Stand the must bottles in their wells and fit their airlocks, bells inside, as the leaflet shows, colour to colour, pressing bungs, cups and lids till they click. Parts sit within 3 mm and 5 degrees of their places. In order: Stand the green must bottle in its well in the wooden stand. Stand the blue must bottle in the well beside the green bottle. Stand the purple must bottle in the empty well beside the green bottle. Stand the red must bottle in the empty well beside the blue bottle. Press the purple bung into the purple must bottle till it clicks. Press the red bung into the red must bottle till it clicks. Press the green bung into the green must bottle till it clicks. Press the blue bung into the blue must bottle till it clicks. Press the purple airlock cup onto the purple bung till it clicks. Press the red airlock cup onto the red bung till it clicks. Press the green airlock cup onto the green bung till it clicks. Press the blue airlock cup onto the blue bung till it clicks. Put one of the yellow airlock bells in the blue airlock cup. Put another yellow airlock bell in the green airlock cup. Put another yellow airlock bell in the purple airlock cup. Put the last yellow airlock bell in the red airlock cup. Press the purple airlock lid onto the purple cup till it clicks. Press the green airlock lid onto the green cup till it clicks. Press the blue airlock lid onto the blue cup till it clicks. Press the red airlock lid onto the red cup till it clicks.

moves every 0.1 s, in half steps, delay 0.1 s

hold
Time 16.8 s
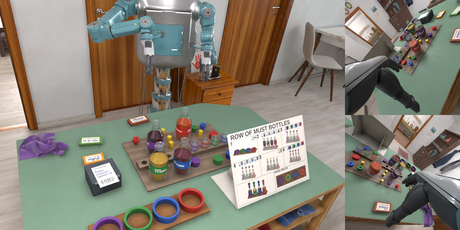C532 R478646586500600500509500400096t515488623i524605624m506606625e405615623 L555665618500600500491500600096t515512623i521394624m504394625e575665691

hold
Ri501500500
Ri502500500m501500500
Rm502500500
Rm502500500
hold
Ri501500500
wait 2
B500499502
B499496506
B498492512
B498488519
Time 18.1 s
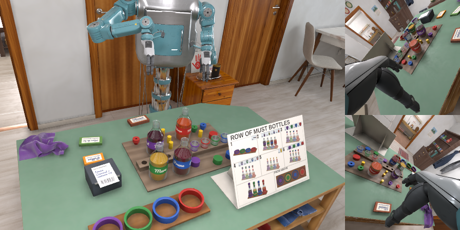C532 R479646586500600500511500401096t515488623i524605624m506606625e405615622 L555665619500600500489500599096t515512623i521394624m504394625e573665693

B497484525
B496480531
B496476537
B495473542
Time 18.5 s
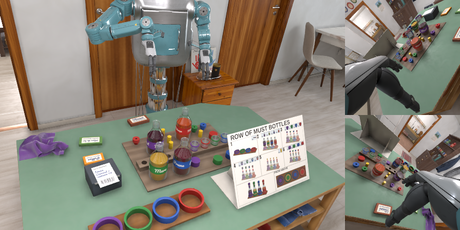C532 R481646586500600500522500402096t515488623i524605624m506606625e405615614 L553665627500600500478500598096t515512623i521394624m504394625e565665700

B495470547
B494467552
B494464557
B494461562
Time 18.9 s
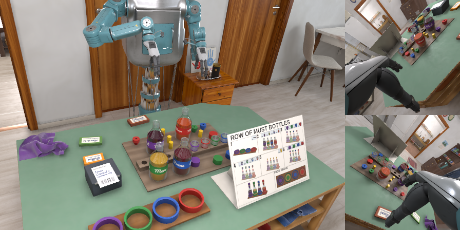C532 R486646585500600500538500407096t515488623i524605624m506606625e405615601 L550665638500600500462500593096t515512623i521394624m504394625e550665712

B494458566
B493455569
B493453572
B493452575
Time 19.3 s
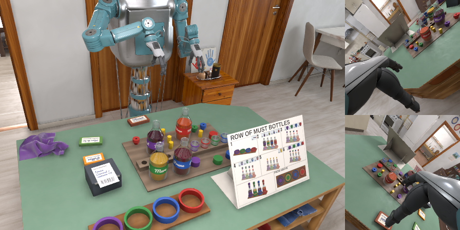C532 R490646586500600500555500416096t515488623i524605624m506606625e409615584 L543665650500600500445500584096t515512623i521394624m504394625e526665723

B493451577
B493449579
B493448581
B493447582
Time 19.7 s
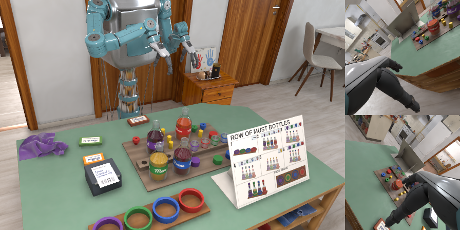C532 R496646588500600500574500432096t515488623i524605624m506606625e418615566 L532665663500600500426500568096t515512623i521394624m504394625e497665730

B493447582
B493447582
B493448582
B493448581
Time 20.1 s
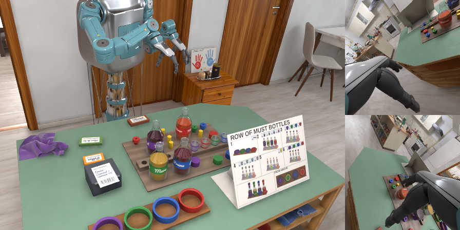C532 R503646592500600500590500456096t515488623i524605624m506606625e432615550 L515665673500600500410500544096t515512623i521394624m504394625e467665729

B492449580
B492450578
B493452575
B494454573
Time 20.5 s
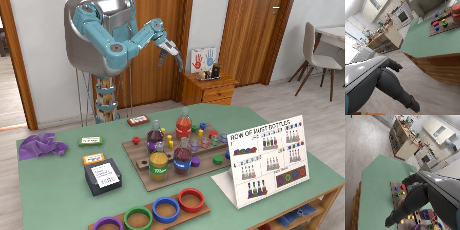C532 R507646596500600500598500479096t515488623i524605624m506606625e448615539 L499665679500600500402500521096t515512623i521394624m504394625e438665721

B494455570
B493457566
B493460562
B494463558
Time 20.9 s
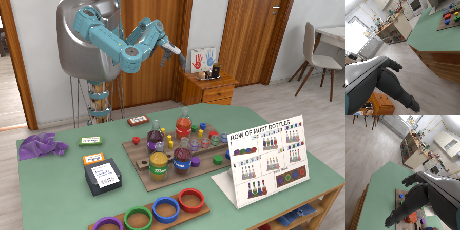C532 R509646600500600500600500499096t515488623i524605624m506606625e464615532 L485665680500600500400500501096t515512623i521394624m504394625e417665708

B495466554
B495469549
B495473543
B496476537
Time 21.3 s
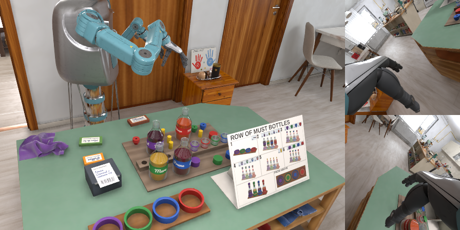C532 R511646604500600500599500514096t515488623i524605624m506606625e476615530 L475665679500600500401500486096t515512623i521394624m504394625e403665696

B496480532
B497483526
B497487520
B498491514
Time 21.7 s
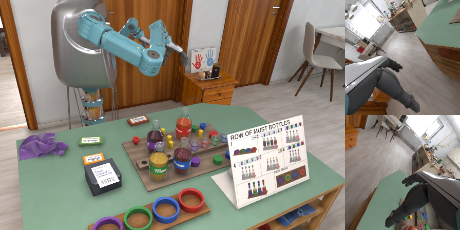C532 R511646606500600500598500521096t515488623i524605624m506606625e483615529 L471665678500600500402500479096t515512623i521394624m504394625e396665689

B499495508
hold
hold
hold
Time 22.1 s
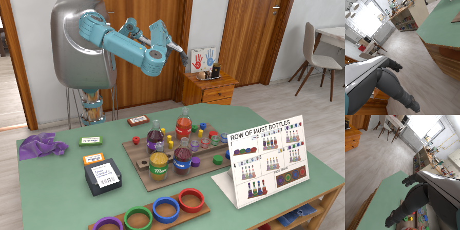C532 R511646606500600500598500522096t515488623i524605624m506606625e484615529 L470665678500600500402500478096t515512623i521394624m504394625e395665688

hold
hold
R498500486500502500500t500504501i500493501m500496500
R496498468500504500500t500509501i500487501m500490500
R494496437500508500500t500511501i500486501m500488500
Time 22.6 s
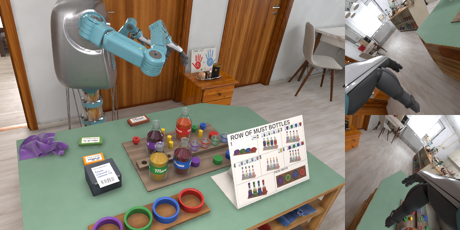C532 R511645603500600500598500521093t515492624i524598626m506602625e483615526 L470665678500600500402500478096t515512623i521394624m504394625e395665688

R492496411500512500500t500513500i500489500m500488500
R492496395500514500500t500512500i500489500m500488500
R494494388500516500500t500512500i500489500m500488500
R500494386499520502500t500511500i500496500m500488500
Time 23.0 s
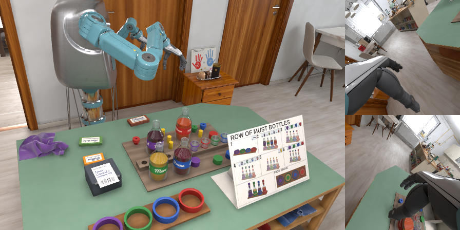C532 R509645585501600500599499513066t515506624i524585626m506588625e474612508 L470665678500600500402500478096t515512623i521394624m504394625e395665688

R504494386499520502500t500505500i500495500m500495500e433458414
R504494386500522500500t500504500m500496500e423452417
R502492386500522500500i500498500e420448430
R500492386500524500500t501513498i499494499m500492498
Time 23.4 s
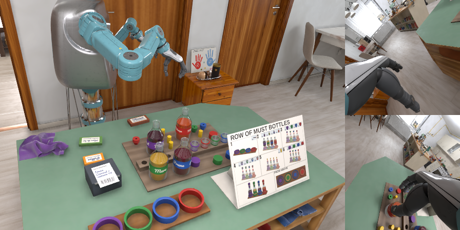C532 R510643561500600500600500497051t515513624i524579626m506580625e458603491 L470665678500600500402500478096t515512623i521394624m504394625e395665688

R495494386500524500500t500501500i500499500m500499500
R487494386498524500500i500501500
R481494387498524500500
R478494388500524500500i500501500
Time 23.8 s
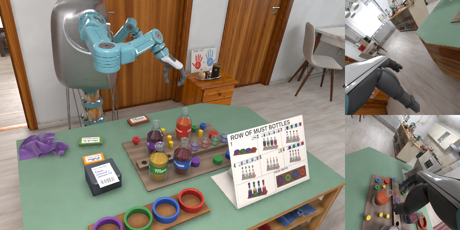C532 R507642533500600500597500477047t515516624i524578625m506578625e438590481 L470665678500600500402500478096t515512623i521394624m504394625e395665688

R474494389500524500500
R474494389500524500500
R476496389500522500500
R479496388500522500500e431464505
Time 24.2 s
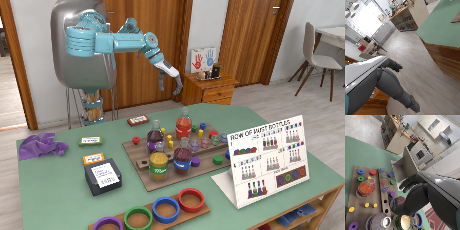C532 R502641513500600500593500463048t515515624i524578625m506578625e419577479 L470665678500600500402500478096t515512623i521394624m504394625e395665688

R483496385500522500500e442474507
R485496384498520500500e454478508
R488496388498518500500
R489498393500516500500
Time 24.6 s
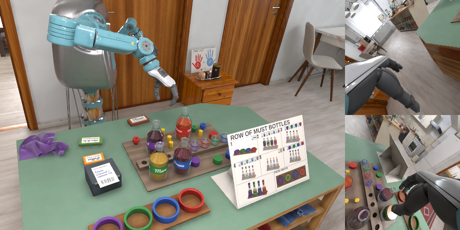C532 R499640488500600500586500449048t515515624i524578625m506578625e409572481 L470665678500600500402500478096t515512623i521394624m504394625e395665688

R489500402500514500500
R492500428498510500500
R495500456498506500500
R498500478
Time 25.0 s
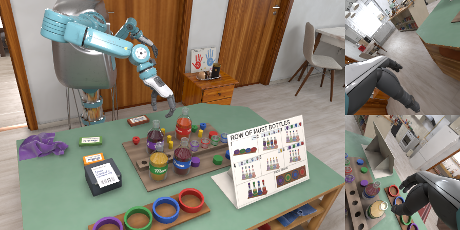C532 R497640469500600500581500442048t515515624i524578625m506578625e407570481 L470665678500600500402500478096t515512623i521394624m504394625e395665688

hold
hold
hold
R500504502 L500504500
R500514502e505504503 L502516500e501516496
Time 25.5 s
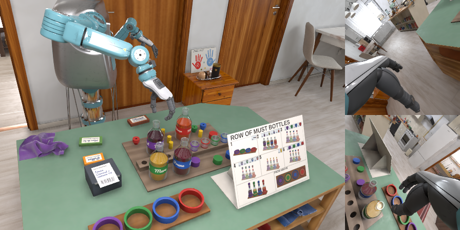C532 R497640468500600500581500441048t515515624i524578625m506578625e407570481 L470665678500600500402500478096t515512623i521394624m504394625e394665688

R500530500e508510508 L502534500500500502500e504534493
R502544500e511516510 L502552501499500504500e501544496
R502554501e515520509 L502564501e491544498
R500550502e513524509 L502560500499500502500e494544500
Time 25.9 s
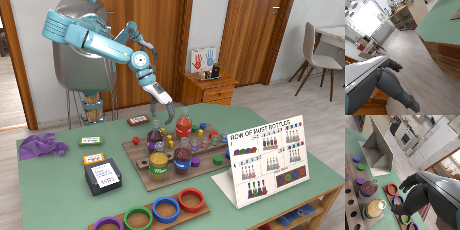C532 R497647468500600500581500441048t515515624i524578625m506578625e409573483 L470673678498600500403498478096t515512623i521394624m504394625e394673687

R500544500e508526508 L502554500499500502500e500544500
R500542500e508528508 L502550501499500504500e504544501
R500542500e506528509 L502550501e504542501
R500540500e507526511 L502550500499500502500e502542500
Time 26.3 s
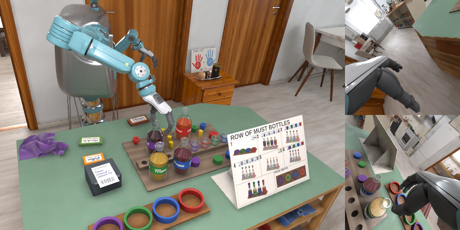C532 R497657469500600500581500442048t515515624i524578625m506578625e411579485 L470685678496600499403496478096t515512623i521394624m504394625e394682687

R500540500e509524510 L502550500499500502500e502544500
R500536500e507522513 L502546500499500504500e506544500
R500526498e504518516 L502534500e515542502
R498510499e501506512 Le511524501
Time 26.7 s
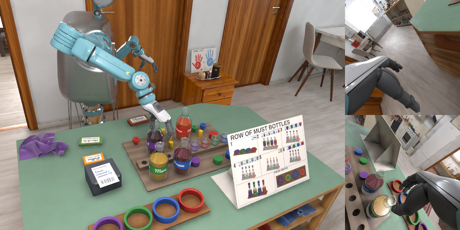C532 R497666468500600500581500441048t515515624i524578625m506578625e412584487 L471696678493600498403493478096t515512623i521394624m504394625e396691687

Re501498506
hold
hold
hold
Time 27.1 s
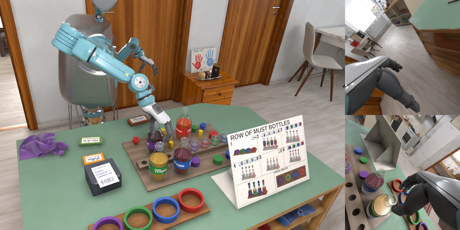C532 R496666468500600500581500442048t515515624i524578625m506578625e412583488 L471696678493600498403493478096t515512623i521394624m504394625e396692687

R502510501
R502518501
R504534501
R504546501
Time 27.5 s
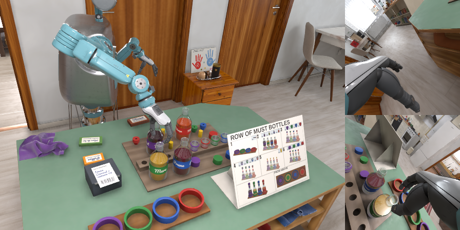C532 R497668468500600500581500441048t515515624i524578625m506578625e414586487 L471696678493600498403493478096t515512623i521394624m504394625e396692687

R502550500
R500544500
R500532500
R500520500
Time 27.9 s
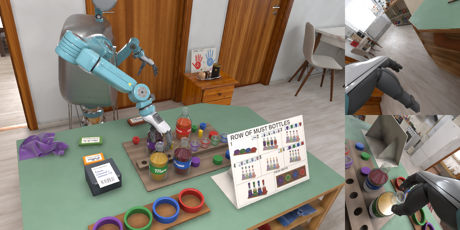C532 R497678469500600500581500442048t515515624i524578625m506578625e416591484 L471696678493600498403493478096t515512623i521394624m504394625e396692687

R500510500
hold
R500500500
hold
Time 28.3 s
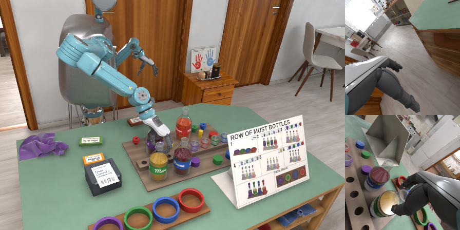C532 R497680469500600500581500441048t515515624i524578625m506578625e417591484 L471697678493600498403493478096t515512623i521394624m504394625e396692687

Rt500503500i500497500m500497500
Rt500505500i500495500m500495500
Rt500505500i500495500m500495500
Rt500505500i500495500m500495500
Rt500504500i500495500m500495500
Rt500504500i500495500m500495500
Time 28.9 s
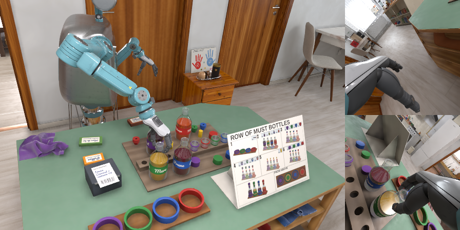C532 R497680469500600500581500441036t515521624i524572625m506572625e417591484 L471697678493600498403493478096t515512623i521394624m504394625e396692687

Rt500504500i500495500m500495500
Rt500504500i500495500m501500500
R500500500502500500500t500505500i500500499
Rt500506499i500496499m500495499
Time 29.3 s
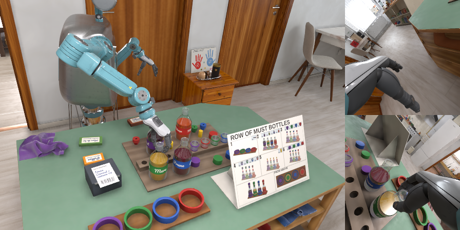C532 R498680468500600500581500441029t515524625i524568626m506570626e417591484 L471697678493600498403493478096t515512623i521394624m504394625e396692687

Rt501515496i499491498m499489497
Rt502523493i498487497m499486495
Rt502522493
R498492500t502524493i498488497m500486495
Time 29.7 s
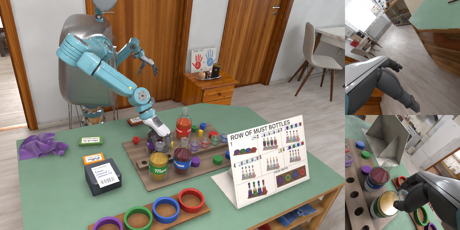C532 R498680469500600501581500442025t516526624i524566625m506568625e417591484 L471697678493600498403493478096t515512623i521394624m504394625e396692687

R498482500
R499464496t502525491i498487496
R498446490498504499500t502528489i498486495m499484493
R492430469498508499500t502531488i498484495m499482493
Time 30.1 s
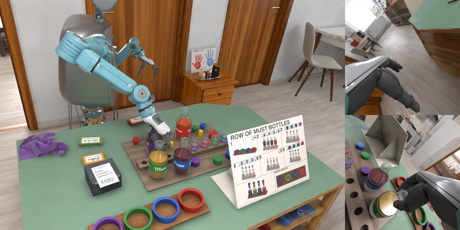C532 R497674467500600500580500441025t516527624i524565625m506568626e415588486 L471696678493600498403493478096t515512623i521394624m504394625e396693687

R487428448500510500500t503533487i498484494m499482492
R482436430500512500500
R479446419500512500500t503532487
R477458411500514500500
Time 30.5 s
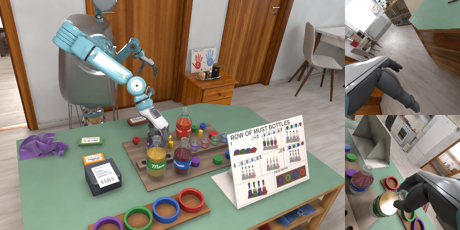C532 R493661451500600501574501433024t516527624i525564625m506568626e413582489 L471697678493600498403493478096t515512623i521394624m504394625e396692687

R476466407500516498500
R476478407500516498500
R476486405500516500500
R476496405498516500500
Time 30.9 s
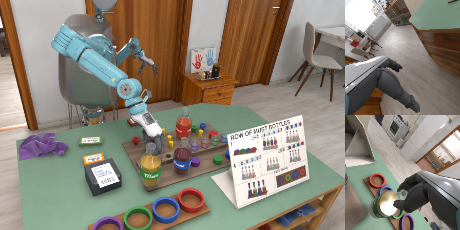C532 R488658431500600501566501425024t516527624i525564625m506568626e412587486 L471696678493600498403493478096t515512623i521394624m504394625e396692687

R476506407498516500500
R477516411498514500500
R479524419498512500500
R484528436498510499500
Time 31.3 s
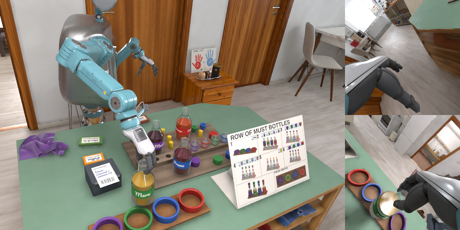C532 R484662415500600501559501420024t516527624i525564625m506568626e418597482 L471696678493600498403493478096t515512623i521394624m504394625e396692687

R488526453498508500500
R491518471498504500500
R494510483498502500500
R498502492
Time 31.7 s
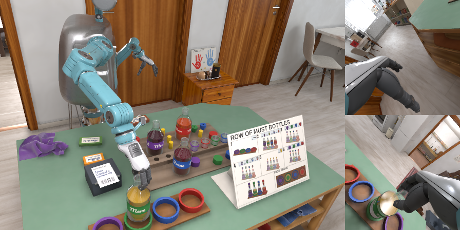C532 R482668407500600501556500417024t516527624i525564625m506568626e422604480 L471696678493600498403493478096t515512623i521394624m504394625e396692687

hold
hold
hold
hold
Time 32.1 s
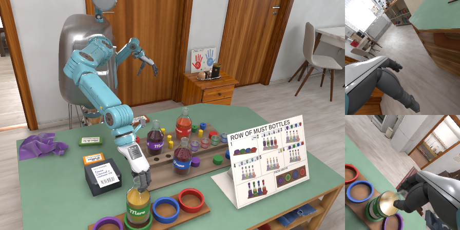C532 R482668407500600500556500417024t516527624i525564625m506568626e422604480 L471697678493600498403493478096t515512623i521394624m504394625e396692687

R498494500
hold
R500494502
R503496505
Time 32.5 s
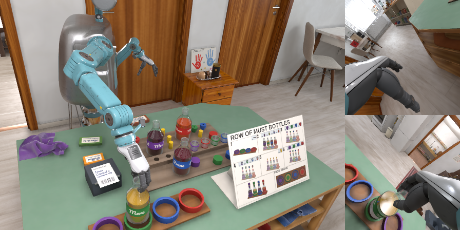C532 R482668407500600500556500417024t516527624i525564625m506568626e422604480 L471697678493600498403493478096t515512623i521394624m504394625e396692687

R501506506
R500516502
R500520500
R498520500
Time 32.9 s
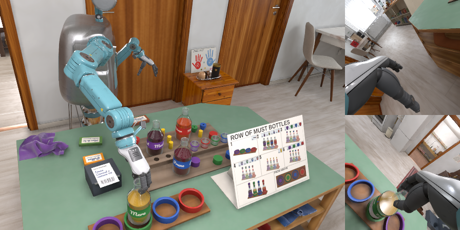C532 R482672407500600500556500417024t516527624i525564625m506568626e423605480 L471697678493600498403493478096t515512623i521394624m504394625e396692687

R499520502
R500518502
R500518502
R499514502
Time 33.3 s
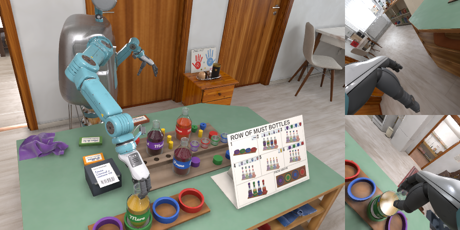C532 R482677407500600500556500417024t516527624i525564625m506568626e424607480 L471697678493600498403493478096t515512623i521394624m504394625e396692687

R499506502
hold
R500498500
hold
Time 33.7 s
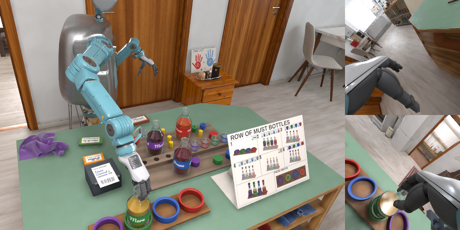C532 R482678407500600500556500417024t516527624i525564625m506568626e424608480 L471697678493600498403493478096t515512623i521394624m504394625e396692687

hold
R498502500t502525491i497489496m500486494
R498500500t500509498i499496499m500495498
Rt500499500i500501500m500501500
R498496500t500499500m500501500
R498486500t500499500i500501500m500501500
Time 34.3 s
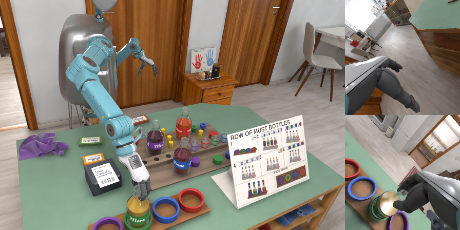C532 R482678407500600500556500417028t516525625i525566625m506570626e424608480 L471697678493600498403493478096t515512623i521394624m504394625e396692687

R500472500t500498500i500502500m500502500
R503446503t500495500i500505500m500505500
R505424511t500489499i500512499m500510499
R519424534t500491500i499510500m500507500
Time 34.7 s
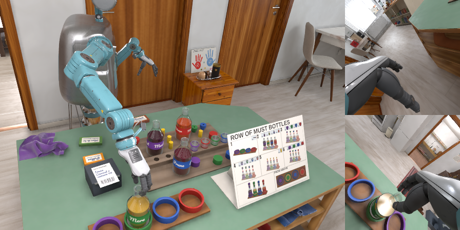C532 R483665409500600500556500417044t516517624i525575625m506577626e422603481 L471697678493600498403493478096t515512623i521394624m504394625e396692687

R534438559t499495500m500504499
R546462581
R552484592t500501500
R555500595t500501500
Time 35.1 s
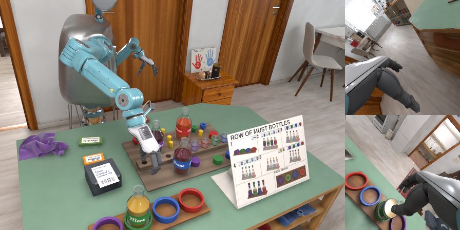C532 R491658424500600500556500417049t515515624i524579625m506579625e420592484 L471697678493600498403493478096t515512623i521394624m504394625e396692687

R555508595
R553514596
R553516596
R553520596
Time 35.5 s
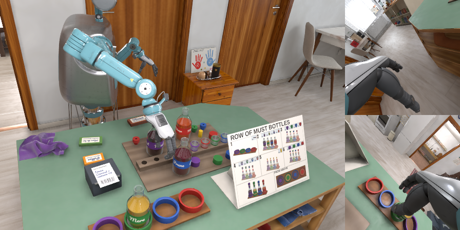C532 R503661444500600500556500417048t515515624i524579625m506579625e424586486 L471697678493600498403493478096t515512623i521394624m504394625e396692687

R555520595
R555518595
R553518594
R550516590
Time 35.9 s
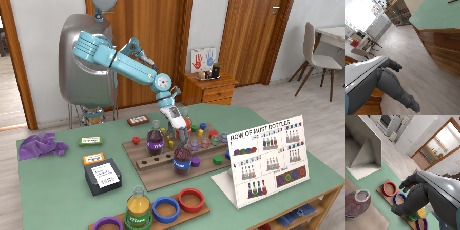C532 R515665464500600500556500417048t515515624i524579625m506579625e432590485 L471697678493600498403493478096t515512623i521394624m504394625e396692687

R546512581
R534506559
R520502536
R509500518
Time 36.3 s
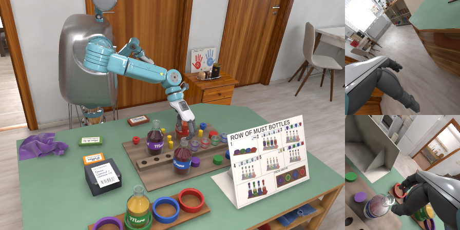C532 R522666478500600500556500417048t515515624i524579625m506579625e439597484 L471697678493600498403493478096t515512623i521394624m504394625e396692687

hold
hold
hold
hold
R504514499
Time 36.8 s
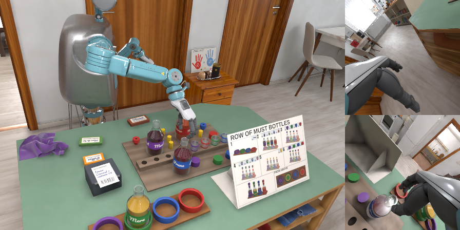C532 R523666478500600500556500417048t515515624i524579625m506579625e439598484 L471697678493600498403493478096t515512623i521394624m504394625e396692687

R506530500
R504548501
R502558501
R500550500
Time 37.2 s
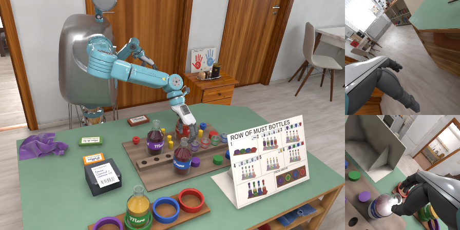C532 R523675478500600500556500417048t515515624i524579625m506579625e441603483 L471697678493600498403493478096t515512623i521394624m504394625e396692687

R500534500
R500516500
hold
hold
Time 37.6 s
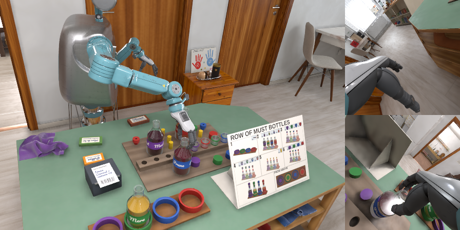C532 R523680479500600500556500417048t515515624i524579625m506579625e442606483 L471697678493600498403493478096t515512623i521394624m504394625e396692687

Rt500503500i500497500m500498500
Rt500505500i500495500m500496500
Rt500505500i500495500m500496500
Rt500504500i500495500m500496500
Rt500504500i500495500m500496500
Rt500504500i500495500m500496500
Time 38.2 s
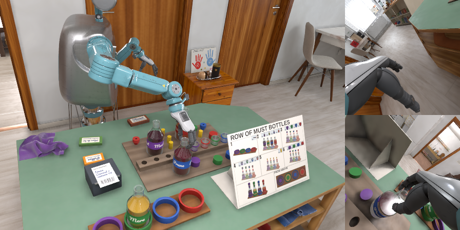C532 R523680479500600500556500417038t515520624i524572625m506574625e442606483 L471697678493600498403493478096t515512623i521394624m504394625e396692687

Rt500504500i500495500m500496500
Rt500504500i500495500m500496500
Rt500504500i500495500m500496500
Rt499500500i500499500m500501500
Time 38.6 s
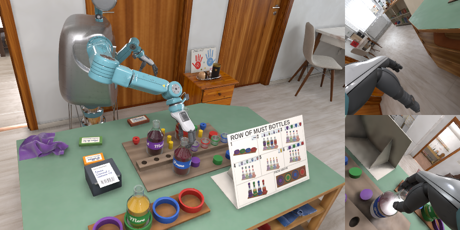C532 R524680478500600500556500417029t516525625i524567626m506569625e442606483 L471697678493600498403493478096t515512623i521394624m504394625e396692687

Rt500512497i499494498m500496498
Rt502525492i498488496m500490496
Rt503533487i497484494m500485494
R500490500t503531488
R500478498t503531488i497484495m499484495
R500456492498500500500m499484494
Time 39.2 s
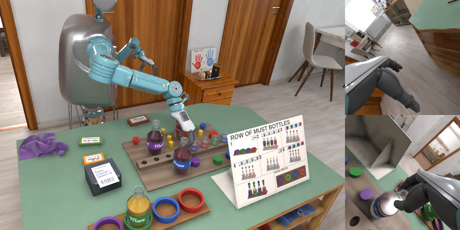C532 R523679478500600500556500417024t516528624i524566625m506569625e442605483 L471697678493600498403493478096t515512623i521394624m504394625e396693687

R496436484 L499500502
R488422462
R482422437
R477434417
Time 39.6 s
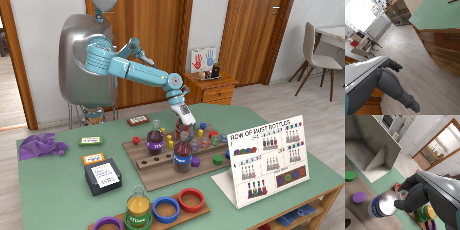C532 R521665470500600500556500417024t516528624i524566625m505568625e437595484 L471697678493600498403493478096t515512623i521394624m504394625e396692687

R472448408
R471462402500502500500
R470472398
R469486396
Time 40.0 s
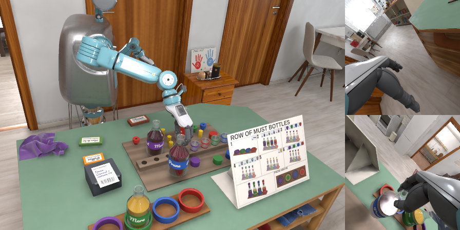C532 R515658450500600500556500417024t516528624i523565625m505568625e432591484 L471697678493600498403493478096t515512623i521394624m504394625e396692687

R470496398
R471510402
R472520408
R477528425
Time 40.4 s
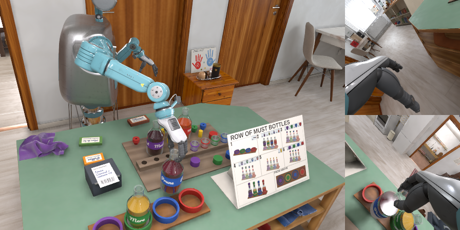C532 R509661427500600501556501417024t516528624i523565625m505568625e432598482 L471697678493600498403493478096t515512623i521394624m504394625e396692687

R482530445
R489524464
R493512479
R496502493498500500500
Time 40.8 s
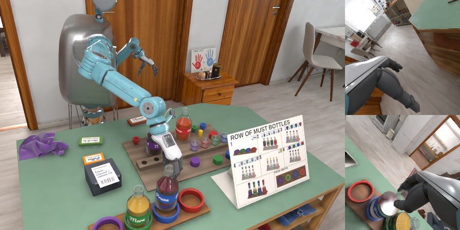C532 R506667419500600500556500417024t516528624i523565625m505568625e435604481 L471697678493600498403493478096t515512623i521394624m504394625e396692687

hold
hold
Rt502531488
hold
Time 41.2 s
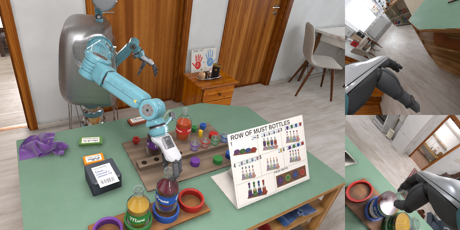C532 R506667419499600500556500417024t515528624i523565625m505568625e435604481 L471697678493600498403493478096t515512623i521394624m504394625e396692687

hold
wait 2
R499492502
hold
hold
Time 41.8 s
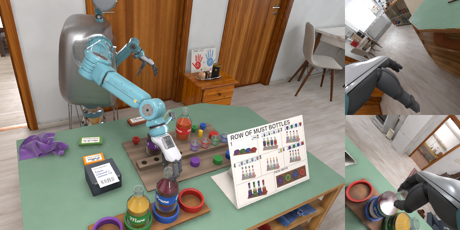C532 R506667420499600500556500417024t515528624i523565625m505568625e435604481 L471697678493600498403493478096t515512623i521394624m504394625e396692687

hold
R502500501
R503506505
R503512505
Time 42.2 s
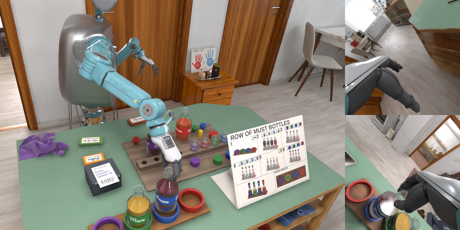C532 R507669420499600500556500417024t515528624i523565625m505568625e435604481 L471697678493600498403493478096t515512623i521394624m504394625e396692687

R500516502
R498518500
R498520500
R500520502
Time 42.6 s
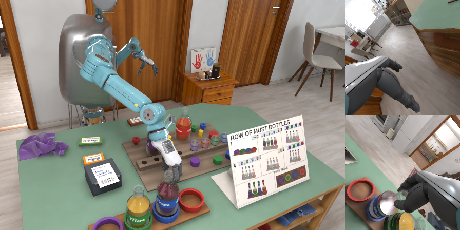C532 R507673420499600500556500417024t515528624i523565625m505568625e436606481 L471697678493600498403493478096t515512623i521394624m504394625e396692687

R500520502
R500518502
R498514500
hold
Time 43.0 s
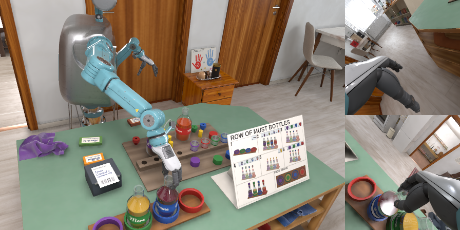C532 R507678420500600500556500417024t515528624i523565625m505568625e437608481 L471697678493600498403493478096t515512623i521394624m504394625e396692687

hold
hold
R500504500t501523492i499488496m500488495
R498502500t500508498i500496499m500496499
R498500500t500499500i500501500m500501500
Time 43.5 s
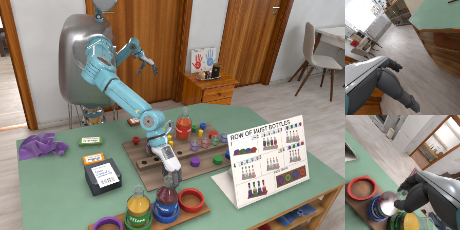C532 R507678420500600499556500417026t515527624i524566625m505569625e437608481 L471697678493600498403493478096t515512623i521394624m504394625e396692687

R500498500t500499500i499502500m500501500
R500488500t500499500i499502500m500502500
R500474500t500499500i499502500m500502500
R500446500500496500500t500494500i500505500m500505500
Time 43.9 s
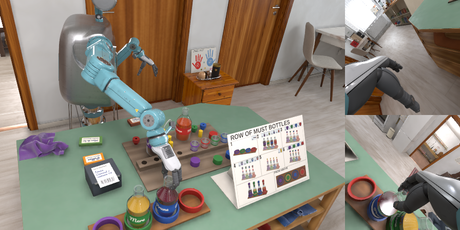C532 R507676420499600500556500417030t515525624i523569625m505571625e437607481 L471697678493600498403493478096t515512623i521394624m504394625e396692687

R499424504500490500500t500488500i500511500m501510500
R496424517500484500500t500490500i500509500m501507500
R494438534500480500500t500495500i500505500m501503500
R491460562502472500500
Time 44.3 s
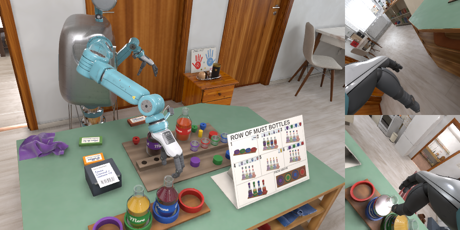C532 R506661424499600499564500423049t515515624i523578625m506579625e431600482 L471697678493600498403493478096t515512623i521394624m504394625e396692687

R485480586502466500500
R482496598502464500500
R482506598502462500500e448464513
R483510595502462501500e455476511
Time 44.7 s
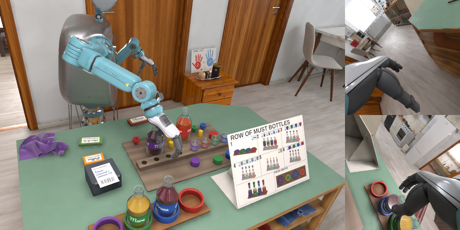C532 R503659443500600499582499442049t515515624i523578625m506579625e419591484 L471697678493600498403493478096t515512623i521394624m504394625e396692687

R484512591502462501500e459488508
R485514588502462500500
R485514588502462500500
R485514588502460500500
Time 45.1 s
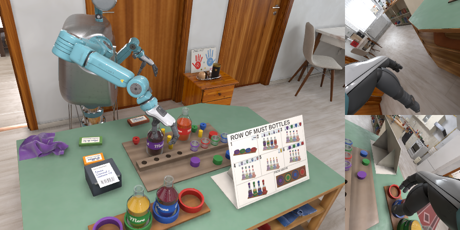C532 R500661462500600499594500467049t515515624i523578625m506579625e411589486 L471697678493600498403493478096t515512623i521394624m504394625e396692687

R485514588502460501500
R486514590502462501500
R485514595502462500500
R482514600502462500500
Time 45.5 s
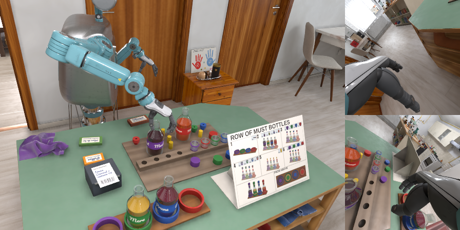C532 R497664481500600499600500495049t515515624i523578625m506579625e405590487 L471697678493600498403493478096t515512623i521394624m504394625e396692687

R483514601500464502500
R482510600500468502500
R484508591502472500500
R489504569502480500500
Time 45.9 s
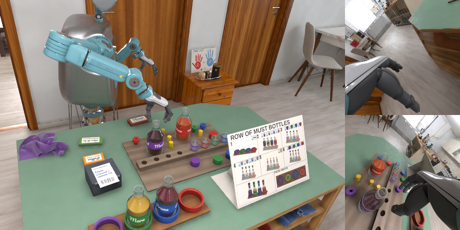C532 R493666502500600499598500519049t515515624i523578625m506579625e404589487 L471697678493600498403493478096t515512623i521394624m504394625e396692687

R492502543502488500500
R497502521
hold
hold
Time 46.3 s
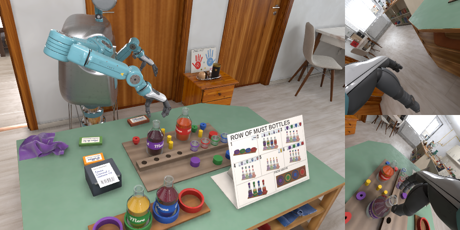C532 R492667508500600500597500525049t515515624i523578625m506579625e404589487 L471697678493600498403493478096t515512623i521394624m504394625e396692687

hold
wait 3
R501500498
hold
hold
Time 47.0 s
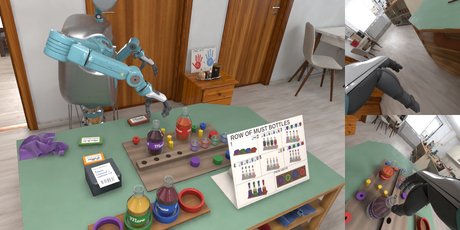C532 R492667508500600500597500524049t515515624i523578625m506579625e405589487 L471697678493600498403493478096t515512623i521394624m504394625e396692687

hold
R498514500
R498528500
R500546502499500502500
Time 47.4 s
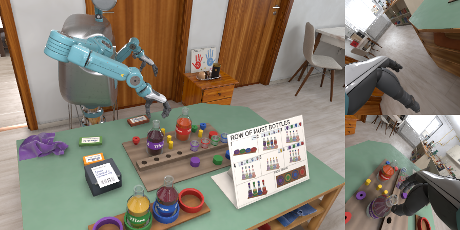C532 R492669508500600500597500524049t515515624i523578625m506579625e406589487 L471697678493600498403493478096t515512623i521394624m504394625e396692687

R500558502
R500550500
R498532500
R498514500
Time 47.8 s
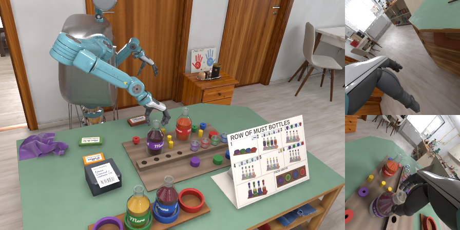C532 R492680508499600500597501524049t515515624i523578625m506579625e411592485 L471697678493600498403493478096t515512623i521394624m504394625e396692687

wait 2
Rt500504500i500497500m500497500
Rt500507500i500495500m500495500
Ri500495500
Rt500505500i500495500m500495500
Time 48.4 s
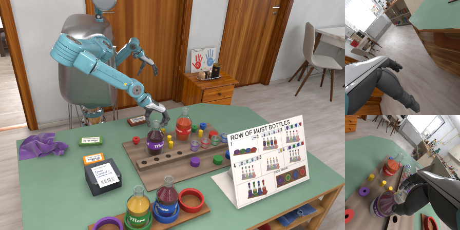C532 R492680508499600500597501524041t515519624i523575625m506575625e411592485 L471697678493600498403493478096t515512623i521394624m504394625e396692687

Rt500504500i500495500m500495500
Rt500504500i500495500m500495500
Rt500504500i500495500m500495500
Rt500504500i500495500m501500500
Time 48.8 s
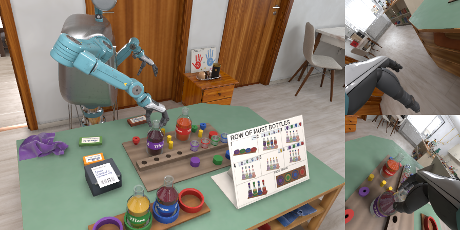C532 R492680508499600500597501524031t515524624i524569626m506570625e411592485 L471697678493600498403493478096t515512623i521394624m504394625e396692687

Rt500501500i500499500m500499500
Rt501512497i499494498m500494498
Rt502524492i499488496m499488495
Rm499488496
R500498500i498488497m499488496
R502490500t502523493i498488497m500488496
R501480498i498487497m500487496
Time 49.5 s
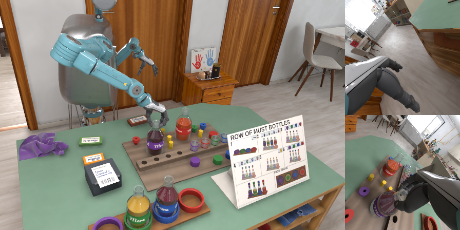C532 R492680508499600500597501525026t515527624i524567625m506569625e411592485 L471697678493600498403493478096t515512623i521394624m504394625e396692687

R500458498500504498500t503527491i498485496m500486495
R497436497500508498500t503530489i497484495m500484494
R491416482500514500500t504532487i497484494m500484493e452476523
R483408465502520500500
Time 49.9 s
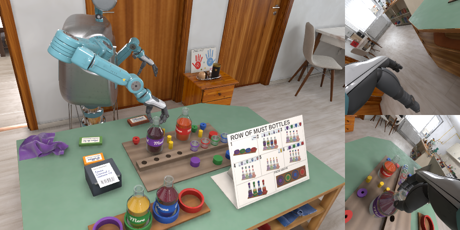C532 R491671507500600499598501520025t515527624i524567626m506568625e405587488 L471697678493600498403493478096t515512623i521394624m504394625e396692687

R474414447502524500500m499484493
R466428430500526500500
R461444419500530500500
R457458412500532500500
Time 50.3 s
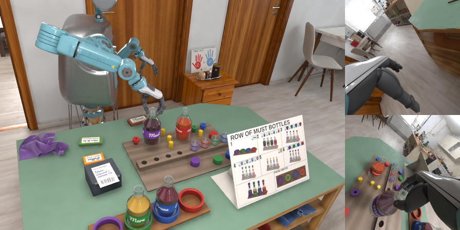C532 R485655494500600500600500502025t516528624i524567625m506568625e391585494 L471697678493600498403493478096t515512623i521394624m504394625e396692687

R456470408500534500500e454520516
R455478406498534500500e463524509
R455486404498536500500e470526506
R455490404498536500500e475534500
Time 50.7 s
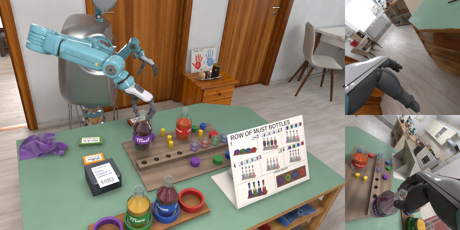C532 R475649472500600500597500474025t516528624i524567625m506568625e383589497 L471696678493600498403493478096t515512623i521394624m504394625e396692687

R455496404500536500500e483534498
R457500404500538500500t502531488e493518498
R459504403498538500500
R461508403498536500500
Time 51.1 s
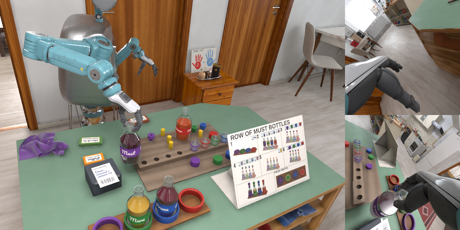C532 R466650454500600501588501452025t516528624i524567625m506568625e381595496 L471697678493600498403493478096t515512623i521394624m504394625e396692687

R463512402498536500500
R467514403498536500500
R471516402498534500500
R475520401498532500500
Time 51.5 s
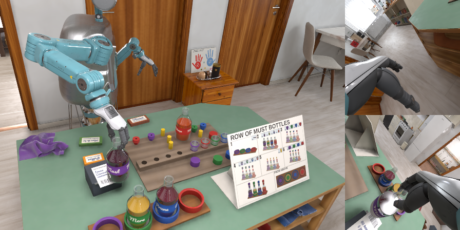C532 R458655430500600501570501429025t516528624i524567625m506568625e386596493 L471697678493600498403493478096t515512623i521394624m504394625e396692687

R481524400498532499500
R489526402496530499500
R500528403496528501500
R510528409498524500500
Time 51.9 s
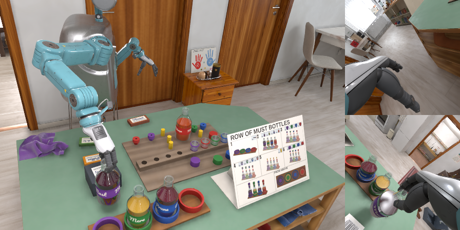C532 R454660411500600501555500416025t516528624i524567625m506568625e397602485 L471697678493600498403493478096t515512623i521394624m504394625e396692687

R516524424498520500500
R518520440498514500500
R516512459496510501500
R512504476
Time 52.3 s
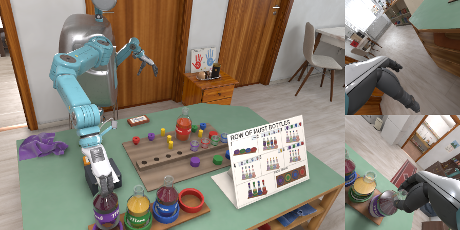C532 R457667395500600501542501409025t516528624i524567625m506568625e413611480 L471697678493600498403493478096t515512623i521394624m504394625e396692687

R508498490498502500500
hold
Rt501531488
hold
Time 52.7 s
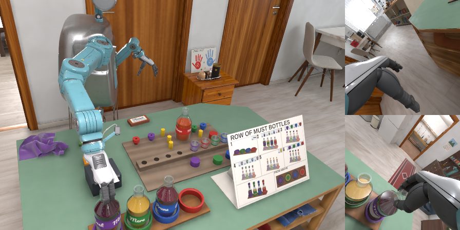C532 R458668394500600501541500409025t516528624i524567625m506568625e415612480 L471697678493600498403493478096t515512623i521394624m504394625e396692687

hold
hold
hold
R499492502
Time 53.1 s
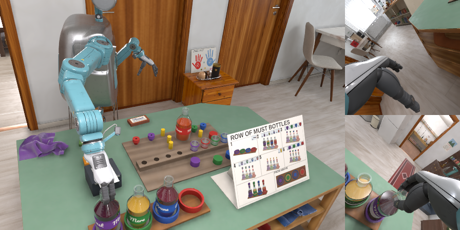C532 R458668394500600500541500409025t515528624i524567625m506568625e415612480 L471697678493600498403493478096t515512623i521394624m504394625e396692687

hold
hold
hold
R497498505
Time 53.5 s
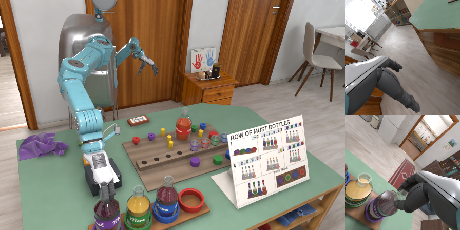C532 R458667394500600500541500409025t515528624i524567625m506568625e415611480 L471697678493600498403493478096t515512623i521394624m504394625e396692687

R496504507
R495510505
R499516502
R500518500
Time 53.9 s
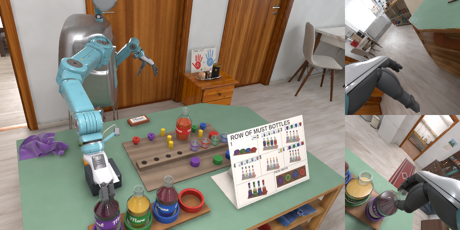C532 R457670395500600500541500409025t515528624i524567625m506568625e414612480 L471697678493600498403493478096t515512623i521394624m504394625e396692687

R500518502
R500518502
R499520502
R500518500
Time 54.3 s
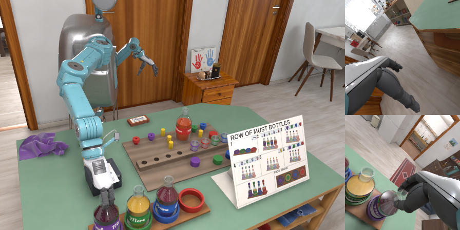C532 R457675395500600500541500409025t515527624i524567625m506568625e414615480 L471697678493600498403493478096t515512623i521394624m504394625e396692687

R500514502
R500506502
hold
hold
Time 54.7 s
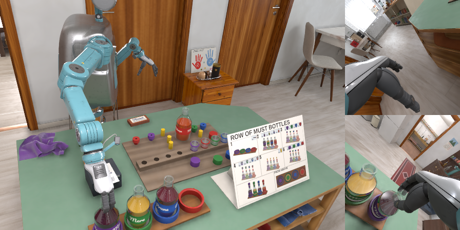C532 R458678395500600500541500409025t515528624i524567625m506568625e415616479 L471697678493600498403493478096t515512623i521394624m504394625e396692687

R498504500t501524492i498488497m500487495
R498502500t500508498i499496499m500496499
Rt500499500i500501500m500501500
R498500500t500499500i500501500m500501500
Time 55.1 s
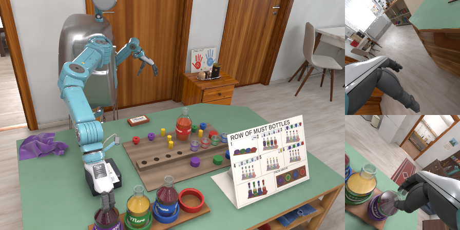C532 R458678395500600500541500409028t515526624i524568625m506570625e415616479 L471697678493600498403493478096t515512623i521394624m504394625e396692687

R498490500t500498500i500501500m500502500
R500474500t500498500i500502500m500502500
R500446502t500493500i500505500m500505500
R504422509500498500500t500490500i500511500m500509500 L500500500
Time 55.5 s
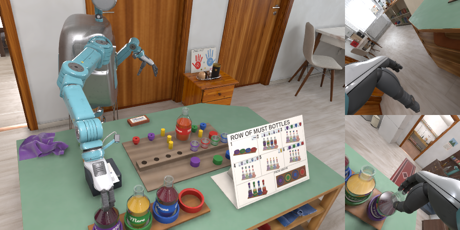C532 R457672395500600500541500409034t515523624i524571626m506572626e414613480 L471697678493600498403493478096t515512623i521394624m504394625e396692687

R514414530500494500500i500509500m500506500
R526418551500492500500i500504500
R535436574500492500500t500499500
R541456589500492500500i500499500e461436524
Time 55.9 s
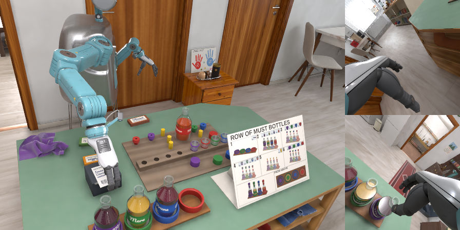C532 R462656405500600499546500411049t515515624i524579626m506578626e406601483 L471697678493600498403493478096t515512623i521394624m504394625e396692687

R545476596502492500500
R548488597502490500500m501500500
R548496599502490500500
R546502600502490500500
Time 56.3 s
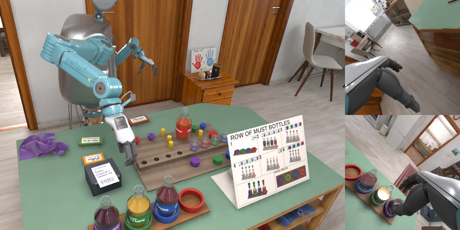C532 R473652428499600499552500415048t515515624i524579626m507578626e401590488 L471697678493600498403493478096t515512623i521394624m504394625e396692687

R546506600502490500500
R548510599502488500500
R548512599502488500500
R546514598502488500500
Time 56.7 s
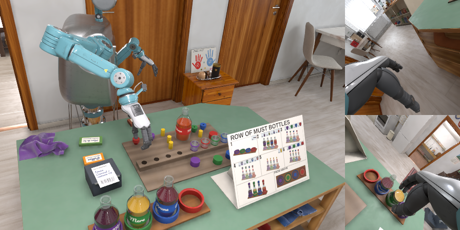C532 R482653447500600499558500419048t515515624i524579626m507578626e401585490 L471697678493600498403493478096t515512623i521394624m504394625e396692687

R546516598502488500500
R548516597502488500500
R548516597502488500500
R546518600500488500500
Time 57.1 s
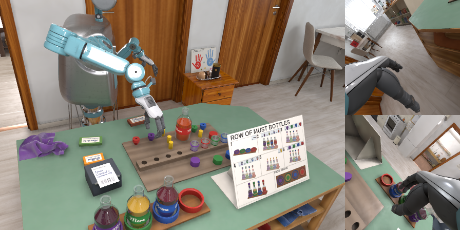C532 R494657470500600500566500425048t515515624i524579626m507578626e407585488 L471697678493600498403493478096t515512623i521394624m504394625e396692687

R546518598500488500500
R548518597502488500500
R548518597502490500500
R546518598500490500500
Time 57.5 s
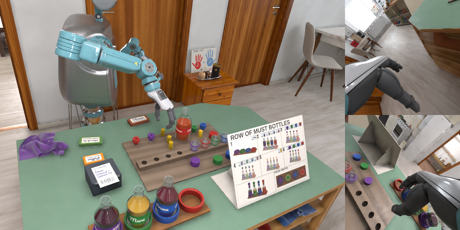C532 R504661491500600500571500430048t515515624i524579626m507578626e418590485 L471697678493600498403493478096t515512623i521394624m504394625e396692687

R546518598500490500500
R548516597500490500500
R548516597500490500500
R546516598500490500500
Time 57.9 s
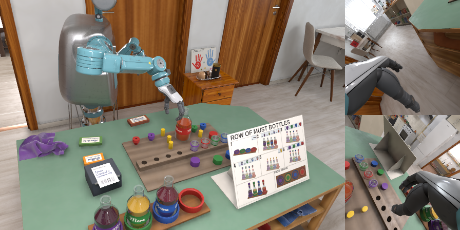C532 R514664512500600499576499435048t515515624i524579626m507578626e436604481 L471697678493600498403493478096t515512623i521394624m504394625e396692687

R546514600502490500500
R546512598502492500500
R544508592500492500500e599618555
R540506585498494500500e588584560
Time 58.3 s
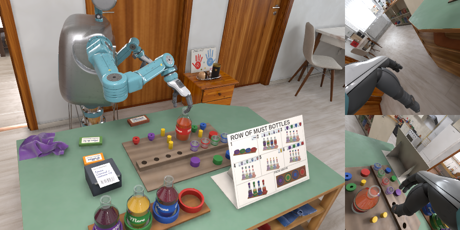C532 R523666532500600500580500440048t515515624i524579626m507578626e457631488 L471697678493600498403493478096t515512623i521394624m504394625e396692687

R529504565500496500500
R516502539500496500500
R506502517
R503500505
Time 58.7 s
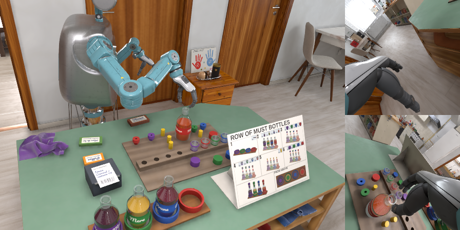C532 R526667539500600500581500442048t515515624i524579626m507578626e466638496 L471697678493600498403493478096t515512623i521394624m504394625e396692687

hold
hold
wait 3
R500502498
hold
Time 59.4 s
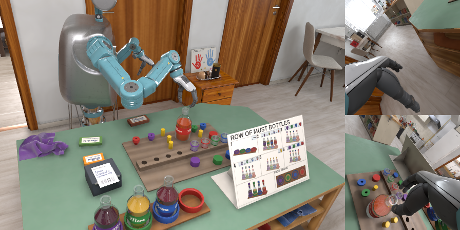C532 R526667539500600500581500442048t515515624i524579626m507578626e466638495 L471697678493600498403493478096t515512623i521394624m504394625e396692687

hold
hold
R502512501
R503528503
R503546503
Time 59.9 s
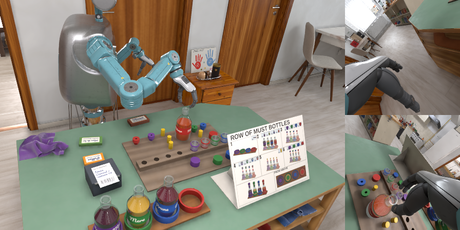C532 R527669539500600500581500442048t515515624i524579626m507578626e465639496 L471697678493600498403493478096t515512623i521394624m504394625e396692687

R502554501
R502546501
R500530500
R500516500
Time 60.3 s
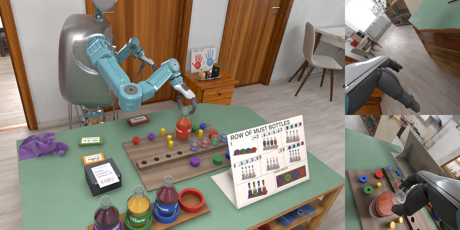C532 R527678540500600500581500442048t515515624i524579626m507578626e464641496 L471697678493600498403493478096t515512623i521394624m504394625e396692687

hold
hold
hold
Rt500505500i500495500m500494500
hold
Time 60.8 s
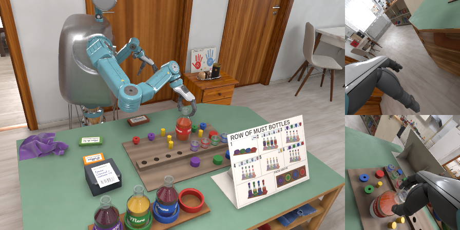C532 R527680540500600500581500442043t515517624i524576626m507575626e464642496 L471697678493600498403493478096t515512623i521394624m504394625e396692687

Rt500505500i500494500m500494500
Rt500504500i500494500m500494500
Rt500504500i500494500m500494500
Rt500504500i500494500m500494500
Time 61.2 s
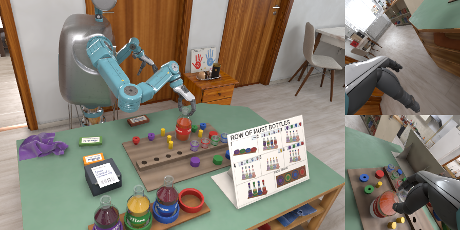C532 R527680540500600500581500442032t515522624i524569626m507569626e464642496 L471697678493600498403493478096t515512623i521394624m504394625e396692687

Rt500504500i500494500m500500499
R498500500t500504500i500494500
Rt500501500i500498500m500497499
Rt501512497i499493498m499490498
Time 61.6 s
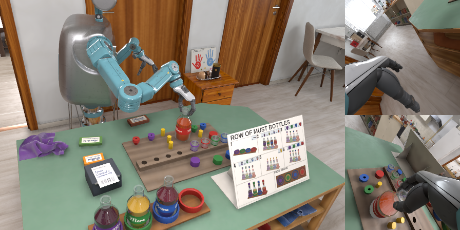C532 R527680540500600500581500442029t515524625i524566626m507570625e464642495 L471697678493600498403493478096t515512623i521394624m504394625e396692687

Rt502522493i498488496m499486496
Rt502524493i498488496
R500496500t502524493i498487496m499486496
R500488500m500487495
R500470500t502525492i498486496m500486495
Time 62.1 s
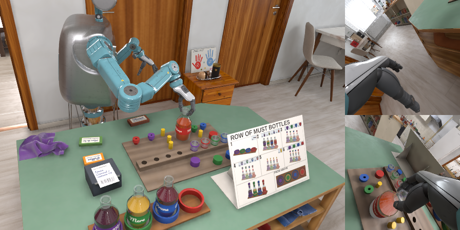C532 R527680540500600500581500442025t515526624i524565626m506567626e464641495 L471697678493600498403493478096t515512623i521394624m504394625e396692687

R501448498t503529490i497485495m500485494
R501428487t503532488i497484494m499483493
R502410468t504534487i497483494
R501410446
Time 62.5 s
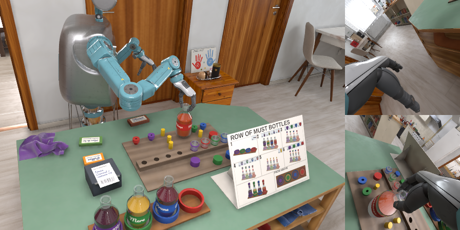C532 R527666537500600500581500442025t515526624i525564626m506566626e464637494 L471697678493600498403493478096t515512623i521394624m504394625e396692687

R502424427
R503440415
R503452406
R501464401
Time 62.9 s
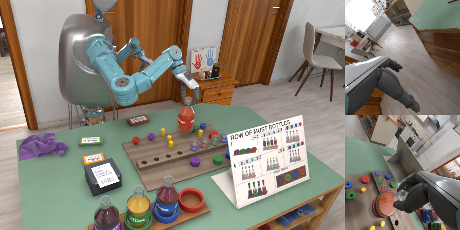C532 R528655522500600500581500442024t515526624i525564626m506567626e455625487 L471697678493600498403493478096t515512623i521394624m504394625e396692687

R502472396
R502480396
R502486396
R502492396e457456492
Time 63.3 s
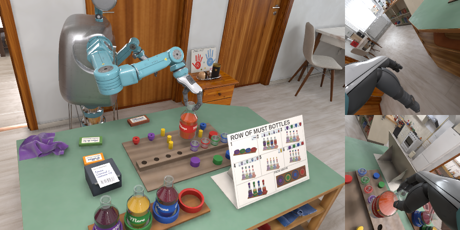C532 R529651500499600500581501442024t515526624i525564626m506567626e442611482 L471697678493600498403493478096t515512623i521394624m504394625e396692687

R502494396
R502498396500502498500
R502504396
R502508396
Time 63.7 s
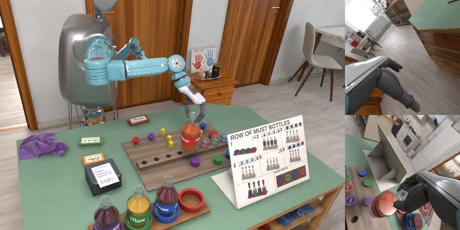C532 R529651475500600500581500441024t515526624i525564626m506567626e436606481 L471697678493600498403493478096t515512623i521394624m504394625e396692687

R502510396
R501514399
R501520401
R502526404
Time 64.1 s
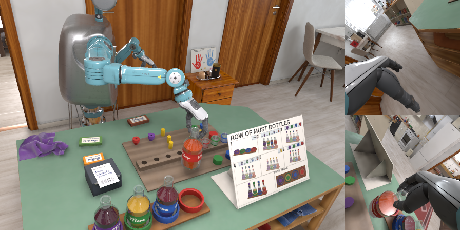C532 R530656452500600500581500441024t515526624i525564626m506567626e438609481 L471697678493600498403493478096t515512623i521394624m504394625e396692687

R503530408
R502534421
R503534439
R502528460
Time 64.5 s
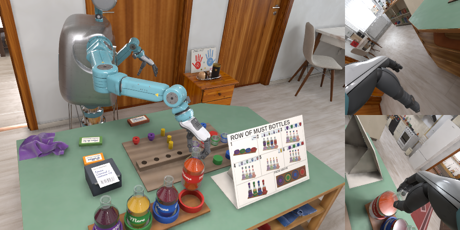C532 R530663436500600500581500441024t515526624i525564626m506567626e447618483 L471697678493600498403493478096t515512623i521394624m504394625e396692687

R501518479
R500508492
R500500498
hold
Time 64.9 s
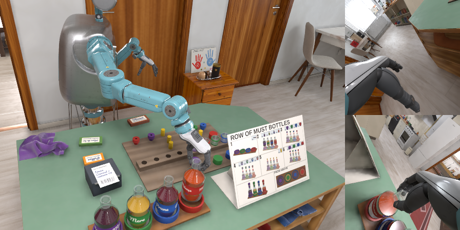C532 R530668432500600500581500441024t515526624i525564626m506567626e449621484 L471697678493600498403493478096t515512623i521394624m504394625e396692687

hold
hold
hold
hold
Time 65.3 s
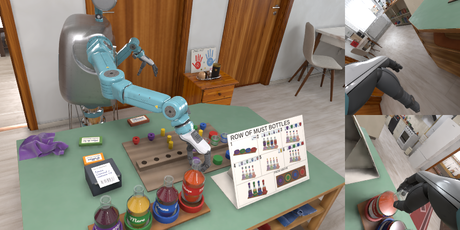C532 R531668432500600500581500441024t515526624i525564626m506567626e450621484 L471697678493600498403493478096t515512623i521394624m504394625e396692687

hold
R499492502
R499490502i496482493
hold
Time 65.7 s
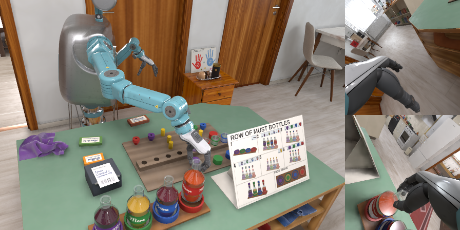C532 R531667432500600500581500441024t515526624i525564626m506567626e449621484 L471697678493600498403493478096t515512623i521394624m504394625e396692687

hold
hold
R501498504
R501502504
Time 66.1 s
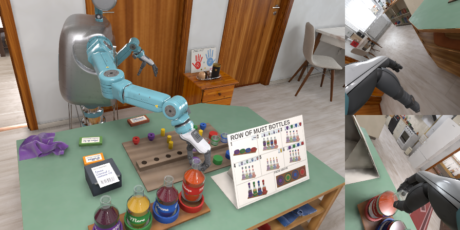C532 R531667432500600500581500441025t515526624i524564626m506566626e449621484 L471697678493600498403493478096t515512623i521394624m504394625e396692687

R501510504
R499516502
R499520502
R498518500
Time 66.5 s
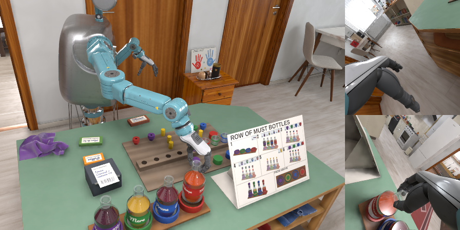C532 R531671432500600500581500441025t515526624i524564626m506566626e449621484 L471697678493600498403493478096t515512623i521394624m504394625e396692687

R499520502
R499520502
R498518500
R498514500
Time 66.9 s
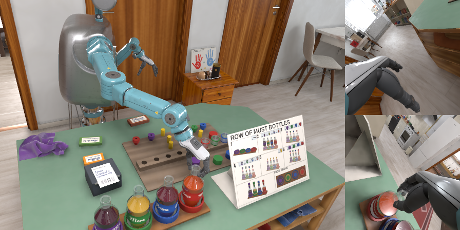C532 R531677432500600500581500441025t515526624i524564626m506566626e450623484 L471697678493600498403493478096t515512623i521394624m504394625e396692687

hold
R499500502
hold
hold
R499504502t502526491i497486495m500487495
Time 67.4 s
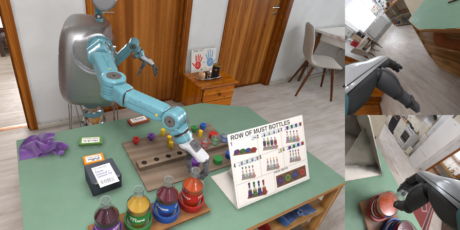C532 R531678432500600500581499441025t515526624i524565626m506567626e450623484 L471697678493600498403493478096t515512623i521394624m504394625e396692687

Rt501509498i499495499m500495499
R498502500t500499500i500501500m500501500
R500498500t500499500m500501500
R500490502t500498500i500501500m500501500
R498474500t500498500i500501500m500501500
R498446500500496500500t500495499i500506499m500504499
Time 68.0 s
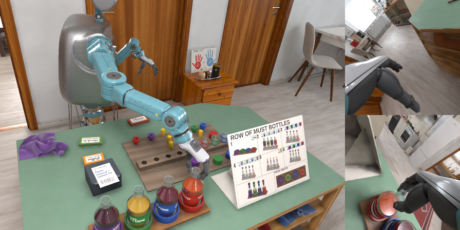C532 R531677432500600500581500441030t515523625i524567626m506570627e450622484 L471697678493600498403493478096t515512623i521394624m504394625e396692687

R499426502502492500500t500492500i500512499m500510499
R497432511500488500500t500492500i499512499m500511499
R489452523500486500500t501495500i500507500m500505499
R477480549500480500500i500501500
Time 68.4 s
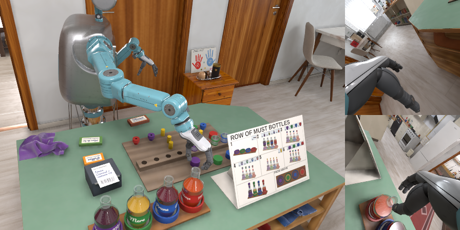C532 R530663434500600500585500447048t515516624i524579625m506580625e446617483 L471697678493600498403493478096t515512623i521394624m504394625e396692687

R465506575500474500500m500498500e424428484
R457528591502468501500e428430494
R456538594504466501500e438448499
R455544592502464501500t500501500
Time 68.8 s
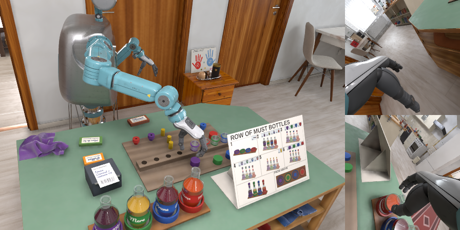C532 R522666452500600499595500467049t516515624i524579625m506578625e432603481 L471697678493600498403493478096t515512623i521394624m504394625e396692687

R459542589502462500500
R460542585502460500500
R462542584502462500500
R463542582502462500500
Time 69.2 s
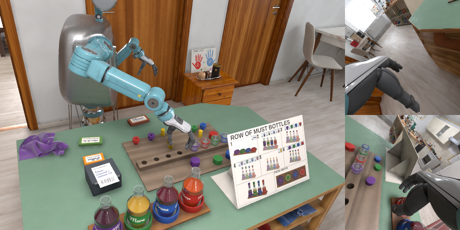C532 R514674468500600500600500492048t516515624i524579625m506578625e424599481 L471697678493600498403493478096t515512623i521394624m504394625e396692687

R463542582502462501500
R463540582502462501500
R463540582502462500500
R464542584502462500500
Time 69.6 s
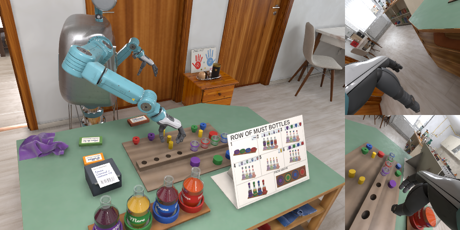C532 R506683486500600500598500519048t516515624i524579625m506578625e420601481 L471697678493600498403493478096t515512623i521394624m504394625e396692687

R462542584500462502500
R461542589500462502500
R459542591500462500500
R458540593502464500500
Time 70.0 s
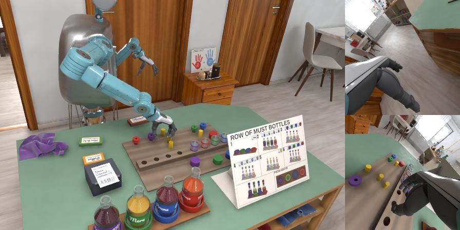C532 R498692504500600500589500546048t516515624i524579625m506578625e420603481 L471697678493600498403493478096t515512623i521394624m504394625e396692687

R455538592502466501500
R459534589500470502500
R463528582500476500500
R473518563502484500500
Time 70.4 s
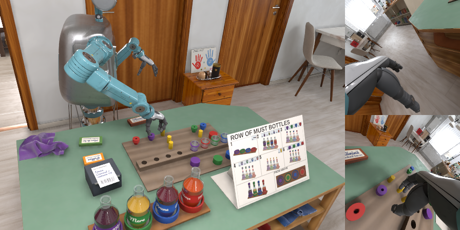C532 R489699523500600500576500565048t516515624i524579625m506578625e426604480 L471697678493600498403493478096t515512623i521394624m504394625e396692687

R483510539502492500500
R492506518500496500500
hold
hold
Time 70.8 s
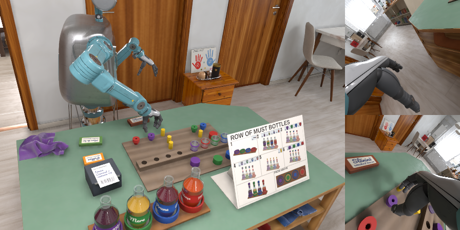C532 R486702530500600501571500570048t516515624i524579625m506578625e428605480 L471697678493600498403493478096t515512623i521394624m504394625e396692687

hold
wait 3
R500502498
hold
hold
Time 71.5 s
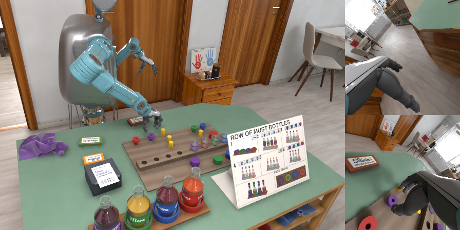C532 R486702530500600500572500570048t516515624i524579625m506578625e428605480 L471697678493600498403493478096t515512623i521394624m504394625e396692687

hold
R500510500i500499500
R500522500
R500536500
R500546500
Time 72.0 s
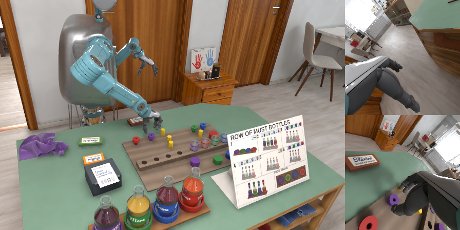C532 R486705530500600501572500570048t516515624i524578625m506578625e430608480 L471697678493600498403493478096t515512623i521394624m504394625e396692687

R500540500
R501526498
R500512498
hold
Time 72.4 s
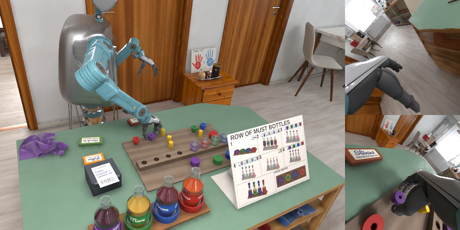C532 R486712530500600501572500570047t516515624i524578625m506578625e432613480 L471697678493600498403493478096t515512623i521394624m504394625e396692687

hold
hold
Rt499505500i500495500m500495500
R500502500
Rt500504500i500495500m500495500
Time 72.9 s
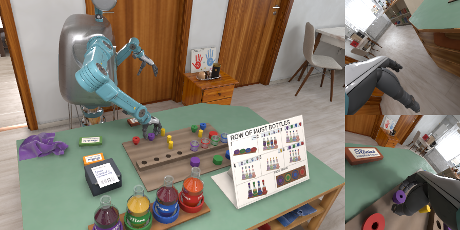C532 R486713530500600500572500570041t515519624i524574625m506575625e432613480 L471697678493600498403493478096t515512623i521394624m504394625e396692687

R500502500t500504500i500495500m500495500
R500502500i500496500m500495500
Rt500503500i500496500m500495500
Rt500504500i500495500m500495500
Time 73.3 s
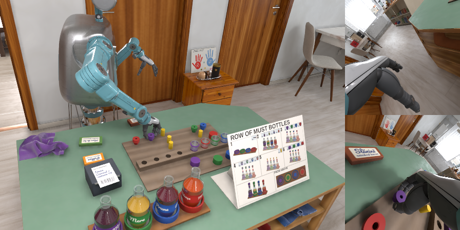C532 R486713530500600501572500570031t515522624i524569625m506569625e432613480 L471697678493600498403493478096t515512623i521394624m504394625e396692687

Rm500495500
R500498500t500501500i499500500m500499500
R500496500t501513497i499495498m500494497
R500484500500502500500t502527492i498488497m500488495
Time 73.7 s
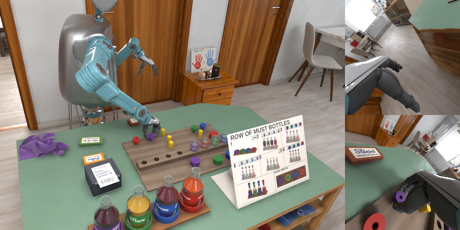C532 R486713530500600500572500570029t515523624i524567625m506567625e432613480 L471697678493600498403493478096t515512623i521394624m504394625e396692687

R499466496500504500500t504536487i498483495m499484493
R496444476498512500500t503534487
R491430455500518500500t503534487i498482494m499482493
R488434443500522500500e456420515
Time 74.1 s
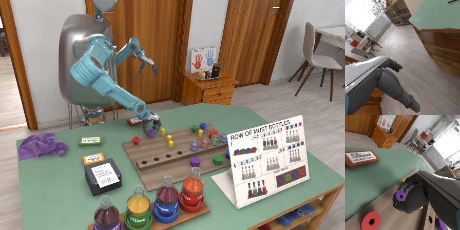C532 R484700523500600500578500562025t516526624i525566625m505566625e426602481 L471697678493600498403493478096t515512623i521394624m504394625e396692687

R488446437498524500500
R488450431500524500500
R484448420502530500500
R479446410502534500500
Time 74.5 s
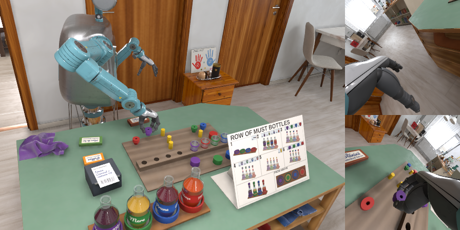C532 R481689508500600500589500545024t516526624i525565625m504566625e410595484 L471697678493600498403493478096t515512623i521394624m504394625e396692687

R477448403500538500500
R479452402500538500500
R481458402500540500500
R482460404500540500500
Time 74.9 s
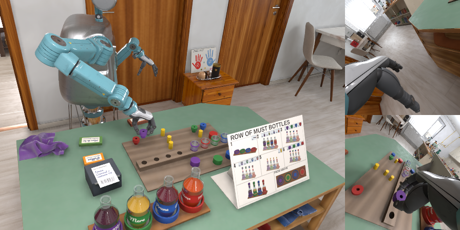C532 R477680489500600500598500522024t516526624i525565625m504566625e394593489 L471697678493600498403493478096t515512623i521394624m504394625e396692687

R480462406498540500500t502533487m501481492
R481464408498540500500
R482466406498538500500
R482468406500538500500
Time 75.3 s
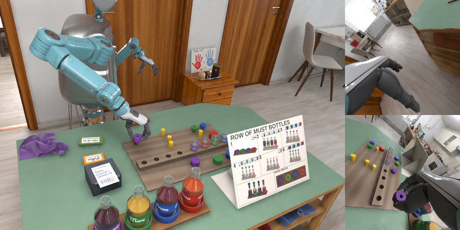C532 R473672469500600500600500493024t516526624i525564625m506567626e390590492 L471697678493600498403493478096t515512623i521394624m504394625e396692687

R480470406500540500500
R480472406498540500500e515476502
R480472404498540500500e522478498
R481474400500538500500e526486495
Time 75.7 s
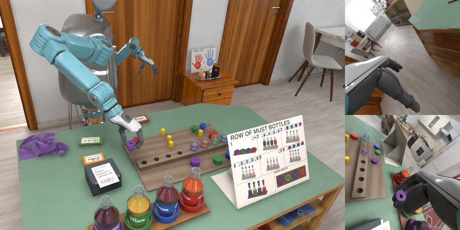C532 R469666449500600500593500464024t516526624i525564625m506567626e393587493 L471697678493600498403493478096t515512623i521394624m504394625e396692687

R480476398500538500500e529496491
R480478396498540500500
R479480392498540500500
R476482389498536500500
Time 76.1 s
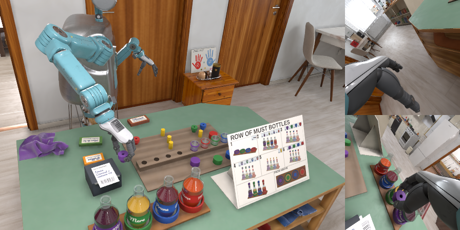C532 R464660424500600501577500436024t516526624i525564625m506567626e399587490 L471697678493600498403493478096t515512623i521394624m504394625e396692687

R476488389498534500500
R478496390498532500500
R480508396498530500500
R481518410498524500500
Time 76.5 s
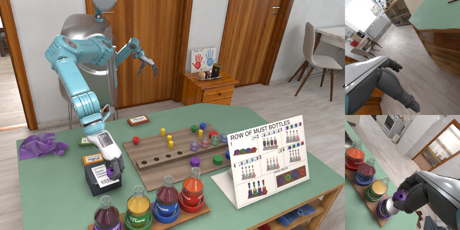C532 R459660401501600501561500421024t516526624i525563625m506567626e410597483 L471697678493600498403493478096t515512623i521394624m504394625e396692687

R488522437498516500500
R494520467496508501500
R498512486
hold
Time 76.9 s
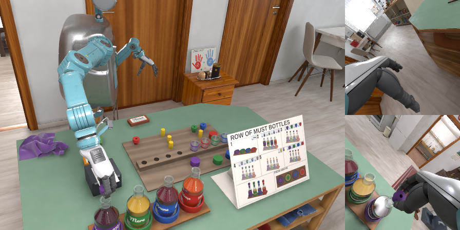C532 R458663395501600500556499417024t515526624i525564625m506567626e417606480 L471697678493600498403493478096t515512623i521394624m504394625e396692687

hold
hold
hold
R498506500
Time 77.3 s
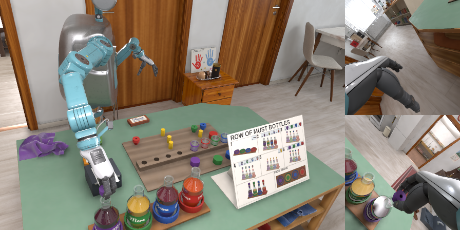C532 R458663395500600499556499417024t515526624i525564625m506566626e418606480 L471697678493600498403493478096t515512623i521394624m504394625e396692687

R498514500
R498522500
R500528500
R502530500
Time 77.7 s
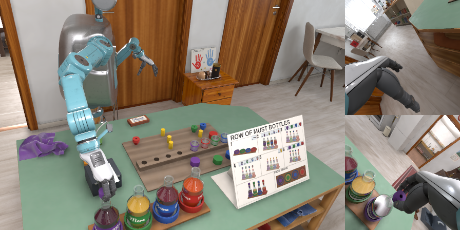C532 R457668395500600499556499417025t515526624i526565625m506566626e417608480 L471697678493600498403493478096t515512623i521394624m504394625e396692687

R500530500
R500526500
R500522500
R500526502
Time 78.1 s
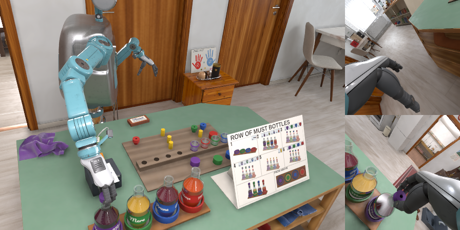C532 R457672395501600498556498417025t515526624i526565625m506566625e418611480 L471697678493600498403493478096t515512623i521394624m504394625e396692687

R500532500
R500534500503500503500t504534486m500482492
R500534502
hold
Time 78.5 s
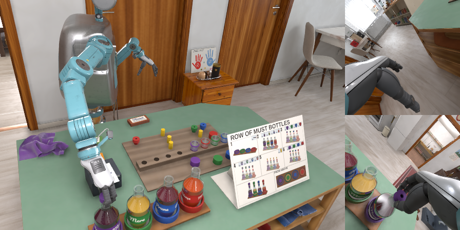C532 R457673394501600498555498417025t514526624i526565625m506566624e418612479 L471697679493600498403493478096t515512623i521394624m504394625e396692687

R500528502
R500512502
R500498502e502486501
R500496502e502488501
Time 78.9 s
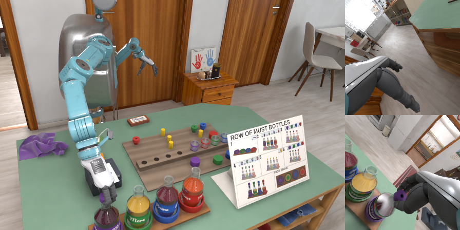C532 R457672394500600499556499417025t515526624i526565625m506566625e418610480 L471697678493600498403493478096t515512623i521394624m504394625e396692687

Re502494500
hold
hold
Rt503527491i497488496m499487495
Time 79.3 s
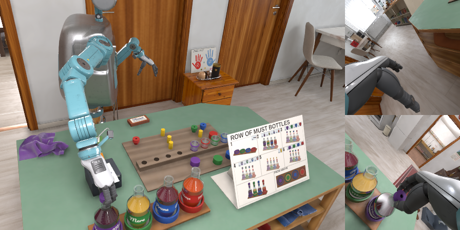C532 R457672394500600499556499417025t514526624i526565625m506566625e418610480 L471697678493600498403493478096t515512623i521394624m504394625e396692687

R499496502t501509498i499496499m500495499
Rt500499500i500501500m500501500
R498494500t500499500i500501500
R500484500t500499500i500502500m500502500
R500470502500498500500t500498500i500502500m500502500
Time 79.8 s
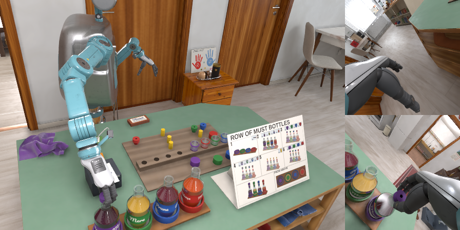C532 R457671395500600499556500417030t514523624i526568625m506569625e418609480 L471697678493600498403493478096t515512623i521394624m504394625e396692687

R500442508500492500500t500494500i500505500m500505500
R501420518500484500500t500491500i499510500m500510500
R502428547500478500500t501493500i498508500m500507500
R505452577502472500500t501497500
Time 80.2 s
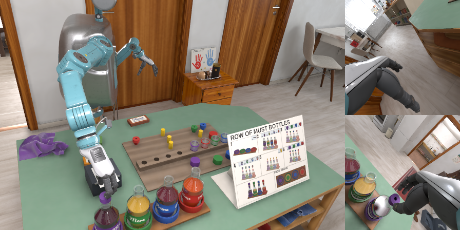C532 R457658397500600499562499422044t514517624i526575625m506576625e412600482 L471697678493600498403493478096t515512623i521394624m504394625e396692687

R509482599502468500500e426444533
R509510607502464500500e430460534
R509530607502460500500e435482529
R508536603501460498500
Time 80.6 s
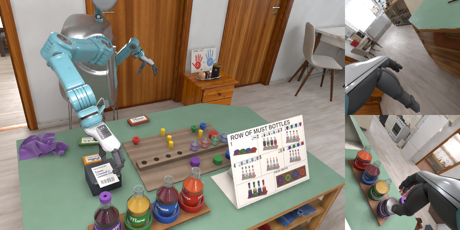C532 R459656418499600499579500439047t515515624i524578625m506578625e397591489 L471697678493600498403493478096t515512623i521394624m504394625e396692687

R507540599502460500500
R508544595504460499500
R509546591504460499500
R508546587502460500500
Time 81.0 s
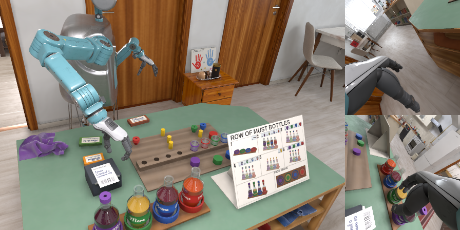C532 R461665441500600499595499468047t515515624i524578625m506578625e387594492 L471697678493600498403493478096t515512623i521394624m504394625e396692687

R507544585502460500500
R507544585502460500500e482524503
R507544585502460501500e488522501
R507544585500460502500e490526501
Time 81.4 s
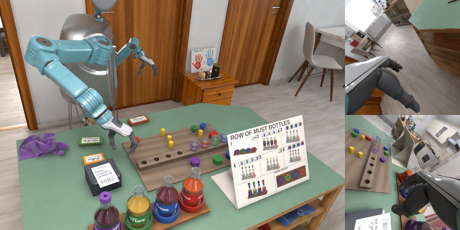C532 R463674457501600499600499494047t515515624i524578625m506578625e383600493 L471697678493600498403493478096t515512623i521394624m504394625e396692687

R507544585500460500500e491528498
R508542587502462500500e497524497
R506544589502462500500e502522493
R507546591502460500500
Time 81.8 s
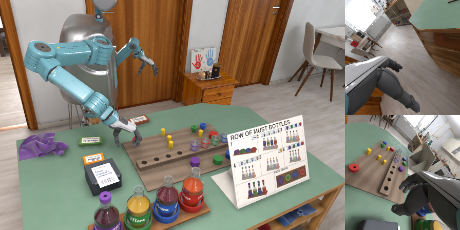C532 R464683475500600500597500522047t515515624i524578625m506578625e382605492 L471697678493600498403493478096t515512623i521394624m504394625e396692687

R508544595500460500500
R509544599500460502500
R510544603502462501500
R508544605502464500500
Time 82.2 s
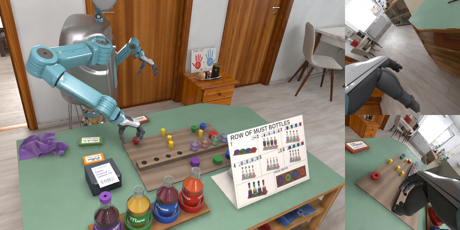C532 R466693496500600500587500550047t515515624i524578625m506578625e387608489 L471697678493600498403493478096t515512623i521394624m504394625e396692687

R507538601500468500500
R507530593500474500500
R506520571502482500500
R504510547502490500500
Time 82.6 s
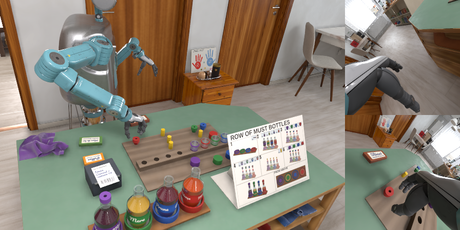C532 R468700517500600500574500568047t515516624i524578625m506578625e399607484 L471697678493600498403493478096t515512623i521394624m504394625e396692687

R502504522
R501500506500498500500
R500500500
hold
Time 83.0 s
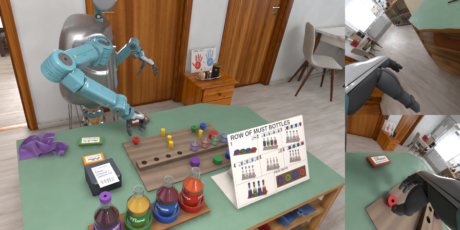C532 R468701521500600500571500570047t515516624i524578625m506578625e402607483 L471697678493600498403493478096t515512623i521394624m504394625e396692687

hold
hold
R500510500
R500524498
R501540498
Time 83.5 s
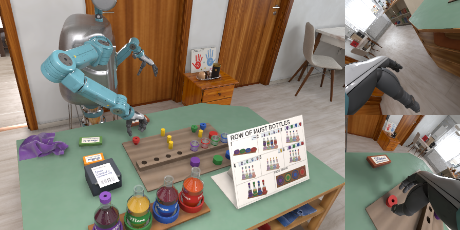C532 R468704521500600500571500570047t515516624i524578625m506578625e403608482 L471697678493600498403493478096t515512623i521394624m504394625e396692687

R502548500
R500542500
R500528500498502500500
R500512500
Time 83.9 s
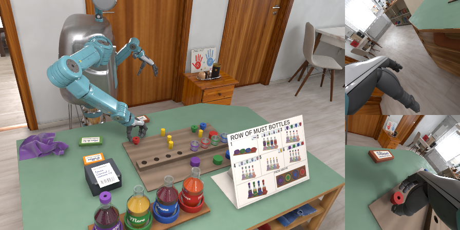C532 R468711521500600500572500570047t515516624i524578625m506578625e409611480 L471697678493600498403493478096t515512623i521394624m504394625e396692687

R500504500500500500500
hold
hold
Rt500504500i499497500m500497500
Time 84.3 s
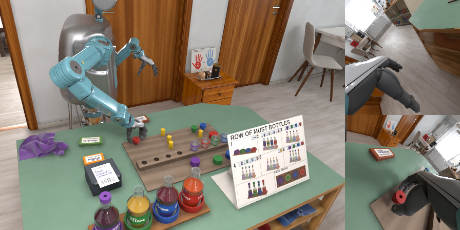C532 R468712521500600500572500570047t515516624i524578625m506578625e410611480 L471697678493600498403493478096t515512623i521394624m504394625e396692687

R500502500t500506500i499495500m500495500
Ri500495500m500495500
R500502500t500504500i500495500m500495500
R500502500t500504500i500495500m500495500
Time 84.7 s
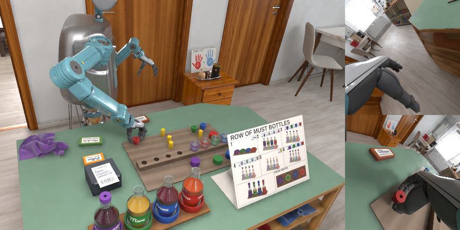C532 R468713521500600500572500569035t515522624i524571625m506571625e410612480 L471697678493600498403493478096t515512623i521394624m504394625e396692687

R500502500i500495500m500495500
Rt500504500i500495500m500495500
Rt500499500i501500500m500499500
R500498500t501513497i499495499m500494498
R500496500t502526492i498489497m500489495
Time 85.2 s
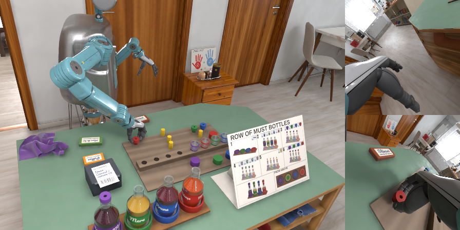C532 R468713521500600500572500569031t515522624i524568625m506568626e410612480 L471697678493600498403493478096t515512623i521394624m504394625e396692687

R500484498t503535487i497483495m499484493
R503468495500504500500i498483494
R517448477500510500500t503531489i498483495m500483494
R532434457500518500500t502523493i499487496m500487495
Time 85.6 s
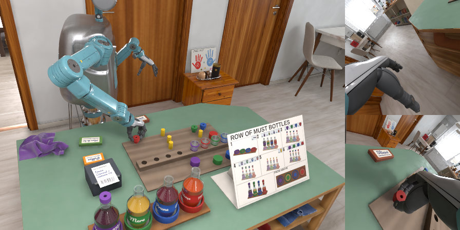C532 R469706519500600500574500567026t515526624i524567625m506568625e406609482 L471697678493600498403493478096t515512623i521394624m504394625e396692687

R544428439500524500500
R550430429500528500500t502526492m499487495
R555436424500530500500t502525492m500487495
R558440421500532500500i498488497
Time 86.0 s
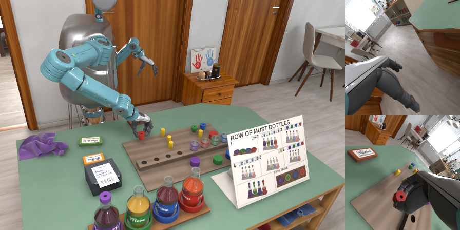C532 R480691504500600500586500551027t515525624i524567625m506567625e400605483 L471697678493600498403493478096t515512623i521394624m504394625e396692687

R558442419500536500500
R557446417500536498500
R559448417500538498500t503526491i498487496
R561450416500538500500t502525492i498488496
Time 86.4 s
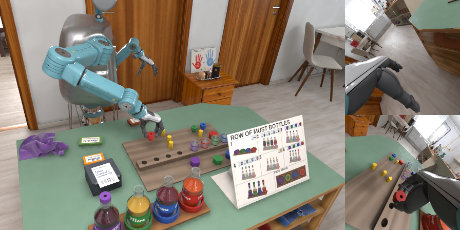C532 R490681489500600501595500530027t515525624i524567625m506567625e404603483 L471697678493600498403493478096t515512623i521394624m504394625e396692687

R561452416498538500500t503528491i498486496m500486495
R561454414498538500500t503531489i498485495m500484494
R561456414498538499500t504534486i498483494m499483492
R560458412498538499500
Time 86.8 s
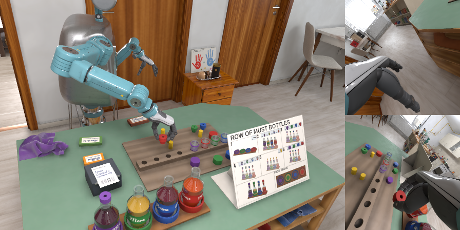C532 R503671471499600501600501502026t515526624i524566625m507567625e414601481 L471697678493600498403493478096t515512623i521394624m504394625e396692687

R562462412498536499500
R564466411498534500500m500483493
R565472409498532500500
R565478409498530499500
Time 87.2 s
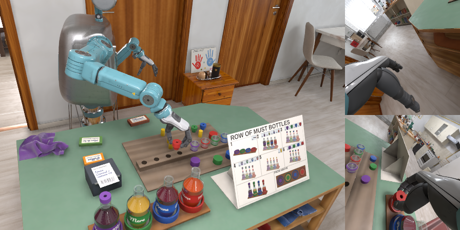C532 R518662449499600501596501474026t515526624i524566625m506567625e429606480 L471697678493600498403493478096t515512623i521394624m504394625e396692687

R563490414498526499500
R556502422498522499500
R539518444498516500500
R523524467496510501500
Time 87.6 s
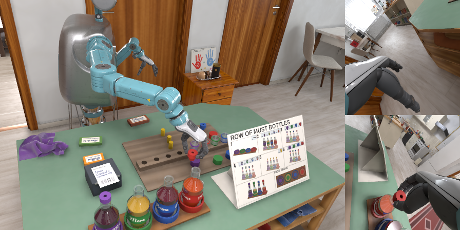C532 R529661435501600502591500459026t515526624i524566625m507567625e449619484 L471697678493600498403493478096t515512623i521394624m504394625e396692687

R511514485
Rt504532488i497484495m499484493
Rt503525492i498488496m499487495
Rt503524492
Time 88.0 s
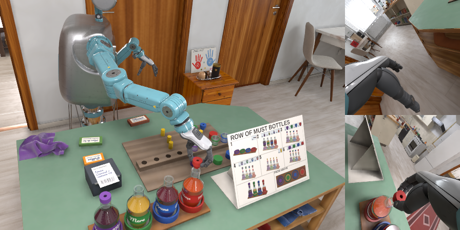C532 R531664432500600500590500456026t515526624i524566625m507567625e453621485 L471697678493600498403493478096t515512623i521394624m504394625e396692687

hold
hold
hold
R498506500
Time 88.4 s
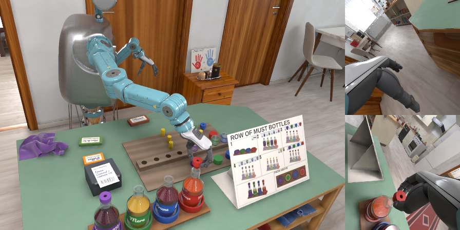C532 R531664432500600500590500457026t516525624i524567625m506567625e452621485 L471697678493600498403493478096t515512623i521394624m504394625e396692687

R499512502
R499518502
R500526502
R500530500
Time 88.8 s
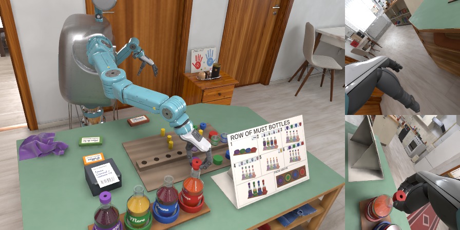C532 R531668432500600500590500457026t516525624i524567625m506567625e451621485 L471697678493600498403493478096t515512623i521394624m504394625e396692687

R500530500
R500526500
R500522500
R500526500t502528491i498486496m500486495
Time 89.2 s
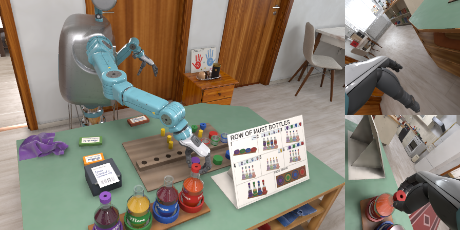C532 R531672432501600499590499456026t516526624i524567625m506567625e451622485 L470697678493600498403493478096t515512623i521394624m504394625e396692687

R500532500t503531489i498485495m499484494
R500534502t503534487i497483495m499483493
R500534502
hold
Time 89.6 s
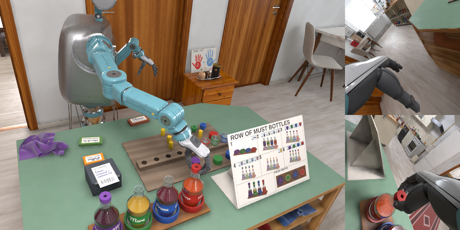C532 R531673432502600499590497456026t516526624i523566625m505567624e451622485 L470697678493600498403493478096t515512623i521394624m504394625e396692687

R500530500
R500514500
R498500500
R498498500
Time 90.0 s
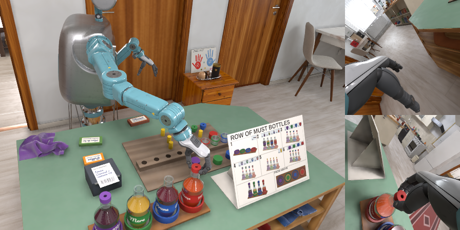C532 R531672432501600499590499457026t516526624i523566625m505567624e451622485 L471697678493600498403493478096t515512623i521394624m504394625e396692687

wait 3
Rt502526491i499487496m500487495
R498498500t500509498i500496499m500495499
Rt500499500i500501500m500501500
R500496500t500499500i499501500m500501500
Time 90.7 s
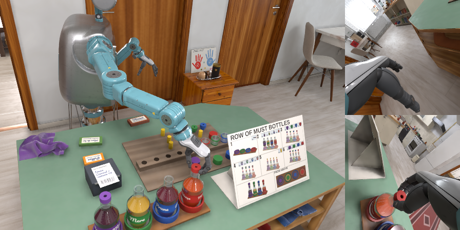C532 R531672432500600500590499457028t516524624i524567625m505568625e451622485 L471697678493600498403493478096t515512623i521394624m504394625e396692687

R500486500t500499500i499502500m500502500
R500474500t500498500i500502500m500502500
R500450500500494500500t500494500i500505500m500505500
R501434504500488500500t499491500i500509500m500509500
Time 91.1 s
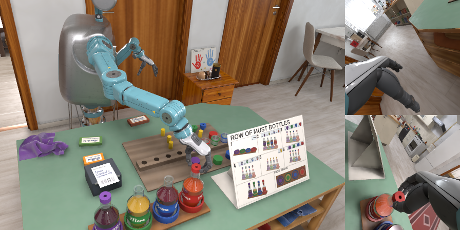C532 R531668432500600500590500457033t516523624i523570625m505570625e452621485 L471697678493600498403493478096t515512623i521394624m504394625e396692687

R503444520500486500500t499493500i500507500m501507500
R504466538500484500500t499497500m501503500
R506492564500476500500
R508514589500470502500
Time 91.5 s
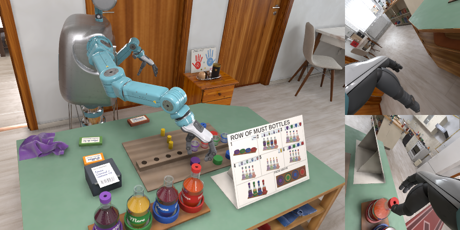C532 R531658438501600499595499468047t515515624i523578625m506578625e448618483 L471697678493600498403493478096t515512623i521394624m504394625e396692687

R509530601502466501500
R509538601502462500500
R508540595502462500500
R508538589502462500500
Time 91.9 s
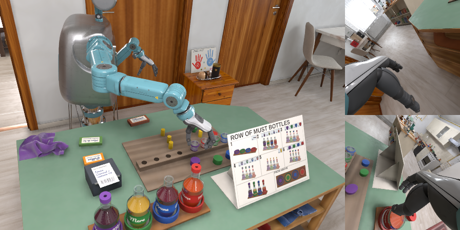C532 R533664458500600499600500493047t515515624i523578625m506577625e441613481 L471697678493600498403493478096t515512623i521394624m504394625e396692687

R510536586502462500500
R509536584502462501500
R507536583502462501500
R506536581502462500500
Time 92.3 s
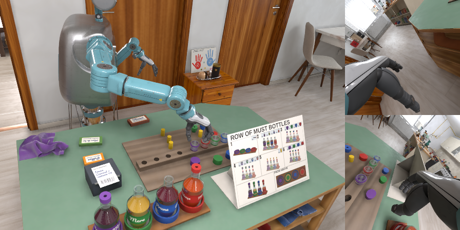C532 R535673479499600500597500524047t515515624i523578625m506577625e443615482 L471697678493600498403493478096t515512623i521394624m504394625e396692687

R508536579502462500500
R510536578502462500500
R508534579500462500500
R508534579500462500500
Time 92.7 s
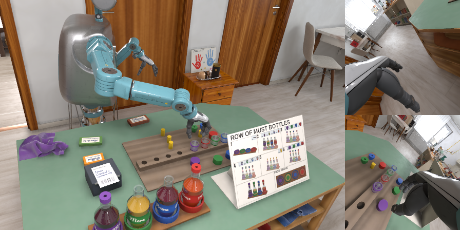C532 R537680496500600500586500551047t515515624i523578625m506577625e447620483 L471697678493600498403493478096t515512623i521394624m504394625e396692687

R508534580500464500500
R509534582502464500500
R509534584502462500500e540530521
R508536587500462500500
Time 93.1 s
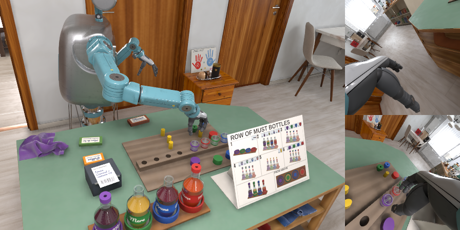C532 R539687511500600501572500570047t515515624i523578625m506577625e455627487 L471697678493600498403493478096t515512623i521394624m504394625e396692687

R509536591500462500500
R508538595500464502500
R511534598500464500500
R511534600500466500500
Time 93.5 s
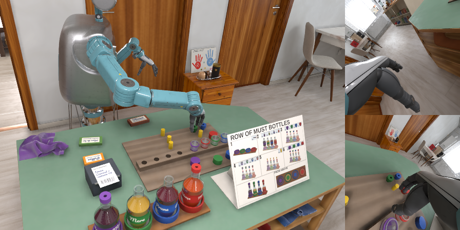C532 R541695533499600500547500588047t515515624i523578625m506577625e465635494 L471697678493600498403493478096t515512623i521394624m504394625e396692687

R510530596500470500500
R508526589500474500500
R506516564500482500500
R504510540500490500500
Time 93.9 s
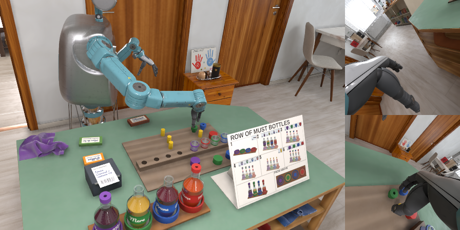C532 R543701552499600500529500596047t515515624i523578625m506577625e473642504 L471697678493600498403493478096t515512623i521394624m504394625e396692687

R501504518
R500502506
hold
hold
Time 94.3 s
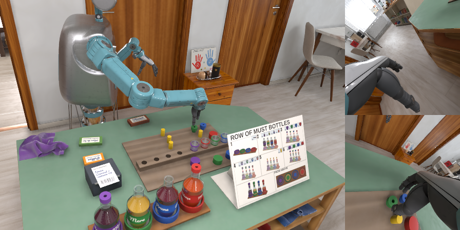C532 R543701554499600500528500596047t515515624i523578625m506577625e474642505 L471697678493600498403493478096t515512623i521394624m504394625e396692687

hold
R500510500
R501524498500498498500
R501540498e502510508
R502548500
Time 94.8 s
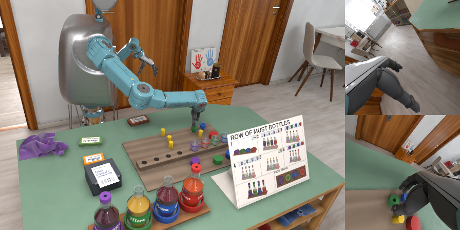C532 R543707554500600500527500596047t515515624i523578625m506577625e475644506 L471697678493600498403493478096t515512623i521394624m504394625e396692687

R502540501
R500528500
R500512500
R500504500
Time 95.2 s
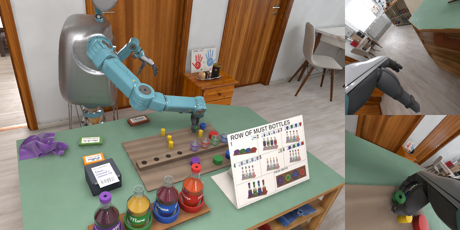C532 R543712554500600500527500596047t515515624i523578625m506577625e475647508 L471697678493600498403493478096t515512623i521394624m504394625e396692687

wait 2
Rt500506500i501495500m500495500
R500502500
Rt500506500i500495500m500495500
R500502500t500504500i500495500m500495500
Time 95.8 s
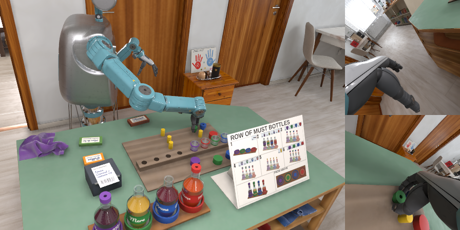C532 R543713554500600500527500596038t515520624i524573625m506573625e475647508 L471697678493600498403493478096t515512623i521394624m504394625e396692687

R500502500t500504500i500495500m500495500
Rt500504500i500495500m500495500
Rt500504500i500495500m500498500
Rt500499500i500497500m500501500
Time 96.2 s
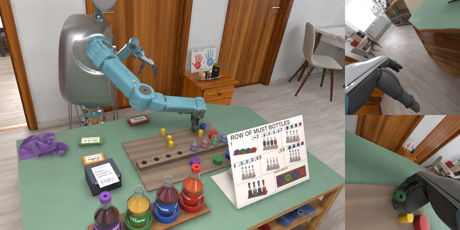C532 R543713554500600500527500596030t515523625i524568626m506569625e475647508 L471697678493600498403493478096t515512623i521394624m504394625e396692687

R500500500t501513497i499494498m500494498
R500496500t502526492i498489496m499488495
R500484500500502500500t502523493i498490497m499489496
R499468494502504500500t502523493i498489497
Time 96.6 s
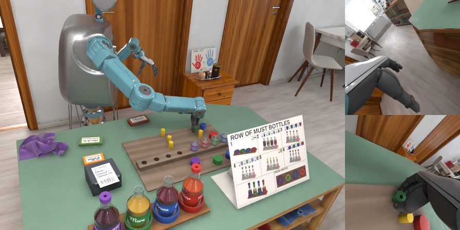C532 R543712554500600500527500596026t515526624i524567625m506568625e475646507 L471697678493600498403493478096t515512623i521394624m504394625e396692687

R492448477502510500500t502524492i498488497m500489496
R483434459500518500500
R474430439500526500500t502525492i498487496m500488496
R466436424500530500500t503528490i498485495m500486495
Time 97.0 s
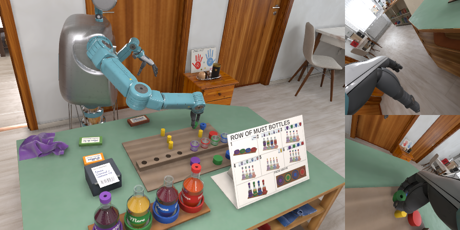C532 R541701548501600500536500593026t515526624i524567625m506568625e468639497 L471697678493600498403493478096t515512623i521394624m504394625e396692687

R464444414500532502500t503531488i498483495m500484494
R463448410500534502500t503533486i498483494
R463454410500536502500t503533487
R463456410500538500500
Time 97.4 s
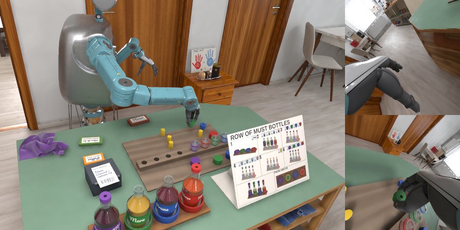C532 R533689529500600500558500581025t515527624i524567625m506568625e453626486 L471697678493600498403493478096t515512623i521394624m504394625e396692687

R463462412500538500500
R464464416500536502500
R467466418500536502500t503530489i497485495m500485494
R467470418500538500500t503526491i498486496m500486495e438450491
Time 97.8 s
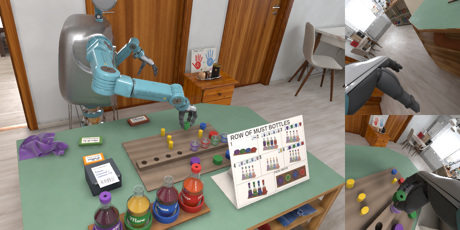C532 R524680509500600500580500560026t515527624i524567625m506568625e439612481 L471697678493600498403493478096t515512623i521394624m504394625e396692687

R467472418500538500500t503523493i498488497m500488496e445456495
R467472420500536500500
R467474420500536502500
R467476420500538500500
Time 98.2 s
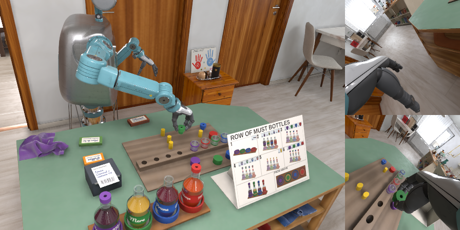C532 R518674494500600500592500539026t515526624i524567625m507568625e428603481 L471697678493600498403493478096t515512623i521394624m504394625e396692687

R467476420500538500500
R465476420500538500500
R467476420498538500500
R467478418498538500500
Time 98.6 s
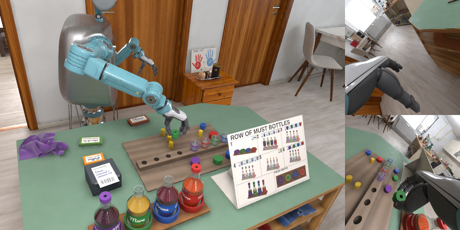C532 R511669477500600501599499511026t515526624i524567625m507568625e420596482 L471697678493600498403493478096t515512623i521394624m504394625e396692687

R466480416500536500500
R464482416500536500500
R464482414499538502500
R463482412499538502500
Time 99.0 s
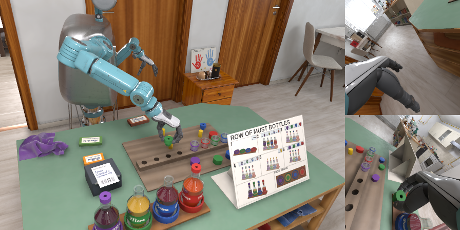C532 R503665459500600501599500484026t515526624i524567625m507568625e416592484 L471697678493600498403493478096t515512623i521394624m504394625e396692687

R462482409500538500500
R462484407500538500500
R461486403498536500500
R458490401498536500500t503525491i498487496m499488495
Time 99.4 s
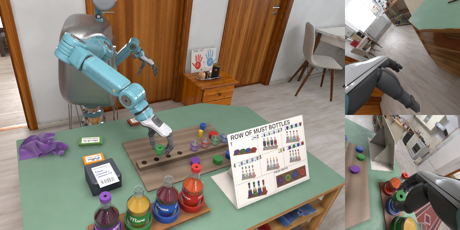C532 R494661436500600501589500454026t515526624i524567625m507568625e415591484 L471697678493600498403493478096t515512623i521394624m504394625e396692687

R458494399498534500500t504529489i497485495m499486494
R458500401500532500500t504532487i497484494m499484493e524524490
R462508407500528500500t504533487i497483494e530532488
R467518418498524500500
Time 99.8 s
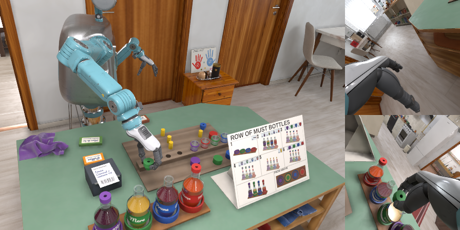C532 R486661418500600501577501436025t516527624i524567625m506567625e420597482 L471697678493600498403493478096t515512623i521394624m504394625e396692687

R477520442498516500500
R487518466498510500500
R494512485
Rt502526491i498486496m500487495
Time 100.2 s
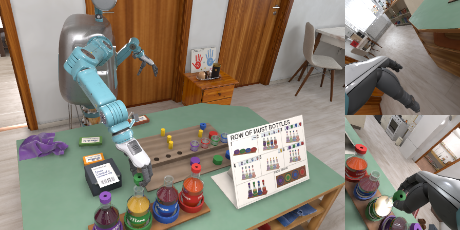C532 R482665407500600501570500428025t516527624i524567625m506567625e424602481 L471697678493600498403493478096t515512623i521394624m504394625e396692687

Rt502523493i498488497m500489496
hold
Ri498487496
hold
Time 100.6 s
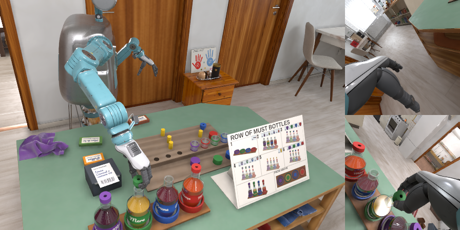C532 R481665407500600500570500428026t516526624i524567625m506567625e424602481 L471697678493600498403493478096t515512623i521394624m504394625e396692687

hold
R502502501
R503504503
R503514503
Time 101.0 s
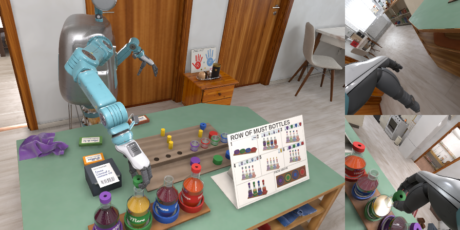C532 R482665407500600500570500428026t516526624i524566625m506567625e424602481 L471697678493600498403493478096t515512623i521394624m504394625e396692687

R500524500
R500530500
R500530500
R500528502
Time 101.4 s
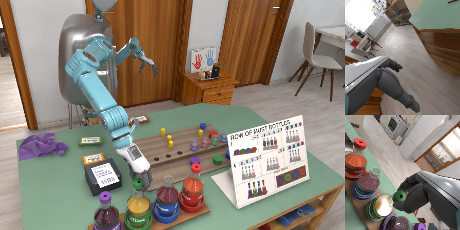C532 R482670407500600500570500428026t515526624i524566625m506567625e424605480 L471697678493600498403493478096t515512623i521394624m504394625e396692687

R500524502
R500526502t502525491
R500532502t503528490i497485495m500486495
R500534502t503532488m499485494
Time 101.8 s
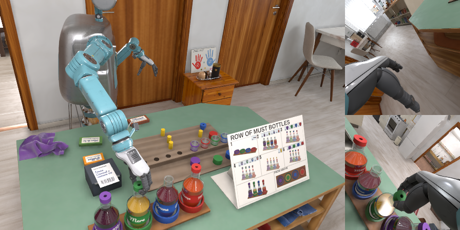C532 R482672407501600499569498428026t515526624i524566625m506567624e424606480 L470697679493600498403493478096t515512623i521394624m504394625e396692687

R502534501t504533487i497484495m499484494
hold
R500530502
R500514502
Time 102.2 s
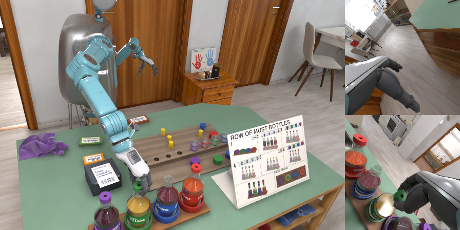C532 R482673407502600499569498428025t515526624i524566625m505567624e424606480 L470697679493600498403493478096t515512623i521394624m504394625e396692687

R500500502
R500498502
R500498502
hold
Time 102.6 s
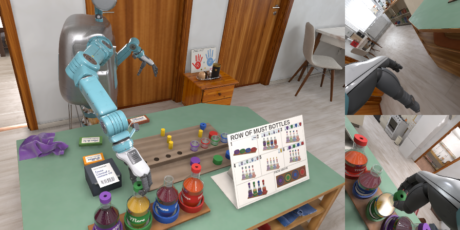C532 R482672407500600500570500428025t515526624i524567625m505567624e424605480 L471697678493600498403493478096t515512623i521394624m504394625e396692687

Rt503527490i498487496m501487495
Rt502523492i498489497m501489496
hold
Re493510498
Re487518497
Rt503525492i498488497m500488496e487522497
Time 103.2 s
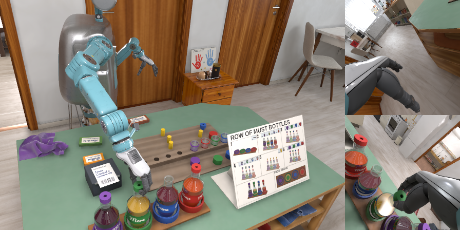C532 R482672407500600500570500428026t515526624i524567625m506567625e423607480 L471697678493600498403493478096t515512623i521394624m504394625e396692687

Rt503529490i498486496m500486495
Rt504532488i498484495m500485494e491520498
Rt502517495i499492498m500492497
Rt500499500i499500500m499500500
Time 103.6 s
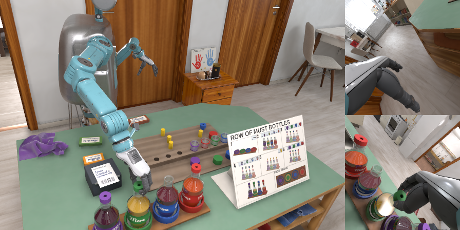C532 R482672407501600500570500428026t515526624i524567625m506567625e421611479 L471697678493600498403493478096t515512623i521394624m504394625e396692687

R499498502i499501500m500501500
R500496502t500499500i500502500m500502500
R500492500t500499500i500502500m500502500
R500482500t500497500i500502500m500502500
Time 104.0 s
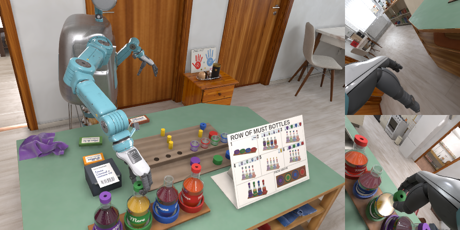C532 R482671407500600500570500428031t515524624i524570625m506571625e421611479 L471697678493600498403493478096t515512623i521394624m504394625e396692687

R501460504t500491500i500508500m500508500
R504434509m501509500
R514424530m501506500
R527432557t500498500m500501500
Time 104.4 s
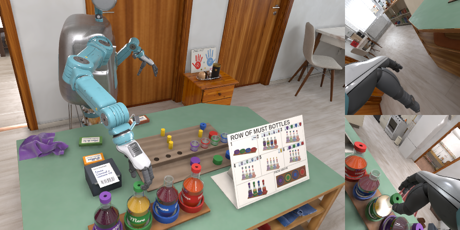C532 R483661409500600500570500428046t515516624i524577625m506578625e418605480 L471697678493600498403493478096t515512623i521394624m504394625e396692687

R539452579m500499500
R544474592
R548492599e484468510
R548506599e496476507
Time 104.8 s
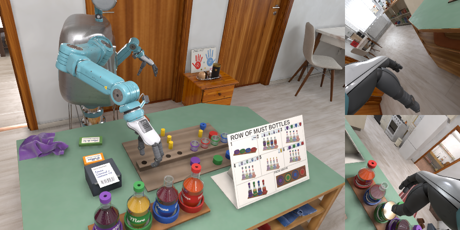C532 R491652426500600500570500428047t515515624i524578625m506578625e413596483 L471697678493600498403493478096t515512623i521394624m504394625e396692687

R548514599
R548520599
R548524599
R548528597
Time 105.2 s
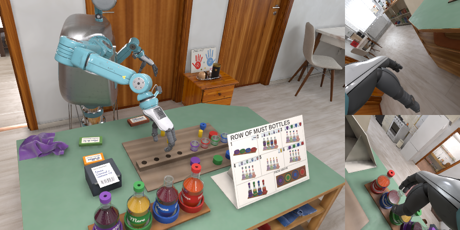C532 R501655447500600500570500428047t515515624i524578625m506578625e416592484 L471697678493600498403493478096t515512623i521394624m504394625e396692687

R547530595
R545530596
R545532596
R547534595
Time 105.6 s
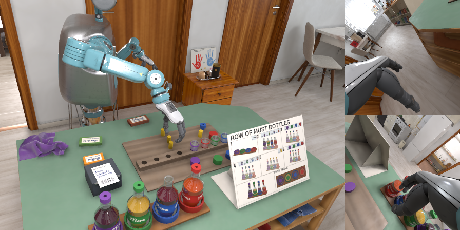C532 R512663470500600500570500428047t515515624i524578625m506578625e424595483 L471697678493600498403493478096t515512623i521394624m504394625e396692687

R547536593
R545536594
R545538594
R545538594
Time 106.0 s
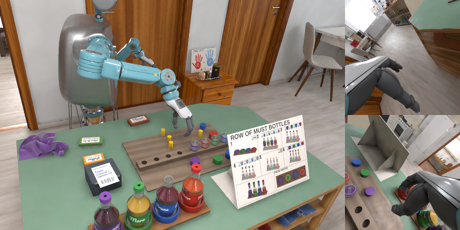C532 R521669488500600500569500428047t515515624i524578625m506578625e438608481 L471697678493600498403493478096t515512623i521394624m504394625e396692687

R545540594
R545540594
R547540593
R547540593
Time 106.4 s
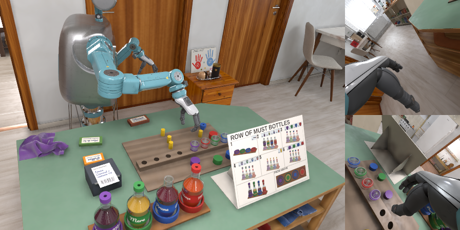C532 R531678508500600500569500428047t515515624i524578625m506578625e454628486 L471697678493600498403493478096t515512623i521394624m504394625e396692687

R545542594e573576558
R544542592e568564563
R544542592e565556570
R545542594
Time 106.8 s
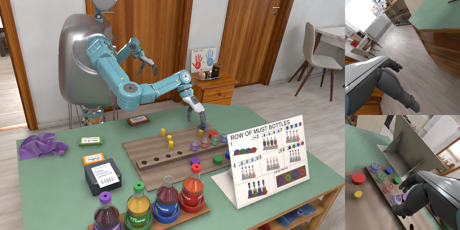C532 R542688530500600500569500428047t515515624i524578625m506578625e469643500 L471697678493600498403493478096t515512623i521394624m504394625e396692687

R545542594
R542542592
R541540589
R540538585
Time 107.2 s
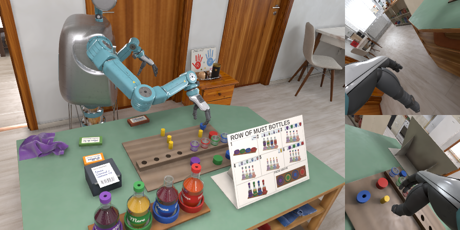C532 R551696550499600500569501428047t515515624i524578625m506578625e480652518 L471697678493600498403493478096t515512623i521394624m504394625e396692687

R532530570
R522520546
R512510524
R504504509
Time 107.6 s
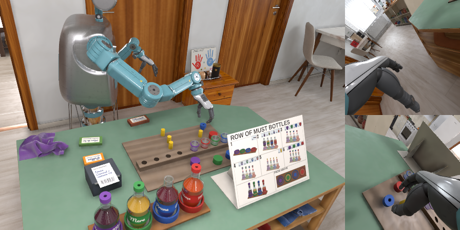C532 R556701560500600500569500428047t515515624i524578625m506578625e484654529 L471697678493600498403493478096t515512623i521394624m504394625e396692687

hold
hold
hold
hold
R500512500
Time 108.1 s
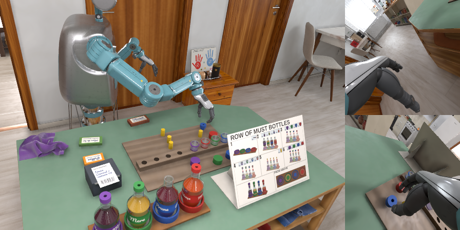C532 R556701561500600500570500428047t515515624i524578625m506578625e484654529 L471697678493600498403493478096t515512623i521394624m504394625e396692687

R500524500
R498540500
R498548500e496510507
R500542502
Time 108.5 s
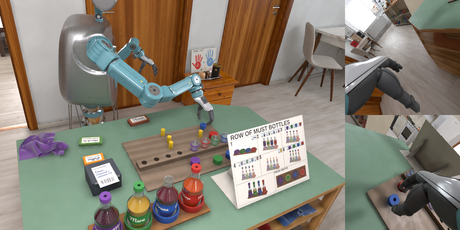C532 R556708561500600500570500428047t515515624i524578625m506578625e483657530 L471697678493600498403493478096t515512623i521394624m504394625e396692687

R500526502
R500514500
hold
hold
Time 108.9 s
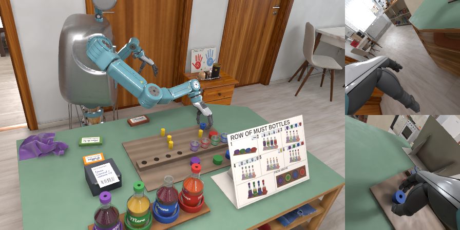C532 R556713561500600500570500428047t515515624i524578625m506578625e483658531 L471697678493600498403493478096t515512623i521394624m504394625e396692687

hold
Rt500505500i500495500m500495500
R500502500
R500504500t500505500i500495500m500495500
Rt500504500i500495500m500495500
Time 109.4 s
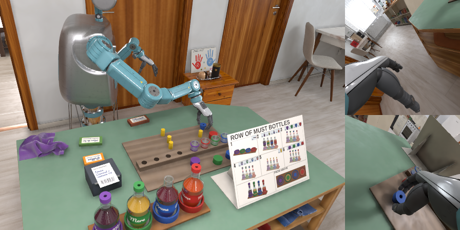C532 R556713561500600500570500428037t515520624i524572625m506573625e483658531 L471697678493600498403493478096t515512623i521394624m504394625e396692687

R500502500t500504500i500495500m500495500
R500502500i500495500m500495500
Rt500504500i500495500m500495500
R500500500t500499500i500499500m500498500
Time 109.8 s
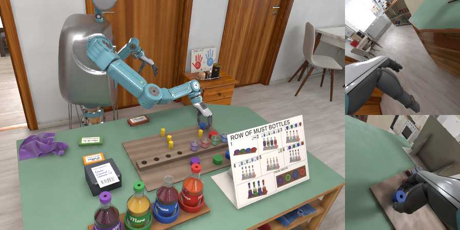C532 R556713561500600500570500428030t515523624i524568626m506568625e483658531 L471697678493600498403493478096t515512623i521394624m504394625e396692687

R500498500t501512497i499494498m500495498
R500494500t502526492i498488496m499489495
R500482498t504536486i497483494m499485493
R499468496t503534488
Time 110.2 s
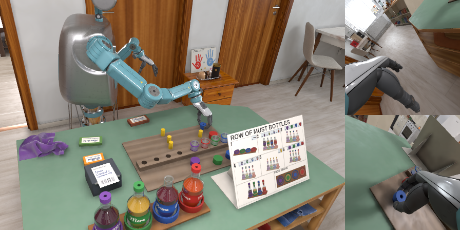C532 R556712561500600500570500428026t515525624i524566625m506567625e483657531 L471697678493600498403493478096t515512623i521394624m504394625e396692687

R494446483500502500500t503533487i498482494m500484493
R487428464
R481422443500504500500t503533487m500484494
R475426428500506502500
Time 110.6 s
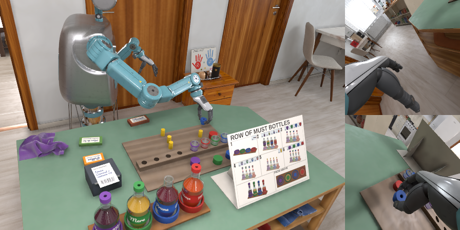C532 R554698554501600500568500427025t515526624i525566625m506567625e482653523 L471697678493600498403493478096t515512623i521394624m504394625e396692687

R473432418500506502500e478462429
R470438415499506502500
R469442411498508500500
R468448409500508500500
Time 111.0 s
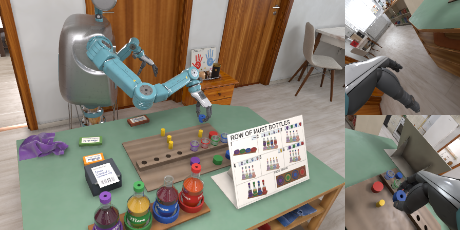C532 R547684536500600500565500424025t515526624i525566625m506567625e475645508 L471697678493600498403493478096t515512623i521394624m504394625e396692687

R467450405500508502500
R467454405500506502500
R467456405500508500500
R467460403500508500500
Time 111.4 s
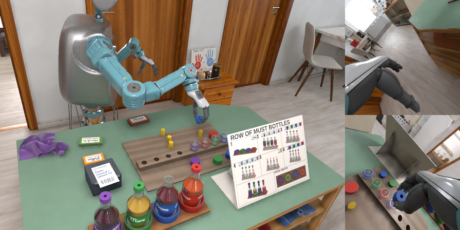C532 R540674516500600500560500420025t515526624i525566625m506567625e465637494 L471697678493600498403493478096t515512623i521394624m504394625e396692687

R466462401499508502500
R466464399499508502500
R466468399500508500500
R464470400500508500500
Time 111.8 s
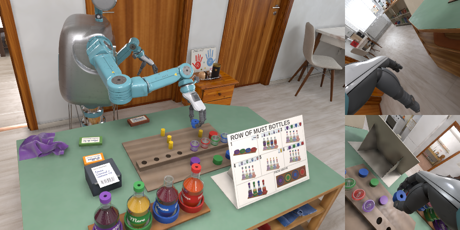C532 R533667494499600500556500417025t515526624i525566625m506567625e452624485 L471697678493600498403493478096t515512623i521394624m504394625e396692687

R464472400500508500500
R465474397500508500500
R465478395500508500500e450444490
R463480396500508500500e453458493
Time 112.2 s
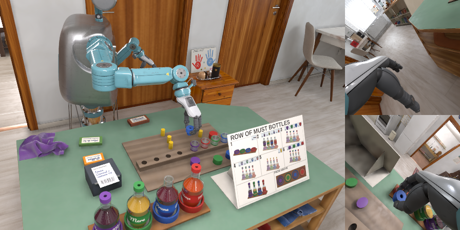C532 R525661473499600500551500414025t515526624i525566625m506567625e440610481 L471697678493600498403493478096t515512623i521394624m504394625e396692687

R463484396500508500500e462462497
R463488396500508500500e469468500
R463494396498506500500e475478500
R465498395498506499500e482486501
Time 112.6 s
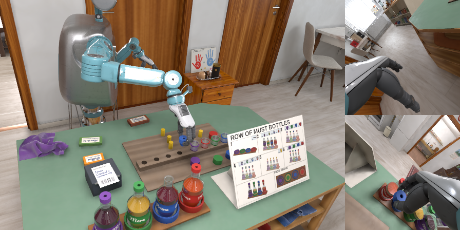C532 R516659448499600500546501411025t515526624i525566625m506567625e433604481 L471697678493600498403493478096t515512623i521394624m504394625e396692687

R465504395498506499500e489498499
R464510398500506500500
R467516405500506500500
R470522415
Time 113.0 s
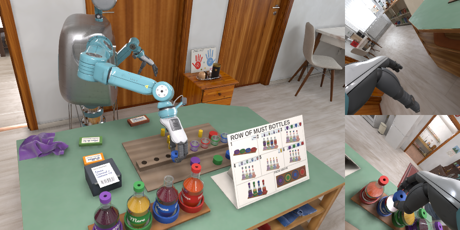C532 R510661429500600501542501409025t515526624i525566625m506567625e433605481 L471697678493600498403493478096t515512623i521394624m504394625e396692687

R478518438498502500500
R488514462498502500500
R496508483
hold
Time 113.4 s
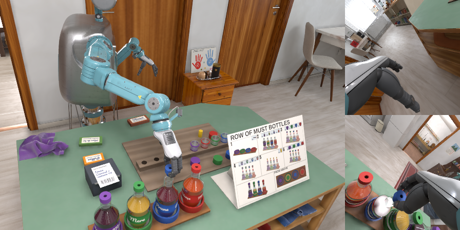C532 R507664419499600500541500409025t515526624i525566625m506567625e435608481 L471697678493600498403493478096t515512623i521394624m504394625e396692687

R500500500
hold
hold
R500506502
R499512504
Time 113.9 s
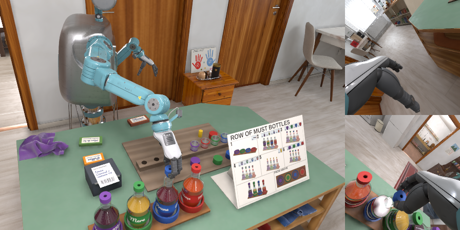C532 R506665419499600500541500409025t515526624i525566625m506567625e435608481 L471697678493600498403493478096t515512623i521394624m504394625e396692687

R500520502
R500526500
R500532500
R500530502
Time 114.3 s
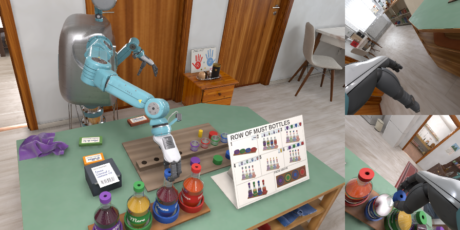C532 R506670420499600500541500409025t515526624i525566625m506567625e436609481 L471697678493600498403493478096t515512623i521394624m504394625e396692687

R500526500t505533487i496482494m500483493
R500522500
R500526502500500500500
R500532502
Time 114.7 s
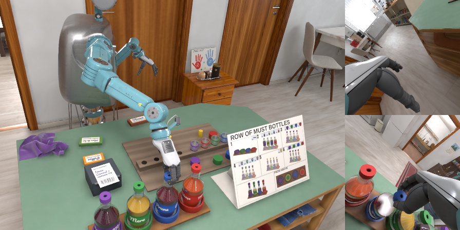C532 R506672419501600499541499409025t516526624i525566625m507567625e436609481 L470697678493600498403493478096t515512623i521394624m504394625e396692687

R500534502
R502536501
hold
R502532501
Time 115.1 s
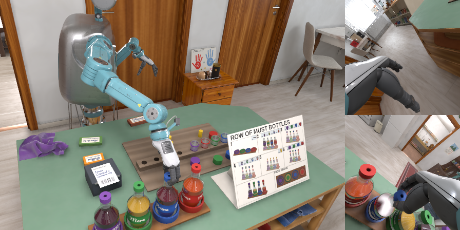C532 R506673419501600498541498409025t516526624i524566625m507566624e436609481 L470697679493600498403493478096t515512623i521394624m504394625e396692687

R502516501
R501502504
R500500502
R500500502
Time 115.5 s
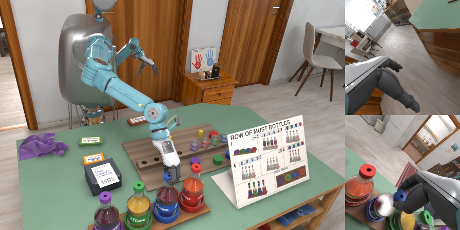C532 R506672419500600499541499409026t516525624i524566625m507566624e436609481 L471697678493600498403493478096t515512623i521394624m504394625e396692687

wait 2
Rt502526491i498487496m499488495
R500500502t501509498i499496499m500496499
R500498502t500499500i500501500m500501500
R500496502t500499500i500501500
R500488500t500498500i500502500m500501500
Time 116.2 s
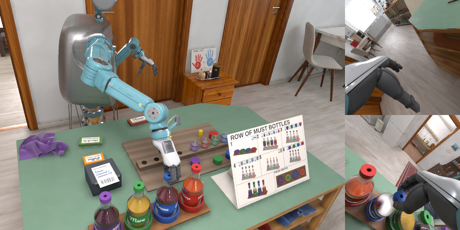C532 R507672420500600500541500409030t515523624i525568625m507569625e436609481 L471697678493600498403493478096t515512623i521394624m504394625e396692687

R500476502t500498500i500502500m500502500
R501454506t500494500i500505500m500505500
R506438515t500490500i499511500m500512500
R514448540t500489500i499512500m500513500
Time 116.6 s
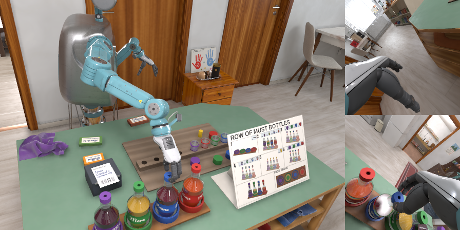C532 R507663421500600500541500409041t515518624i525574625m507575625e434607481 L471697678493600498403493478096t515512623i521394624m504394625e396692687

R523470564t500493500m500508500
R530496585
R534514592
R536528594
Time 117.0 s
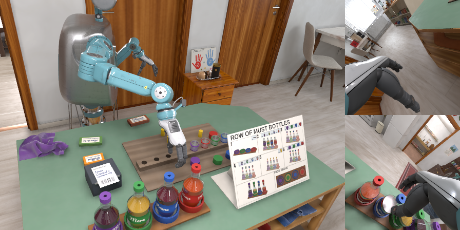C532 R513661438500600499541499409056t515511624i524582625m507583625e433604481 L471697678493600498403493478096t515512623i521394624m504394625e396692687

R536536594502500500500
R534540594
R534542592
R533542591
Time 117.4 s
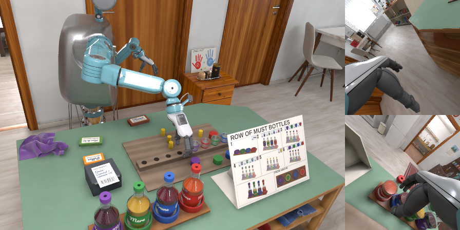C532 R521669457500600499541499409056t515511624i524582625m507583625e438608481 L471697678493600498403493478096t515512623i521394624m504394625e396692687

R533544591
R533544591
R533544591
R532544593
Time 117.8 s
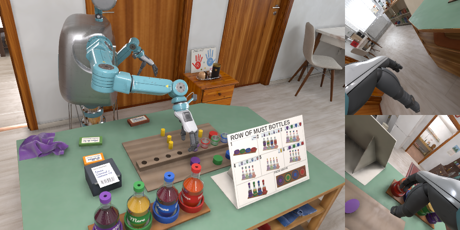C532 R528678477500600500541500409056t515511624i524582625m507583625e446619483 L471697678493600498403493478096t515512623i521394624m504394625e396692687

R534544592
R534540592502500500500
R533538591
R530536585
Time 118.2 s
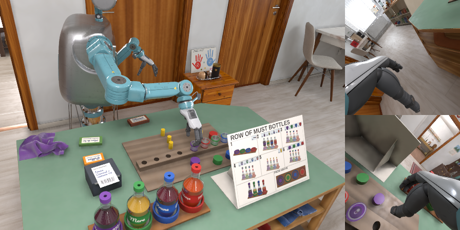C532 R535687496500600501541500409056t515511624i524582625m507583625e457633489 L471697678493600498403493478096t515512623i521394624m504394625e396692687

R528530577
R521520557
R513512536e523512519
R506506515
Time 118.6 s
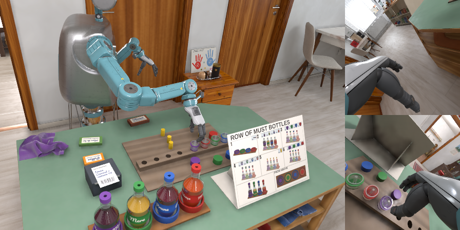C532 R540691509500600500541500409056t515511624i524582625m507583625e465640496 L471697678493600498403493478096t515512623i521394624m504394625e396692687

hold
R500500500
hold
hold
R500510500
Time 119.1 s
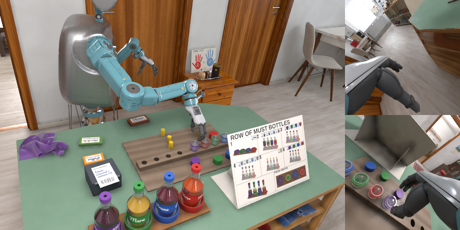C532 R540691510500600501541500409056t515511624i524582625m507583625e466640496 L471697678493600498403493478096t515512623i521394624m504394625e396692687

R500522498
R500540498
R500554500
R498558500
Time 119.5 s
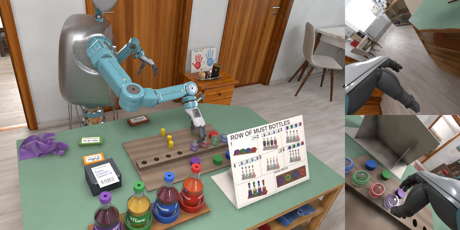C532 R540699510500600501541501409056t515511624i524582625m507583625e465643497 L471697678493600498403493478096t515512623i521394624m504394625e396692687

R498552500498500500500
R500536500
R500524500
R500512500
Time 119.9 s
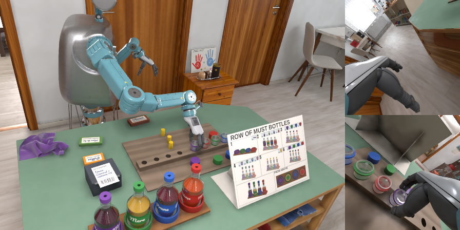C532 R540708510500600500541500409056t515511624i524582625m507583625e466646499 L471697678493600498403493478096t515512623i521394624m504394625e396692687

R500504500
hold
hold
R500500500t500506500i500495500m500495500
R500502500
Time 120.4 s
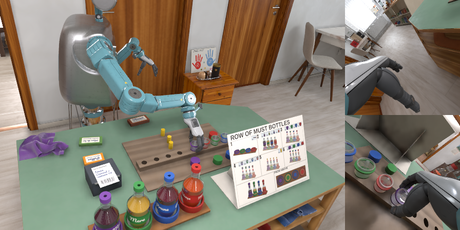C532 R540708510500600500541500409052t515513624i524580625m507580625e466646499 L471697678493600498403493478096t515512623i521394624m504394625e396692687

Rt500506500i500495500m500495500
R500502500t500504500i500495500m500495500
R500504500t500504500i500495500m500495500
Ri500495500m500495500
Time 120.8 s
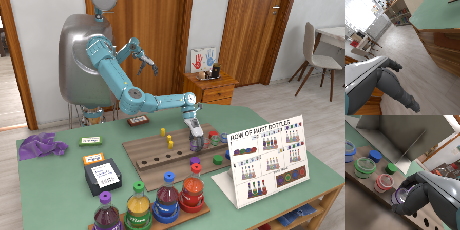C532 R540709510500600500541500409041t515518624i524574625m507575625e466647499 L471697678493600498403493478096t515512623i521394624m504394625e396692687

Rt500504500i500495500m500495500
R500498500i500495500m500495500
Rt500504500i500495500m500495500
R500494500t499500500i499500500m500499500
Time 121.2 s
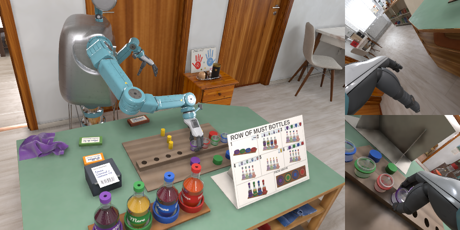C532 R540709509500600500541500409034t515521624i524569625m507570626e466647499 L471697678493600498403493478096t515512623i521394624m504394625e396692687

R500484500t501512498i499495499m499495498
R500468500t502524493i499489497m499490496
R497442495t503532489i498485495m499485494
R493420487
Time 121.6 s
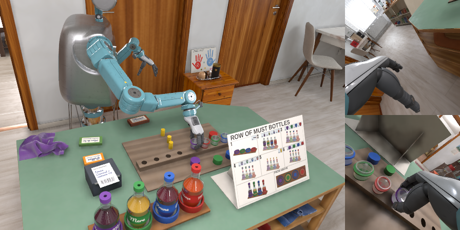C532 R540702509500600500541500409030t516524624i524569625m506570625e465644497 L471697678493600498403493478096t515512623i521394624m504394625e396692687

R480410472t503530490i498483495m500483494
R468412457
R458418443t502530490
R454428433t502531489
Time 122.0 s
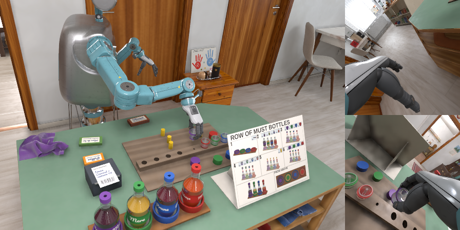C532 R533683501500600500541500409030t516524624i525568625m507569625e458633489 L471697678493600498403493478096t515512623i521394624m504394625e396692687

R450436426
R445442423
R443448422
R444454419e424410484
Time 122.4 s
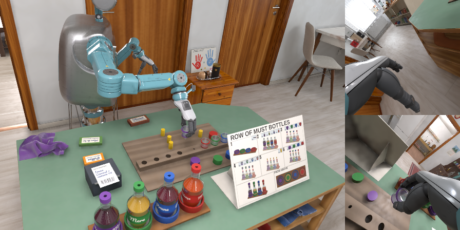C532 R522671485500600500541500409029t515524624i525568625m507569625e443614482 L471697678493600498403493478096t515512623i521394624m504394625e396692687

R444458417e424422493
R441460416
R439464414
R439466414
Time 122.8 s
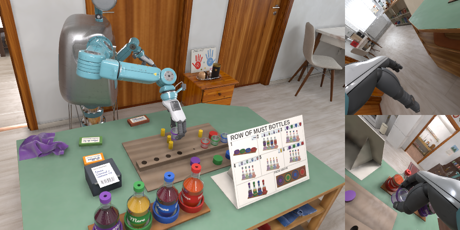C532 R509662467500600500541500409029t515524624i525568625m507569625e427599482 L471697678493600498403493478096t515512623i521394624m504394625e396692687

R441468414
R438472413
R438476413
R438478413500500500500t504531489
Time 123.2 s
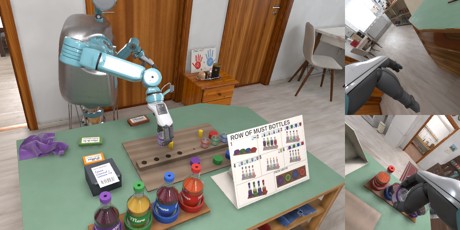C532 R495656446500600500541500409029t515524624i525568625m507569625e416592484 L471697678493600498403493478096t515512623i521394624m504394625e396692687

R438480413
R438482411
R438484411
R438488411
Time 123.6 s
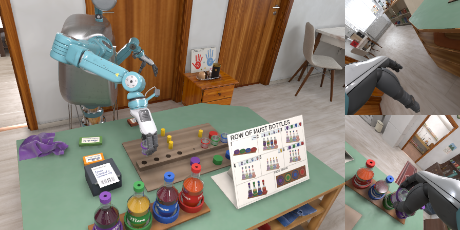C532 R481652427500600500541500409029t516524624i525568625m507569625e409591485 L471697678493600498403493478096t515512623i521394624m504394625e396692687

R436492411
R436494411
R438500411
R440506412
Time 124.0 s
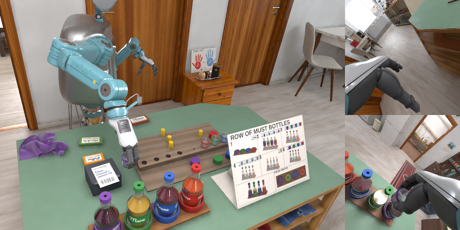C532 R469651410500600501541500409029t516524624i525568625m507569625e408597484 L471697678493600498403493478096t515512623i521394624m504394625e396692687

R442516418
R449522428
R464524449
R480522470
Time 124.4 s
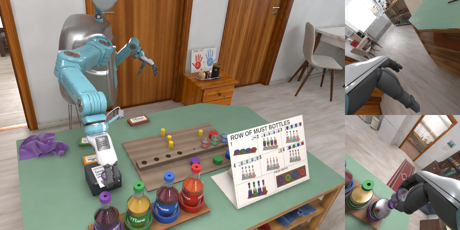C532 R459656395500600501541500409029t516524624i525568625m507569625e414606480 L471697678493600498403493478096t515512623i521394624m504394625e396692687

R491512488
hold
hold
hold
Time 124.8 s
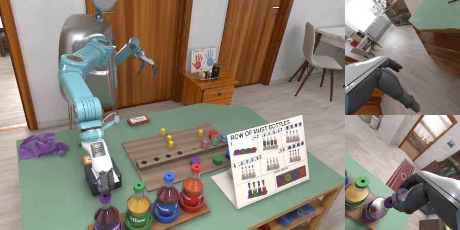C532 R458657394500600500541500409029t516524624i525568625m507569625e415608480 L471697678493600498403493478096t515512623i521394624m504394625e396692687

hold
R500504498
R498510499
R498520500
R500528502
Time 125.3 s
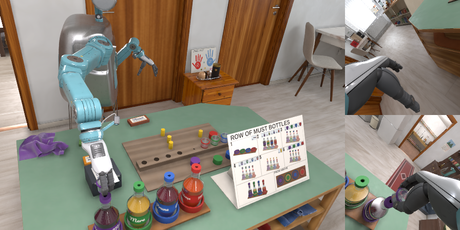C532 R458659394500600500541500409029t516524624i525568625m507569625e415609480 L471697678493600498403493478096t515512623i521394624m504394625e396692687

R500534500
R500534500
R500530500
R500524500
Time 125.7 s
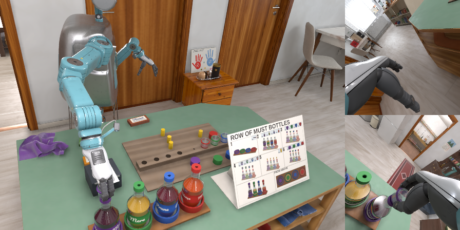C532 R458665394500600500541500409029t516524624i525568625m507569625e414611480 L471697678493600498403493478096t515512623i521394624m504394625e396692687

R500526500
R500532498
R500532498
R500534498
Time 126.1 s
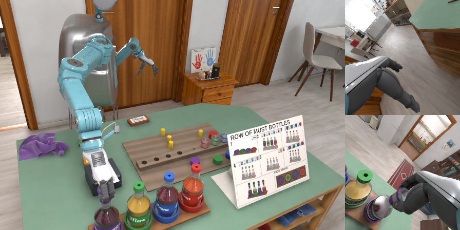C532 R458666394501600499541498409029t517523624i525567625m507568624e414612480 L471697679493600498403493478096t515512623i521394624m504394625e396692687

hold
R500528500
R500512500
R498498499
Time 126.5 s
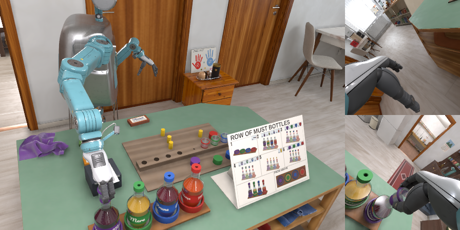C532 R458667394501600499541499409029t517523624i525566624m507568624e414612480 L471697678493600498403493478096t515512623i521394624m504394625e396692687

R498496499
hold
hold
Rt501526492i498490497m499489496
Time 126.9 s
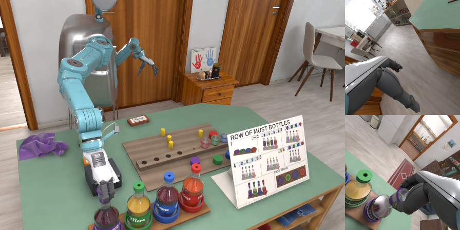C532 R458666394500600500541500409030t517522624i524567625m506568624e414612480 L471697678493600498403493478096t515512623i521394624m504394625e396692687

Rt501523494i498491498m499490497
hold
hold
R499500502
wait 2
R498500500t501525493i498489497m500489497
hold
Rt500513497i499495498m500494498
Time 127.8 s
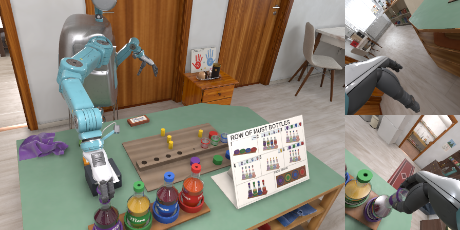C532 R457666394500600500541500409030t517523625i524567625m506568625e414611480 L471697678493600498403493478096t515512623i521394624m504394625e396692687

R498498500t500499500i500499500m500499500
Rt500499500i500501500m500501500
R500496500t500499500i500502500m500502500
Rt500499500i500502500m500502500
R500496500t500498500i500502500m500502500
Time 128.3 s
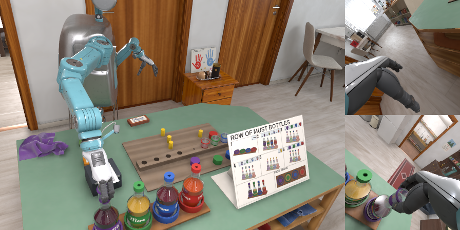C532 R457666394500600500541500409035t517520625i525570625m506571625e414611480 L471697678493600498403493478096t515512623i521394624m504394625e396692687

R500492500t499493500i500509500m500508500
R500484500t499491499i499512500m500511500
R500462502
R500434502t499496500
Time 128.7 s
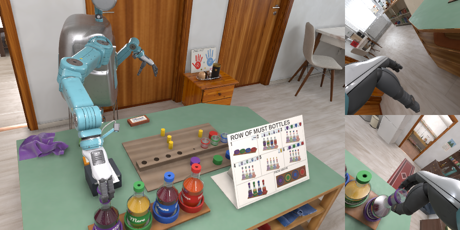C532 R457663394500600500541500409051t516513624i524579625m506579625e414609480 L471697678493600498403493478096t515512623i521394624m504394625e396692687

R509422512
R527428534
R545446557t500501500
R559466576
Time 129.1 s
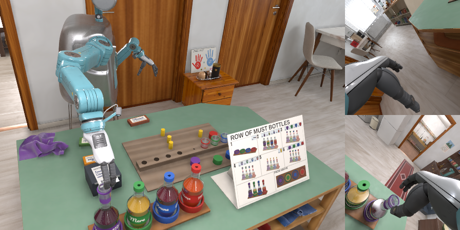C532 R463647401500600500541500409056t515511625i524582625m506582625e411601482 L471697678493600498403493478096t515512623i521394624m504394625e396692687

R567484586
R570496587
R570504587
R568508590
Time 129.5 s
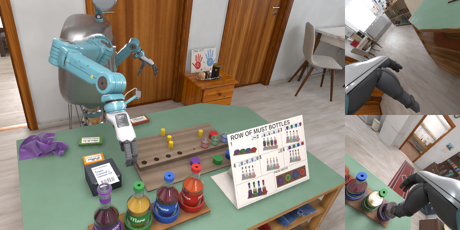C532 R477645419500600499541500409056t515511624i524582625m506582625e408592485 L471697678493600498403493478096t515512623i521394624m504394625e396692687

R568512590
R568516588
R570520587
R568522588
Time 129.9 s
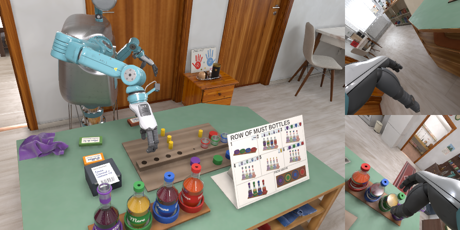C532 R490647436500600499541500409056t515511624i524582625m506582625e413589485 L471697678493600498403493478096t515512623i521394624m504394625e396692687

R567524586502500500500
R567528586
R567530584
R565532585
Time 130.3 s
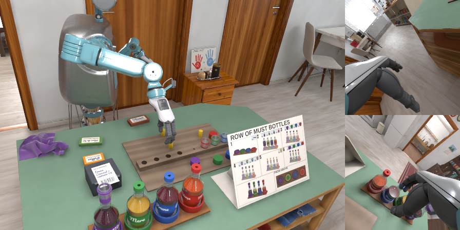C532 R504653454500600500541500409056t515511624i524582625m506582625e423592484 L471697678493600498403493478096t515512623i521394624m504394625e396692687

R565534585
R565536585
R565538585
R564540583
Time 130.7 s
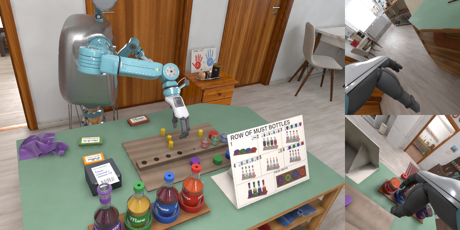C532 R520661475500600500541500409056t515511624i524582625m506582625e438605482 L471697678493600498403493478096t515512623i521394624m504394625e396692687

R564542581
R564546581
R562548581
R562550581
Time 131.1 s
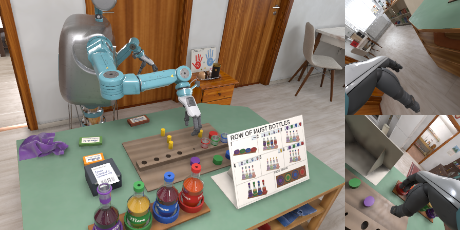C532 R532669489500600501541501409056t515511624i524582625m506582625e455631488 L471697678493600498403493478096t515512623i521394624m504394625e396692687

R562554581
R560558580
R556560572
R550560566
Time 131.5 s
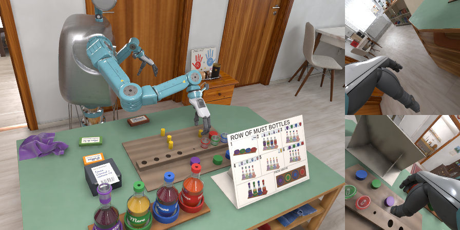C532 R546682508499600501541501409056t515511624i524582625m506582625e470645502 L471697678493600498403493478096t515512623i521394624m504394625e396692687

R541550554
R528536536
R515520517
R503508505
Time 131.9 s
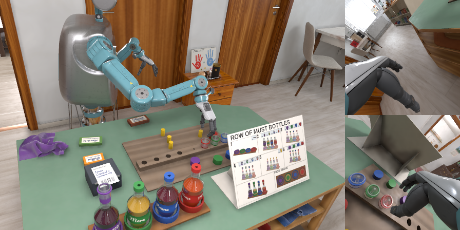C532 R553690516499600500541500409056t515511624i524582625m506582625e475650510 L471697678493600498403493478096t515512623i521394624m504394625e396692687

R500502502
R500500500502500500500
R500500500
hold
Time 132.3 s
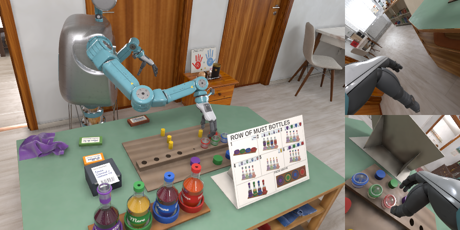C532 R553691517500600501541501409056t515511624i524582625m506582625e475650510 L471697678493600498403493478096t515512623i521394624m504394625e396692687

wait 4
R502500500
hold
hold
hold
R501510498
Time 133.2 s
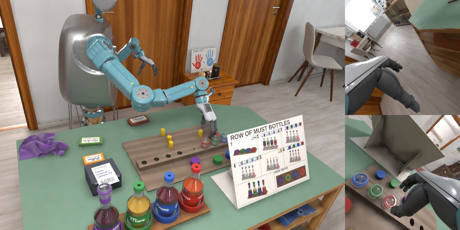C532 R553691516500600501541501409056t515511624i524582625m506582625e475650510 L471697678493600498403493478096t515512623i521394624m504394625e396692687

R501522498
R501542498498498500500
R502558500
R502562500e496516507
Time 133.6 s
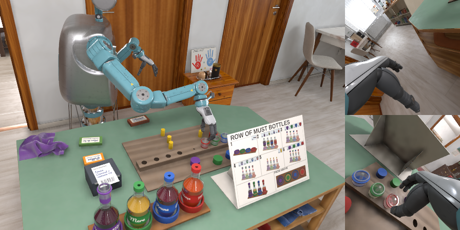C532 R553699516499600500542501409056t515511624i524582625m506582625e475653512 L471697678493600498403493478096t515512623i521394624m504394625e396692687

R502556500e498512507
R500540500
R498524500
R500512500
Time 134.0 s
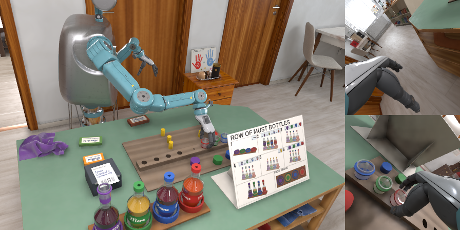C532 R553708516500600500542500409056t515511624i524582625m506582625e474655513 L471697678493600498403493478096t515512623i521394624m504394625e396692687

R500504500
R500500500
hold
Rt500503500i500497500m500498500
Rt500505500i500495500m500495500
R500502500i500495500
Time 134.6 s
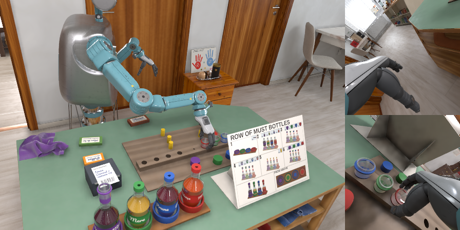C532 R553708516500600500542500409053t515513624i524581625m506581625e474655513 L471697678493600498403493478096t515512623i521394624m504394625e396692687

Rt500504500i500495500m500495500
R500504500t500504500i500495500m500496500
Rt500504500i500495500m500496500
R500502500t500504500i500495500m500496500
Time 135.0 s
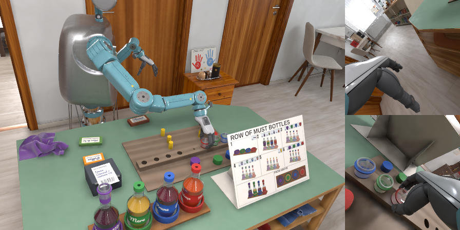C532 R553709516500600500542500409041t516518624i524573625m506574625e474655513 L471697678493600498403493478096t515512623i521394624m504394625e396692687

Rt500504500i500496500m500496500
Rt500504500i500495500m500496500
R500498500t499504500i500496500m500496500
R500494500t499500500i500501500m500496500
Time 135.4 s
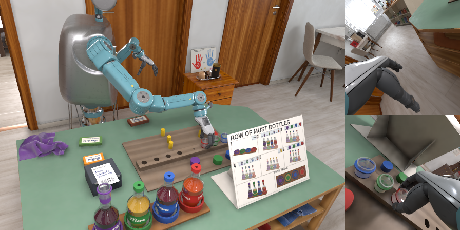C532 R553709516500600500542500409034t516521625i524570625m506571625e474655513 L471697678493600498403493478096t515512623i521394624m504394625e396692687

R500484500t501512498i499495499m500496499
R500470500t502524493i499489497m500491496
R497446495t503529491i498487496m500489495
R490426486m500488495
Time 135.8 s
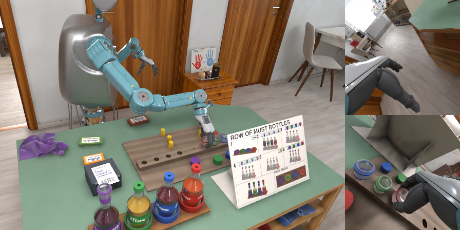C532 R553704516500600500542500409030t515524624i524569625m506570625e474653511 L471697678493600498403493478096t515512623i521394624m504394625e396692687

R478416471500498500500t502527491i498485496m499486495
R468416455500496500500t503530490i498483496m499484495
R462422442500494500500t503531489i498483495m499484494
R460428434
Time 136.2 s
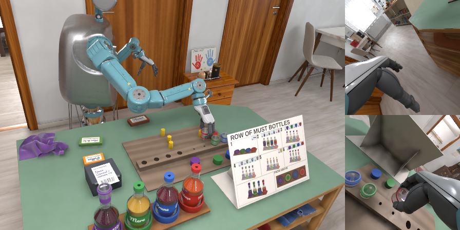C532 R548687509501600500543500410029t516524624i524568625m506569625e468646501 L471697678493600498403493478096t515512623i521394624m504394625e396692687

R461432429500496502500e452444442
R460436426500494502500
R463440421500494500500
R464444416500494500500
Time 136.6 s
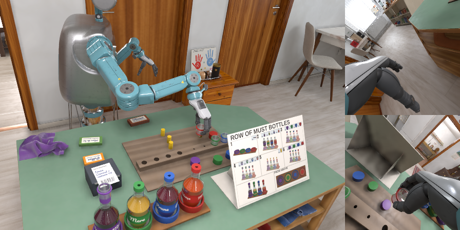C532 R540673493500600500547500412029t516524624i524568625m505569625e458633489 L471697678493600498403493478096t515512623i521394624m504394625e396692687

R468448413500496500500
R471450410500496500500
R476454407500496500500
R480456404500494500500
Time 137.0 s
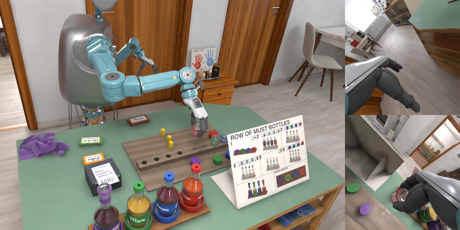C532 R533662474500600500550500413029t516524624i524568625m505569625e447618483 L471697678493600498403493478096t515512623i521394624m504394625e396692687

R483462403500494500500
R489466400500496500500
R495474398498496500500
R498482397498496499500
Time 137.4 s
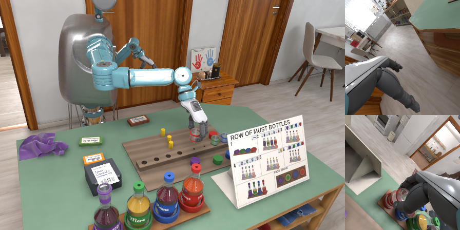C532 R530654453500600500553500415029t516524624i524568625m505569625e444613482 L471697678493600498403493478096t515512623i521394624m504394625e396692687

R502496402498496499500
R505512416
R506524445500498500500
R505524472
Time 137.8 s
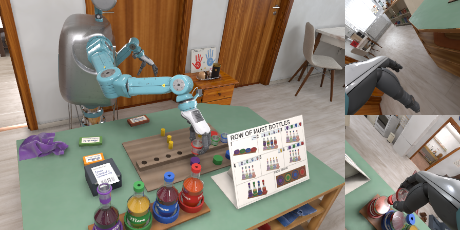C532 R530655433501600501556500417029t516524624i524568625m505569625e453623485 L471697678493600498403493478096t515512623i521394624m504394625e396692687

R501514489
hold
R502502500498500500500
hold
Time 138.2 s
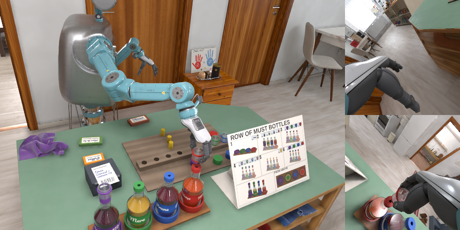C532 R530656432501600500556500417029t516524624i524568625m505569625e453624486 L471697678493600498403493478096t515512623i521394624m504394625e396692687

R500500502
hold
hold
hold
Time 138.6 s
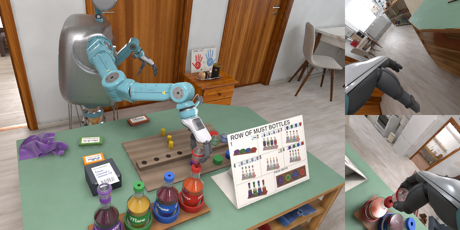C532 R530656432501600499556499417029t516524624i524568625m505569625e453624486 L471697678493600498403493478096t515512623i521394624m504394625e396692687

R502506500
R504514501
R504524501
R502532500
R500534500
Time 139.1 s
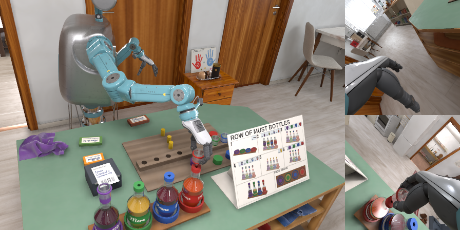C532 R531660432501600500556499417029t516524624i524568625m505569625e453625486 L471697678493600498403493478096t515512623i521394624m504394625e396692687

R500534500
R500528500
R500524500
R500526500
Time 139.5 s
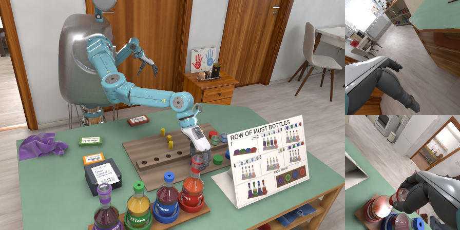C532 R531666432501600499556499417029t516524624i524568625m505569625e452626485 L471697678493600498403493478096t515512623i521394624m504394625e396692687

R500532500
R500536500
R500534502
R500534500
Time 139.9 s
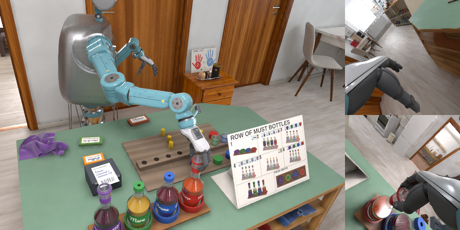C532 R531666432502600499556497417029t516524624i524567625m505569624e451626485 L470697678493600498403493478096t515512623i521394624m504394625e396692687

R500530500
R500516500
R500500500
R500500500
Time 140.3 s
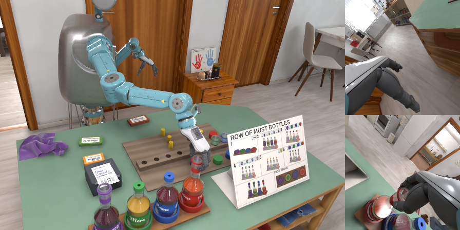C532 R531666432502600499556498417029t516524624i524567625m505569624e452626485 L470697678493600498403493478096t515512623i521394624m504394625e396692687

R500500500
hold
hold
Rt502525493i498489497m500489497
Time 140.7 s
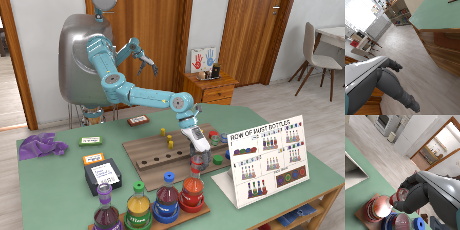C532 R531666432501600499556499417029t516524624i524567625m505569624e452626485 L471697678493600498403493478096t515512623i521394624m504394625e396692687

R500498500t500509498i499496499m500496499
Rt500499500i500501500m500501500
R500498500t500499500i500501500
R499496502t500499500i500502500m500502500
R500494502t500499500i500502500m500502500
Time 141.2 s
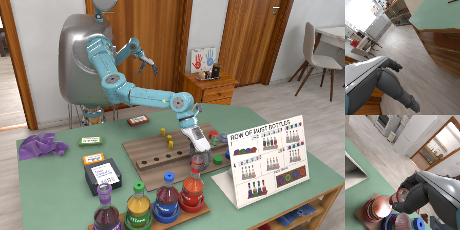C532 R531666432501600499556499417034t516521625i524570625m505571624e452626485 L471697678493600498403493478096t515512623i521394624m504394625e396692687

R500486500t500494500i500505500m500506500
R500474500t500490500i500511500m500512500
R500446500i500511500m501510501
R500422500t499494500i500507500m501505501
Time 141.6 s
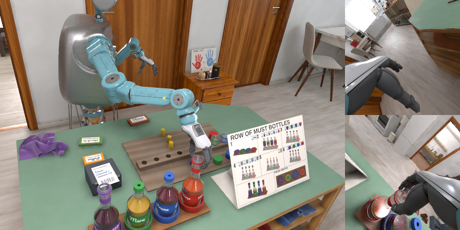C532 R531659432501600500556499417052t516513625i524579625m506582625e454625486 L471697678493600498403493478096t515512623i521394624m504394625e396692687

R500422506t499498500
R500438516
R503470543
R506500571e460484479
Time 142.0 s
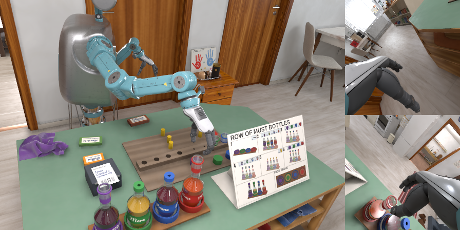C532 R532646438501600499556499417056t515511625i524582625m506582626e455623486 L471697678493600498403493478096t515512623i521394624m504394625e396692687

R509528591
R511546600
R516556603502500501500
R519558600
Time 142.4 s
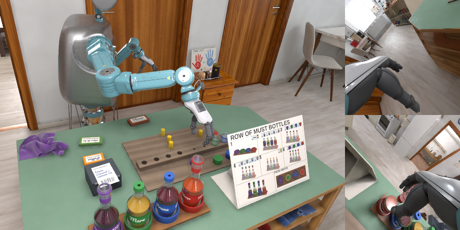C532 R534654456500600499556499417056t515511625i524582625m506582626e448619483 L471697678493600498403493478096t515512623i521394624m504394625e396692687

R523558599
R527558596
R531558595
R534558592
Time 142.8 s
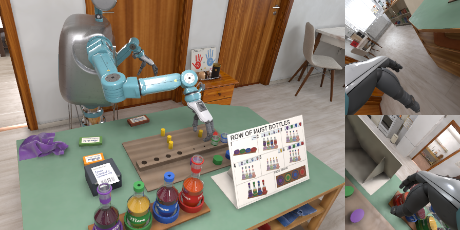C532 R540666477500600499556499417056t515511625i524582625m506582626e453628486 L471697678493600498403493478096t515512623i521394624m504394625e396692687

R538556591
R542556590
R546554589
R549554588
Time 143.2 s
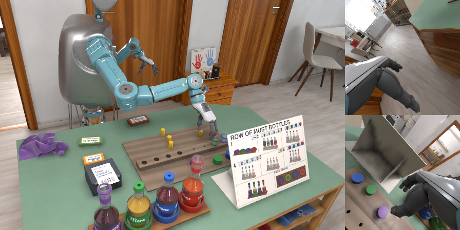C532 R550680499500600500556500417056t515511625i524582625m506582626e465641496 L471697678493600498403493478096t515512623i521394624m504394625e396692687

R553550588502500500500
R555548585
R558542580500500500500
R556534572
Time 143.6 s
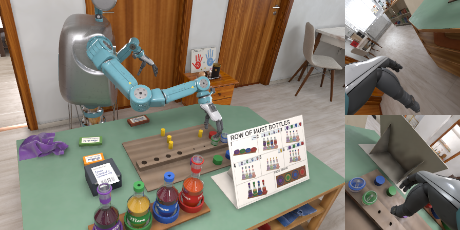C532 R562689516499600501556501417056t515511625i524582625m506582626e477649512 L471697678493600498403493478096t515512623i521394624m504394625e396692687

R543522555
R525512535
R512506515
hold
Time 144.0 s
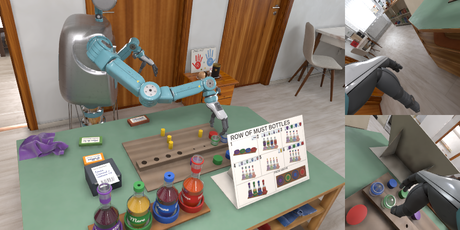C532 R567692523499600500556500417056t515511625i524582625m506582626e483650521 L471697678493600498403493478096t515512623i521394624m504394625e396692687

hold
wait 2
R500508498
R500520498
R500540500500498500500e496508501
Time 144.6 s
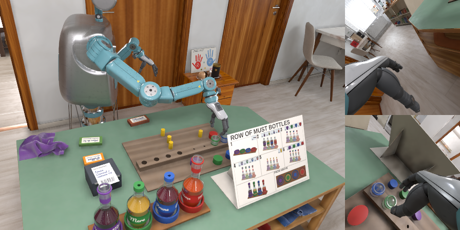C532 R567694523500600500556500417056t515511625i524582625m506582626e483651521 L471697678493600498403493478096t515512623i521394624m504394625e396692687

R500556500e495512503
R500558500
R500550500
R500536500
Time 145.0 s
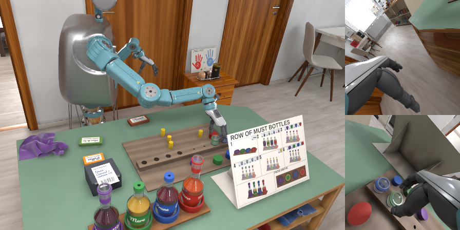C532 R567704523500600500556500417056t515511625i524582625m506582626e482653523 L471697678493600498403493478096t515512623i521394624m504394625e396692687

R500524500
R500512500
hold
hold
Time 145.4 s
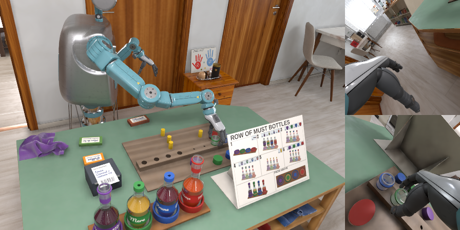C532 R567708523500600500557500417056t515511625i524582625m506582626e482654524 L471697678493600498403493478096t515512623i521394624m504394625e396692687

hold
R500500500t500506500i500495500m500495500
hold
R500502500i500495500m500495500
Rt500504500i500495500m500494500
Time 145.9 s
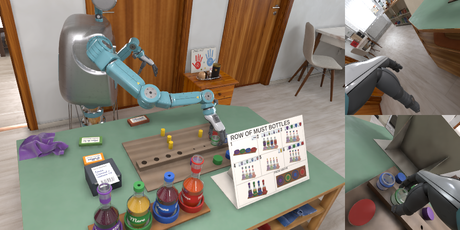C532 R567708523500600500556500417045t515517625i524577625m506577626e482655524 L471697678493600498403493478096t515512623i521394624m504394625e396692687

R500504500t500504500i500495500m500494500
Rt500504500i500495500m500494500
Rt500504500i500495500m500494500
R500498500t500505500i500495500m500494500
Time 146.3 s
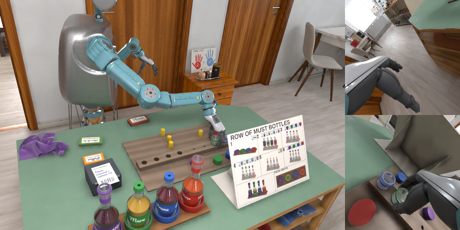C532 R567709523500600500556500417035t515520625i524571625m506570626e482655524 L471697678493600498403493478096t515512623i521394624m504394625e396692687

Rt500505500i500495500m500497500
R500494500t500500499i500495500m500500499
R500482500t501512497i499495499m500493497
R500466500t502525493i498490497m500487495
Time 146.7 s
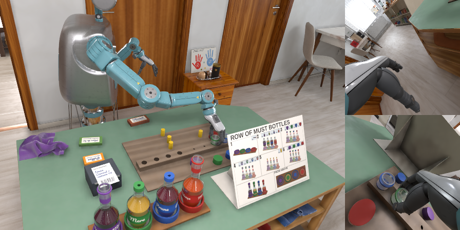C532 R567706523500600500556500417031t515522624i524568626m506568625e482654524 L471697678493600498403493478096t515512623i521394624m504394625e396692687

R497442497t502527493i498489497
R491420488t502524494i498490497
R478410471
R466412455t502526492i498488496m499487495
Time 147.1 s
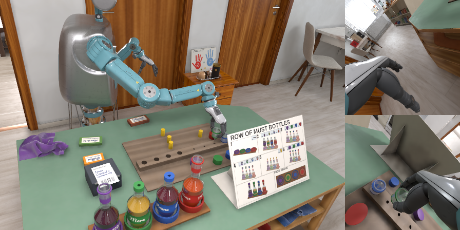C532 R565692520500600500556500417030t515523624i524568625m507568625e480650517 L471697678493600498403493478096t515512623i521394624m504394625e396692687

R456420441t502529491i498486496m499485495e468466432
R452430432t503532489i498485495m499484494
R446438425
R443442424
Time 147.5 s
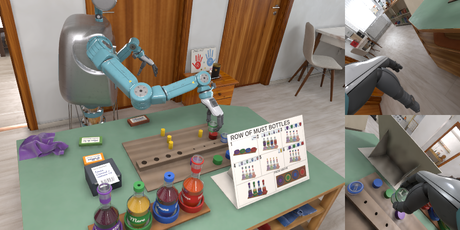C532 R554676506500600500557500418029t516523624i524568625m506568625e472643503 L471697678493600498403493478096t515512623i521394624m504394625e396692687

R442448420
R442454418
R439460416
R439462414
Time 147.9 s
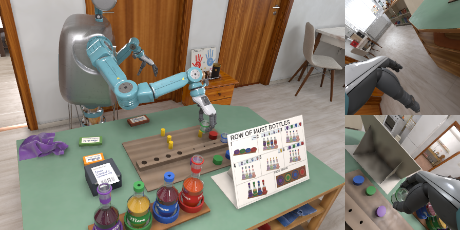C532 R540665486500600500557500418029t516523624i524568625m506568625e458633489 L471697678493600498403493478096t515512623i521394624m504394625e396692687

R437464415
R437464417e419362465
R439466416e424360484
R436470413e432386499
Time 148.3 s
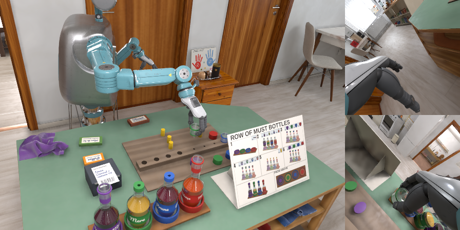C532 R527658469500600500557500418029t516523624i524568625m506568625e441607482 L471697678493600498403493478096t515512623i521394624m504394625e396692687

R434474412
R434476410
R435478409t501531489
R436482411
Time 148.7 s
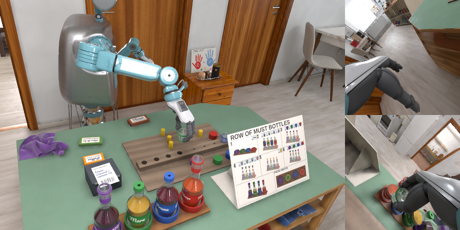C532 R515654452500600500557500418029t516523624i524568625m506568625e429594483 L471697678493600498403493478096t515512623i521394624m504394625e396692687

R436486411
R436488411
R434490412
R434494412498502500500
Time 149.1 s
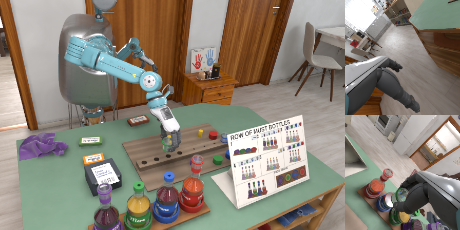C532 R501651433500600500557500418029t515523624i524568625m506568625e421592484 L471697678493600498403493478096t515512623i521394624m504394625e396692687

R436500411
R436506411
R440516418
R449524428
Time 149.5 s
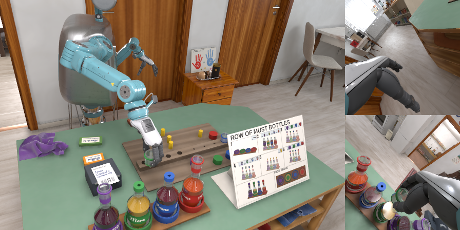C532 R487653415500600500556500417029t515523624i524568625m506568625e419597482 L471697678493600498403493478096t515512623i521394624m504394625e396692687

R464524449
R480520470
R491512488
hold
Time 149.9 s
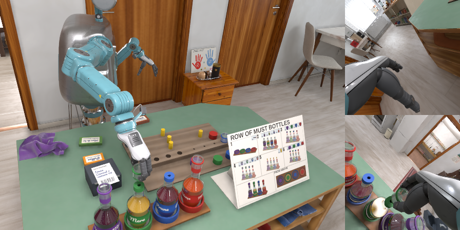C532 R482657407500600500556500417029t514523624i524568625m506568625e420602481 L471697678493600498403493478096t515512623i521394624m504394625e396692687

hold
hold
hold
R501504498
R503510497
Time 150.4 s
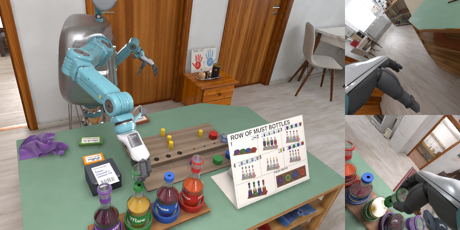C532 R482657407500600500556500417029t514523624i524568625m506568625e420602481 L471697678493600498403493478096t515512623i521394624m504394625e396692687

R504522499
R502530500
R500534500
R500534500
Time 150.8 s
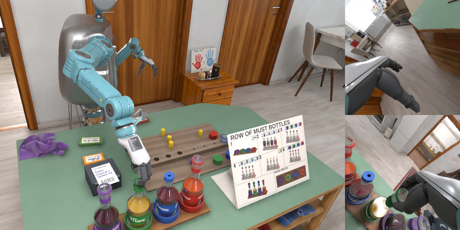C532 R482662407500600500556500417029t514523624i524568625m506568625e421604480 L471697678493600498403493478096t515512623i521394624m504394625e396692687

R500530500
R500524500
R500526500
R500532500
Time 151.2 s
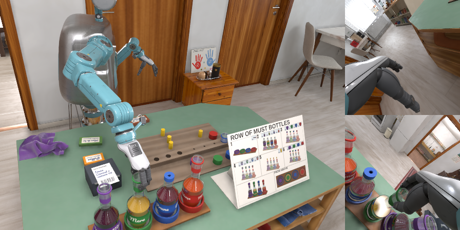C532 R482666407501600499556499417029t514523624i524567625m506568625e421605480 L470697678493600498403493478096t515512623i521394624m504394625e396692687

R500534500t504532489
R500534500
R500534500
R500530500503498503500
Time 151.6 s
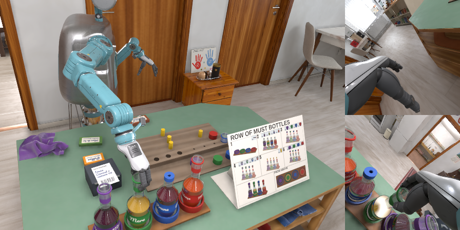C532 R482666407502600499556498417029t514523624i524567624m506567624e421606480 L470697679493600498403493478096t515512623i521394624m504394625e396692687

R500516500
R500500500
R500498500
hold
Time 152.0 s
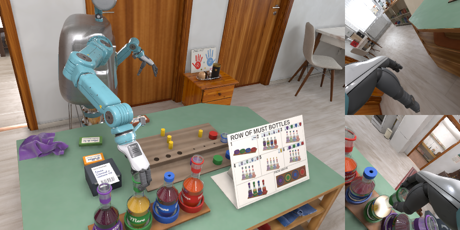C532 R482666407501600500556499417029t515523624i524567625m506567625e421605480 L471697678493600498403493478096t515512623i521394624m504394625e396692687

hold
hold
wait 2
Re497514497
hold
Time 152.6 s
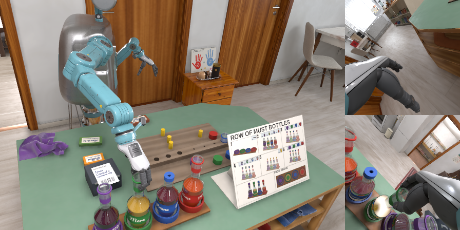C532 R482666407500600499556499417029t515523624i524567625m506567625e421606480 L471697678493600498403493478096t515512623i521394624m504394625e396692687

Rt502519495i499492498m500491497e494514500
R500500500t500502500i500499500m500499500
R500498500t500499500i500501500m500501500
Rt500499500i500502500m500502500
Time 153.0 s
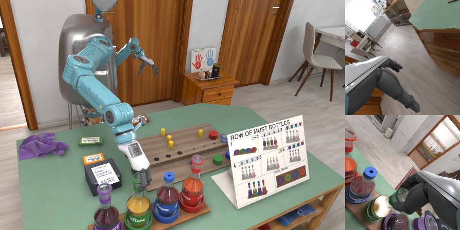C532 R482666407500600500556500417032t515521625i524568625m506568625e420608480 L471697678493600498403493478096t515512623i521394624m504394625e396692687

R500498500t500499500i500502500m500502500
R500496500t500498500i500502500m500502500
R500492500t500493499i500508500m500508500
R500484500t500490499i500512500m500512500
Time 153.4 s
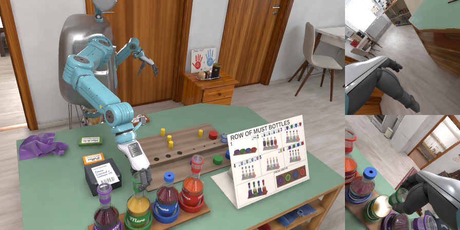C532 R482665407500600500556500417036t515519625i524571625m506571625e420608480 L471697678493600498403493478096t515512623i521394624m504394625e396692687

R500464500t500493500
R500436500
R507422513
R521428540
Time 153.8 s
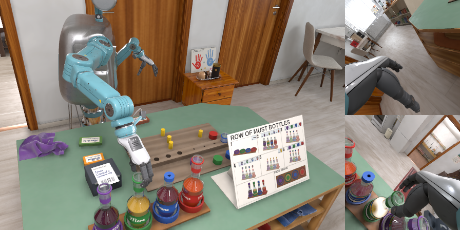C532 R483653408500600500556500417056t515511624i524582625m506582625e419604480 L471697678493600498403493478096t515512623i521394624m504394625e396692687

R534446568500498500500
R545464586
R553482596502496500500
R556496599
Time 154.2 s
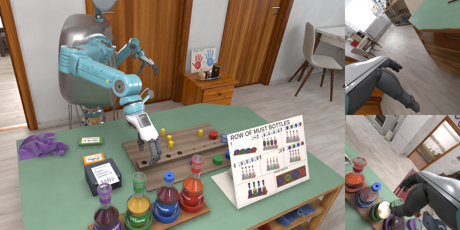C532 R490645422500600499557499418056t515511624i524582625m506582625e415597482 L471697678493600498403493478096t515512623i521394624m504394625e396692687

R558504599502496500500
R558508597
R560512596502496500500
R561516594500496500500
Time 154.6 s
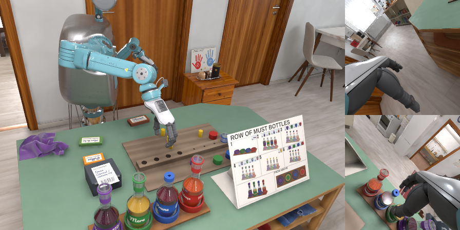C532 R503646443500600500559500419056t515511624i524582625m506582625e418594483 L471697678493600498403493478096t515512623i521394624m504394625e396692687

R565520593500496500500
R565522591502496500500
R566526590502496500500
R568528588500496500500
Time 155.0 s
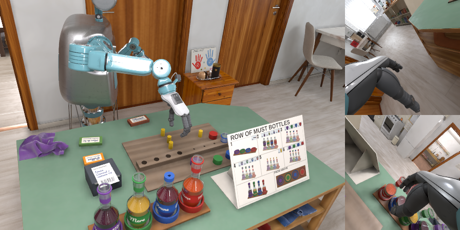C532 R516650462500600500561500421056t515511624i524582625m506582625e429599482 L471697678493600498403493478096t515512623i521394624m504394625e396692687

R568530588500496500500
R569532585500494500500
R569534584
R570536581500496500500
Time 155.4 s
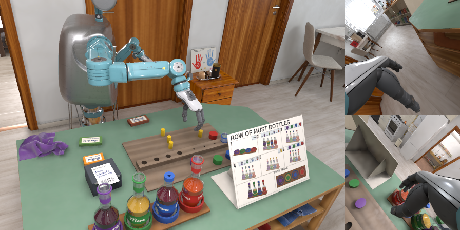C532 R533657483500600500564500423056t515511624i524582625m506582625e446616483 L471697678493600498403493478096t515512623i521394624m504394625e396692687

R572538581500496500500
R574540580500496500500e586578554
R574544578500496500500
R573544576500496500500
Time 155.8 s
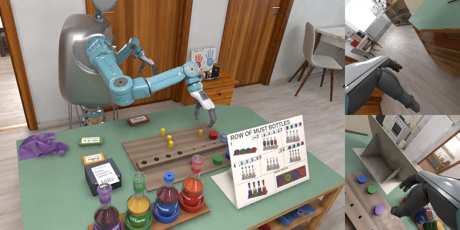C532 R548666500500600500566501425056t515511624i524582625m506582625e465634494 L471697678493600498403493478096t515512623i521394624m504394625e396692687

R573548574500496500500
R574550572500496498500
R573554568500496498500
R573558566
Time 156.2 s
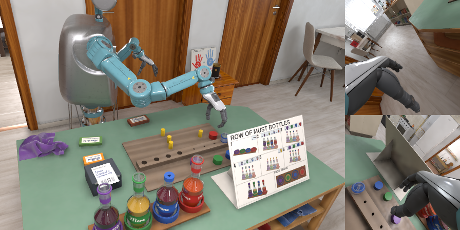C532 R562675513499600501568501426056t515511624i524582625m506582625e479642510 L471697678493600498403493478096t515512623i521394624m504394625e396692687

R570560563500496498500
R566560555
R555554544500498498500
R537540530
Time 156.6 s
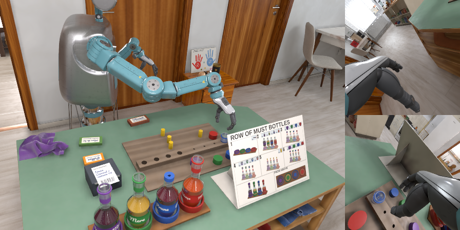C532 R578688527499600501569501428056t515511624i524582625m506582625e489643528 L471697678493600498403493478096t515512623i521394624m504394625e396692687

R520524513
R509510502
hold
R500500500
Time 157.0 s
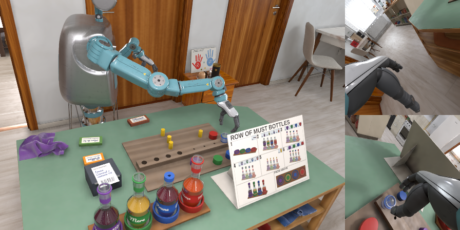C532 R580691529500600500569501428056t515511624i524582625m506582625e491643533 L471697678493600498403493478096t515512623i521394624m504394625e396692687

hold
hold
hold
R500510500
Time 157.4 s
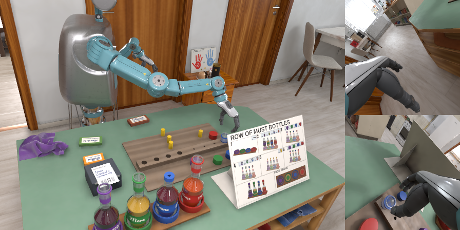C532 R580691529500600500569500428056t515511624i524582625m506582625e491643532 L471697678493600498403493478096t515512623i521394624m504394625e396692687

R498522500
R499542502500498500500
R499556502
R500558500
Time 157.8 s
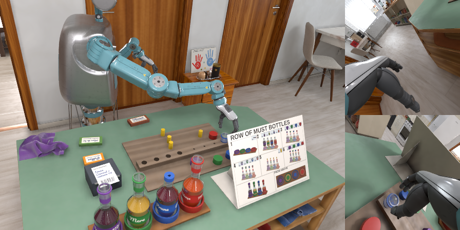C532 R580699530500600500570501429056t515511624i524582625m506582625e490646534 L471697678493600498403493478096t515512623i521394624m504394625e396692687

R500552500
R500538500
R500524500
R500510500
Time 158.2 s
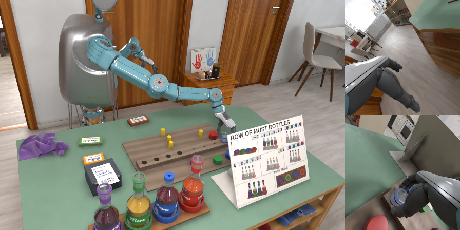C532 R580708529500600501570501428056t515511624i524582625m506582625e491648538 L471697678493600498403493478096t515512623i521394624m504394625e396692687

R500504500
hold
hold
R500500500t500504500i500497500m501497500
R500502500t500507500i500495500m501495500
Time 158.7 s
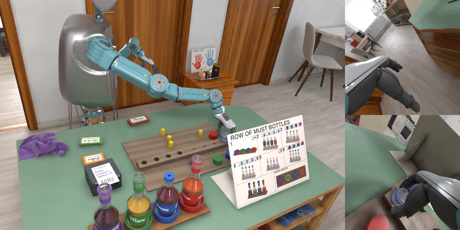C532 R580708529500600500570500429056t515511624i524582625m506582625e491648538 L471697678493600498403493478096t515512623i521394624m504394625e396692687

hold
R500502500t500505500i500495500m500495500
R500502500t500504500i500495500m500495500
R500504500t500504500m500495500
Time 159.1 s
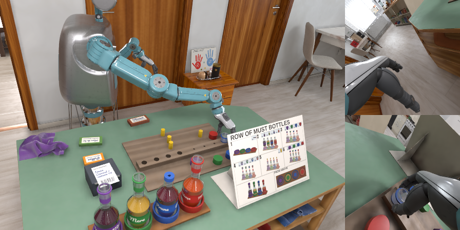C532 R580709529500600500570500429043t515518624i524576625m507576625e491648539 L471697678493600498403493478096t515512623i521394624m504394625e396692687

R500502500t500504500i500496500m500495500
R500498500t500504500i500496500m500495500
R500496500t500504500m500495500
R500494500t500499500i500496501m499500500
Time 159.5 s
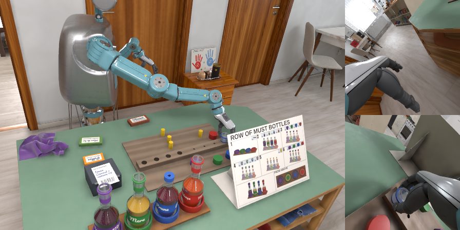C532 R580709529500600500570500429034t515522625i524571625m507571626e491648539 L471697678493600498403493478096t515512623i521394624m504394625e396692687

R500484500m500501500
R500468498t501506499i499499500m500496499
R495440495t502520495i499494498m500490497
R487416491t502526493i499491497m499488496
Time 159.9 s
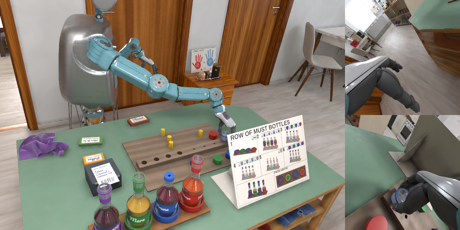C532 R580704529500600500570500429033t515522624i524569626m507570625e490647534 L471697678493600498403493478096t515512623i521394624m504394625e396692687

R473408476t502525493i499489497m499488496
R459410461t502527492i498487497m499486495
R446418450t503529490i498486496m500484494e464482416
R438426442t503531489i498485495e457478414
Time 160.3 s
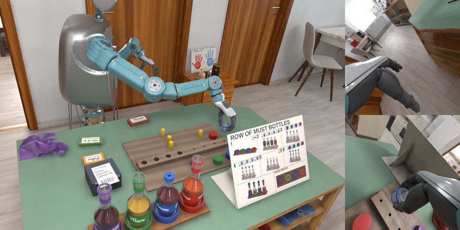C532 R573685523501600500570500429030t515525624i524569625m506570625e484644519 L471697678493600498403493478096t515512623i521394624m504394625e396692687

R434434434
R433442431
R434448426
R433452422
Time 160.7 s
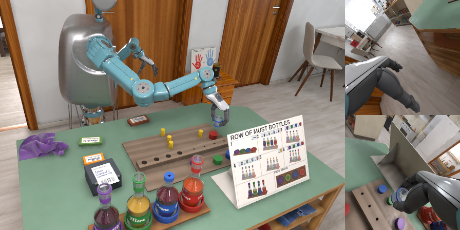C532 R558670507501600500570500429029t515525624i524569625m506570625e473640502 L471697678493600498403493478096t515512623i521394624m504394625e396692687

R432456418
R433460416
R435464415
R436466413
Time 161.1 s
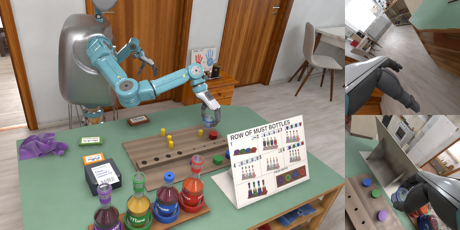C532 R545662492500600500570500429029t515525624i524569625m506570625e457630488 L471697678493600498403493478096t515512623i521394624m504394625e396692687

R438468411
R440468410e418388471
R442472410
R443476405500502500500
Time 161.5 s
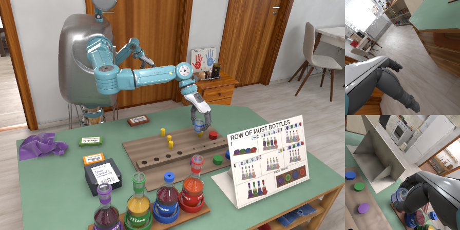C532 R532655473500600500570500429029t515525624i524569625m506570625e440608482 L471697678493600498403493478096t515512623i521394624m504394625e396692687

R444480403
R448484400
R449488399
R451492399
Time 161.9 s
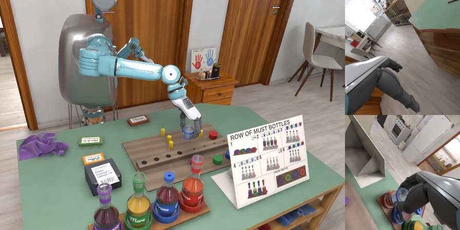C532 R520652453500600500570500428029t515525624i524569625m506570625e430598482 L471697678493600498403493478096t515512623i521394624m504394625e396692687

R453498396
R457504397
R461514405
R468522415498500500500
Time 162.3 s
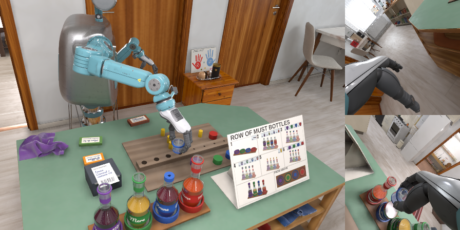C532 R511651431500600501570500428029t515525624i524569625m506570625e429601481 L471697678493600498403493478096t515512623i521394624m504394625e396692687

R478524439
R487522464
R494512485
hold
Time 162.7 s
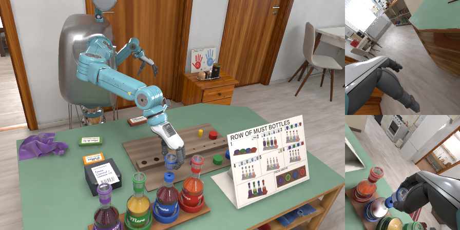C532 R506656419500600500570500428029t515525624i524569625m506570625e432605481 L471697678493600498403493478096t515512623i521394624m504394625e396692687

hold
R500500500
hold
hold
R502506501495500503500
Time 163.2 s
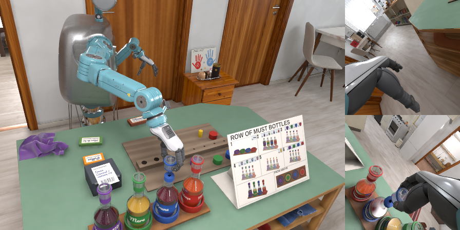C532 R506656419500600500570500428029t515525624i524569625m506570625e432605481 L471697678493600498403493478096t515512623i521394624m504394625e396692687

R503514503491500504500
R503524503495500503500
R500530502
R500536500
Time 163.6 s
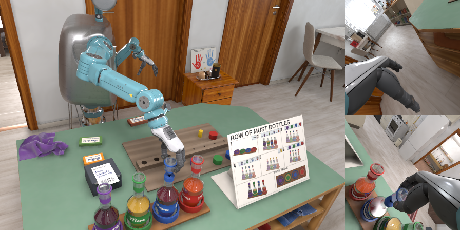C532 R507661420497600496570499428029t515525624i524569625m506570625e432605481 L471697678493600498403493478096t515512623i521394624m504394625e396692687

R500534500
R500528500
R500522500
R500526500
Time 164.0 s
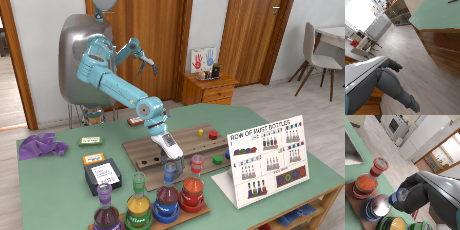C532 R507665420498600496570498428029t515525624i524569625m506570625e433606481 L471697678493600498403493478096t515512623i521394624m504394625e396692687

R500532500
R500536500
R502534501
R502534501
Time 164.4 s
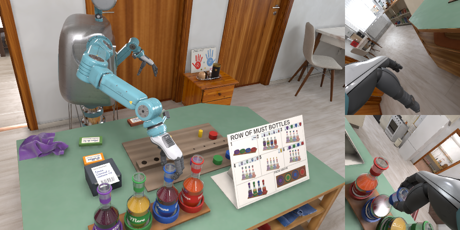C532 R507666420499600495569497428029t515524624i524568624m506569625e433607480 L470697679493600498403493478096t515512623i521394624m504394625e396692687

R500530502
R500516502
R500500500
R500500500
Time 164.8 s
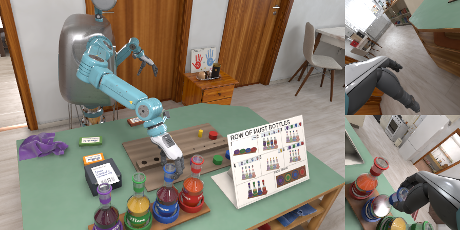C532 R507666419498600496570498428029t515524624i524568624m506569625e433606481 L471697678493600498403493478096t515512623i521394624m504394625e396692687

Ri498487497
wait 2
R500500500t502524493i498490498m499488496
Rt501508498i499497499m500496499
R500498500t500499500i500501500m500501500
Rt500499500
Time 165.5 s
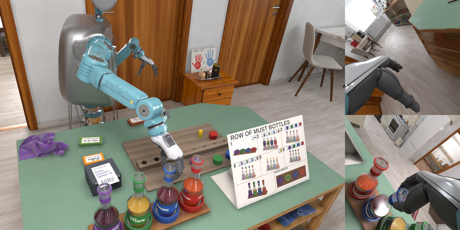C532 R507666420498600496570499428031t515523624i524569625m506570625e433606481 L471697678493600498403493478096t515512623i521394624m504394625e396692687

R500496500t500499500i500502500m500502500
R500494500t500498500i500502500m500502500
R500486500t500494500i500506500m500505500
R500472500t500489500i500511500m500511500
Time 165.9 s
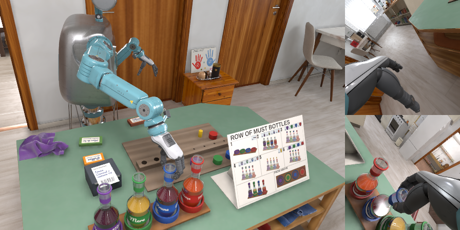C532 R507664420498600496570499428038t515520624i524573625m506573625e432606481 L471697678493600498403493478096t515512623i521394624m504394625e396692687

R500444500m500509500
R500420502
R500422508500498500500t500498500
R501442518500496500500
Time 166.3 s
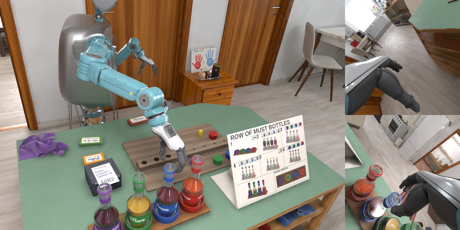C532 R507652420498600496570499428056t515511624i524582625m506582625e431603481 L471697678493600498403493478096t515512623i521394624m504394625e396692687

R503480543500494500500
R503514567500494500500
R503542586502492500500
R503556594502490500500
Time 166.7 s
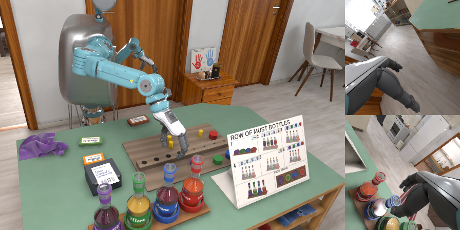C532 R507649431498600495573498431056t515511624i524582625m506582625e424598482 L471697678493600498403493478096t515512623i521394624m504394625e396692687

R504564598504490499500
R504566596504490501500
R503566594502488501500
R503566594502488500500
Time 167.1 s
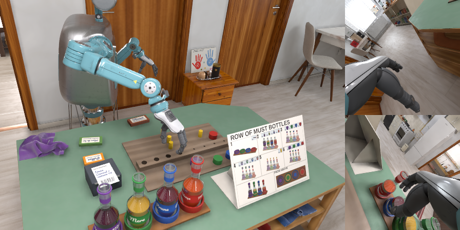C532 R508663451498600497578499437056t515511624i524582625m506582625e421595483 L471697678493600498403493478096t515512623i521394624m504394625e396692687

R503566594504488499500
R504566596504488499500
R504566596502488500500
R504564596502488500500
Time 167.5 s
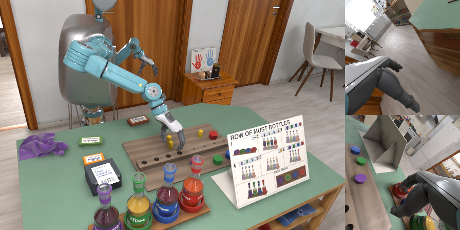C532 R509677471499600498583499444056t515511624i524582625m506582625e424598482 L471697678493600498403493478096t515512623i521394624m504394625e396692687

R504562596502490501500
R504560598502490501500
R504558598502490500500
R504554598502490500500
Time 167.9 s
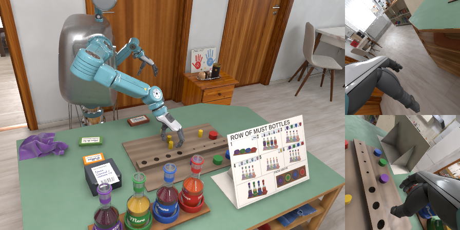C532 R510690492499600499587500451056t515511624i524582625m506582625e431606480 L471697678493600498403493478096t515512623i521394624m504394625e396692687

R504548596502492500500
R504540590502494500500
R503528567
R501516545500496500500
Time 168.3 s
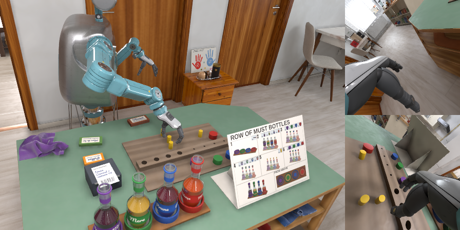C532 R511700513500600500590500456056t515511624i524582625m506582625e441616481 L471697678493600498403493478096t515512623i521394624m504394625e396692687

R499506521
R500502506
hold
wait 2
R502508500t500506500i500494501m500494500
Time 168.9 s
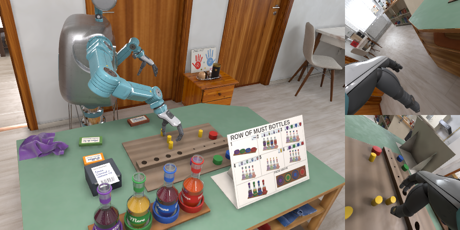C532 R511701516500600500590500457056t515511624i524582625m506582625e442618481 L471697678493600498403493478096t515512623i521394624m504394625e396692687

R502520500502502500500t500511500i500490501m500490500
R502534501t501509499i499496500m500497499
R502540501t500501500i500498500m500499500
R500534500t500502500i500497500m500497500
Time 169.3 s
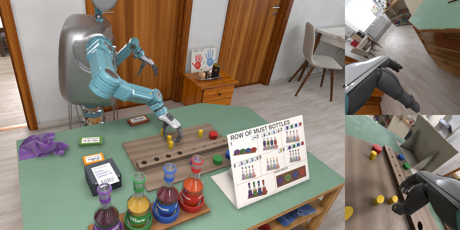C532 R511706516500600501590500456041t515520624i524575626m506576625e444621482 L471697678493600498403493478096t515512623i521394624m504394625e396692687

R500524498t500507499i500494499m500495499
R500512500t502521496i499488498m500490498
Rt500499500i500499500m500500501
Rt499495501i500503501m500501501
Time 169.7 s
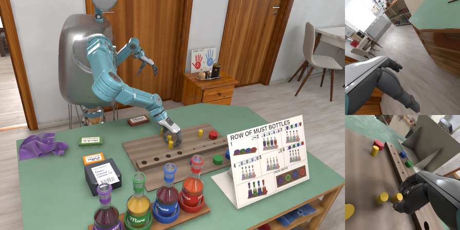C532 R511710516500600500590500456022t516531622i523567624m506569624e445623483 L471697678493600498403493478096t515512623i521394624m504394625e396692687

hold
Rt500500501i500498500m500497500
R500500500t500504500i500495500m500495500
R500502500t500505500i500494500
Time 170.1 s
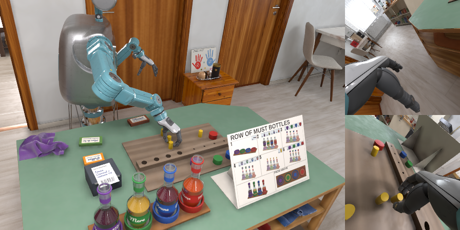C532 R511710516500600500590500456031t515524624i524570625m506570625e445623483 L471697678493600498403493478096t515512623i521394624m504394625e396692687

Rt500505500i500495500m500495500
R500502500t500504500i500494500m500495500
Rt500504500i500494500m500495500
Rt500504500i500494500m500495500
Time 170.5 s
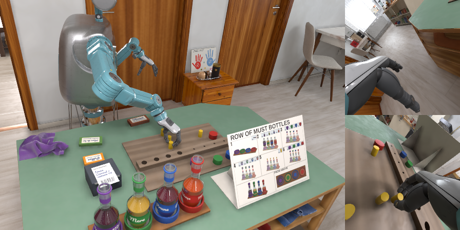C532 R511711516500600500590500456019t515529624i524563626m506564625e445623483 L471697678493600498403493478096t515512623i521394624m504394625e396692687

R500498500t500504500i500494500m500495500
R500494500t500500499i500498500m501500500
R500484498t500504499i499498499m500499499
R500470494500502500500t501509497i499497498m500498498
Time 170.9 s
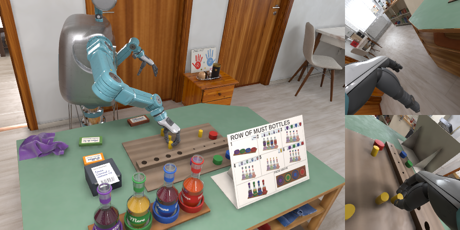C532 R511710516500600501590500456016t515529624i524559626m507561626e445622482 L471697678493600498403493478096t515512623i521394624m504394625e396692687

R498448478500504500500t501512497i499495498m499496498
R497430457500508500500
R497420439500510500500i499494498
R498420426500512500500t501509498m500496499e445444494
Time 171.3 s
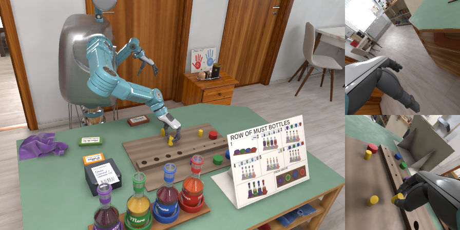C532 R511696508500600500587500452013t515532624i524560626m506561625e437612481 L471697678493600498403493478096t515512623i521394624m504394625e396692687

R496422419500512500500e446450499
R495424417500514500500e447454501
R495428415500514500500e452460504
R496428412500516500500
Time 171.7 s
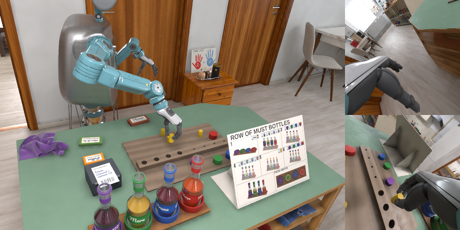C532 R510681492500600500583500444013t515532624i524559625m506561625e426602481 L471697678493600498403493478096t515512623i521394624m504394625e396692687

R498430410498516500500
R498432410498516500500
R495436408500518500500
R495438408500518500500
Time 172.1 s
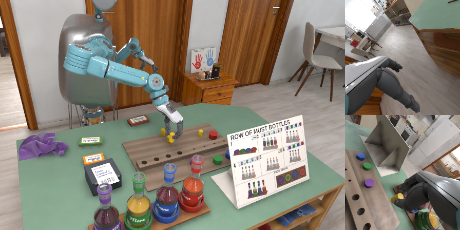C532 R509667473500600500576500435013t515532624i524559625m506561625e420597482 L471697678493600498403493478096t515512623i521394624m504394625e396692687

R495438406498516500500
R497440406498516500500
R496444402500516500500
R496448402500514500500
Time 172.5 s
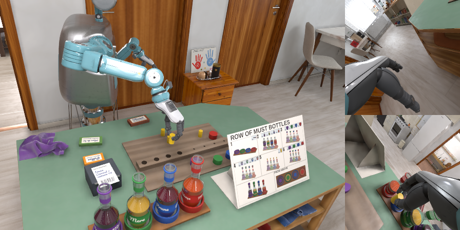C532 R508652450500600500566501425013t515532624i524559625m506561625e420596482 L471697678493600498403493478096t515512623i521394624m504394625e396692687

R495452400498514500500
R495458398498514500500
R495472400498512499500
R497488408498510499500
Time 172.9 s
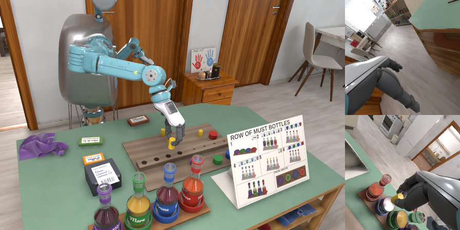C532 R507643429500600501559501419013t515532624i524559625m506561625e427600481 L471697678493600498403493478096t515512623i521394624m504394625e396692687

R498506435
R499518463498504500500
R500514484
hold
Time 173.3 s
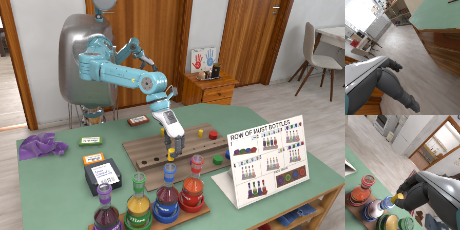C532 R506645420500600501556500417013t515532624i524559625m506561625e433604481 L471697678493600498403493478096t515512623i521394624m504394625e396692687

hold
hold
hold
R500502500
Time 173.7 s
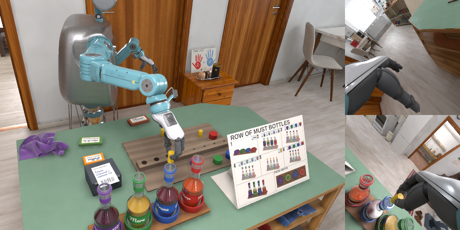C532 R506645419500600500556500417013t515532624i524559625m506561625e433604481 L471697678493600498403493478096t515512623i521394624m504394625e396692687

R502508500
R502518500
R502526500
R500530500
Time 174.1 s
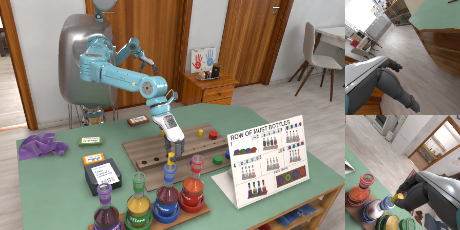C532 R507650419500600500556500417013t515532624i524559625m506561625e433605481 L471697678493600498403493478096t515512623i521394624m504394625e396692687

R500530500
R500530500
R500530500
R500524500
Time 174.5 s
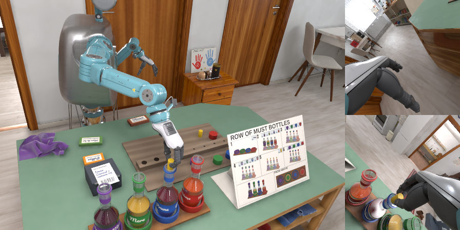C532 R507655419500600500556500417013t515532624i524559625m506561625e433606481 L471697678493600498403493478096t515512623i521394624m504394625e396692687

R500514500
R500506500
hold
hold
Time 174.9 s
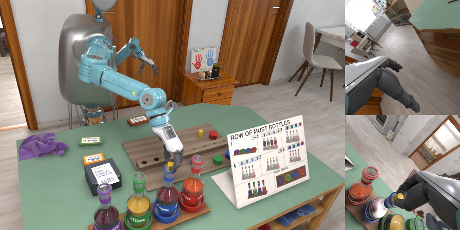C532 R507657419500600500556500417013t515532624i524559625m506561625e433606481 L471697678493600498403493478096t515512623i521394624m504394625e396692687

Rt500507498i499496499
R500498500t500502500i500499500m500499500
Rt500499500i500501500m500501500
R500496500t500499500i500501500m500501500
R500486500t500498500i500502500m500502500
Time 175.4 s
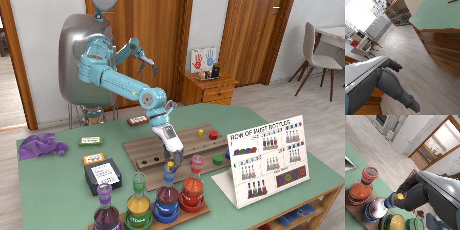C532 R507657419500600500556500417016t515530624i524561626m506562625e433606481 L471697678493600498403493478096t515512623i521394624m504394625e396692687

R499474502t500498500i500502500m500503500
R503458512t500495500i500507500m500506500
R509448527t500492500i500510500m500509500
R516464556t500494500
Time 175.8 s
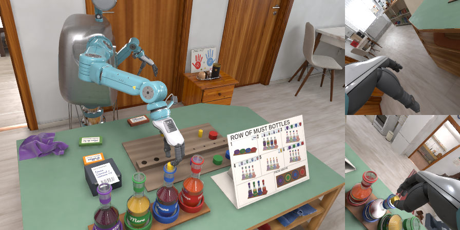C532 R508649422500600500556500417027t515525625i524567626m506568625e432604481 L471697678493600498403493478096t515512623i521394624m504394625e396692687

R522490585
R524516601
R524532603
R522544602
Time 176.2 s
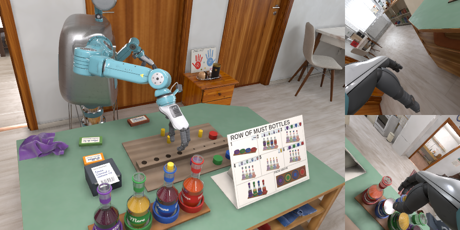C532 R513650442500600499556499417035t515522624i524572626m506572625e428599482 L471697678493600498403493478096t515512623i521394624m504394625e396692687

R519548600
R517550599
R515552599
R513556598502500501500
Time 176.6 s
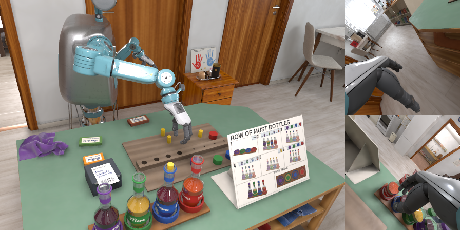C532 R516661463500600499556499417035t515522624i524572626m506572625e430600482 L471697678493600498403493478096t515512623i521394624m504394625e396692687

R511556598
R508558597
R504558596
R500560595
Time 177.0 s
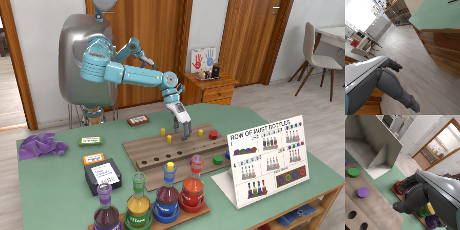C532 R518675486500600500556500417035t515522624i524572626m506572625e437606481 L471697678493600498403493478096t515512623i521394624m504394625e396692687

R500560595
R496560596
R489560596
R483560593
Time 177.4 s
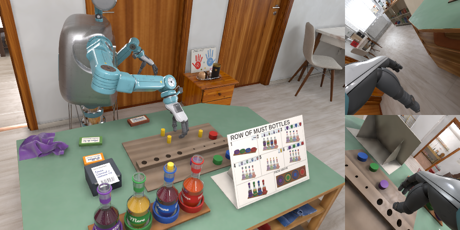C532 R517686504500600500556500417035t515522624i524572626m506572625e446619483 L471697678493600498403493478096t515512623i521394624m504394625e396692687

R478560592
R475554587
R470548578
R473536556e523538519
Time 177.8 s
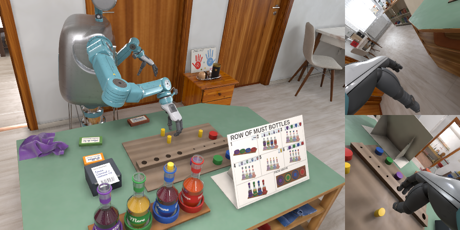C532 R512697523500600500556500417035t515522624i524572626m506572625e453634487 L471697678493600498403493478096t515512623i521394624m504394625e396692687

R480522534e513520511
R491508515
hold
hold
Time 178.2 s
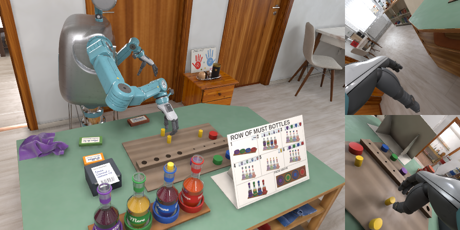C532 R509700527500600500556500417035t515522624i524572626m506572625e455637489 L471697678493600498403493478096t515512623i521394624m504394625e396692687

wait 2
R500510500
R502522501
R502536501
R500544500
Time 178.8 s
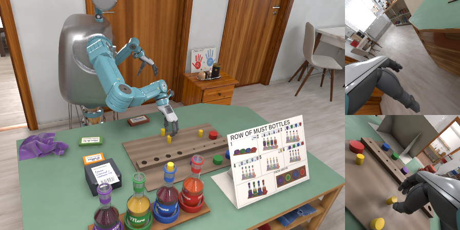C532 R510705527500600500556500417035t515522624i524572626m506572625e455639490 L471697678493600498403493478096t515512623i521394624m504394625e396692687

R500538500
R500524500
R500512500
hold
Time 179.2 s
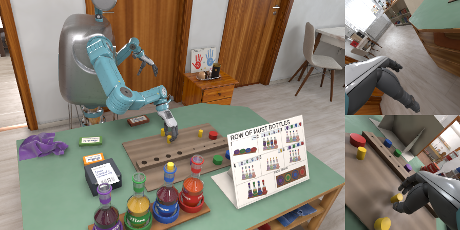C532 R509710527500600500556500417035t515522624i524572626m506572625e455642491 L471697678493600498403493478096t515512623i521394624m504394625e396692687

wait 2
R500500500t500507500i500493500m500495500
hold
R500502500i500493500m500495500
Rt500505500i500493500m500495500
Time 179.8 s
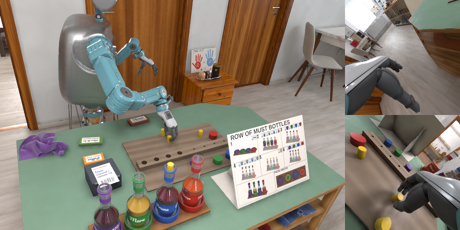C532 R509711527500600500556500417023t515528625i524565626m506567626e455642491 L471697678493600498403493478096t515512623i521394624m504394625e396692687

Rt500504500i500493500m500495500
Rt500504500i500493500m500495500
R500498500t500500499i499497500m500494500
R500496500i499499499m500494500
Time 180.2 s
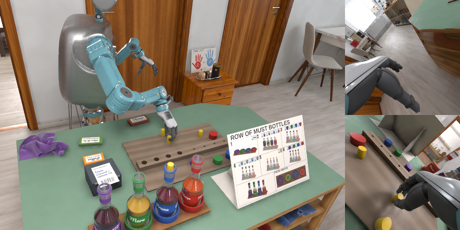C532 R509711527500600500556500417015t515530625i525560626m506562626e455642491 L471697678493600498403493478096t515512623i521394624m504394625e396692687

R500484498t501505499i499495499m500499499
R499470494t501510498i499494498m500499498
R495450474500502498500t501511498
R490436453500504500500m500498499
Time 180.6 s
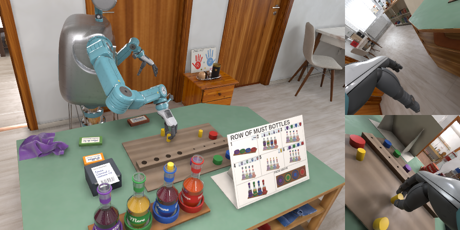C532 R509704525500600500556500417014t515531624i524558626m506561625e454637488 L471697678493600498403493478096t515512623i521394624m504394625e396692687

R485428432500506500500m500497499
R482428420500506500500i499494498
R480430414500506500500
R480434414500508500500
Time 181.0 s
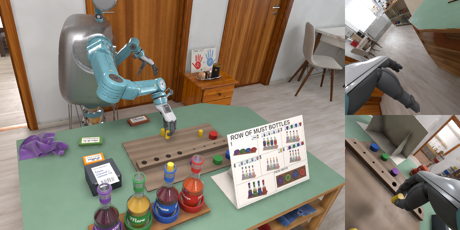C532 R505689509500600500552500415013t515531624i524558626m506561625e443616482 L471697678493600498403493478096t515512623i521394624m504394625e396692687

R482436412500508500500e435406496
R481438408500508500500t501510497e433418503
R478440407500510500500m500496498
R478442407500510500500
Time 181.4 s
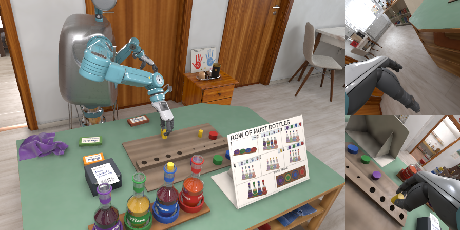C532 R501676490501600500547500411013t515532624i524558626m506561625e429597482 L471697678493600498403493478096t515512623i521394624m504394625e396692687

R480442406500510500500
R480444406498508500500
R478446405498508500500
R478446405500510500500t501511497i499493498
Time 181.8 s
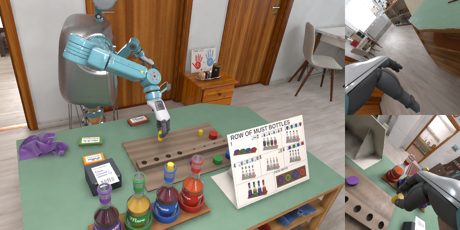C532 R497666472500600500542500409013t515532624i524558626m506561625e418587485 L471697678493600498403493478096t515512623i521394624m504394625e396692687

R480448404500510500500
R479450402498508500500m500495498
R479452400498508500500
R477454401500510500500
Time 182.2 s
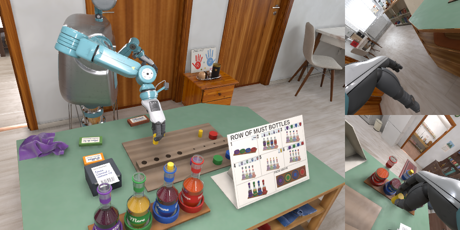C532 R492655451500600500535500406013t514532624i525557626m507561625e414585487 L471697678493600498403493478096t515512623i521394624m504394625e396692687

R477458401500510500500
R478460398498508500500
R478466396498506499500
R478472398498506499500
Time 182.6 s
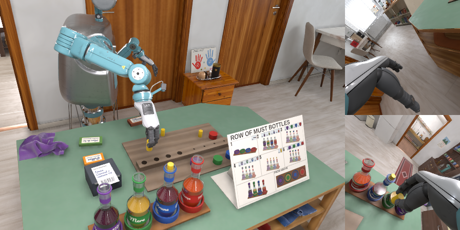C532 R487646430500600500529500404013t514532624i525557626m507561625e415587486 L471697678493600498403493478096t515512623i521394624m504394625e396692687

R477484401498506500500
R481496410498506500500
R488510435
R493516463498502500500
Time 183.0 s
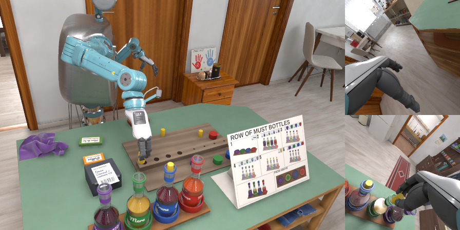C532 R483644409501600500525500403013t514532624i525557626m507561625e422595483 L471697678493600498403493478096t515512623i521394624m504394625e396692687

R496512484
R499504496t503511497
hold
hold
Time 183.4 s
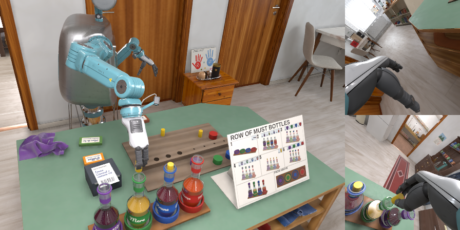C532 R482645407500600500525500403013t515532624i525557626m507561625e423596482 L471697678493600498403493478096t515512623i521394624m504394625e396692687

hold
R502504500
R504510499
R502520501
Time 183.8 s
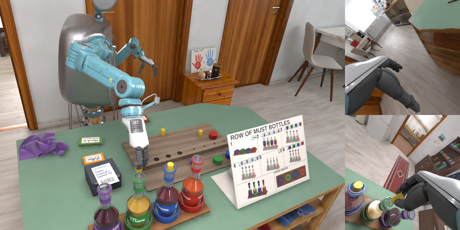C532 R482646407500600499525499403013t515532624i525557626m507561625e424597482 L471697678493600498403493478096t515512623i521394624m504394625e396692687

R500526502
R500530500
R502532500
R500532500
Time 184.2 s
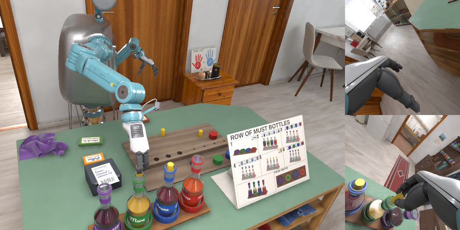C532 R482651407500600499525499403013t515532624i525557626m507561625e424598482 L471697678493600498403493478096t515512623i521394624m504394625e396692687

R500528500
R500522500
R500516500
hold
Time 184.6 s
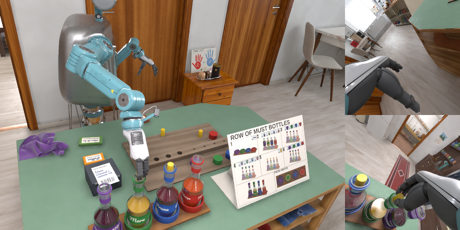C532 R483657407500600499525499403013t515532624i525557626m507561625e424599481 L471697678493600498403493478096t515512623i521394624m504394625e396692687

hold
Rt501509498i498495499m499496499
R500500500t500503500i499498500m500499500
R500498500t500499500i500501500m500501500
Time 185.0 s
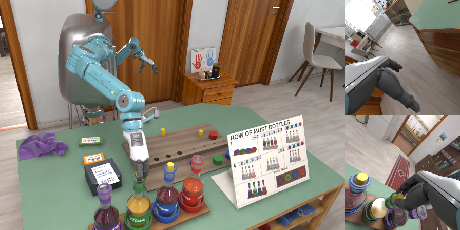C532 R483657407500600499525499403014t515531625i524558626m506561625e424599481 L471697678493600498403493478096t515512623i521394624m504394625e396692687

R500496500
R500486500t501499499i500502499m500502499
R500472502t501498500i500502500m500503500
R500446508t500494500i500507500m500506500
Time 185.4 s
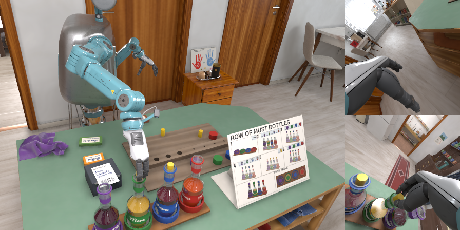C532 R483654407500600499525499403018t515529624i525560626m507564625e424599481 L471697678493600498403493478096t515512623i521394624m504394625e396692687

R504428522t500491500i500513499m500509500
R507440552t500494500i499511499m500506500
R510466580
R513498598502500500500i499502500
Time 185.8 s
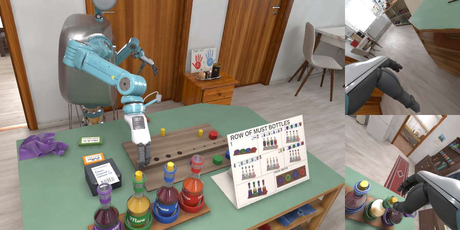C532 R484643415500600499525499403034t515522624i524571625m507571625e418590484 L471697678493600498403493478096t515512623i521394624m504394625e396692687

R515522606
R513540606
R512548604
R514552604
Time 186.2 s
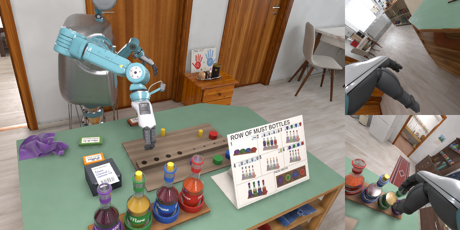C532 R487648437501600499525499403035t515521624i524572625m507571625e413584488 L471697678493600498403493478096t515512623i521394624m504394625e396692687

R514554602
R513556600
R513556600
R515558599
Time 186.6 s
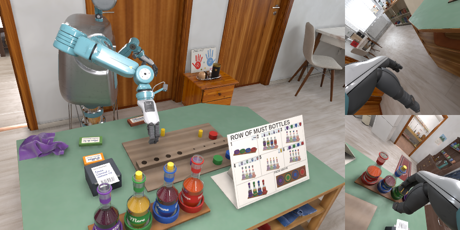C532 R490661461501600499525499403035t515521624i524572625m507571625e415584487 L471697678493600498403493478096t515512623i521394624m504394625e396692687

R515558599
R513558598
R513558598
R515558599
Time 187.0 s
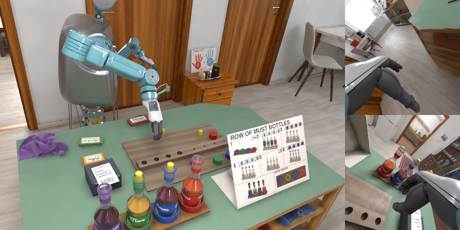C532 R492672480501600499525499403035t515521624i524572625m507571625e425591484 L471697678493600498403493478096t515512623i521394624m504394625e396692687

R515558599
R515556599
R515554599
R515552599
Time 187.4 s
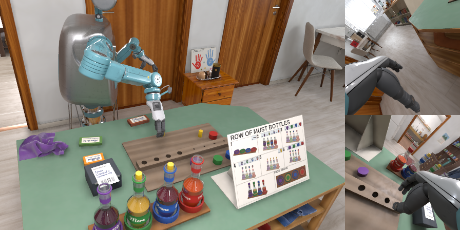C532 R496684501501600500525500403035t515521624i524572625m507571625e440610481 L471697678493600498403493478096t515512623i521394624m504394625e396692687

R514552602502500501500
R512548604
R512544604e569616552
R511536592e572568554
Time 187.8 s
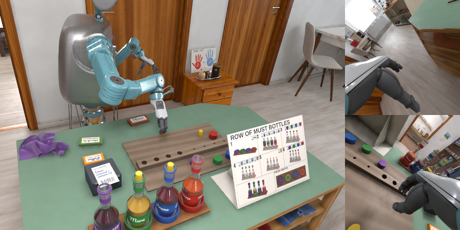C532 R499695525500600501525501403035t515521624i524572625m507571625e455637489 L471697678493600498403493478096t515512623i521394624m504394625e396692687

R509526576e571522550
R508518562e565496543
R506514548e551494539
R505508534e534496526
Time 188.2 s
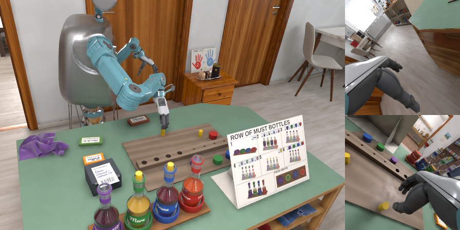C532 R501699538500600500525500403035t515521624i524572625m507571625e469639498 L471697678493600498403493478096t515512623i521394624m504394625e396692687

R502504516e516498514
R501502504500500500500
hold
R498500500
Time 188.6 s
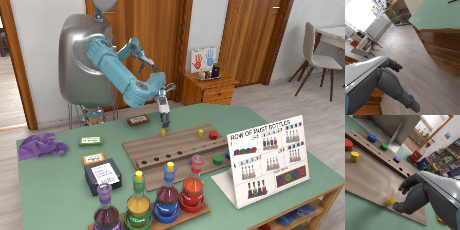C532 R501700542500600500525500403035t515521624i524572625m507571625e471639500 L471697678493600498403493478096t515512623i521394624m504394625e396692687

hold
hold
R500510500
R500522500
R500536500
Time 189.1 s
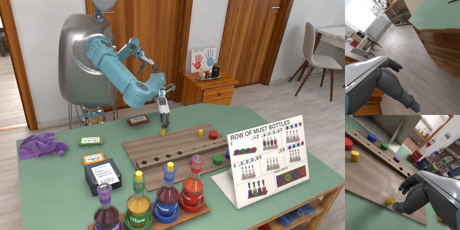C532 R501703542500600500525500403035t515521624i524572625m507571625e471640500 L471697678493600498403493478096t515512623i521394624m504394625e396692687

R500544500
R500538500
R500524500
R500512502
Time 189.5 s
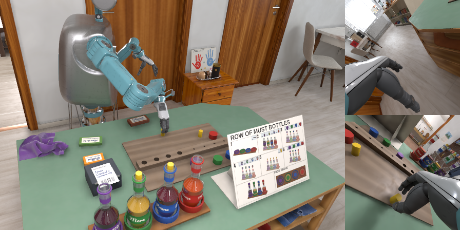C532 R501710542500600500525500403035t515521624i524572625m507571625e470643501 L471697678493600498403493478096t515512623i521394624m504394625e396692687

hold
R500500500
hold
Rt500503500i500498500m500498500
Rt500505500i500496500m500496500
R500502500t500505500i500496500m500496500
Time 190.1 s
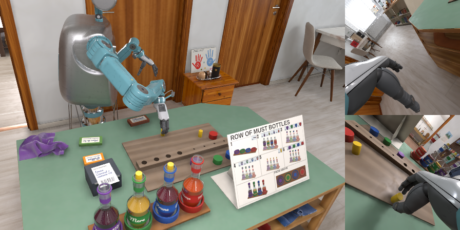C532 R501710542500600500525500403033t515523624i524571625m507570625e470643502 L471697678493600498403493478096t515512623i521394624m504394625e396692687

Rt500505500i500496500m500496500
R500502500t500504500i500496500m500496500
Rt500504500i500496500m500496500
Rt500504500i500496500m500496500
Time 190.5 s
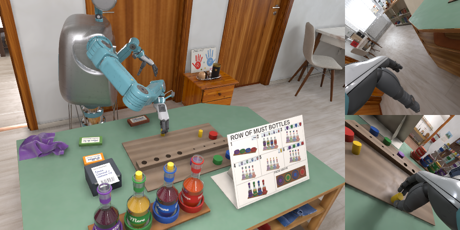C532 R501711542500600500525500403022t515529624i524566625m507565625e470644502 L471697678493600498403493478096t515512623i521394624m504394625e396692687

R500498500t500504500i500496500m500496500
R500494500t500504500i500496500m500496500
R500484500t500499500i500495500m500501500
R499468494t500502500i500499500m500499500
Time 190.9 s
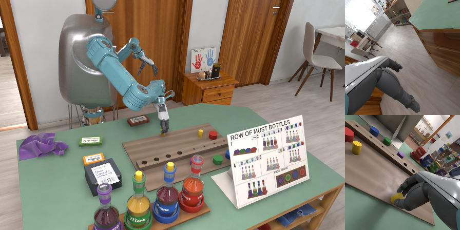C532 R501710542500600500525500403016t516531625i524562625m507562625e470643501 L471697678493600498403493478096t515512623i521394624m504394625e396692687

R494446477t500506498i500499499m500498499
R489428455t501510497i499499499m500496499
R485422434t500507498
R484426420t500507498i499496499
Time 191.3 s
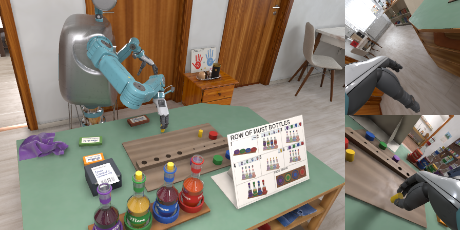C532 R499697535500600500525500403014t516533624i524562625m507562625e464634493 L471697678493600498403493478096t515512623i521394624m504394625e396692687

R485432411499502502500m499496498
R488436406t500508498i500495499m499495498
R486442405t500509498
R481444402
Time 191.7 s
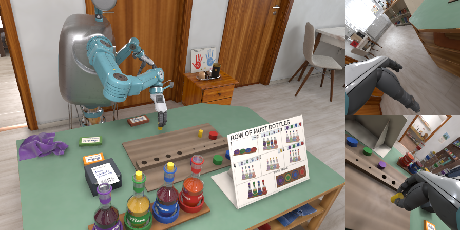C532 R496683516500600500524500403013t516533624i524562625m506561625e445619482 L471697678493600498403493478096t515512623i521394624m504394625e396692687

R473448402i499495498e389442477
R465448404e385450488
R459450405e386454498
R455450406e386458506
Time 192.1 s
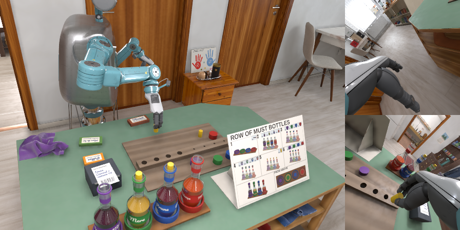C532 R489670493499600500524500403013t515533624i524561625m506561625e422608480 L471697678493600498403493478096t515512623i521394624m504394625e396692687

R457452406
R461454403
R466456399
R468456399
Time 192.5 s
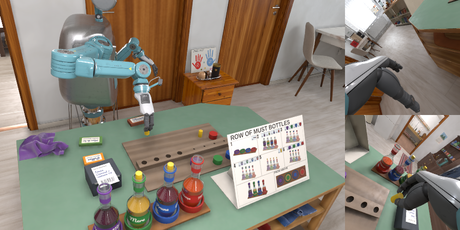C532 R480661472499600500524500403013t515533624i524561625m506561625e403601484 L471697678493600498403493478096t515512623i521394624m504394625e396692687

R470458398
R469460396e468498512
R469462396e475504508
R469464396
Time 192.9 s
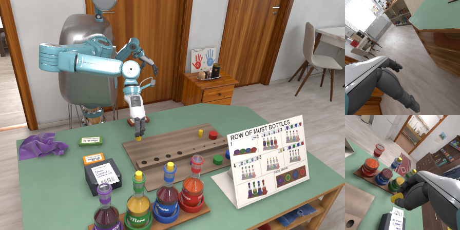C532 R474653453499600500524500403013t515533624i524561625m506561625e395601486 L471697678493600498403493478096t515512623i521394624m504394625e396692687

R469466394
R469468394
R469472394
R468474392
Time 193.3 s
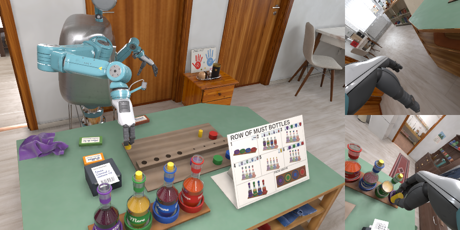C532 R468646430499600501524501403013t515533624i524561625m506561625e396601486 L471697678493600498403493478096t515512623i521394624m504394625e396692687

R468478392
R468484392
R470496398
R474508407t501510497
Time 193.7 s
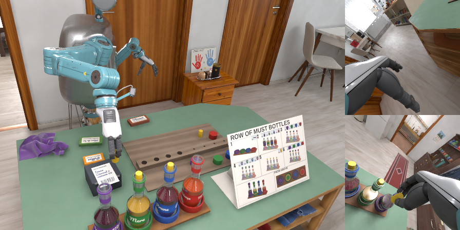C532 R460642407500600501524501403013t515533624i524561625m506561625e406603482 L471697678493600498403493478096t515512623i521394624m504394625e396692687

R483516432
R490518461
R498512484
R501504496
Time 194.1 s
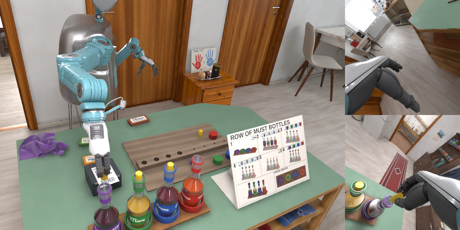C532 R457645395500600500524500403013t515533624i524561625m506561625e415607480 L471697678493600498403493478096t515512623i521394624m504394625e396692687

R500502500498500500500
R500500500
hold
hold
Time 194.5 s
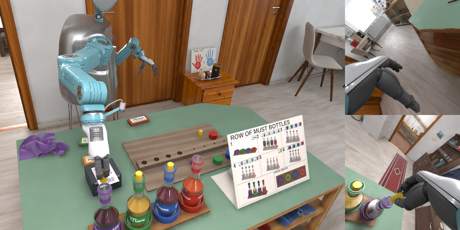C532 R457645395500600500524500403013t515533624i524561625m506561625e414607480 L471697678493600498403493478096t515512623i521394624m504394625e396692687

hold
R504506499497500503500
R506512499493500506500
R504520499495500505500
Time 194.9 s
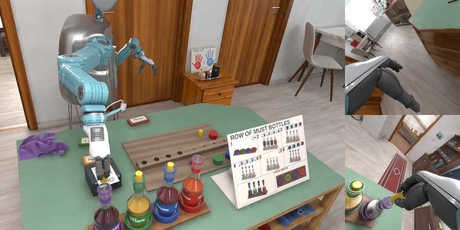C532 R457646394497600497524498403013t515533624i524561625m506561625e414607480 L471697678493600498403493478096t515512623i521394624m504394625e396692687

R500528500
R500532500
R500532502
R500530502
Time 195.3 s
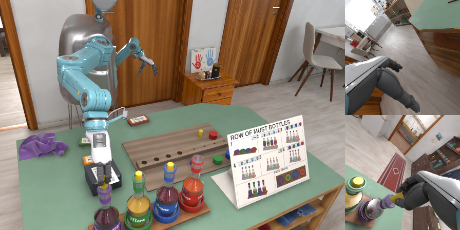C532 R457653394496600496524497403013t515533624i524561625m506561625e413609480 L471697678493600498403493478096t515512623i521394624m504394625e396692687

R500528500
R500522500
R500516500
R500508500
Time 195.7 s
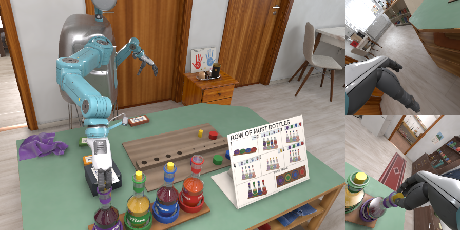C532 R457657394496600496524497403013t515533624i524561625m506561625e412610480 L471697678493600498403493478096t515512623i521394624m504394625e396692687

hold
hold
Rt501507498i499496499m500496499
R500500500t500502500i500499500m500499500
Rt500499500i500501500m500501500
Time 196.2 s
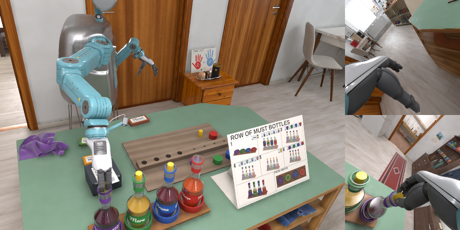C532 R457657395496600497524498403014t515533624i524562625m506562626e412610480 L471697678493600498403493478096t515512623i521394624m504394625e396692687

R500496500t500499500i500501500
R500486500t500498500i500502500m500502500
R500472500t500498500i500502500m500502500
R506448509500498500500t500494500i500506500m500506500
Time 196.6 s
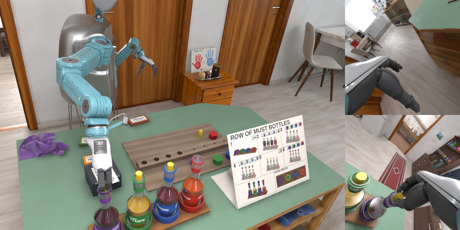C532 R457655395496600497524498403018t515531624i524564625m506564626e413609480 L471697678493600498403493478096t515512623i521394624m504394625e396692687

R514428523500496500500t500491500i500508500m500508500
R531434550500494500500i500506500
R546456575500494500500
R556482591502494500500
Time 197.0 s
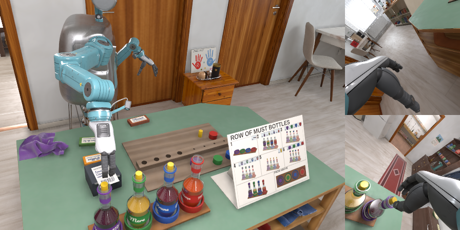C532 R462642402496600496527497404033t515523625i524571625m506571626e408603482 L471697678493600498403493478096t515512623i521394624m504394625e396692687

R560502596502492500500
R560516596502492500500
R560524596504492499500
R559530594504490499500
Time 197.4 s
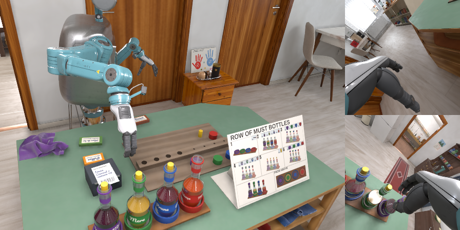C532 R475643422497600496532497405035t515522624i524571625m506572626e404601483 L471697678493600498403493478096t515512623i521394624m504394625e396692687

R559534594502490500500
R559536592502490500500
R557538593502490500500
R557540593504490499500e529516491
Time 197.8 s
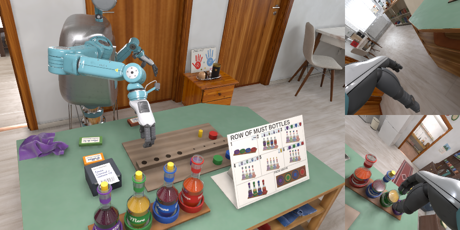C532 R489651444497600497540498408035t515522624i524571625m506572626e408601483 L471697678493600498403493478096t515512623i521394624m504394625e396692687

R556542591502490500500
R558542590502488500500
R556544591502488500500
R556544589502490500500
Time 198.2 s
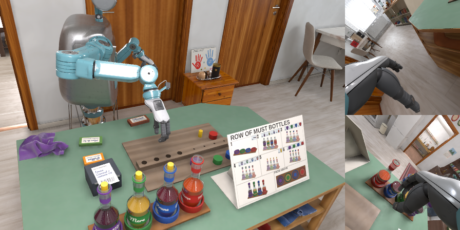C532 R499659462498600497546499411035t515522624i524571625m506572626e417605480 L471697678493600498403493478096t515512623i521394624m504394625e396692687

R556544589502490500500
R556544589502488500500
R556546589502488500500
R556548589502490500500
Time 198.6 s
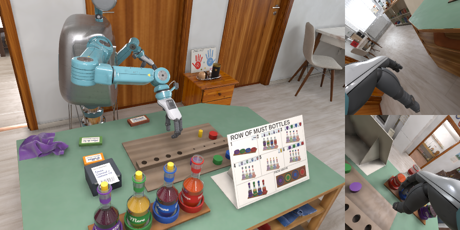C532 R513669483498600498554499416035t515522624i524571625m506572626e431611480 L471697678493600498403493478096t515512623i521394624m504394625e396692687

R556548589501490498500
R554546589501490498500
R554546589500490500500
R556548589500490500500
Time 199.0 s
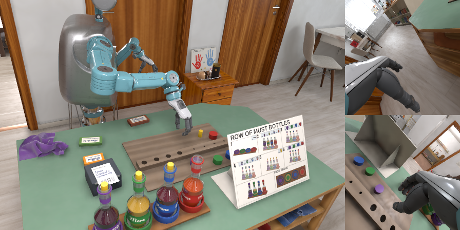C532 R523678500499600499559500419035t515522624i524571625m506572626e448621483 L471697678493600498403493478096t515512623i521394624m504394625e396692687

R555548587502490500500
R555546587502490500500e576546547
R554546589500492500500e573542551
R556544589500492498500e571542558
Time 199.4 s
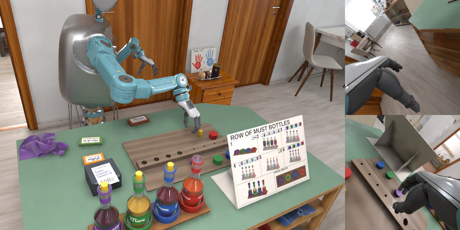C532 R535688518499600499565500424035t515522624i524571625m506572626e465631493 L471697678493600498403493478096t515512623i521394624m504394625e396692687

R556544589501492498500e563542562
R553542586501492498500e558538566
R547538577
R535528557500496498500
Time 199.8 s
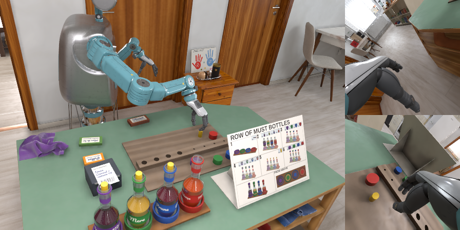C532 R547698537500600500569500427035t515522624i524571625m506572626e478639507 L471697678493600498403493478096t515512623i521394624m504394625e396692687

R522516536
R510506516
hold
hold
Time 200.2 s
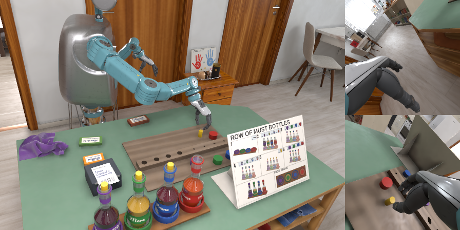C532 R551701544500600500570500428035t515522624i524571625m506572626e481641512 L471697678493600498403493478096t515512623i521394624m504394625e396692687

hold
hold
R500510500
R500520502502500501500
R500534502
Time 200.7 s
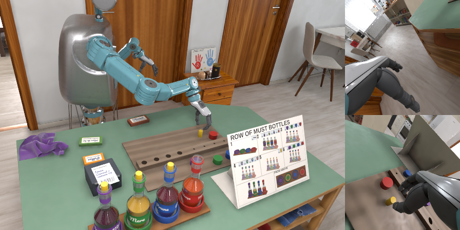C532 R551703544500600500570500428035t515522624i524571625m506572626e481642512 L471697678493600498403493478096t515512623i521394624m504394625e396692687

R500540500
R500536500
R500524500
R500512500
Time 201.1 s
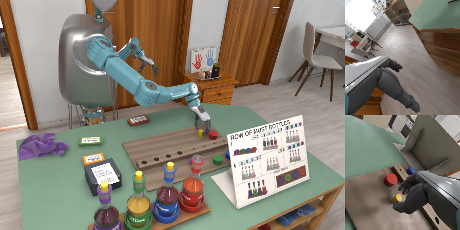C532 R551710544499600501570501428035t515522624i524571625m506572626e480645513 L471697678493600498403493478096t515512623i521394624m504394625e396692687

R500504500
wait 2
Rt500504500i500497500m500497500
R500502500t500506500i500495500m500494500
Rt500506500
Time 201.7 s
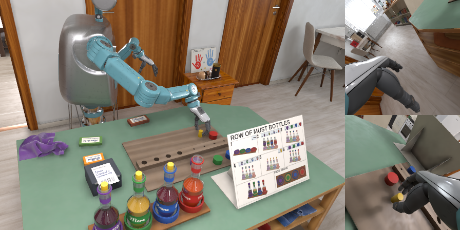C532 R551710544500600501570501428031t515524625i524570625m506570626e480645514 L471697678493600498403493478096t515512623i521394624m504394625e396692687

R500502500t500505500i500495500m500494500
Rt500505500i500495500m500494500
R500498500t500504500i500495500m500494500
Rt500504500i500495500m500494500
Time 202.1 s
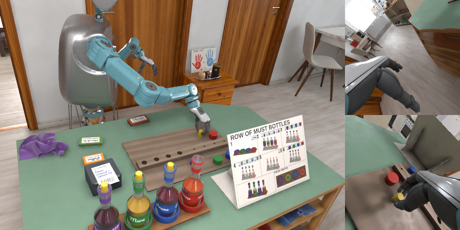C532 R551711544500600501570501428017t515531625i524563625m506562626e480645514 L471697678493600498403493478096t515512623i521394624m504394625e396692687

R500494500t500500499i500495500m500499499
R500484498i500495500
R500470494t500505498i499499499m500497498
R495448474t501511498i499498499m500495499
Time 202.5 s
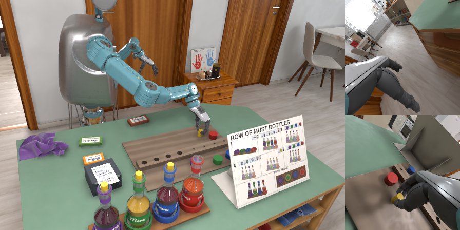C532 R551708544500600501570501428016t515529624i524559626m506561625e480644512 L471697678493600498403493478096t515512623i521394624m504394625e396692687

R492430453t501509499i499500499e480458455
R487424431i499497499e472450445
R485424419m500495498
R484428413t500508498
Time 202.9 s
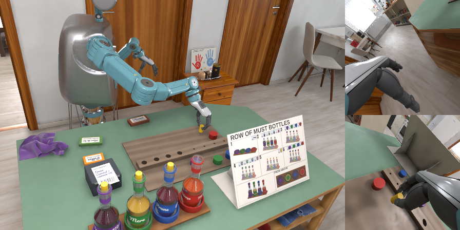C532 R549694532500600501570500428014t515532625i524561625m506560626e474635502 L471697678493600498403493478096t515512623i521394624m504394625e396692687

R486430413
R485432411t501510497i500496498m500494497
R485434409498498500500
R484436407
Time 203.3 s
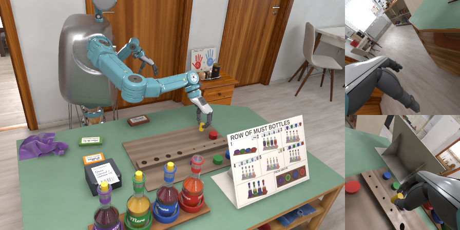C532 R546679514500600501570501428013t515532625i524561625m506560625e464627492 L471697678493600498403493478096t515512623i521394624m504394625e396692687

R484438405t500511497i499496499
R483438403
R483440403
R483442403
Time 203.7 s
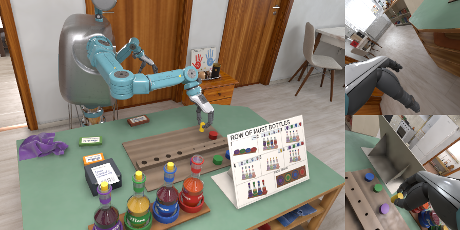C532 R542664491500600500570500429013t515532624i524561625m506560625e454621486 L471697678493600498403493478096t515512623i521394624m504394625e396692687

R483444403
R483448401
R482448399
R482450399500502498500
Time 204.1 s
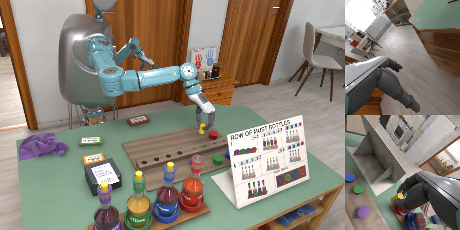C532 R538654472500600500570500429013t515532624i524561625m506560625e448617483 L471697678493600498403493478096t515512623i521394624m504394625e396692687

R482454397
R481460395
R481466395
R484478399
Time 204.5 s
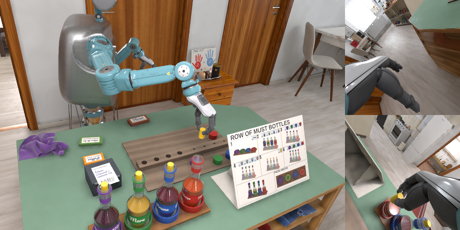C532 R534644450500600501570500428013t515532624i524561625m506560625e449616484 L471697678493600498403493478096t515512623i521394624m504394625e396692687

R484492407
R489508433
R494516462
R498512484496500501500
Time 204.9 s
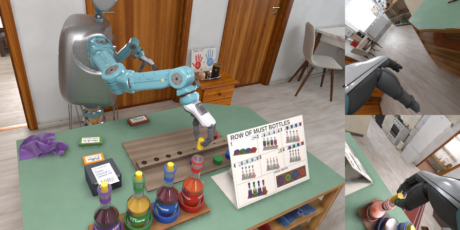C532 R531644433500600501570500428013t515532624i524561625m506560625e455616486 L471697678493600498403493478096t515512623i521394624m504394625e396692687

hold
hold
hold
hold
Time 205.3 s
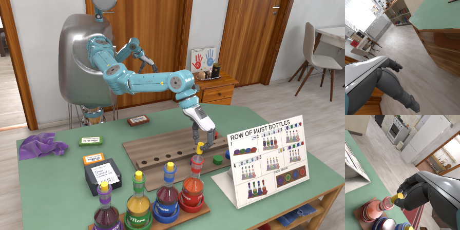C532 R531645432500600499570500428013t515532624i524561625m506560625e455616486 L471697678493600498403493478096t515512623i521394624m504394625e396692687

R500506498
R497512497m500493497
R497520497
R500526500
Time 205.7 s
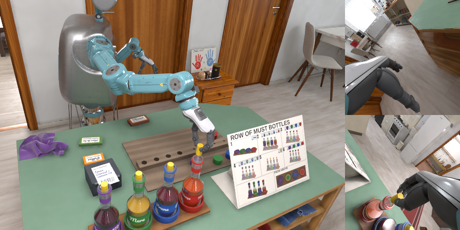C532 R531648431500600499570500428013t515532624i524561625m507560625e454617486 L471697678493600498403493478096t515512623i521394624m504394625e396692687

R500530500
R500532500
R500532500
R500530500
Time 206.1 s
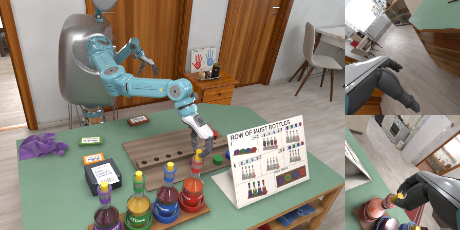C532 R531654432500600499570500428013t515532624i524561625m507560625e452618485 L471697678493600498403493478096t515512623i521394624m504394625e396692687

R500522498
R500514500
R500506500
R500502500
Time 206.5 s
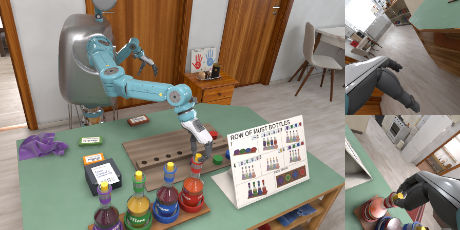C532 R531657431500600499570500428013t515532624i524561625m507560625e451618484 L471697678493600498403493478096t515512623i521394624m504394625e396692687

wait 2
Rt500505499i500498500m499496499
R500500500t501500500i500499500m500499500
Rt500499500i500501500m500501500
R500496500t500498500i500502500m500502500
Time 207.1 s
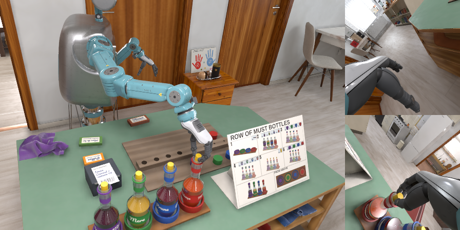C532 R531657431500600499570500428015t516531625i524561625m507560626e451618484 L471697678493600498403493478096t515512623i521394624m504394625e396692687

R500486500t500498500i500503500m500502500
R500474502t500498500i500503500m500503500
R502458508500496500500t500493500i500508500m500509500
R503450520500492500500t500488500i500513500m500514500
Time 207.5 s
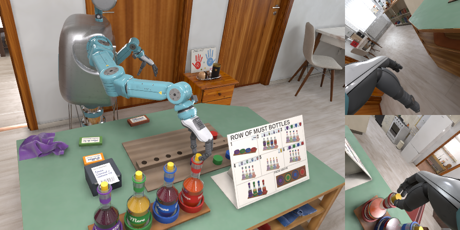C532 R531653432500600500570500429020t515529625i524564625m507564626e452618485 L471697678493600498403493478096t515512623i521394624m504394625e396692687

R507470544500488500500t500484500i500517500m500517500
R511502567500484500500i500512500
R513536583500478500500
R512558588502474500500
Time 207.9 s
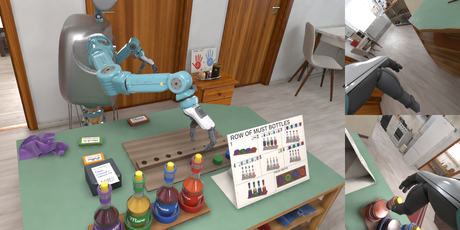C532 R533649442500600499577499436053t515513625i524581625m507581626e446616483 L471697678493600498403493478096t515512623i521394624m504394625e396692687

R512572588502472500500
R511576584502472500500
R513580581502470501500
R512582578502470501500
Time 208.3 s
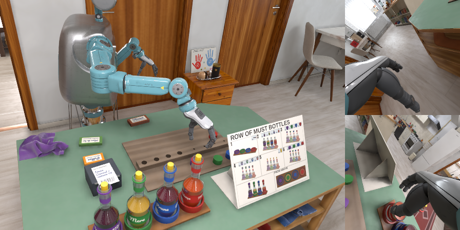C532 R536667463500600499590500456055t515512625i524582625m507582626e441615481 L471697678493600498403493478096t515512623i521394624m504394625e396692687

R511584574502470500500
R510584572502472500500
R510586570502472500500
R511588565502474500500
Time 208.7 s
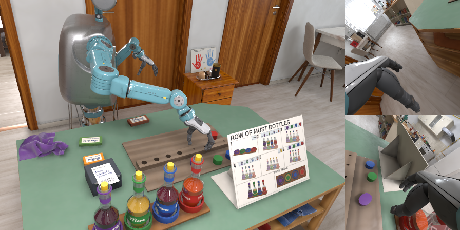C532 R538682477500600500596500473055t515512625i524582625m507582626e444618482 L471697678493600498403493478096t515512623i521394624m504394625e396692687

R509586558500478500500
R508580547500482500500
R504562532500488500500
R503540518500492500500
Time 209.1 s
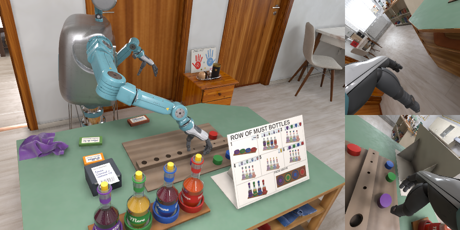C532 R540701488500600500599500489055t515512625i524582625m507582626e449624484 L471697678493600498403493478096t515512623i521394624m504394625e396692687

R500518508
hold
R500500500
hold
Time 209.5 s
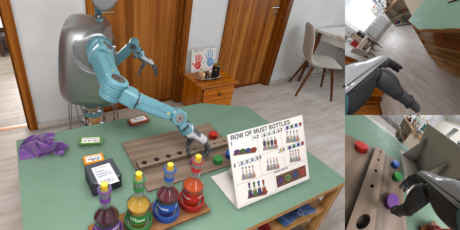C532 R540704490500600500600500491055t515512625i524582625m507582626e450625484 L471697678493600498403493478096t515512623i521394624m504394625e396692687

hold
R500510498
R500524498500502500500
R501540498
R502548500
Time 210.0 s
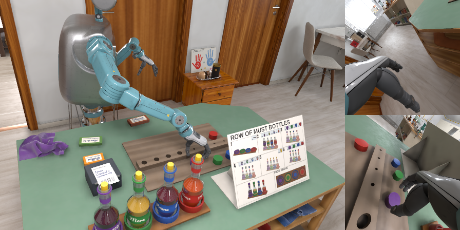C532 R540708489500600500599500490055t515512625i524582625m507582626e451627485 L471697678493600498403493478096t515512623i521394624m504394625e396692687

R500542500
R500528500
hold
hold
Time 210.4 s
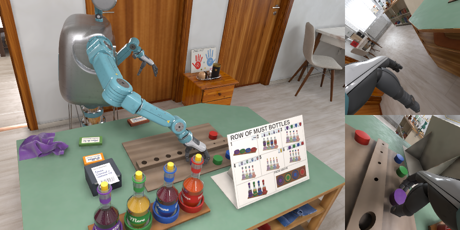C532 R540715489500600500599500490055t515512625i524582625m507582626e453631486 L471697678493600498403493478096t515512623i521394624m504394625e396692687

R500500500
hold
Rt500505500i500497500m500497500
Rt500507500i500495500m500494500
R500502500
Rt500505500i500495500m500494500
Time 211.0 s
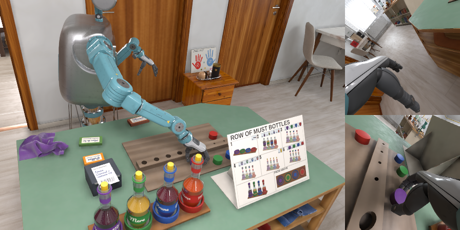C532 R540715489500600500599500490045t515517625i524578625m507577626e453631487 L471697678493600498403493478096t515512623i521394624m504394625e396692687

R500504500t500504500i500495500m500494500
Rt500504500i500495500m500494500
Rt500499499i500495500m500499499
Rt500507498i499497499m500496498
Rt501520496i499492499m499491497
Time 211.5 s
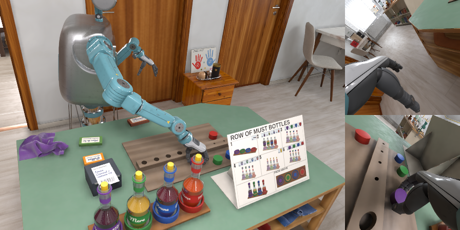C532 R540715489500600500599500490039t515519624i524573625m507573625e453631487 L471697678493600498403493478096t515512623i521394624m504394625e396692687

R500500500t502530492i498488497m499486496
R500494500t502524494i499490498m500489497
R500482500i498489497m500488496
R497466497500502500500
R482444488500508500500
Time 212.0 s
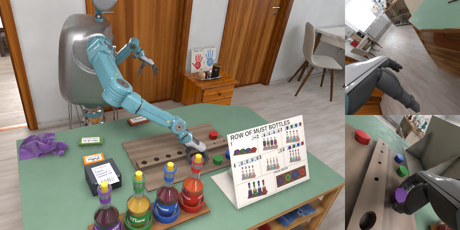C532 R539712489500600500599500489037t516521624i524573625m506573625e452629486 L471697678493600498403493478096t515512623i521394624m504394625e396692687

R465424476500514500500
R447416464502516500500t502525494i499488498
R435420455502518500500t502528492i499487497m500486496e431432479
R429426448500520502500t502531491i498485497m500484495e428438485
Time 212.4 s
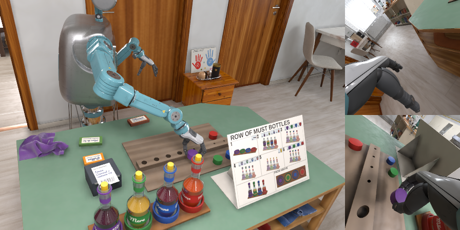C532 R529695482501600500597499478037t516521624i524573625m506573625e440616481 L471697678493600498403493478096t515512623i521394624m504394625e396692687

R428430444500522502500t502532489i498484496
R427434442500524500500
R427438440500526500500
R428440436500526502500t502529491i498486497m500485495
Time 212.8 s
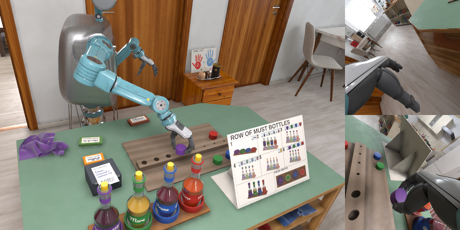C532 R514681470501600500592499461036t515521624i524573625m506573625e424603480 L471697678493600498403493478096t515512623i521394624m504394625e396692687

R429442432500526502500t502525493i498488497m500486496
R428444430500526500500t502522494i498489497m500488496
R428446430500528500500
R431446425500528502500i498489498e451474517
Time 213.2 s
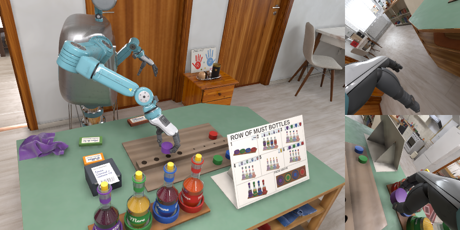C532 R500670457501600500584499446037t515521624i524573625m507573625e412594484 L471697678493600498403493478096t515512623i521394624m504394625e396692687

R433448422500526502500e456482515
R434452420500526500500e462488514
R434454418500528500500e469492510
R435456415500526500500
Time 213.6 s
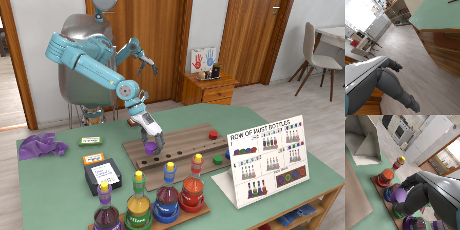C532 R486659440501600500571500430037t515521624i524573625m507573625e404591487 L471697678493600498403493478096t515512623i521394624m504394625e396692687

R436458413500526500500
R440462410499526502500t502524494i499488497m499487496
R441466408499524502500t502527493i498486497m499485496
R443472405500522500500t502530491i498485496m499484495
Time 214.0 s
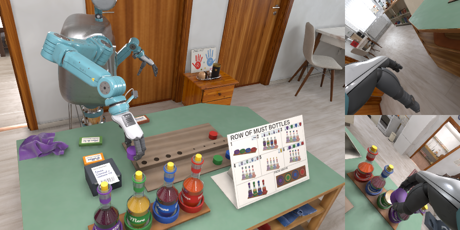C532 R471650419500600501555500417037t515521624i524573625m506573625e403592486 L471697678493600498403493478096t515512623i521394624m504394625e396692687

R445478405500520500500t503532490i498484496m500484494
R450490408498518500500
R455502414498516500500
R470512438498510500500
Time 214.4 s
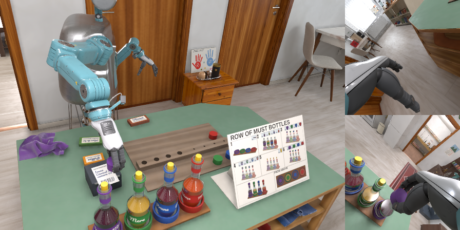C532 R459647400501600501543501410036t515521624i524572625m506572625e411600482 L471697678493600498403493478096t515512623i521394624m504394625e396692687

R484518463498506500500
R494512483
hold
R500500500499500502500
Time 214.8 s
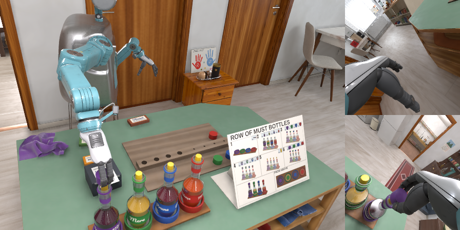C532 R457649395501600501541500409036t515521624i524572625m506572625e415603481 L471697678493600498403493478096t515512623i521394624m504394625e396692687

hold
hold
R501504498
R501510496
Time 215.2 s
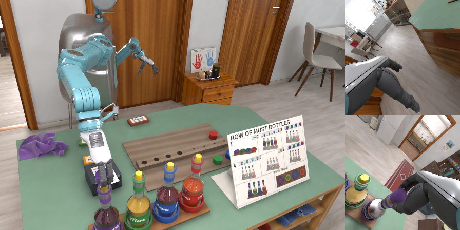C532 R457650394500600500541500409036t515521624i524572625m506572625e415603481 L471697678493600498403493478096t515512623i521394624m504394625e396692687

R501516498
R500520500
R498524500
R500524500
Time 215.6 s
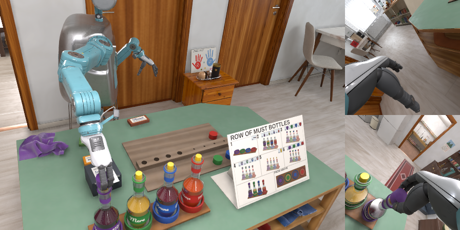C532 R457653394500600500541500409036t515521624i524572625m506572625e415605480 L471697678493600498403493478096t515512623i521394624m504394625e396692687

R500524500
R500522500
R500520500
R500520500t502530491i498486497m500486496
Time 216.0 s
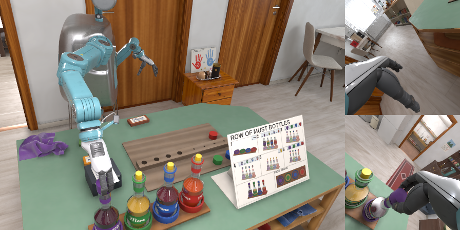C532 R457658394500600500541500409036t515521624i524572625m506572625e415607480 L471697678493600498403493478096t515512623i521394624m504394625e396692687

R500526500t502531490
R501530498t502532489i498485496m500485495
R501532498t503532490m499484495
R502532500
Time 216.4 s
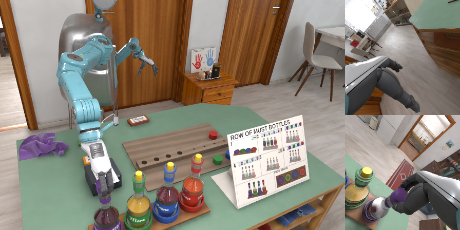C532 R457659394501600499541499409036t515521624i525572625m506572625e415608480 L470697679493600498403493478096t515512623i521394624m504394625e396692687

hold
R502522500
R500508500
R500494498
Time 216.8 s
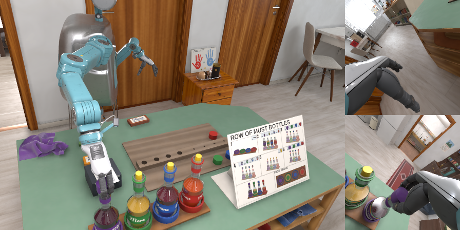C532 R457660394501600499541499409036t515521624i525572625m505572624e414608480 L470697678493600498403493478096t515512623i521394624m504394625e396692687

R500494500
hold
Rt502530491i498487497m501486495
R500496500t503531490i497486497m501485495
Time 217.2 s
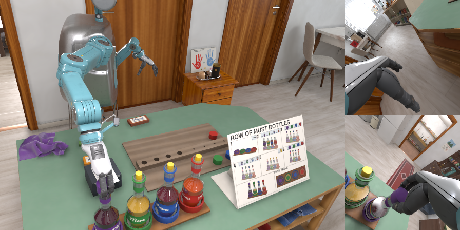C532 R457659394500600500541500409036t515521624i525572625m506572625e414607480 L471697678493600498403493478096t515512623i521394624m504394625e396692687

Rt502525493i498489498m500488496
Rt500509498i499496499m500496499
R500494500t500499500i501500500m499500500
Rt500499500i500501500m500501500
R498492500t500499500i500502500m500502500
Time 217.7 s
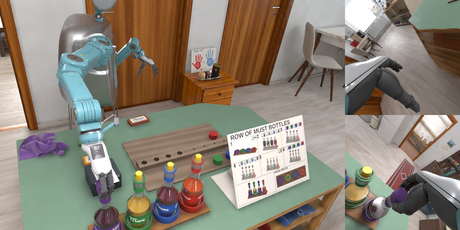C532 R457659394500600500541500409039t515518624i525573625m505572625e415607480 L471697678493600498403493478096t515512623i521394624m504394625e396692687

R499484502t500499500i500503500m500503500
R500474502t500495500i500506500m500506500
R506456507t500492500i499509500m501508500
R514442515t500494500i499506500
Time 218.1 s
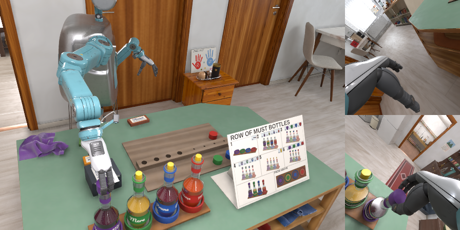C532 R457654394500600500541500409047t515515624i525578625m505577625e415605481 L471697678493600498403493478096t515512623i521394624m504394625e396692687

R533446539500498500500t500497500
R553464561e476446519
R565484576500498500500
R570500581502496500500t500501500
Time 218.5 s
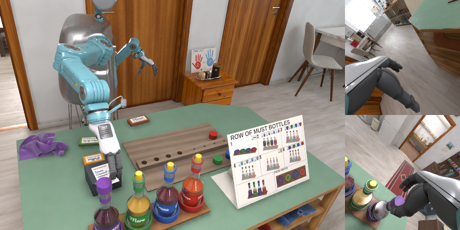C532 R466645404500600500542500409056t515511624i524582625m506582625e411594484 L471697678493600498403493478096t515512623i521394624m504394625e396692687

R573510583
R571518583500496498500
R571522583
R570526581502496500500
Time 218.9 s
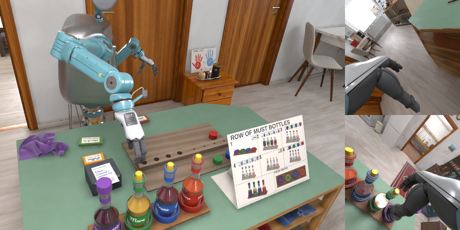C532 R483648424500600499544499410056t515512624i524582625m506582625e412587486 L471697678493600498403493478096t515512623i521394624m504394625e396692687

R568530580
R568532580502496500500
R568532580
R567534578500496500500
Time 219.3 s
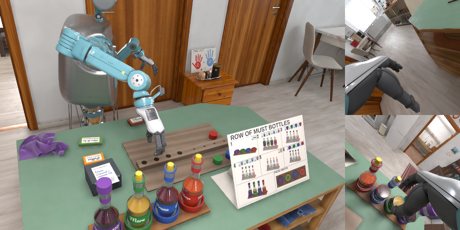C532 R496653439500600500546500411056t515512624i524582625m506582625e419586486 L471697678493600498403493478096t515512623i521394624m504394625e396692687

R567538578500496500500
R567540578502496500500
R567542578502496500500
R567544576500496500500
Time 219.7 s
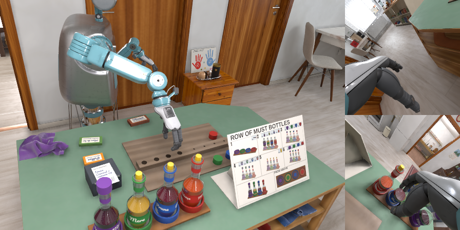C532 R510661455500600500548500413056t515512624i524582625m506582625e429592484 L471697678493600498403493478096t515512623i521394624m504394625e396692687

R568546573500496498500
R570546571500496498500
R569548569500496500500
R571550567500496500500
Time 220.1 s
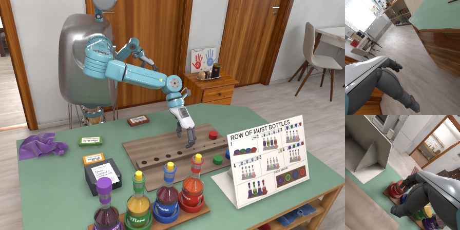C532 R525671471500600500551500414056t515512624i524582625m506582625e442610482 L471697678493600498403493478096t515512623i521394624m504394625e396692687

R572552564500496500500
R573554560500496498500
R576556557500496498500
R578558554500496500500
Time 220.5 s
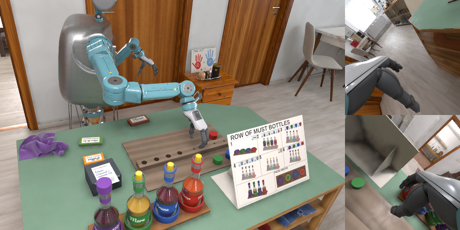C532 R540682484500600500553500415056t515512624i524582625m506582625e457636490 L471697678493600498403493478096t515512623i521394624m504394625e396692687

R580562548500496500500
R582562539
R579560527500496498500
R573554519
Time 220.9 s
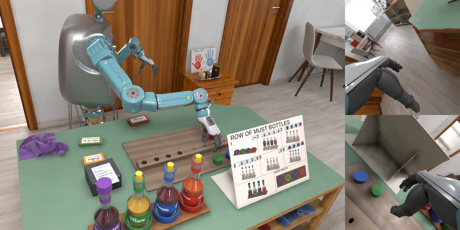C532 R559696494499600501555501417056t515512624i524582625m506582625e472648506 L471697678493600498403493478096t515512623i521394624m504394625e396692687

R554540509
R533524502
R516510498
hold
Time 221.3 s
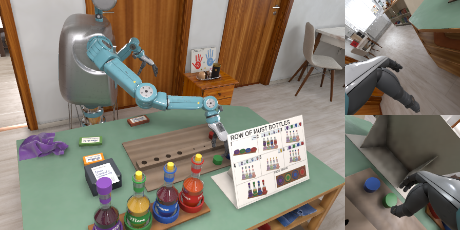C532 R567702495500600501556501417056t515512624i524582625m506582625e480648516 L471697678493600498403493478096t515512623i521394624m504394625e396692687

R501500498498500499500
hold
hold
hold
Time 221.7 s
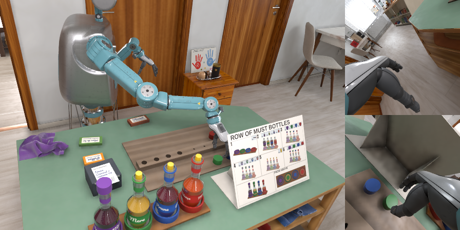C532 R568702495500600500556500417056t515512624i524582625m506582625e480648516 L471697678493600498403493478096t515512623i521394624m504394625e396692687

R500512498
R498526499
R498544500500498500500
R500554500
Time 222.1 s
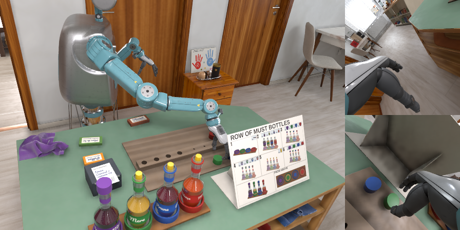C532 R567707495500600500556500417056t515512624i524582625m506582625e480650517 L471697678493600498403493478096t515512623i521394624m504394625e396692687

R500548500
R500530500
R500514500
hold
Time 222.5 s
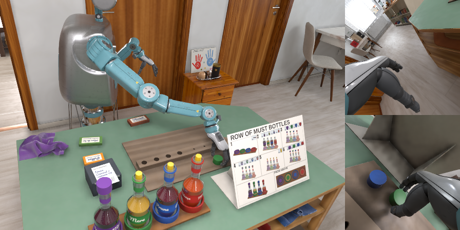C532 R567715495500600500557500418056t515512624i524582625m506582625e481652520 L471697678493600498403493478096t515512623i521394624m504394625e396692687

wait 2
Rt500505500i500495500m500495500
R500502500
R500504500t500505500i500495500m500495500
Rt500504500i500495500m500495500
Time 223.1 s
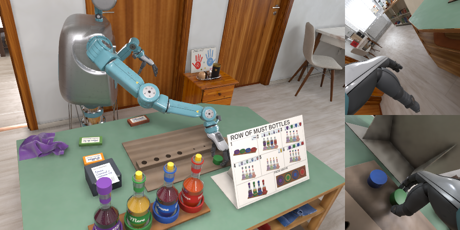C532 R567715495500600500556500417047t515516624i524577625m506578625e481652521 L471697678493600498403493478096t515512623i521394624m504394625e396692687

R500502500t500504500i500495500m500495500
Rt500504500i500495500m500495500
Rt500499500i500499500m501500500
Rt500511498i499496499m500495498
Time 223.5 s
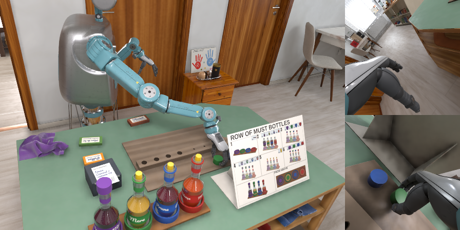C532 R567715495500600500556500417041t515518625i524573625m506574625e481652521 L471697678493600498403493478096t515512623i521394624m504394625e396692687

R500498500t502524494i498490498m500490496
R498496500t503533490i498485497m499485495
R496484499
R491470498t503531490i498484496m499484495
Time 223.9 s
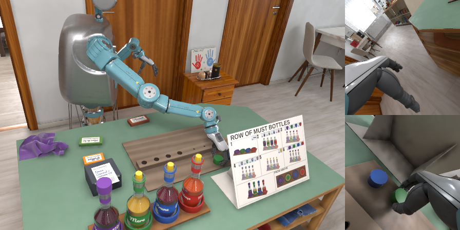C532 R567715495500600500556500417037t516521624i524573625m506573625e481652519 L471697678493600498403493478096t515512623i521394624m504394625e396692687

R470452497e464492439
R444442498
R420438494502500501500t502531490
R409438492
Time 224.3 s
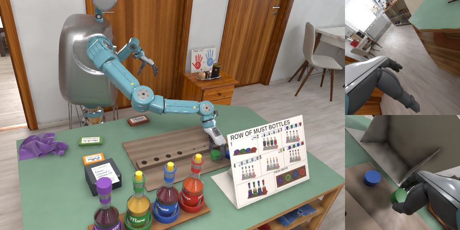C532 R557703494501600500556499417037t516521624i523573625m505573625e469650504 L471697678493600498403493478096t515512623i521394624m504394625e396692687

R404438487
R403440484500500502500
R403440477
R405440475
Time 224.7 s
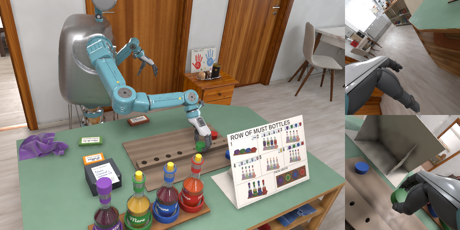C532 R539691491501600500556499417037t515521624i523573625m505573625e452635487 L471697678493600498403493478096t515512623i521394624m504394625e396692687

R408440470e437326463 Le500500498
R411440465e444312490
R411440457e439330511
R413442450
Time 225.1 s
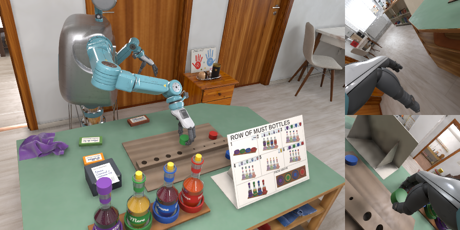C532 R520679485501600499557499418037t515521624i523573625m505573625e439598483 L471697678493600498403493478096t515512623i521394624m504394625e396692687

R417442441
R421442433
R428444428
R435446424
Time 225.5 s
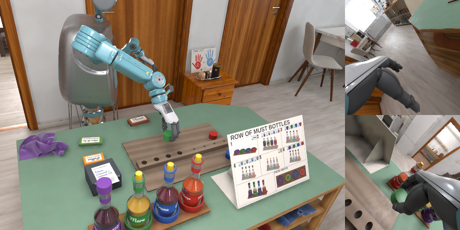C532 R502667472501600500557500418037t515521624i523573625m505573625e423579490 L471697678493600498403493478096t515512623i521394624m504394625e396692687

R443450415
R448452410
R455456404t501531490
R462458400
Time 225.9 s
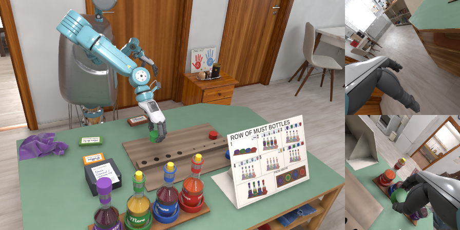C532 R490656454501600501556500417037t515521624i523573625m505573625e414573494 L471697678493600498403493478096t515512623i521394624m504394625e396692687

R469462396499502502500
R473468395
R479474394
R486480390
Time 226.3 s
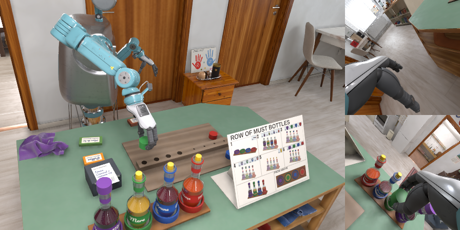C532 R483649432500600501555501417037t514521624i523573625m505573625e412581489 L471697678493600498403493478096t515512623i521394624m504394625e396692687

R491492393
R496502402
R498512428
R501516456
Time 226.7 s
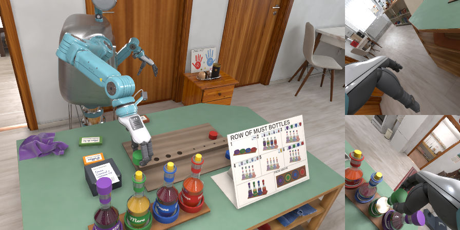C532 R482647411500600501556501417037t514521624i523573625m505573625e420595483 L471697678493600498403493478096t515512623i521394624m504394625e396692687

R501512479
R500504494
hold
hold
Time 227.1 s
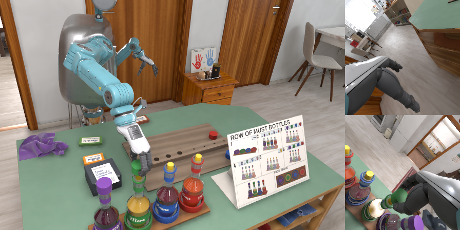C532 R482649407499600500556501417037t514521624i523573625m505573625e422597482 L471697678493600498403493478096t515512623i521394624m504394625e396692687

hold
R502504501
R502510501
R502516501
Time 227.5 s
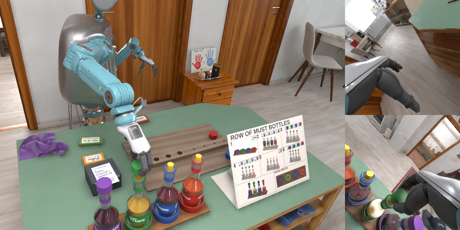C532 R482650407499600500556500417037t514521624i523573625m505573625e422597482 L471697678493600498403493478096t515512623i521394624m504394625e396692687

R502520501
R502524500
R500524500
R500524500
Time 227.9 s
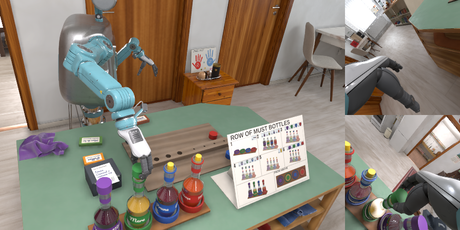C532 R482655407499600500556500417037t514521624i523573625m505573625e422599481 L471697678493600498403493478096t515512623i521394624m504394625e396692687

R500522500t504530491i499484496
R500522500
R500520500
R500524500502498500500
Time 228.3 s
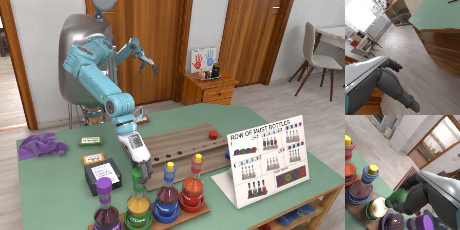C532 R482658407500600500556500417037t514521624i524572625m505573625e422600481 L471697678493600498403493478096t515512623i521394624m504394625e396692687

R502528500
R502530500
R502532500t503532490
hold
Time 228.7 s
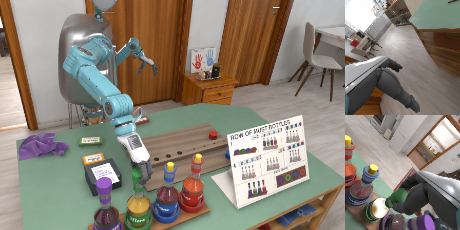C532 R482659407502600499556499417037t515521624i524572625m505572624e422601481 L470697679493600498403493478096t515512623i521394624m504394625e396692687

R502528501
R502514500
R502502500
R500500500
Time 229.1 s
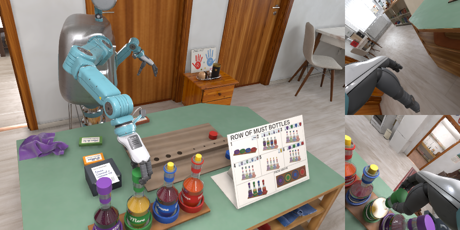C532 R482659407501600500556500417037t515520624i524572625m505572624e422601481 L470697678493600498403493478096t515512623i521394624m504394625e396692687

R500502502500500502500
hold
R500502500
Rt502524494i499489498m500488497
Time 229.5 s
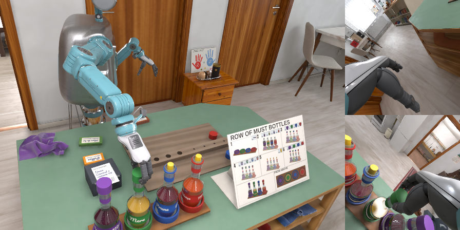C532 R482658407500600500556500417037t515520624i524572625m505573624e422600481 L471697678493600498403493478096t515512623i521394624m504394625e396692687

Rt501508498i500496499m500496499
R500500500t500499500i500501500m500501500
Rt500499500i500501500m500501500
R500496500t500499500i500502500m500502500
R500488500t500499500i500502500m500502500
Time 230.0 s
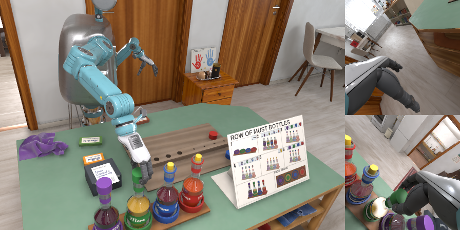C532 R482658407500600500556500417042t515518624i524574625m505575625e422600481 L471697678493600498403493478096t515512623i521394624m504394625e396692687

R500476500t500494500i500506500m500506500
R500456500t500491500i500508501m500508501
R500442500t500494500i500506500m501506500
R500448500t500498500m501502500
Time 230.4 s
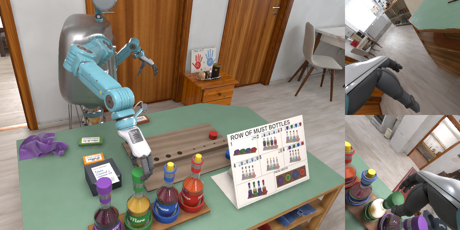C532 R482650407500600500556500417056t515511624i524581625m505582625e422598482 L471697678493600498403493478096t515512623i521394624m504394625e396692687

R500464500m501500500
R500482500
hold
hold
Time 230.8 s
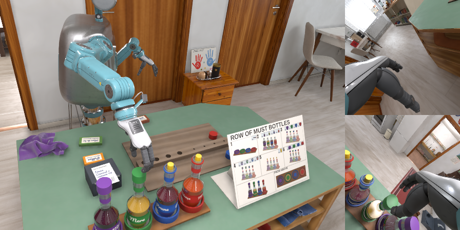C532 R482645407500600500556501417056t515511624i524582625m506582625e422597482 L471697678493600498403493478096t515512623i521394624m504394625e396692687

hold
B504501505
B516503519
B530505535
B537505543
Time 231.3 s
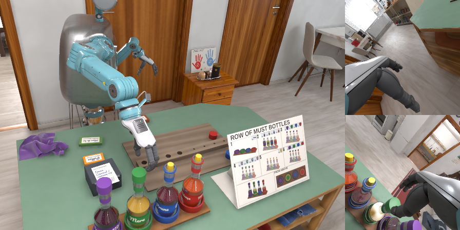C532 R493645412500600501559500419056t515511624i524582625m506582625e436597487 L471696683494600498404494474096t515512623i521394624m504394625e398692689

B533505538
B519503522
hold
hold
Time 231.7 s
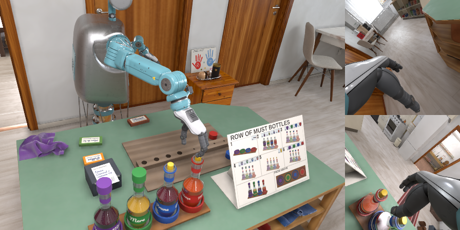C532 R524645428499600500567501425056t515511624i524582625m506582625e454597494 L477697695493600497407493465096t515512623i521394624m504394625e401692693

hold
hold
hold
hold
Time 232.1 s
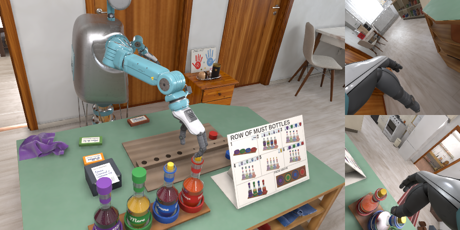C532 R522645427500600500566501425056t515511624i524582625m506582625e453597493 L476697694494600497406493465096t515512623i521394624m504394625e400692693

hold
hold
R502490508
R503484518
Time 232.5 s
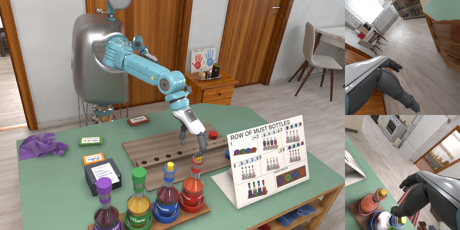C532 R523644427500600500566501425056t515511624i524582625m506582625e453596494 L476697694494600497406493465096t515512623i521394624m504394625e400692693

R507492544
R512508569
R514526587
R518538594500498500500
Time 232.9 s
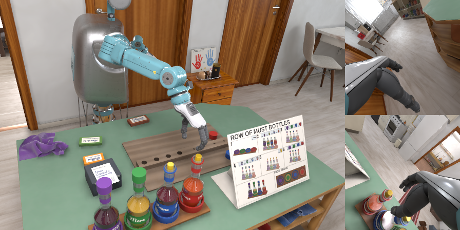C532 R524644438500600500566500425056t515511624i524582625m506582625e447589496 L476697694494600498406493465096t515512623i521394624m504394625e400692693

R522546595
R526552593
R529556590
R532556587502498500500
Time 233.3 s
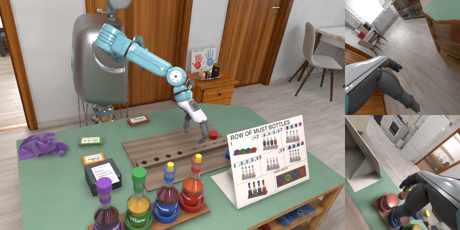C532 R529655458499600499567500426056t515511624i524582625m506582625e448583499 L476697694494600498406493465096t515512623i521394624m504394625e400692693

R534558586
R538558583
R541560580
R547562577502498500500
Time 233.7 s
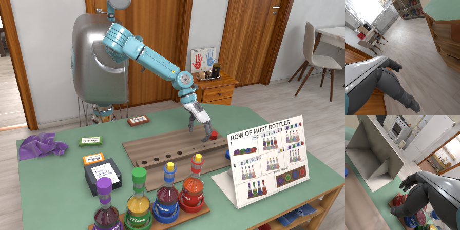C532 R538668478500600500568500426056t515511624i524582625m506582625e457586498 L476697694494600498406493465096t515512623i521394624m504394625e400692693

R550562574
R553562571
R558562566
R565562560500498498500
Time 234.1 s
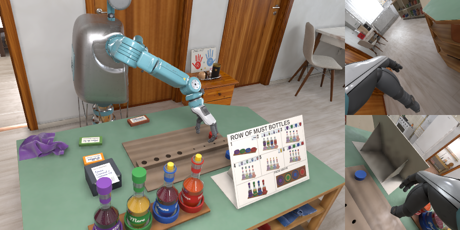C532 R548680491499600500568501427056t515511624i524582625m506582625e468601496 L476697694494600498406493465096t515512623i521394624m504394625e400692693

R572560554
R576558549
R582556539
R586554530
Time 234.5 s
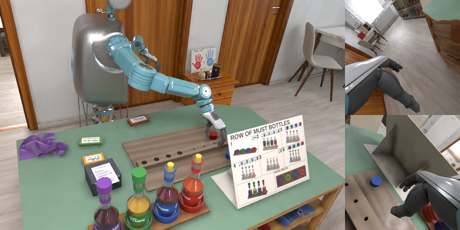C532 R564693502500600501569501427056t515511624i524582625m506582625e480628500 L476697694494600498406493465096t515512623i521394624m504394625e400692693

R587548519498498499500
R582540512
R561526505498498499500
R537514501
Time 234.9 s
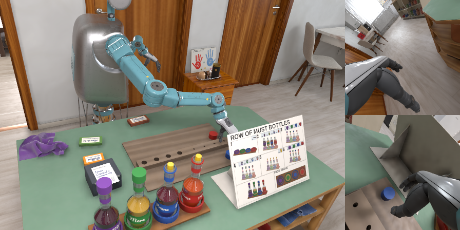C532 R581702506499600501569501428056t515511624i524582625m506582625e493645514 L476697694494600498406493465096t515512623i521394624m504394625e400692693

R518504497
hold
R502500500
hold
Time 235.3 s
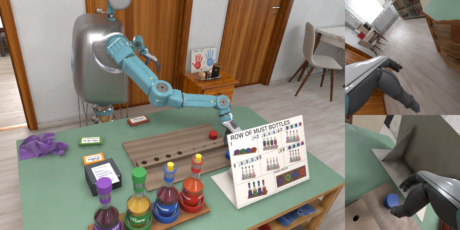C532 R584703506500600500570500428056t515511624i524582625m506582625e494645516 L476697694494600497406493465096t515512623i521394624m504394625e400692693

hold
R501510498
R501524498
R500540498
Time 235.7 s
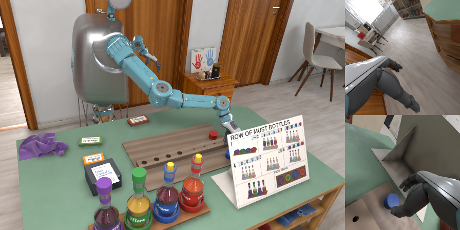C532 R585707506500600500570500428056t515511624i524582625m506582625e495646517 L476697694494600497406493465096t515512623i521394624m504394625e400692693

R500548498502500500500
R502542500
R502528500
R500512500
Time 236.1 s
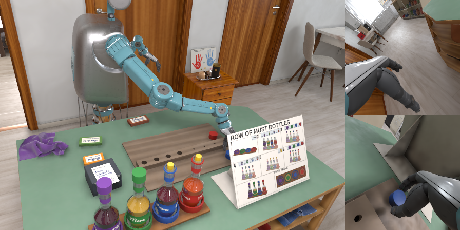C532 R585714506500600501570501428056t515511624i524582625m506582625e496650520 L476697694494600497406493465096t515512623i521394624m504394625e400692693

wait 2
R500500500
hold
Rt500505500i500495500m500495500
R500502500
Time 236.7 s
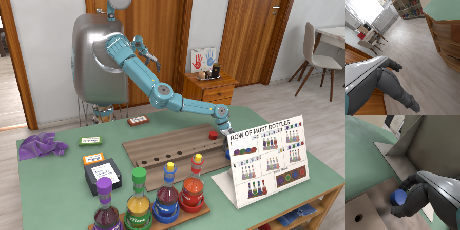C532 R585715506500600501570500428051t515513624i524579625m506580625e496650520 L476697694494600497406493465096t515512623i521394624m504394625e400692693

Rt500505500i500495500m500495500
R500504500t500504500i500495500m500495500
Rt500504500m500495500
R500502500t500504500i500496500m500495500
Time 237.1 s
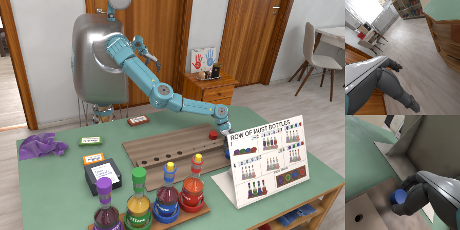C532 R585715506500600501570500428042t515517624i524574625m506574625e496650520 L476697694494600497406493465096t515512623i521394624m504394625e400692693

Rt501500500i500496500m500499500
Rt500499500i500496501m500501500
Rt500505499i499499500m500497499
R500498500t501519497i499494499m500491498
R498490500t502530493i498489497m499486496
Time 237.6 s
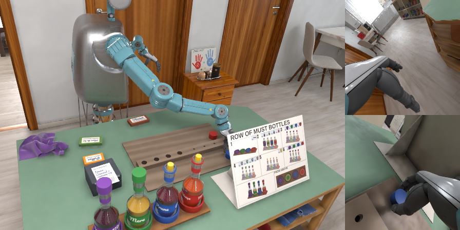C532 R585715506500600501570500428040t515518624i524572626m506573625e496650520 L476697694494600497406493465096t515512623i521394624m504394625e400692693

R498476499t502523495i499490498m499489497
R488456495t502523494i499488497m500487496
R471434491t501523494
R450422484500502500500t501524494m500486496e455442431
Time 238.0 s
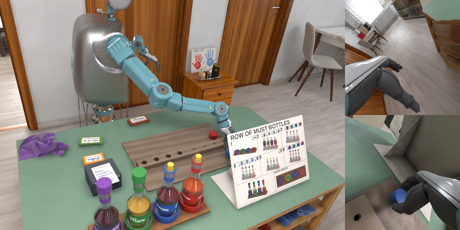C532 R582706505500600500569500428037t515520624i524571625m507573625e492646514 L476697694493600497406493465096t515512623i521394624m504394625e400692693

R432420476500504500500t502528492i498487497m499485495
R422424470500504502500t503531490i498485496m499483494
R419426467500504502500t503533490
R418430463i498484496
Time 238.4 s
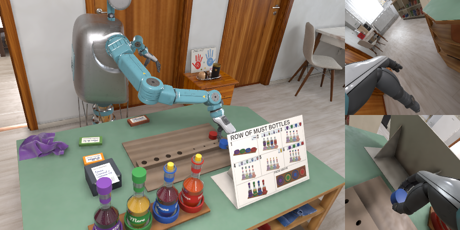C532 R569692500501600500568499427037t515520624i524571625m506573625e479626499 L476697694494600497406493465096t515512623i521394624m504394625e400692693

R418434461500504502500
R416436455e443358494
R417436449502506501500
R419438442502506501500
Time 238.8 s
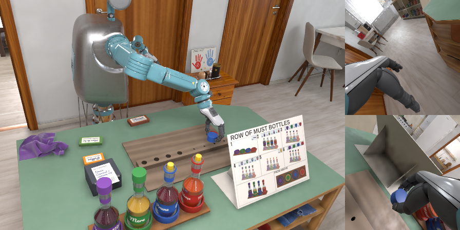C532 R551678491501600499566499425037t515520624i524571625m506573625e467597497 L476697694493600497406493465096t515512623i521394624m504394625e400692693

R423440439502506501500
R425442434
R428446430500504502500
R433448424500506500500
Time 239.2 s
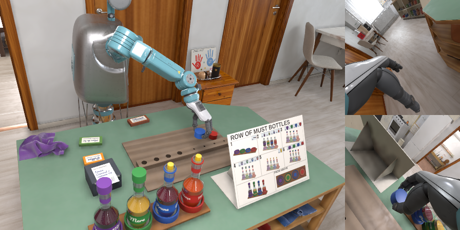C532 R533664476500600500563500422037t515520624i524571625m506573625e453581500 L476697694494600497406493465096t515512623i521394624m504394625e401692693

R438450419500506500500
R441452416
R444454411499504502500
R450458408499506502500
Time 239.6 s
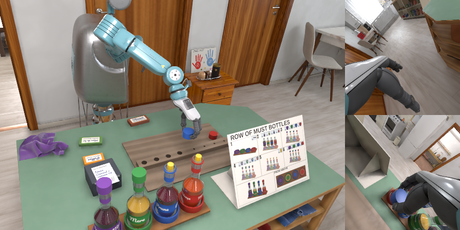C532 R521655461500600500561500421037t515520624i524571625m506573625e442577502 L476697694494600497406493465096t515512623i521394624m504394625e401692693

R455462404
R460468401500504500500
R463476396
R469486396498502500500
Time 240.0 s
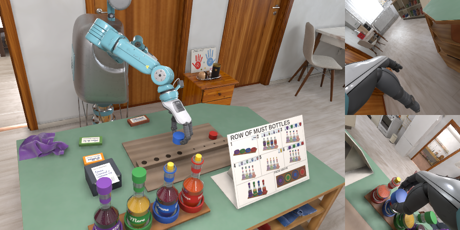C532 R512647440500600501558500418037t515520624i524571625m506573625e438585498 L476697694494600497406493465096t515512623i521394624m504394625e400692693

R477498401498502500500
R484510420498504500500
R489516449
R495514474
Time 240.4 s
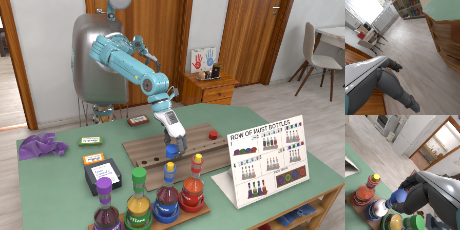C532 R507648421500600501556500417037t515520624i524571625m506573625e444595493 L476697694494600497406493465096t515512623i521394624m504394625e400692693

R498506490
hold
R500500500
hold
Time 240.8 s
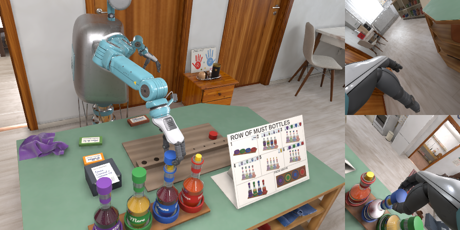C532 R507649419500600500556500417037t515520624i524571625m506573625e445597493 L476697694494600497406493465096t515512623i521394624m504394625e401692693

hold
R502506500
R501512498
R501518498
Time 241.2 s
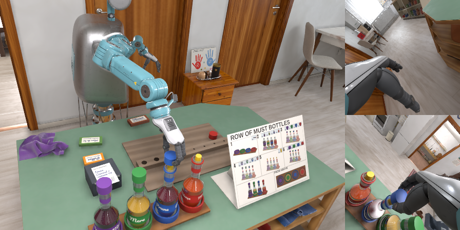C532 R507650419500600500556500417037t515520624i524571625m506573625e445597493 L476697694494600497406493465096t515512623i521394624m504394625e401692693

R500520500
R500522502
R500522500
R500524500
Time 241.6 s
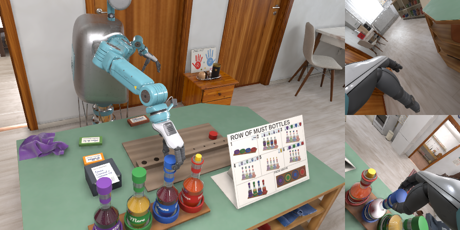C532 R507655419500600500556500417037t515520624i524571625m506573625e445599492 L476697694494600497406493465096t515512623i521394624m504394625e401692693

R500524500
R500522500
R501522498
R500524500
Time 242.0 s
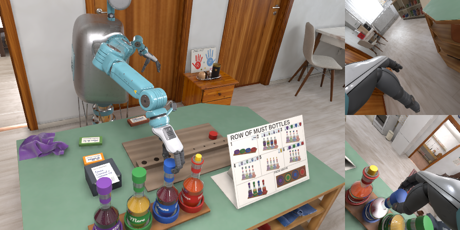C532 R507658419501600499556499417036t515520624i524571625m506572625e445600492 L476697694494600497406493465096t515512623i521394624m504394625e401692693

R501530498
R501532498
R502532500
hold
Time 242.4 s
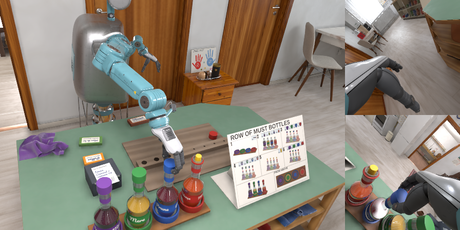C532 R507659419502600499556498417036t515520624i524570625m506572624e445600492 L475697695494600497406493465096t515512623i521394624m504394625e400692693

R502528500
R500514500
R500502500
R500500498
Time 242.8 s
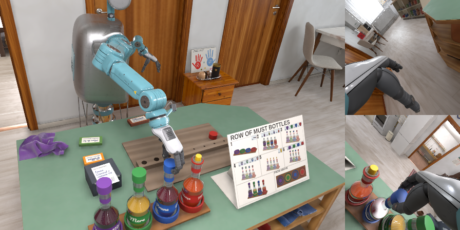C532 R507658419500600499556499417036t515519625i524570625m506572624e445600492 L476697694493600497406493465096t515512623i521394624m504394625e400692693

hold
R500502500
hold
Rt502526493i498489497m499488496
R500500500t500509498i499496499m500496499
Rt500499500i500501500m500501500
R500498498t500499500i500501500
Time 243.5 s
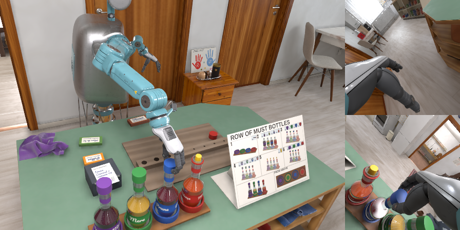C532 R507658419500600499556499417039t515518625i524571625m506573625e445600492 L476697694494600497406493465096t515512623i521394624m504394625e401692693

R500496500t500499500i500502500m500502500
R500488500t500499500i500502500m500502500
R500476500t500495499i500506500m500506500
R501456506500498500500t500492499i500509500m500509500
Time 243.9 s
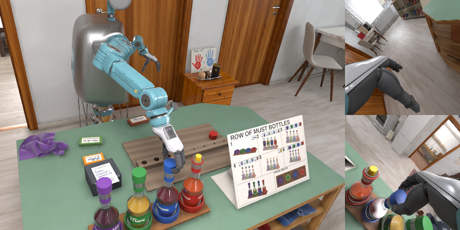C532 R507656419500600500556500417045t515515625i524574625m506576625e445599492 L476697694494600497406493465096t515512623i521394624m504394625e401692693

R503444518500494500500t500494500m500506501
R509458543500490500500t500498500
R516482570500488500500e467454517
R523510589500486500500t500502500e468454519
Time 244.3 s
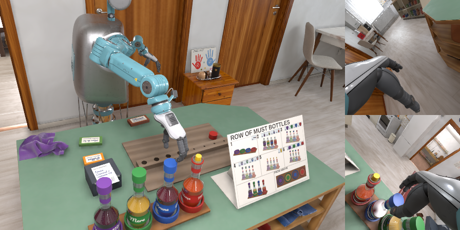C532 R510648430500600499562499422057t515510624i524582625m506582626e440592495 L476697694494600498406493465096t515512623i521394624m504394625e401692693

R527526598502482500500e473464517
R529538598502480500500
R529544596502480500500
R531548595502478500500
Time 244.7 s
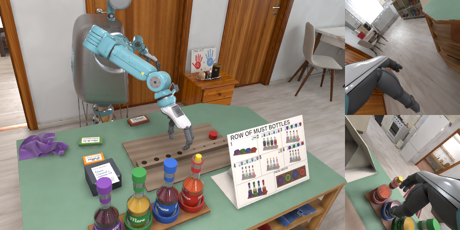C532 R516656451500600499573499432055t515511624i524582625m506582626e436585498 L476697694493600498406493465096t515512623i521394624m504394625e401692693

R530548593502478500500
R533548591502476500500
R535550590502476500500
R537550590502476500500
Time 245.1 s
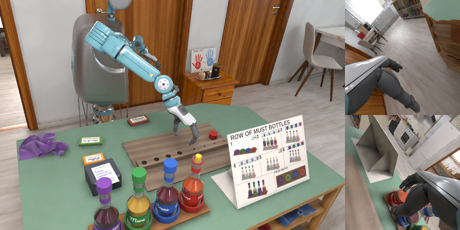C532 R523666470500600500584500445055t515511624i524582625m506582626e440583499 L476697694494600498406493465096t515512623i521394624m504394625e401692693

R538550591500474500500
R539550589500474500500
R541552587502476500500
R545550586502476500500
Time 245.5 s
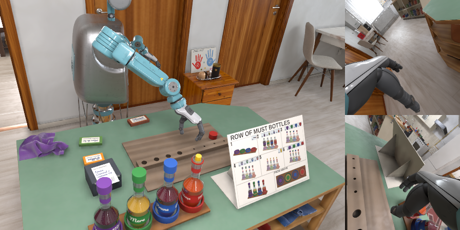C532 R532677489500600500592500461055t515511624i524582625m506582626e447589496 L476697694494600497406493465096t515512623i521394624m504394625e401692693

R547550585500474500500
R547548587500474500500
R549548587500476500500
R550546584500478500500
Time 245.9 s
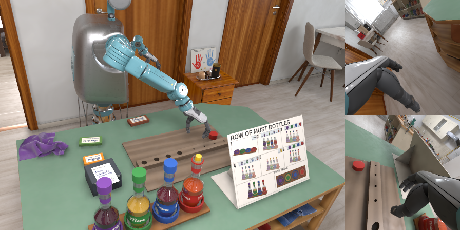C532 R541686505500600500597500477055t515511624i524582625m506582626e457600493 L476697694494600497406493465096t515512623i521394624m504394625e401692693

R552546584500478500500
R554544583500478500500
R556542583502478500500
R558538582502480500500
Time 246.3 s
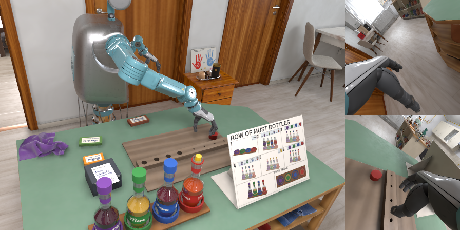C532 R552696523499600500600501493055t515511624i524582625m506582626e471614495 L476697694494600498406493465096t515512623i521394624m504394625e401692693

R560536582500482500500
R559530576500484498500
R553524569500486498500
R540516550
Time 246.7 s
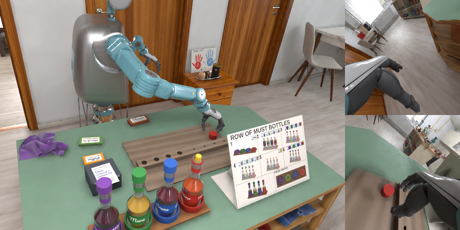C532 R565702539499600500600501505055t515511624i524582625m506582626e483628501 L476697694494600498406493465096t515512623i521394624m504394625e401692693

R526508530500496500500
R512502514
R503500505
hold
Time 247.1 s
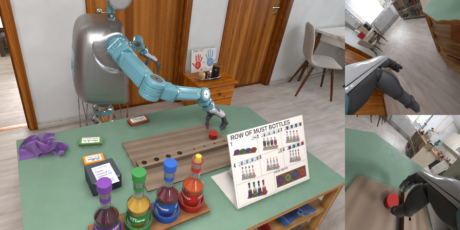C532 R568703544499600500600501507055t515511624i524582625m506582626e486632504 L476697694494600497406493465096t515512623i521394624m504394625e401692693

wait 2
R500512500500498498500
R500526500
R500542500
R500548500e509514510
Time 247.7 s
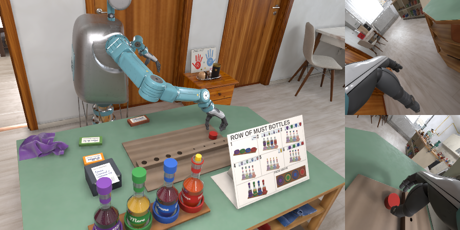C532 R568708544500600500600500508055t515511624i524582625m506582626e486634505 L476697694494600497406493465096t515512623i521394624m504394625e401692693

R500542498
R500526500
R498514500
R500504500
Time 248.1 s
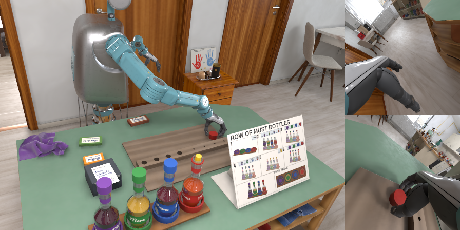C532 R568715544500600500600500508055t515511624i524582625m506582626e488636506 L476697694494600497406493465096t515512623i521394624m504394625e400692693

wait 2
R500500500t500503500i500497500m500497499
R500502500t500505500i500495500m500495499
Rt500505500i500495500m500495500
R500504500t500505500i500495500m500496500
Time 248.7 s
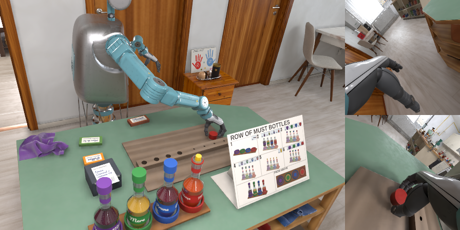C532 R568715544500600500600500508047t515515624i524578625m506578625e488636506 L476697694494600497406493465096t515512623i521394624m504394625e400692693

Rt500504500i500496500m500496500
R500502500t500504500i500496500m500495500
Rt500504500i500496500
R500500500t500501500i500501500m500501500
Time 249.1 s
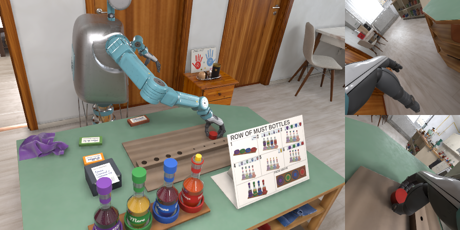C532 R568715544500600500600500508041t515518624i524574625m506574625e488637506 L476697694494600497406493465096t515512623i521394624m504394625e400692693

R500498500t501512498i499496499m500495498
R500494500t502524494i498490498m500489496
R500482500500502500500t502532490i498484496m500485495
R500468500t502530491
R497448495500506500500t502530491i498483496m499483495
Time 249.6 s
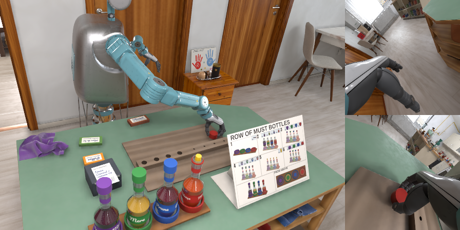C532 R568713544500600500600500507037t516521624i524573625m506574625e487635505 L476697694494600497406493465096t515512623i521394624m504394625e401692693

R490432486500510500500
R477424465500516500500t502531490
R463422443500518500500m500485495
R455428431500520500500
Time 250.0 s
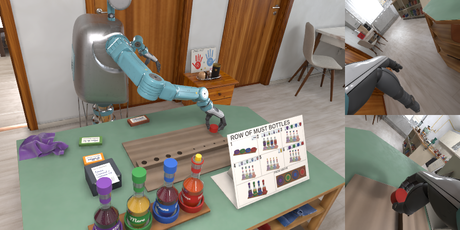C532 R565699538501600500600499498037t516521624i524572625m505573625e480625499 L476697694494600497406493465096t515512623i521394624m504394625e401692693

R454432425500522500500
R455436421500524502500
R454438417500526502500
R456440416500526502500
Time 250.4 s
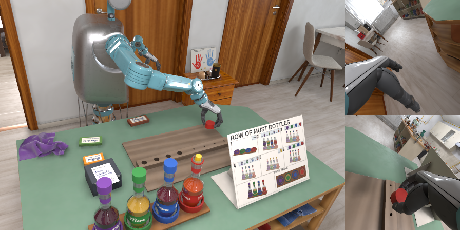C532 R554682520501600500598499479037t516521624i524572625m505573625e467610494 L476697694494600497406493465096t515512623i521394624m504394625e400692693

R457442414500528500500e438448491
R461442411500528500500e439456495
R462444409500528502500
R464448408500528502500
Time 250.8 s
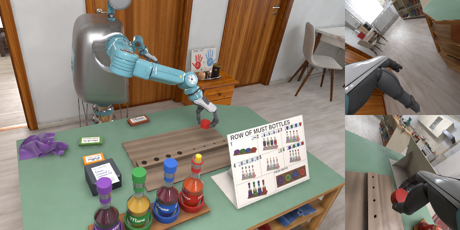C532 R546671503501600500593499462037t516521624i524572625m505573625e454600493 L476697694494600497406493465096t515512623i521394624m504394625e400692693

R468448407500528500500
R469450405500528500500
R471450402498528500500
R473452402498526500500
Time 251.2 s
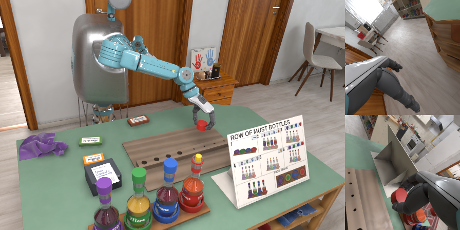C532 R539660483501600501583500444037t516521624i524572625m505573625e446594494 L476697694494600497406493465096t515512623i521394624m504394625e400692693

R474456399500526500500
R478458396500526500500
R481462395498524500500
R485468394498522500500
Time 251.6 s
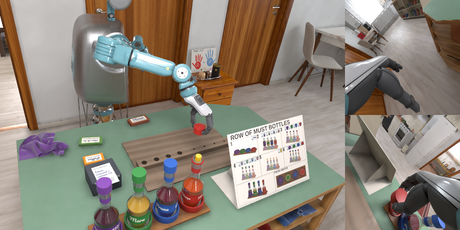C532 R533651462501600500570500429037t516521624i524572625m505573625e445593494 L476697694494600497406493465096t515512623i521394624m504394625e400692693

R487476394500520500500t501531490
R490488397500518500500
R493500407498516500500
R495510433498512500500
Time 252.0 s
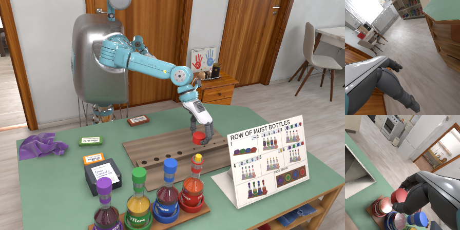C532 R531647439501600501560501420037t515521624i524572625m505573625e453598493 L476697694494600497406493465096t515512623i521394624m504394625e400692693

R498516461498508500500
R500512484
hold
hold
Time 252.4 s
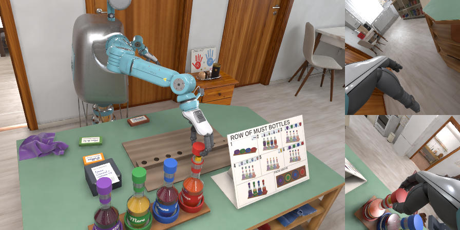C532 R530649432500600501556500417037t515521624i524572625m505573625e456601493 L476697694494600497406493465096t515512623i521394624m504394625e400692693

hold
hold
R504506499
R506514499
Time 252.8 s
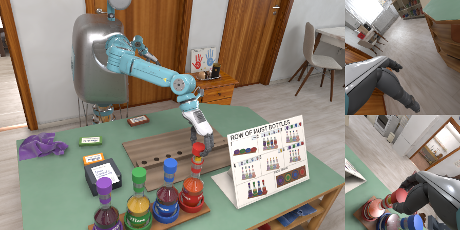C532 R530650432500600500556500417037t515521624i524572625m505573625e456601493 L476697694494600497406493465096t515512623i521394624m504394625e401692693

R506520499
R502522500
R500522500
R500522500
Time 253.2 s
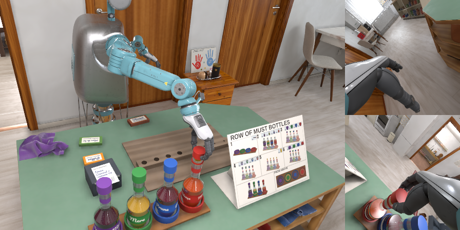C532 R531654432500600500556500417037t515521624i524572625m505573625e457602493 L476697694494600497406493465096t515512623i521394624m504394625e401692693

R500524500
R500524500
R500522500
R502524500
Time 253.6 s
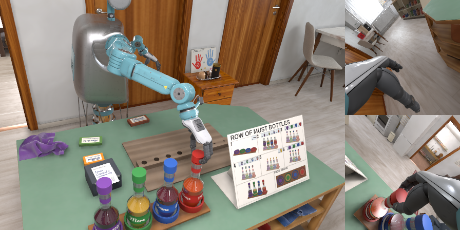C532 R531658432501600500556500417037t515521624i524572625m505573625e457603492 L476697694494600497406493465096t515512623i521394624m504394625e400692693

R500526500
R502530500
R502532500t503532490
R502534500
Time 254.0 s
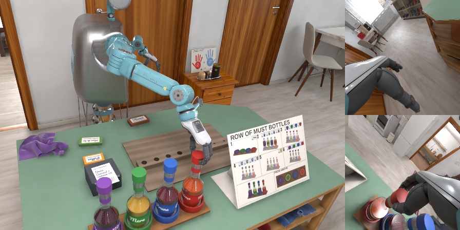C532 R531659432502600499555498417036t514520624i524572625m505572624e457603492 L475697695494600497406493465096t515512623i521394624m504394625e400692693

R502532500
R502528500
R502516500
R502502500
R502500500
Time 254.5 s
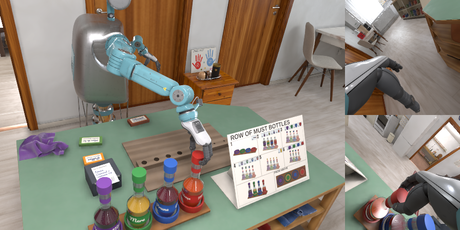C532 R531659432501600500556499417037t514520624i524572625m505572624e457603492 L476697694494600497406493465096t515512623i521394624m504394625e400692693

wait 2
Rt503525494i499489498m500489497
R500500500t501509498i500496499m500496499
Rt500499500i500501500m500501500
R502498500t500499500
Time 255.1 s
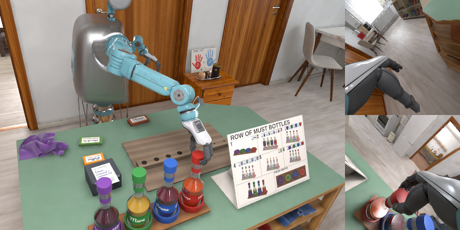C532 R531659432500600500556500417038t515519624i524572625m505573624e457603492 L476697694494600497406493465096t515512623i521394624m504394625e401692693

R500488500t500499500i500502500m500502500
R500478500t500499500i500502500m500502500
R497458505t500494499i500506500m500506500
R493440512t501488500i500512501m500511501
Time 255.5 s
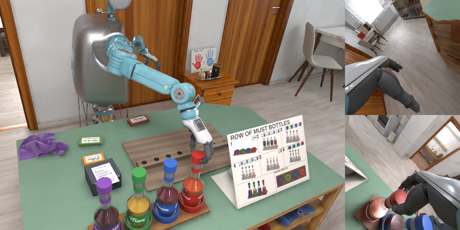C532 R531655432500600500556500417043t514517624i524575625m505575624e456602493 L476697694494600497406493465096t515512623i521394624m504394625e401692693

R479432530t501487500i500514501m501514501
R465432550t501492500i500509500m501509500
R457436565t500497500i500504500m501504500
R452446572m500501500
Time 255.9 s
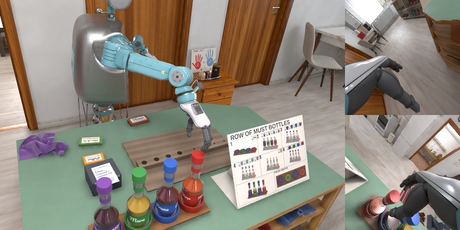C532 R526641440500600500556499417069t515504624i524588625m506589625e445592494 L476697694494600498406493465096t515512623i521394624m504394625e401692693

R452460572
R457472567
R469484549
R481494532
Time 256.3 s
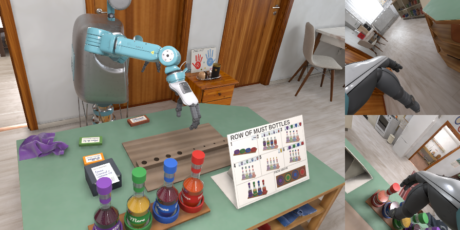C532 R517633454501600499556499417070t515504624i524589626m506589625e432585499 L476697694494600498406493465096t515512623i521394624m504394625e401692693

R491500515
R497502505
hold
hold
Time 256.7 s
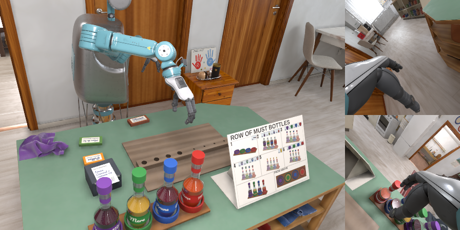C532 R515633457500600500556500417070t515504624i524589626m506589625e431584499 L476697694494600497406493465096t515512623i521394624m504394625e401692693

R500500500
hold
hold
hold
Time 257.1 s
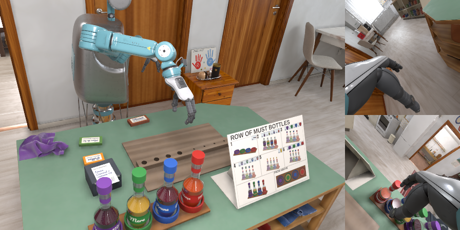C532 R515633457500600500556500417070t515504624i524589626m506589625e431584499 L476697694494600497406493465096t515512623i521394624m504394625e401692693

hold
hold
hold
hold
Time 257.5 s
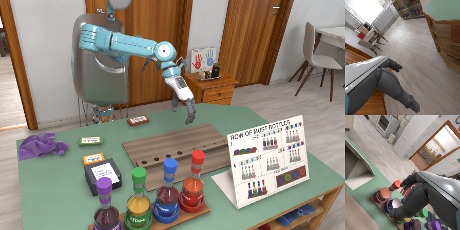C532 R515633457500600500556500417070t515504624i524589626m506589625e431584499 L476697694494600497406493465096t515512623i521394624m504394625e401692693

done
